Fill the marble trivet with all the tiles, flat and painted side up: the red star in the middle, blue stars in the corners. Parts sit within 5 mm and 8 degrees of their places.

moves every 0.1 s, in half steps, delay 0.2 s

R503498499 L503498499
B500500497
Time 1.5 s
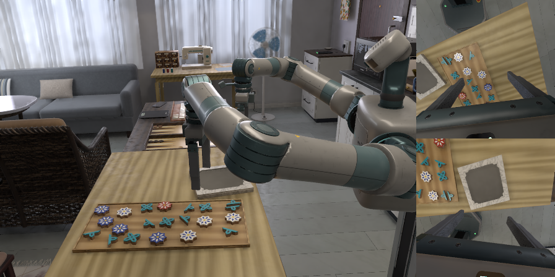C522 R531631591500600500521500598128e590578650 L490623480500600500479500402128e521568402

B500499491
B500498481
B499497471
B499497462
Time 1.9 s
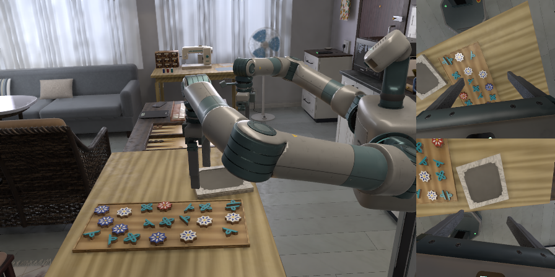C522 R532631593500600500523500597128e592578650 L490623483500600500478500403128e520568403

B499496454
L503498499 B498495447
B498495440
R503498499 B498494433
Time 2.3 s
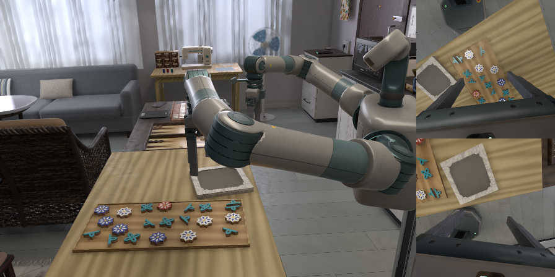C522 R546631607500600500534500594128e610578657 L490623504500600500466500406128e511568419

B498494427
B498493424
B498493421
B498493419
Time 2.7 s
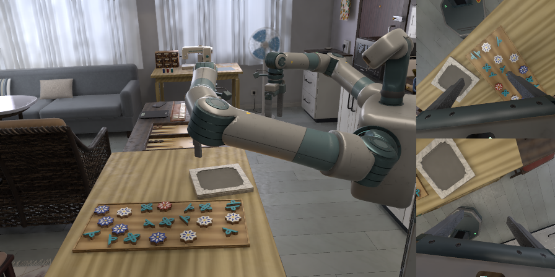C522 R573631628500600500553500585128e644578662 L497623537500600500447500415128e500568449

B497493419
B497493419
B498493421
B498493423
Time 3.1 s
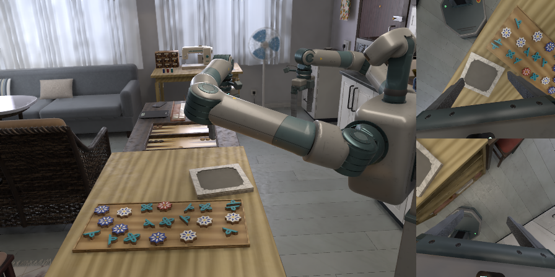C522 R608631644500600499572500570128e686578660 L513623575500600500428500430128e495568487

B498493427
B498494432
B498495439
B498495446
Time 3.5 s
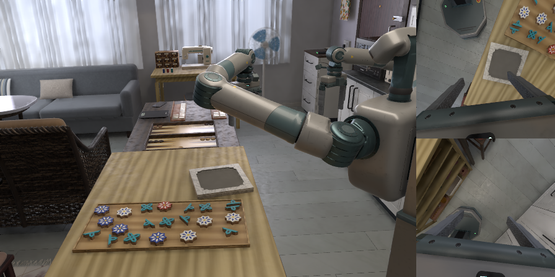C522 R645631651500600499586500552128e724578649 L536623605500600499414500448128e499568525

B499496453
B499497461
B499498470
B500498479
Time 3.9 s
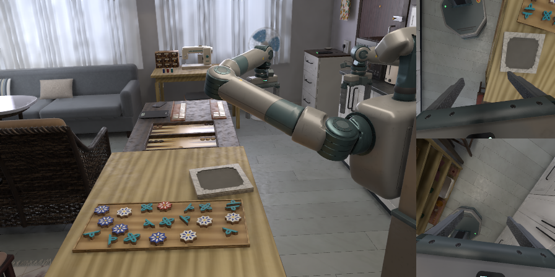C522 R670631650500600500593500538128e750578635 L556623622500600500407500462128e507568551

B500499489
hold
hold
hold
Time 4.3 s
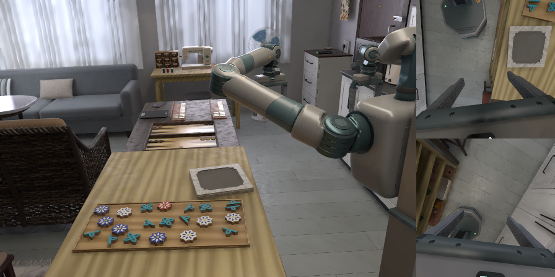C522 R679631650500600499595500533128e760578629 L563623628500600500405500467128e511568561

hold
hold
L496500491500492500460
L487502485500482500460
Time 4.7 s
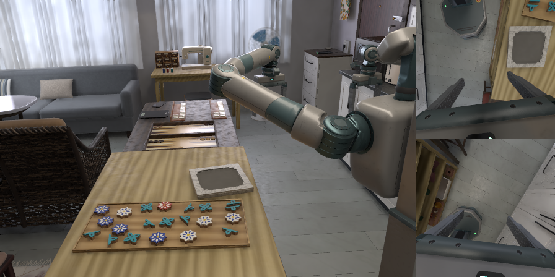C522 R678631649500600500595500533128e759578629 L562623627500600500406500467128e511568560

L478504473500470500460
L469508464500462500460
L459512453500456500460
L448514443500454500479
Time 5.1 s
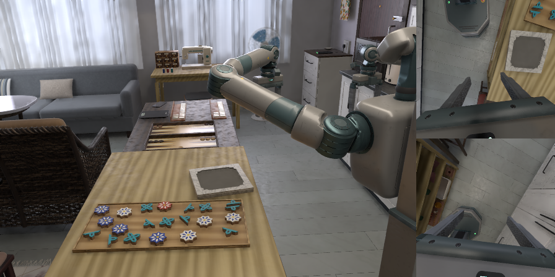C522 R678631650500600499594500533128e759578629 L560624625500600500410500456074e510568558

L440518432500454500500
L433520424500454500500e452516418
L430524420500454500500e453520411
L428524420500454500500e456522409
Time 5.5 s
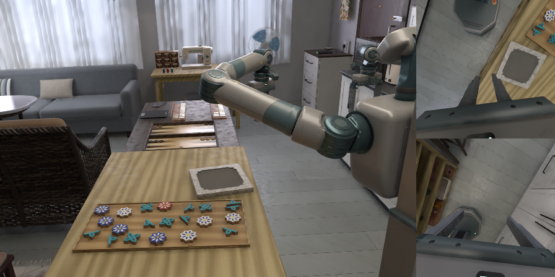C522 R678631650500600499594500533128e759578629 L551627615500600500426500433037e503570548

L428526420500454500500e460526406
L428526420500454500500
L428526420498454499500
L428526420498454499500
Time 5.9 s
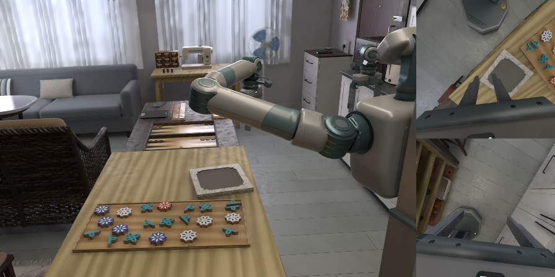C522 R678631649500600499594500533128e759578629 L538632601500600501448501415037e494574531

L429528422498454499500
L430528420499454502500
L430530420499454502500
L430530420499454502500
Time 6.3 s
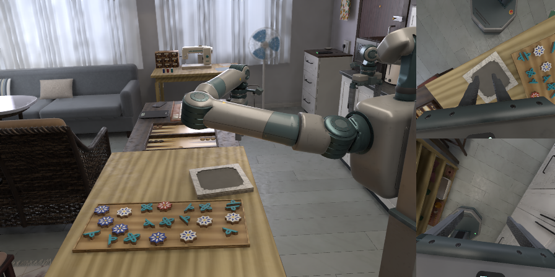C522 R678631649500600500594500533128e759578629 L525637587501600500474501403037e489581513

L431532423500454500500
L431532423500454500500
L432534421499454502500
L432536421499454502500
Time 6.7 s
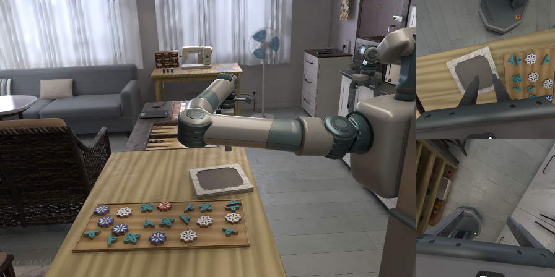C522 R678631649500600500594500533128e759578629 L512643573500600501502501400037e486589496

L431538423499454502500
L433538424500454500500
L433540424500452500500
L435542425500452500500
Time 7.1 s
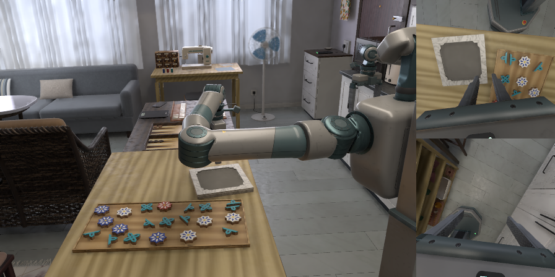C522 R678631649500600500594500533128e759578629 L500649560500600500530500405037e488597479

L436546428499454502500
L437550428499454502500e524534438
L442554433499454502500e524534443
L445556439499454502500e521532453
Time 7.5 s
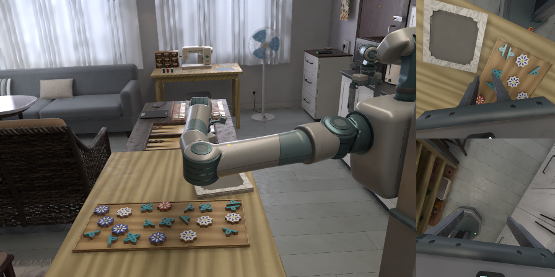C522 R678631649500600500594500533128e759578629 L488658547500600500556500417037e491604464

L456556449499454502500
L466554461500454500500
L477548470500454500500
L485542481499458502500
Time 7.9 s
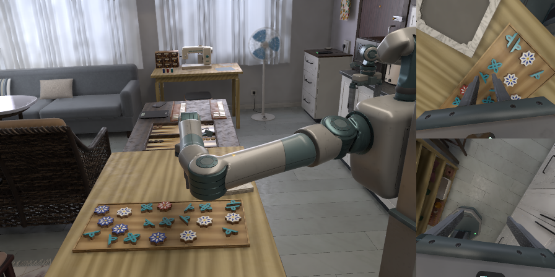C522 R678631649500600500594500533128e759578629 L479668537500600500578500437037e496610455

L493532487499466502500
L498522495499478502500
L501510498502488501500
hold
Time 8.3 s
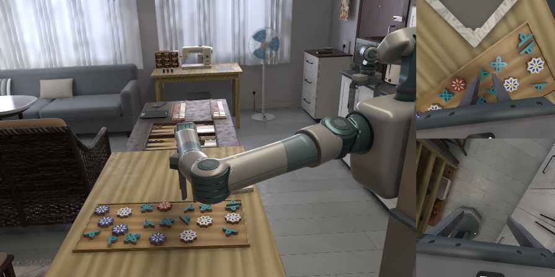C522 R678631649500600500594500533128e759578629 L476676534500600499590500457037e497611452

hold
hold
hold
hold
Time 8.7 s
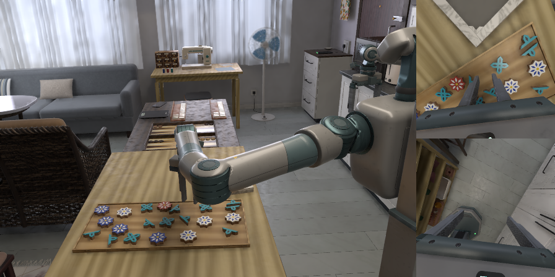C522 R678631649500600500594500533128e759578629 L476677534500600500592500461037e497611451

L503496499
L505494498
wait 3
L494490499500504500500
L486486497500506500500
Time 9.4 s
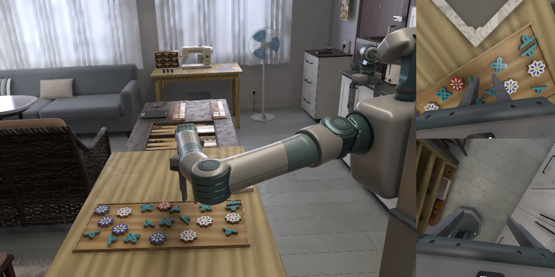C522 R678631649500600500594500533128e759578629 L476676533500600500592500460037e498611451

L465486494500510500500
L450494493500514500500e495500511
L444510492500518500500e493500514
L450522493499518502500
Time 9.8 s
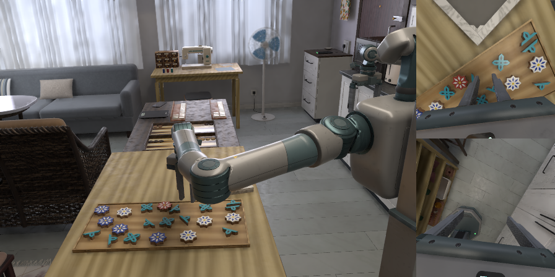C522 R678631649500600500594500533128e759578629 L472675533500600500590500457037e497611451

L468526493499514502500
L485522495
L495512497
hold
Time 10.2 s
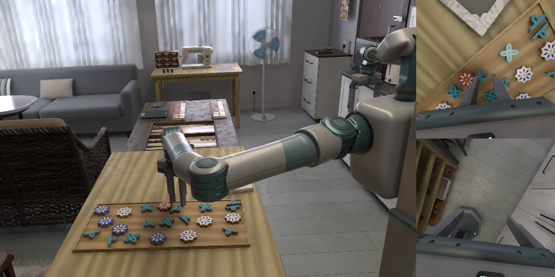C522 R678631649500600500594500533128e759578629 L464679532500600500585499448037e496610453

hold
L503498499
L503498499500502500500
hold
hold
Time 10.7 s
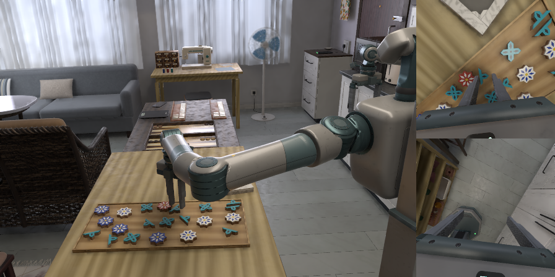C522 R678631649500600500594500533128e759578629 L463680532500600500585500447037e496610453

L503496499500492500488
L503496499500482500500
L503496499500470500500
L503498499500460500500
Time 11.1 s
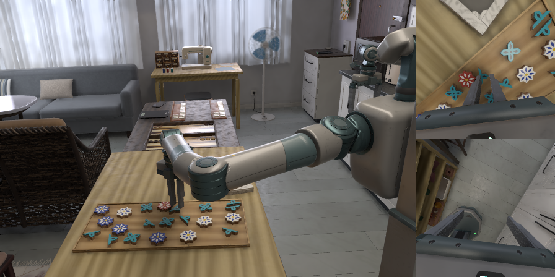C522 R678631649500600500594500533128e759578629 L463680532500600500586500449025e496610453

L503498499500454500500
L503496499502452501500
L503496499502454501500e501504498
L504496497500454500500
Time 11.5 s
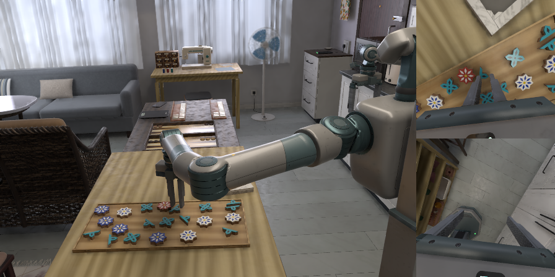C522 R678631649500600500594500533128e759578629 L463680532500600499596499471025e496610454

L504498497500454500500
L503496499500452500500
L503498499500452500500
L504498497500454500500e500502500
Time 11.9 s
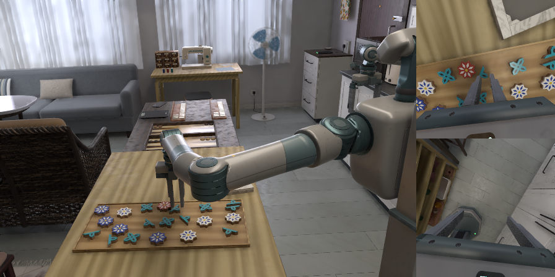C522 R678631649500600500594500533128e759578629 L464680532500600500600500499025e496610453

L505498498500454500500
L505496498499454502500
L503496499499452502500
L503498499500454500500
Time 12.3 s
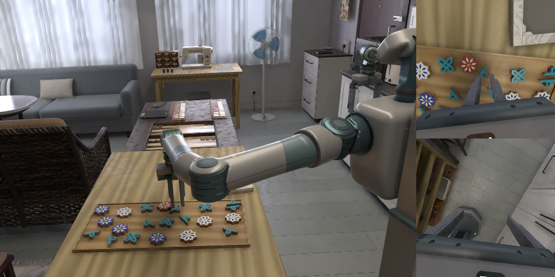C522 R678631649500600500594500533128e759578629 L464680532500600500596500528025e496610453

L503498499500454500500e501508503
L503498499502454501500
L503496499502452501500
L504498497500452500500
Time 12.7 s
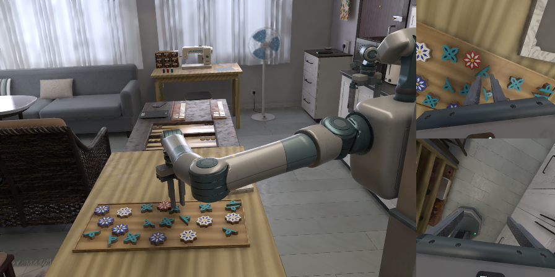C522 R678631649500600500594500533128e759578629 L464680532500600500584500554025e496611453

L504498497500454500500
L503498499500458500500
L503498499500466500500
L503496499500476500500
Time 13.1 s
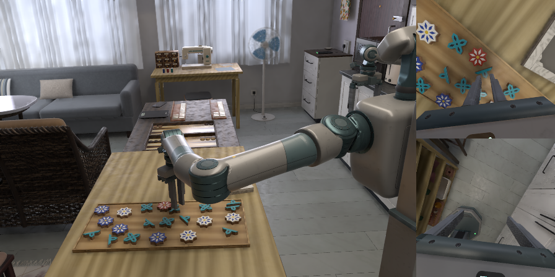C522 R678631649500600500594500533128e759577629 L464680532500600500565500576025e497611453

hold
hold
L501498498
hold
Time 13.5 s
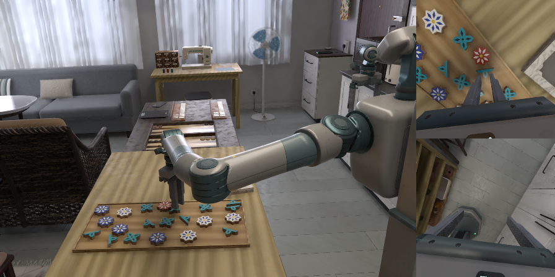C522 R678631649500600500594500533128e759577629 L464680532500600500554500584025e497611453

hold
L503504499
L503512499
L503518499
L503520499
L503516499
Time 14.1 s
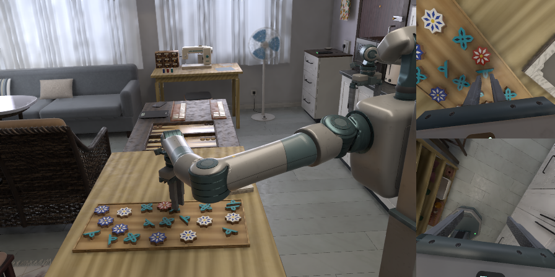C522 R678631649500600500594500533128e759577629 L464681531500600500554500584025e497611453

L503512499
hold
hold
hold
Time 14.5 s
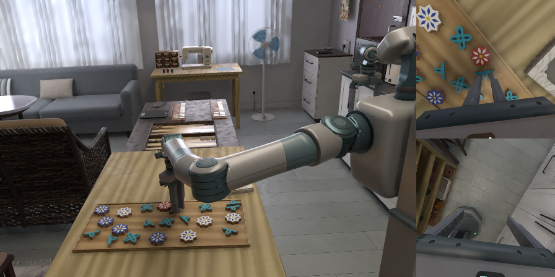C522 R678631649500600500594500533128e759577629 L464684532500600500554500584025e497611453

L503498499499500502484
hold
hold
L501496498
hold
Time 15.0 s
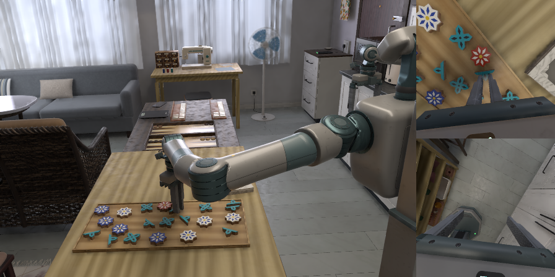C522 R678631649500600500594500533128e759577629 L464685532500600500554500584016e497610453

L501486498500500500493
L503476499
L504468502502498501500
L506466510500494500500
L512468526500486500500
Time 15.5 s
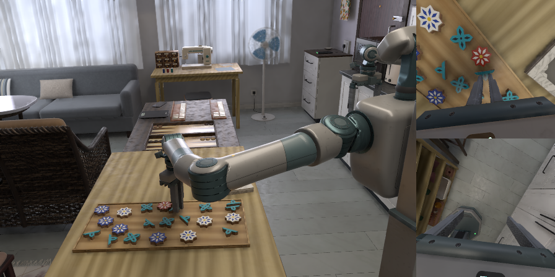C522 R678631649500600500594500533128e759577629 L464683531500600500554501584016e497610453

L519474547500478500500e481488538
L526480573500472500500e475484559
L534482593500468500500
L539482609500466500500
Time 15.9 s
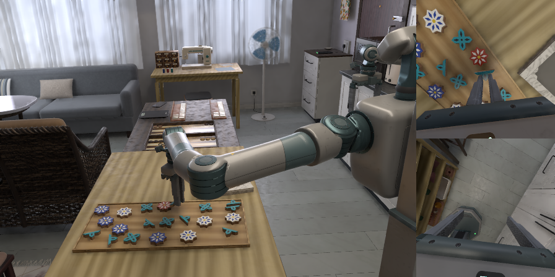C522 R678631649500600500595500533128e759577629 L466678536500600500548500588016e495609456

L543488615500466500500
L545490621502466501500
L546494623502466501500
L546494623502466501500
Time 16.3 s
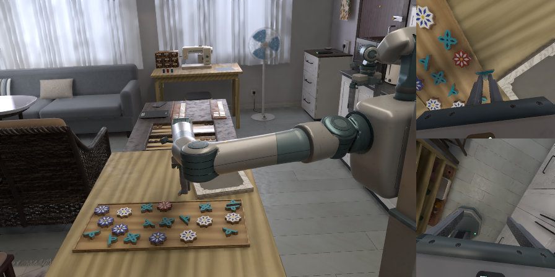C522 R678631649500600500594500533128e759578629 L472676554500600499529501596016e489603471

L545496621503466499500
L540498612503466499500
L537500601500466500500
L531502585500466500500
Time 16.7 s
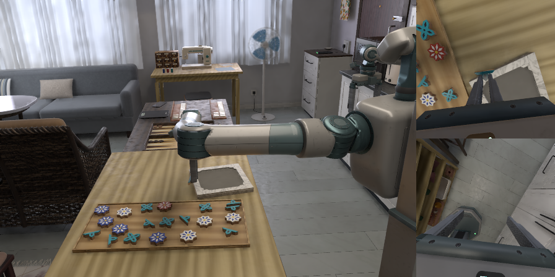C522 R678631649500600500594500533128e759578629 L479675575500600499508501600016e486596492

L527502567502468501500
L519502547502474501500
L513502531502482501500e505488538
Le504492524
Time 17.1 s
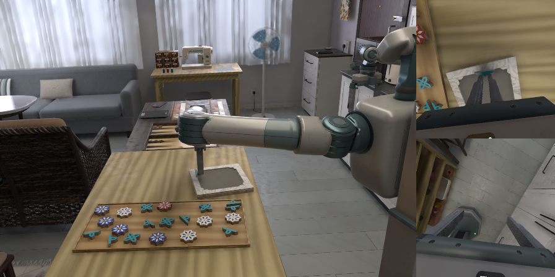C522 R678631650500600500594500533128e759578629 L485676592500600499487501599016e486593508

hold
hold
hold
hold
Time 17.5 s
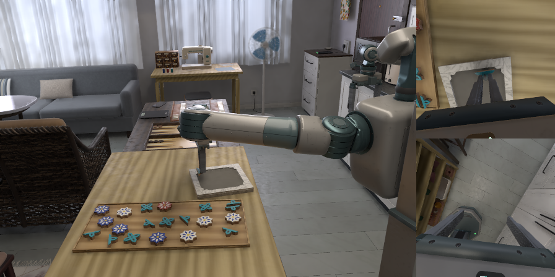C522 R678631649500600500594500533128e759578629 L486677596500600500480500598016e487592512

hold
L501500498
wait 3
L502504496
L504512497502502501500
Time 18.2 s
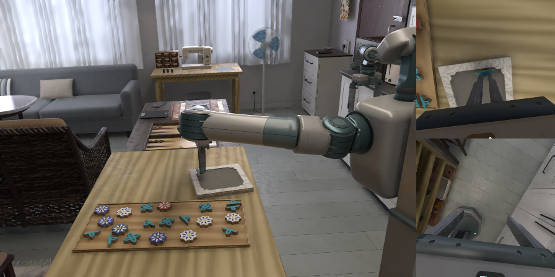C522 R678631649500600500594500533128e759578629 L486677596500600500480500598016e487592512

L504520497
L501522498
L497518496
L496512498
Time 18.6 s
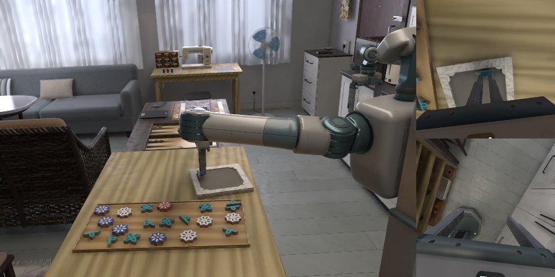C522 R678631649500600500594500533128e759578629 L486680596499600500481500598016e487593512

L496508498
L499506497
hold
hold
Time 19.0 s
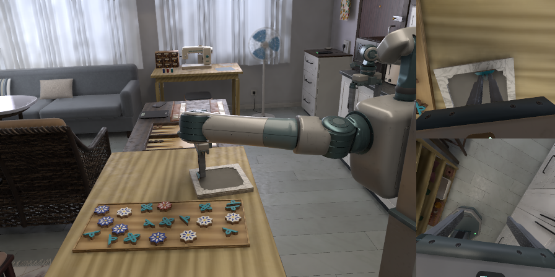C522 R678631649500600500594500533128e759578629 L486682596500600500481500598016e487594512

hold
L501498498500500500510
L501498498500500500509
hold
hold
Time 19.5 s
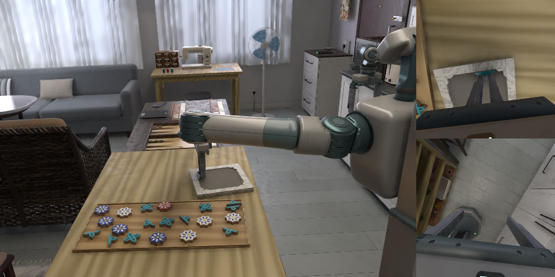C522 R678631649500600500595500533128e759578629 L486683595500600500481500598018e487595512

hold
L503488499
L499480497
L494474486500506500500
L486474470500514500500
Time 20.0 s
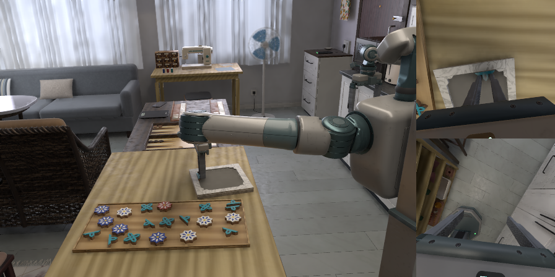C522 R678631649500600500594500533128e759578629 L485683595500600500481500598025e487595512

L473476446500522500500
L462480428500530500513
L450484408500532500500
L444486396498534499500
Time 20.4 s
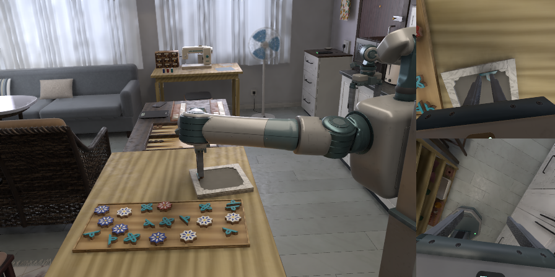C522 R678631649500600499594500533128e759578629 L483678591500600500488500599025e486594507

L439488389498534499500
L438490386500534500500
L437494384500534500500
L437496384499534502500
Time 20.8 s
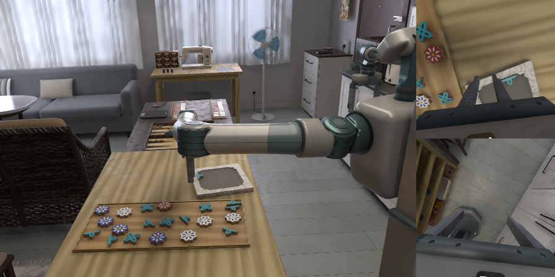C522 R678631649500600500594500533128e759578629 L473676574500600500508500600038e486598490

L437496384499534502500
L438496386499534502500
L439498385498534499500
L437502384497534501500e525528436
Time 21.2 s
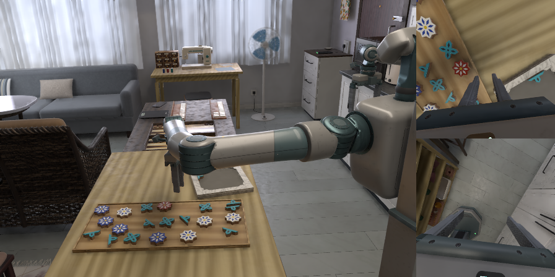C522 R678631649500600500595500533128e759578629 L462676554500600501529499596038e489603473

L437504384497534501500e522528442
L440504387499534502500e521528448
L445506394499534502500e520520456
L451508406500534500500e518516464
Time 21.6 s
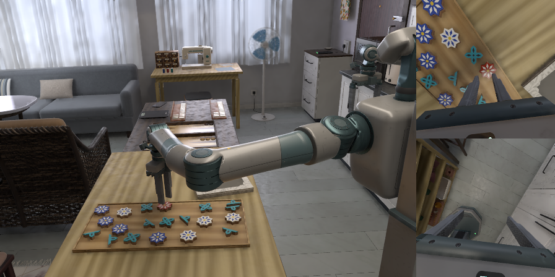C522 R678631649500600500594500533128e759578629 L450676534500600500548500588038e493608460

L459508421500534500500e512510477
L467510437499532502500e508510484
L478510455499524502500
L487510473499516502500
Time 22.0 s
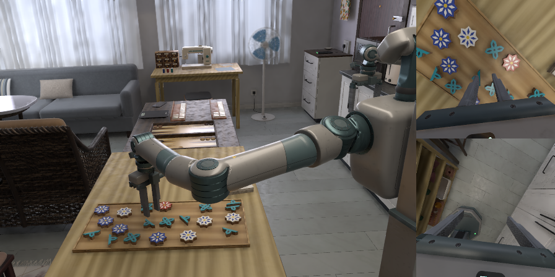C522 R678631649500600500594500533128e759578629 L441678516501600500565499576038e497611452

L494508486499510502500
hold
hold
L503496499
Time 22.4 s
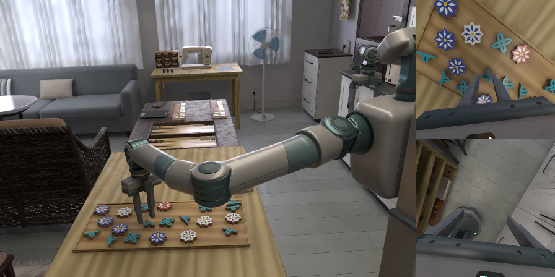C522 R678631649500600500594500533128e759578629 L438680510500600500574500567038e498612450

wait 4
L502496501
hold
hold
hold
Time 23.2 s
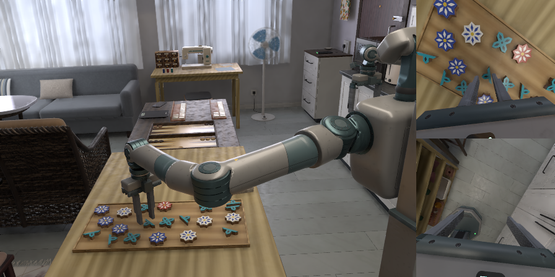C522 R678631649500600500594500533128e759578629 L437680510500600500574501567038e498612450

L503504499501498498500
L504510500
L504518500
L504520500502500501500
L503516499
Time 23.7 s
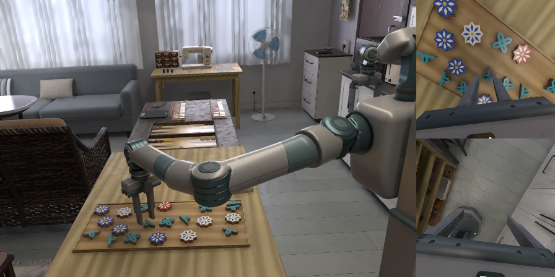C522 R678631649500600500594500533128e759578629 L437681511500600500574500567038e498612451

L503510499
hold
hold
L501498498
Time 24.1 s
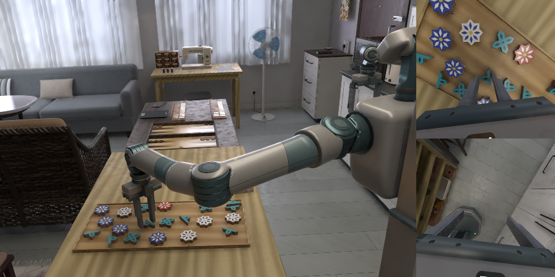C522 R678631649500600500594500533128e759578629 L438684511500600500574500567038e498612450

hold
hold
L503498499500500500483
hold
hold
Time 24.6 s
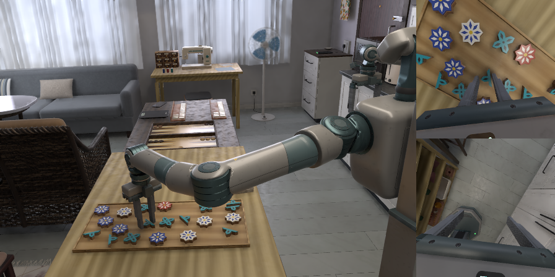C522 R678631649500600500594500533128e759578629 L438685511500600501574499567038e498612450

hold
L503496499
L503486499500500500491
L503476499
L504468500
L508470502
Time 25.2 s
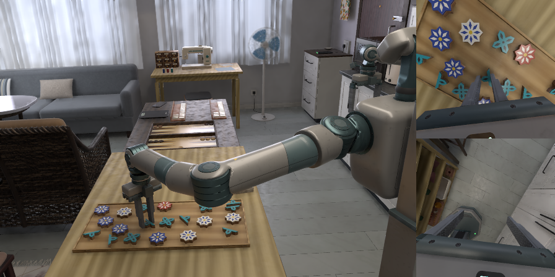C522 R678631649500600500594500533128e759578629 L438684511500600500574499567029e498612450

L520474514500504500500
L533480528500508500500e497504505
L554484545500514500500
L571486560500516500500
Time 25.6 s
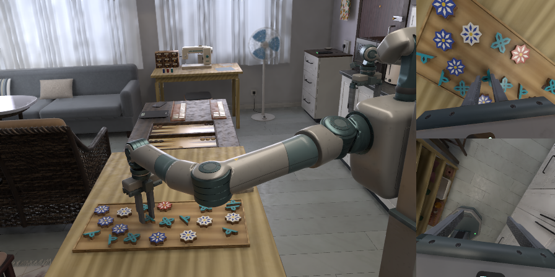C522 R678631649500600500594500533128e759578629 L439680511500600501574499567029e498612450

L587488572500516500500
L598488582501516498500
L602492587501516498500e485492530
L603492589501516498500
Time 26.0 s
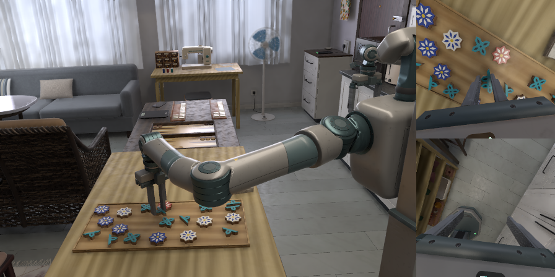C522 R678631649500600500594500533128e759578629 L449678521499600500580500560029e498612451

L603494589501516498500
L604494588501516498500
L606494588501516498500
L605494590501516498500
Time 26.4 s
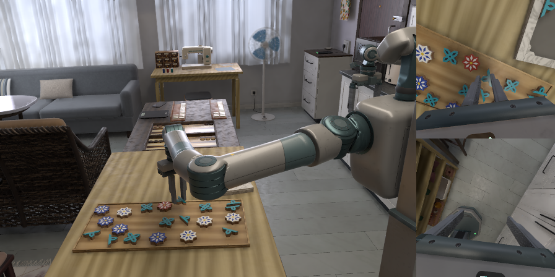C522 R678631649500600500594500533128e759578629 L467677537500600500585500552029e495609456

L605496590501516498500
L603496589500516500500
L604498588500516500500
L604498588501516498500e480464606
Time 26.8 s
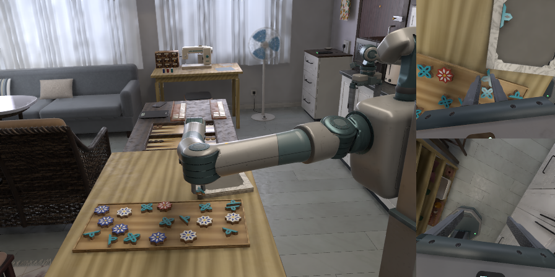C522 R678631649500600500594500533128e759578629 L485676553500600500590500544029e490604468

L604498588501516498500e485460615
L602498587503514499500e490460618
L594500580502514501500
L586500574501516498500
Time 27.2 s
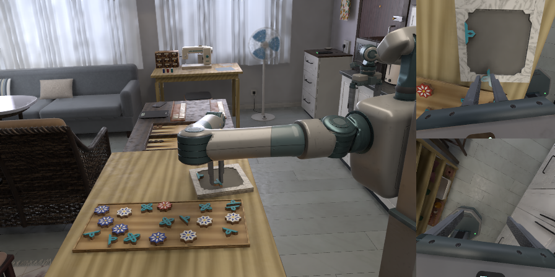C522 R678631649500600500594500533128e759577629 L503676569500600499594500534029e486598486

L572502561501516498500
L560502550501514498500
L543504535500512500500
L529504523500508500500
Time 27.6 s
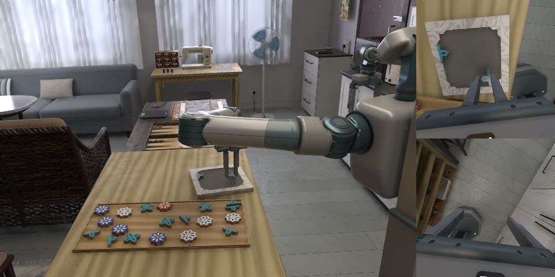C522 R678631650500600500594500533128e759578629 L518677582500600499597500526029e486593506

L517502511
L507500504
hold
hold
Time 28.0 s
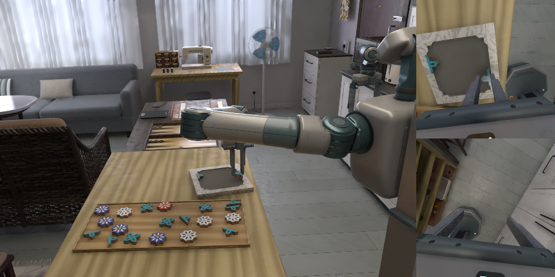C522 R678631649500600500594500533128e759578629 L525678588500600499598500520029e487592514

hold
hold
hold
L499498497
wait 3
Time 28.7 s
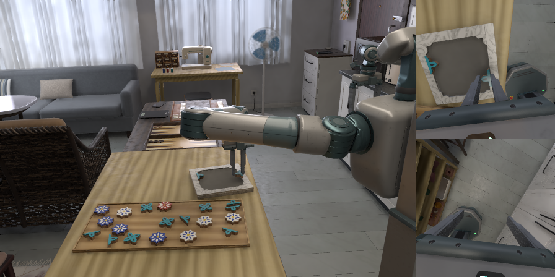C522 R678631649500600500595500533128e759578629 L525678588500600499598500520029e487592514

L502502496502502501500
L504508497503502499500
L504516497
L501520498
L503518499502500501500e502500510
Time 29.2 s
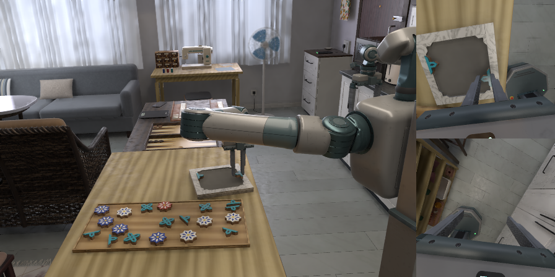C522 R678631649500600500594500533128e759578629 L525678587500600500598500519029e487593513

L505514498
L507508499
L505506498
hold
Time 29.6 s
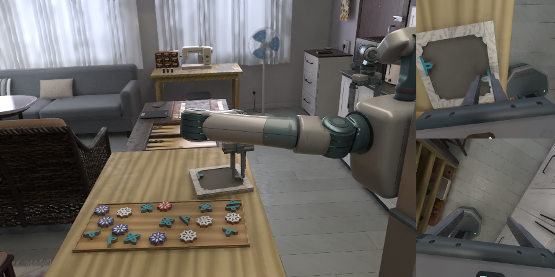C522 R678631649500600500594500533128e759578629 L525682588500600501598500519029e487593514

hold
hold
L501500498500500500510
L501500498500500500509
hold
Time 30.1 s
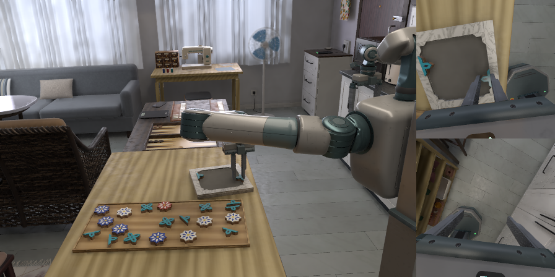C522 R678631649500600500594500533128e759578629 L525683588500600501598500520029e487593514

hold
L501492498
L501484498
L496476491
L487474478500496500500
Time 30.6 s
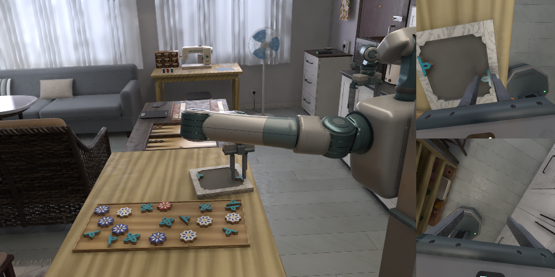C522 R678631649500600500594500533128e759578629 L525683587500600501598500520038e487593514

L473474460500492500500
L458476441500488500500
L443480422500486500500
L431484405500486500500
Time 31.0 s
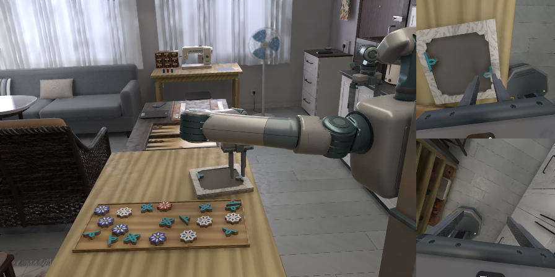C522 R678631650500600499594500533128e759578629 L523679584500600501598500521038e486593509

L424488397498486499500
L422492392497484501500
L423494395497484501500
L423494395499484502500
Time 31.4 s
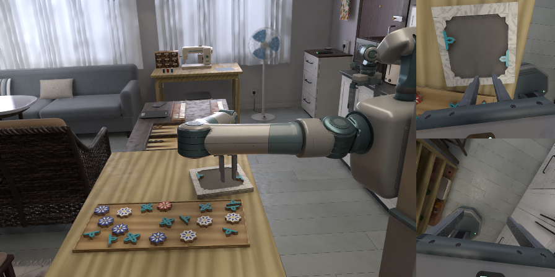C522 R678631649500600500594500533128e759578629 L512676569500600501596499529038e486598488

L423496395499486502500
L422498392499486502500e540546393
L422502392497486501500e542548402
L424504393498484499500
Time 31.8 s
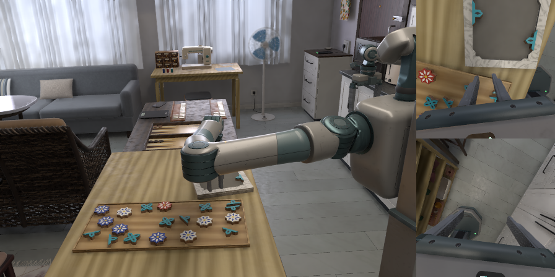C522 R678631649500600500594500533128e759578629 L498675551500600501592499539038e491605465

L427506399498484499500
L433508406497484501500
L442510420499486502500e532522449
L453510434499486502500e526518462
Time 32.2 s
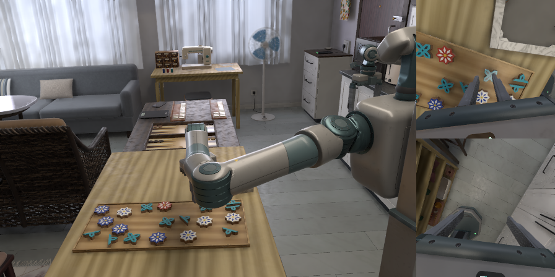C522 R678631649500600500594500533128e759578629 L484676532501600501588499547038e499613448

L465512449499488502500e519516476
L477512466499490502500
L487510480
L496506491
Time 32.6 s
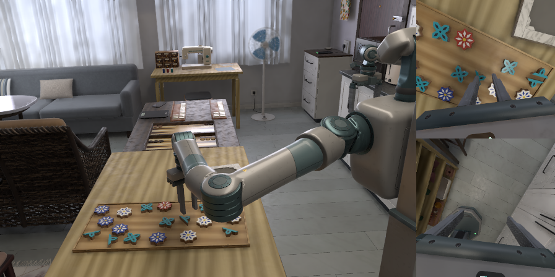C522 R678631649500600500594500533128e759578629 L474678520501600500584499554038e505617440

hold
hold
hold
hold
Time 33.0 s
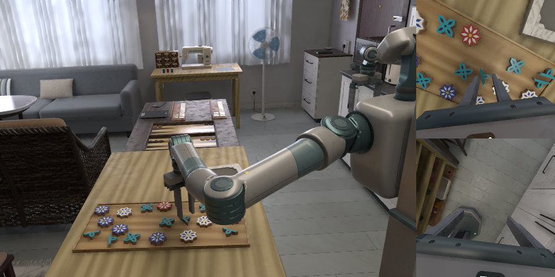C522 R678631649500600500594500533128e759578629 L472680517500600500583500556038e506618439

hold
L504496500
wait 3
L503504499
L503512499500498500500
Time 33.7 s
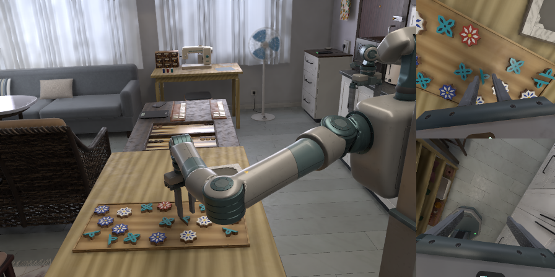C522 R678631649500600500594500533128e759578629 L473680517500600500583500556038e506618439

L503518499
L503520499
L503518499
L503512499
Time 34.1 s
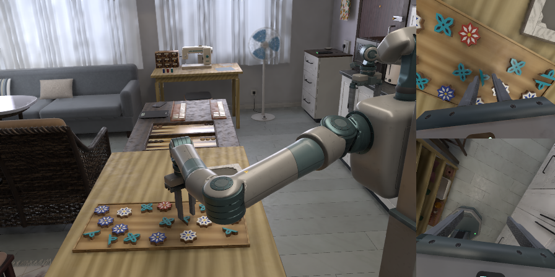C522 R678631649500600500594500533128e759578629 L473682517500600500582500557038e506618439

hold
L503500499
hold
hold
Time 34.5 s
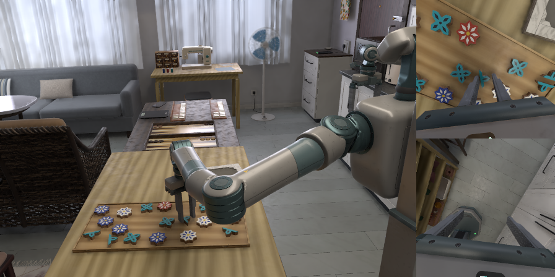C522 R678631649500600500594500533128e759578629 L473685518500600500582500557038e506617439

L501498498500500500484
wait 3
L503492499500500500491
L503482499
L502474501e497506505
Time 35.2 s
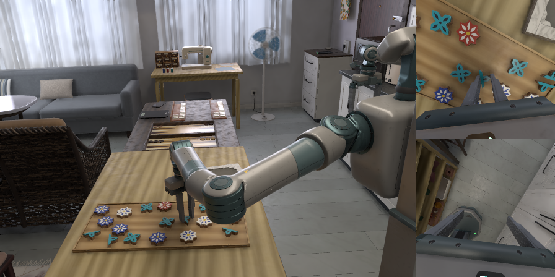C522 R678631649500600500594500533128e759578629 L473685517500600500582500557029e506617439

L504468502500502500500e497506505
L504470513500504500500e490500515
L510474530500508500500e481486524
L515480555500512500500e470480543
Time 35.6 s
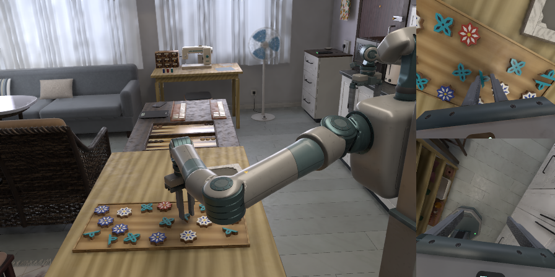C522 R678631649500600500594500533128e759578629 L473682518500600500582500557029e506618439

L521482575500516500500
L523484597500518500500
L528488610502520501500
L530490620502518501500
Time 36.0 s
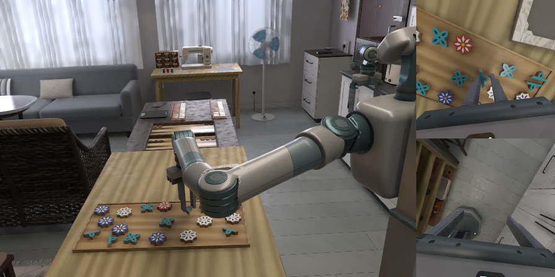C522 R678631649500600500595500533128e759578629 L475678526501600500586500551029e501615445

L530492623502518501500
L532494623502518501500
L532496623502520501500
L529498617502520501500
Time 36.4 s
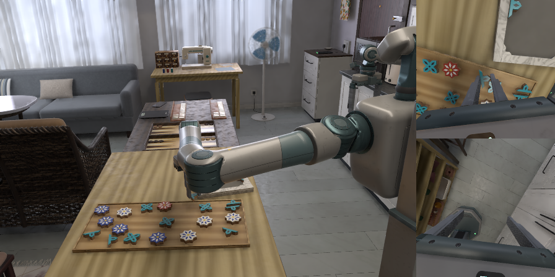C522 R678631649500600500594500533128e759577629 L479676546500600499591500541029e492607462

L527500607503518499500
L523500592503518499500
L521502575502518501500e493474581
L516502557502516501500
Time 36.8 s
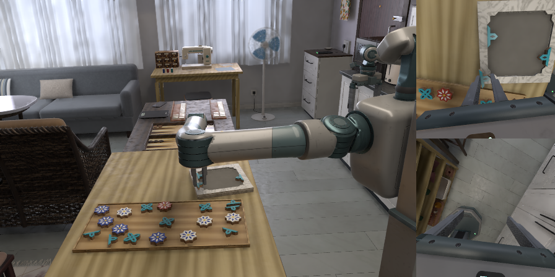C522 R678631649500600500594500533128e759577629 L484677567500600500595500530029e487599483

L510502538502512501500
L507502521
hold
hold
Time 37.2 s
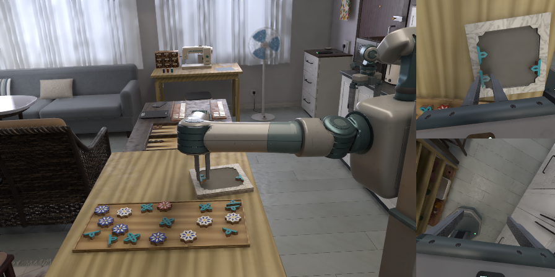C522 R678631649500600500595500533128e759578629 L487677579500600500598500521029e486596495

hold
L501502498
L502506496
L502512496
L502518496
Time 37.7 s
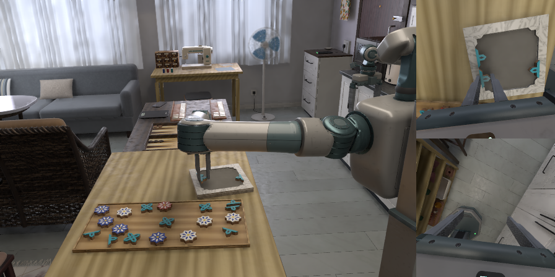C522 R678631649500600500594500533128e759578629 L487678580500600501598500520029e486596496

L499518497
L496514498
L496508498499500502500
L498506499
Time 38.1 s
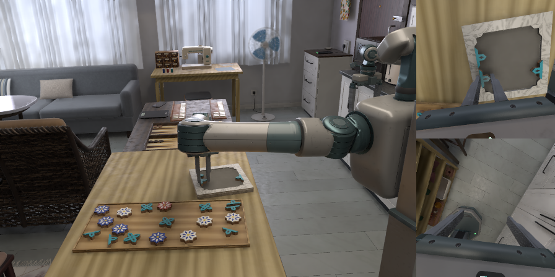C522 R678631649500600500595500533128e759578629 L487681580500600500598500520029e486596496

L501502498
hold
hold
hold
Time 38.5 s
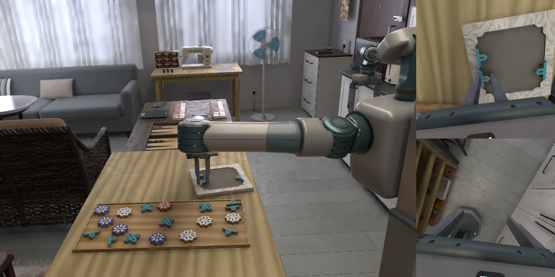C522 R678631649500600500594500533128e759578629 L487683580500600500598500520029e486597497

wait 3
L502498496
hold
hold
L501498498
hold
L501498498500500500510
L501498498500500500509
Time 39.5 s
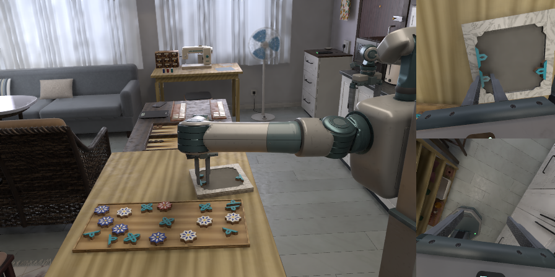C522 R678631649500600500594500533128e759578629 L487683580500600500598500520029e486597496

hold
hold
L503492499
L503484499
L506476492
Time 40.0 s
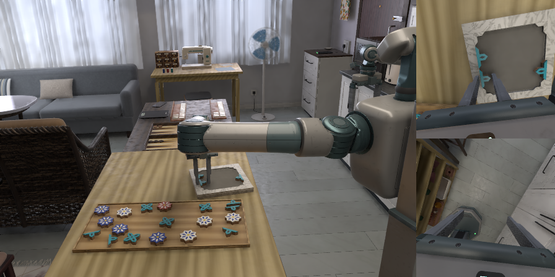C522 R678631649500600500594500533128e759578629 L487683580500600500598500520038e486597496

L513472479
L522472460500502500500
L535474439
L546480420500502500488
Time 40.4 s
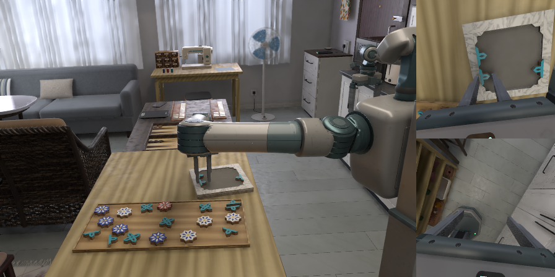C522 R678631649500600500594500533128e759578629 L487680578500600500598500520038e486597494

L555484407
L561488396
L563492391498502499500
L563496391
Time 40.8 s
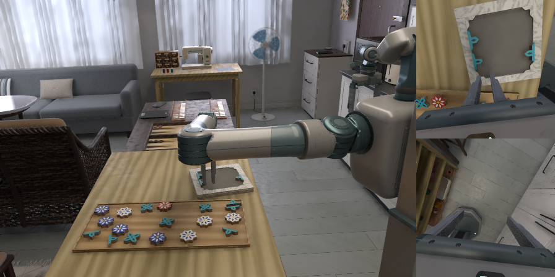C522 R678631649500600499594500533128e759578629 L494676566499600500598501518026e487600481

L563502391e534544401
L560506398499502497500
L555508407
L548510421
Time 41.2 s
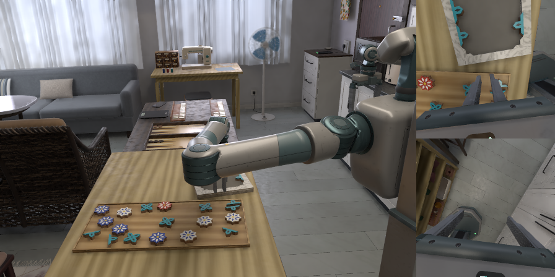C522 R678631649500600499595500533128e759578629 L505676547499600500598501518026e492606463

L539512435498502499500
L529514452e524522461
L519516467
L511512483
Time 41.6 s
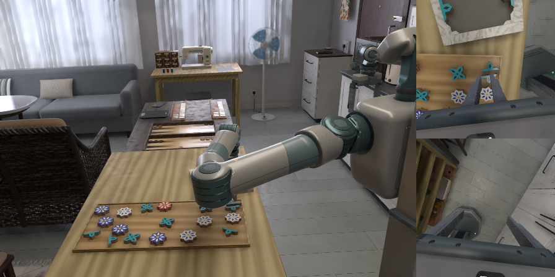C522 R678631649500600500594500533128e759578629 L514678533500600501599500517026e499613449

L506506492
hold
hold
hold
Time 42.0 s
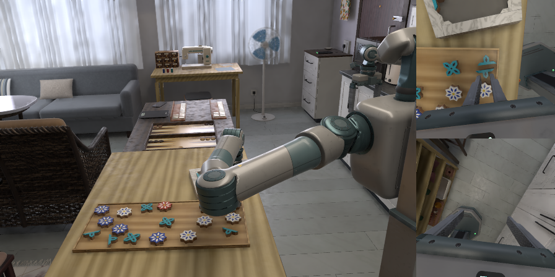C522 R678631649500600500594500533128e759578629 L516680528500600500599500516026e501615445

L501506498
L503512499
L503518499
L501520498
L500516500
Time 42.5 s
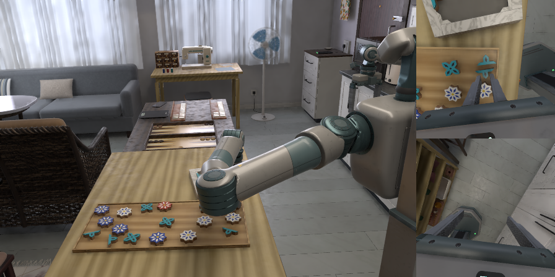C522 R678631649500600500594500533128e759578629 L516681528500600500599500516026e502615445

L500512500
hold
L501502498502498501500
hold
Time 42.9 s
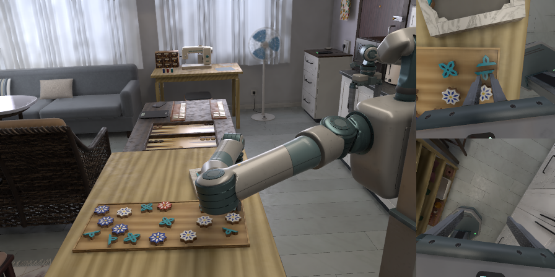C522 R678631649500600500594500533128e759578629 L516685528500600500599500516026e501615445

hold
hold
L503498499500500500484
hold
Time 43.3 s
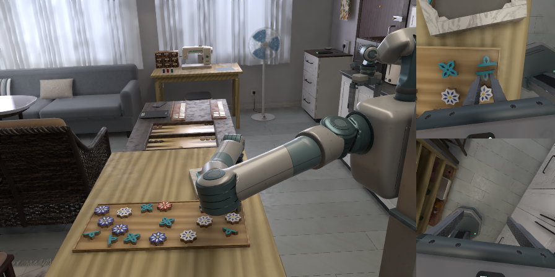C522 R678631649500600500594500533128e759578629 L516685528500600500599500517026e502615444

hold
hold
L501496498500500500493
L501486498
L501476498
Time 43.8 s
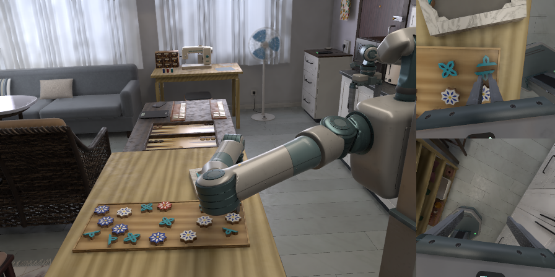C522 R678631649500600500594500533128e759578629 L516685528500600500599500517016e502615444

L501470503
L501470507
L495474524
L487480545
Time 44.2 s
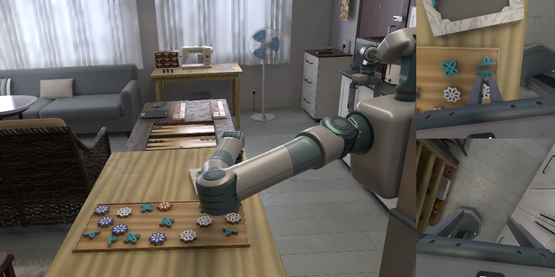C522 R678631649500600500594500533128e759578629 L516681529500600500599500517016e502615444

L480484571
L474486592
L470488610
L467490620
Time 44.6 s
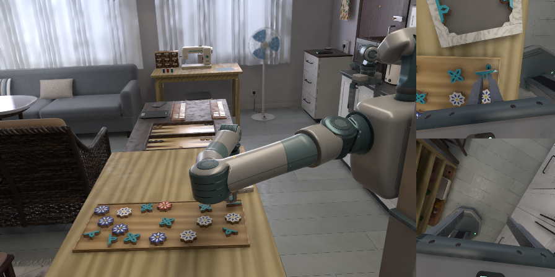C522 R678631649500600500595500533128e759578629 L513678537500600500599500517016e497611452

L466492626502498501500
Re499502502 L465492628e471448633
L465494628e480446631
L464494630e488450632
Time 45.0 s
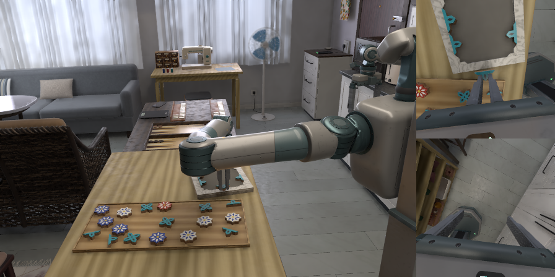C522 R678631649500600500594500533128e759578629 L507677559501600499598499518016e489603474

L463496627
L464498625501498503500
L468500618
L471502608
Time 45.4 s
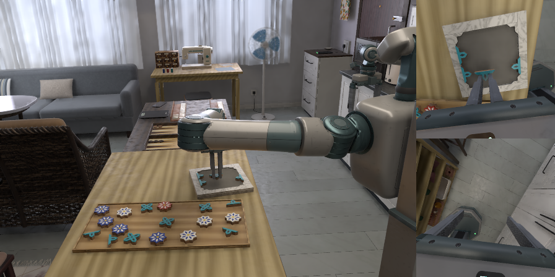C522 R678631649500600500594500533128e759578629 L501676582501600499598500518016e486594497

L475502590e513488594
L479502572e513492576
L487504549e511496555
L491504531e508500538
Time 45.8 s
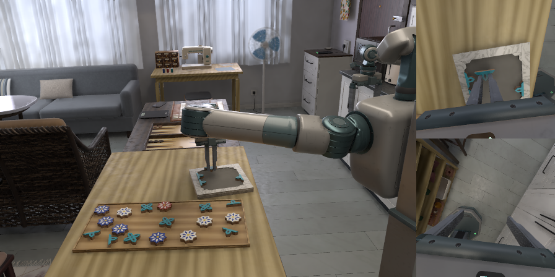C522 R678631650500600500594500533128e759578629 L495677601500600499598500519016e487591516

L496502516
hold
hold
hold
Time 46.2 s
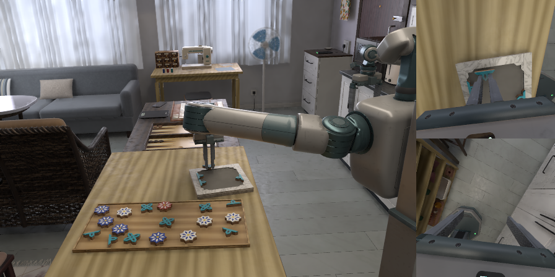C522 R678631649500600500594500533128e759578629 L494678606500600500598500519016e489590523

L498500499501498498500
L498506499501496498500
L498514499
L501518498
L500518500
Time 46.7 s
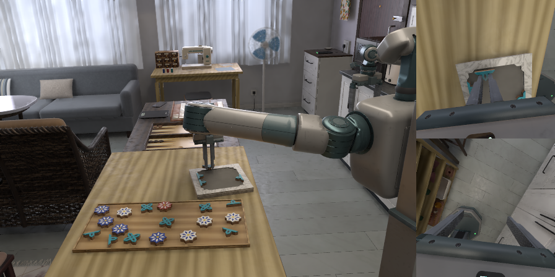C522 R678631649500600500594500533128e759578629 L493679607500600500598500520016e489591523

L501514503
L500508504
L501506503
hold
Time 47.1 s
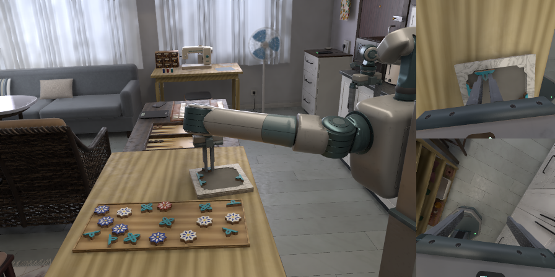C522 R678631649500600500594500533128e759578629 L493682607501600500598499520016e489592524

hold
hold
L501498498500498500510
L501498498500498500509
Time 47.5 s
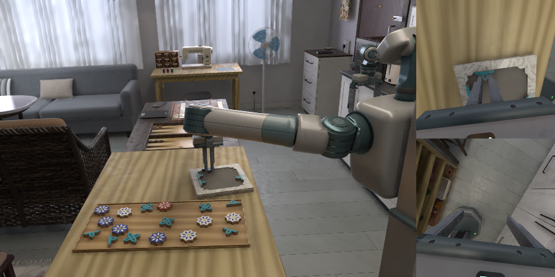C522 R678631649500600500594500533128e759578629 L493683607501600500598499520016e489593525

hold
L501498498
L501496498
L501488498
L503480495
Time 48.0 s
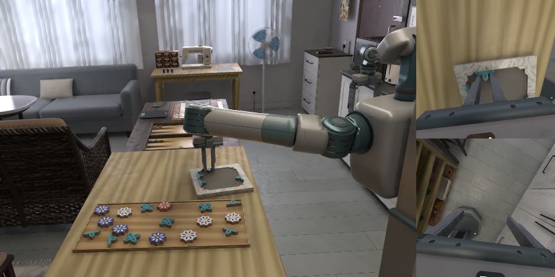C522 R678631649500600500594500533128e759578629 L493683607501600500598499521025e489593525

L504476482502496501500
L507474463502490501500
L511476438500482500500
L513480415500476500513
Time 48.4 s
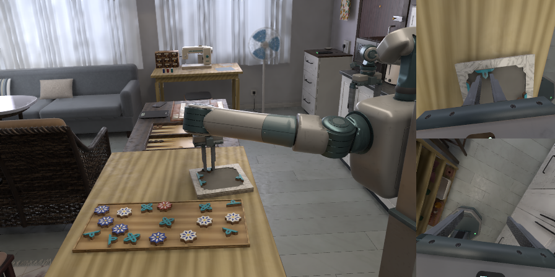C522 R678631650500600499594500533128e759578629 L493680606500600500597500522025e489592523

L516484392500474500500
L517486377500472500500e491510384
L520488367498472499500
L522490366498472499500
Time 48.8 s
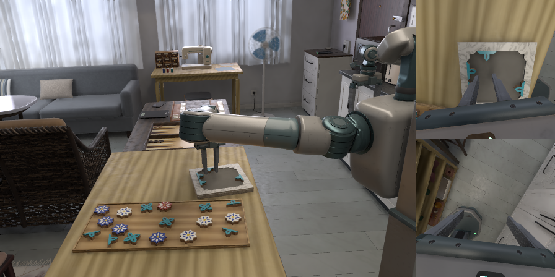C522 R678631649500600499594500533128e759578629 L496677590500600501593500536038e486593509

L522494366498474499500
L520496365498474499500
L520496365498474499500
L520496365498472499500
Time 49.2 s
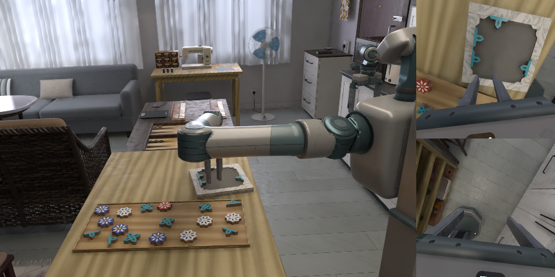C522 R678631649500600499594500533128e759578629 L499676567500600501586500551038e487598486

L520498365498472499500
L520500365498472499500e557566372
L520500365498474499500e568568373
L520502365498474499500e579568378
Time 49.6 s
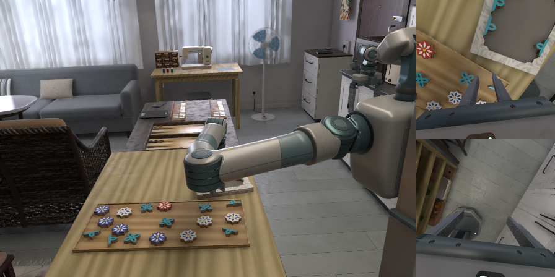C522 R678631649500600499594500533128e759578629 L502676543500600501576500565038e493608461

L520504365498472499500e588544378
L521506368498472499500e594522384
L520508376497472501500e593492390
L518508388497474501500e591488402
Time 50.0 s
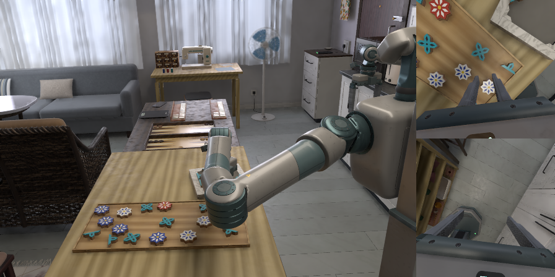C522 R678631649500600499594500533128e759578629 L506676520500600501564499577038e507620438

L514508404497474501500
L512510423498476499500
L509512446500480500500
L505512467500486500500
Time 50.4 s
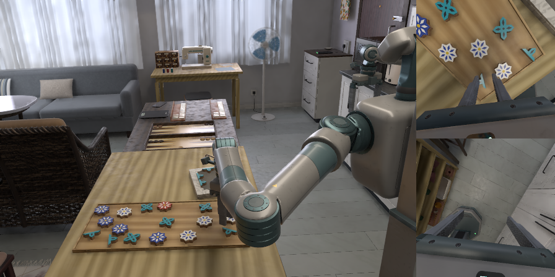C522 R678631649500600500595500533128e759578629 L508678501500600500551500586038e524619419

L504508484
hold
L502500496
hold
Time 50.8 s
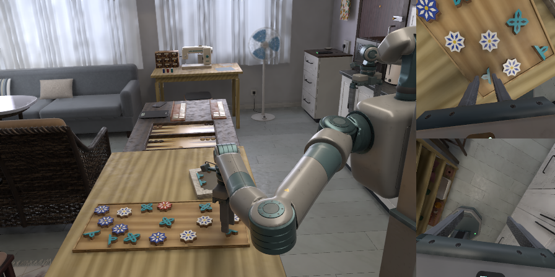C522 R678631649500600500594500533128e759578629 L509680495500600501544500590038e531620413

hold
L501504498
L503512499498502499500
L503520499
L503522499e499512502
L503518499e503514499
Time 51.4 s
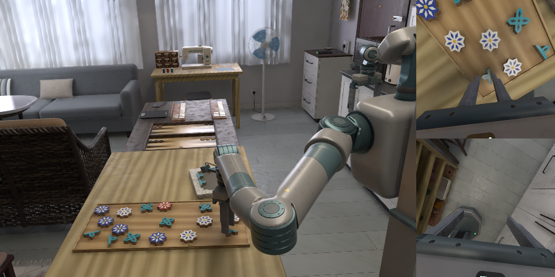C522 R678631649500600500594500533128e759578629 L509681495500600500544500590038e532620413

L501512498e503510499
Le501502498
hold
hold
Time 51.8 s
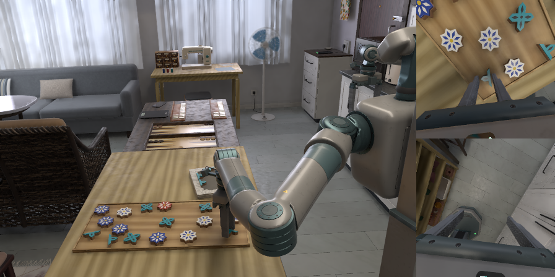C522 R678631649500600500594500533128e759578629 L509685495500600499545500589038e532621413

hold
L503498499500500500483
hold
hold
hold
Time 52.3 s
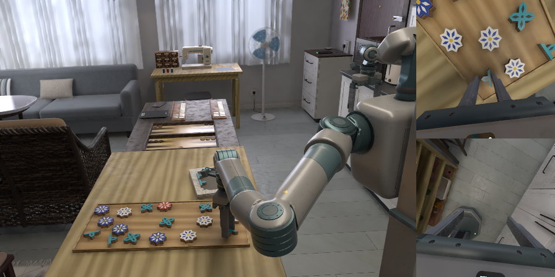C522 R678631649500600500594500533128e759578629 L509685495500600500545500589029e532621413

L501492498502500501491
L501482498
L502474501
L501472503500498500500
L502474514498496499500
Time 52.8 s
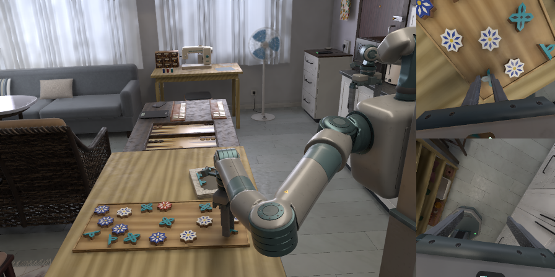C522 R678631649500600500594500533128e759578629 L509684495500600500545500589029e532621413

L500478531498492499500
L501482556500488500500e438492547
L499486582500484500500e418492566
L500490603502482501500e403484590
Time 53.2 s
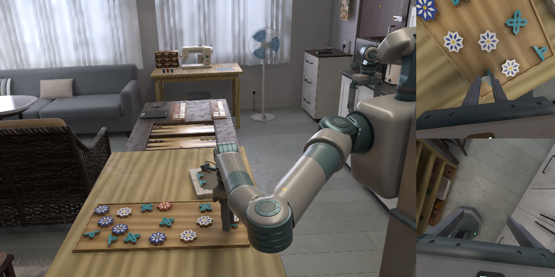C522 R678631649500600500594500533128e759578629 L509679497500600500543500590029e529619415

L498490620502480501500e394474610
L501490628502480501500e395470626
L501490632500480500500
L500492634502482501500
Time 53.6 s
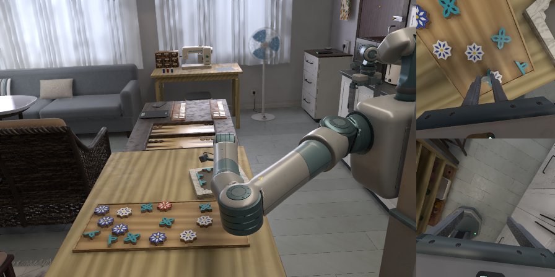C522 R678631649500600500594500533128e759578629 L509678514500600500533500594029e513617430

L501494632502482501500
L501496632502482501500
L503496633503480499500
L502496635503480499500
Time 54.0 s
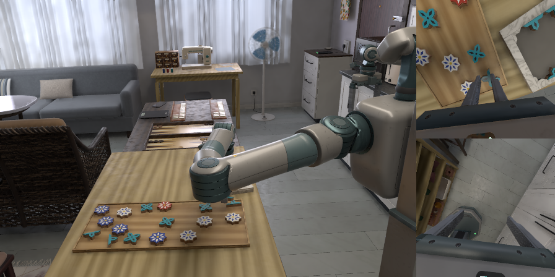C522 R678631649500600500594500533128e759578629 L509677538500600499522501598029e496609454

L500496634502480501500
L500496634502482501500e479460646
L500498634502482501500e488460646
L500496634502480501500
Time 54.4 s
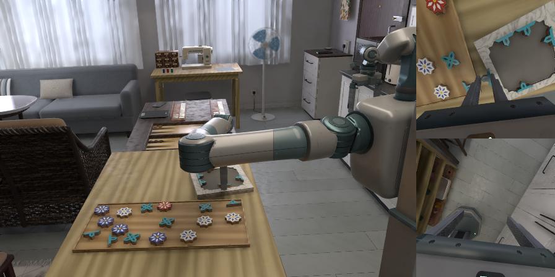C522 R678631649500600500594500533128e759578629 L508676562500600499509501600029e487601480

L501498632502480501500
L501500628502480501500
L499502618502482501500e516486620
L500502603504482502500e519484601
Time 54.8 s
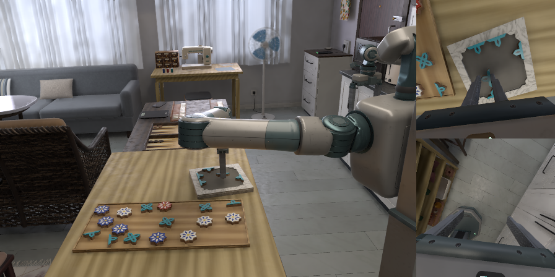C522 R678631649500600500594500533128e759578629 L508676586500600499497501600029e486595505

L500500585504482502500e519490583
L500500563502484501500
L501502543502488501500
L501504525
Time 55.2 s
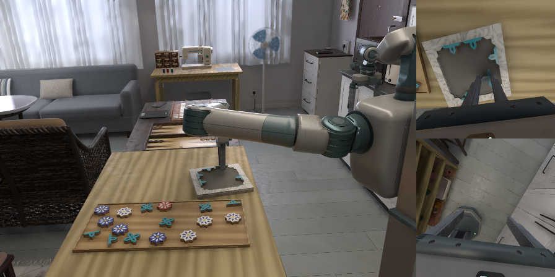C522 R678631650500600500594500533128e759578629 L508677605500600500486500599029e489592524

hold
L501498503
hold
hold
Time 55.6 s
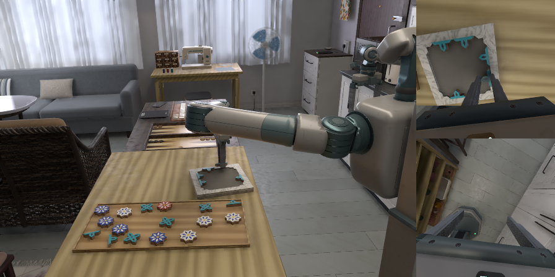C522 R678631649500600500594500533128e759578629 L508678611500600500481500598029e490592530

L503502499500498500500
L503506499
L503514499
L503518499
L502518501
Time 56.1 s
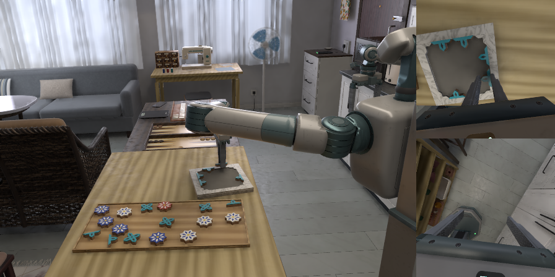C522 R678631649500600500594500533128e759578629 L508679612500600500480500598029e490593530

L501514503
L501508503
L502506501
hold
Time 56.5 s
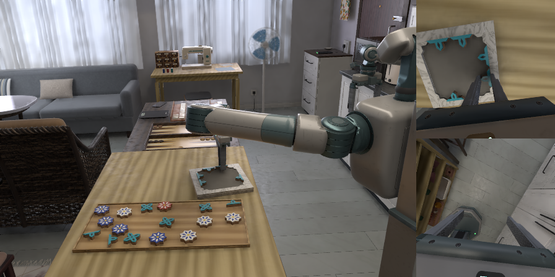C522 R678631649500600500594500533128e759578629 L508682612500600500480500598029e490594531

hold
hold
L500498500500500500510
L500498500500500500509
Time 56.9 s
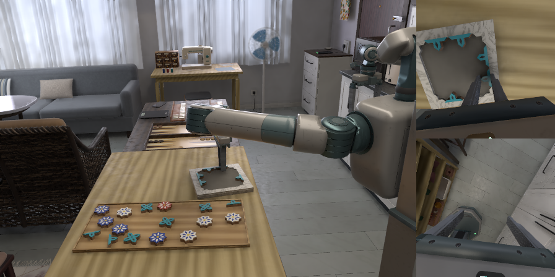C522 R678631649500600500594500533128e759578629 L508683612500600500480500598029e491595531

hold
hold
L502496496
L502490496
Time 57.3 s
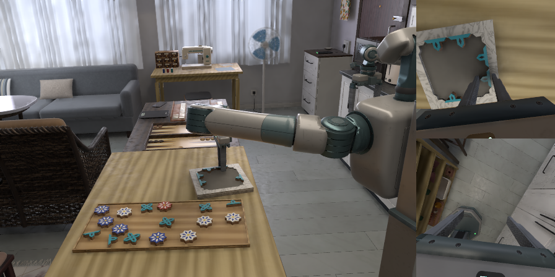C522 R678631649500600500594500533128e759578629 L508683613500600500480500598038e491595531

L500480496
L502474483
L505472467
L509474442500502500500
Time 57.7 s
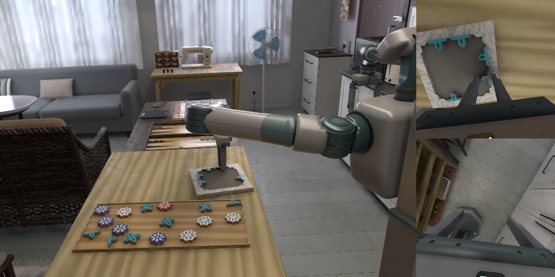C522 R678631649500600500594500533128e759578629 L508681612500600500480500598038e491594531

L509478419
L511482398500504500500
L512486386e484504398
L515490376498504499500e487508391
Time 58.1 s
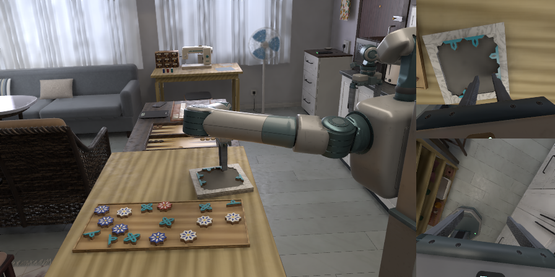C522 R678631649500600499594500533128e759578629 L509677602500600500481500598038e488593522

L516492374e492514386
L516496374e497522389
L516500374498502499500
L516502374498504499500
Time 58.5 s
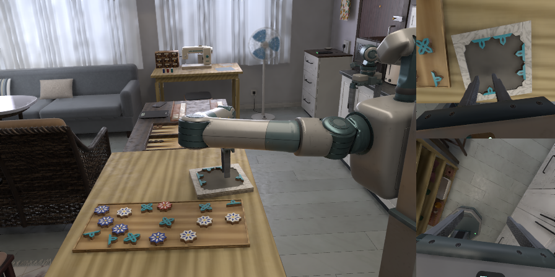C522 R678631649500600500594500533128e759578629 L512675580500600501483499599038e486595502

L515504376
L514506386
L513510397498502499500
L512512417498504499500
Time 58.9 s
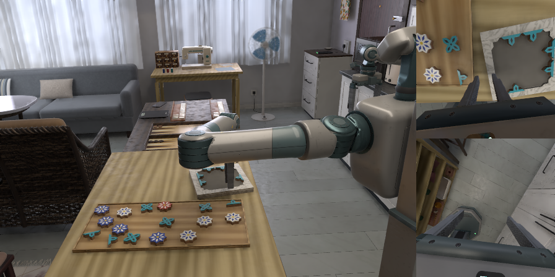C522 R678631649500600499594500533128e759578629 L514676558500600500485499599038e487600480

L509512433
L506512456e516520459
L505514471
hold
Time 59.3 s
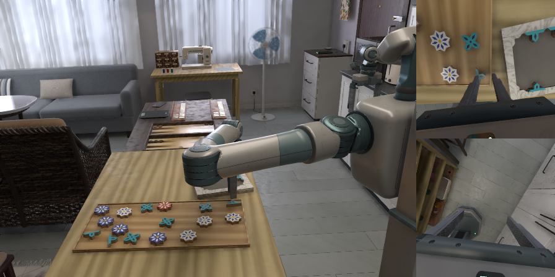C522 R678631649500600500595500533128e759578629 L516678544500600500486500599038e492605464

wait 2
L501498498
hold
L501500498
L503504499
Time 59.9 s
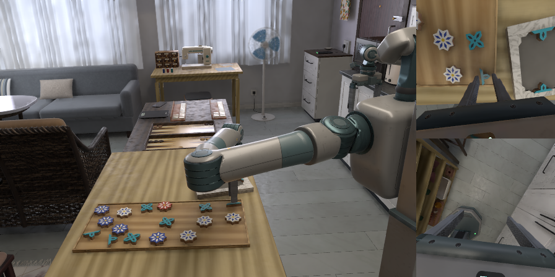C522 R678631649500600500594500533128e759578629 L516680542500600500486500599038e493607460

L503512499502502501500
L503518499
L501520498
L501516498
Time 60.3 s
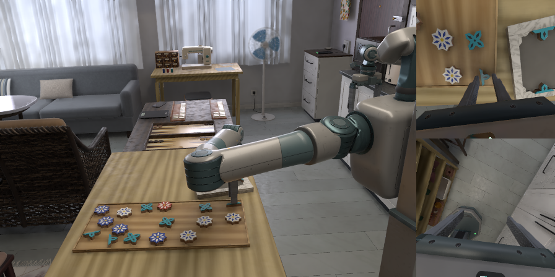C522 R678631649500600500594500533128e759578629 L516682542500600500487500599038e493607460

L501512498
hold
hold
hold
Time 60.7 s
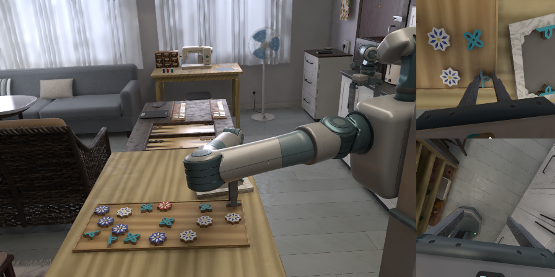C522 R678631649500600500594500533128e759578629 L516685542500600500487500599038e493607460

L502498501500500500484
hold
hold
L501498498
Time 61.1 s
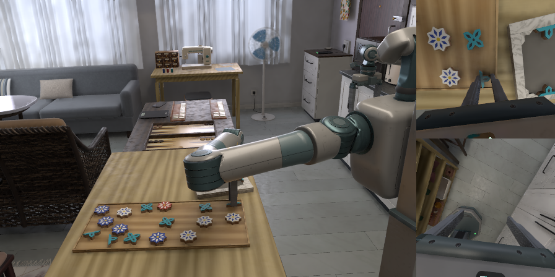C522 R678631649500600500594500533128e759578629 L516685542500600500487500599029e493607460

L501496498500500500491
L501488498
L501478498
L501468503
L498464508500498500500
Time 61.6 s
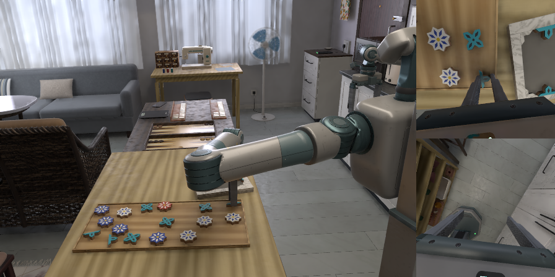C522 R678631649500600500594500533128e759578629 L516684542500600500487500599029e493607460

L487468527
L475474546500496500500
L462480571500496500500
L457486586499494502500
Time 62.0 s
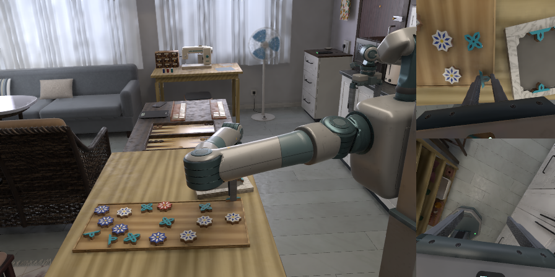C522 R678631649500600500594500533128e759578629 L515679544500600500487500599029e493607462

L454492593
L455496589501494503500
L460498576
L468502560502494501500e493480559
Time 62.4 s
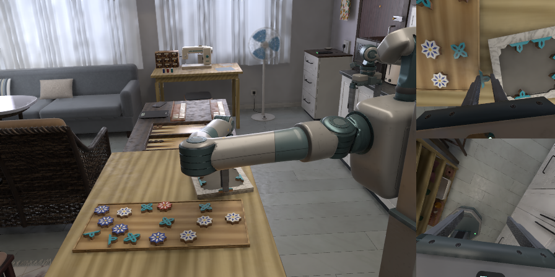C522 R678631649500600500594500533128e759578629 L508677557500600499484501599029e488602475

L479504543
L486506529
hold
hold
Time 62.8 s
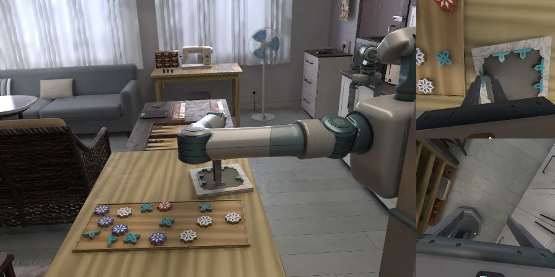C522 R678631649500600500594500533128e759578629 L502677569500600499481501598029e486599487

hold
L501498498
hold
hold
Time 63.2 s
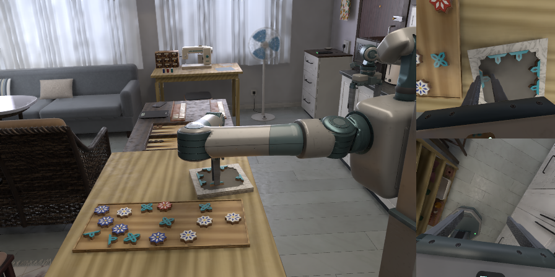C522 R678631649500600500594500533128e759578629 L501678571500600500480500598029e486599488

L501502498
L501506498
L501514498502502501500
L502518496
L503518495
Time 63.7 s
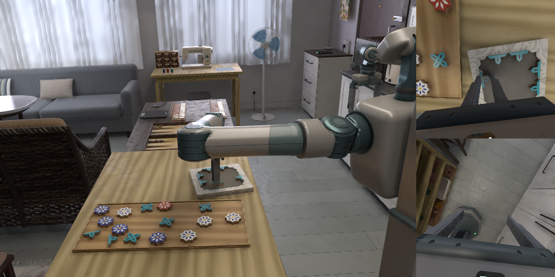C522 R678631649500600500595500533128e759578629 L500679571500600500480500598029e486599488

L501512494
L503508495
L502506496
hold
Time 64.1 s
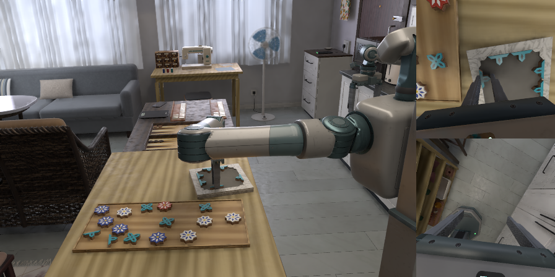C522 R678631649500600500594500533128e759578629 L500682571500600500481500598029e486600488

hold
hold
L501500498500500500510
L501500498500500500509
hold
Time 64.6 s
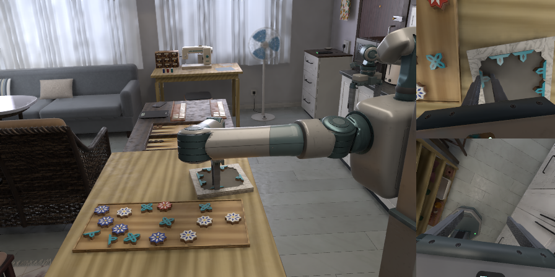C522 R678631649500600500594500533128e759578629 L500683571500600500481500598029e486600488

hold
L503490499
L503482499
L493474492
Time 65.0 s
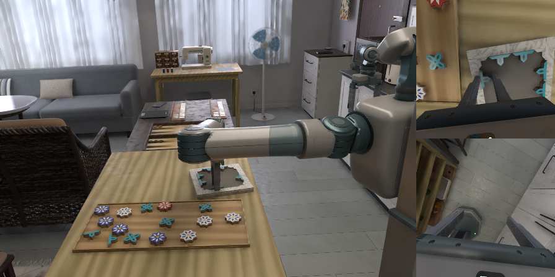C522 R678631649500600500594500533128e759578629 L500683570500600500481500598038e486600488

L479470479
L458470459
L438472440
L421478425
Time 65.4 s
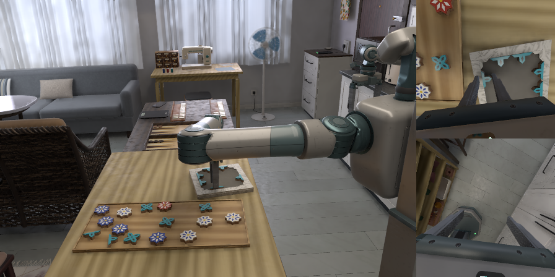C522 R678631650500600499594500533128e759578629 L498679568500600500481500598038e486600486

L411482415
L402486409
L400488405
L400490405e524524438
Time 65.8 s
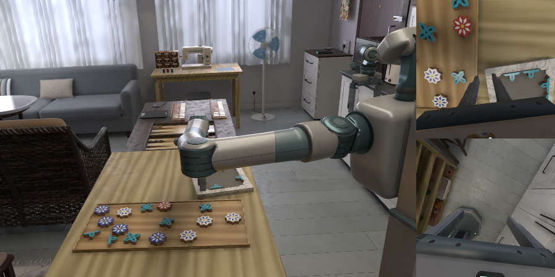C522 R678631649500600500594500533128e759578629 L484675556500600501481499598038e489603472

L400492405e521526448
L401492408
L400494405
L400496405
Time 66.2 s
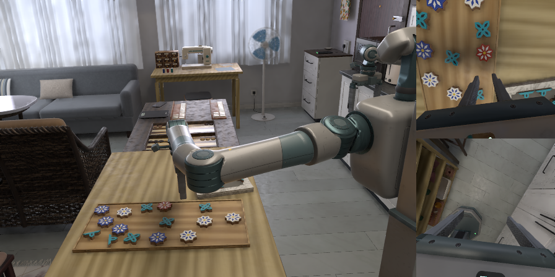C522 R678631649500600500595500533128e759578629 L466674539501600501481499598038e493607459

L400498405
L404498410e506506487
L409498414e502506496
L420500427e499504502
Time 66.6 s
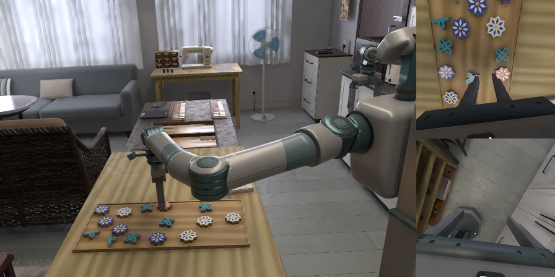C522 R678631649500600500594500533128e759578629 L448674523501600501481499598038e496610453

L435500438
L450502453
L465502467497500501500
L480502481
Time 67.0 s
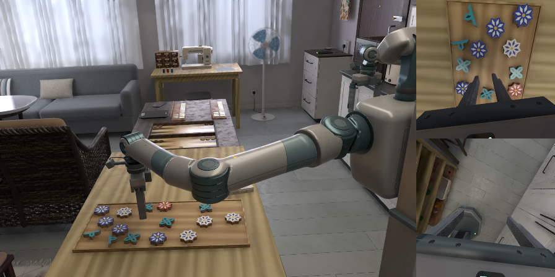C522 R678631649500600500594500533128e759578629 L434675510501600501481499598038e497610452

L491500491
hold
hold
hold
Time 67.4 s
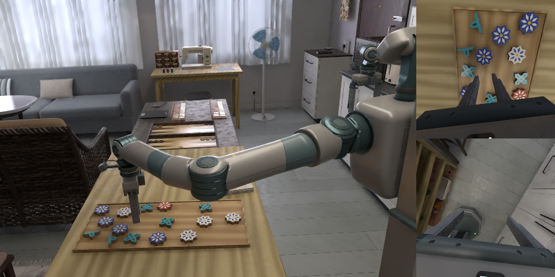C522 R678631649500600500594500533128e759578629 L430675507501600500481500598038e496610453

hold
hold
L504498502
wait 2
L503496499
hold
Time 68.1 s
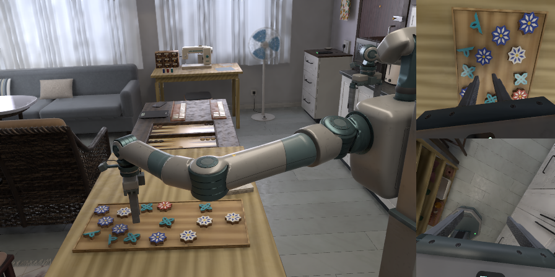C522 R678631649500600500594500533128e759578629 L430675507501600500481500598038e496609453

hold
L504496497
L507498495 B501502499
L513498491502498501500 B501505497
L516498486 B502507495
L521498481500496500500 B502509495
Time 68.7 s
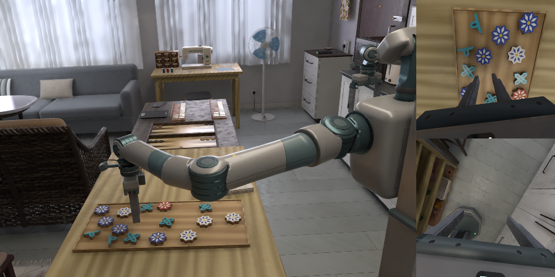C522 R678631649500600500595500533128e759578629 L430675507500600500481500598038e496610453

L527498478 B503511494
L532498476500496500500 B503512493
L534498472500496500500e522520464 B504513492
L537496471500496500500 B504514491
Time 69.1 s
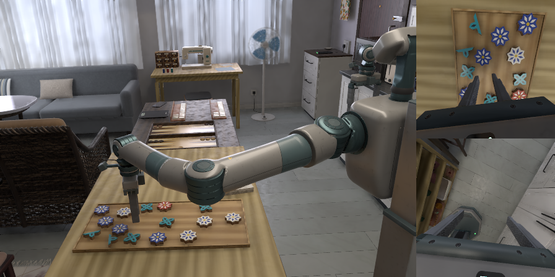C522 R676631648500600500595500531128e757578627 L430675507500600500481500598038e494611451

L538496470500496500500 B504515491
L538498470500496500500 B504515491
L538498468500496500500 B504515491
L538498470500496500500 B504514491
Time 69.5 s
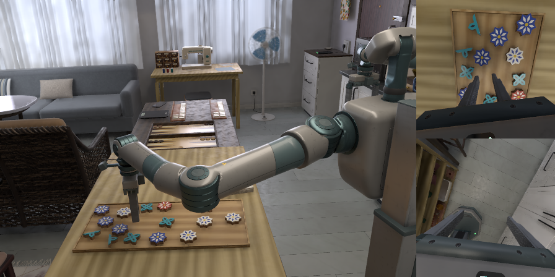C522 R673631648500600500596500528128e754578624 L429675508500600500481500598038e490614448

L537496471 B503513492
L532496476501496498500 B503512493
L527496478e513510482 B503510494
L522498482e512512486 B502508495
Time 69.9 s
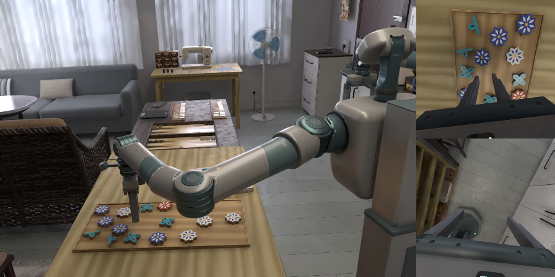C522 R671631647500600500597500526128e751578621 L430675508500600500482500598038e487616445

L518498487500498500500 B501506497
L513496491 B501504498
hold
L504498497
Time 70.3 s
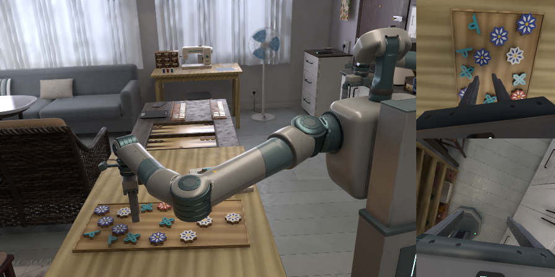C522 R669631646500600500597500525128e749578619 L430675508500600500481500598038e485618444

hold
hold
hold
L496490498500498500500
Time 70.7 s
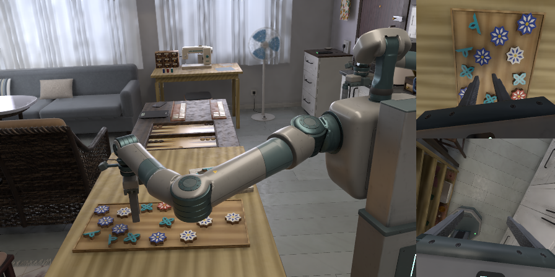C522 R669631646500600500597500525128e749578619 L430675508500600500481500598038e485618443

L489482495
L471476490500496500500
L454478484500494500500
L430482479500492500500e477488533
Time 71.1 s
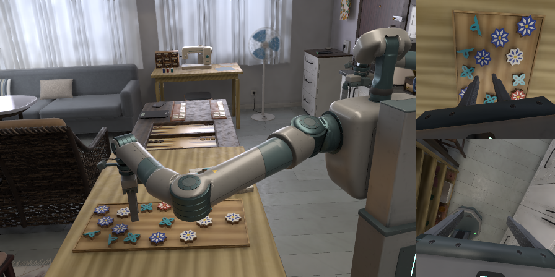C522 R669631646500600500597500525128e748578619 L428674507500600500480500598038e484618444

L411488473499492502500e472486542
L396496471499492502500e466482555
L393504469499492502500e462476564
L401514471499492502500e462476566
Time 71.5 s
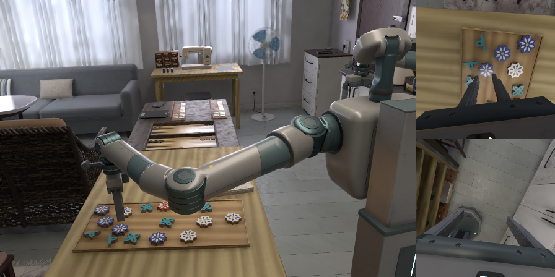C522 R669631646500600500597500525128e749578619 L415671504501600500476500597038e481616449

L412522474499492502500e467480566
L432528479498492504500
L450532484500492504500
L470528489
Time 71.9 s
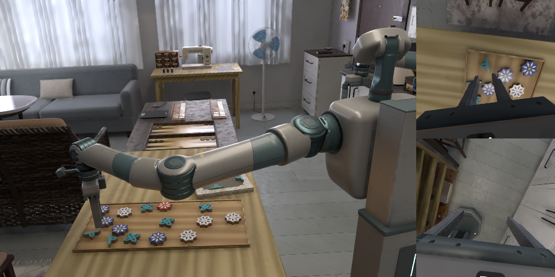C522 R669631646500600500597500525128e749578619 L398674499502600500471500596038e475611460

L484522492501496503500
L495512497499498502500
hold
L501498498
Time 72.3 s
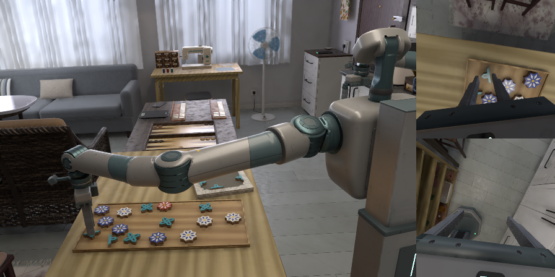C522 R669631646500600500597500525128e749578619 L393680497500600500468500595038e472610466

hold
hold
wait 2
L503504499
L503512499
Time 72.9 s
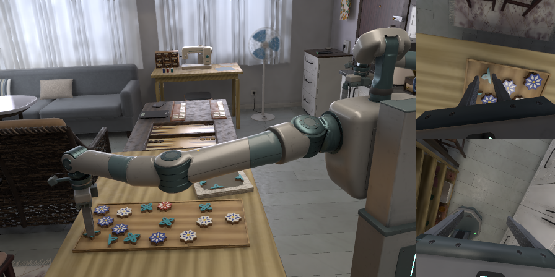C522 R669631646500600500597500525128e749578619 L392680497500600500468500595038e472610466

L504518497
L504520497
L503516499
L503510499
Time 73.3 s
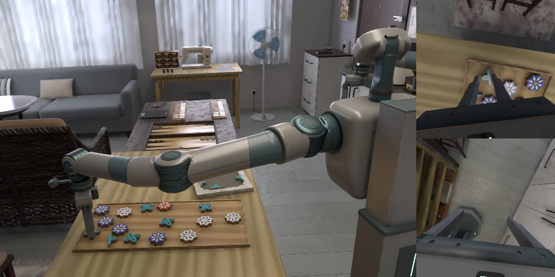C522 R669631646500600500597500525128e749578619 L393683497500600500468500595038e472610466

L503504499
hold
hold
hold
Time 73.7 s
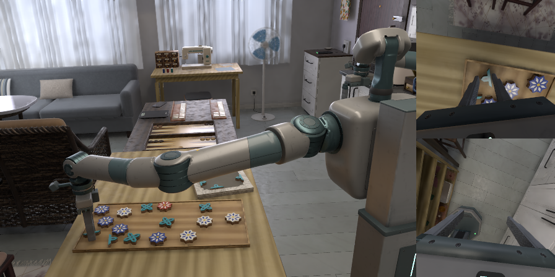C522 R669631646500600500597500525128e749578619 L393685497500600500468500595038e472610466

L503496499502500501484
hold
hold
L501498498500500500500
L501492498500500500491
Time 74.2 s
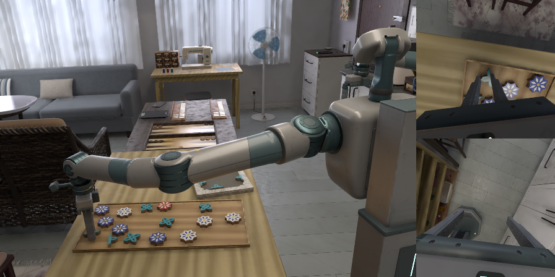C522 R669631646500600500597500525128e749578619 L393685497500600500468500595029e472610466

L503480499
L504472500
L506470501500502500500
L513474506500508500500
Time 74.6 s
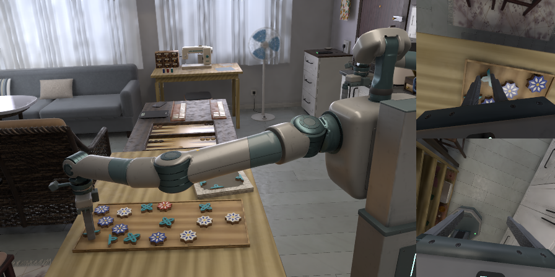C522 R669631646500600500597500525128e749578619 L392684497500600501468499595029e472610466

L526478520500516500500
L546484534500524500500e510514476
L564486550500530500500
L582488563500534500500
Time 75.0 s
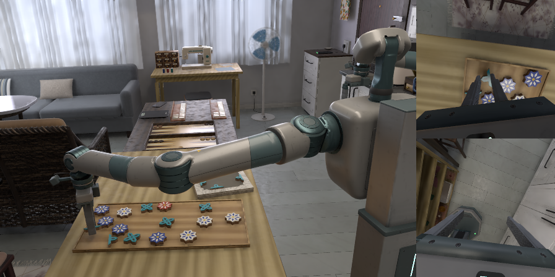C522 R669631646500600500597500525128e749578619 L394680498500600500472500596029e473610464

L597490575501536498500
L605492581501538498500e511508479
L609492586501538498500e505506489
L611492587501536498500e501504498
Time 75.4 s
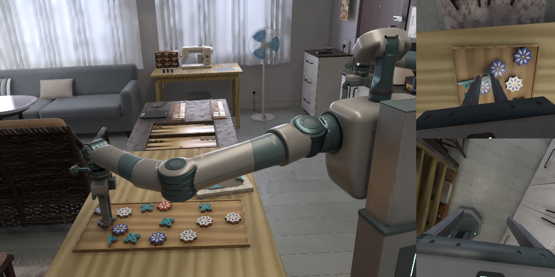C522 R669631646500600500597500525128e749578619 L407678509499600500491500600029e476612458

L611494587502536496500e497500505
L611494587502536496500e494500513
L611494587502538496500
L610494588501538498500
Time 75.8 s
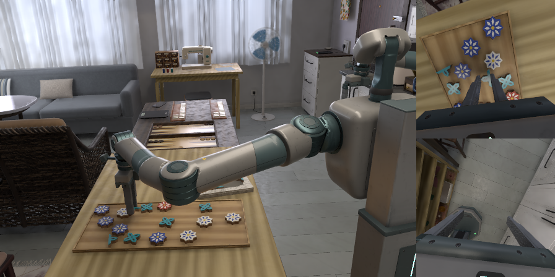C522 R669631646500600500597500525128e749578619 L426677524499600500514501599029e477613456

L611496587501538498500
L610498588501536498500e478488549
L611498587501536498500
L608496588501536498500
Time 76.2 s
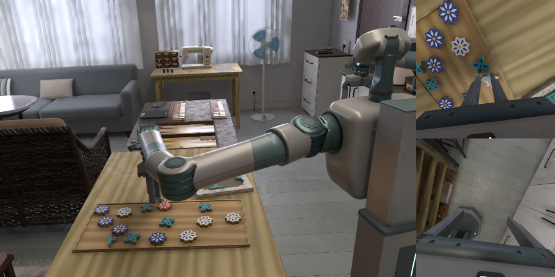C522 R669631646500600500597500525128e748578619 L444677539499600500536500593029e475611460

L609496586501536498500
L609498586501536498500
L609498586501538498500
L609498586501538498500
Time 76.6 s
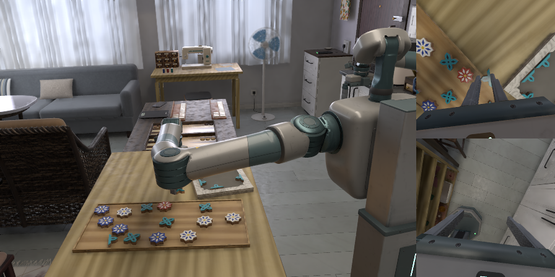C522 R669631646500600500597500525128e748578619 L463676555499600500556500583029e470608470

L609498586501536498500
L609498586501536498500
L609498586501536498500e491464625
L609498586501538498500
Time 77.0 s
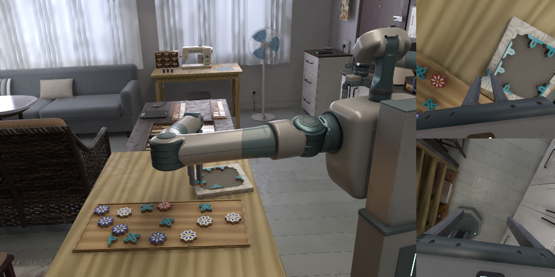C522 R669631646500600500597500525128e749578619 L482677570500600500573500568029e466603487

L607498585501536498500
L605500581501536498500
L598502576501536498500
L586502565503536499500e522478612
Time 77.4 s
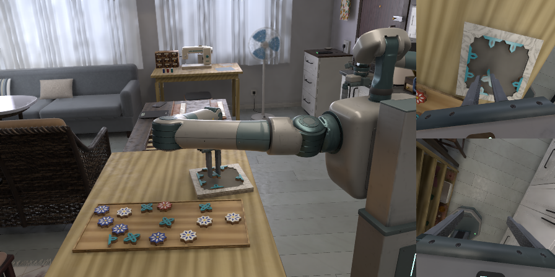C522 R669631646500600500597500525128e749578619 L501677586500600500586500550029e465597510

L572502554503536499500
L554502540502530501500
L538502528500522500500
L522502518500514500500
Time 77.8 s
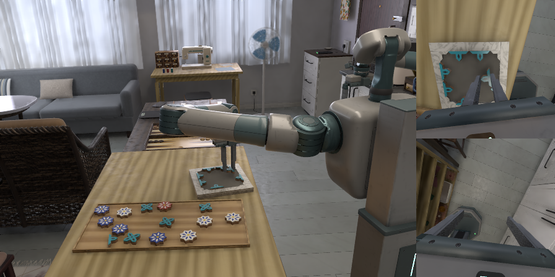C522 R669631646500600500597500525128e749578619 L517678598500600500595500530029e468593530

hold
hold
hold
hold
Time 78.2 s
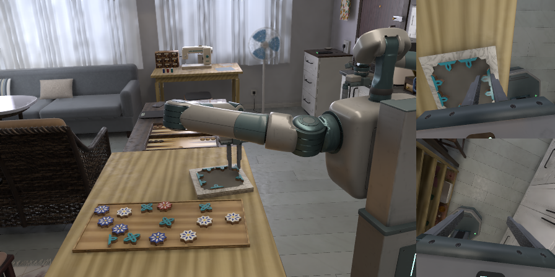C522 R669631646500600500597500525128e749578619 L522678603500600500598500519029e470592537

hold
hold
L499498497
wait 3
L501502498
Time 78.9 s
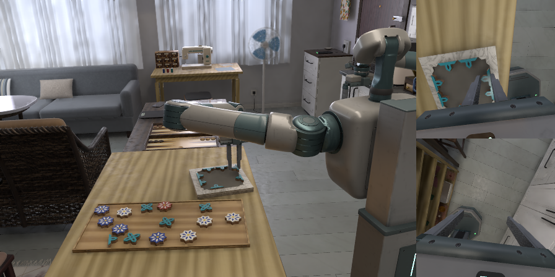C522 R669631646500600500597500525128e749578619 L522678602500600500598500519029e470592537

L500508500
L500514500
L501518498
L503518499
L505514498
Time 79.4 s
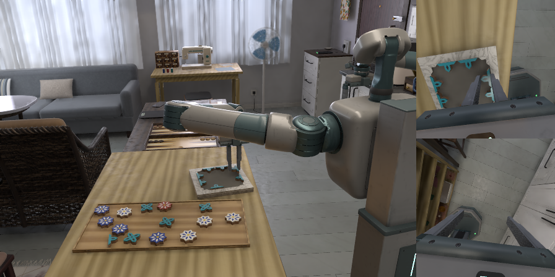C522 R669631646500600500597500525128e749578619 L521680603500600500598500519029e470593537

L504510500
L504506500
L503504499
hold
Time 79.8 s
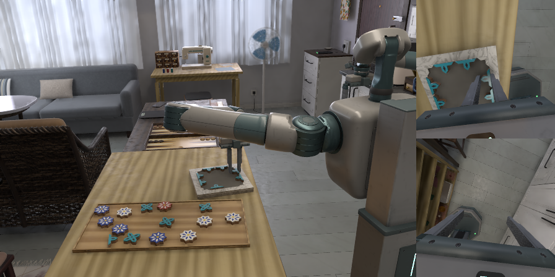C522 R669631646500600500597500525128e749578619 L522683603500600500598500519029e470594538

hold
L501500498500500500510
L501500498500500500509
hold
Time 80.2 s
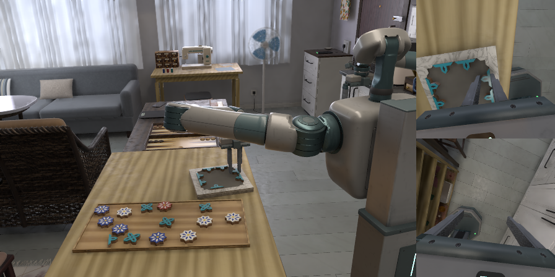C522 R669631646500600500597500525128e749578619 L522683603500600500598500519029e471594538

hold
L501492498
L501484498
L495478493
L485478481
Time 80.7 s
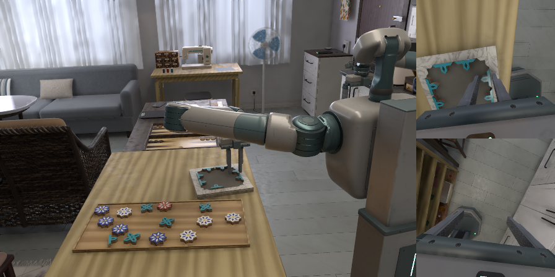C522 R669631646500600500597500525128e749578619 L522683603500600500598500519038e471594539

L470480465
L453482450
L436484435
L424486420500498500500
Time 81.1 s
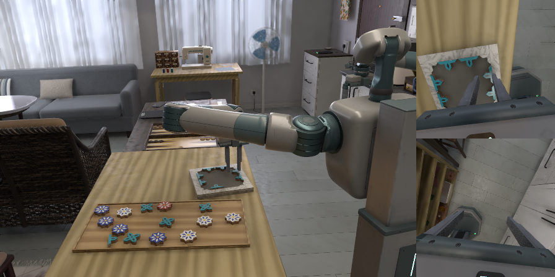C522 R670631646500600499597500525128e749578619 L520680600500600500598500519038e469594534

L416488409
L411490406
L410490403500500500500
L409492405
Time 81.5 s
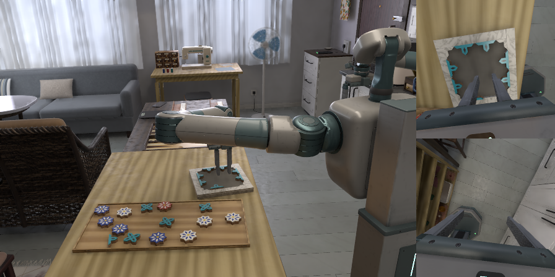C522 R669631646500600499597500525128e749578619 L507677588500600500598500520038e465597514

L410494403
L410496403
L410496403e528536386
L408496403e529536392
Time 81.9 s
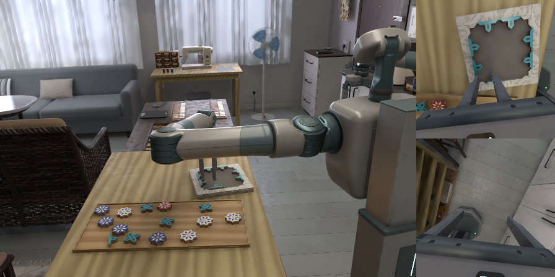C522 R669631646500600500597500525128e749578619 L491676571501600501598499520038e466602489

L409496405e533540402
L409498405e535538412
L409498405
L410498403
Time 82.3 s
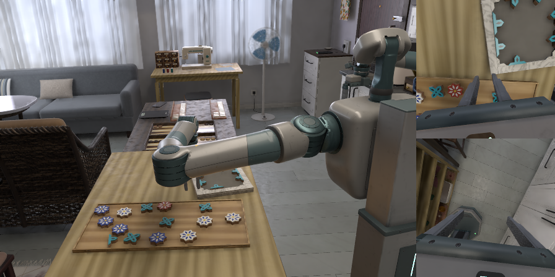C522 R669631646500600500597500525128e749578619 L474676554501600501598499520038e471609468

L410498403499498502500
L410498403e532518445
L409500405e530520453
L409500405e527518460
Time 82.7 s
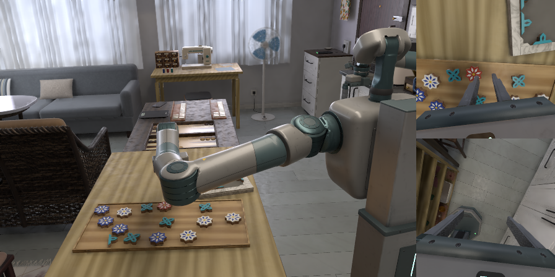C522 R669631646500600500597500525128e749578619 L458676537501600501598499520038e478614454

L410500403e520506470
L410502403e519504471
L411502406e511500483
L411504406e508500488
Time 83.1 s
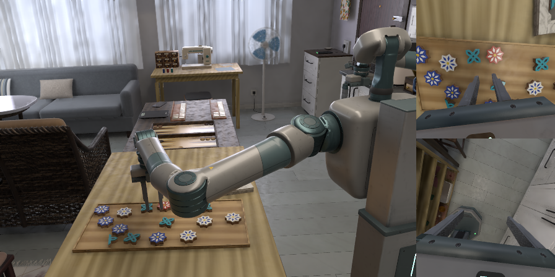C522 R669631646500600499597500525128e749578619 L442676521501600501598499521038e483617446

L413504410e502498496
L419506417e500496500
L431506428e496494504
L443508440e494498508
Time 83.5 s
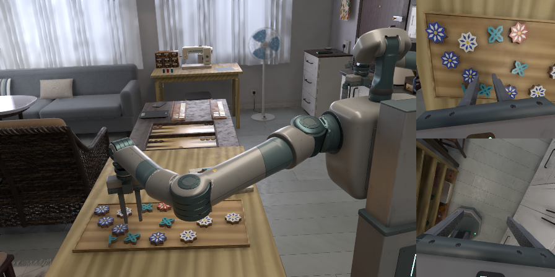C522 R669631646500600500597500525128e749578619 L426677504501600501598498521038e485617443

L457508456e494496508
L472508470e497500505
L486506484e498500504
L495502493e499500502
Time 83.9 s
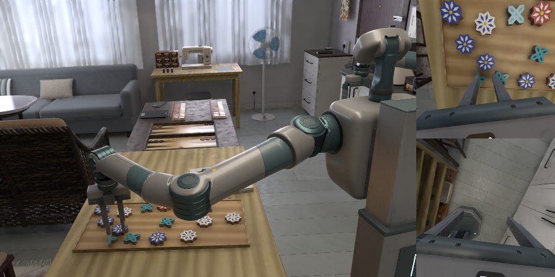C522 R669631646500600500597500525128e749578619 L414679493501600501598499521038e484617444

L499500497
hold
hold
hold
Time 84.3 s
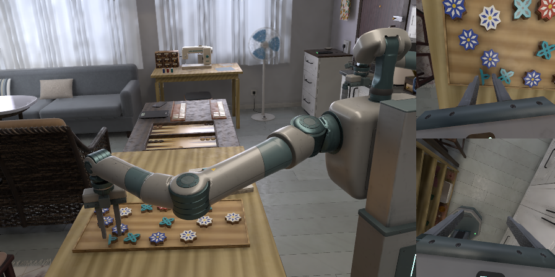C522 R669631646500600500597500525128e749578619 L412680491500600500598499521038e484617444

hold
L504496500
hold
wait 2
L503504499
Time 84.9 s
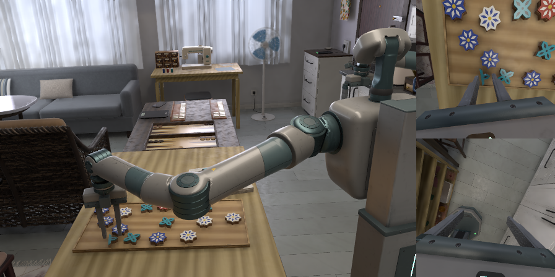C522 R669631646500600500597500525128e749578619 L413680491500600500598500521038e484617444

L503510499499500502500
L501518498
L501518498
L501516498
L503510499
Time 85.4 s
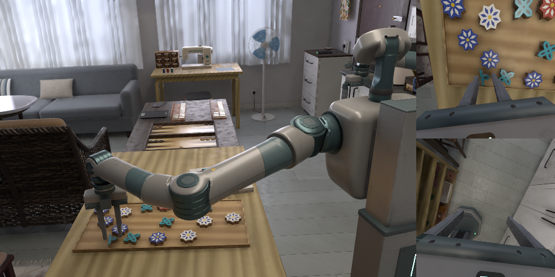C522 R669631646500600500597500525128e749578619 L413682491500600500598500521038e484617444

L503504499
hold
hold
hold
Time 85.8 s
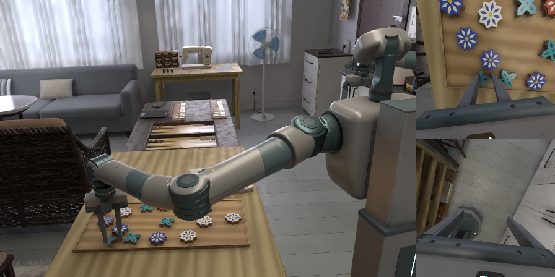C522 R669631646500600500597500525128e749578619 L413685491500600500598500521038e484617444

L503498499500500500484
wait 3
L501492498500500500491
L501482498
L503472499
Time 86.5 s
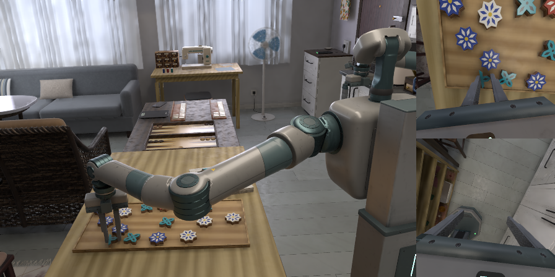C522 R669631646500600500597500525128e749578619 L413685491500600500598500521029e484617444

L506468501502498501500
L516472508500490500500e504502496
L530478521500480500500e504506496
L548484538500472500500e505508494
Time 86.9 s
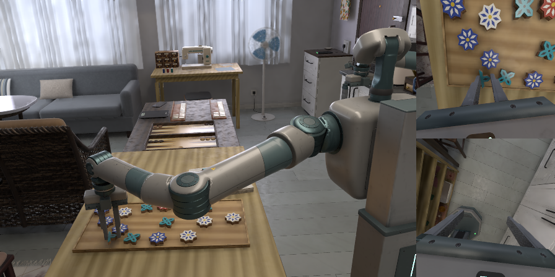C522 R669631646500600500597500525128e749578619 L413681491500600500598500521029e484616444

L568486552500466500500e510510489
L586488565500460500500e510512489
L598488576501458498500e504508496
L606490584501458498500e499506502
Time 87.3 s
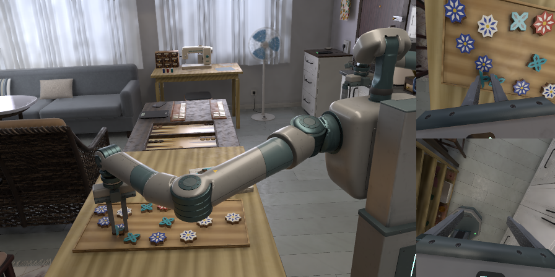C522 R669631646500600500597500525128e749578619 L420678497499600500594501535029e486618442

L609492586501458498500e496508507
L611494587501458498500e490506515
L611494587503458499500e485500521
L611494587504458497500e479494528
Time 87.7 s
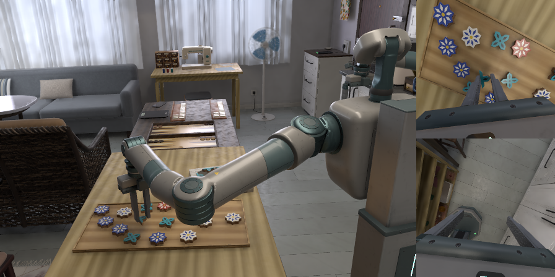C522 R669631646500600500597500525128e748578619 L437677511499600499581501558029e486619442

L610494588502460496500e473492536
L611496587501460498500e467486548
L612496589501458498500e462486557
L613498588501458498500e459478569
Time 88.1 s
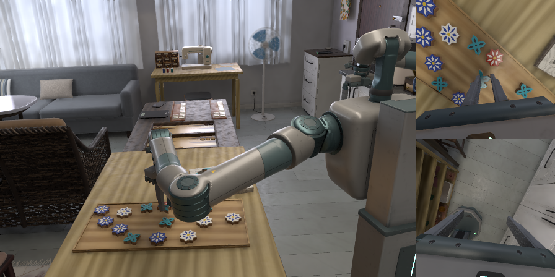C522 R669631646500600500597500525128e748578619 L456677526499600500564501577029e483619446

L611496587501458498500e455472581
L610498588501458498500
L611498587501458498500
L611500587501458498500
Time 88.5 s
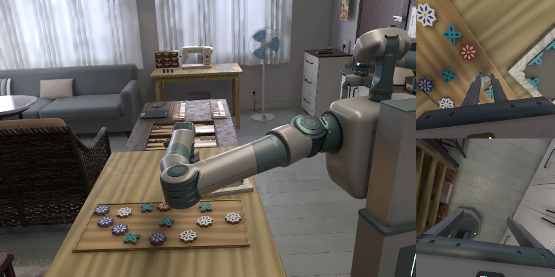C522 R669631646500600500597500525128e748578619 L475676542499600500543501590029e476615457

L611500587501458498500
L607500585501458498500
L601500580503458499500
L589502569503460499500
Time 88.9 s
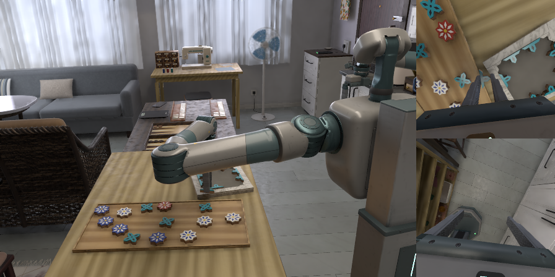C522 R669631646500600500597500525128e748578619 L494677557499600499518501598029e468606477

L574502557501460498500e491462607
L556502544501466498500e498470589
L538502530501474498500e499478560
L523502516501484498500
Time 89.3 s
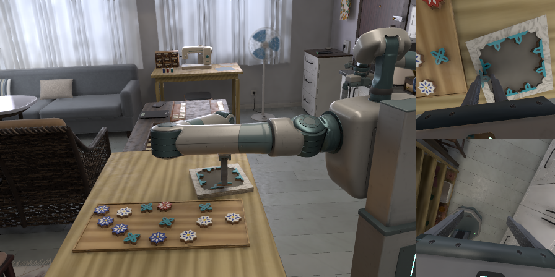C522 R669631646500600500597500525128e749578619 L510677570499600500493500600029e465599499

hold
L504500500
hold
hold
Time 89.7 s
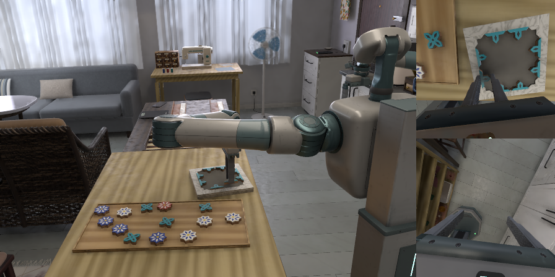C522 R669631646500600500597500525128e749578619 L516678574500600500481500598029e465596507

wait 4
L501502498501498503500
L503508499
L503514499
L503518499
L502518496
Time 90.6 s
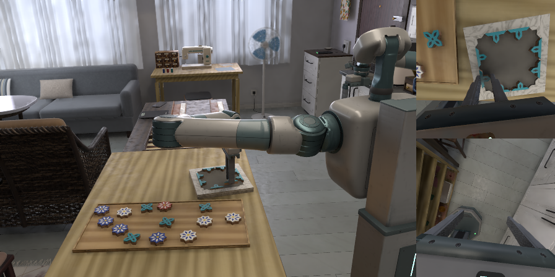C522 R669631646500600500597500525128e749578619 L516679574499600500480500598029e465596508

L503514495
L501510494
L503506495
hold
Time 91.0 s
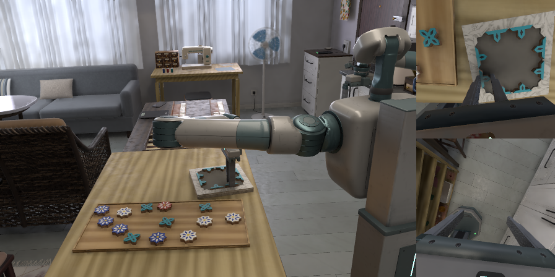C522 R669631646500600500597500525128e749578619 L516682574499600500480500598029e465597508

L501500498
hold
hold
L501500498500500500510
L501500498500500500509
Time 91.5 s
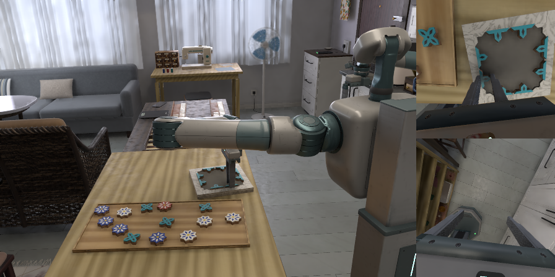C522 R669631646500600500597500525128e749578619 L516683574499600500480500598029e465597508

hold
hold
L501494498
L501484498
L495478493
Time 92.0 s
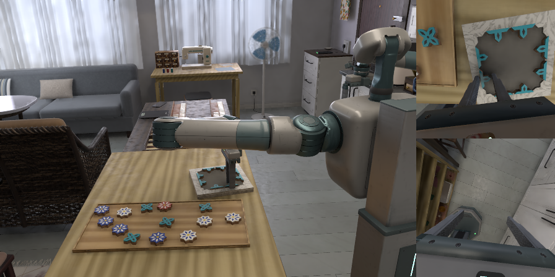C522 R669631646500600500597500525128e749578619 L516683573499600500480500598038e465598508

L483476485500502500500
L464478473500504500500
L445480459500506500500
L424482446500508500531
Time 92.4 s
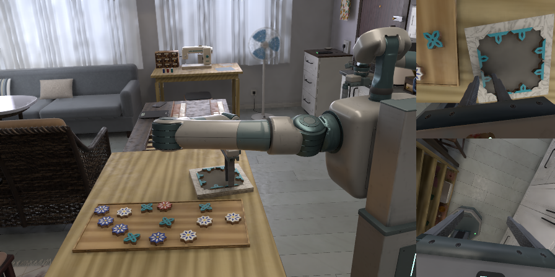C522 R669631646500600499597500525128e749578619 L514680572499600500481500598038e465597506

L408484434500508500500
L397488429500508500500
L393490424499508502500e529552378
L393492424499508502500
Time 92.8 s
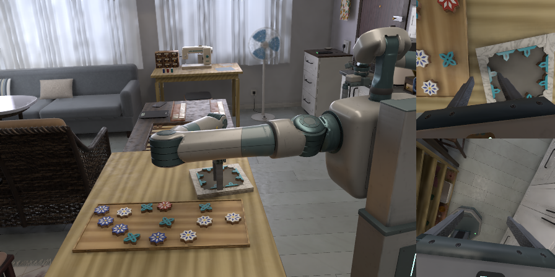C522 R669631646500600500597500525128e749578619 L500677563500600500485500599069e466602488

L393494424499508502500
L393494424499508502500
L392496421499508502500e535534430
L393496424499508502500e532532440
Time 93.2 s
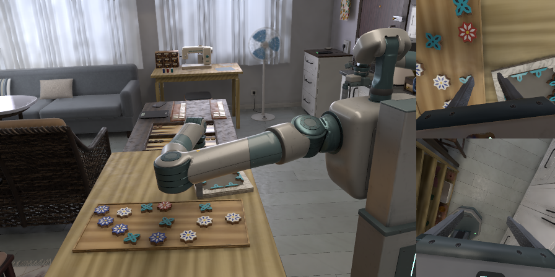C522 R669631646500600500597500525128e749578619 L481676550500600501490500600069e472611467

L392498426499506502500e529528452
L390498425499506502500e525520459
L391498423499508502500
L391500423499508502500
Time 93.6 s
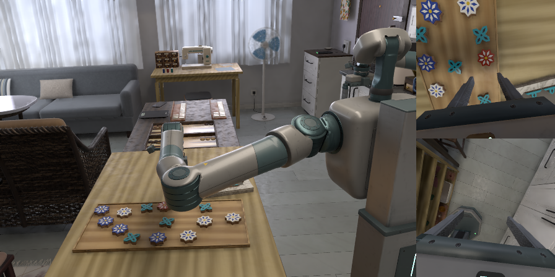C522 R669631646500600500597500525128e749578619 L462676536501600500495500600069e478617454

L392500426499508502500e511504483
L392502426498508504500e508504488
L392504426498508504500e502500496
L396504430498508504500e496492504
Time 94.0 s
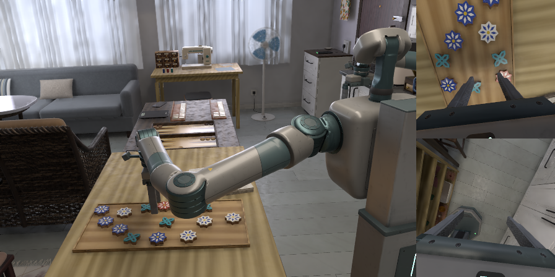C522 R669631646500600500597500525128e749578619 L442676523501600500500500600069e482619449

L402506436499508502500e494492508
L416506445499508502500e492490512
L431508454498508504500e491492513
L448508465498506504500
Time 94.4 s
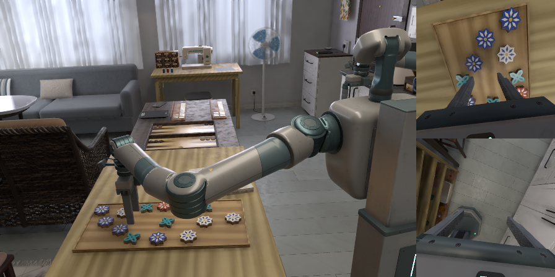C522 R669631646500600500597500525128e749578619 L425677511502600500505500600069e482619448

L466510479
L479508487501502503500
hold
hold
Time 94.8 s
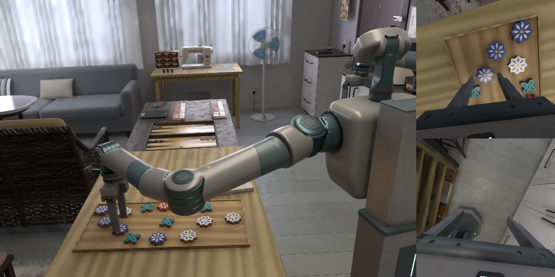C522 R669631646500600500597500525128e749578619 L416680505501600500508500600069e480617450

hold
L503498499
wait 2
L503504499
L503510499500502500500
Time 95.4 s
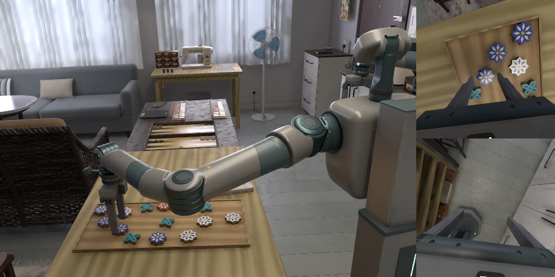C522 R669631646500600500597500525128e749578619 L415680504500600500508500600069e480617450

L503516499
L503518499
L503516499
L503510499
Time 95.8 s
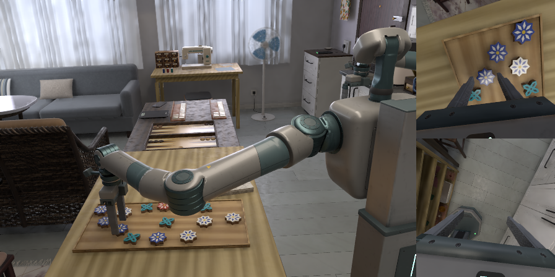C522 R669631646500600500597500525128e749578619 L415682504500600500509500600069e480617450

L503504499
hold
hold
L501498498
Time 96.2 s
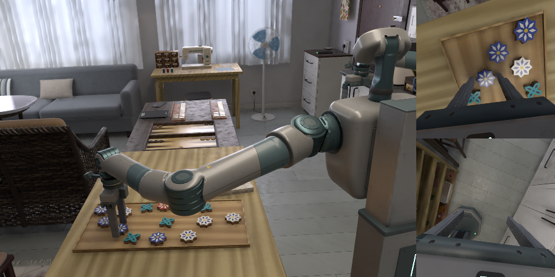C522 R669631646500600500597500525128e749578619 L415685504500600500509500600069e480618450

hold
L501498498500500500483
hold
hold
hold
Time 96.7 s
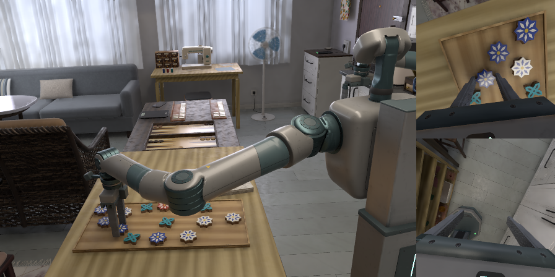C522 R669631646500600500597500525128e749578619 L415685504500600500509500600059e480618450

L503496499499500502492
L503486499
L503476499
L503470499e498502504
L505470503
L516476513500502500500
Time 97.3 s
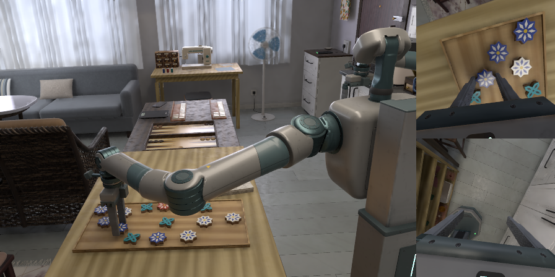C522 R669631646500600500597500525128e749578619 L415683504500600500509500600059e480617450

L528482525500506500500
L546486543500510500500
L558486558501510498500
L573488572501512498500e496502509
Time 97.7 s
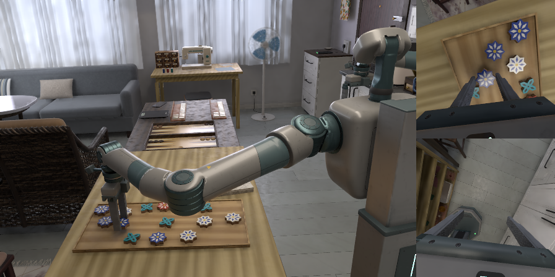C522 R669631646500600500597500525128e749578619 L417680506500600499510501599059e480617450

L585488585501512498500e489500517
L591490590501512498500e487498522
L594492594501512498500e482494531
L595492592501512498500
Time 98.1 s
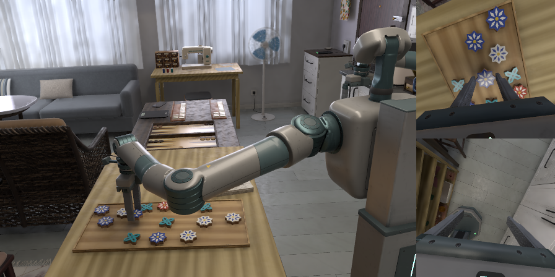C522 R669631646500600500597500525128e749578619 L428678518500600500517501598059e480617451

L594494594501510498500
L595494592501510498500
L594494594501512498500
L594494594502512501500e471474564
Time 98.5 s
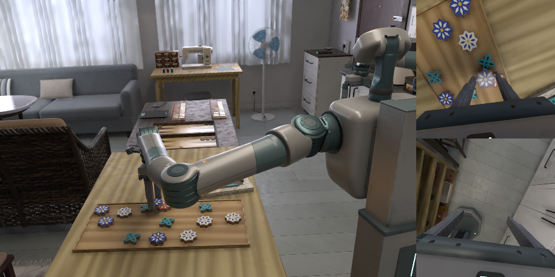C522 R669631646500600500597500525128e749578619 L445677535500600499524501597059e476615457

L594496594502512501500e470474574
L595496592503512499500
L593496591501512498500
L592496593501510498500
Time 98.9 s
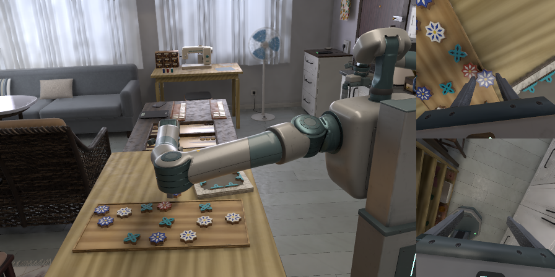C522 R669631646500600500597500525128e749578619 L461677552499600499531501595059e471610468

L594496594501510498500
L594496594501512498500
L595498592501512498500e488456622
L595498592500512500500
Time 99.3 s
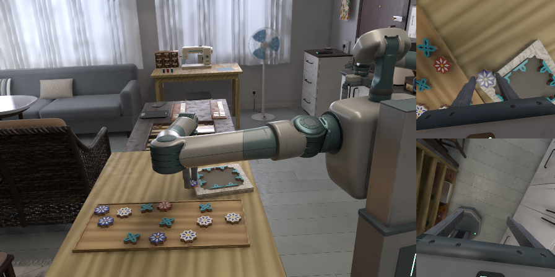C522 R669631646500600500597500525128e748578619 L477676569500600499537501593059e466604485

L593498591502512501500
L593498591502512501500
L591500590503512499500e517464631
L585500585501512498500e523470628
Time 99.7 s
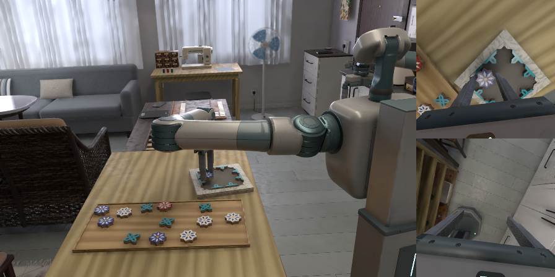C522 R669631646500600500597500525128e749578619 L493677585499600499544501590059e465596507

L578500577501510498500
L564500563501510498500
L553502551503510499500
L536502536502508501500
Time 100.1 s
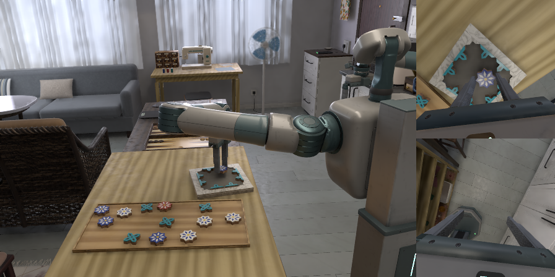C522 R669631646500600500597500525128e749578619 L508677601500600499550501586059e468591529

L525502521502506501500
L514500512
hold
hold
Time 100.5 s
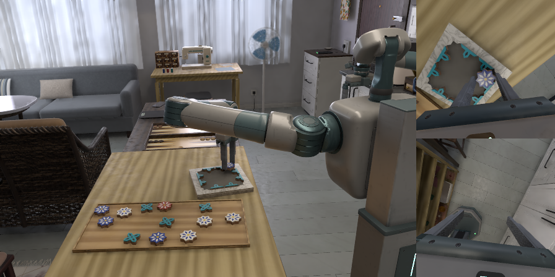C522 R669631646500600500597500525128e749578619 L516678608499600500555501584059e471590539

hold
L500500500500502500500
L501504503
L503508504
L502510501
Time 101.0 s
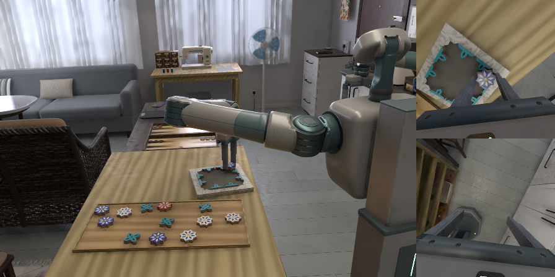C522 R669631646500600500597500525128e749578619 L516678609500600500555500583059e471590540

L501510498
L499510497501500498500
L499508497
L499508497
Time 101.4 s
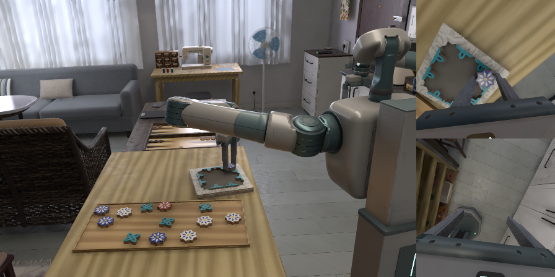C522 R669631646500600500597500525128e749578619 L517680610500600500556500583059e472591541

L501510498
L502510501
hold
L503502499
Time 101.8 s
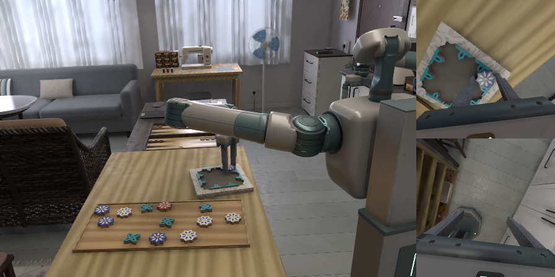C522 R669631646500600500597500525128e749578619 L516682610500600500556500583059e471592540

hold
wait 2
L501498498500500500510
L501498498500500500509
hold
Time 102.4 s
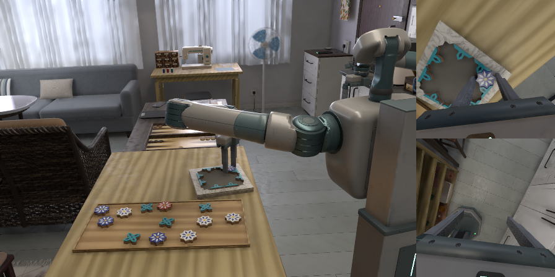C522 R669631646500600500597500525128e749578619 L517683610500600500556500583059e472592541

hold
hold
L501490498
L500482496
L493476483500502500500
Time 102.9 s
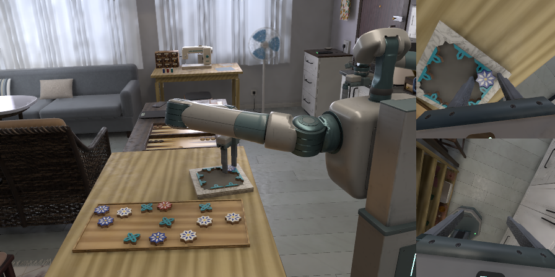C522 R669631646500600500597500525128e749578619 L517683610500600500556500583068e472592541

L485476468
L470478447500504500500e482494442
L461482427500504500500
L448484407499506502500
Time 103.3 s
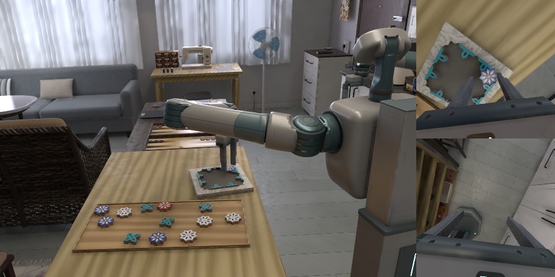C522 R670631646500600499597500525128e749578619 L515679607500600500557500582068e471591538

L442486393
L437488384500506500500
L436492381
L436494381498506499500
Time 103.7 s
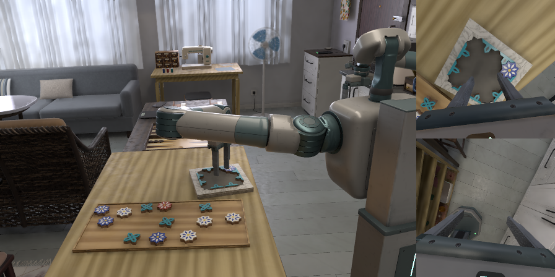C522 R669631646500600499597500525128e749578619 L506677591500600500559500581068e466593520

L436494381
L436494381497506501500
L436496381
L435496380499506502500e538560365
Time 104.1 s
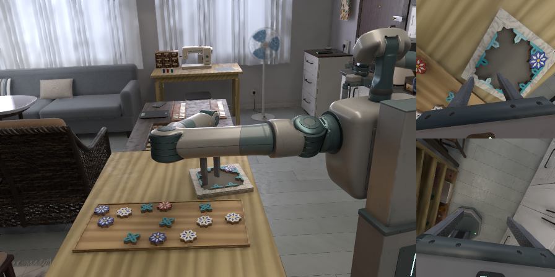C522 R669631646500600500597500525128e749578619 L494676570501600500562499579068e465601493

L435498380
L436498381499506502500
L436500381
L436500381497504501500e561544396
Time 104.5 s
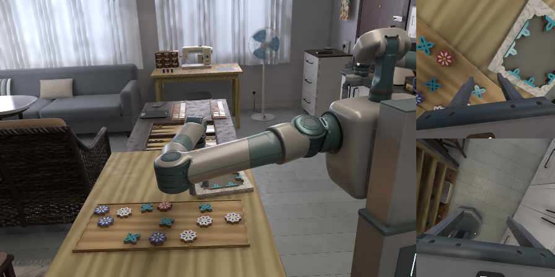C522 R669631646500600500597500525128e749578619 L482675549500600501564499577068e472611467

L436500381497504501500e562526403
L436502381497506501500e561508410
L436502381499506502500e562496417
L436504383499506502500e560480420
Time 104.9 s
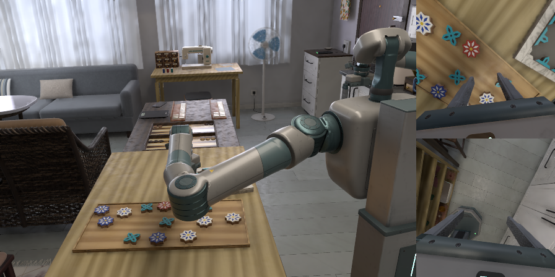C522 R669631646500600499597500525128e749578619 L471676528501600500566499575068e483620447

L437504384e557478430
L441506390499504502500
L446506402499504502500
L454508417499506502500
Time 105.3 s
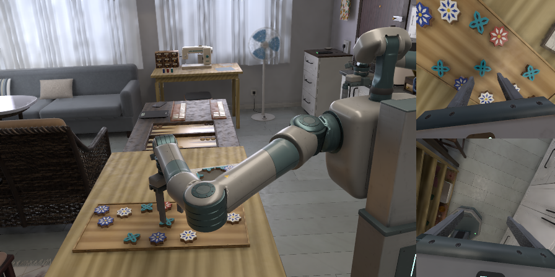C522 R669631646500600500597500525128e749578619 L459677507500600500569500572068e494617432

L464510433
L475510452499504502500e516504486
L485510468e512508490
hold
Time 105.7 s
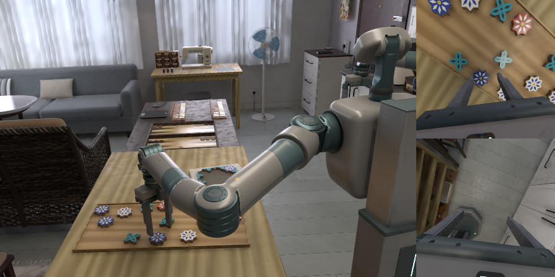C522 R669631646500600500597500525128e748578619 L451679493500600500571500570068e501616425

hold
hold
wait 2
L503506499
L503512499
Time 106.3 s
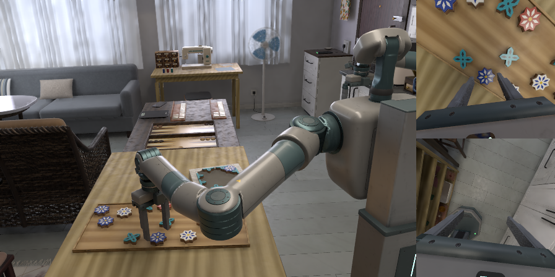C522 R669631646500600500597500525128e748578619 L450680491500600500572500570068e502617424

L503518499
L501520498
L501518498
L501512498
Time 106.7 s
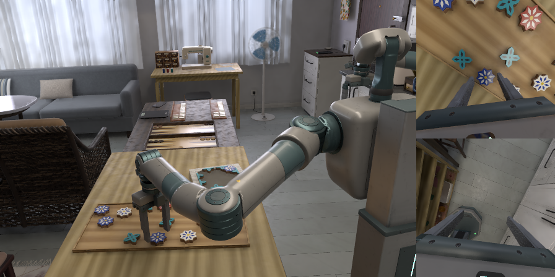C522 R669631646500600500597500525128e748578619 L450682491500600500572500570068e502617424

hold
hold
L503498499
hold
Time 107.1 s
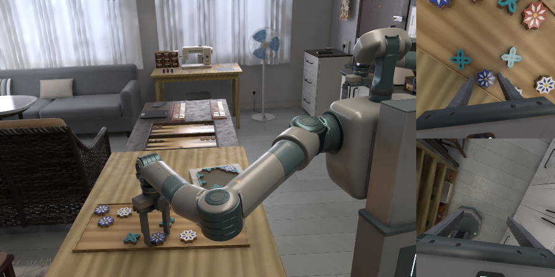C522 R669631646500600500597500525128e748578619 L450685491500600500572500570068e502618424

hold
L501498498501500498484
hold
L501498498500500500500
hold
L503492499500500500492
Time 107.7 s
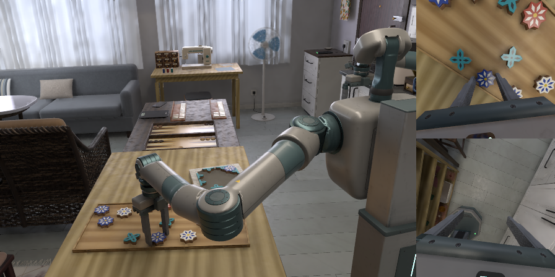C522 R669631646500600500597500525128e748578619 L450685491500600500571500570059e502618424

L503482499500500500500
L502472501e500502500
L505470503e496500504
L509472513500498500500
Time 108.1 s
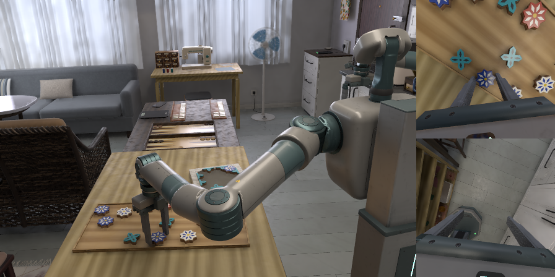C522 R669631646500600500597500525128e748578619 L450684491500600500571500570059e502617424

L519476530500496500500
L530480553500494500500
L540484576500494500500e467500530
L549488594500494500500
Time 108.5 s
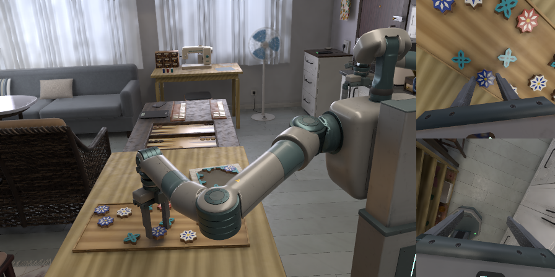C522 R669631646500600500597500525128e748578619 L451680493500600500571500571059e501617425

L556490606501494498500
L562492614501492498500e439488564
L564492619503492499500e437488573
L565492620502492501500e434486583
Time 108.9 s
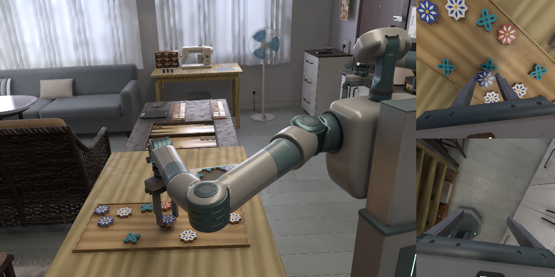C522 R669631646500600500597500525128e748578619 L459678508500600499568500573059e494616431

L565492620503494499500e434484597
L564496619501494498500e434480601
L564496619501492498500
L562498618500492500500
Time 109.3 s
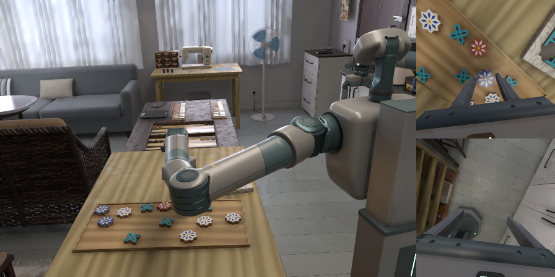C522 R669631646500600500597500525128e748578619 L470677529500600500564500576059e483613446

L564498619502492501500
L562498614503494499500
L557500605503494499500
L551500590501494498500
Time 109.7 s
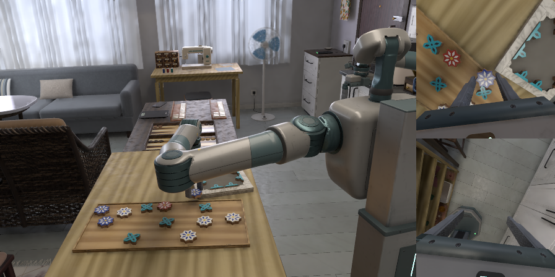C522 R669631646500600500597500525128e748578619 L480677551500600499561500579059e472608467

L543502575500492500500
L532502556
L522502540502496501500
L513502522503498499500
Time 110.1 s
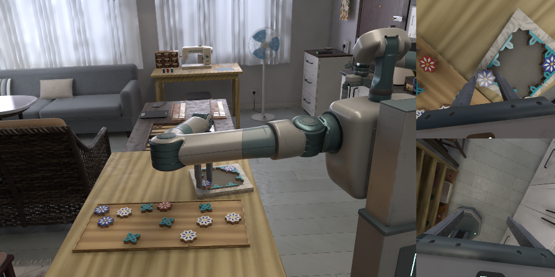C522 R669631646500600500597500525128e749578619 L490677568501600499557500582059e466603486

L506500510
hold
hold
hold
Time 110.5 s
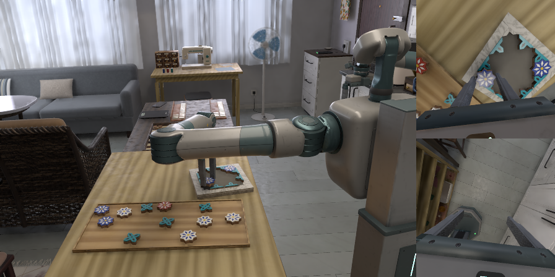C522 R669631646500600500597500525128e749578619 L492678574501600500556499583059e465602493

L500500496499498502500
L499504493
L501508494
L502508496
L503508499
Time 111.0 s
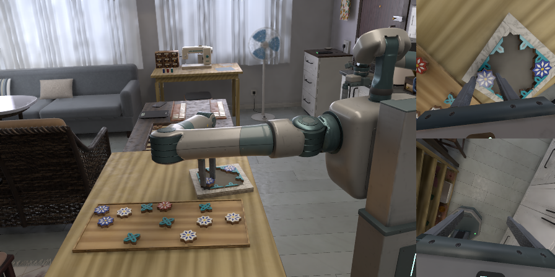C522 R669631646500600500597500525128e749578619 L492678573500600500555500583059e465602493

L502508501
L502510501
L503510499
L501510498
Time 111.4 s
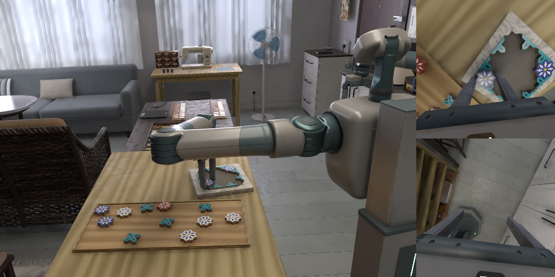C522 R669631646500600500597500525128e749578619 L492680573500600500555500583059e465602493

L500510496
hold
hold
hold
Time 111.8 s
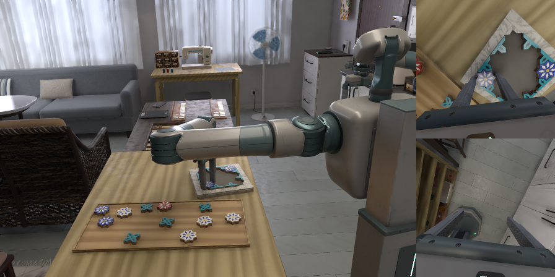C522 R669631646500600500597500525128e749578619 L492683573500600500555500583059e465603493

L501500498501500503510
L501500498501500503509
hold
hold
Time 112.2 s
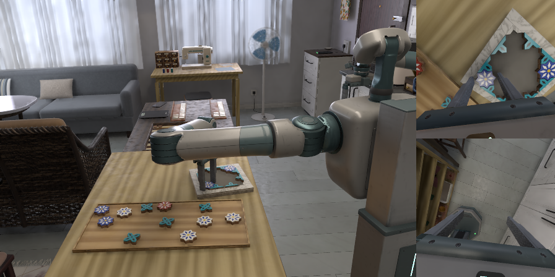C522 R669631646500600500597500525128e749578619 L492683573499600500555500583069e465603493

L503492499
L503484499
L493476496500504500500
L480474490500510500500
L457476483500520500500
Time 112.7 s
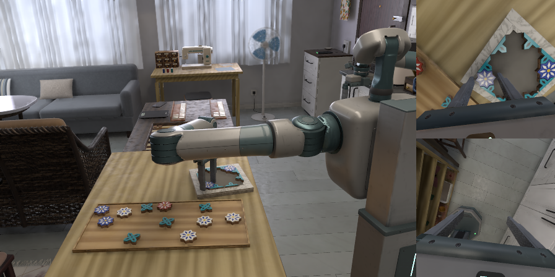C522 R669631646500600500597500525128e749578619 L492682573499600500555500583068e465603493

L436480475500528500500
L414482466500532500500
L399484461500534500500
L387486457500536500500
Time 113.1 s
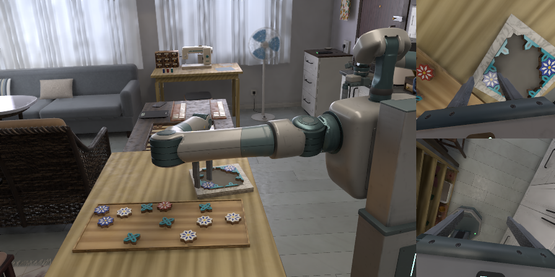C522 R669631646500600500597500525128e749578619 L486679571499600500563500577068e466603488

L382490454500536500500
Re496500503 L380492454499536502500e509514464
L380494454499536502500
L377494454501536503500
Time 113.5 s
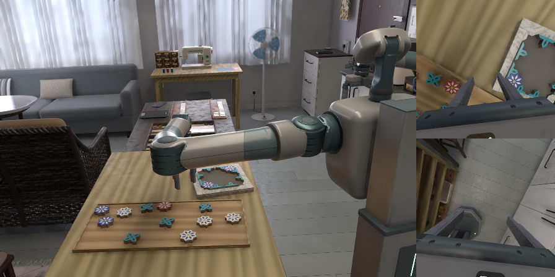C522 R669631646500600500597500525128e749578619 L466676564500600501578499562068e468604478

L377496454499536502500
L377496454501536503500
L379496455501536503500
L380498454501536503500
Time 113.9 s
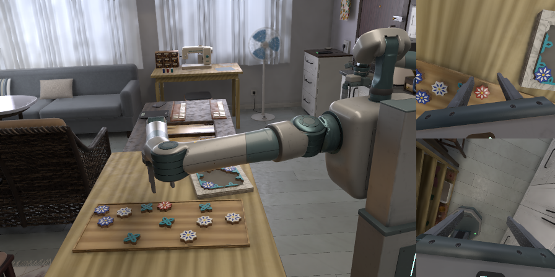C522 R669631646500600500597500525128e749578619 L445676556501600501590499544068e469606474

L380500454499536502500
L379502455499538502500
L379504455498538504500
L385504458500536504500
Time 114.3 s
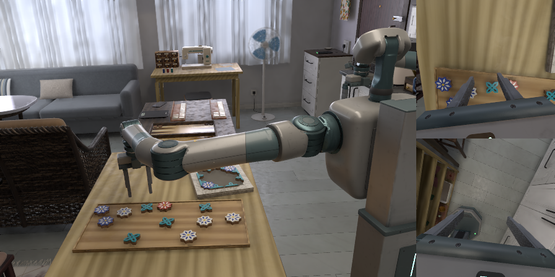C522 R669631646500600500597500525128e749578619 L423676548501600501597499523068e469605475

L394506461500536504500
L410506466501536503500
L426508474500536504500
L444510483500530504500
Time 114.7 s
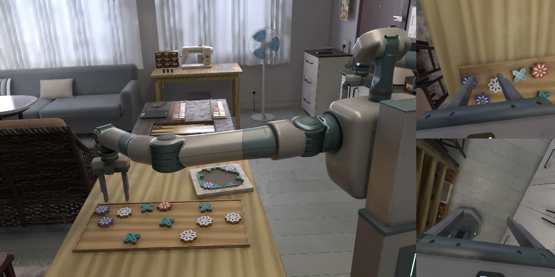C522 R669631646500600500597500525128e749578619 L402677540501600501600499501068e466603484

L463510488498522504500
L479508492499514502500
hold
hold
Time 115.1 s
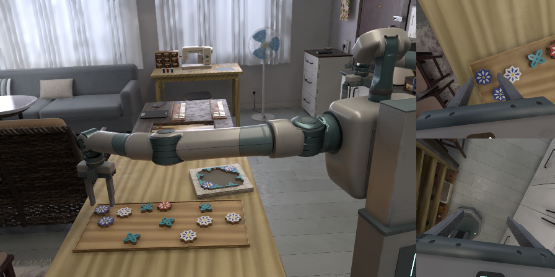C522 R669631646500600500597500525128e749578619 L391679536500600501598500482068e465603494

hold
hold
hold
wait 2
L504496500
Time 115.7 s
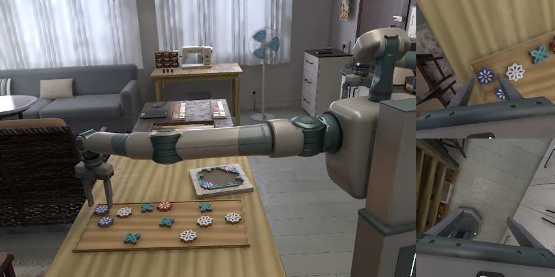C522 R669631646500600500597500525128e749578619 L390680536500600501598500479068e465603496

hold
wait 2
L503504499
L503510499498500499500
L503518499
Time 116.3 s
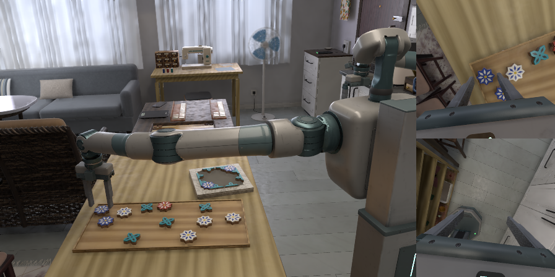C522 R669631646500600500597500525128e749578619 L390680536500600501598500479068e465603495

L503518499
L501516498
L501510498
hold
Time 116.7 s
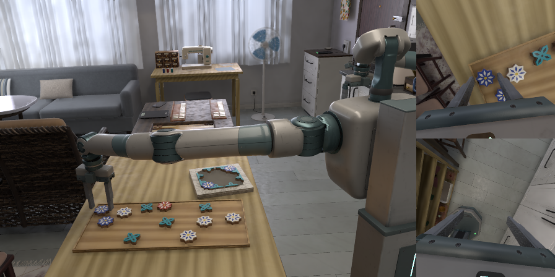C522 R669631646500600500597500525128e749578619 L390683536501600500598499479068e465604497

hold
hold
L504496497499500502484
hold
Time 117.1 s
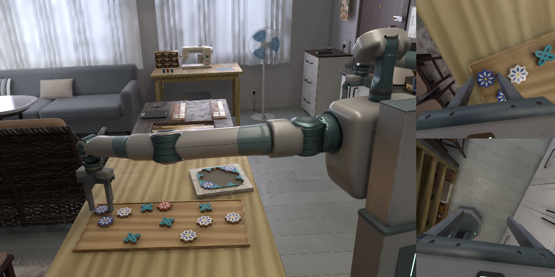C522 R669631646500600500597500525128e749578619 L390685536501600500598499479068e465604498

hold
hold
L503496499500500500492
L503486499
L503476499
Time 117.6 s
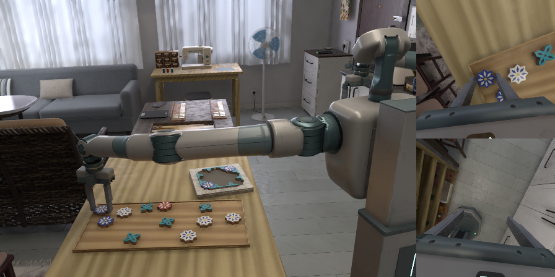C522 R669631646500600500597500525128e749578619 L390685536500600500598500479059e465604497

L504468500
L510470503
L522474513502502501500
L539480524500506500500
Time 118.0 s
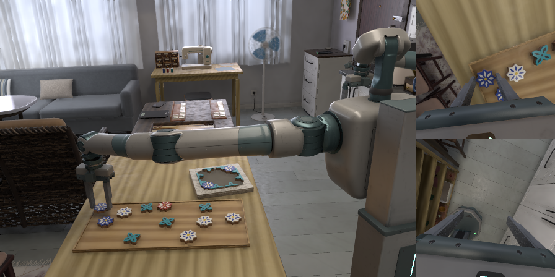C522 R669631646500600500597500525128e749578619 L390681536500600500598500479059e465604496

L563484540500508500500
L581484554500510500500
L598486564501512498500
L608488570501512498500
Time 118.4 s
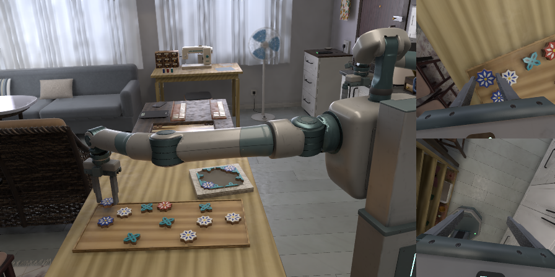C522 R669631646500600500597500525128e749578619 L397678541499600499597500476059e465603491

L613490574501512498500
L615492575501510498500
L615494578501510498500
L615494578501510498500
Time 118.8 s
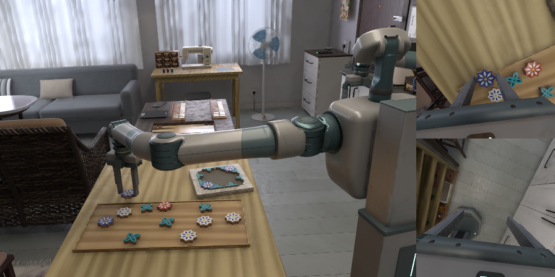C522 R669631646500600500597500525128e749578619 L416677554499600499595501469059e466603485

L615496578501512498500
L615496578501512498500
L615496578501512498500
Re497498501 L615496578501510498500e493490555
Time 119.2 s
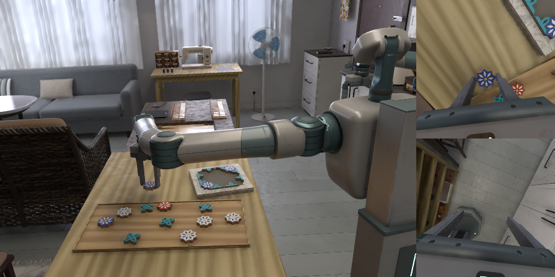C522 R669631646500600500597500525128e749578619 L435676568499600500593501463059e466603487

L614496577501510498500
L614496577501510498500
L615498575500512500500
L615500575500512500500
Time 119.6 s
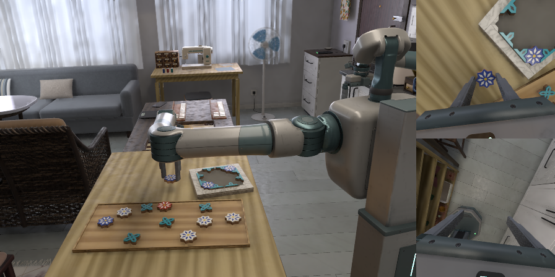C522 R669631646500600500597500525128e749578619 L455676582499600500590501457059e465602496

L607500571500512500500
L598500564501510498500
L581500554501510498500e507490571
L566502542501510498500
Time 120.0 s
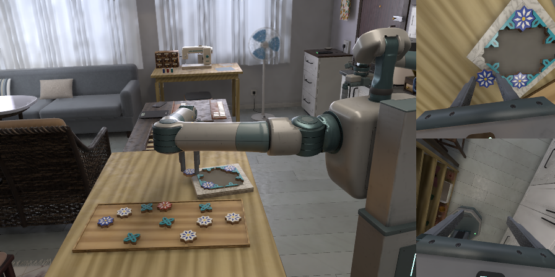C522 R669631646500600500597500525128e749578619 L475677595499600500587501450059e465601509

L547502530502508501500
L533504519502506501500
L518502509
hold
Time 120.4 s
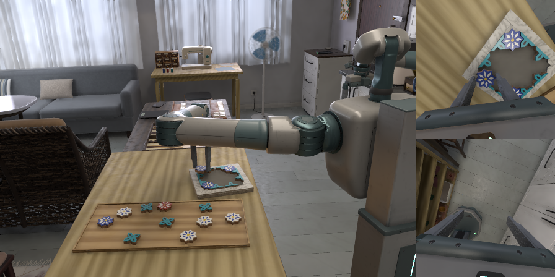C522 R669631646500600500597500525128e749578619 L486677603499600500584501446059e466599520

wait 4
L499498497
hold
hold
hold
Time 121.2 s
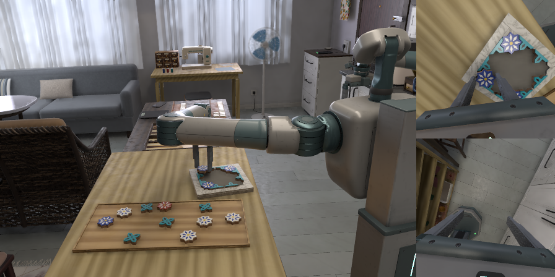C522 R669631646500600500597500525128e749578619 L487678603499600500583501445059e466599521

L498500499501502498500
L497502501499502497500
L497506501
L500508500
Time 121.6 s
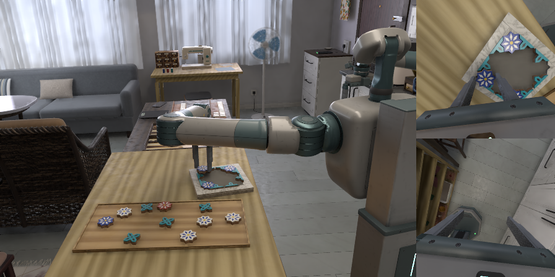C522 R669631646500600500597500525128e749578619 L486678603500600501583501444059e466600521

L503508499
L504508497
L504508497
L503510499
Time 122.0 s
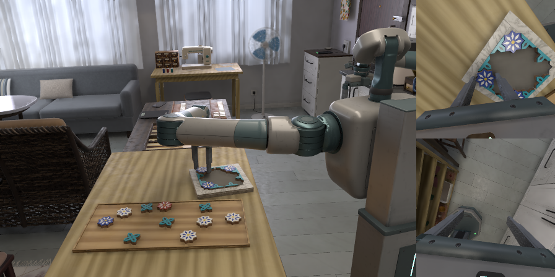C522 R669631646500600500597500525128e749578619 L486680604500600500583500444059e466600521

L500510500
L499510502
hold
hold
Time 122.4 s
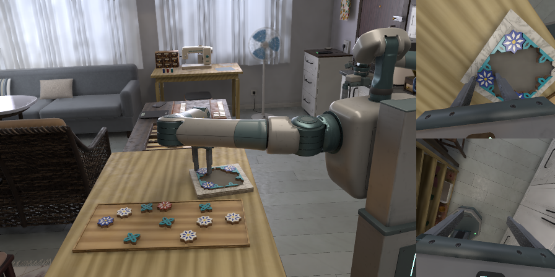C522 R669631646500600500597500525128e749578619 L486682604500600500583500444059e466601522

hold
L501498498500500500510
L501498498500500500509
hold
hold
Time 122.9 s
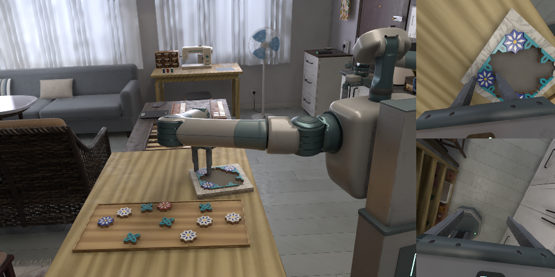C522 R669631646500600500597500525128e749578619 L486683604500600500583500444067e466601522

L501496498
L501488498
L499480497
L490476488500498500500
L477476475500496500500
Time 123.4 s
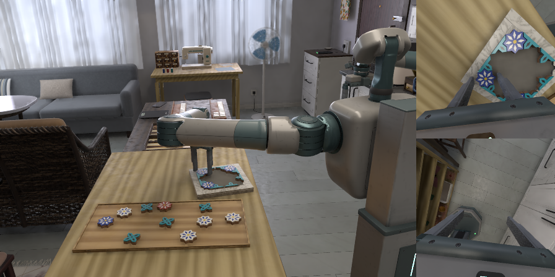C522 R669631646500600500597500525128e749578619 L486682604501600500583499444068e466601522

L460478455500494500500
L445480439500492500500
L428484424500492500500
L418486414500492500500
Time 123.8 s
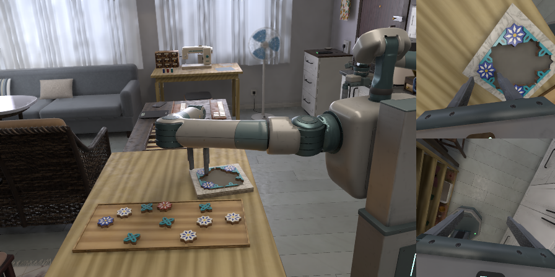C522 R669631646500600499597500525128e749578619 L481678599500600500584500446068e465600517

L410490408500492500500
L409490405499492502500
L407492404499490502500
L409492405499490502500
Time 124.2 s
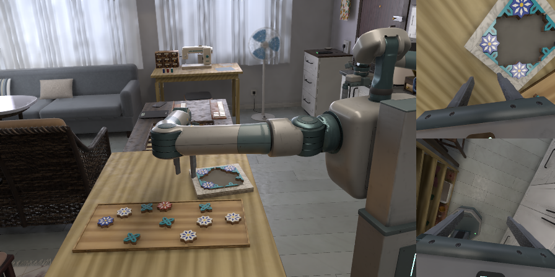C522 R669631646500600500597500525128e749578619 L466676584501600500587499451068e465602501

L408496403499490502500
L408496403499492502500
L407496404499492502500
Re496500503 L409496405500492500500e514512445
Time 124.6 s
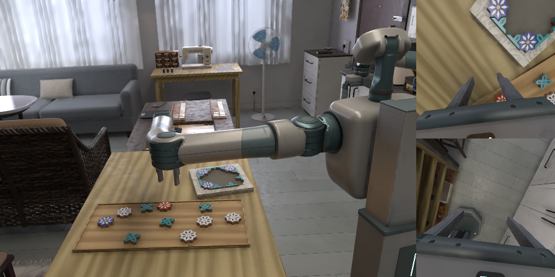C522 R669631646500600500597500525128e749578619 L450676567500600500590500456068e466603486

L409498405500492500500
L409498405501490503500
L407500404499490502500
L407502404499490502500
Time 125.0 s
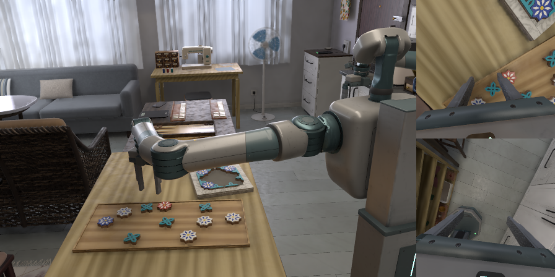C522 R669631646500600500597500525128e749578619 L433675551501600500592499460068e469605475

L409502405499492502500
L411504406499492502500
L417506411499492502500
L425506422499492502500
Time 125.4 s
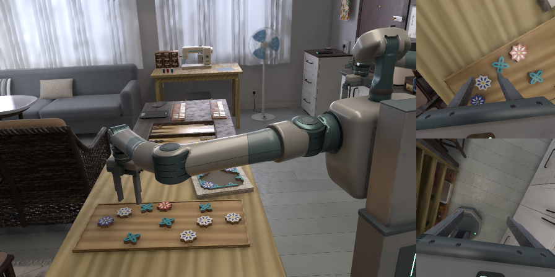C522 R669631646500600500597500525128e749578619 L416676534501600500594499465068e471605469

L438508436499492502500e500504509
L450508448500492504500
L464510464500492504500
L479510476
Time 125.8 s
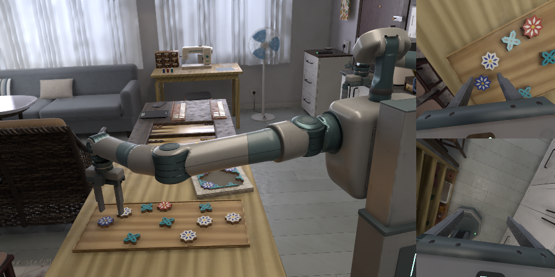C522 R669631646500600500597500525128e749578619 L403678521501600500595499470068e471605469

L490506488
hold
L501498498
hold
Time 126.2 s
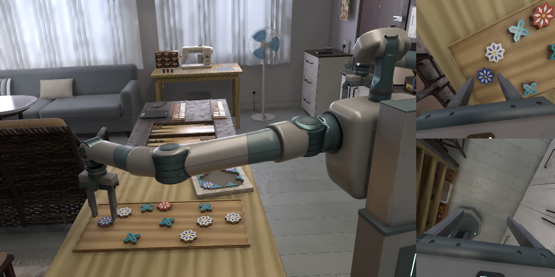C522 R669631646500600500597500525128e749578619 L399680517499600500596501473068e470606470

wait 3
L503496499
hold
hold
L503504499499500497500
L503510499
L503518499
L503518499
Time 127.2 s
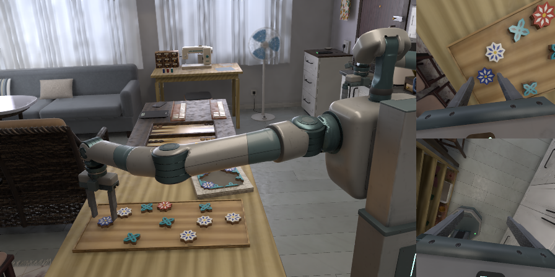C522 R669631646500600500597500525128e749578619 L399680517500600500596501473068e470606470

L504516497
L503510499
L503504499
L503500499
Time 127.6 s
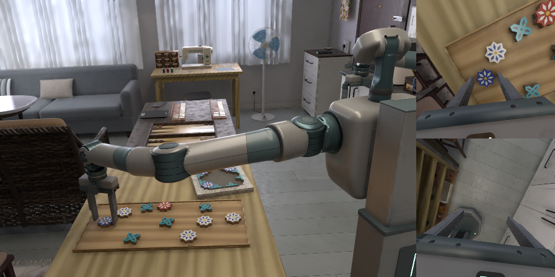C522 R669631646500600500597500525128e749578619 L399684517500600500596499473068e470606471

hold
hold
hold
L501496498500500500484
hold
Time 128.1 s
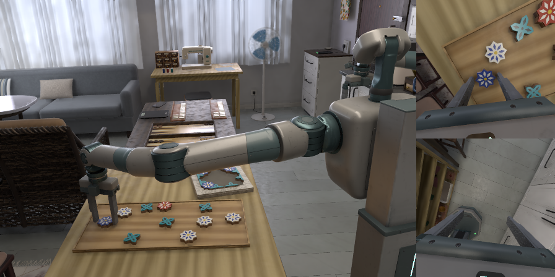C522 R669631646500600500597500525128e749578619 L399685517500600500596500473068e470606471

hold
hold
L503492499
L503482499500500500492
L504472500
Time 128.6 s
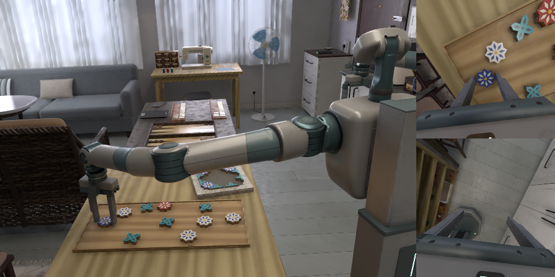C522 R669631646500600500597500525128e749578619 L399685517501600500596499473059e470606471

L506468501
L515472505
L531478513500502500500
L551484523500506500500
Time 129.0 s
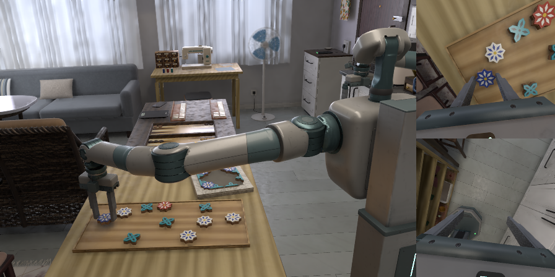C522 R669631646500600500597500525128e749578619 L399681517501600500596499473059e470605471

L572486534502508501500e513510466
L592486544501508498500e516512463
L608488552501508498500
L616490558501508498500
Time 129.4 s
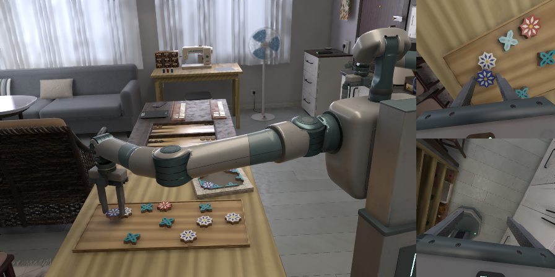C522 R669631646500600500597500525128e749578619 L409678522500600500595500470059e472606466

L622492561501508498500
L623492559501508498500e504506491
L623492559501508498500
L622494561501508498500
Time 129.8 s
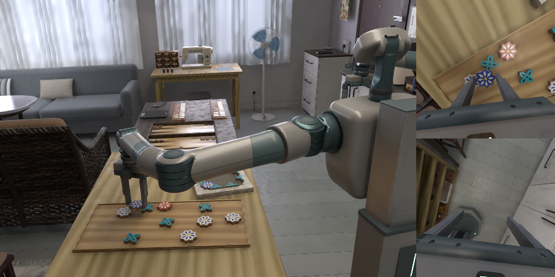C522 R669631646500600500597500525128e749578619 L428677532500600500594500465059e474607460

L622494561501508498500
L623496562501508498500
L624496560501508498500
L624496560501508498500e484498541
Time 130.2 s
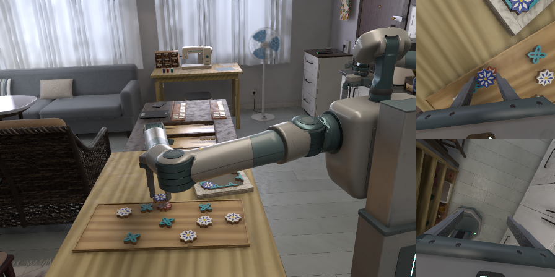C522 R669631646500600500597500525128e749578619 L449676543499600500592501461059e474607460

L623496559501508498500
L622496561501508498500
L623498562501508498500
L623498562501508498500
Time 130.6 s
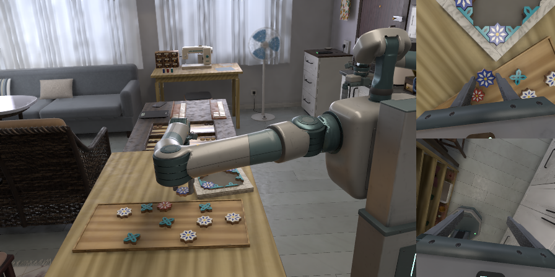C522 R669631646500600500597500525128e749578619 L471676553499600500590501456059e471606467

L623498559501508498500
L623500559499508497500
L621500558501508498500
Re500500500 L617500556501508498500e487484621
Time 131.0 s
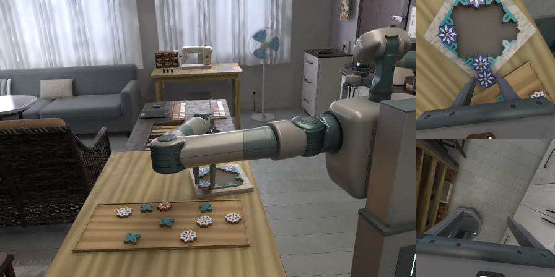C522 R669631646500600500597500525128e749578619 L492676564499600500588501452059e467604481

L608500552501506498500
L593500546501506498500
L578502537501508498500
L558502527
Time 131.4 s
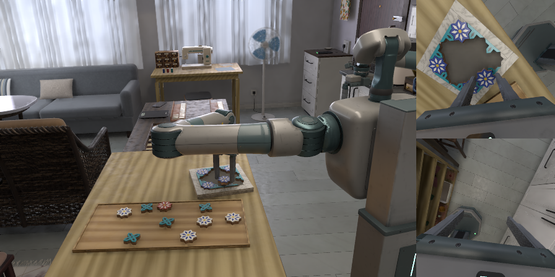C522 R669631646500600500597500525128e749578619 L512677574500600500586500448059e465601501

L540502518501506498500
L526502511
hold
hold
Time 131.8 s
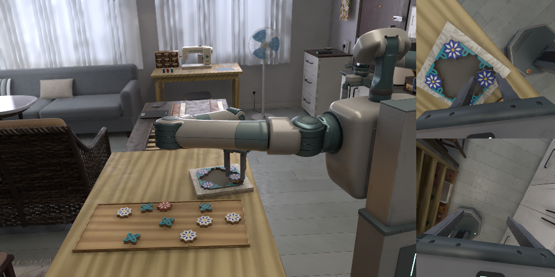C522 R669631646500600500597500525128e749577619 L522677579500600500583500445059e465600515

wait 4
L499498497
hold
hold
hold
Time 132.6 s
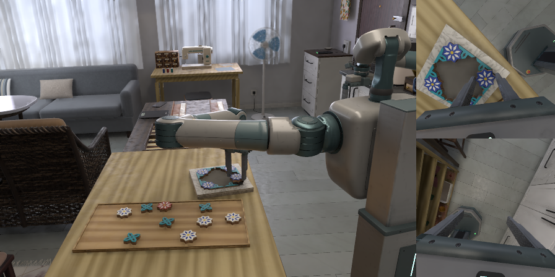C522 R669631646500600500597500525128e749577619 L522678580501600500583500445059e465600517

L502502496499500502500
L504506496
L504508496
L502510496
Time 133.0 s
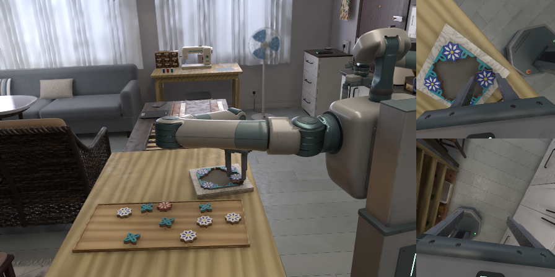C522 R669631646500600500597500525128e749577619 L522678579500600500583500445059e465600517

L501510498
L499510497
L501508498
L501508498
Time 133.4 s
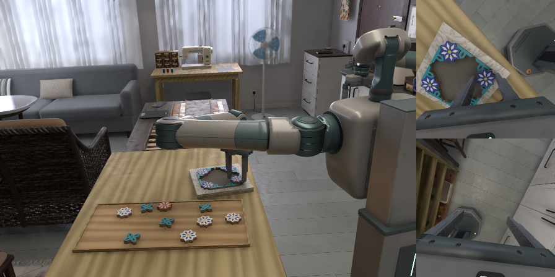C522 R669631646500600500597500525128e749577619 L523680579500600500583500445059e465601517

L503510499
L503510499
L504506497
hold
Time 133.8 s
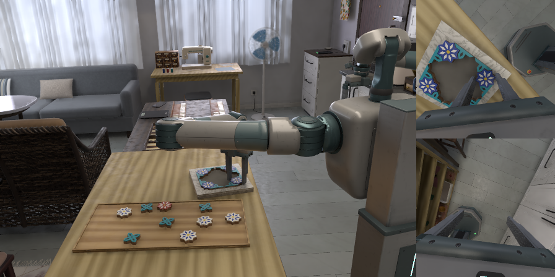C522 R669631646500600500597500525128e749577619 L523682579500600500583500445059e465602517

hold
hold
L501500498500500500510
L501500498500500500509
hold
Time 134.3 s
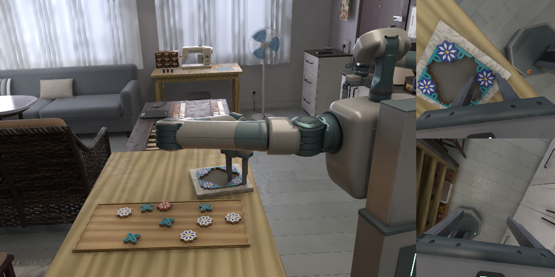C522 R669631646500600500597500525128e749577619 L523683579500600500583500445059e465602518

hold
L501496498
L501488498
L498478495500502500500
L488472483500510500500
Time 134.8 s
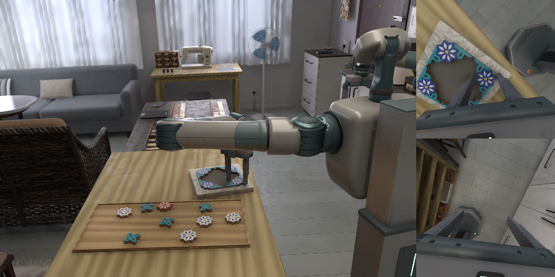C522 R669631646500600500597500525128e749577619 L523683579500600500583500445068e465602518

L477470466502518501500
L458472441502528501500
L445476423500536500482
L431482405499542502500
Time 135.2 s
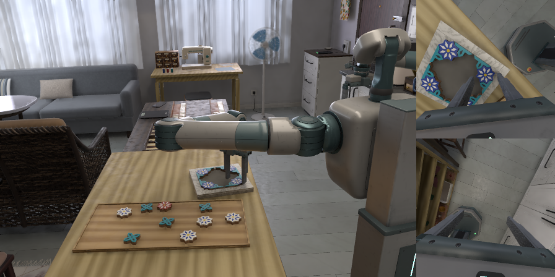C522 R669631646500600499597500525128e749577619 L521679577500600500580500440068e465601513

L424488397499544502500
L422494392499544502500
L422500392497544501500e539524341
L427504399498544499500
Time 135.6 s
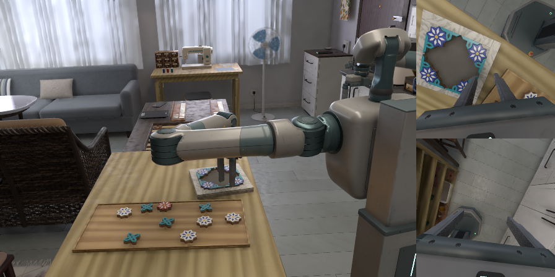C522 R669631646500600500597500525128e749578619 L510676562500600501564501423050e466603489

L434508409500544500500
L445512423499542502500
L457516438499540502500
L471516459499532502500
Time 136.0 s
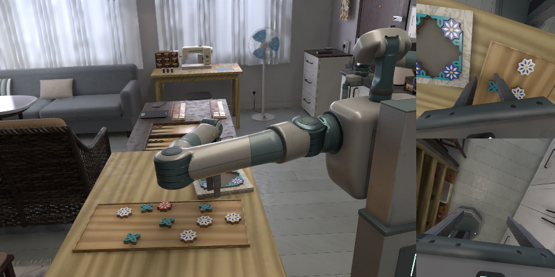C522 R669631646500600500597500525128e749578619 L496676544501600501541500409050e474607461

L482516473499522502500
L493510487499512502500
L498504495
hold
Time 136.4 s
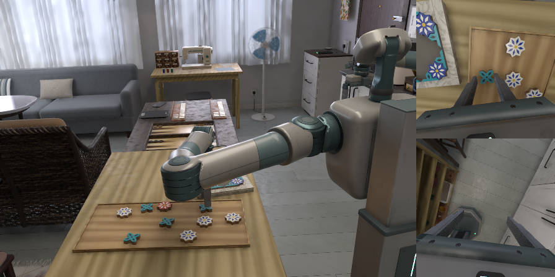C522 R669631646500600500597500525128e749578619 L490679535500600501522501402050e479608450

hold
L501504498
L501512498
L501518498e498506508
L503520499
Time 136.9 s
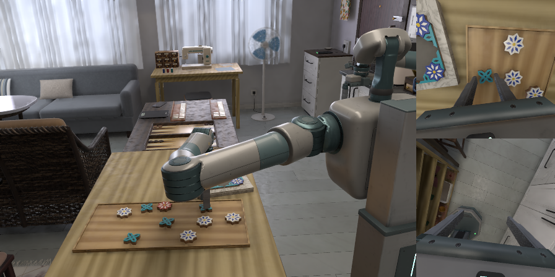C522 R669631646500600500597500525128e748578619 L490680535500600500520500402050e479608450

L502516501500500500500
L501512498
L501506498
hold
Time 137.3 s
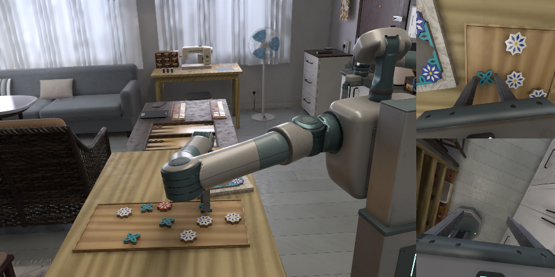C522 R669631646500600500597500525128e749577619 L490684535500600500520500402050e479608451

hold
hold
L503498499500500500484
hold
hold
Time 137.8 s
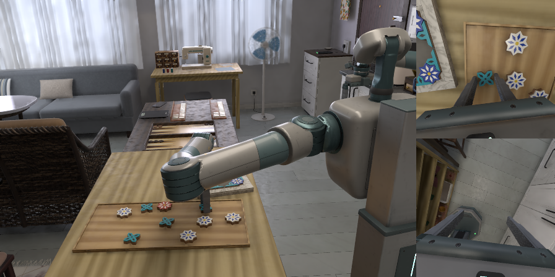C522 R669631646500600500597500525128e749577619 L489685535500600500520500402050e479608451

hold
L501492498
L501482498
L500474500500502500490
L502470501
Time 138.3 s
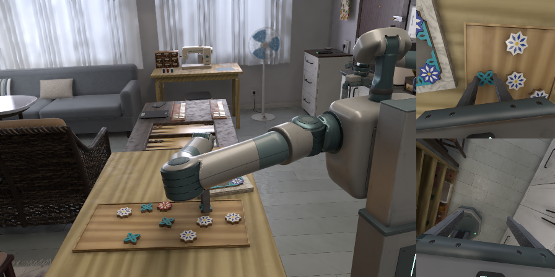C522 R669631646500600500597500525128e749577619 L490685535500600500520500402042e479608451

L503470513500506500500
L505474530500514500500
L507480553500524500500
L508484573500530500500
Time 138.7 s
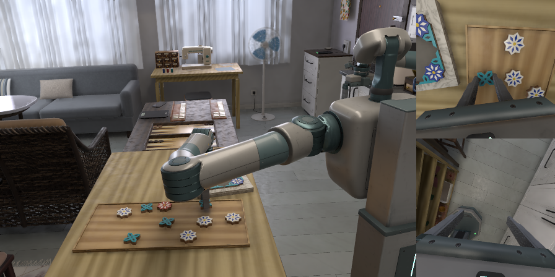C522 R669631646500600500597500525128e749577619 L490680535500600500518500402042e479608451

L509488594500534500500
L512488611500536500500
L513490621502536501500
L514492623502536501500
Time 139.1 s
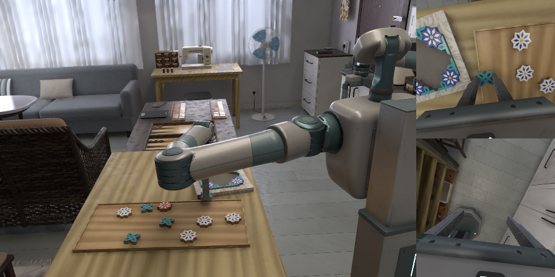C522 R669631646500600500597500525128e749577619 L491678547500600500502500400042e472606464

L514496623502536501500
L514498623502536501500
Re500500500 L513498618502536501500e491482630
L511500608502536501500
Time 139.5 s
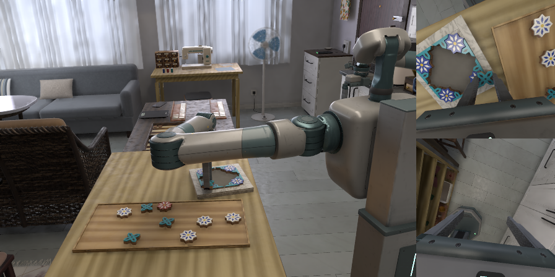C522 R669631646500600500597500525128e749577619 L493677569500600499480499402042e466603489

L510500592502536501500
L510502574502536501500
L507502557502530501500
L504504540502522501500
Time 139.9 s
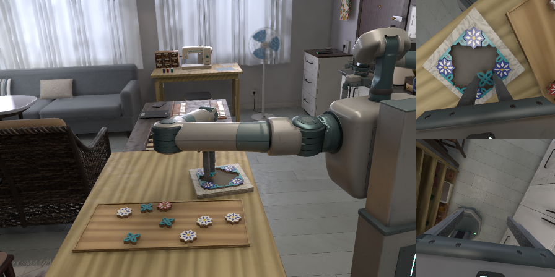C522 R669631646500600500597500525128e749577619 L494677589500600499458500409042e465600510

L503504521500514500500
L502502510
L502498501
hold
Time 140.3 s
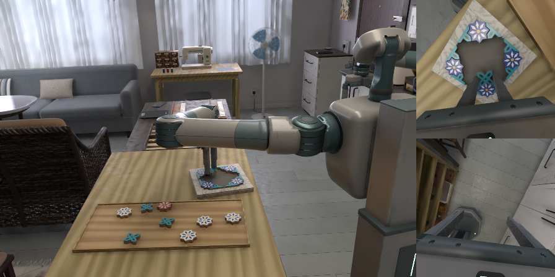C522 R669631646500600500597500525128e749577619 L495678597500600500445500416042e466600518

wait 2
L501502498502498501500
L503506499
L503514499
L501518498
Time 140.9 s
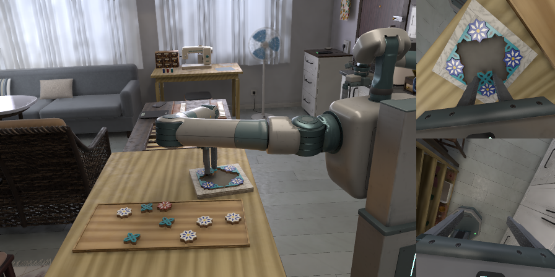C522 R669631646500600500597500525128e749577619 L495678598500600500444500417042e466600518

L501518498501500498500
L500514500
L500508500
L500506500
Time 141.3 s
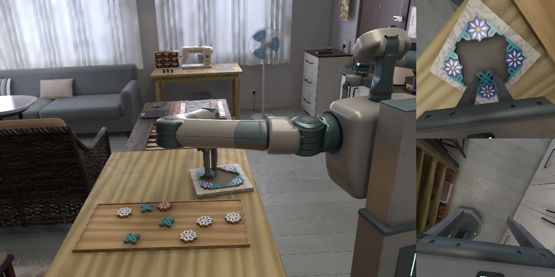C522 R669631646500600500597500525128e749577619 L495681598500600500445500417042e466601519

hold
L501500498
hold
hold
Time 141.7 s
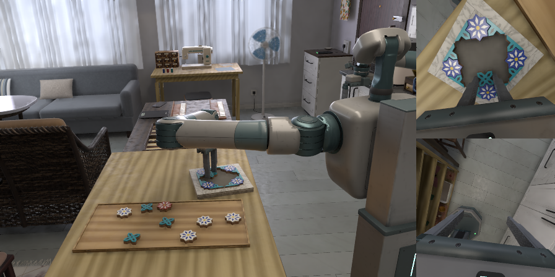C522 R669631646500600500597500525128e749577619 L495683598500600501445501417042e466601519

L501498498500500500510
L501498498500500500509
hold
hold
L501494498
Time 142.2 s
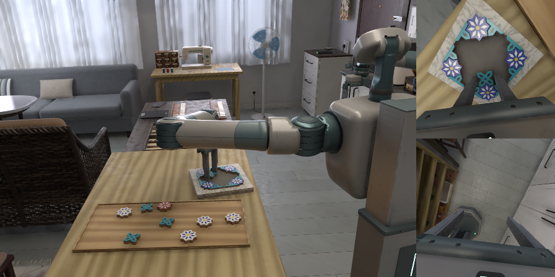C522 R669631646500600500597500525128e749577619 L495683598500600500445501417051e466601518

L501484498
L496476489500498500500
L489472472500496500500
L479474449500492500500
L466476425500490500500
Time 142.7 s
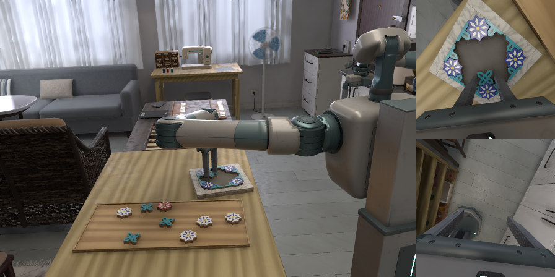C522 R669631646500600500597500525128e749577619 L495681597500600500445501417051e465601518

L457480403499488502500
L449484387500488500500
L444488378500488500500
L442492375498488499500
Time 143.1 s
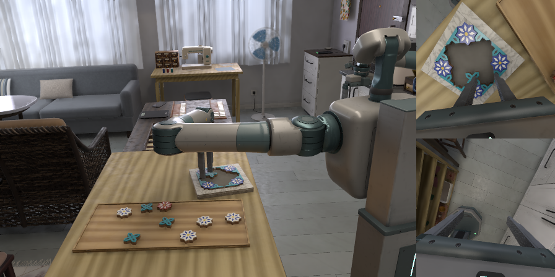C522 R669631646500600499597500525128e749577619 L489677586500600501450501414051e465601504

L443494373497488501500
L443496373497488501500e535520372
L443496373499488502500e541528373
L444498374500488500500
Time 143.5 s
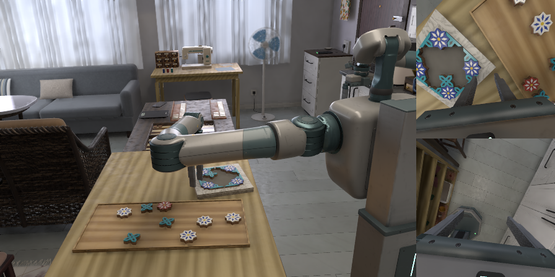C522 R669631646500600500597500525128e749577619 L479676565500600501456501410051e467604480

L444500374500488500500
L442504375497488501500
L444506378497488501500e555514404
L449506387497488501500e552514419
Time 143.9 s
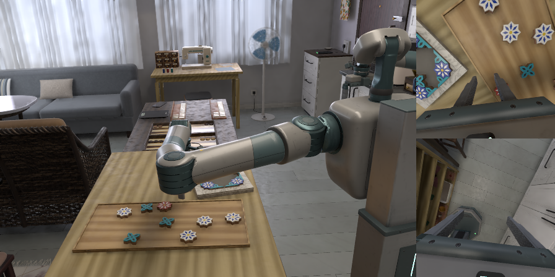C522 R669631646500600500597500525128e749577619 L469676542500600501463501407051e476608457

L456508400499486502500e548512430
L463510417499488502500e539508448
L473514437499490502500
L482512460499492502500
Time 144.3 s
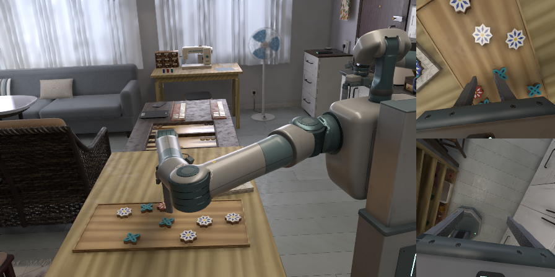C522 R669631646500600500597500525128e748577619 L459677522500600500470500405051e485611441

L491512478
hold
L500500496
hold
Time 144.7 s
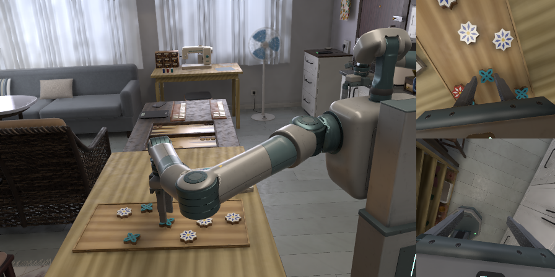C522 R669631646500600500597500525128e748577619 L455680514500600500475500403051e490611436

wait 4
L504496500
hold
hold
L501498498
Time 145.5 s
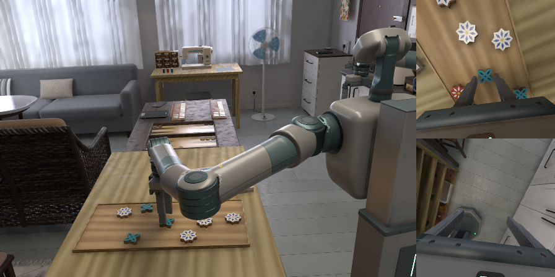C522 R669631646500600500597500525128e748577619 L455680513499600500475500403051e490611435

hold
L501500498
L503504499501500498500
L503512499
L503518499
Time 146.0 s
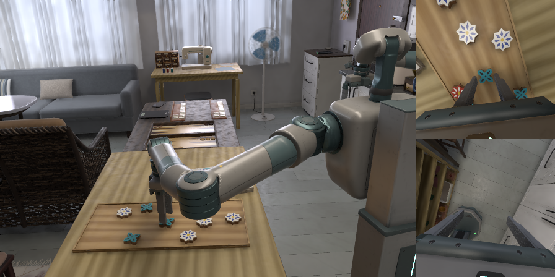C522 R669631646500600500597500525128e748577619 L455680513499600500475500403051e490611435

L503520499
L503518499
L501512498
hold
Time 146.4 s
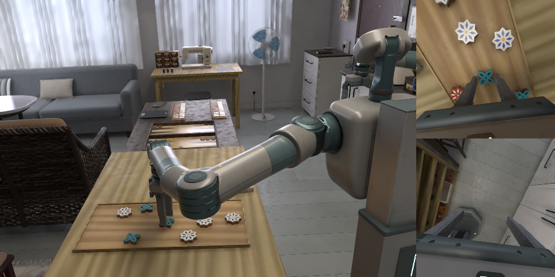C522 R669631646500600500597500525128e748577619 L455683513500600500475500403051e490611436

hold
hold
L503498499500500500483
hold
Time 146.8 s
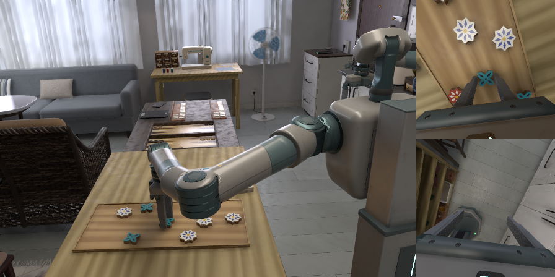C522 R669631646500600500597500525128e748577619 L455685513500600500475500403051e490611436

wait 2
L501496498
L501488498e499504502
L503476499e500502500
L504470502e500504500
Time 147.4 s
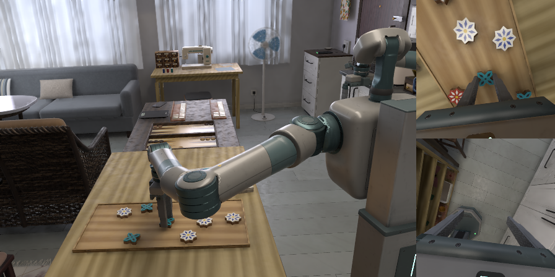C522 R669631646500600500597500525128e748577619 L455685513500600500475500403042e490611436

L508470506
L518474518500504500500
L531478536500508500500
L548482555500510500500
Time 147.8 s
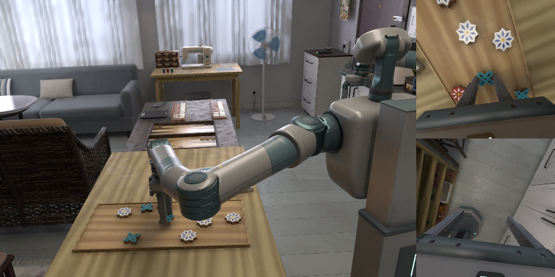C522 R669631646500600500597500525128e748577619 L455681514500600500475500403042e490612436

L562486573500510500500e464492545
L574488589500512500500e454494564
L581490597501512498500e450492573
L585490603501512498500e445490591
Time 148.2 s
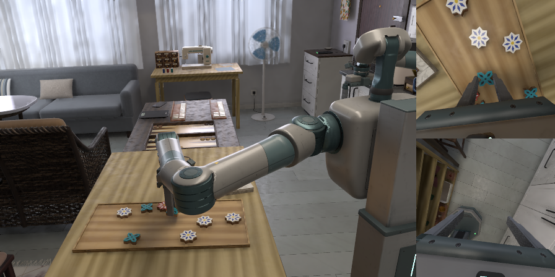C522 R669631646500600500597500525128e748577619 L462678522500600500471500404042e486610441

L587492604501512498500
L587492604501512498500
L588496602501512498500
L588496602502512501500
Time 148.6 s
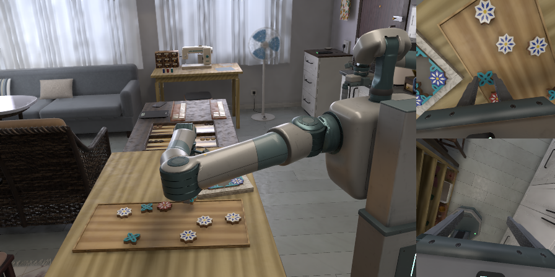C522 R669631646500600500597500525128e748577619 L477677540500600500464500407042e476608455

L588498602502512501500
L587498604503512499500
L586498601501512498500
L580500596501512498500
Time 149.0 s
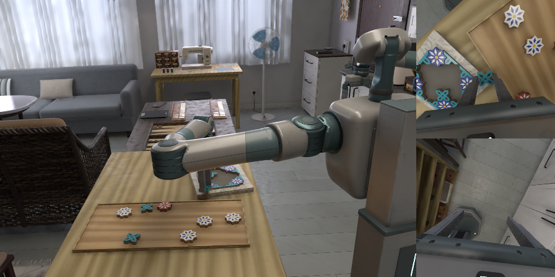C522 R669631646500600500597500525128e749577619 L492676559500600500457499410042e468604477

L573500586500512500500e495480631
L562502573502512501500
L549502558502512501500
L536502540
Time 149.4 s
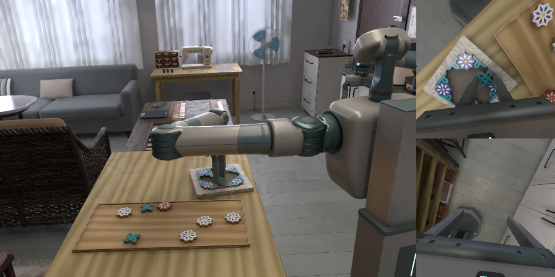C522 R669631646500600500597500525128e749577619 L506677576500600499450499413042e465601502

L523504525501506498500
L513502513
hold
hold
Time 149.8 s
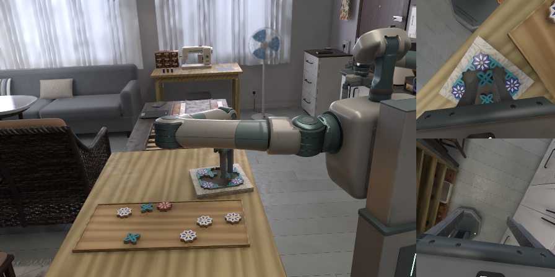C522 R669631646500600500597500525128e749577619 L513678585500600500446500416042e465599515

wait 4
L499498497
hold
hold
hold
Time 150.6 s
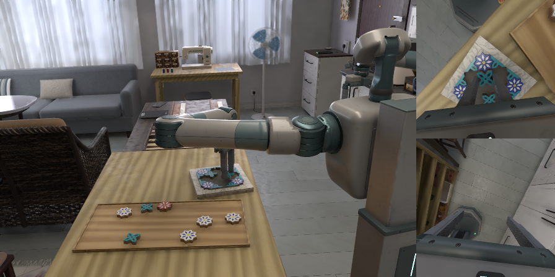C522 R669631646500600500597500525128e749577619 L514678585501600500445500417042e465600516

L501502498
L501508498501502503500
L501514498
L501518498
L504518497
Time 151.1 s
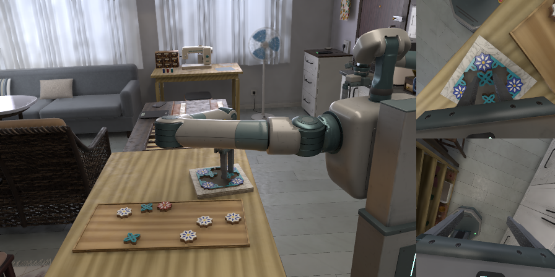C522 R669631646500600500597500525128e749577619 L513679585500600500445500417042e465600516

L504514497
L504510497
hold
L501502498
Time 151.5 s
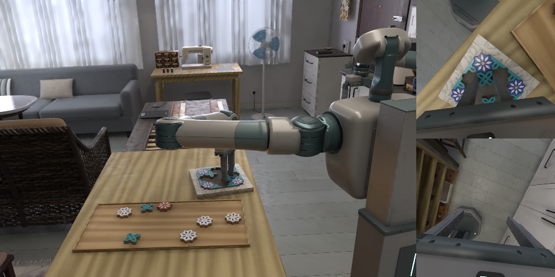C522 R669631646500600500597500525128e749577619 L514682585499600500444500417042e465601517

hold
hold
L501500498500500500510
L501500498500500500509
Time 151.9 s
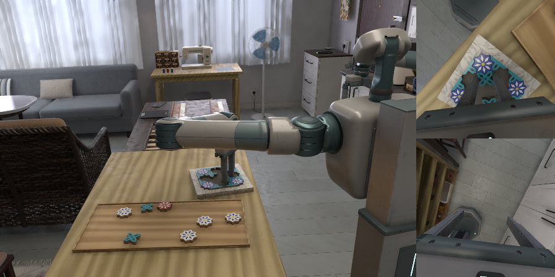C522 R669631646500600500597500525128e749577619 L514683585500600500444500417042e465601517

hold
hold
L501492498
L501482498
L492476494500496500500
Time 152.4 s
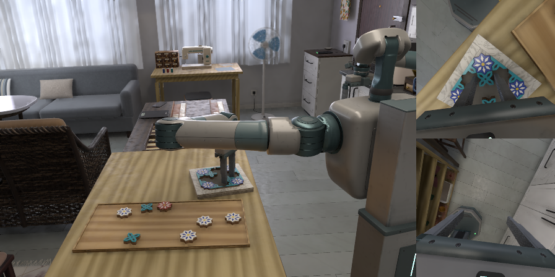C522 R669631646500600500597500525128e749577619 L514683585500600500444500417051e465601517

L477474484500490500500
L454476471500484500500
L432478457500480500500
L411482446500476500500
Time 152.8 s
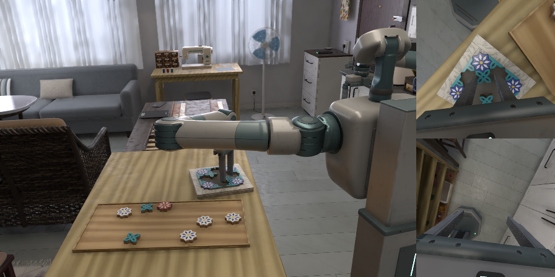C522 R669631646500600499597500525128e749577619 L511679584500600500447500415051e465601514

L395484437500472500500
L387488430500472500500
L384490429500472500500
L382494428499472502500
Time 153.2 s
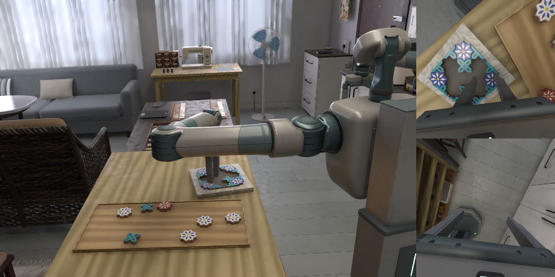C522 R669631646500600500597500525128e749577619 L495677574500600500460500408051e465602498

L382496428499472502500
L382498428499474502500e521514421
L382500428499474502500e521516435
L382500428499472502500
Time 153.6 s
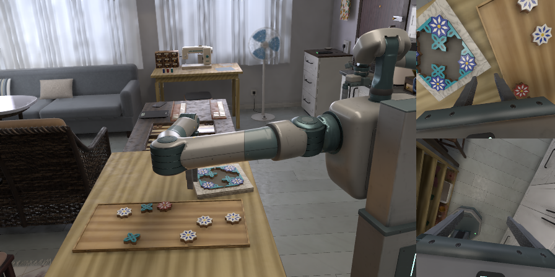C522 R669631646500600500597500525128e749577619 L474676562501600500477500403051e468604479

L382502428499472502500
L387506430499472502500
L394506436499474502500
L409508445501474503500e508510484
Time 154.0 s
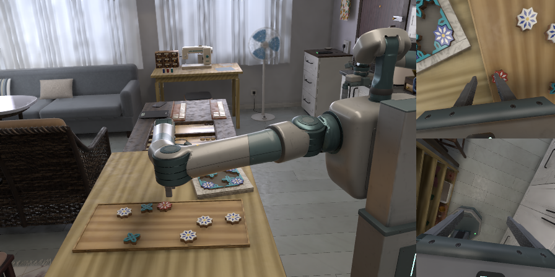C522 R669631646500600500597500525128e749577619 L453676549501600500493500400051e471606467

Re498508504 L423510453501474503500
L444512465501476503500
L462512477499482502500
L480510486
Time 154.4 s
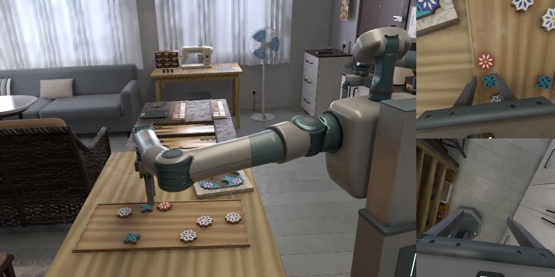C522 R669631646500600500597500525128e749577619 L437678540501600501509501400051e473608463

L492506494499496502500
L499500497
hold
hold
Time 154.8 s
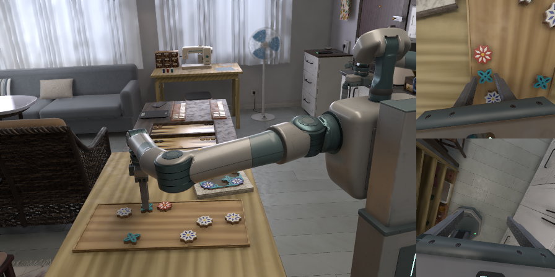C522 R669631646500600500597500525128e749578619 L433681537500600500516500401051e473608462

hold
hold
hold
L504496500
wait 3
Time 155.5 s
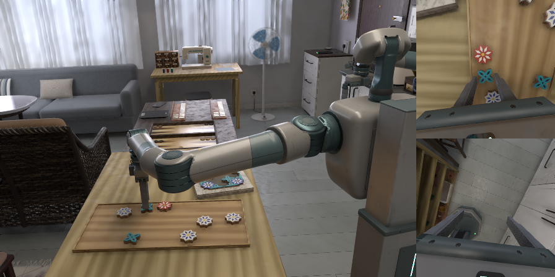C522 R669631646500600500597500525128e749578619 L433680538500600500516500401051e473608462

L501504498
L501512498
L501518498
L503518499
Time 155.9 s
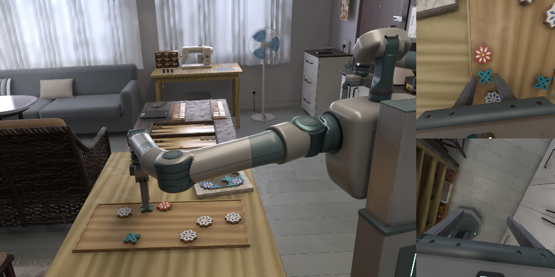C522 R669631646500600500597500525128e749578619 L433681538500600500516500401051e473608462

L503516499
L503512499
hold
hold
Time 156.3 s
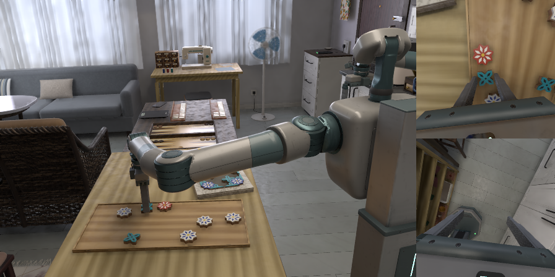C522 R669631646500600500597500525128e749578619 L433684538500600500516500401051e473608463

hold
L502496501500500500483
hold
hold
hold
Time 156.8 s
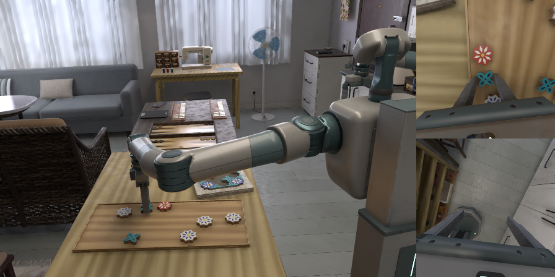C522 R669631646500600500597500525128e749578619 L433685538500600500516500401046e473608463

hold
L502488496
L504478497
L504470500
L507468504500498500500
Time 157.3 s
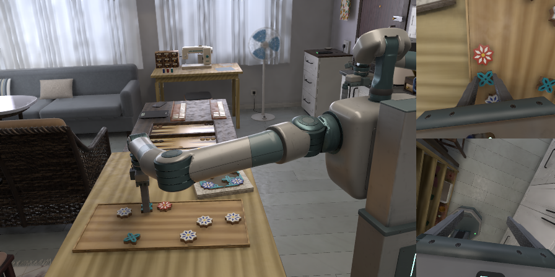C522 R669631646500600500597500525128e749578619 L433685538500600500516500401042e473608463

L518472513500492500500
L533478523500486500500
L554484540500480500500
L569486555501476498500
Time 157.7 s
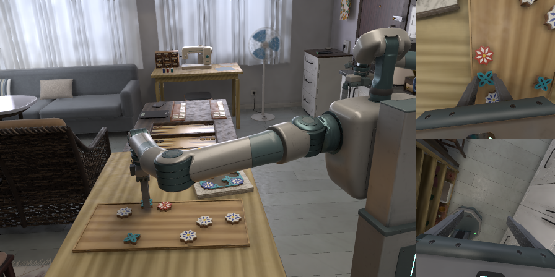C522 R669631646500600500597500525128e749578619 L434680539500600500517500401042e473608463

L585488567501474498500
L595490574501474498500
L604490579500474500500
L606492580500474500500
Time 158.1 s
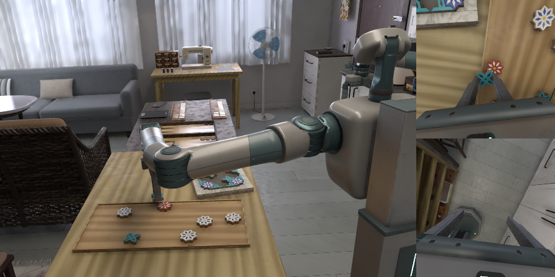C522 R669631646500600500597500525128e749578619 L445678547500600500530500405042e471606467

L605492581501474498500
L603494580501474498500
L603496580501472498500
L605496581501472498500
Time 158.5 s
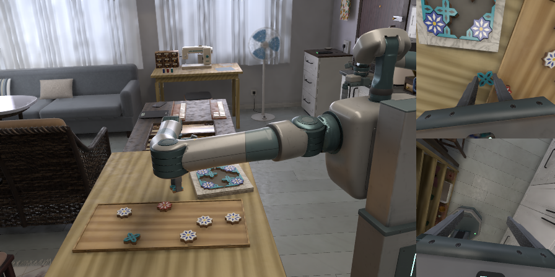C522 R669631646500600500597500525128e748578619 L463677562500600500545500411042e468604477

L605496581501474498500e488484601
Re497496501 L603496580500474500500e491482607
L603498580502474501500e496482612
L601498580502474501500e501484614
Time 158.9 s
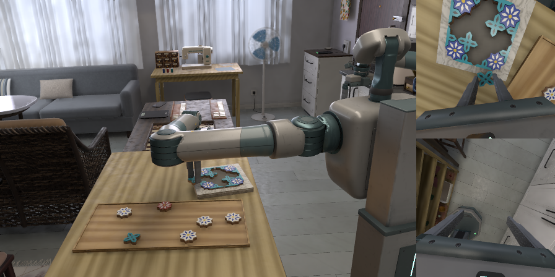C522 R669631646500600500597500525128e749578619 L480677576500600500559500420042e465602493

L596500572501474498500e505488610
L586500565501474498500e511488604
L572502554501474498500
L558502545502474501500
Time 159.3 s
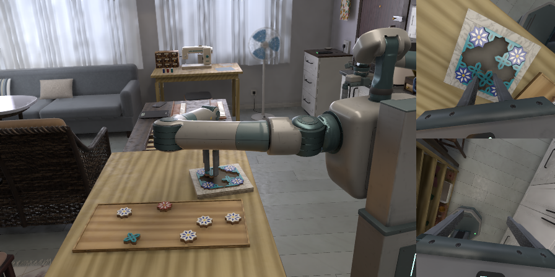C522 R669631646500600500597500525128e749577619 L498677591500600500571500430042e465599513

L540502531502480501500
L528504521500486500500
hold
hold
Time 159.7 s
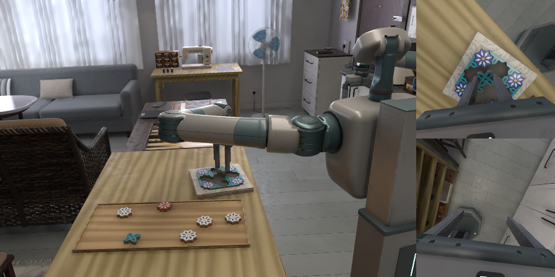C522 R669631646500600500597500525128e749577619 L509677599500600500581500442042e467598526

L503498499
hold
hold
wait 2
L499498497
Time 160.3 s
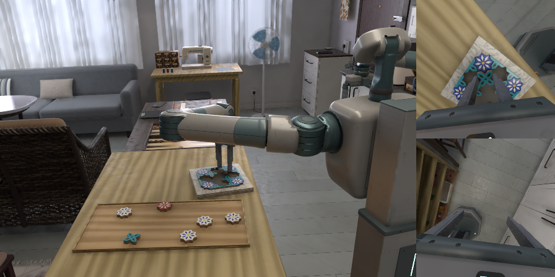C522 R669631646500600500597500525128e749577619 L511678601500600500583500444042e467598528

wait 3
L501500498502498501500
L501504498
L501506498
L501508498
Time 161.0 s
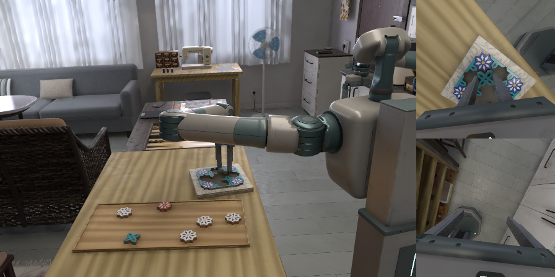C522 R669631646500600500597500525128e749577619 L511678601500600500583500444042e467598528

L501510498
L501510498
L501510498
L501510498
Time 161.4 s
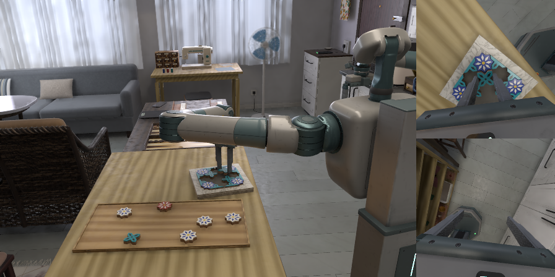C522 R669631646500600500597500525128e749577619 L511680601500600501583500445042e467599528

L501510498
L503510499
hold
hold
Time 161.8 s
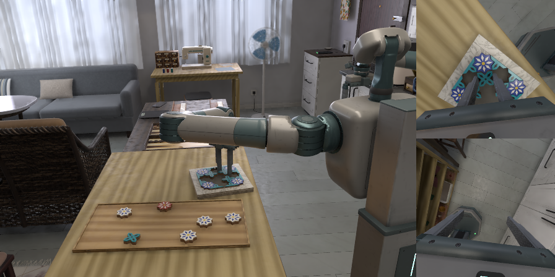C522 R669631646500600500597500525128e749577619 L510682600500600500583500445042e467600528

hold
L501498498500500500510
L500498500500500500509
hold
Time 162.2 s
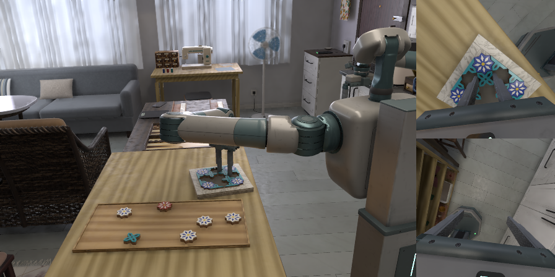C522 R669631646500600500597500525128e749577619 L511683601500600500583500445042e467600529

hold
hold
L502490496
L500482496
L492476485500498500500
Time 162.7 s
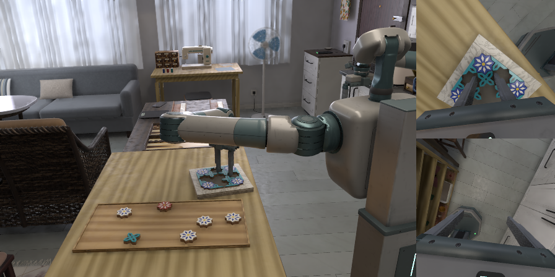C522 R669631646500600500597500525128e749577619 L511683601500600500583500445051e467600529

L480476472500496500500
L464478451500494500500
L451482433500492500500
L438484413500490500500
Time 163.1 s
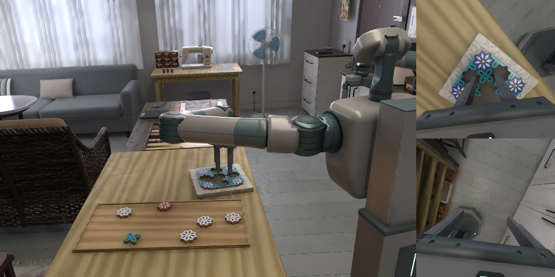C522 R669631646500600499597500525128e749577619 L509680599500600500584500446051e467599526

L428486402500490500500
L423488395500490500500
L420490391500492500500
L420492391500492500500
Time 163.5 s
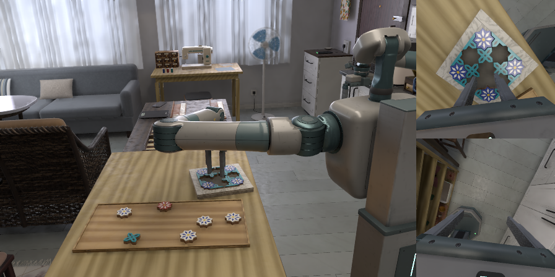C522 R669631646500600499597500525128e749577619 L499677585500600501587500450051e465601507

L420494391500490500500
L420496391499490502500e529522378
L420496391497490501500e534528383
L420496391497490501500e537528395
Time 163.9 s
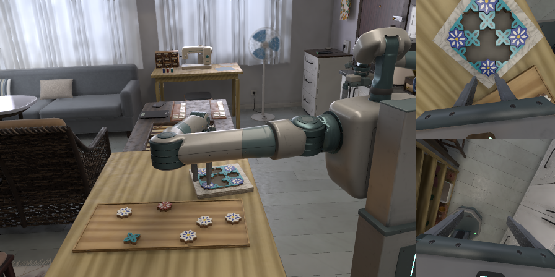C522 R669631646500600500597500525128e749578619 L485676566501600501589500455051e467603482

L420498391498490499500
L420500391499490502500
L420498391499492502500
L420498391499492502500e544512421
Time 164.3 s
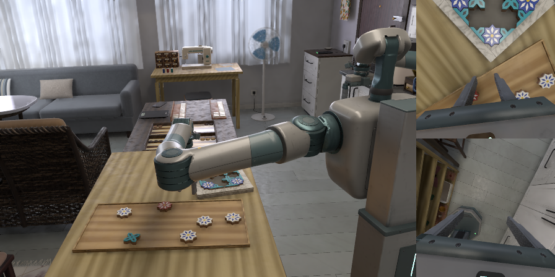C522 R669631646500600500597500525128e749577619 L470676547501600501592500461051e474608462

L422500392499490502500e542516434
L422502392499490502500e541516440
L422502392499490502500e537510449
L420504391499490502500e534508454
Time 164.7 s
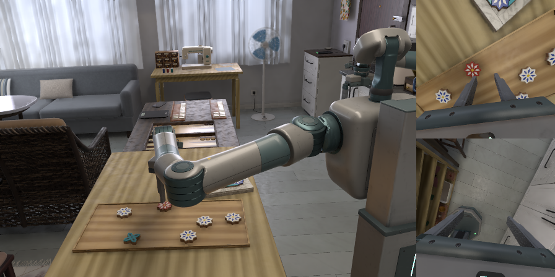C522 R669631646500600500597500525128e749578619 L456676528500600501594500466051e482611447

L421504394499490502500e526504466
L427504401499490502500e523504471
L434506409499490502500
L445508423499490502500
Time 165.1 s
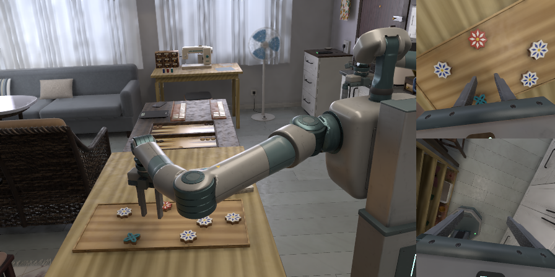C522 R669631646500600500597500525128e749578619 L441677509500600501596500471051e488612438

L457510438499492502500
L470510456499494502500
L482510473
L491506487
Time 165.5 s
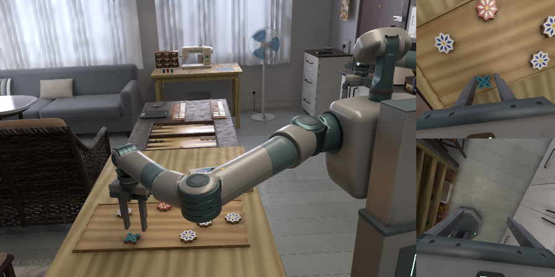C522 R669631646500600500597500525128e749577619 L431679495500600501597500477051e491612434

hold
hold
hold
L502496496500498500500
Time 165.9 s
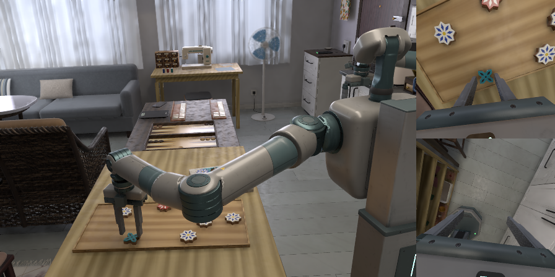C522 R669631646500600500597500525128e749578619 L428680492500600501598500478051e491612434

hold
L503500499
L503508499498498499500
L503514499e498510504
L503520499
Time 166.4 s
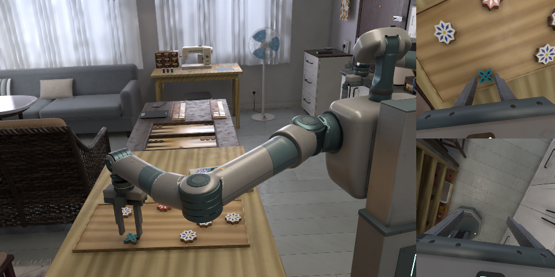C522 R669631646500600500597500525128e749578619 L428681491500600501598500479051e491612434

L503518499
L501514498
L501508498
hold
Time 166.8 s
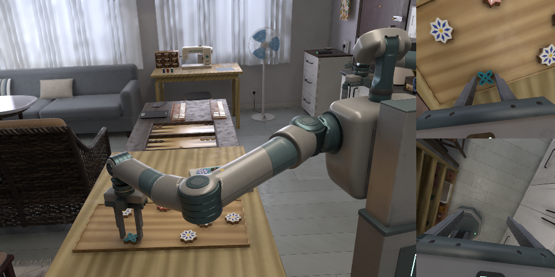C522 R669631646500600500597500525128e748578619 L428684491501600500598499480051e491614434

hold
hold
L503496499500500500483
hold
hold
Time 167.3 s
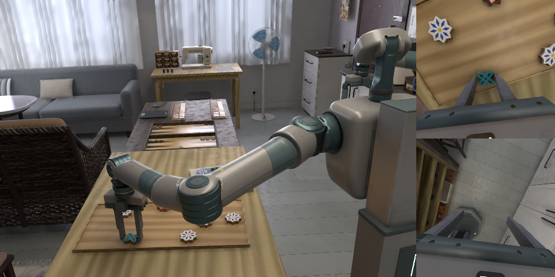C522 R669631646500600500597500525128e748578619 L428685491500600500598500480051e491614435

hold
hold
L503488499
L504478500
L511472510500502500500
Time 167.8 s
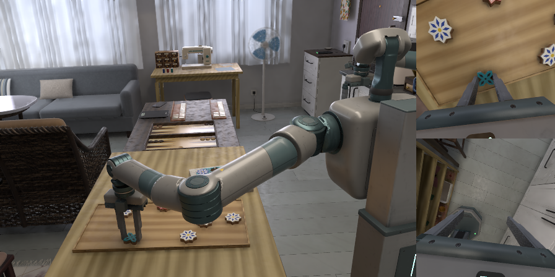C522 R669631646500600500597500525128e748578619 L428685491501600500598499480042e491614435

L521474521500504500500
L536476545500508500500e495500506
L551480563500510500500e489500513
L566482582500512500500e484498519
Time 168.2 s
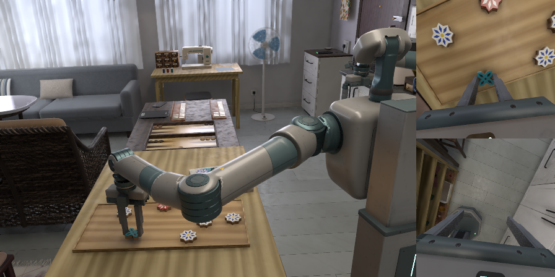C522 R669631646500600500597500525128e748578619 L430681494500600500598500479042e491612435

L576484594500512500500e478494527
L583486602503512499500e475498532
L586488605503512499500e468494542
L585490607501512498500e462496553
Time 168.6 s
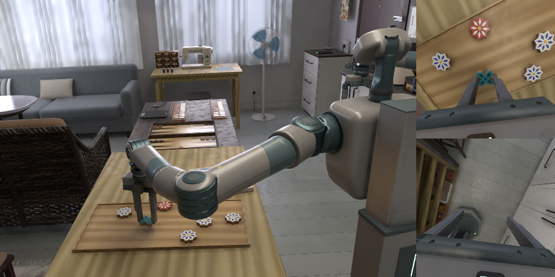C522 R669631646500600500597500525128e748578619 L441678509500600499596500472042e489612437

L588494606501512498500
L585492607501512498500
L586496605501512498500
L585494607503512499500e454484584
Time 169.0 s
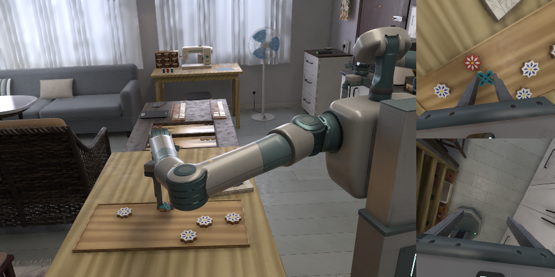C522 R669631646500600500597500525128e748577619 L456677528500600499594500465042e482611446

L587496608503512499500e454488591
L588496606503512499500
L586496605500512500500
L586496605500512500500
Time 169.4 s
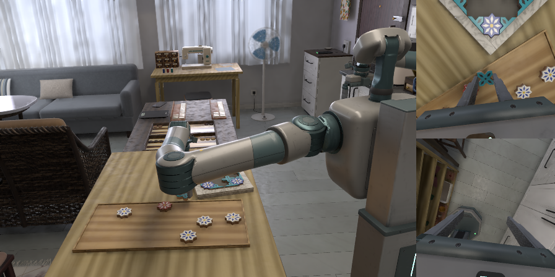C522 R669631646500600500597500525128e749578619 L471677547500600500591500458042e474608460

L586498605500512500500
L581500598501510498500
L573500590503510499500
L561502575503512499500
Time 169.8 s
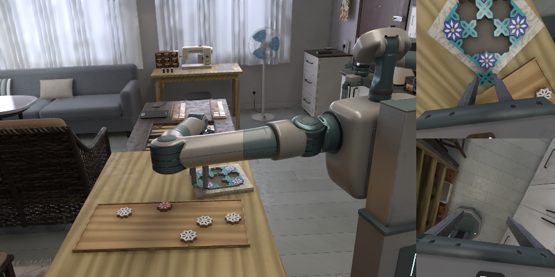C522 R669631646500600500597500525128e749578619 L486677566500600499587500452042e467604481

L550502561503512499500
L536502545
L524502528500506500500
L513502513
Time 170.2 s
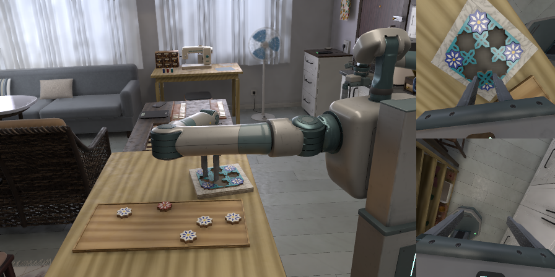C522 R669631646500600500597500525128e749578619 L496677579500600500584500446042e465601499

hold
hold
hold
L501500498502498501500
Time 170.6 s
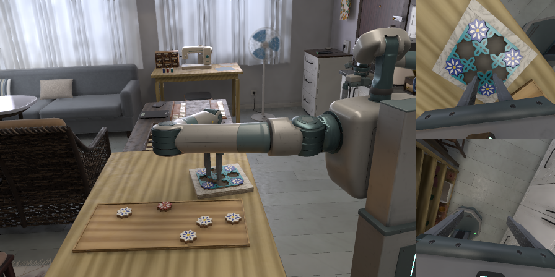C522 R669631646500600500597500525128e749578619 L498678582500600500583500444042e465601504

L502504501
L502506501
L503508499
L501510498
L501510498
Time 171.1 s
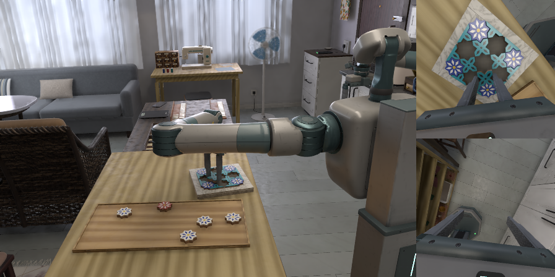C522 R669631646500600500597500525128e749578619 L498679582500600500583500445042e465601505

L501510498
L501508498
L501510498
L499510497
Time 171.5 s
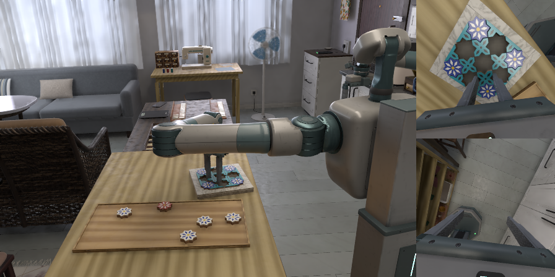C522 R669631646500600500597500525128e749578619 L498681582500600500583500445042e465602505

hold
hold
hold
L502498496500500500510
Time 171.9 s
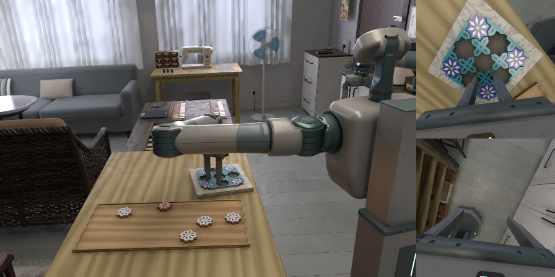C522 R669631646500600500597500525128e749578619 L498683582500600500583500445042e465602505

Re496502503 L502498496500500500509e500492504
hold
L503498499
L503494499
L501486498
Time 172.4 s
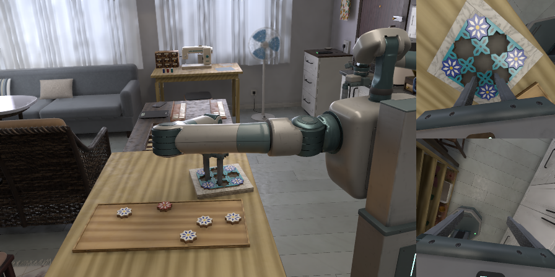C522 R669631646500600500597500525128e749578619 L498683582500600500583500445051e465601505

L494476495
L479474487
L459474475
L439478461
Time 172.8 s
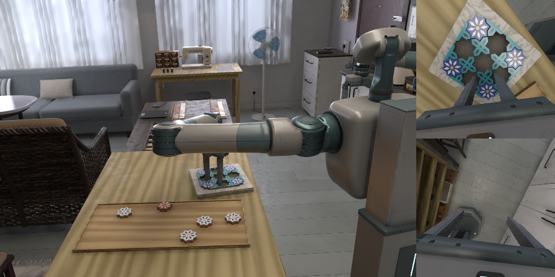C522 R669631646500600500597500525128e749578619 L498681582500600500583500445051e465601504

L419482448500500500513
L403484438
L393488433
L389490431
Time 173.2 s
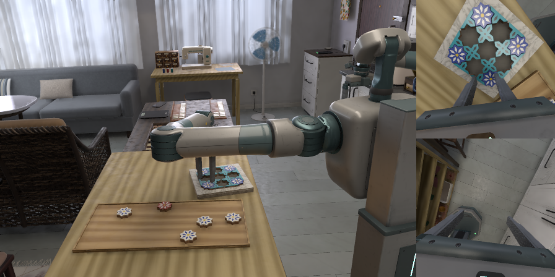C522 R669631646500600500597500525128e749578619 L488677576500600501583500445064e465602494

L389492431
L389494431
L387496430499498502500e517512448
L387496430e514512453
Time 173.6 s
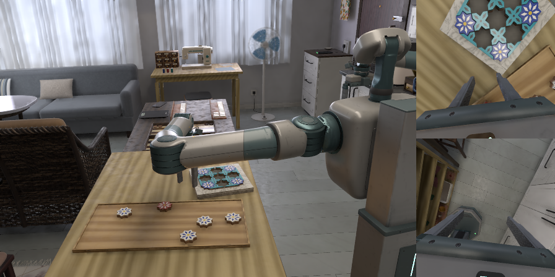C522 R669631646500600500597500525128e749578619 L469676564501600501583500445064e468604479

L387498430e512510462
L389500431e510506471
L389502431e507506481
L389502431e504504488
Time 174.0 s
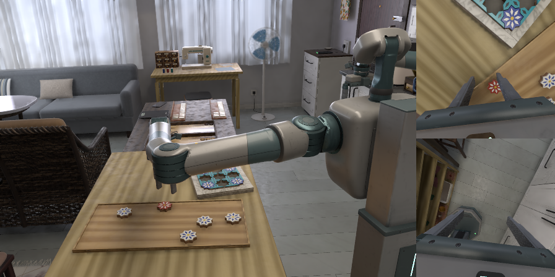C522 R669631646500600500597500525128e749578619 L449676552501600501584500445064e470606470

L394504434e502502496
L403506438e498500504
L416508449e498500508
L429510458
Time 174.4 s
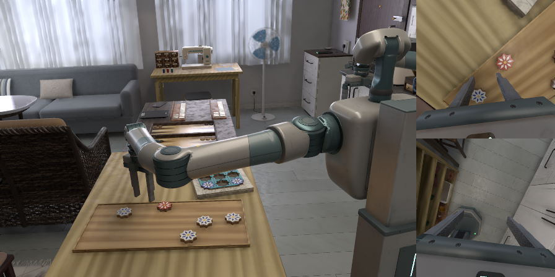C522 R669631646500600500597500525128e749578619 L429677540501600500584499446064e471607467

L448510470
L466510479
L482508487
hold
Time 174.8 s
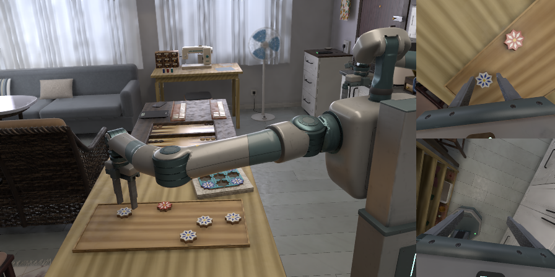C522 R669631646500600500597500525128e749578619 L415679532501600501584500445064e471607468

L499500497
hold
hold
hold
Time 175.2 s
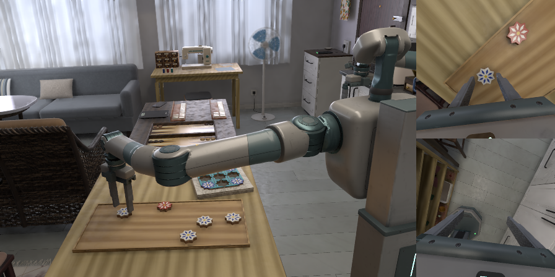C522 R669631646500600500597500525128e749578619 L413680531500600500584500445064e471607468

hold
L504496500
hold
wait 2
L501502498
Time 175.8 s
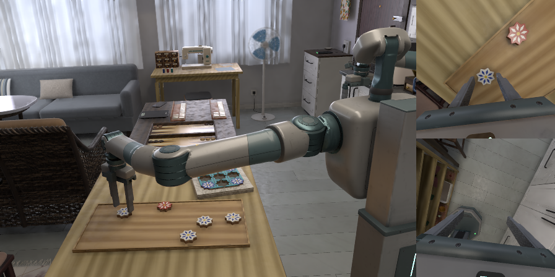C522 R669631646500600500597500525128e749578619 L413680531500600500584500445064e471607468

L501508498
L503514499
L503516499
L503514499
hold
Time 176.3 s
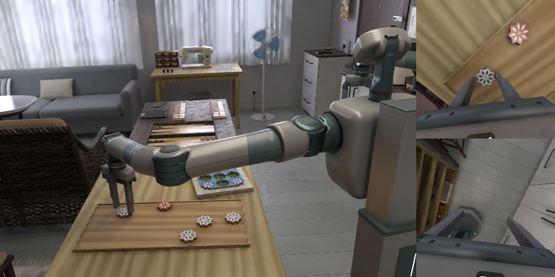C522 R669631646500600500597500525128e749578619 L413682531500600500584500446064e471607469

L503504499
hold
hold
hold
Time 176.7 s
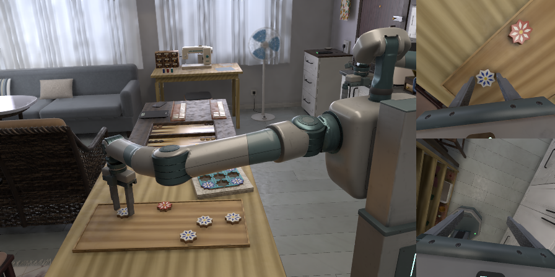C522 R669631646500600500597500525128e749578619 L413684531500600500584500446064e471607469

L501496498500500500483
hold
hold
hold
L503494499
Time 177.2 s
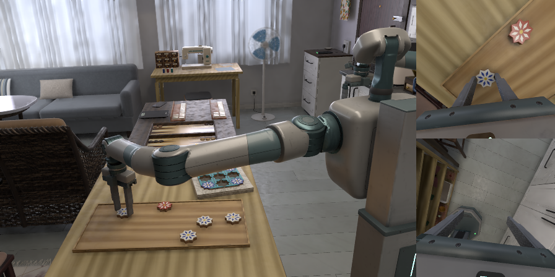C522 R669631646500600500597500525128e749578619 L413684531500600500584500446055e471607469

L503486499500500500491
L504478500
L513474504500498500500
L527474513500496500500
L547476526500494500500
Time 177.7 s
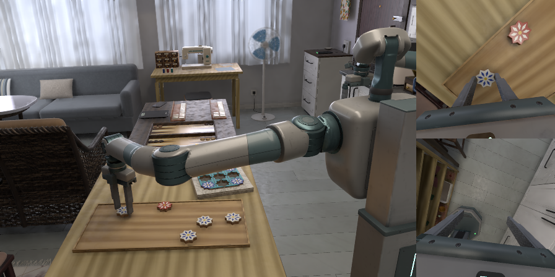C522 R669631646500600500597500525128e749578619 L413682531500600500584500446055e471606469

L566480538500492500500
L588482548501490498500e502504496
L603484558501490498500e499504502
L613486565501490498500e496504512
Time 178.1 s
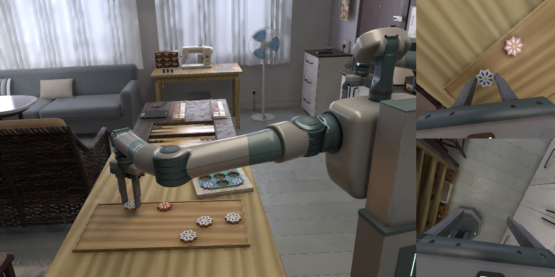C522 R669631646500600500597500525128e749578619 L421679536500600500586500449055e471606467

L618488568501490498500
L618490568501490498500
L618492568501488498500
L618492568501488498500
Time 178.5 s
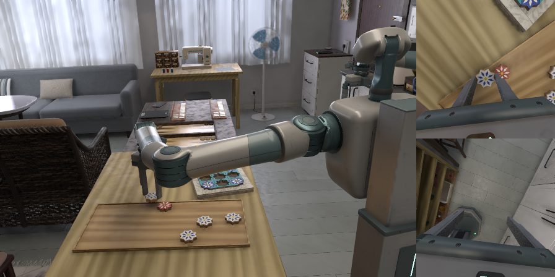C522 R669631646500600500597500525128e749578619 L441677548500600500589500455055e471607467

L620494569501490498500
L620494569501490498500
L620494569501490498500
L618494568501490498500
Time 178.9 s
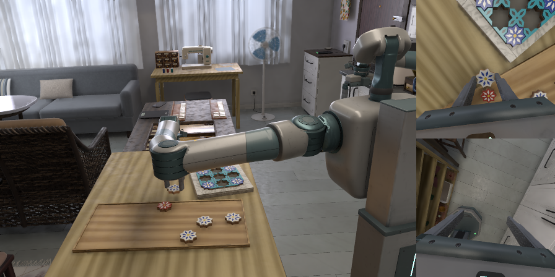C522 R669631646500600500597500525128e749578619 L461676560500600500592500461055e469605474

L619496566501490498500
L619498566499490497500
L618498568500490500500
L618498568500490500500e496482616
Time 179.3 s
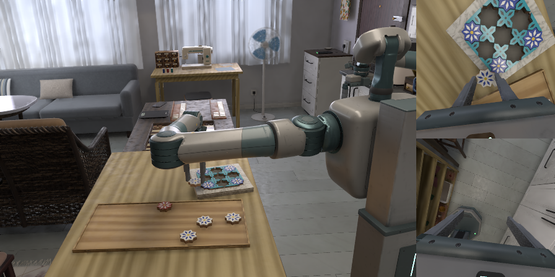C522 R669631646500600500597500525128e749577619 L482676572500600500594500467055e466603486

L616498567501490498500e499480618
L609498563501490498500e504480614
L599502556501490498500e510484610
L584502546500490500500
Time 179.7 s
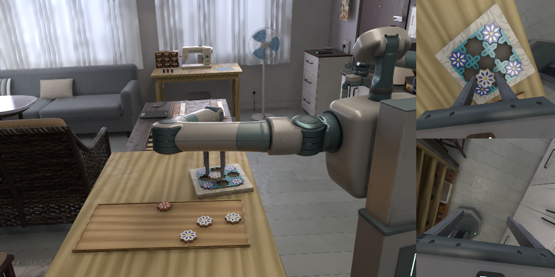C522 R669631646500600500597500525128e749577619 L502676584500600500596500473055e465600506

L567502536500490500500
L547502526501492498500
L532502516501494498500
L518502509
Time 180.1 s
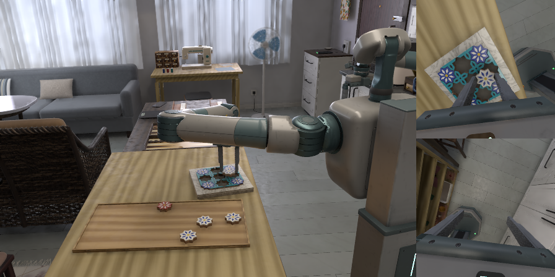C522 R669631646500600500597500525128e749578619 L516677593500600499598500479055e466597523

hold
hold
hold
hold
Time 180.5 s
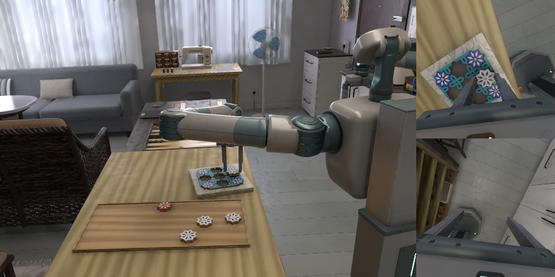C522 R669631646500600500597500525128e749578619 L519677594501600500598499481055e467597528

hold
L499498497
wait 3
L504500497501500503500
L505504498
L505506498
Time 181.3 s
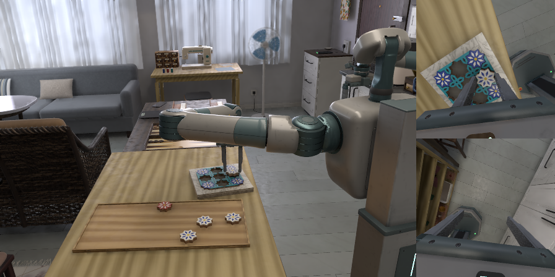C522 R669631646500600500597500525128e749578619 L519677594501600500598499480055e467597528

L503508499
L501510498
L501510498
L501510498
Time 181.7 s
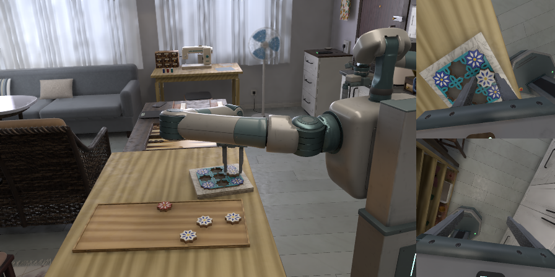C522 R669631646500600500597500525128e749578619 L520678594500600500598500480055e467598529

L501510498
hold
hold
hold
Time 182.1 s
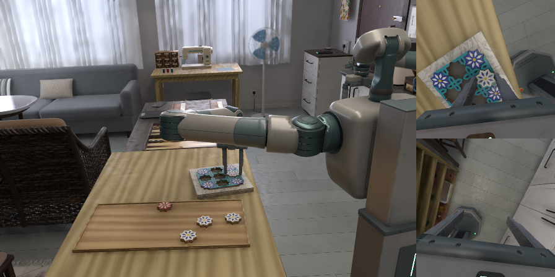C522 R669631646500600500597500525128e749578619 L520681594500600500598500480055e467599529

hold
L501498498500500500510
L501498498500500500509
hold
hold
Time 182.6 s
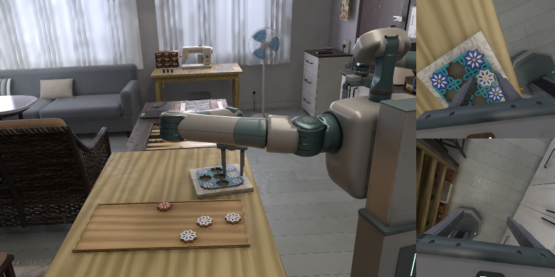C522 R669631646500600500597500525128e749578619 L520681594500600500598500480065e467599529

L501494498
L501484498
L499472488
L499462470
L497462447
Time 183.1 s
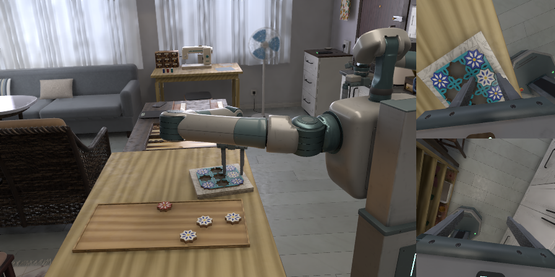C522 R669631646500600500597500525128e749578619 L520680594500600500598500480064e467599529

L496470427
L495482420
L497494425
L498502441
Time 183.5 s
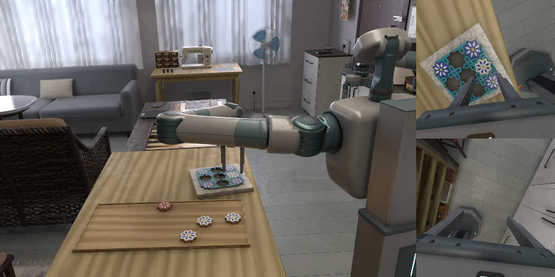C522 R669631646500600499597500525128e749578619 L519674585500600500598500480064e466598521

L500508460
L500508478
hold
hold
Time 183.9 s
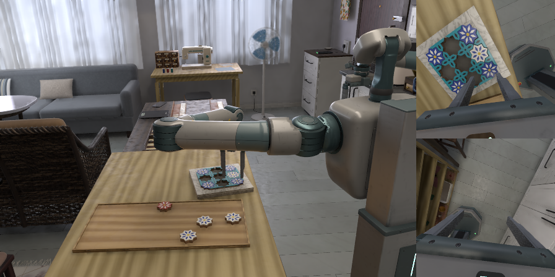C522 R669631646500600500597500525128e749578619 L518675575500600500598500480064e465599510

hold
L501498498
L498498499 B499499500
L494498499 B498497500
L488498501 B497495500
L486496502 B497493500
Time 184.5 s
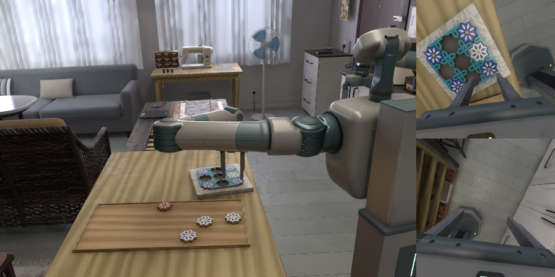C522 R669631646500600499597500525128e749578619 L518675575500600500598500480064e465600509

L479496505 B496491500
L477498506 B495489500
L472498506e499496488 B493488500
L470498505e499496488 B493487500
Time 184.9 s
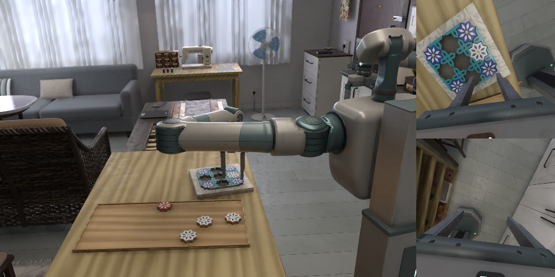C522 R672631645500600500597500525128e752578618 L518675575500600500598500480064e468600507

L468498506e499496488 B493487500
L465498507 B493487500
L464498509 B492487500
L465498507 B493486500
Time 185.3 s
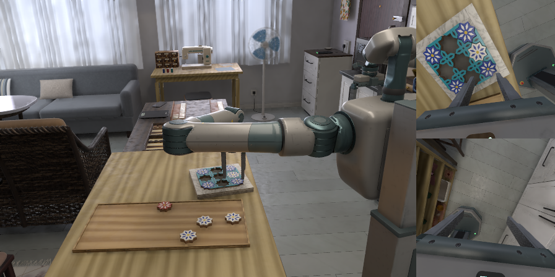C522 R679631644500600500597500525128e758578617 L519675574500600500598500481064e474600503

L468498506 B493487500
L470498507 B494488500
L472498506 B494489500
L475498505 B495491500
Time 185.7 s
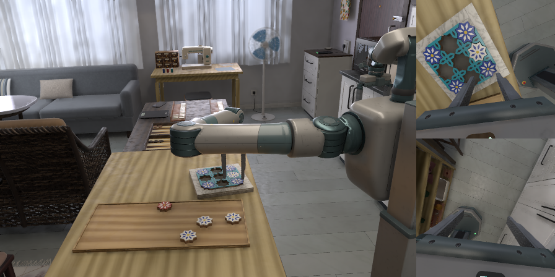C522 R685631642500600500597500525128e764578615 L519675575500600500598500481064e480600499

L480498504 B496493500
L486498502 B497495500
L490500502 B498496500
hold
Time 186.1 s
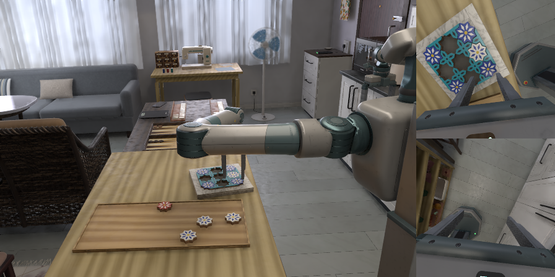C522 R690631641500600500597500525128e769578614 L519675575500600500598500480064e485600497

L498498499
hold
hold
hold
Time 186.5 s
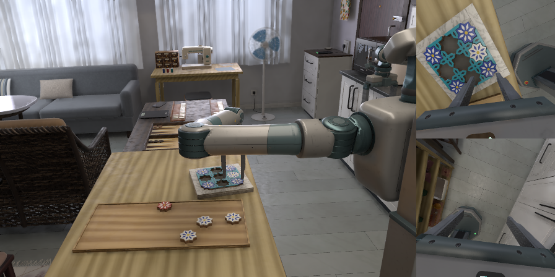C522 R691631641500600500597500525128e770578614 L519675575500600500598500480064e486600497

hold
L496492496
L487486491500498500500
L467482481
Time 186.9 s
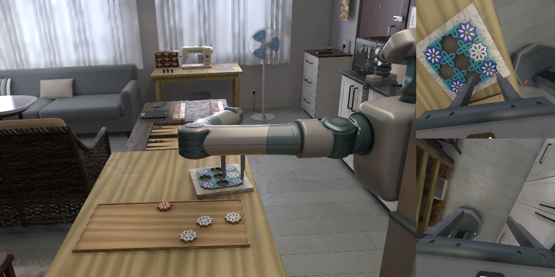C522 R691631641500600500597500525128e770578614 L519675575500600500598500480064e486600497

L449482472500496500500
L428484462
L412486452500496500500
L398490445
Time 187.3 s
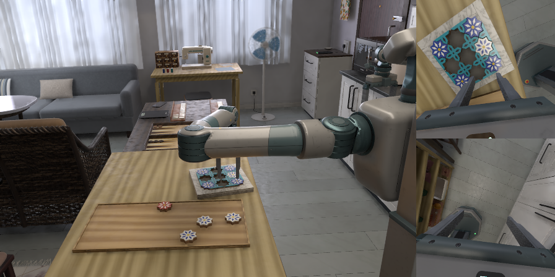C522 R691631641500600500597500525128e770578614 L512672572500600500598500482064e486601492

L391492441500496500500
L389496440
L389498440499496502500
L387502439
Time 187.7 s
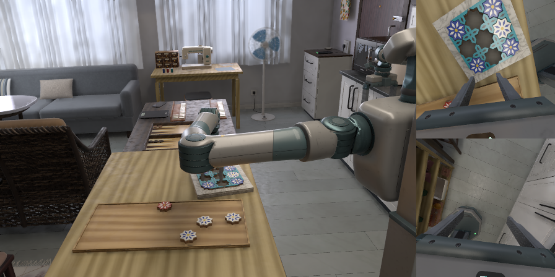C522 R690631641500600500597500525128e770578614 L494671562501600500599499484064e488603479

L387504439499496502500e512510462
L389508440e512512468
L392512444501496503500e507512477
L399516447501496503500
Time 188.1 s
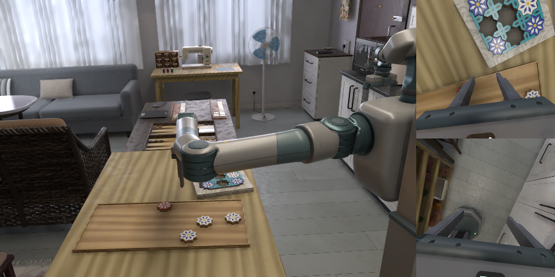C522 R690631641500600500597500525128e770578614 L474672552501600500599499486064e490604469

L411520454
L428522460499496502500
L446524469
L465524480
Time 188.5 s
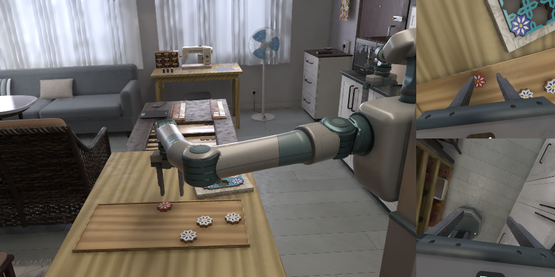C522 R690631641500600500597500525128e770578614 L456675543501600500599499488064e491606465

L483520489499498502500
L494512495
hold
hold
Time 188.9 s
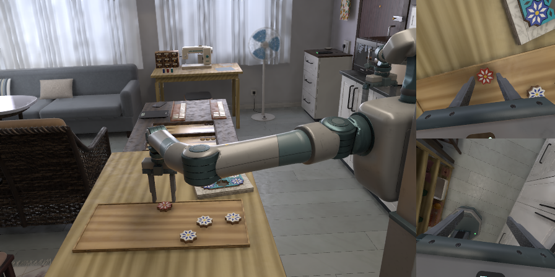C522 R690631641500600500597500525128e770578614 L450680540501600500599499490064e491606465

hold
hold
hold
L504496500
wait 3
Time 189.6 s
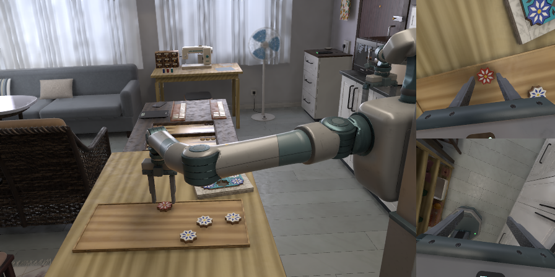C522 R690631641500600500597500525128e770578614 L450680539500600500599500490064e491606465

L503502499502500501500
L502508501
L503514499
L503516499
L501514498
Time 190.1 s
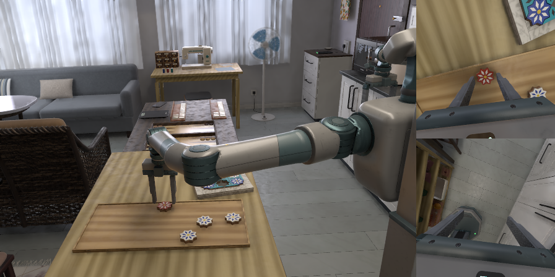C522 R690631641500600500597500525128e770578614 L450681540500600500599500490064e491606465

L501510498
hold
L503500499
hold
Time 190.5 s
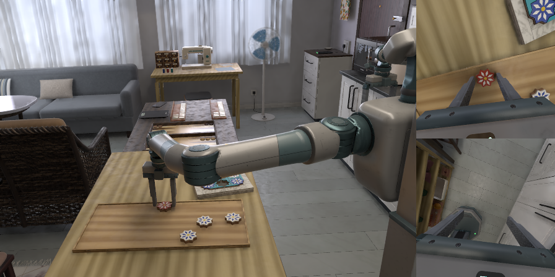C522 R690631641500600500597500525128e770578614 L450684540500600500599500490064e491606465

hold
L503496499500500500484
hold
hold
hold
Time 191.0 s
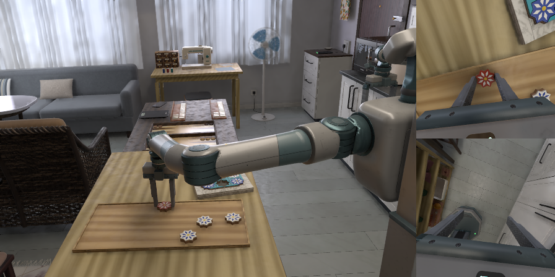C522 R690631641500600500597500525128e770578614 L450684540500600500599500490055e491606465

L501492498500500500491
L501482498
L507474504
L518470513
L535470529502502501500
L551474546500504500500
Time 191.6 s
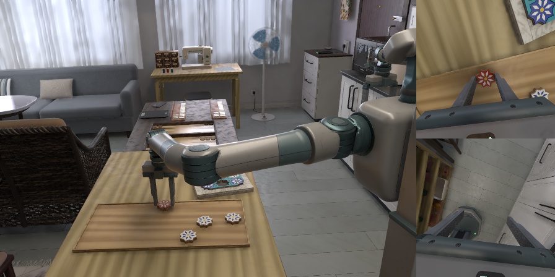C522 R690631641500600500597500525128e770578614 L450682540500600500599500490055e491606465

L567478563500504500500
L582482577500504500500
L592486584500504500500
L598488587500504500500
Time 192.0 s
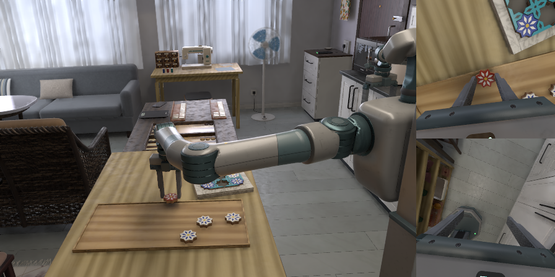C522 R690631641500600500597500525128e770578614 L458678547500600500599500488055e490605468

L598488589501504498500
L598492589501504498500
Re499502502 L598494589501504498500e488484586
L598496589500504500500
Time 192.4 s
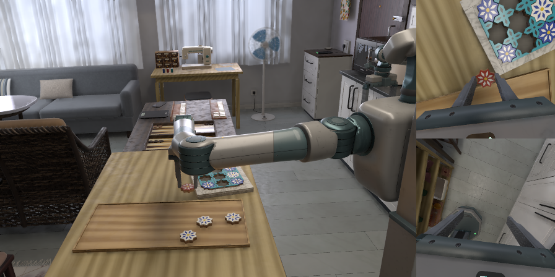C522 R690631641500600500597500525128e770578614 L474676562499600500599501486055e488603478

L594496585500504500500
L587498577500504500500
L574500566501504498500
L562502555503504499500
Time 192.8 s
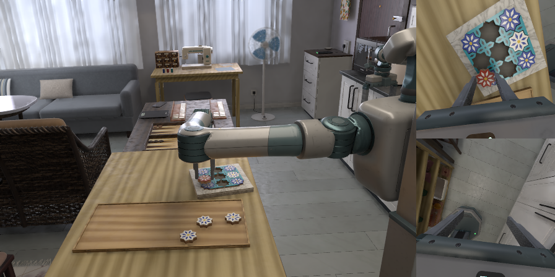C522 R690631641500600500597500525128e770578614 L491676578500600500599500484055e486601494

L548502542503504499500
L532504529
L521502517500502500500
hold
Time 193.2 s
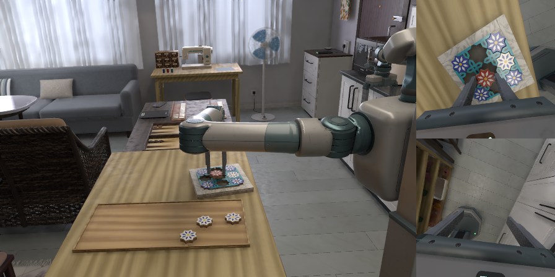C522 R690631641500600500597500525128e770578614 L502676589500600500598500481055e486600506

hold
hold
hold
L501498498
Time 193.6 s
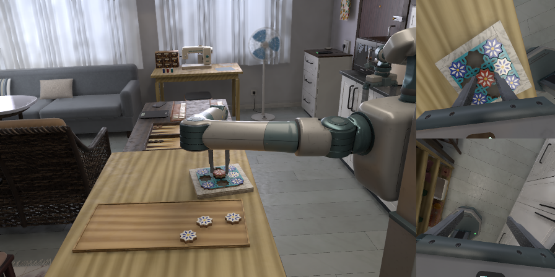C522 R690631641500600500597500525128e770578614 L505677592500600500598500480055e486600509

hold
L499500497
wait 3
L503498499
L502502501
L502506501
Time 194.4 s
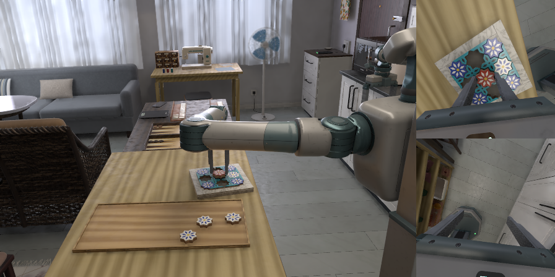C522 R690631641500600500597500525128e770578614 L504677591500600500598500480055e486600508

L503508499
L501508498
L501508498e502494505
L501510498
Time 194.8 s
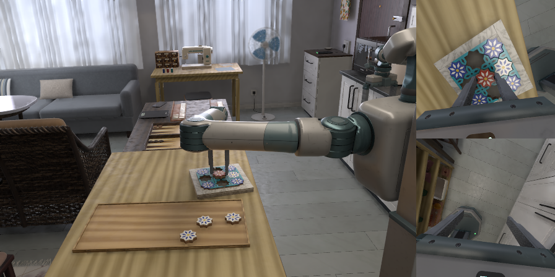C522 R690631641500600500597500525128e770578614 L504679592500600500598500480055e486600509

L503508499
hold
hold
L501500498
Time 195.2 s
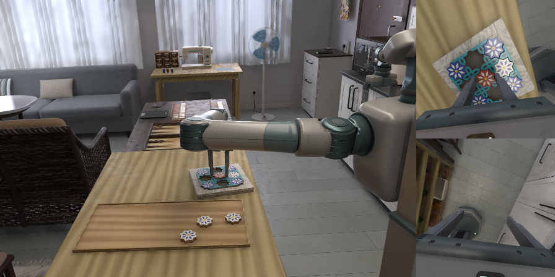C522 R691631641500600500597500525128e770578614 L504681592500600500598500480055e486599509

hold
hold
L503498499500500500510
L503496499500500500509
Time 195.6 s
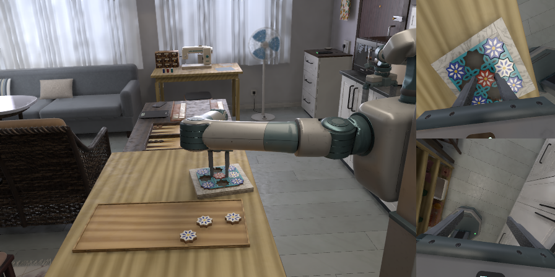C522 R690631641500600500597500525128e770578614 L504681592500600500598500480055e486600509

hold
hold
L501496498
L501490498
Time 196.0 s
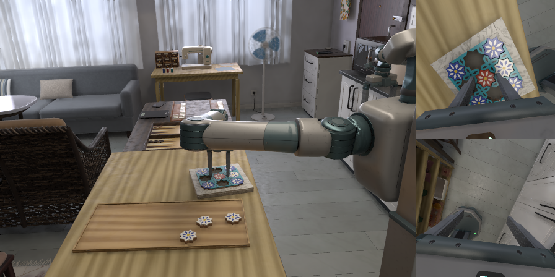C522 R691631641500600500597500525128e770578614 L505681592500600500598500480064e486600509

L501482494
L504476479500502500500
L506474461500506500500
L511478434500510500500
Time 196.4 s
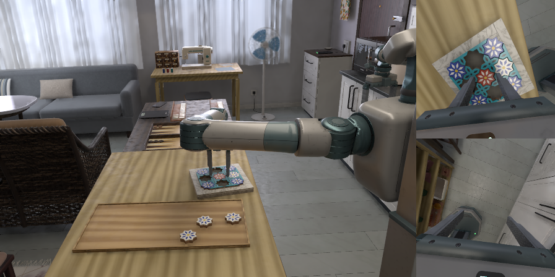C522 R690631641500600500597500525128e770578614 L504680591500600500598500480064e486599509

L512482412500512500500
L516486392500512500500
L518488379500514500500
L520490371500514500500
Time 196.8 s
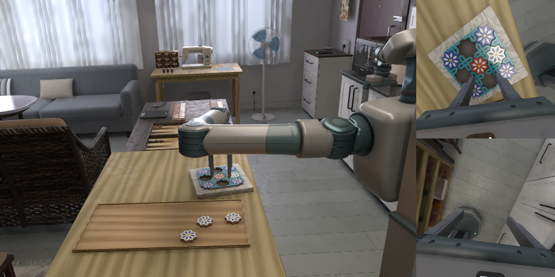C522 R690631641500600499597500525128e770578614 L506676580500600500597500475064e486600499

L520494367498514499500
L520498367498514499500
L520500367498514499500
L519502369498514499500e548530368
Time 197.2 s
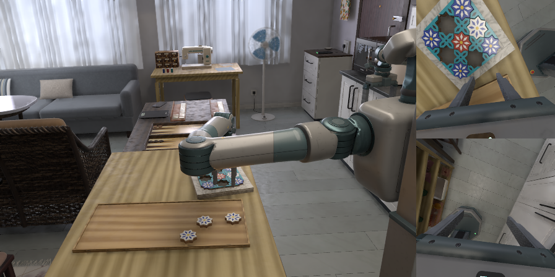C522 R690631641500600500597500525128e770578614 L509675557500600501594501467064e488604477

L518504370498512499500
L520508380498512499500
L519512391498514499500
L514514409497514501500e557516408
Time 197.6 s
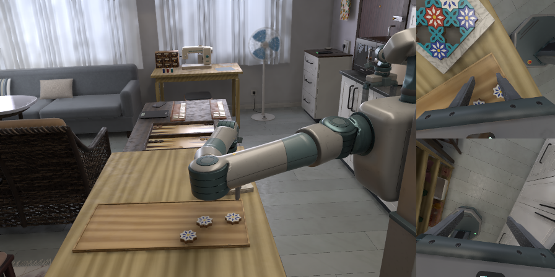C522 R690631641500600499597500525128e770578614 L512676534500600501591500459064e496609453

L512514428497512501500e548514430
L507516450500510500500
L504514469
L504510484500504500500
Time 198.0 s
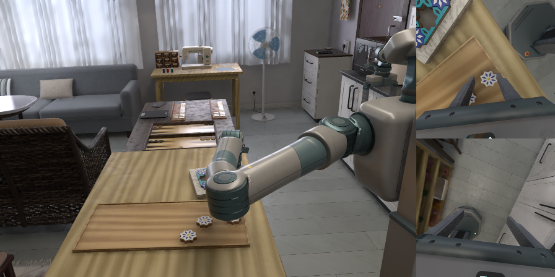C522 R691631641500600500597500525128e770578614 L514678519500600500588500452064e507612435

L503504495
hold
hold
hold
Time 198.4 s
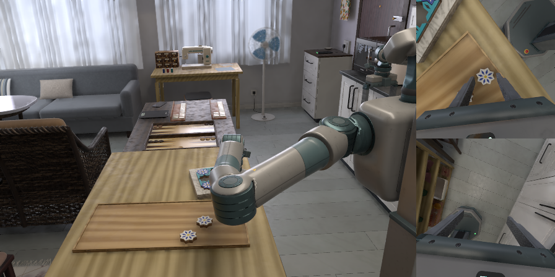C522 R691631641500600500597500525128e770578614 L515680516500600501586500449064e511613431

L501504498
L501510498498500499500
L501514498
L501516498
L501514498
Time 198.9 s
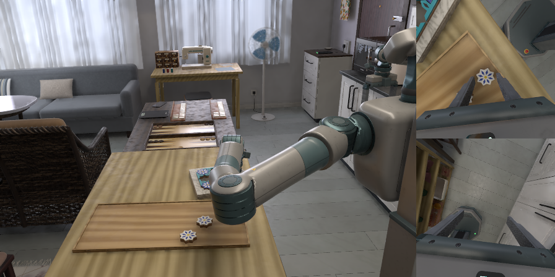C522 R691631641500600500597500525128e770578614 L515681516500600500586500449064e511612431

L501510498
hold
hold
hold
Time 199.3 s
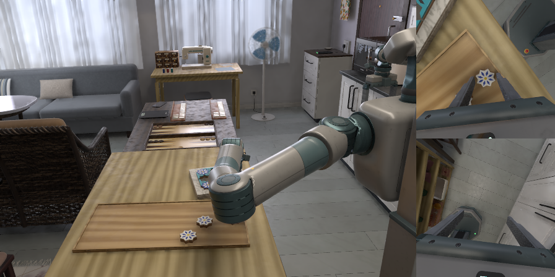C522 R690631641500600500597500525128e770578614 L515684516500600500586499449064e510612432

L503498499500498500484
hold
hold
L501498498
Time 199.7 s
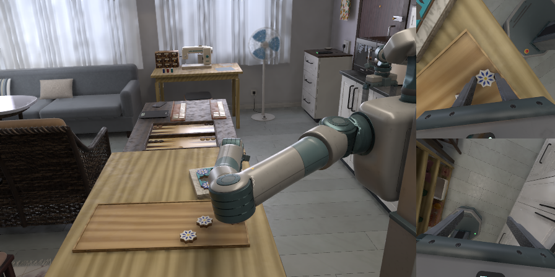C522 R691631641500600500597500525128e770578614 L515684516500600499587499450055e510612432

L501496498
L501488498502502501490
L501476498
L501470503500500500500e496504504
L502468510500496500500
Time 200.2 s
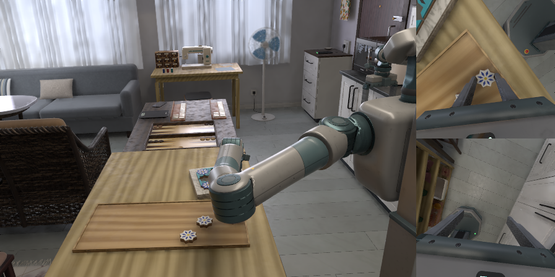C522 R690631641500600500597500525128e770578614 L515683516500600500586500450055e510612431

L497472532500492500500
L495476555500488500500
L489482584500486500500
L490486605500484500500e429482616
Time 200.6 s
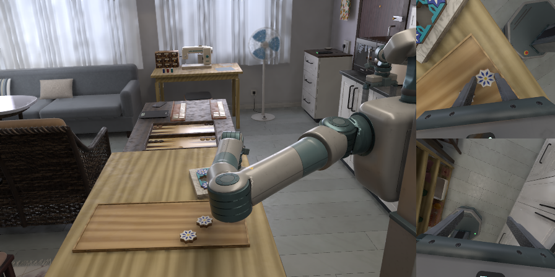C522 R691631641500600500597500525128e770578614 L514678519500600500588500452055e509612433

L487488621502484501500e429478632
L486490631502484501500e435474640
L487494634502484501500e444470644
L487496634502482501500
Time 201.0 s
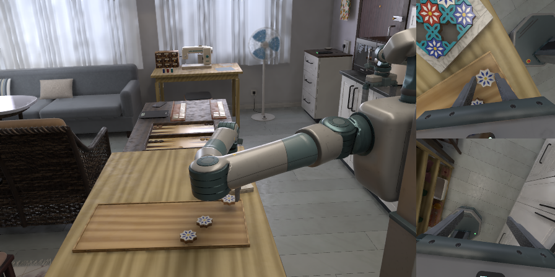C522 R690631641500600500597500525128e770578614 L512676538500600499592500461055e497609452

L487498625502482501500
L488500614502482501500
L489500597502484501500
L494502580504484502500
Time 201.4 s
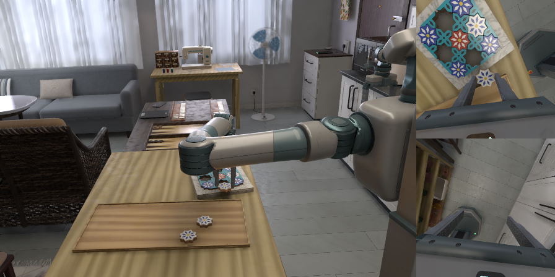C522 R690631641500600500597500525128e770578614 L509676561501600499596499471055e488604477

L495504555501488503500
L497504537502492501500
L500502518502496501500
hold
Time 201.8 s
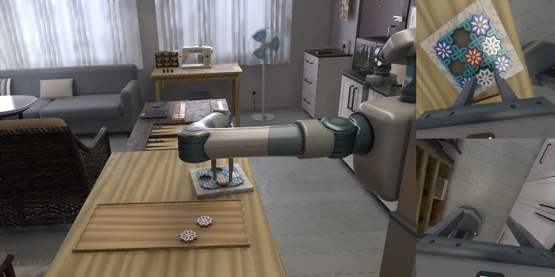C522 R690631641500600500597500525128e770578614 L508677575500600500598500480055e486601492

L501498498
hold
hold
L502500496
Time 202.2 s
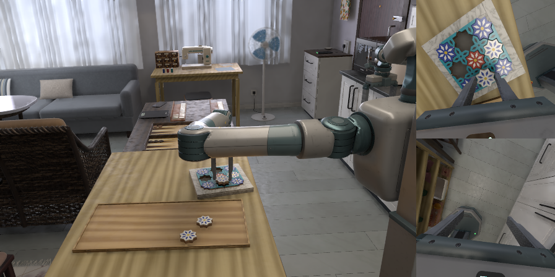C522 R690631641500600500597500525128e770578614 L507677577500600500598500481055e486601494

L501502494
L502506492498500499500
L503508495
L503510499
L502510501
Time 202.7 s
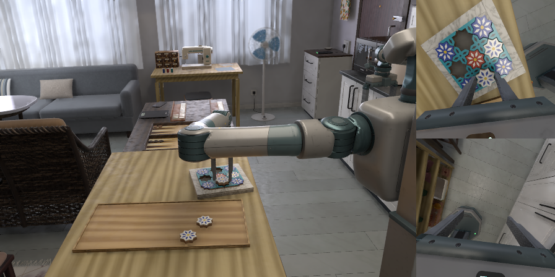C522 R691631641500600500597500525128e770578614 L507678576500600500598500481055e486601494

L502510501
L503508499
L501506498
hold
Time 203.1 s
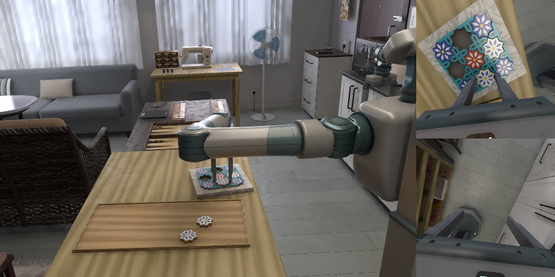C522 R690631641500600500597500525128e770578614 L507680576500600499598500481055e486602495

L501498498
hold
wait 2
L501498498500500500510
L501498498500500500509
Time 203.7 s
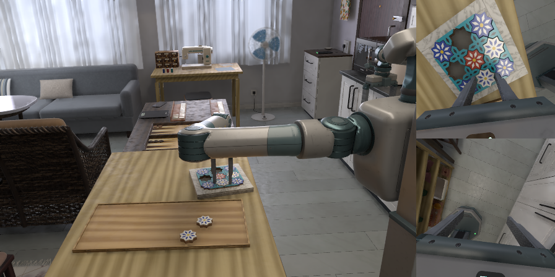C522 R690631641500600500597500525128e770578614 L507681576500600500598500481055e486602495

hold
hold
L503496499
L501488498
L501480494
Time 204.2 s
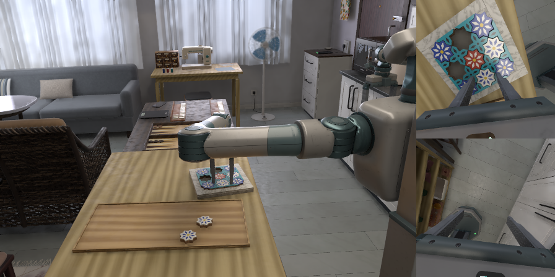C522 R690631641500600500597500525128e770578614 L507681576500600500598500481064e486602495

L497474479
L491474460502498501500
L482478433
L475482411
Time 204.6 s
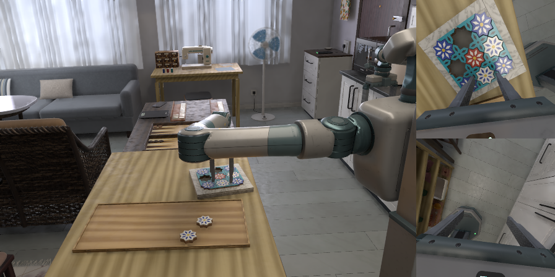C522 R690631641500600499597500525128e770578614 L507678574500600500598500481064e486602493

L470486391500496500500
L466488380e531524375
L464494370e540534370
L466496371498496499500
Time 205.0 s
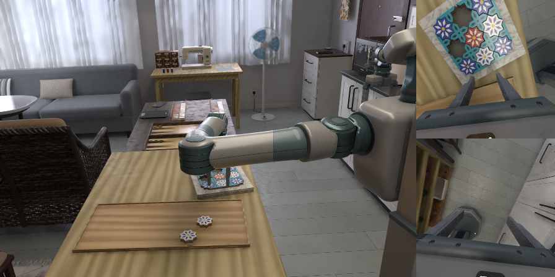C522 R690631641500600500597500525128e770578614 L502675558500600501598500483064e488603477

L466500371
L465504373
L468508381499496502500e562524394
L471510392e560520407
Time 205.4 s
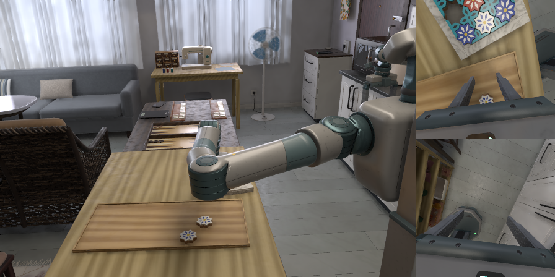C522 R690631641500600500597500525128e770578614 L496675536500600501599500485064e496609453

L475512411499496502500e550520431
L479514429e540510446
L487516451
L493516470500498500500
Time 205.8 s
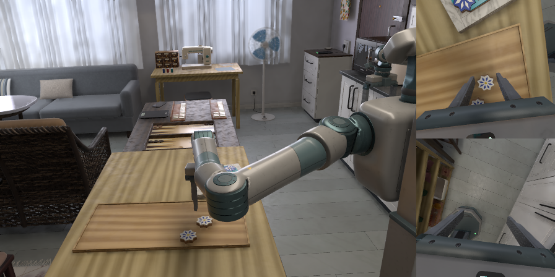C522 R691631641500600500597500525128e770578614 L490677518500600501599500487064e507613436

L498510486
L501504494
hold
hold
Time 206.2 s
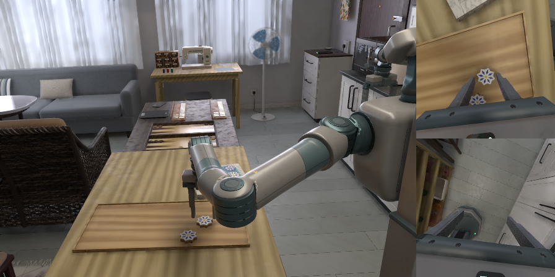C522 R690631641500600500597500525128e770578614 L489680513500600501599500488064e511614430

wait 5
L503502499
L503508499
L503514499
L503518499
L503514499
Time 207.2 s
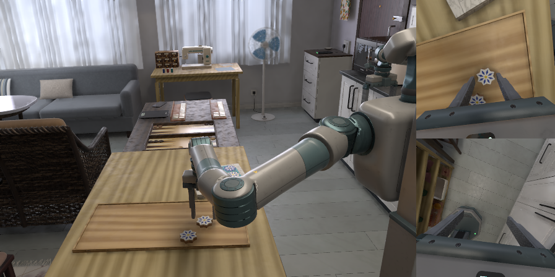C522 R690631641500600500597500525128e770578614 L489681513500600500599500488064e511614430

L504510497
hold
hold
L501498498
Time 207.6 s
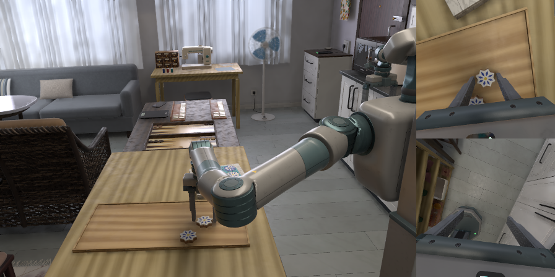C522 R690631641500600500597500525128e770578614 L489684513500600500599500488064e511614430

hold
hold
L501498498500500500484
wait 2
L503498499
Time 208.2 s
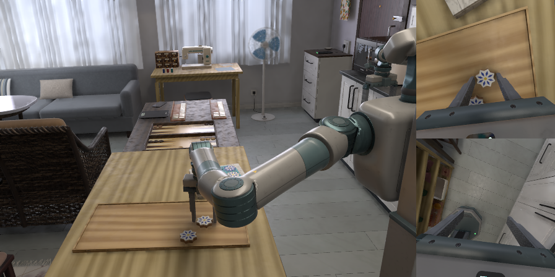C522 R690631641500600500597500525128e770578614 L489684513500600500599500488062e511614430

L503492499
L503482499500500500491
L502474501e497504505
L501470503
L502470514
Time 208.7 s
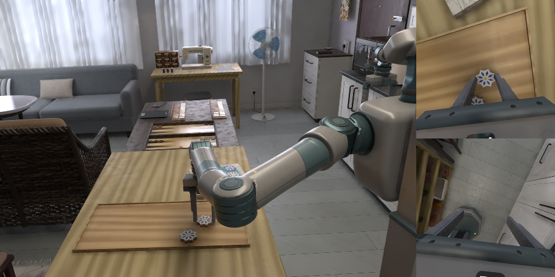C522 R690631641500600500597500525128e770578614 L489683513500600500599500488055e511614430

L503474530
L502480555
L502484577498502499500e445490573
L503488597500504500500
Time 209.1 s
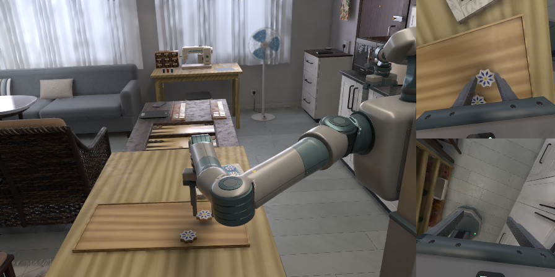C522 R690631641500600500597500525128e770578614 L489678515500600500599500488055e510613432

L504488614
L504490623
L505492625500502500500
L504494627502504501500
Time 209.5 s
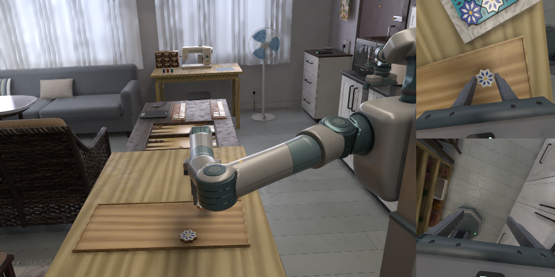C522 R690631641500600500597500525128e770578614 L489676531500600500599500486055e500611447

L504494627
L504496627502504501500
L504496627
L503498620
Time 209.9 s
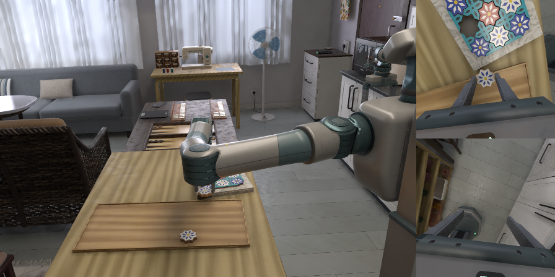C522 R690631641500600500597500525128e770578614 L489676553500600499599500484055e490605469

L503500611502502501500e489480615
L502500595501504503500e495482600
L504500578e499480587
L505502558e500490563
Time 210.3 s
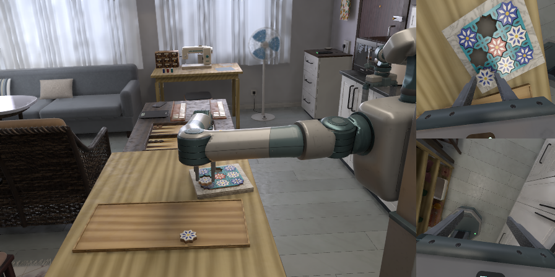C522 R690631641500600500597500525128e770578614 L490676575501600499599499483055e486601491

L503502539
L502502523
hold
hold
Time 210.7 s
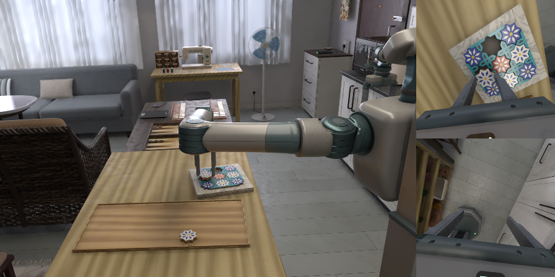C522 R691631641500600500597500525128e770578614 L490677587500600499598500482055e486599503

hold
hold
hold
L499500497501502498500
L495502497501504498500
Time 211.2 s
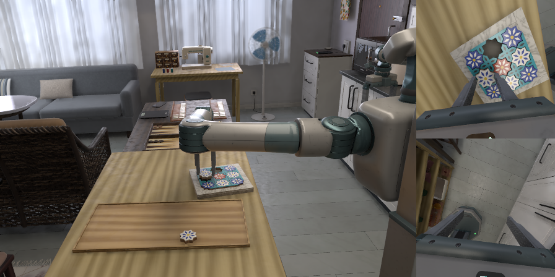C522 R690631641500600500597500525128e770578614 L490677589500600500598500482055e486599504

L495506497
L499508497
L504510497
L503510499
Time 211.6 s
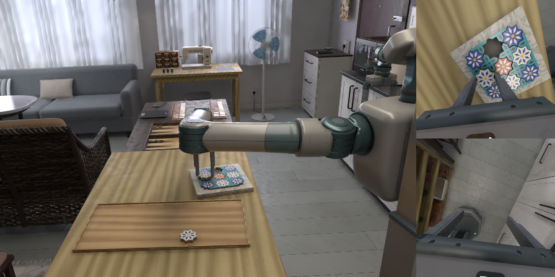C522 R690631641500600500597500525128e770578614 L489678588501600500598499480055e486599504

L503510499
L503508499
L503506499
hold
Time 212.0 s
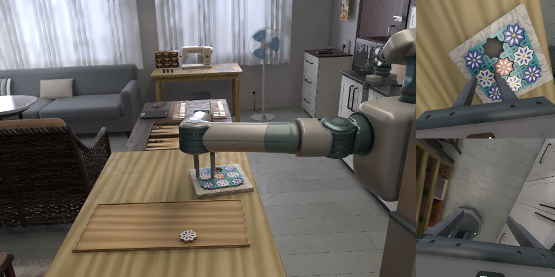C522 R690631641500600500597500525128e770578614 L489681588501600500598499480055e486600504

hold
hold
L501496498500500500510
L501496498500500500509
hold
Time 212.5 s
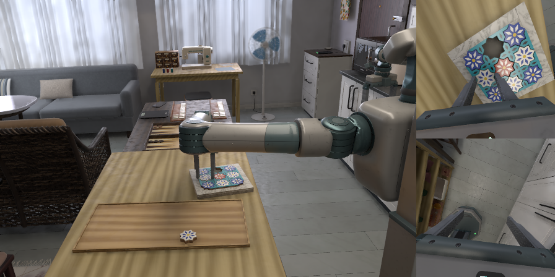C522 R690631641500600500597500525128e770578614 L489681588500600500598500480055e486600504

hold
L503494499
L504486497
L501478489
L497476474500496500500
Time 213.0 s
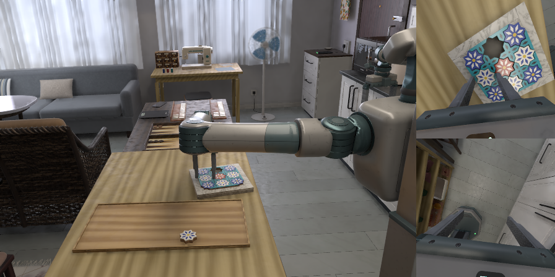C522 R690631641500600500597500525128e770578614 L489681588501600500598499480064e486600504

L495478451500494500500
L492482427500490500500
L489484405500490500500
L486486390500490500500
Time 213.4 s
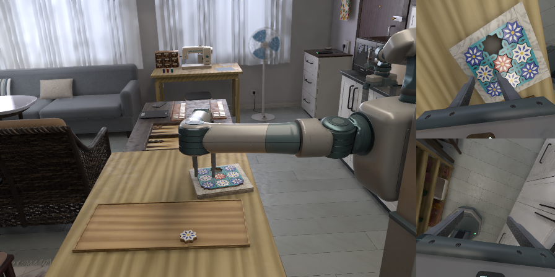C522 R690631641500600499597500525128e770578614 L489678585500600500598500482064e486600500

L483488377500490500500
L484492371500488500500
L483494369500488500500e532528377
L485496369500490500500e537530380
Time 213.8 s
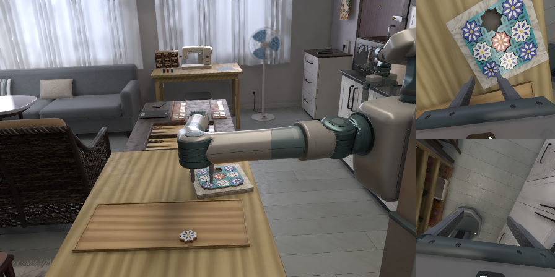C522 R690631641500600500597500525128e770578614 L486676567500600500599500488064e487603481

L484496371498490499500e543532383
L484498371498490499500e548528390
L484500371497488501500e554524393
L485502369499488502500e560524398
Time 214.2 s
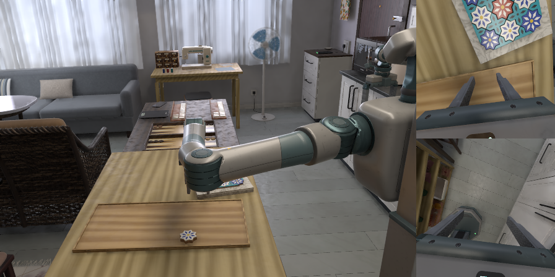C522 R690631641500600500597500525128e770578614 L483675544500600501600500494064e494608459

L485502369499488502500e564524402
L484504371500490500500e569524407
L486506377498490499500e566518417
L487508388498490499500e560510429
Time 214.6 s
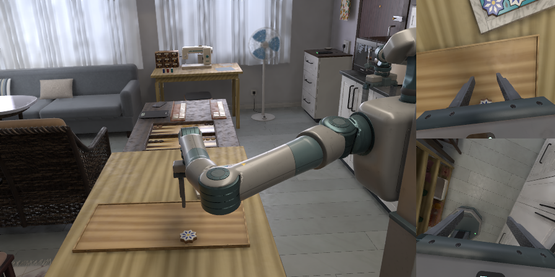C522 R690631641500600499597500525128e770578614 L480675521500600501600500502064e505613439

L488510403497490501500e555510440
L490512421499490502500
L492514440500490500500
L496514460500492500500
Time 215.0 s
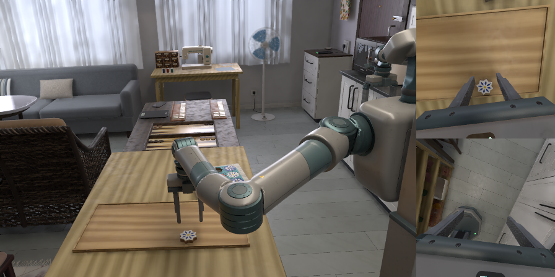C522 R690631641500600500597500525128e770578614 L477677501500600501600500508064e516616425

L498510477
L501506489
hold
hold
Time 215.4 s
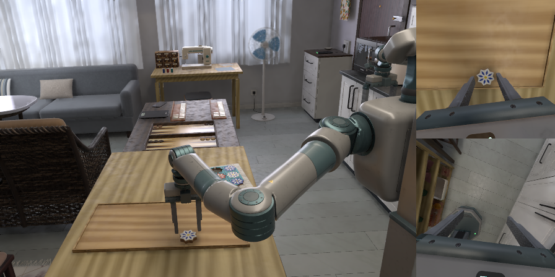C522 R690631641500600500597500525128e770578614 L476680493500600501599500512064e521616420

hold
L503502499
L503508499500498500500
L503514499
L501516498
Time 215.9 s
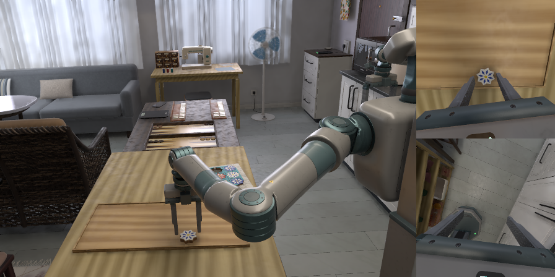C522 R690631641500600500597500525128e770578614 L476680492500600500599500513064e521616420

L501514498
L501510498
hold
hold
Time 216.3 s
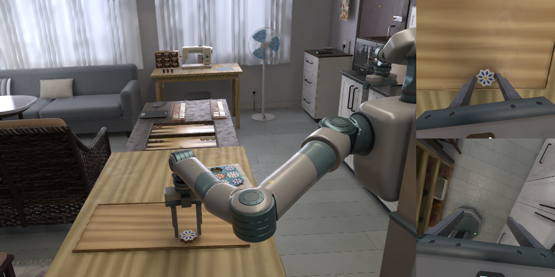C522 R690631641500600500597500525128e770578614 L476683492500600500599500513064e521617420

hold
L503498499500500500484
hold
hold
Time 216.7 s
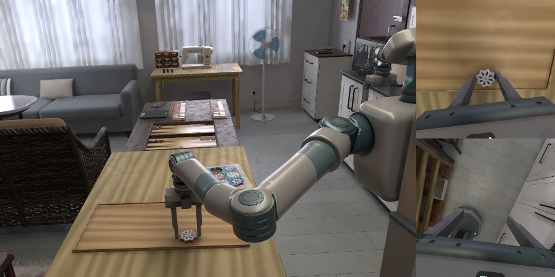C522 R690631641500600500597500525128e770578614 L475684492500600500599500513064e521617420

hold
L501496498500500500491
L501490498
L502480501e496500504
L504474511499502502500e492500507
L508474524500504500500e484498514
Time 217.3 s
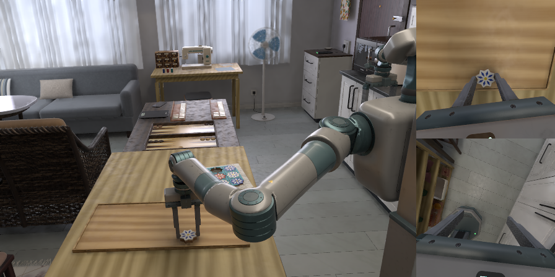C522 R690631641500600500597500525128e770578614 L475683492500600500599500513055e521617420

L513478545500506500500e470492528
L518480567500508500500e461494538
L522482589500508500500e445488555
L525484606500510500500e437486569
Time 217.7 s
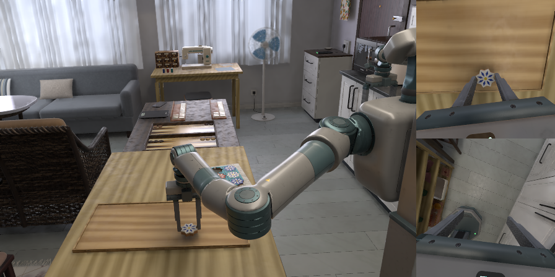C522 R690631641500600500597500525128e770578614 L477680497500600500599500511055e519616422

L529488617500510500500e431484580
L531488621500510500500e431482589
L532490623500508500500e432484600
L532490623500508500500
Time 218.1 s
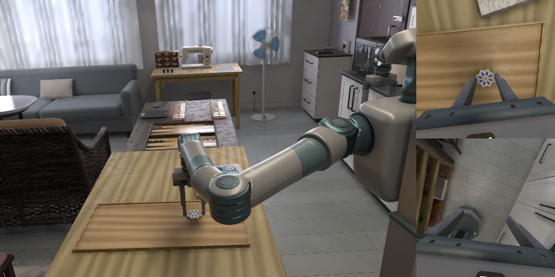C522 R690631641500600500597500525128e770578614 L481677516500600500600500505055e509614434

L531490625502508501500
L530492624503510499500
L530494624503510499500
L531494625502510501500
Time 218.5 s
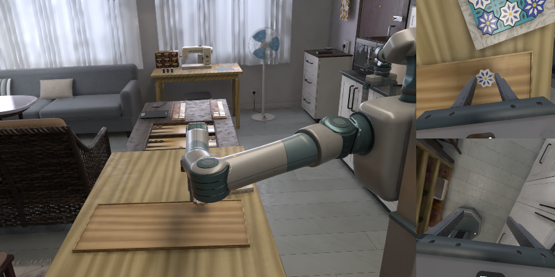C522 R690631641500600500597500525128e770578614 L486676539500600499600500500055e497610452

L532496623502510501500
L531496625502510501500
L530496624502508501500
L531496625502508501500
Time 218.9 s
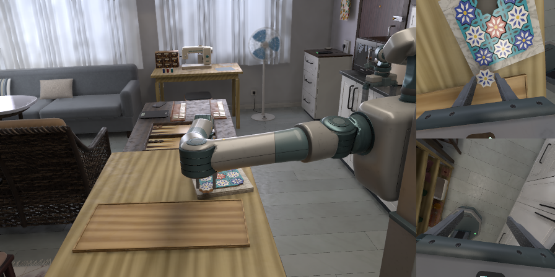C522 R690631641500600500597500525128e770578614 L491676561500600499600500494055e489604473

L530498623500508500500e494476633
L531498621500510500500e501474632
L529498613502510501500
L526498600502510501500
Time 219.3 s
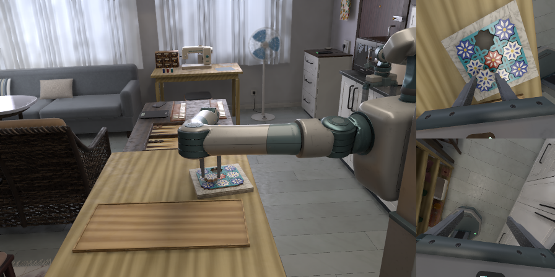C522 R690631641500600500597500525128e770578614 L496676583500600499599500489055e486600496

L522500582502508501500
L516502566502508501500
L513502547502506501500
L509502531
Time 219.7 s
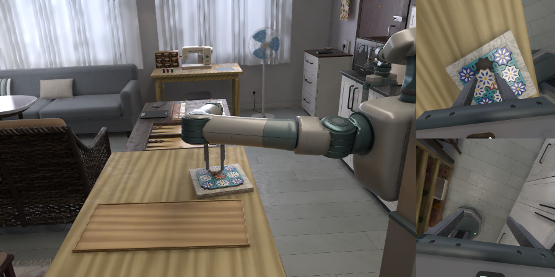C522 R691631641500600500597500525128e770578614 L500676600500600499599500483055e487597516

L505500516
L502500505500502500500
hold
hold
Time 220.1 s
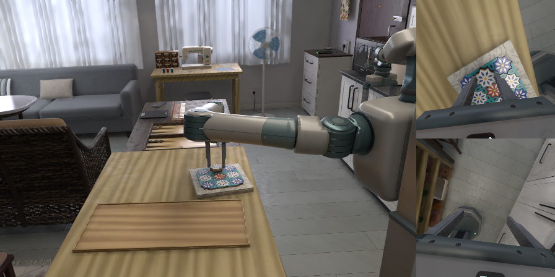C522 R691631641500600500597500525128e770578614 L501677606500600499598500481055e489597523

hold
L502498501502498501500
L503502504503498499500
L503506504
L502508501
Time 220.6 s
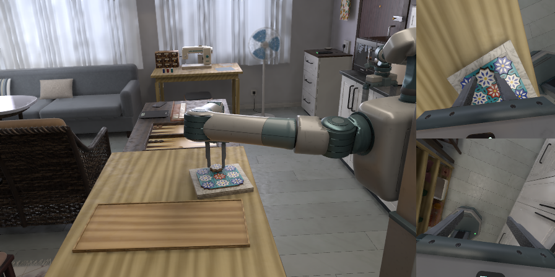C522 R691631641500600500597500525128e770578614 L501677606500600500598500481055e489597523

L501508498
L501508498
L501510498
L501510498
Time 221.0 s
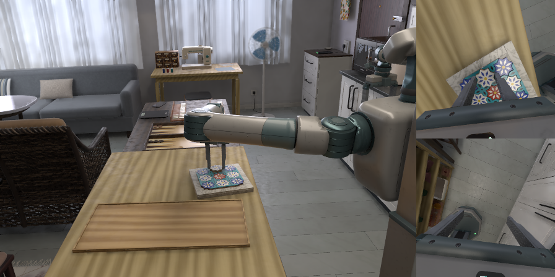C522 R691631641500600500597500525128e770578614 L501679607500600500598500481055e489598523

hold
hold
hold
hold
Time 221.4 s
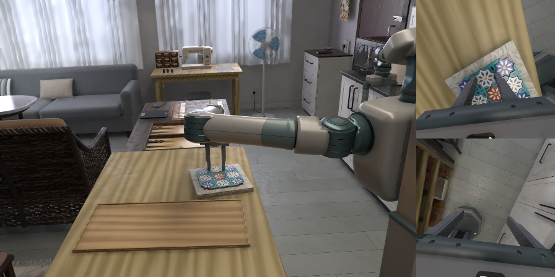C522 R690631641500600500597500525128e770578614 L501681607500600500598500481055e489598523

hold
L503498499500500500510
L503498499500500500509
hold
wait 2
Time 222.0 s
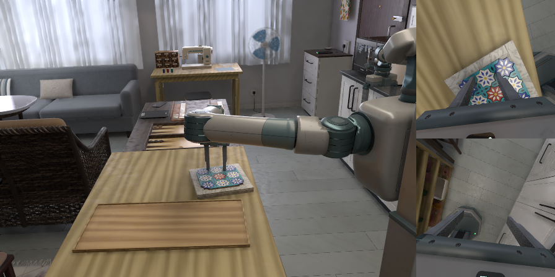C522 R691631641500600500597500525128e770578614 L501681607500600500598500481064e489598523

L502490496
L502478496
L504456496
L506438492500500500540e501476498
L515418483500500500540e499472488
L521406475500500500540e499468484
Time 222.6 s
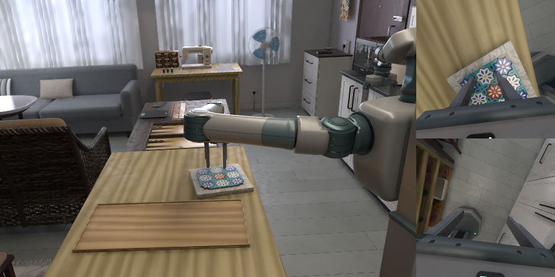C522 R690631641500600500597500525128e770578614 L502677606500600500598500481065e488597523

L529402465500500500524
L534404459
L534418459
L532432462
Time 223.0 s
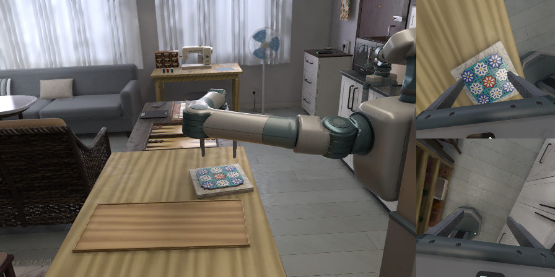C522 R691631641500600499597500525128e770578614 L505661602500600501598500481128e488592519

L523454471
L519468480
L511484487
hold
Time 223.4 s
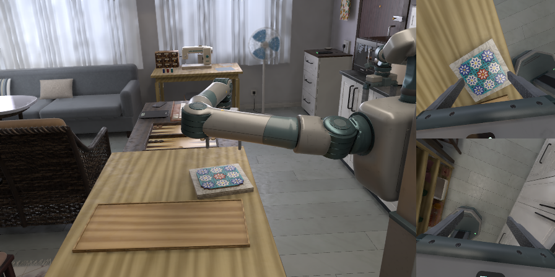C522 R691631641500600500597500525128e770578614 L510650596500600501598500481128e488590514

hold
hold
hold
hold
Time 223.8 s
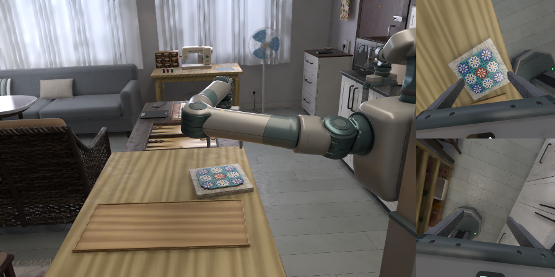C522 R691631641500600500597500525128e770578614 L511649595500600500598500481128e488589513

hold
hold
hold
hold
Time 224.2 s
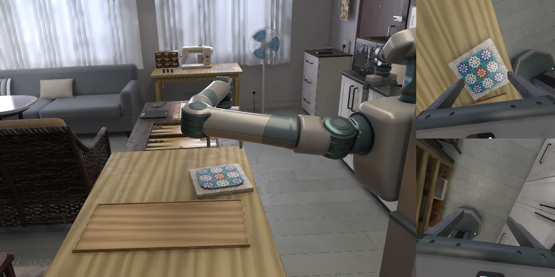C522 R691631641500600500597500525128e770578614 L511649595500600500598500481128e488589513

hold
hold
hold
hold
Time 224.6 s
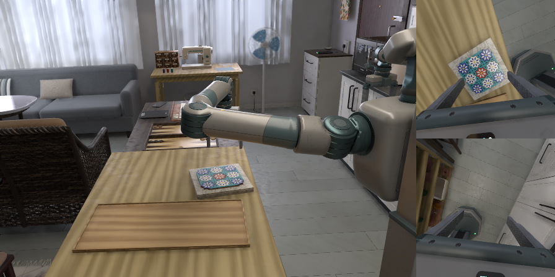C522 R691631641500600500597500525128e770578614 L511649595500600500598500481128e488589513

done
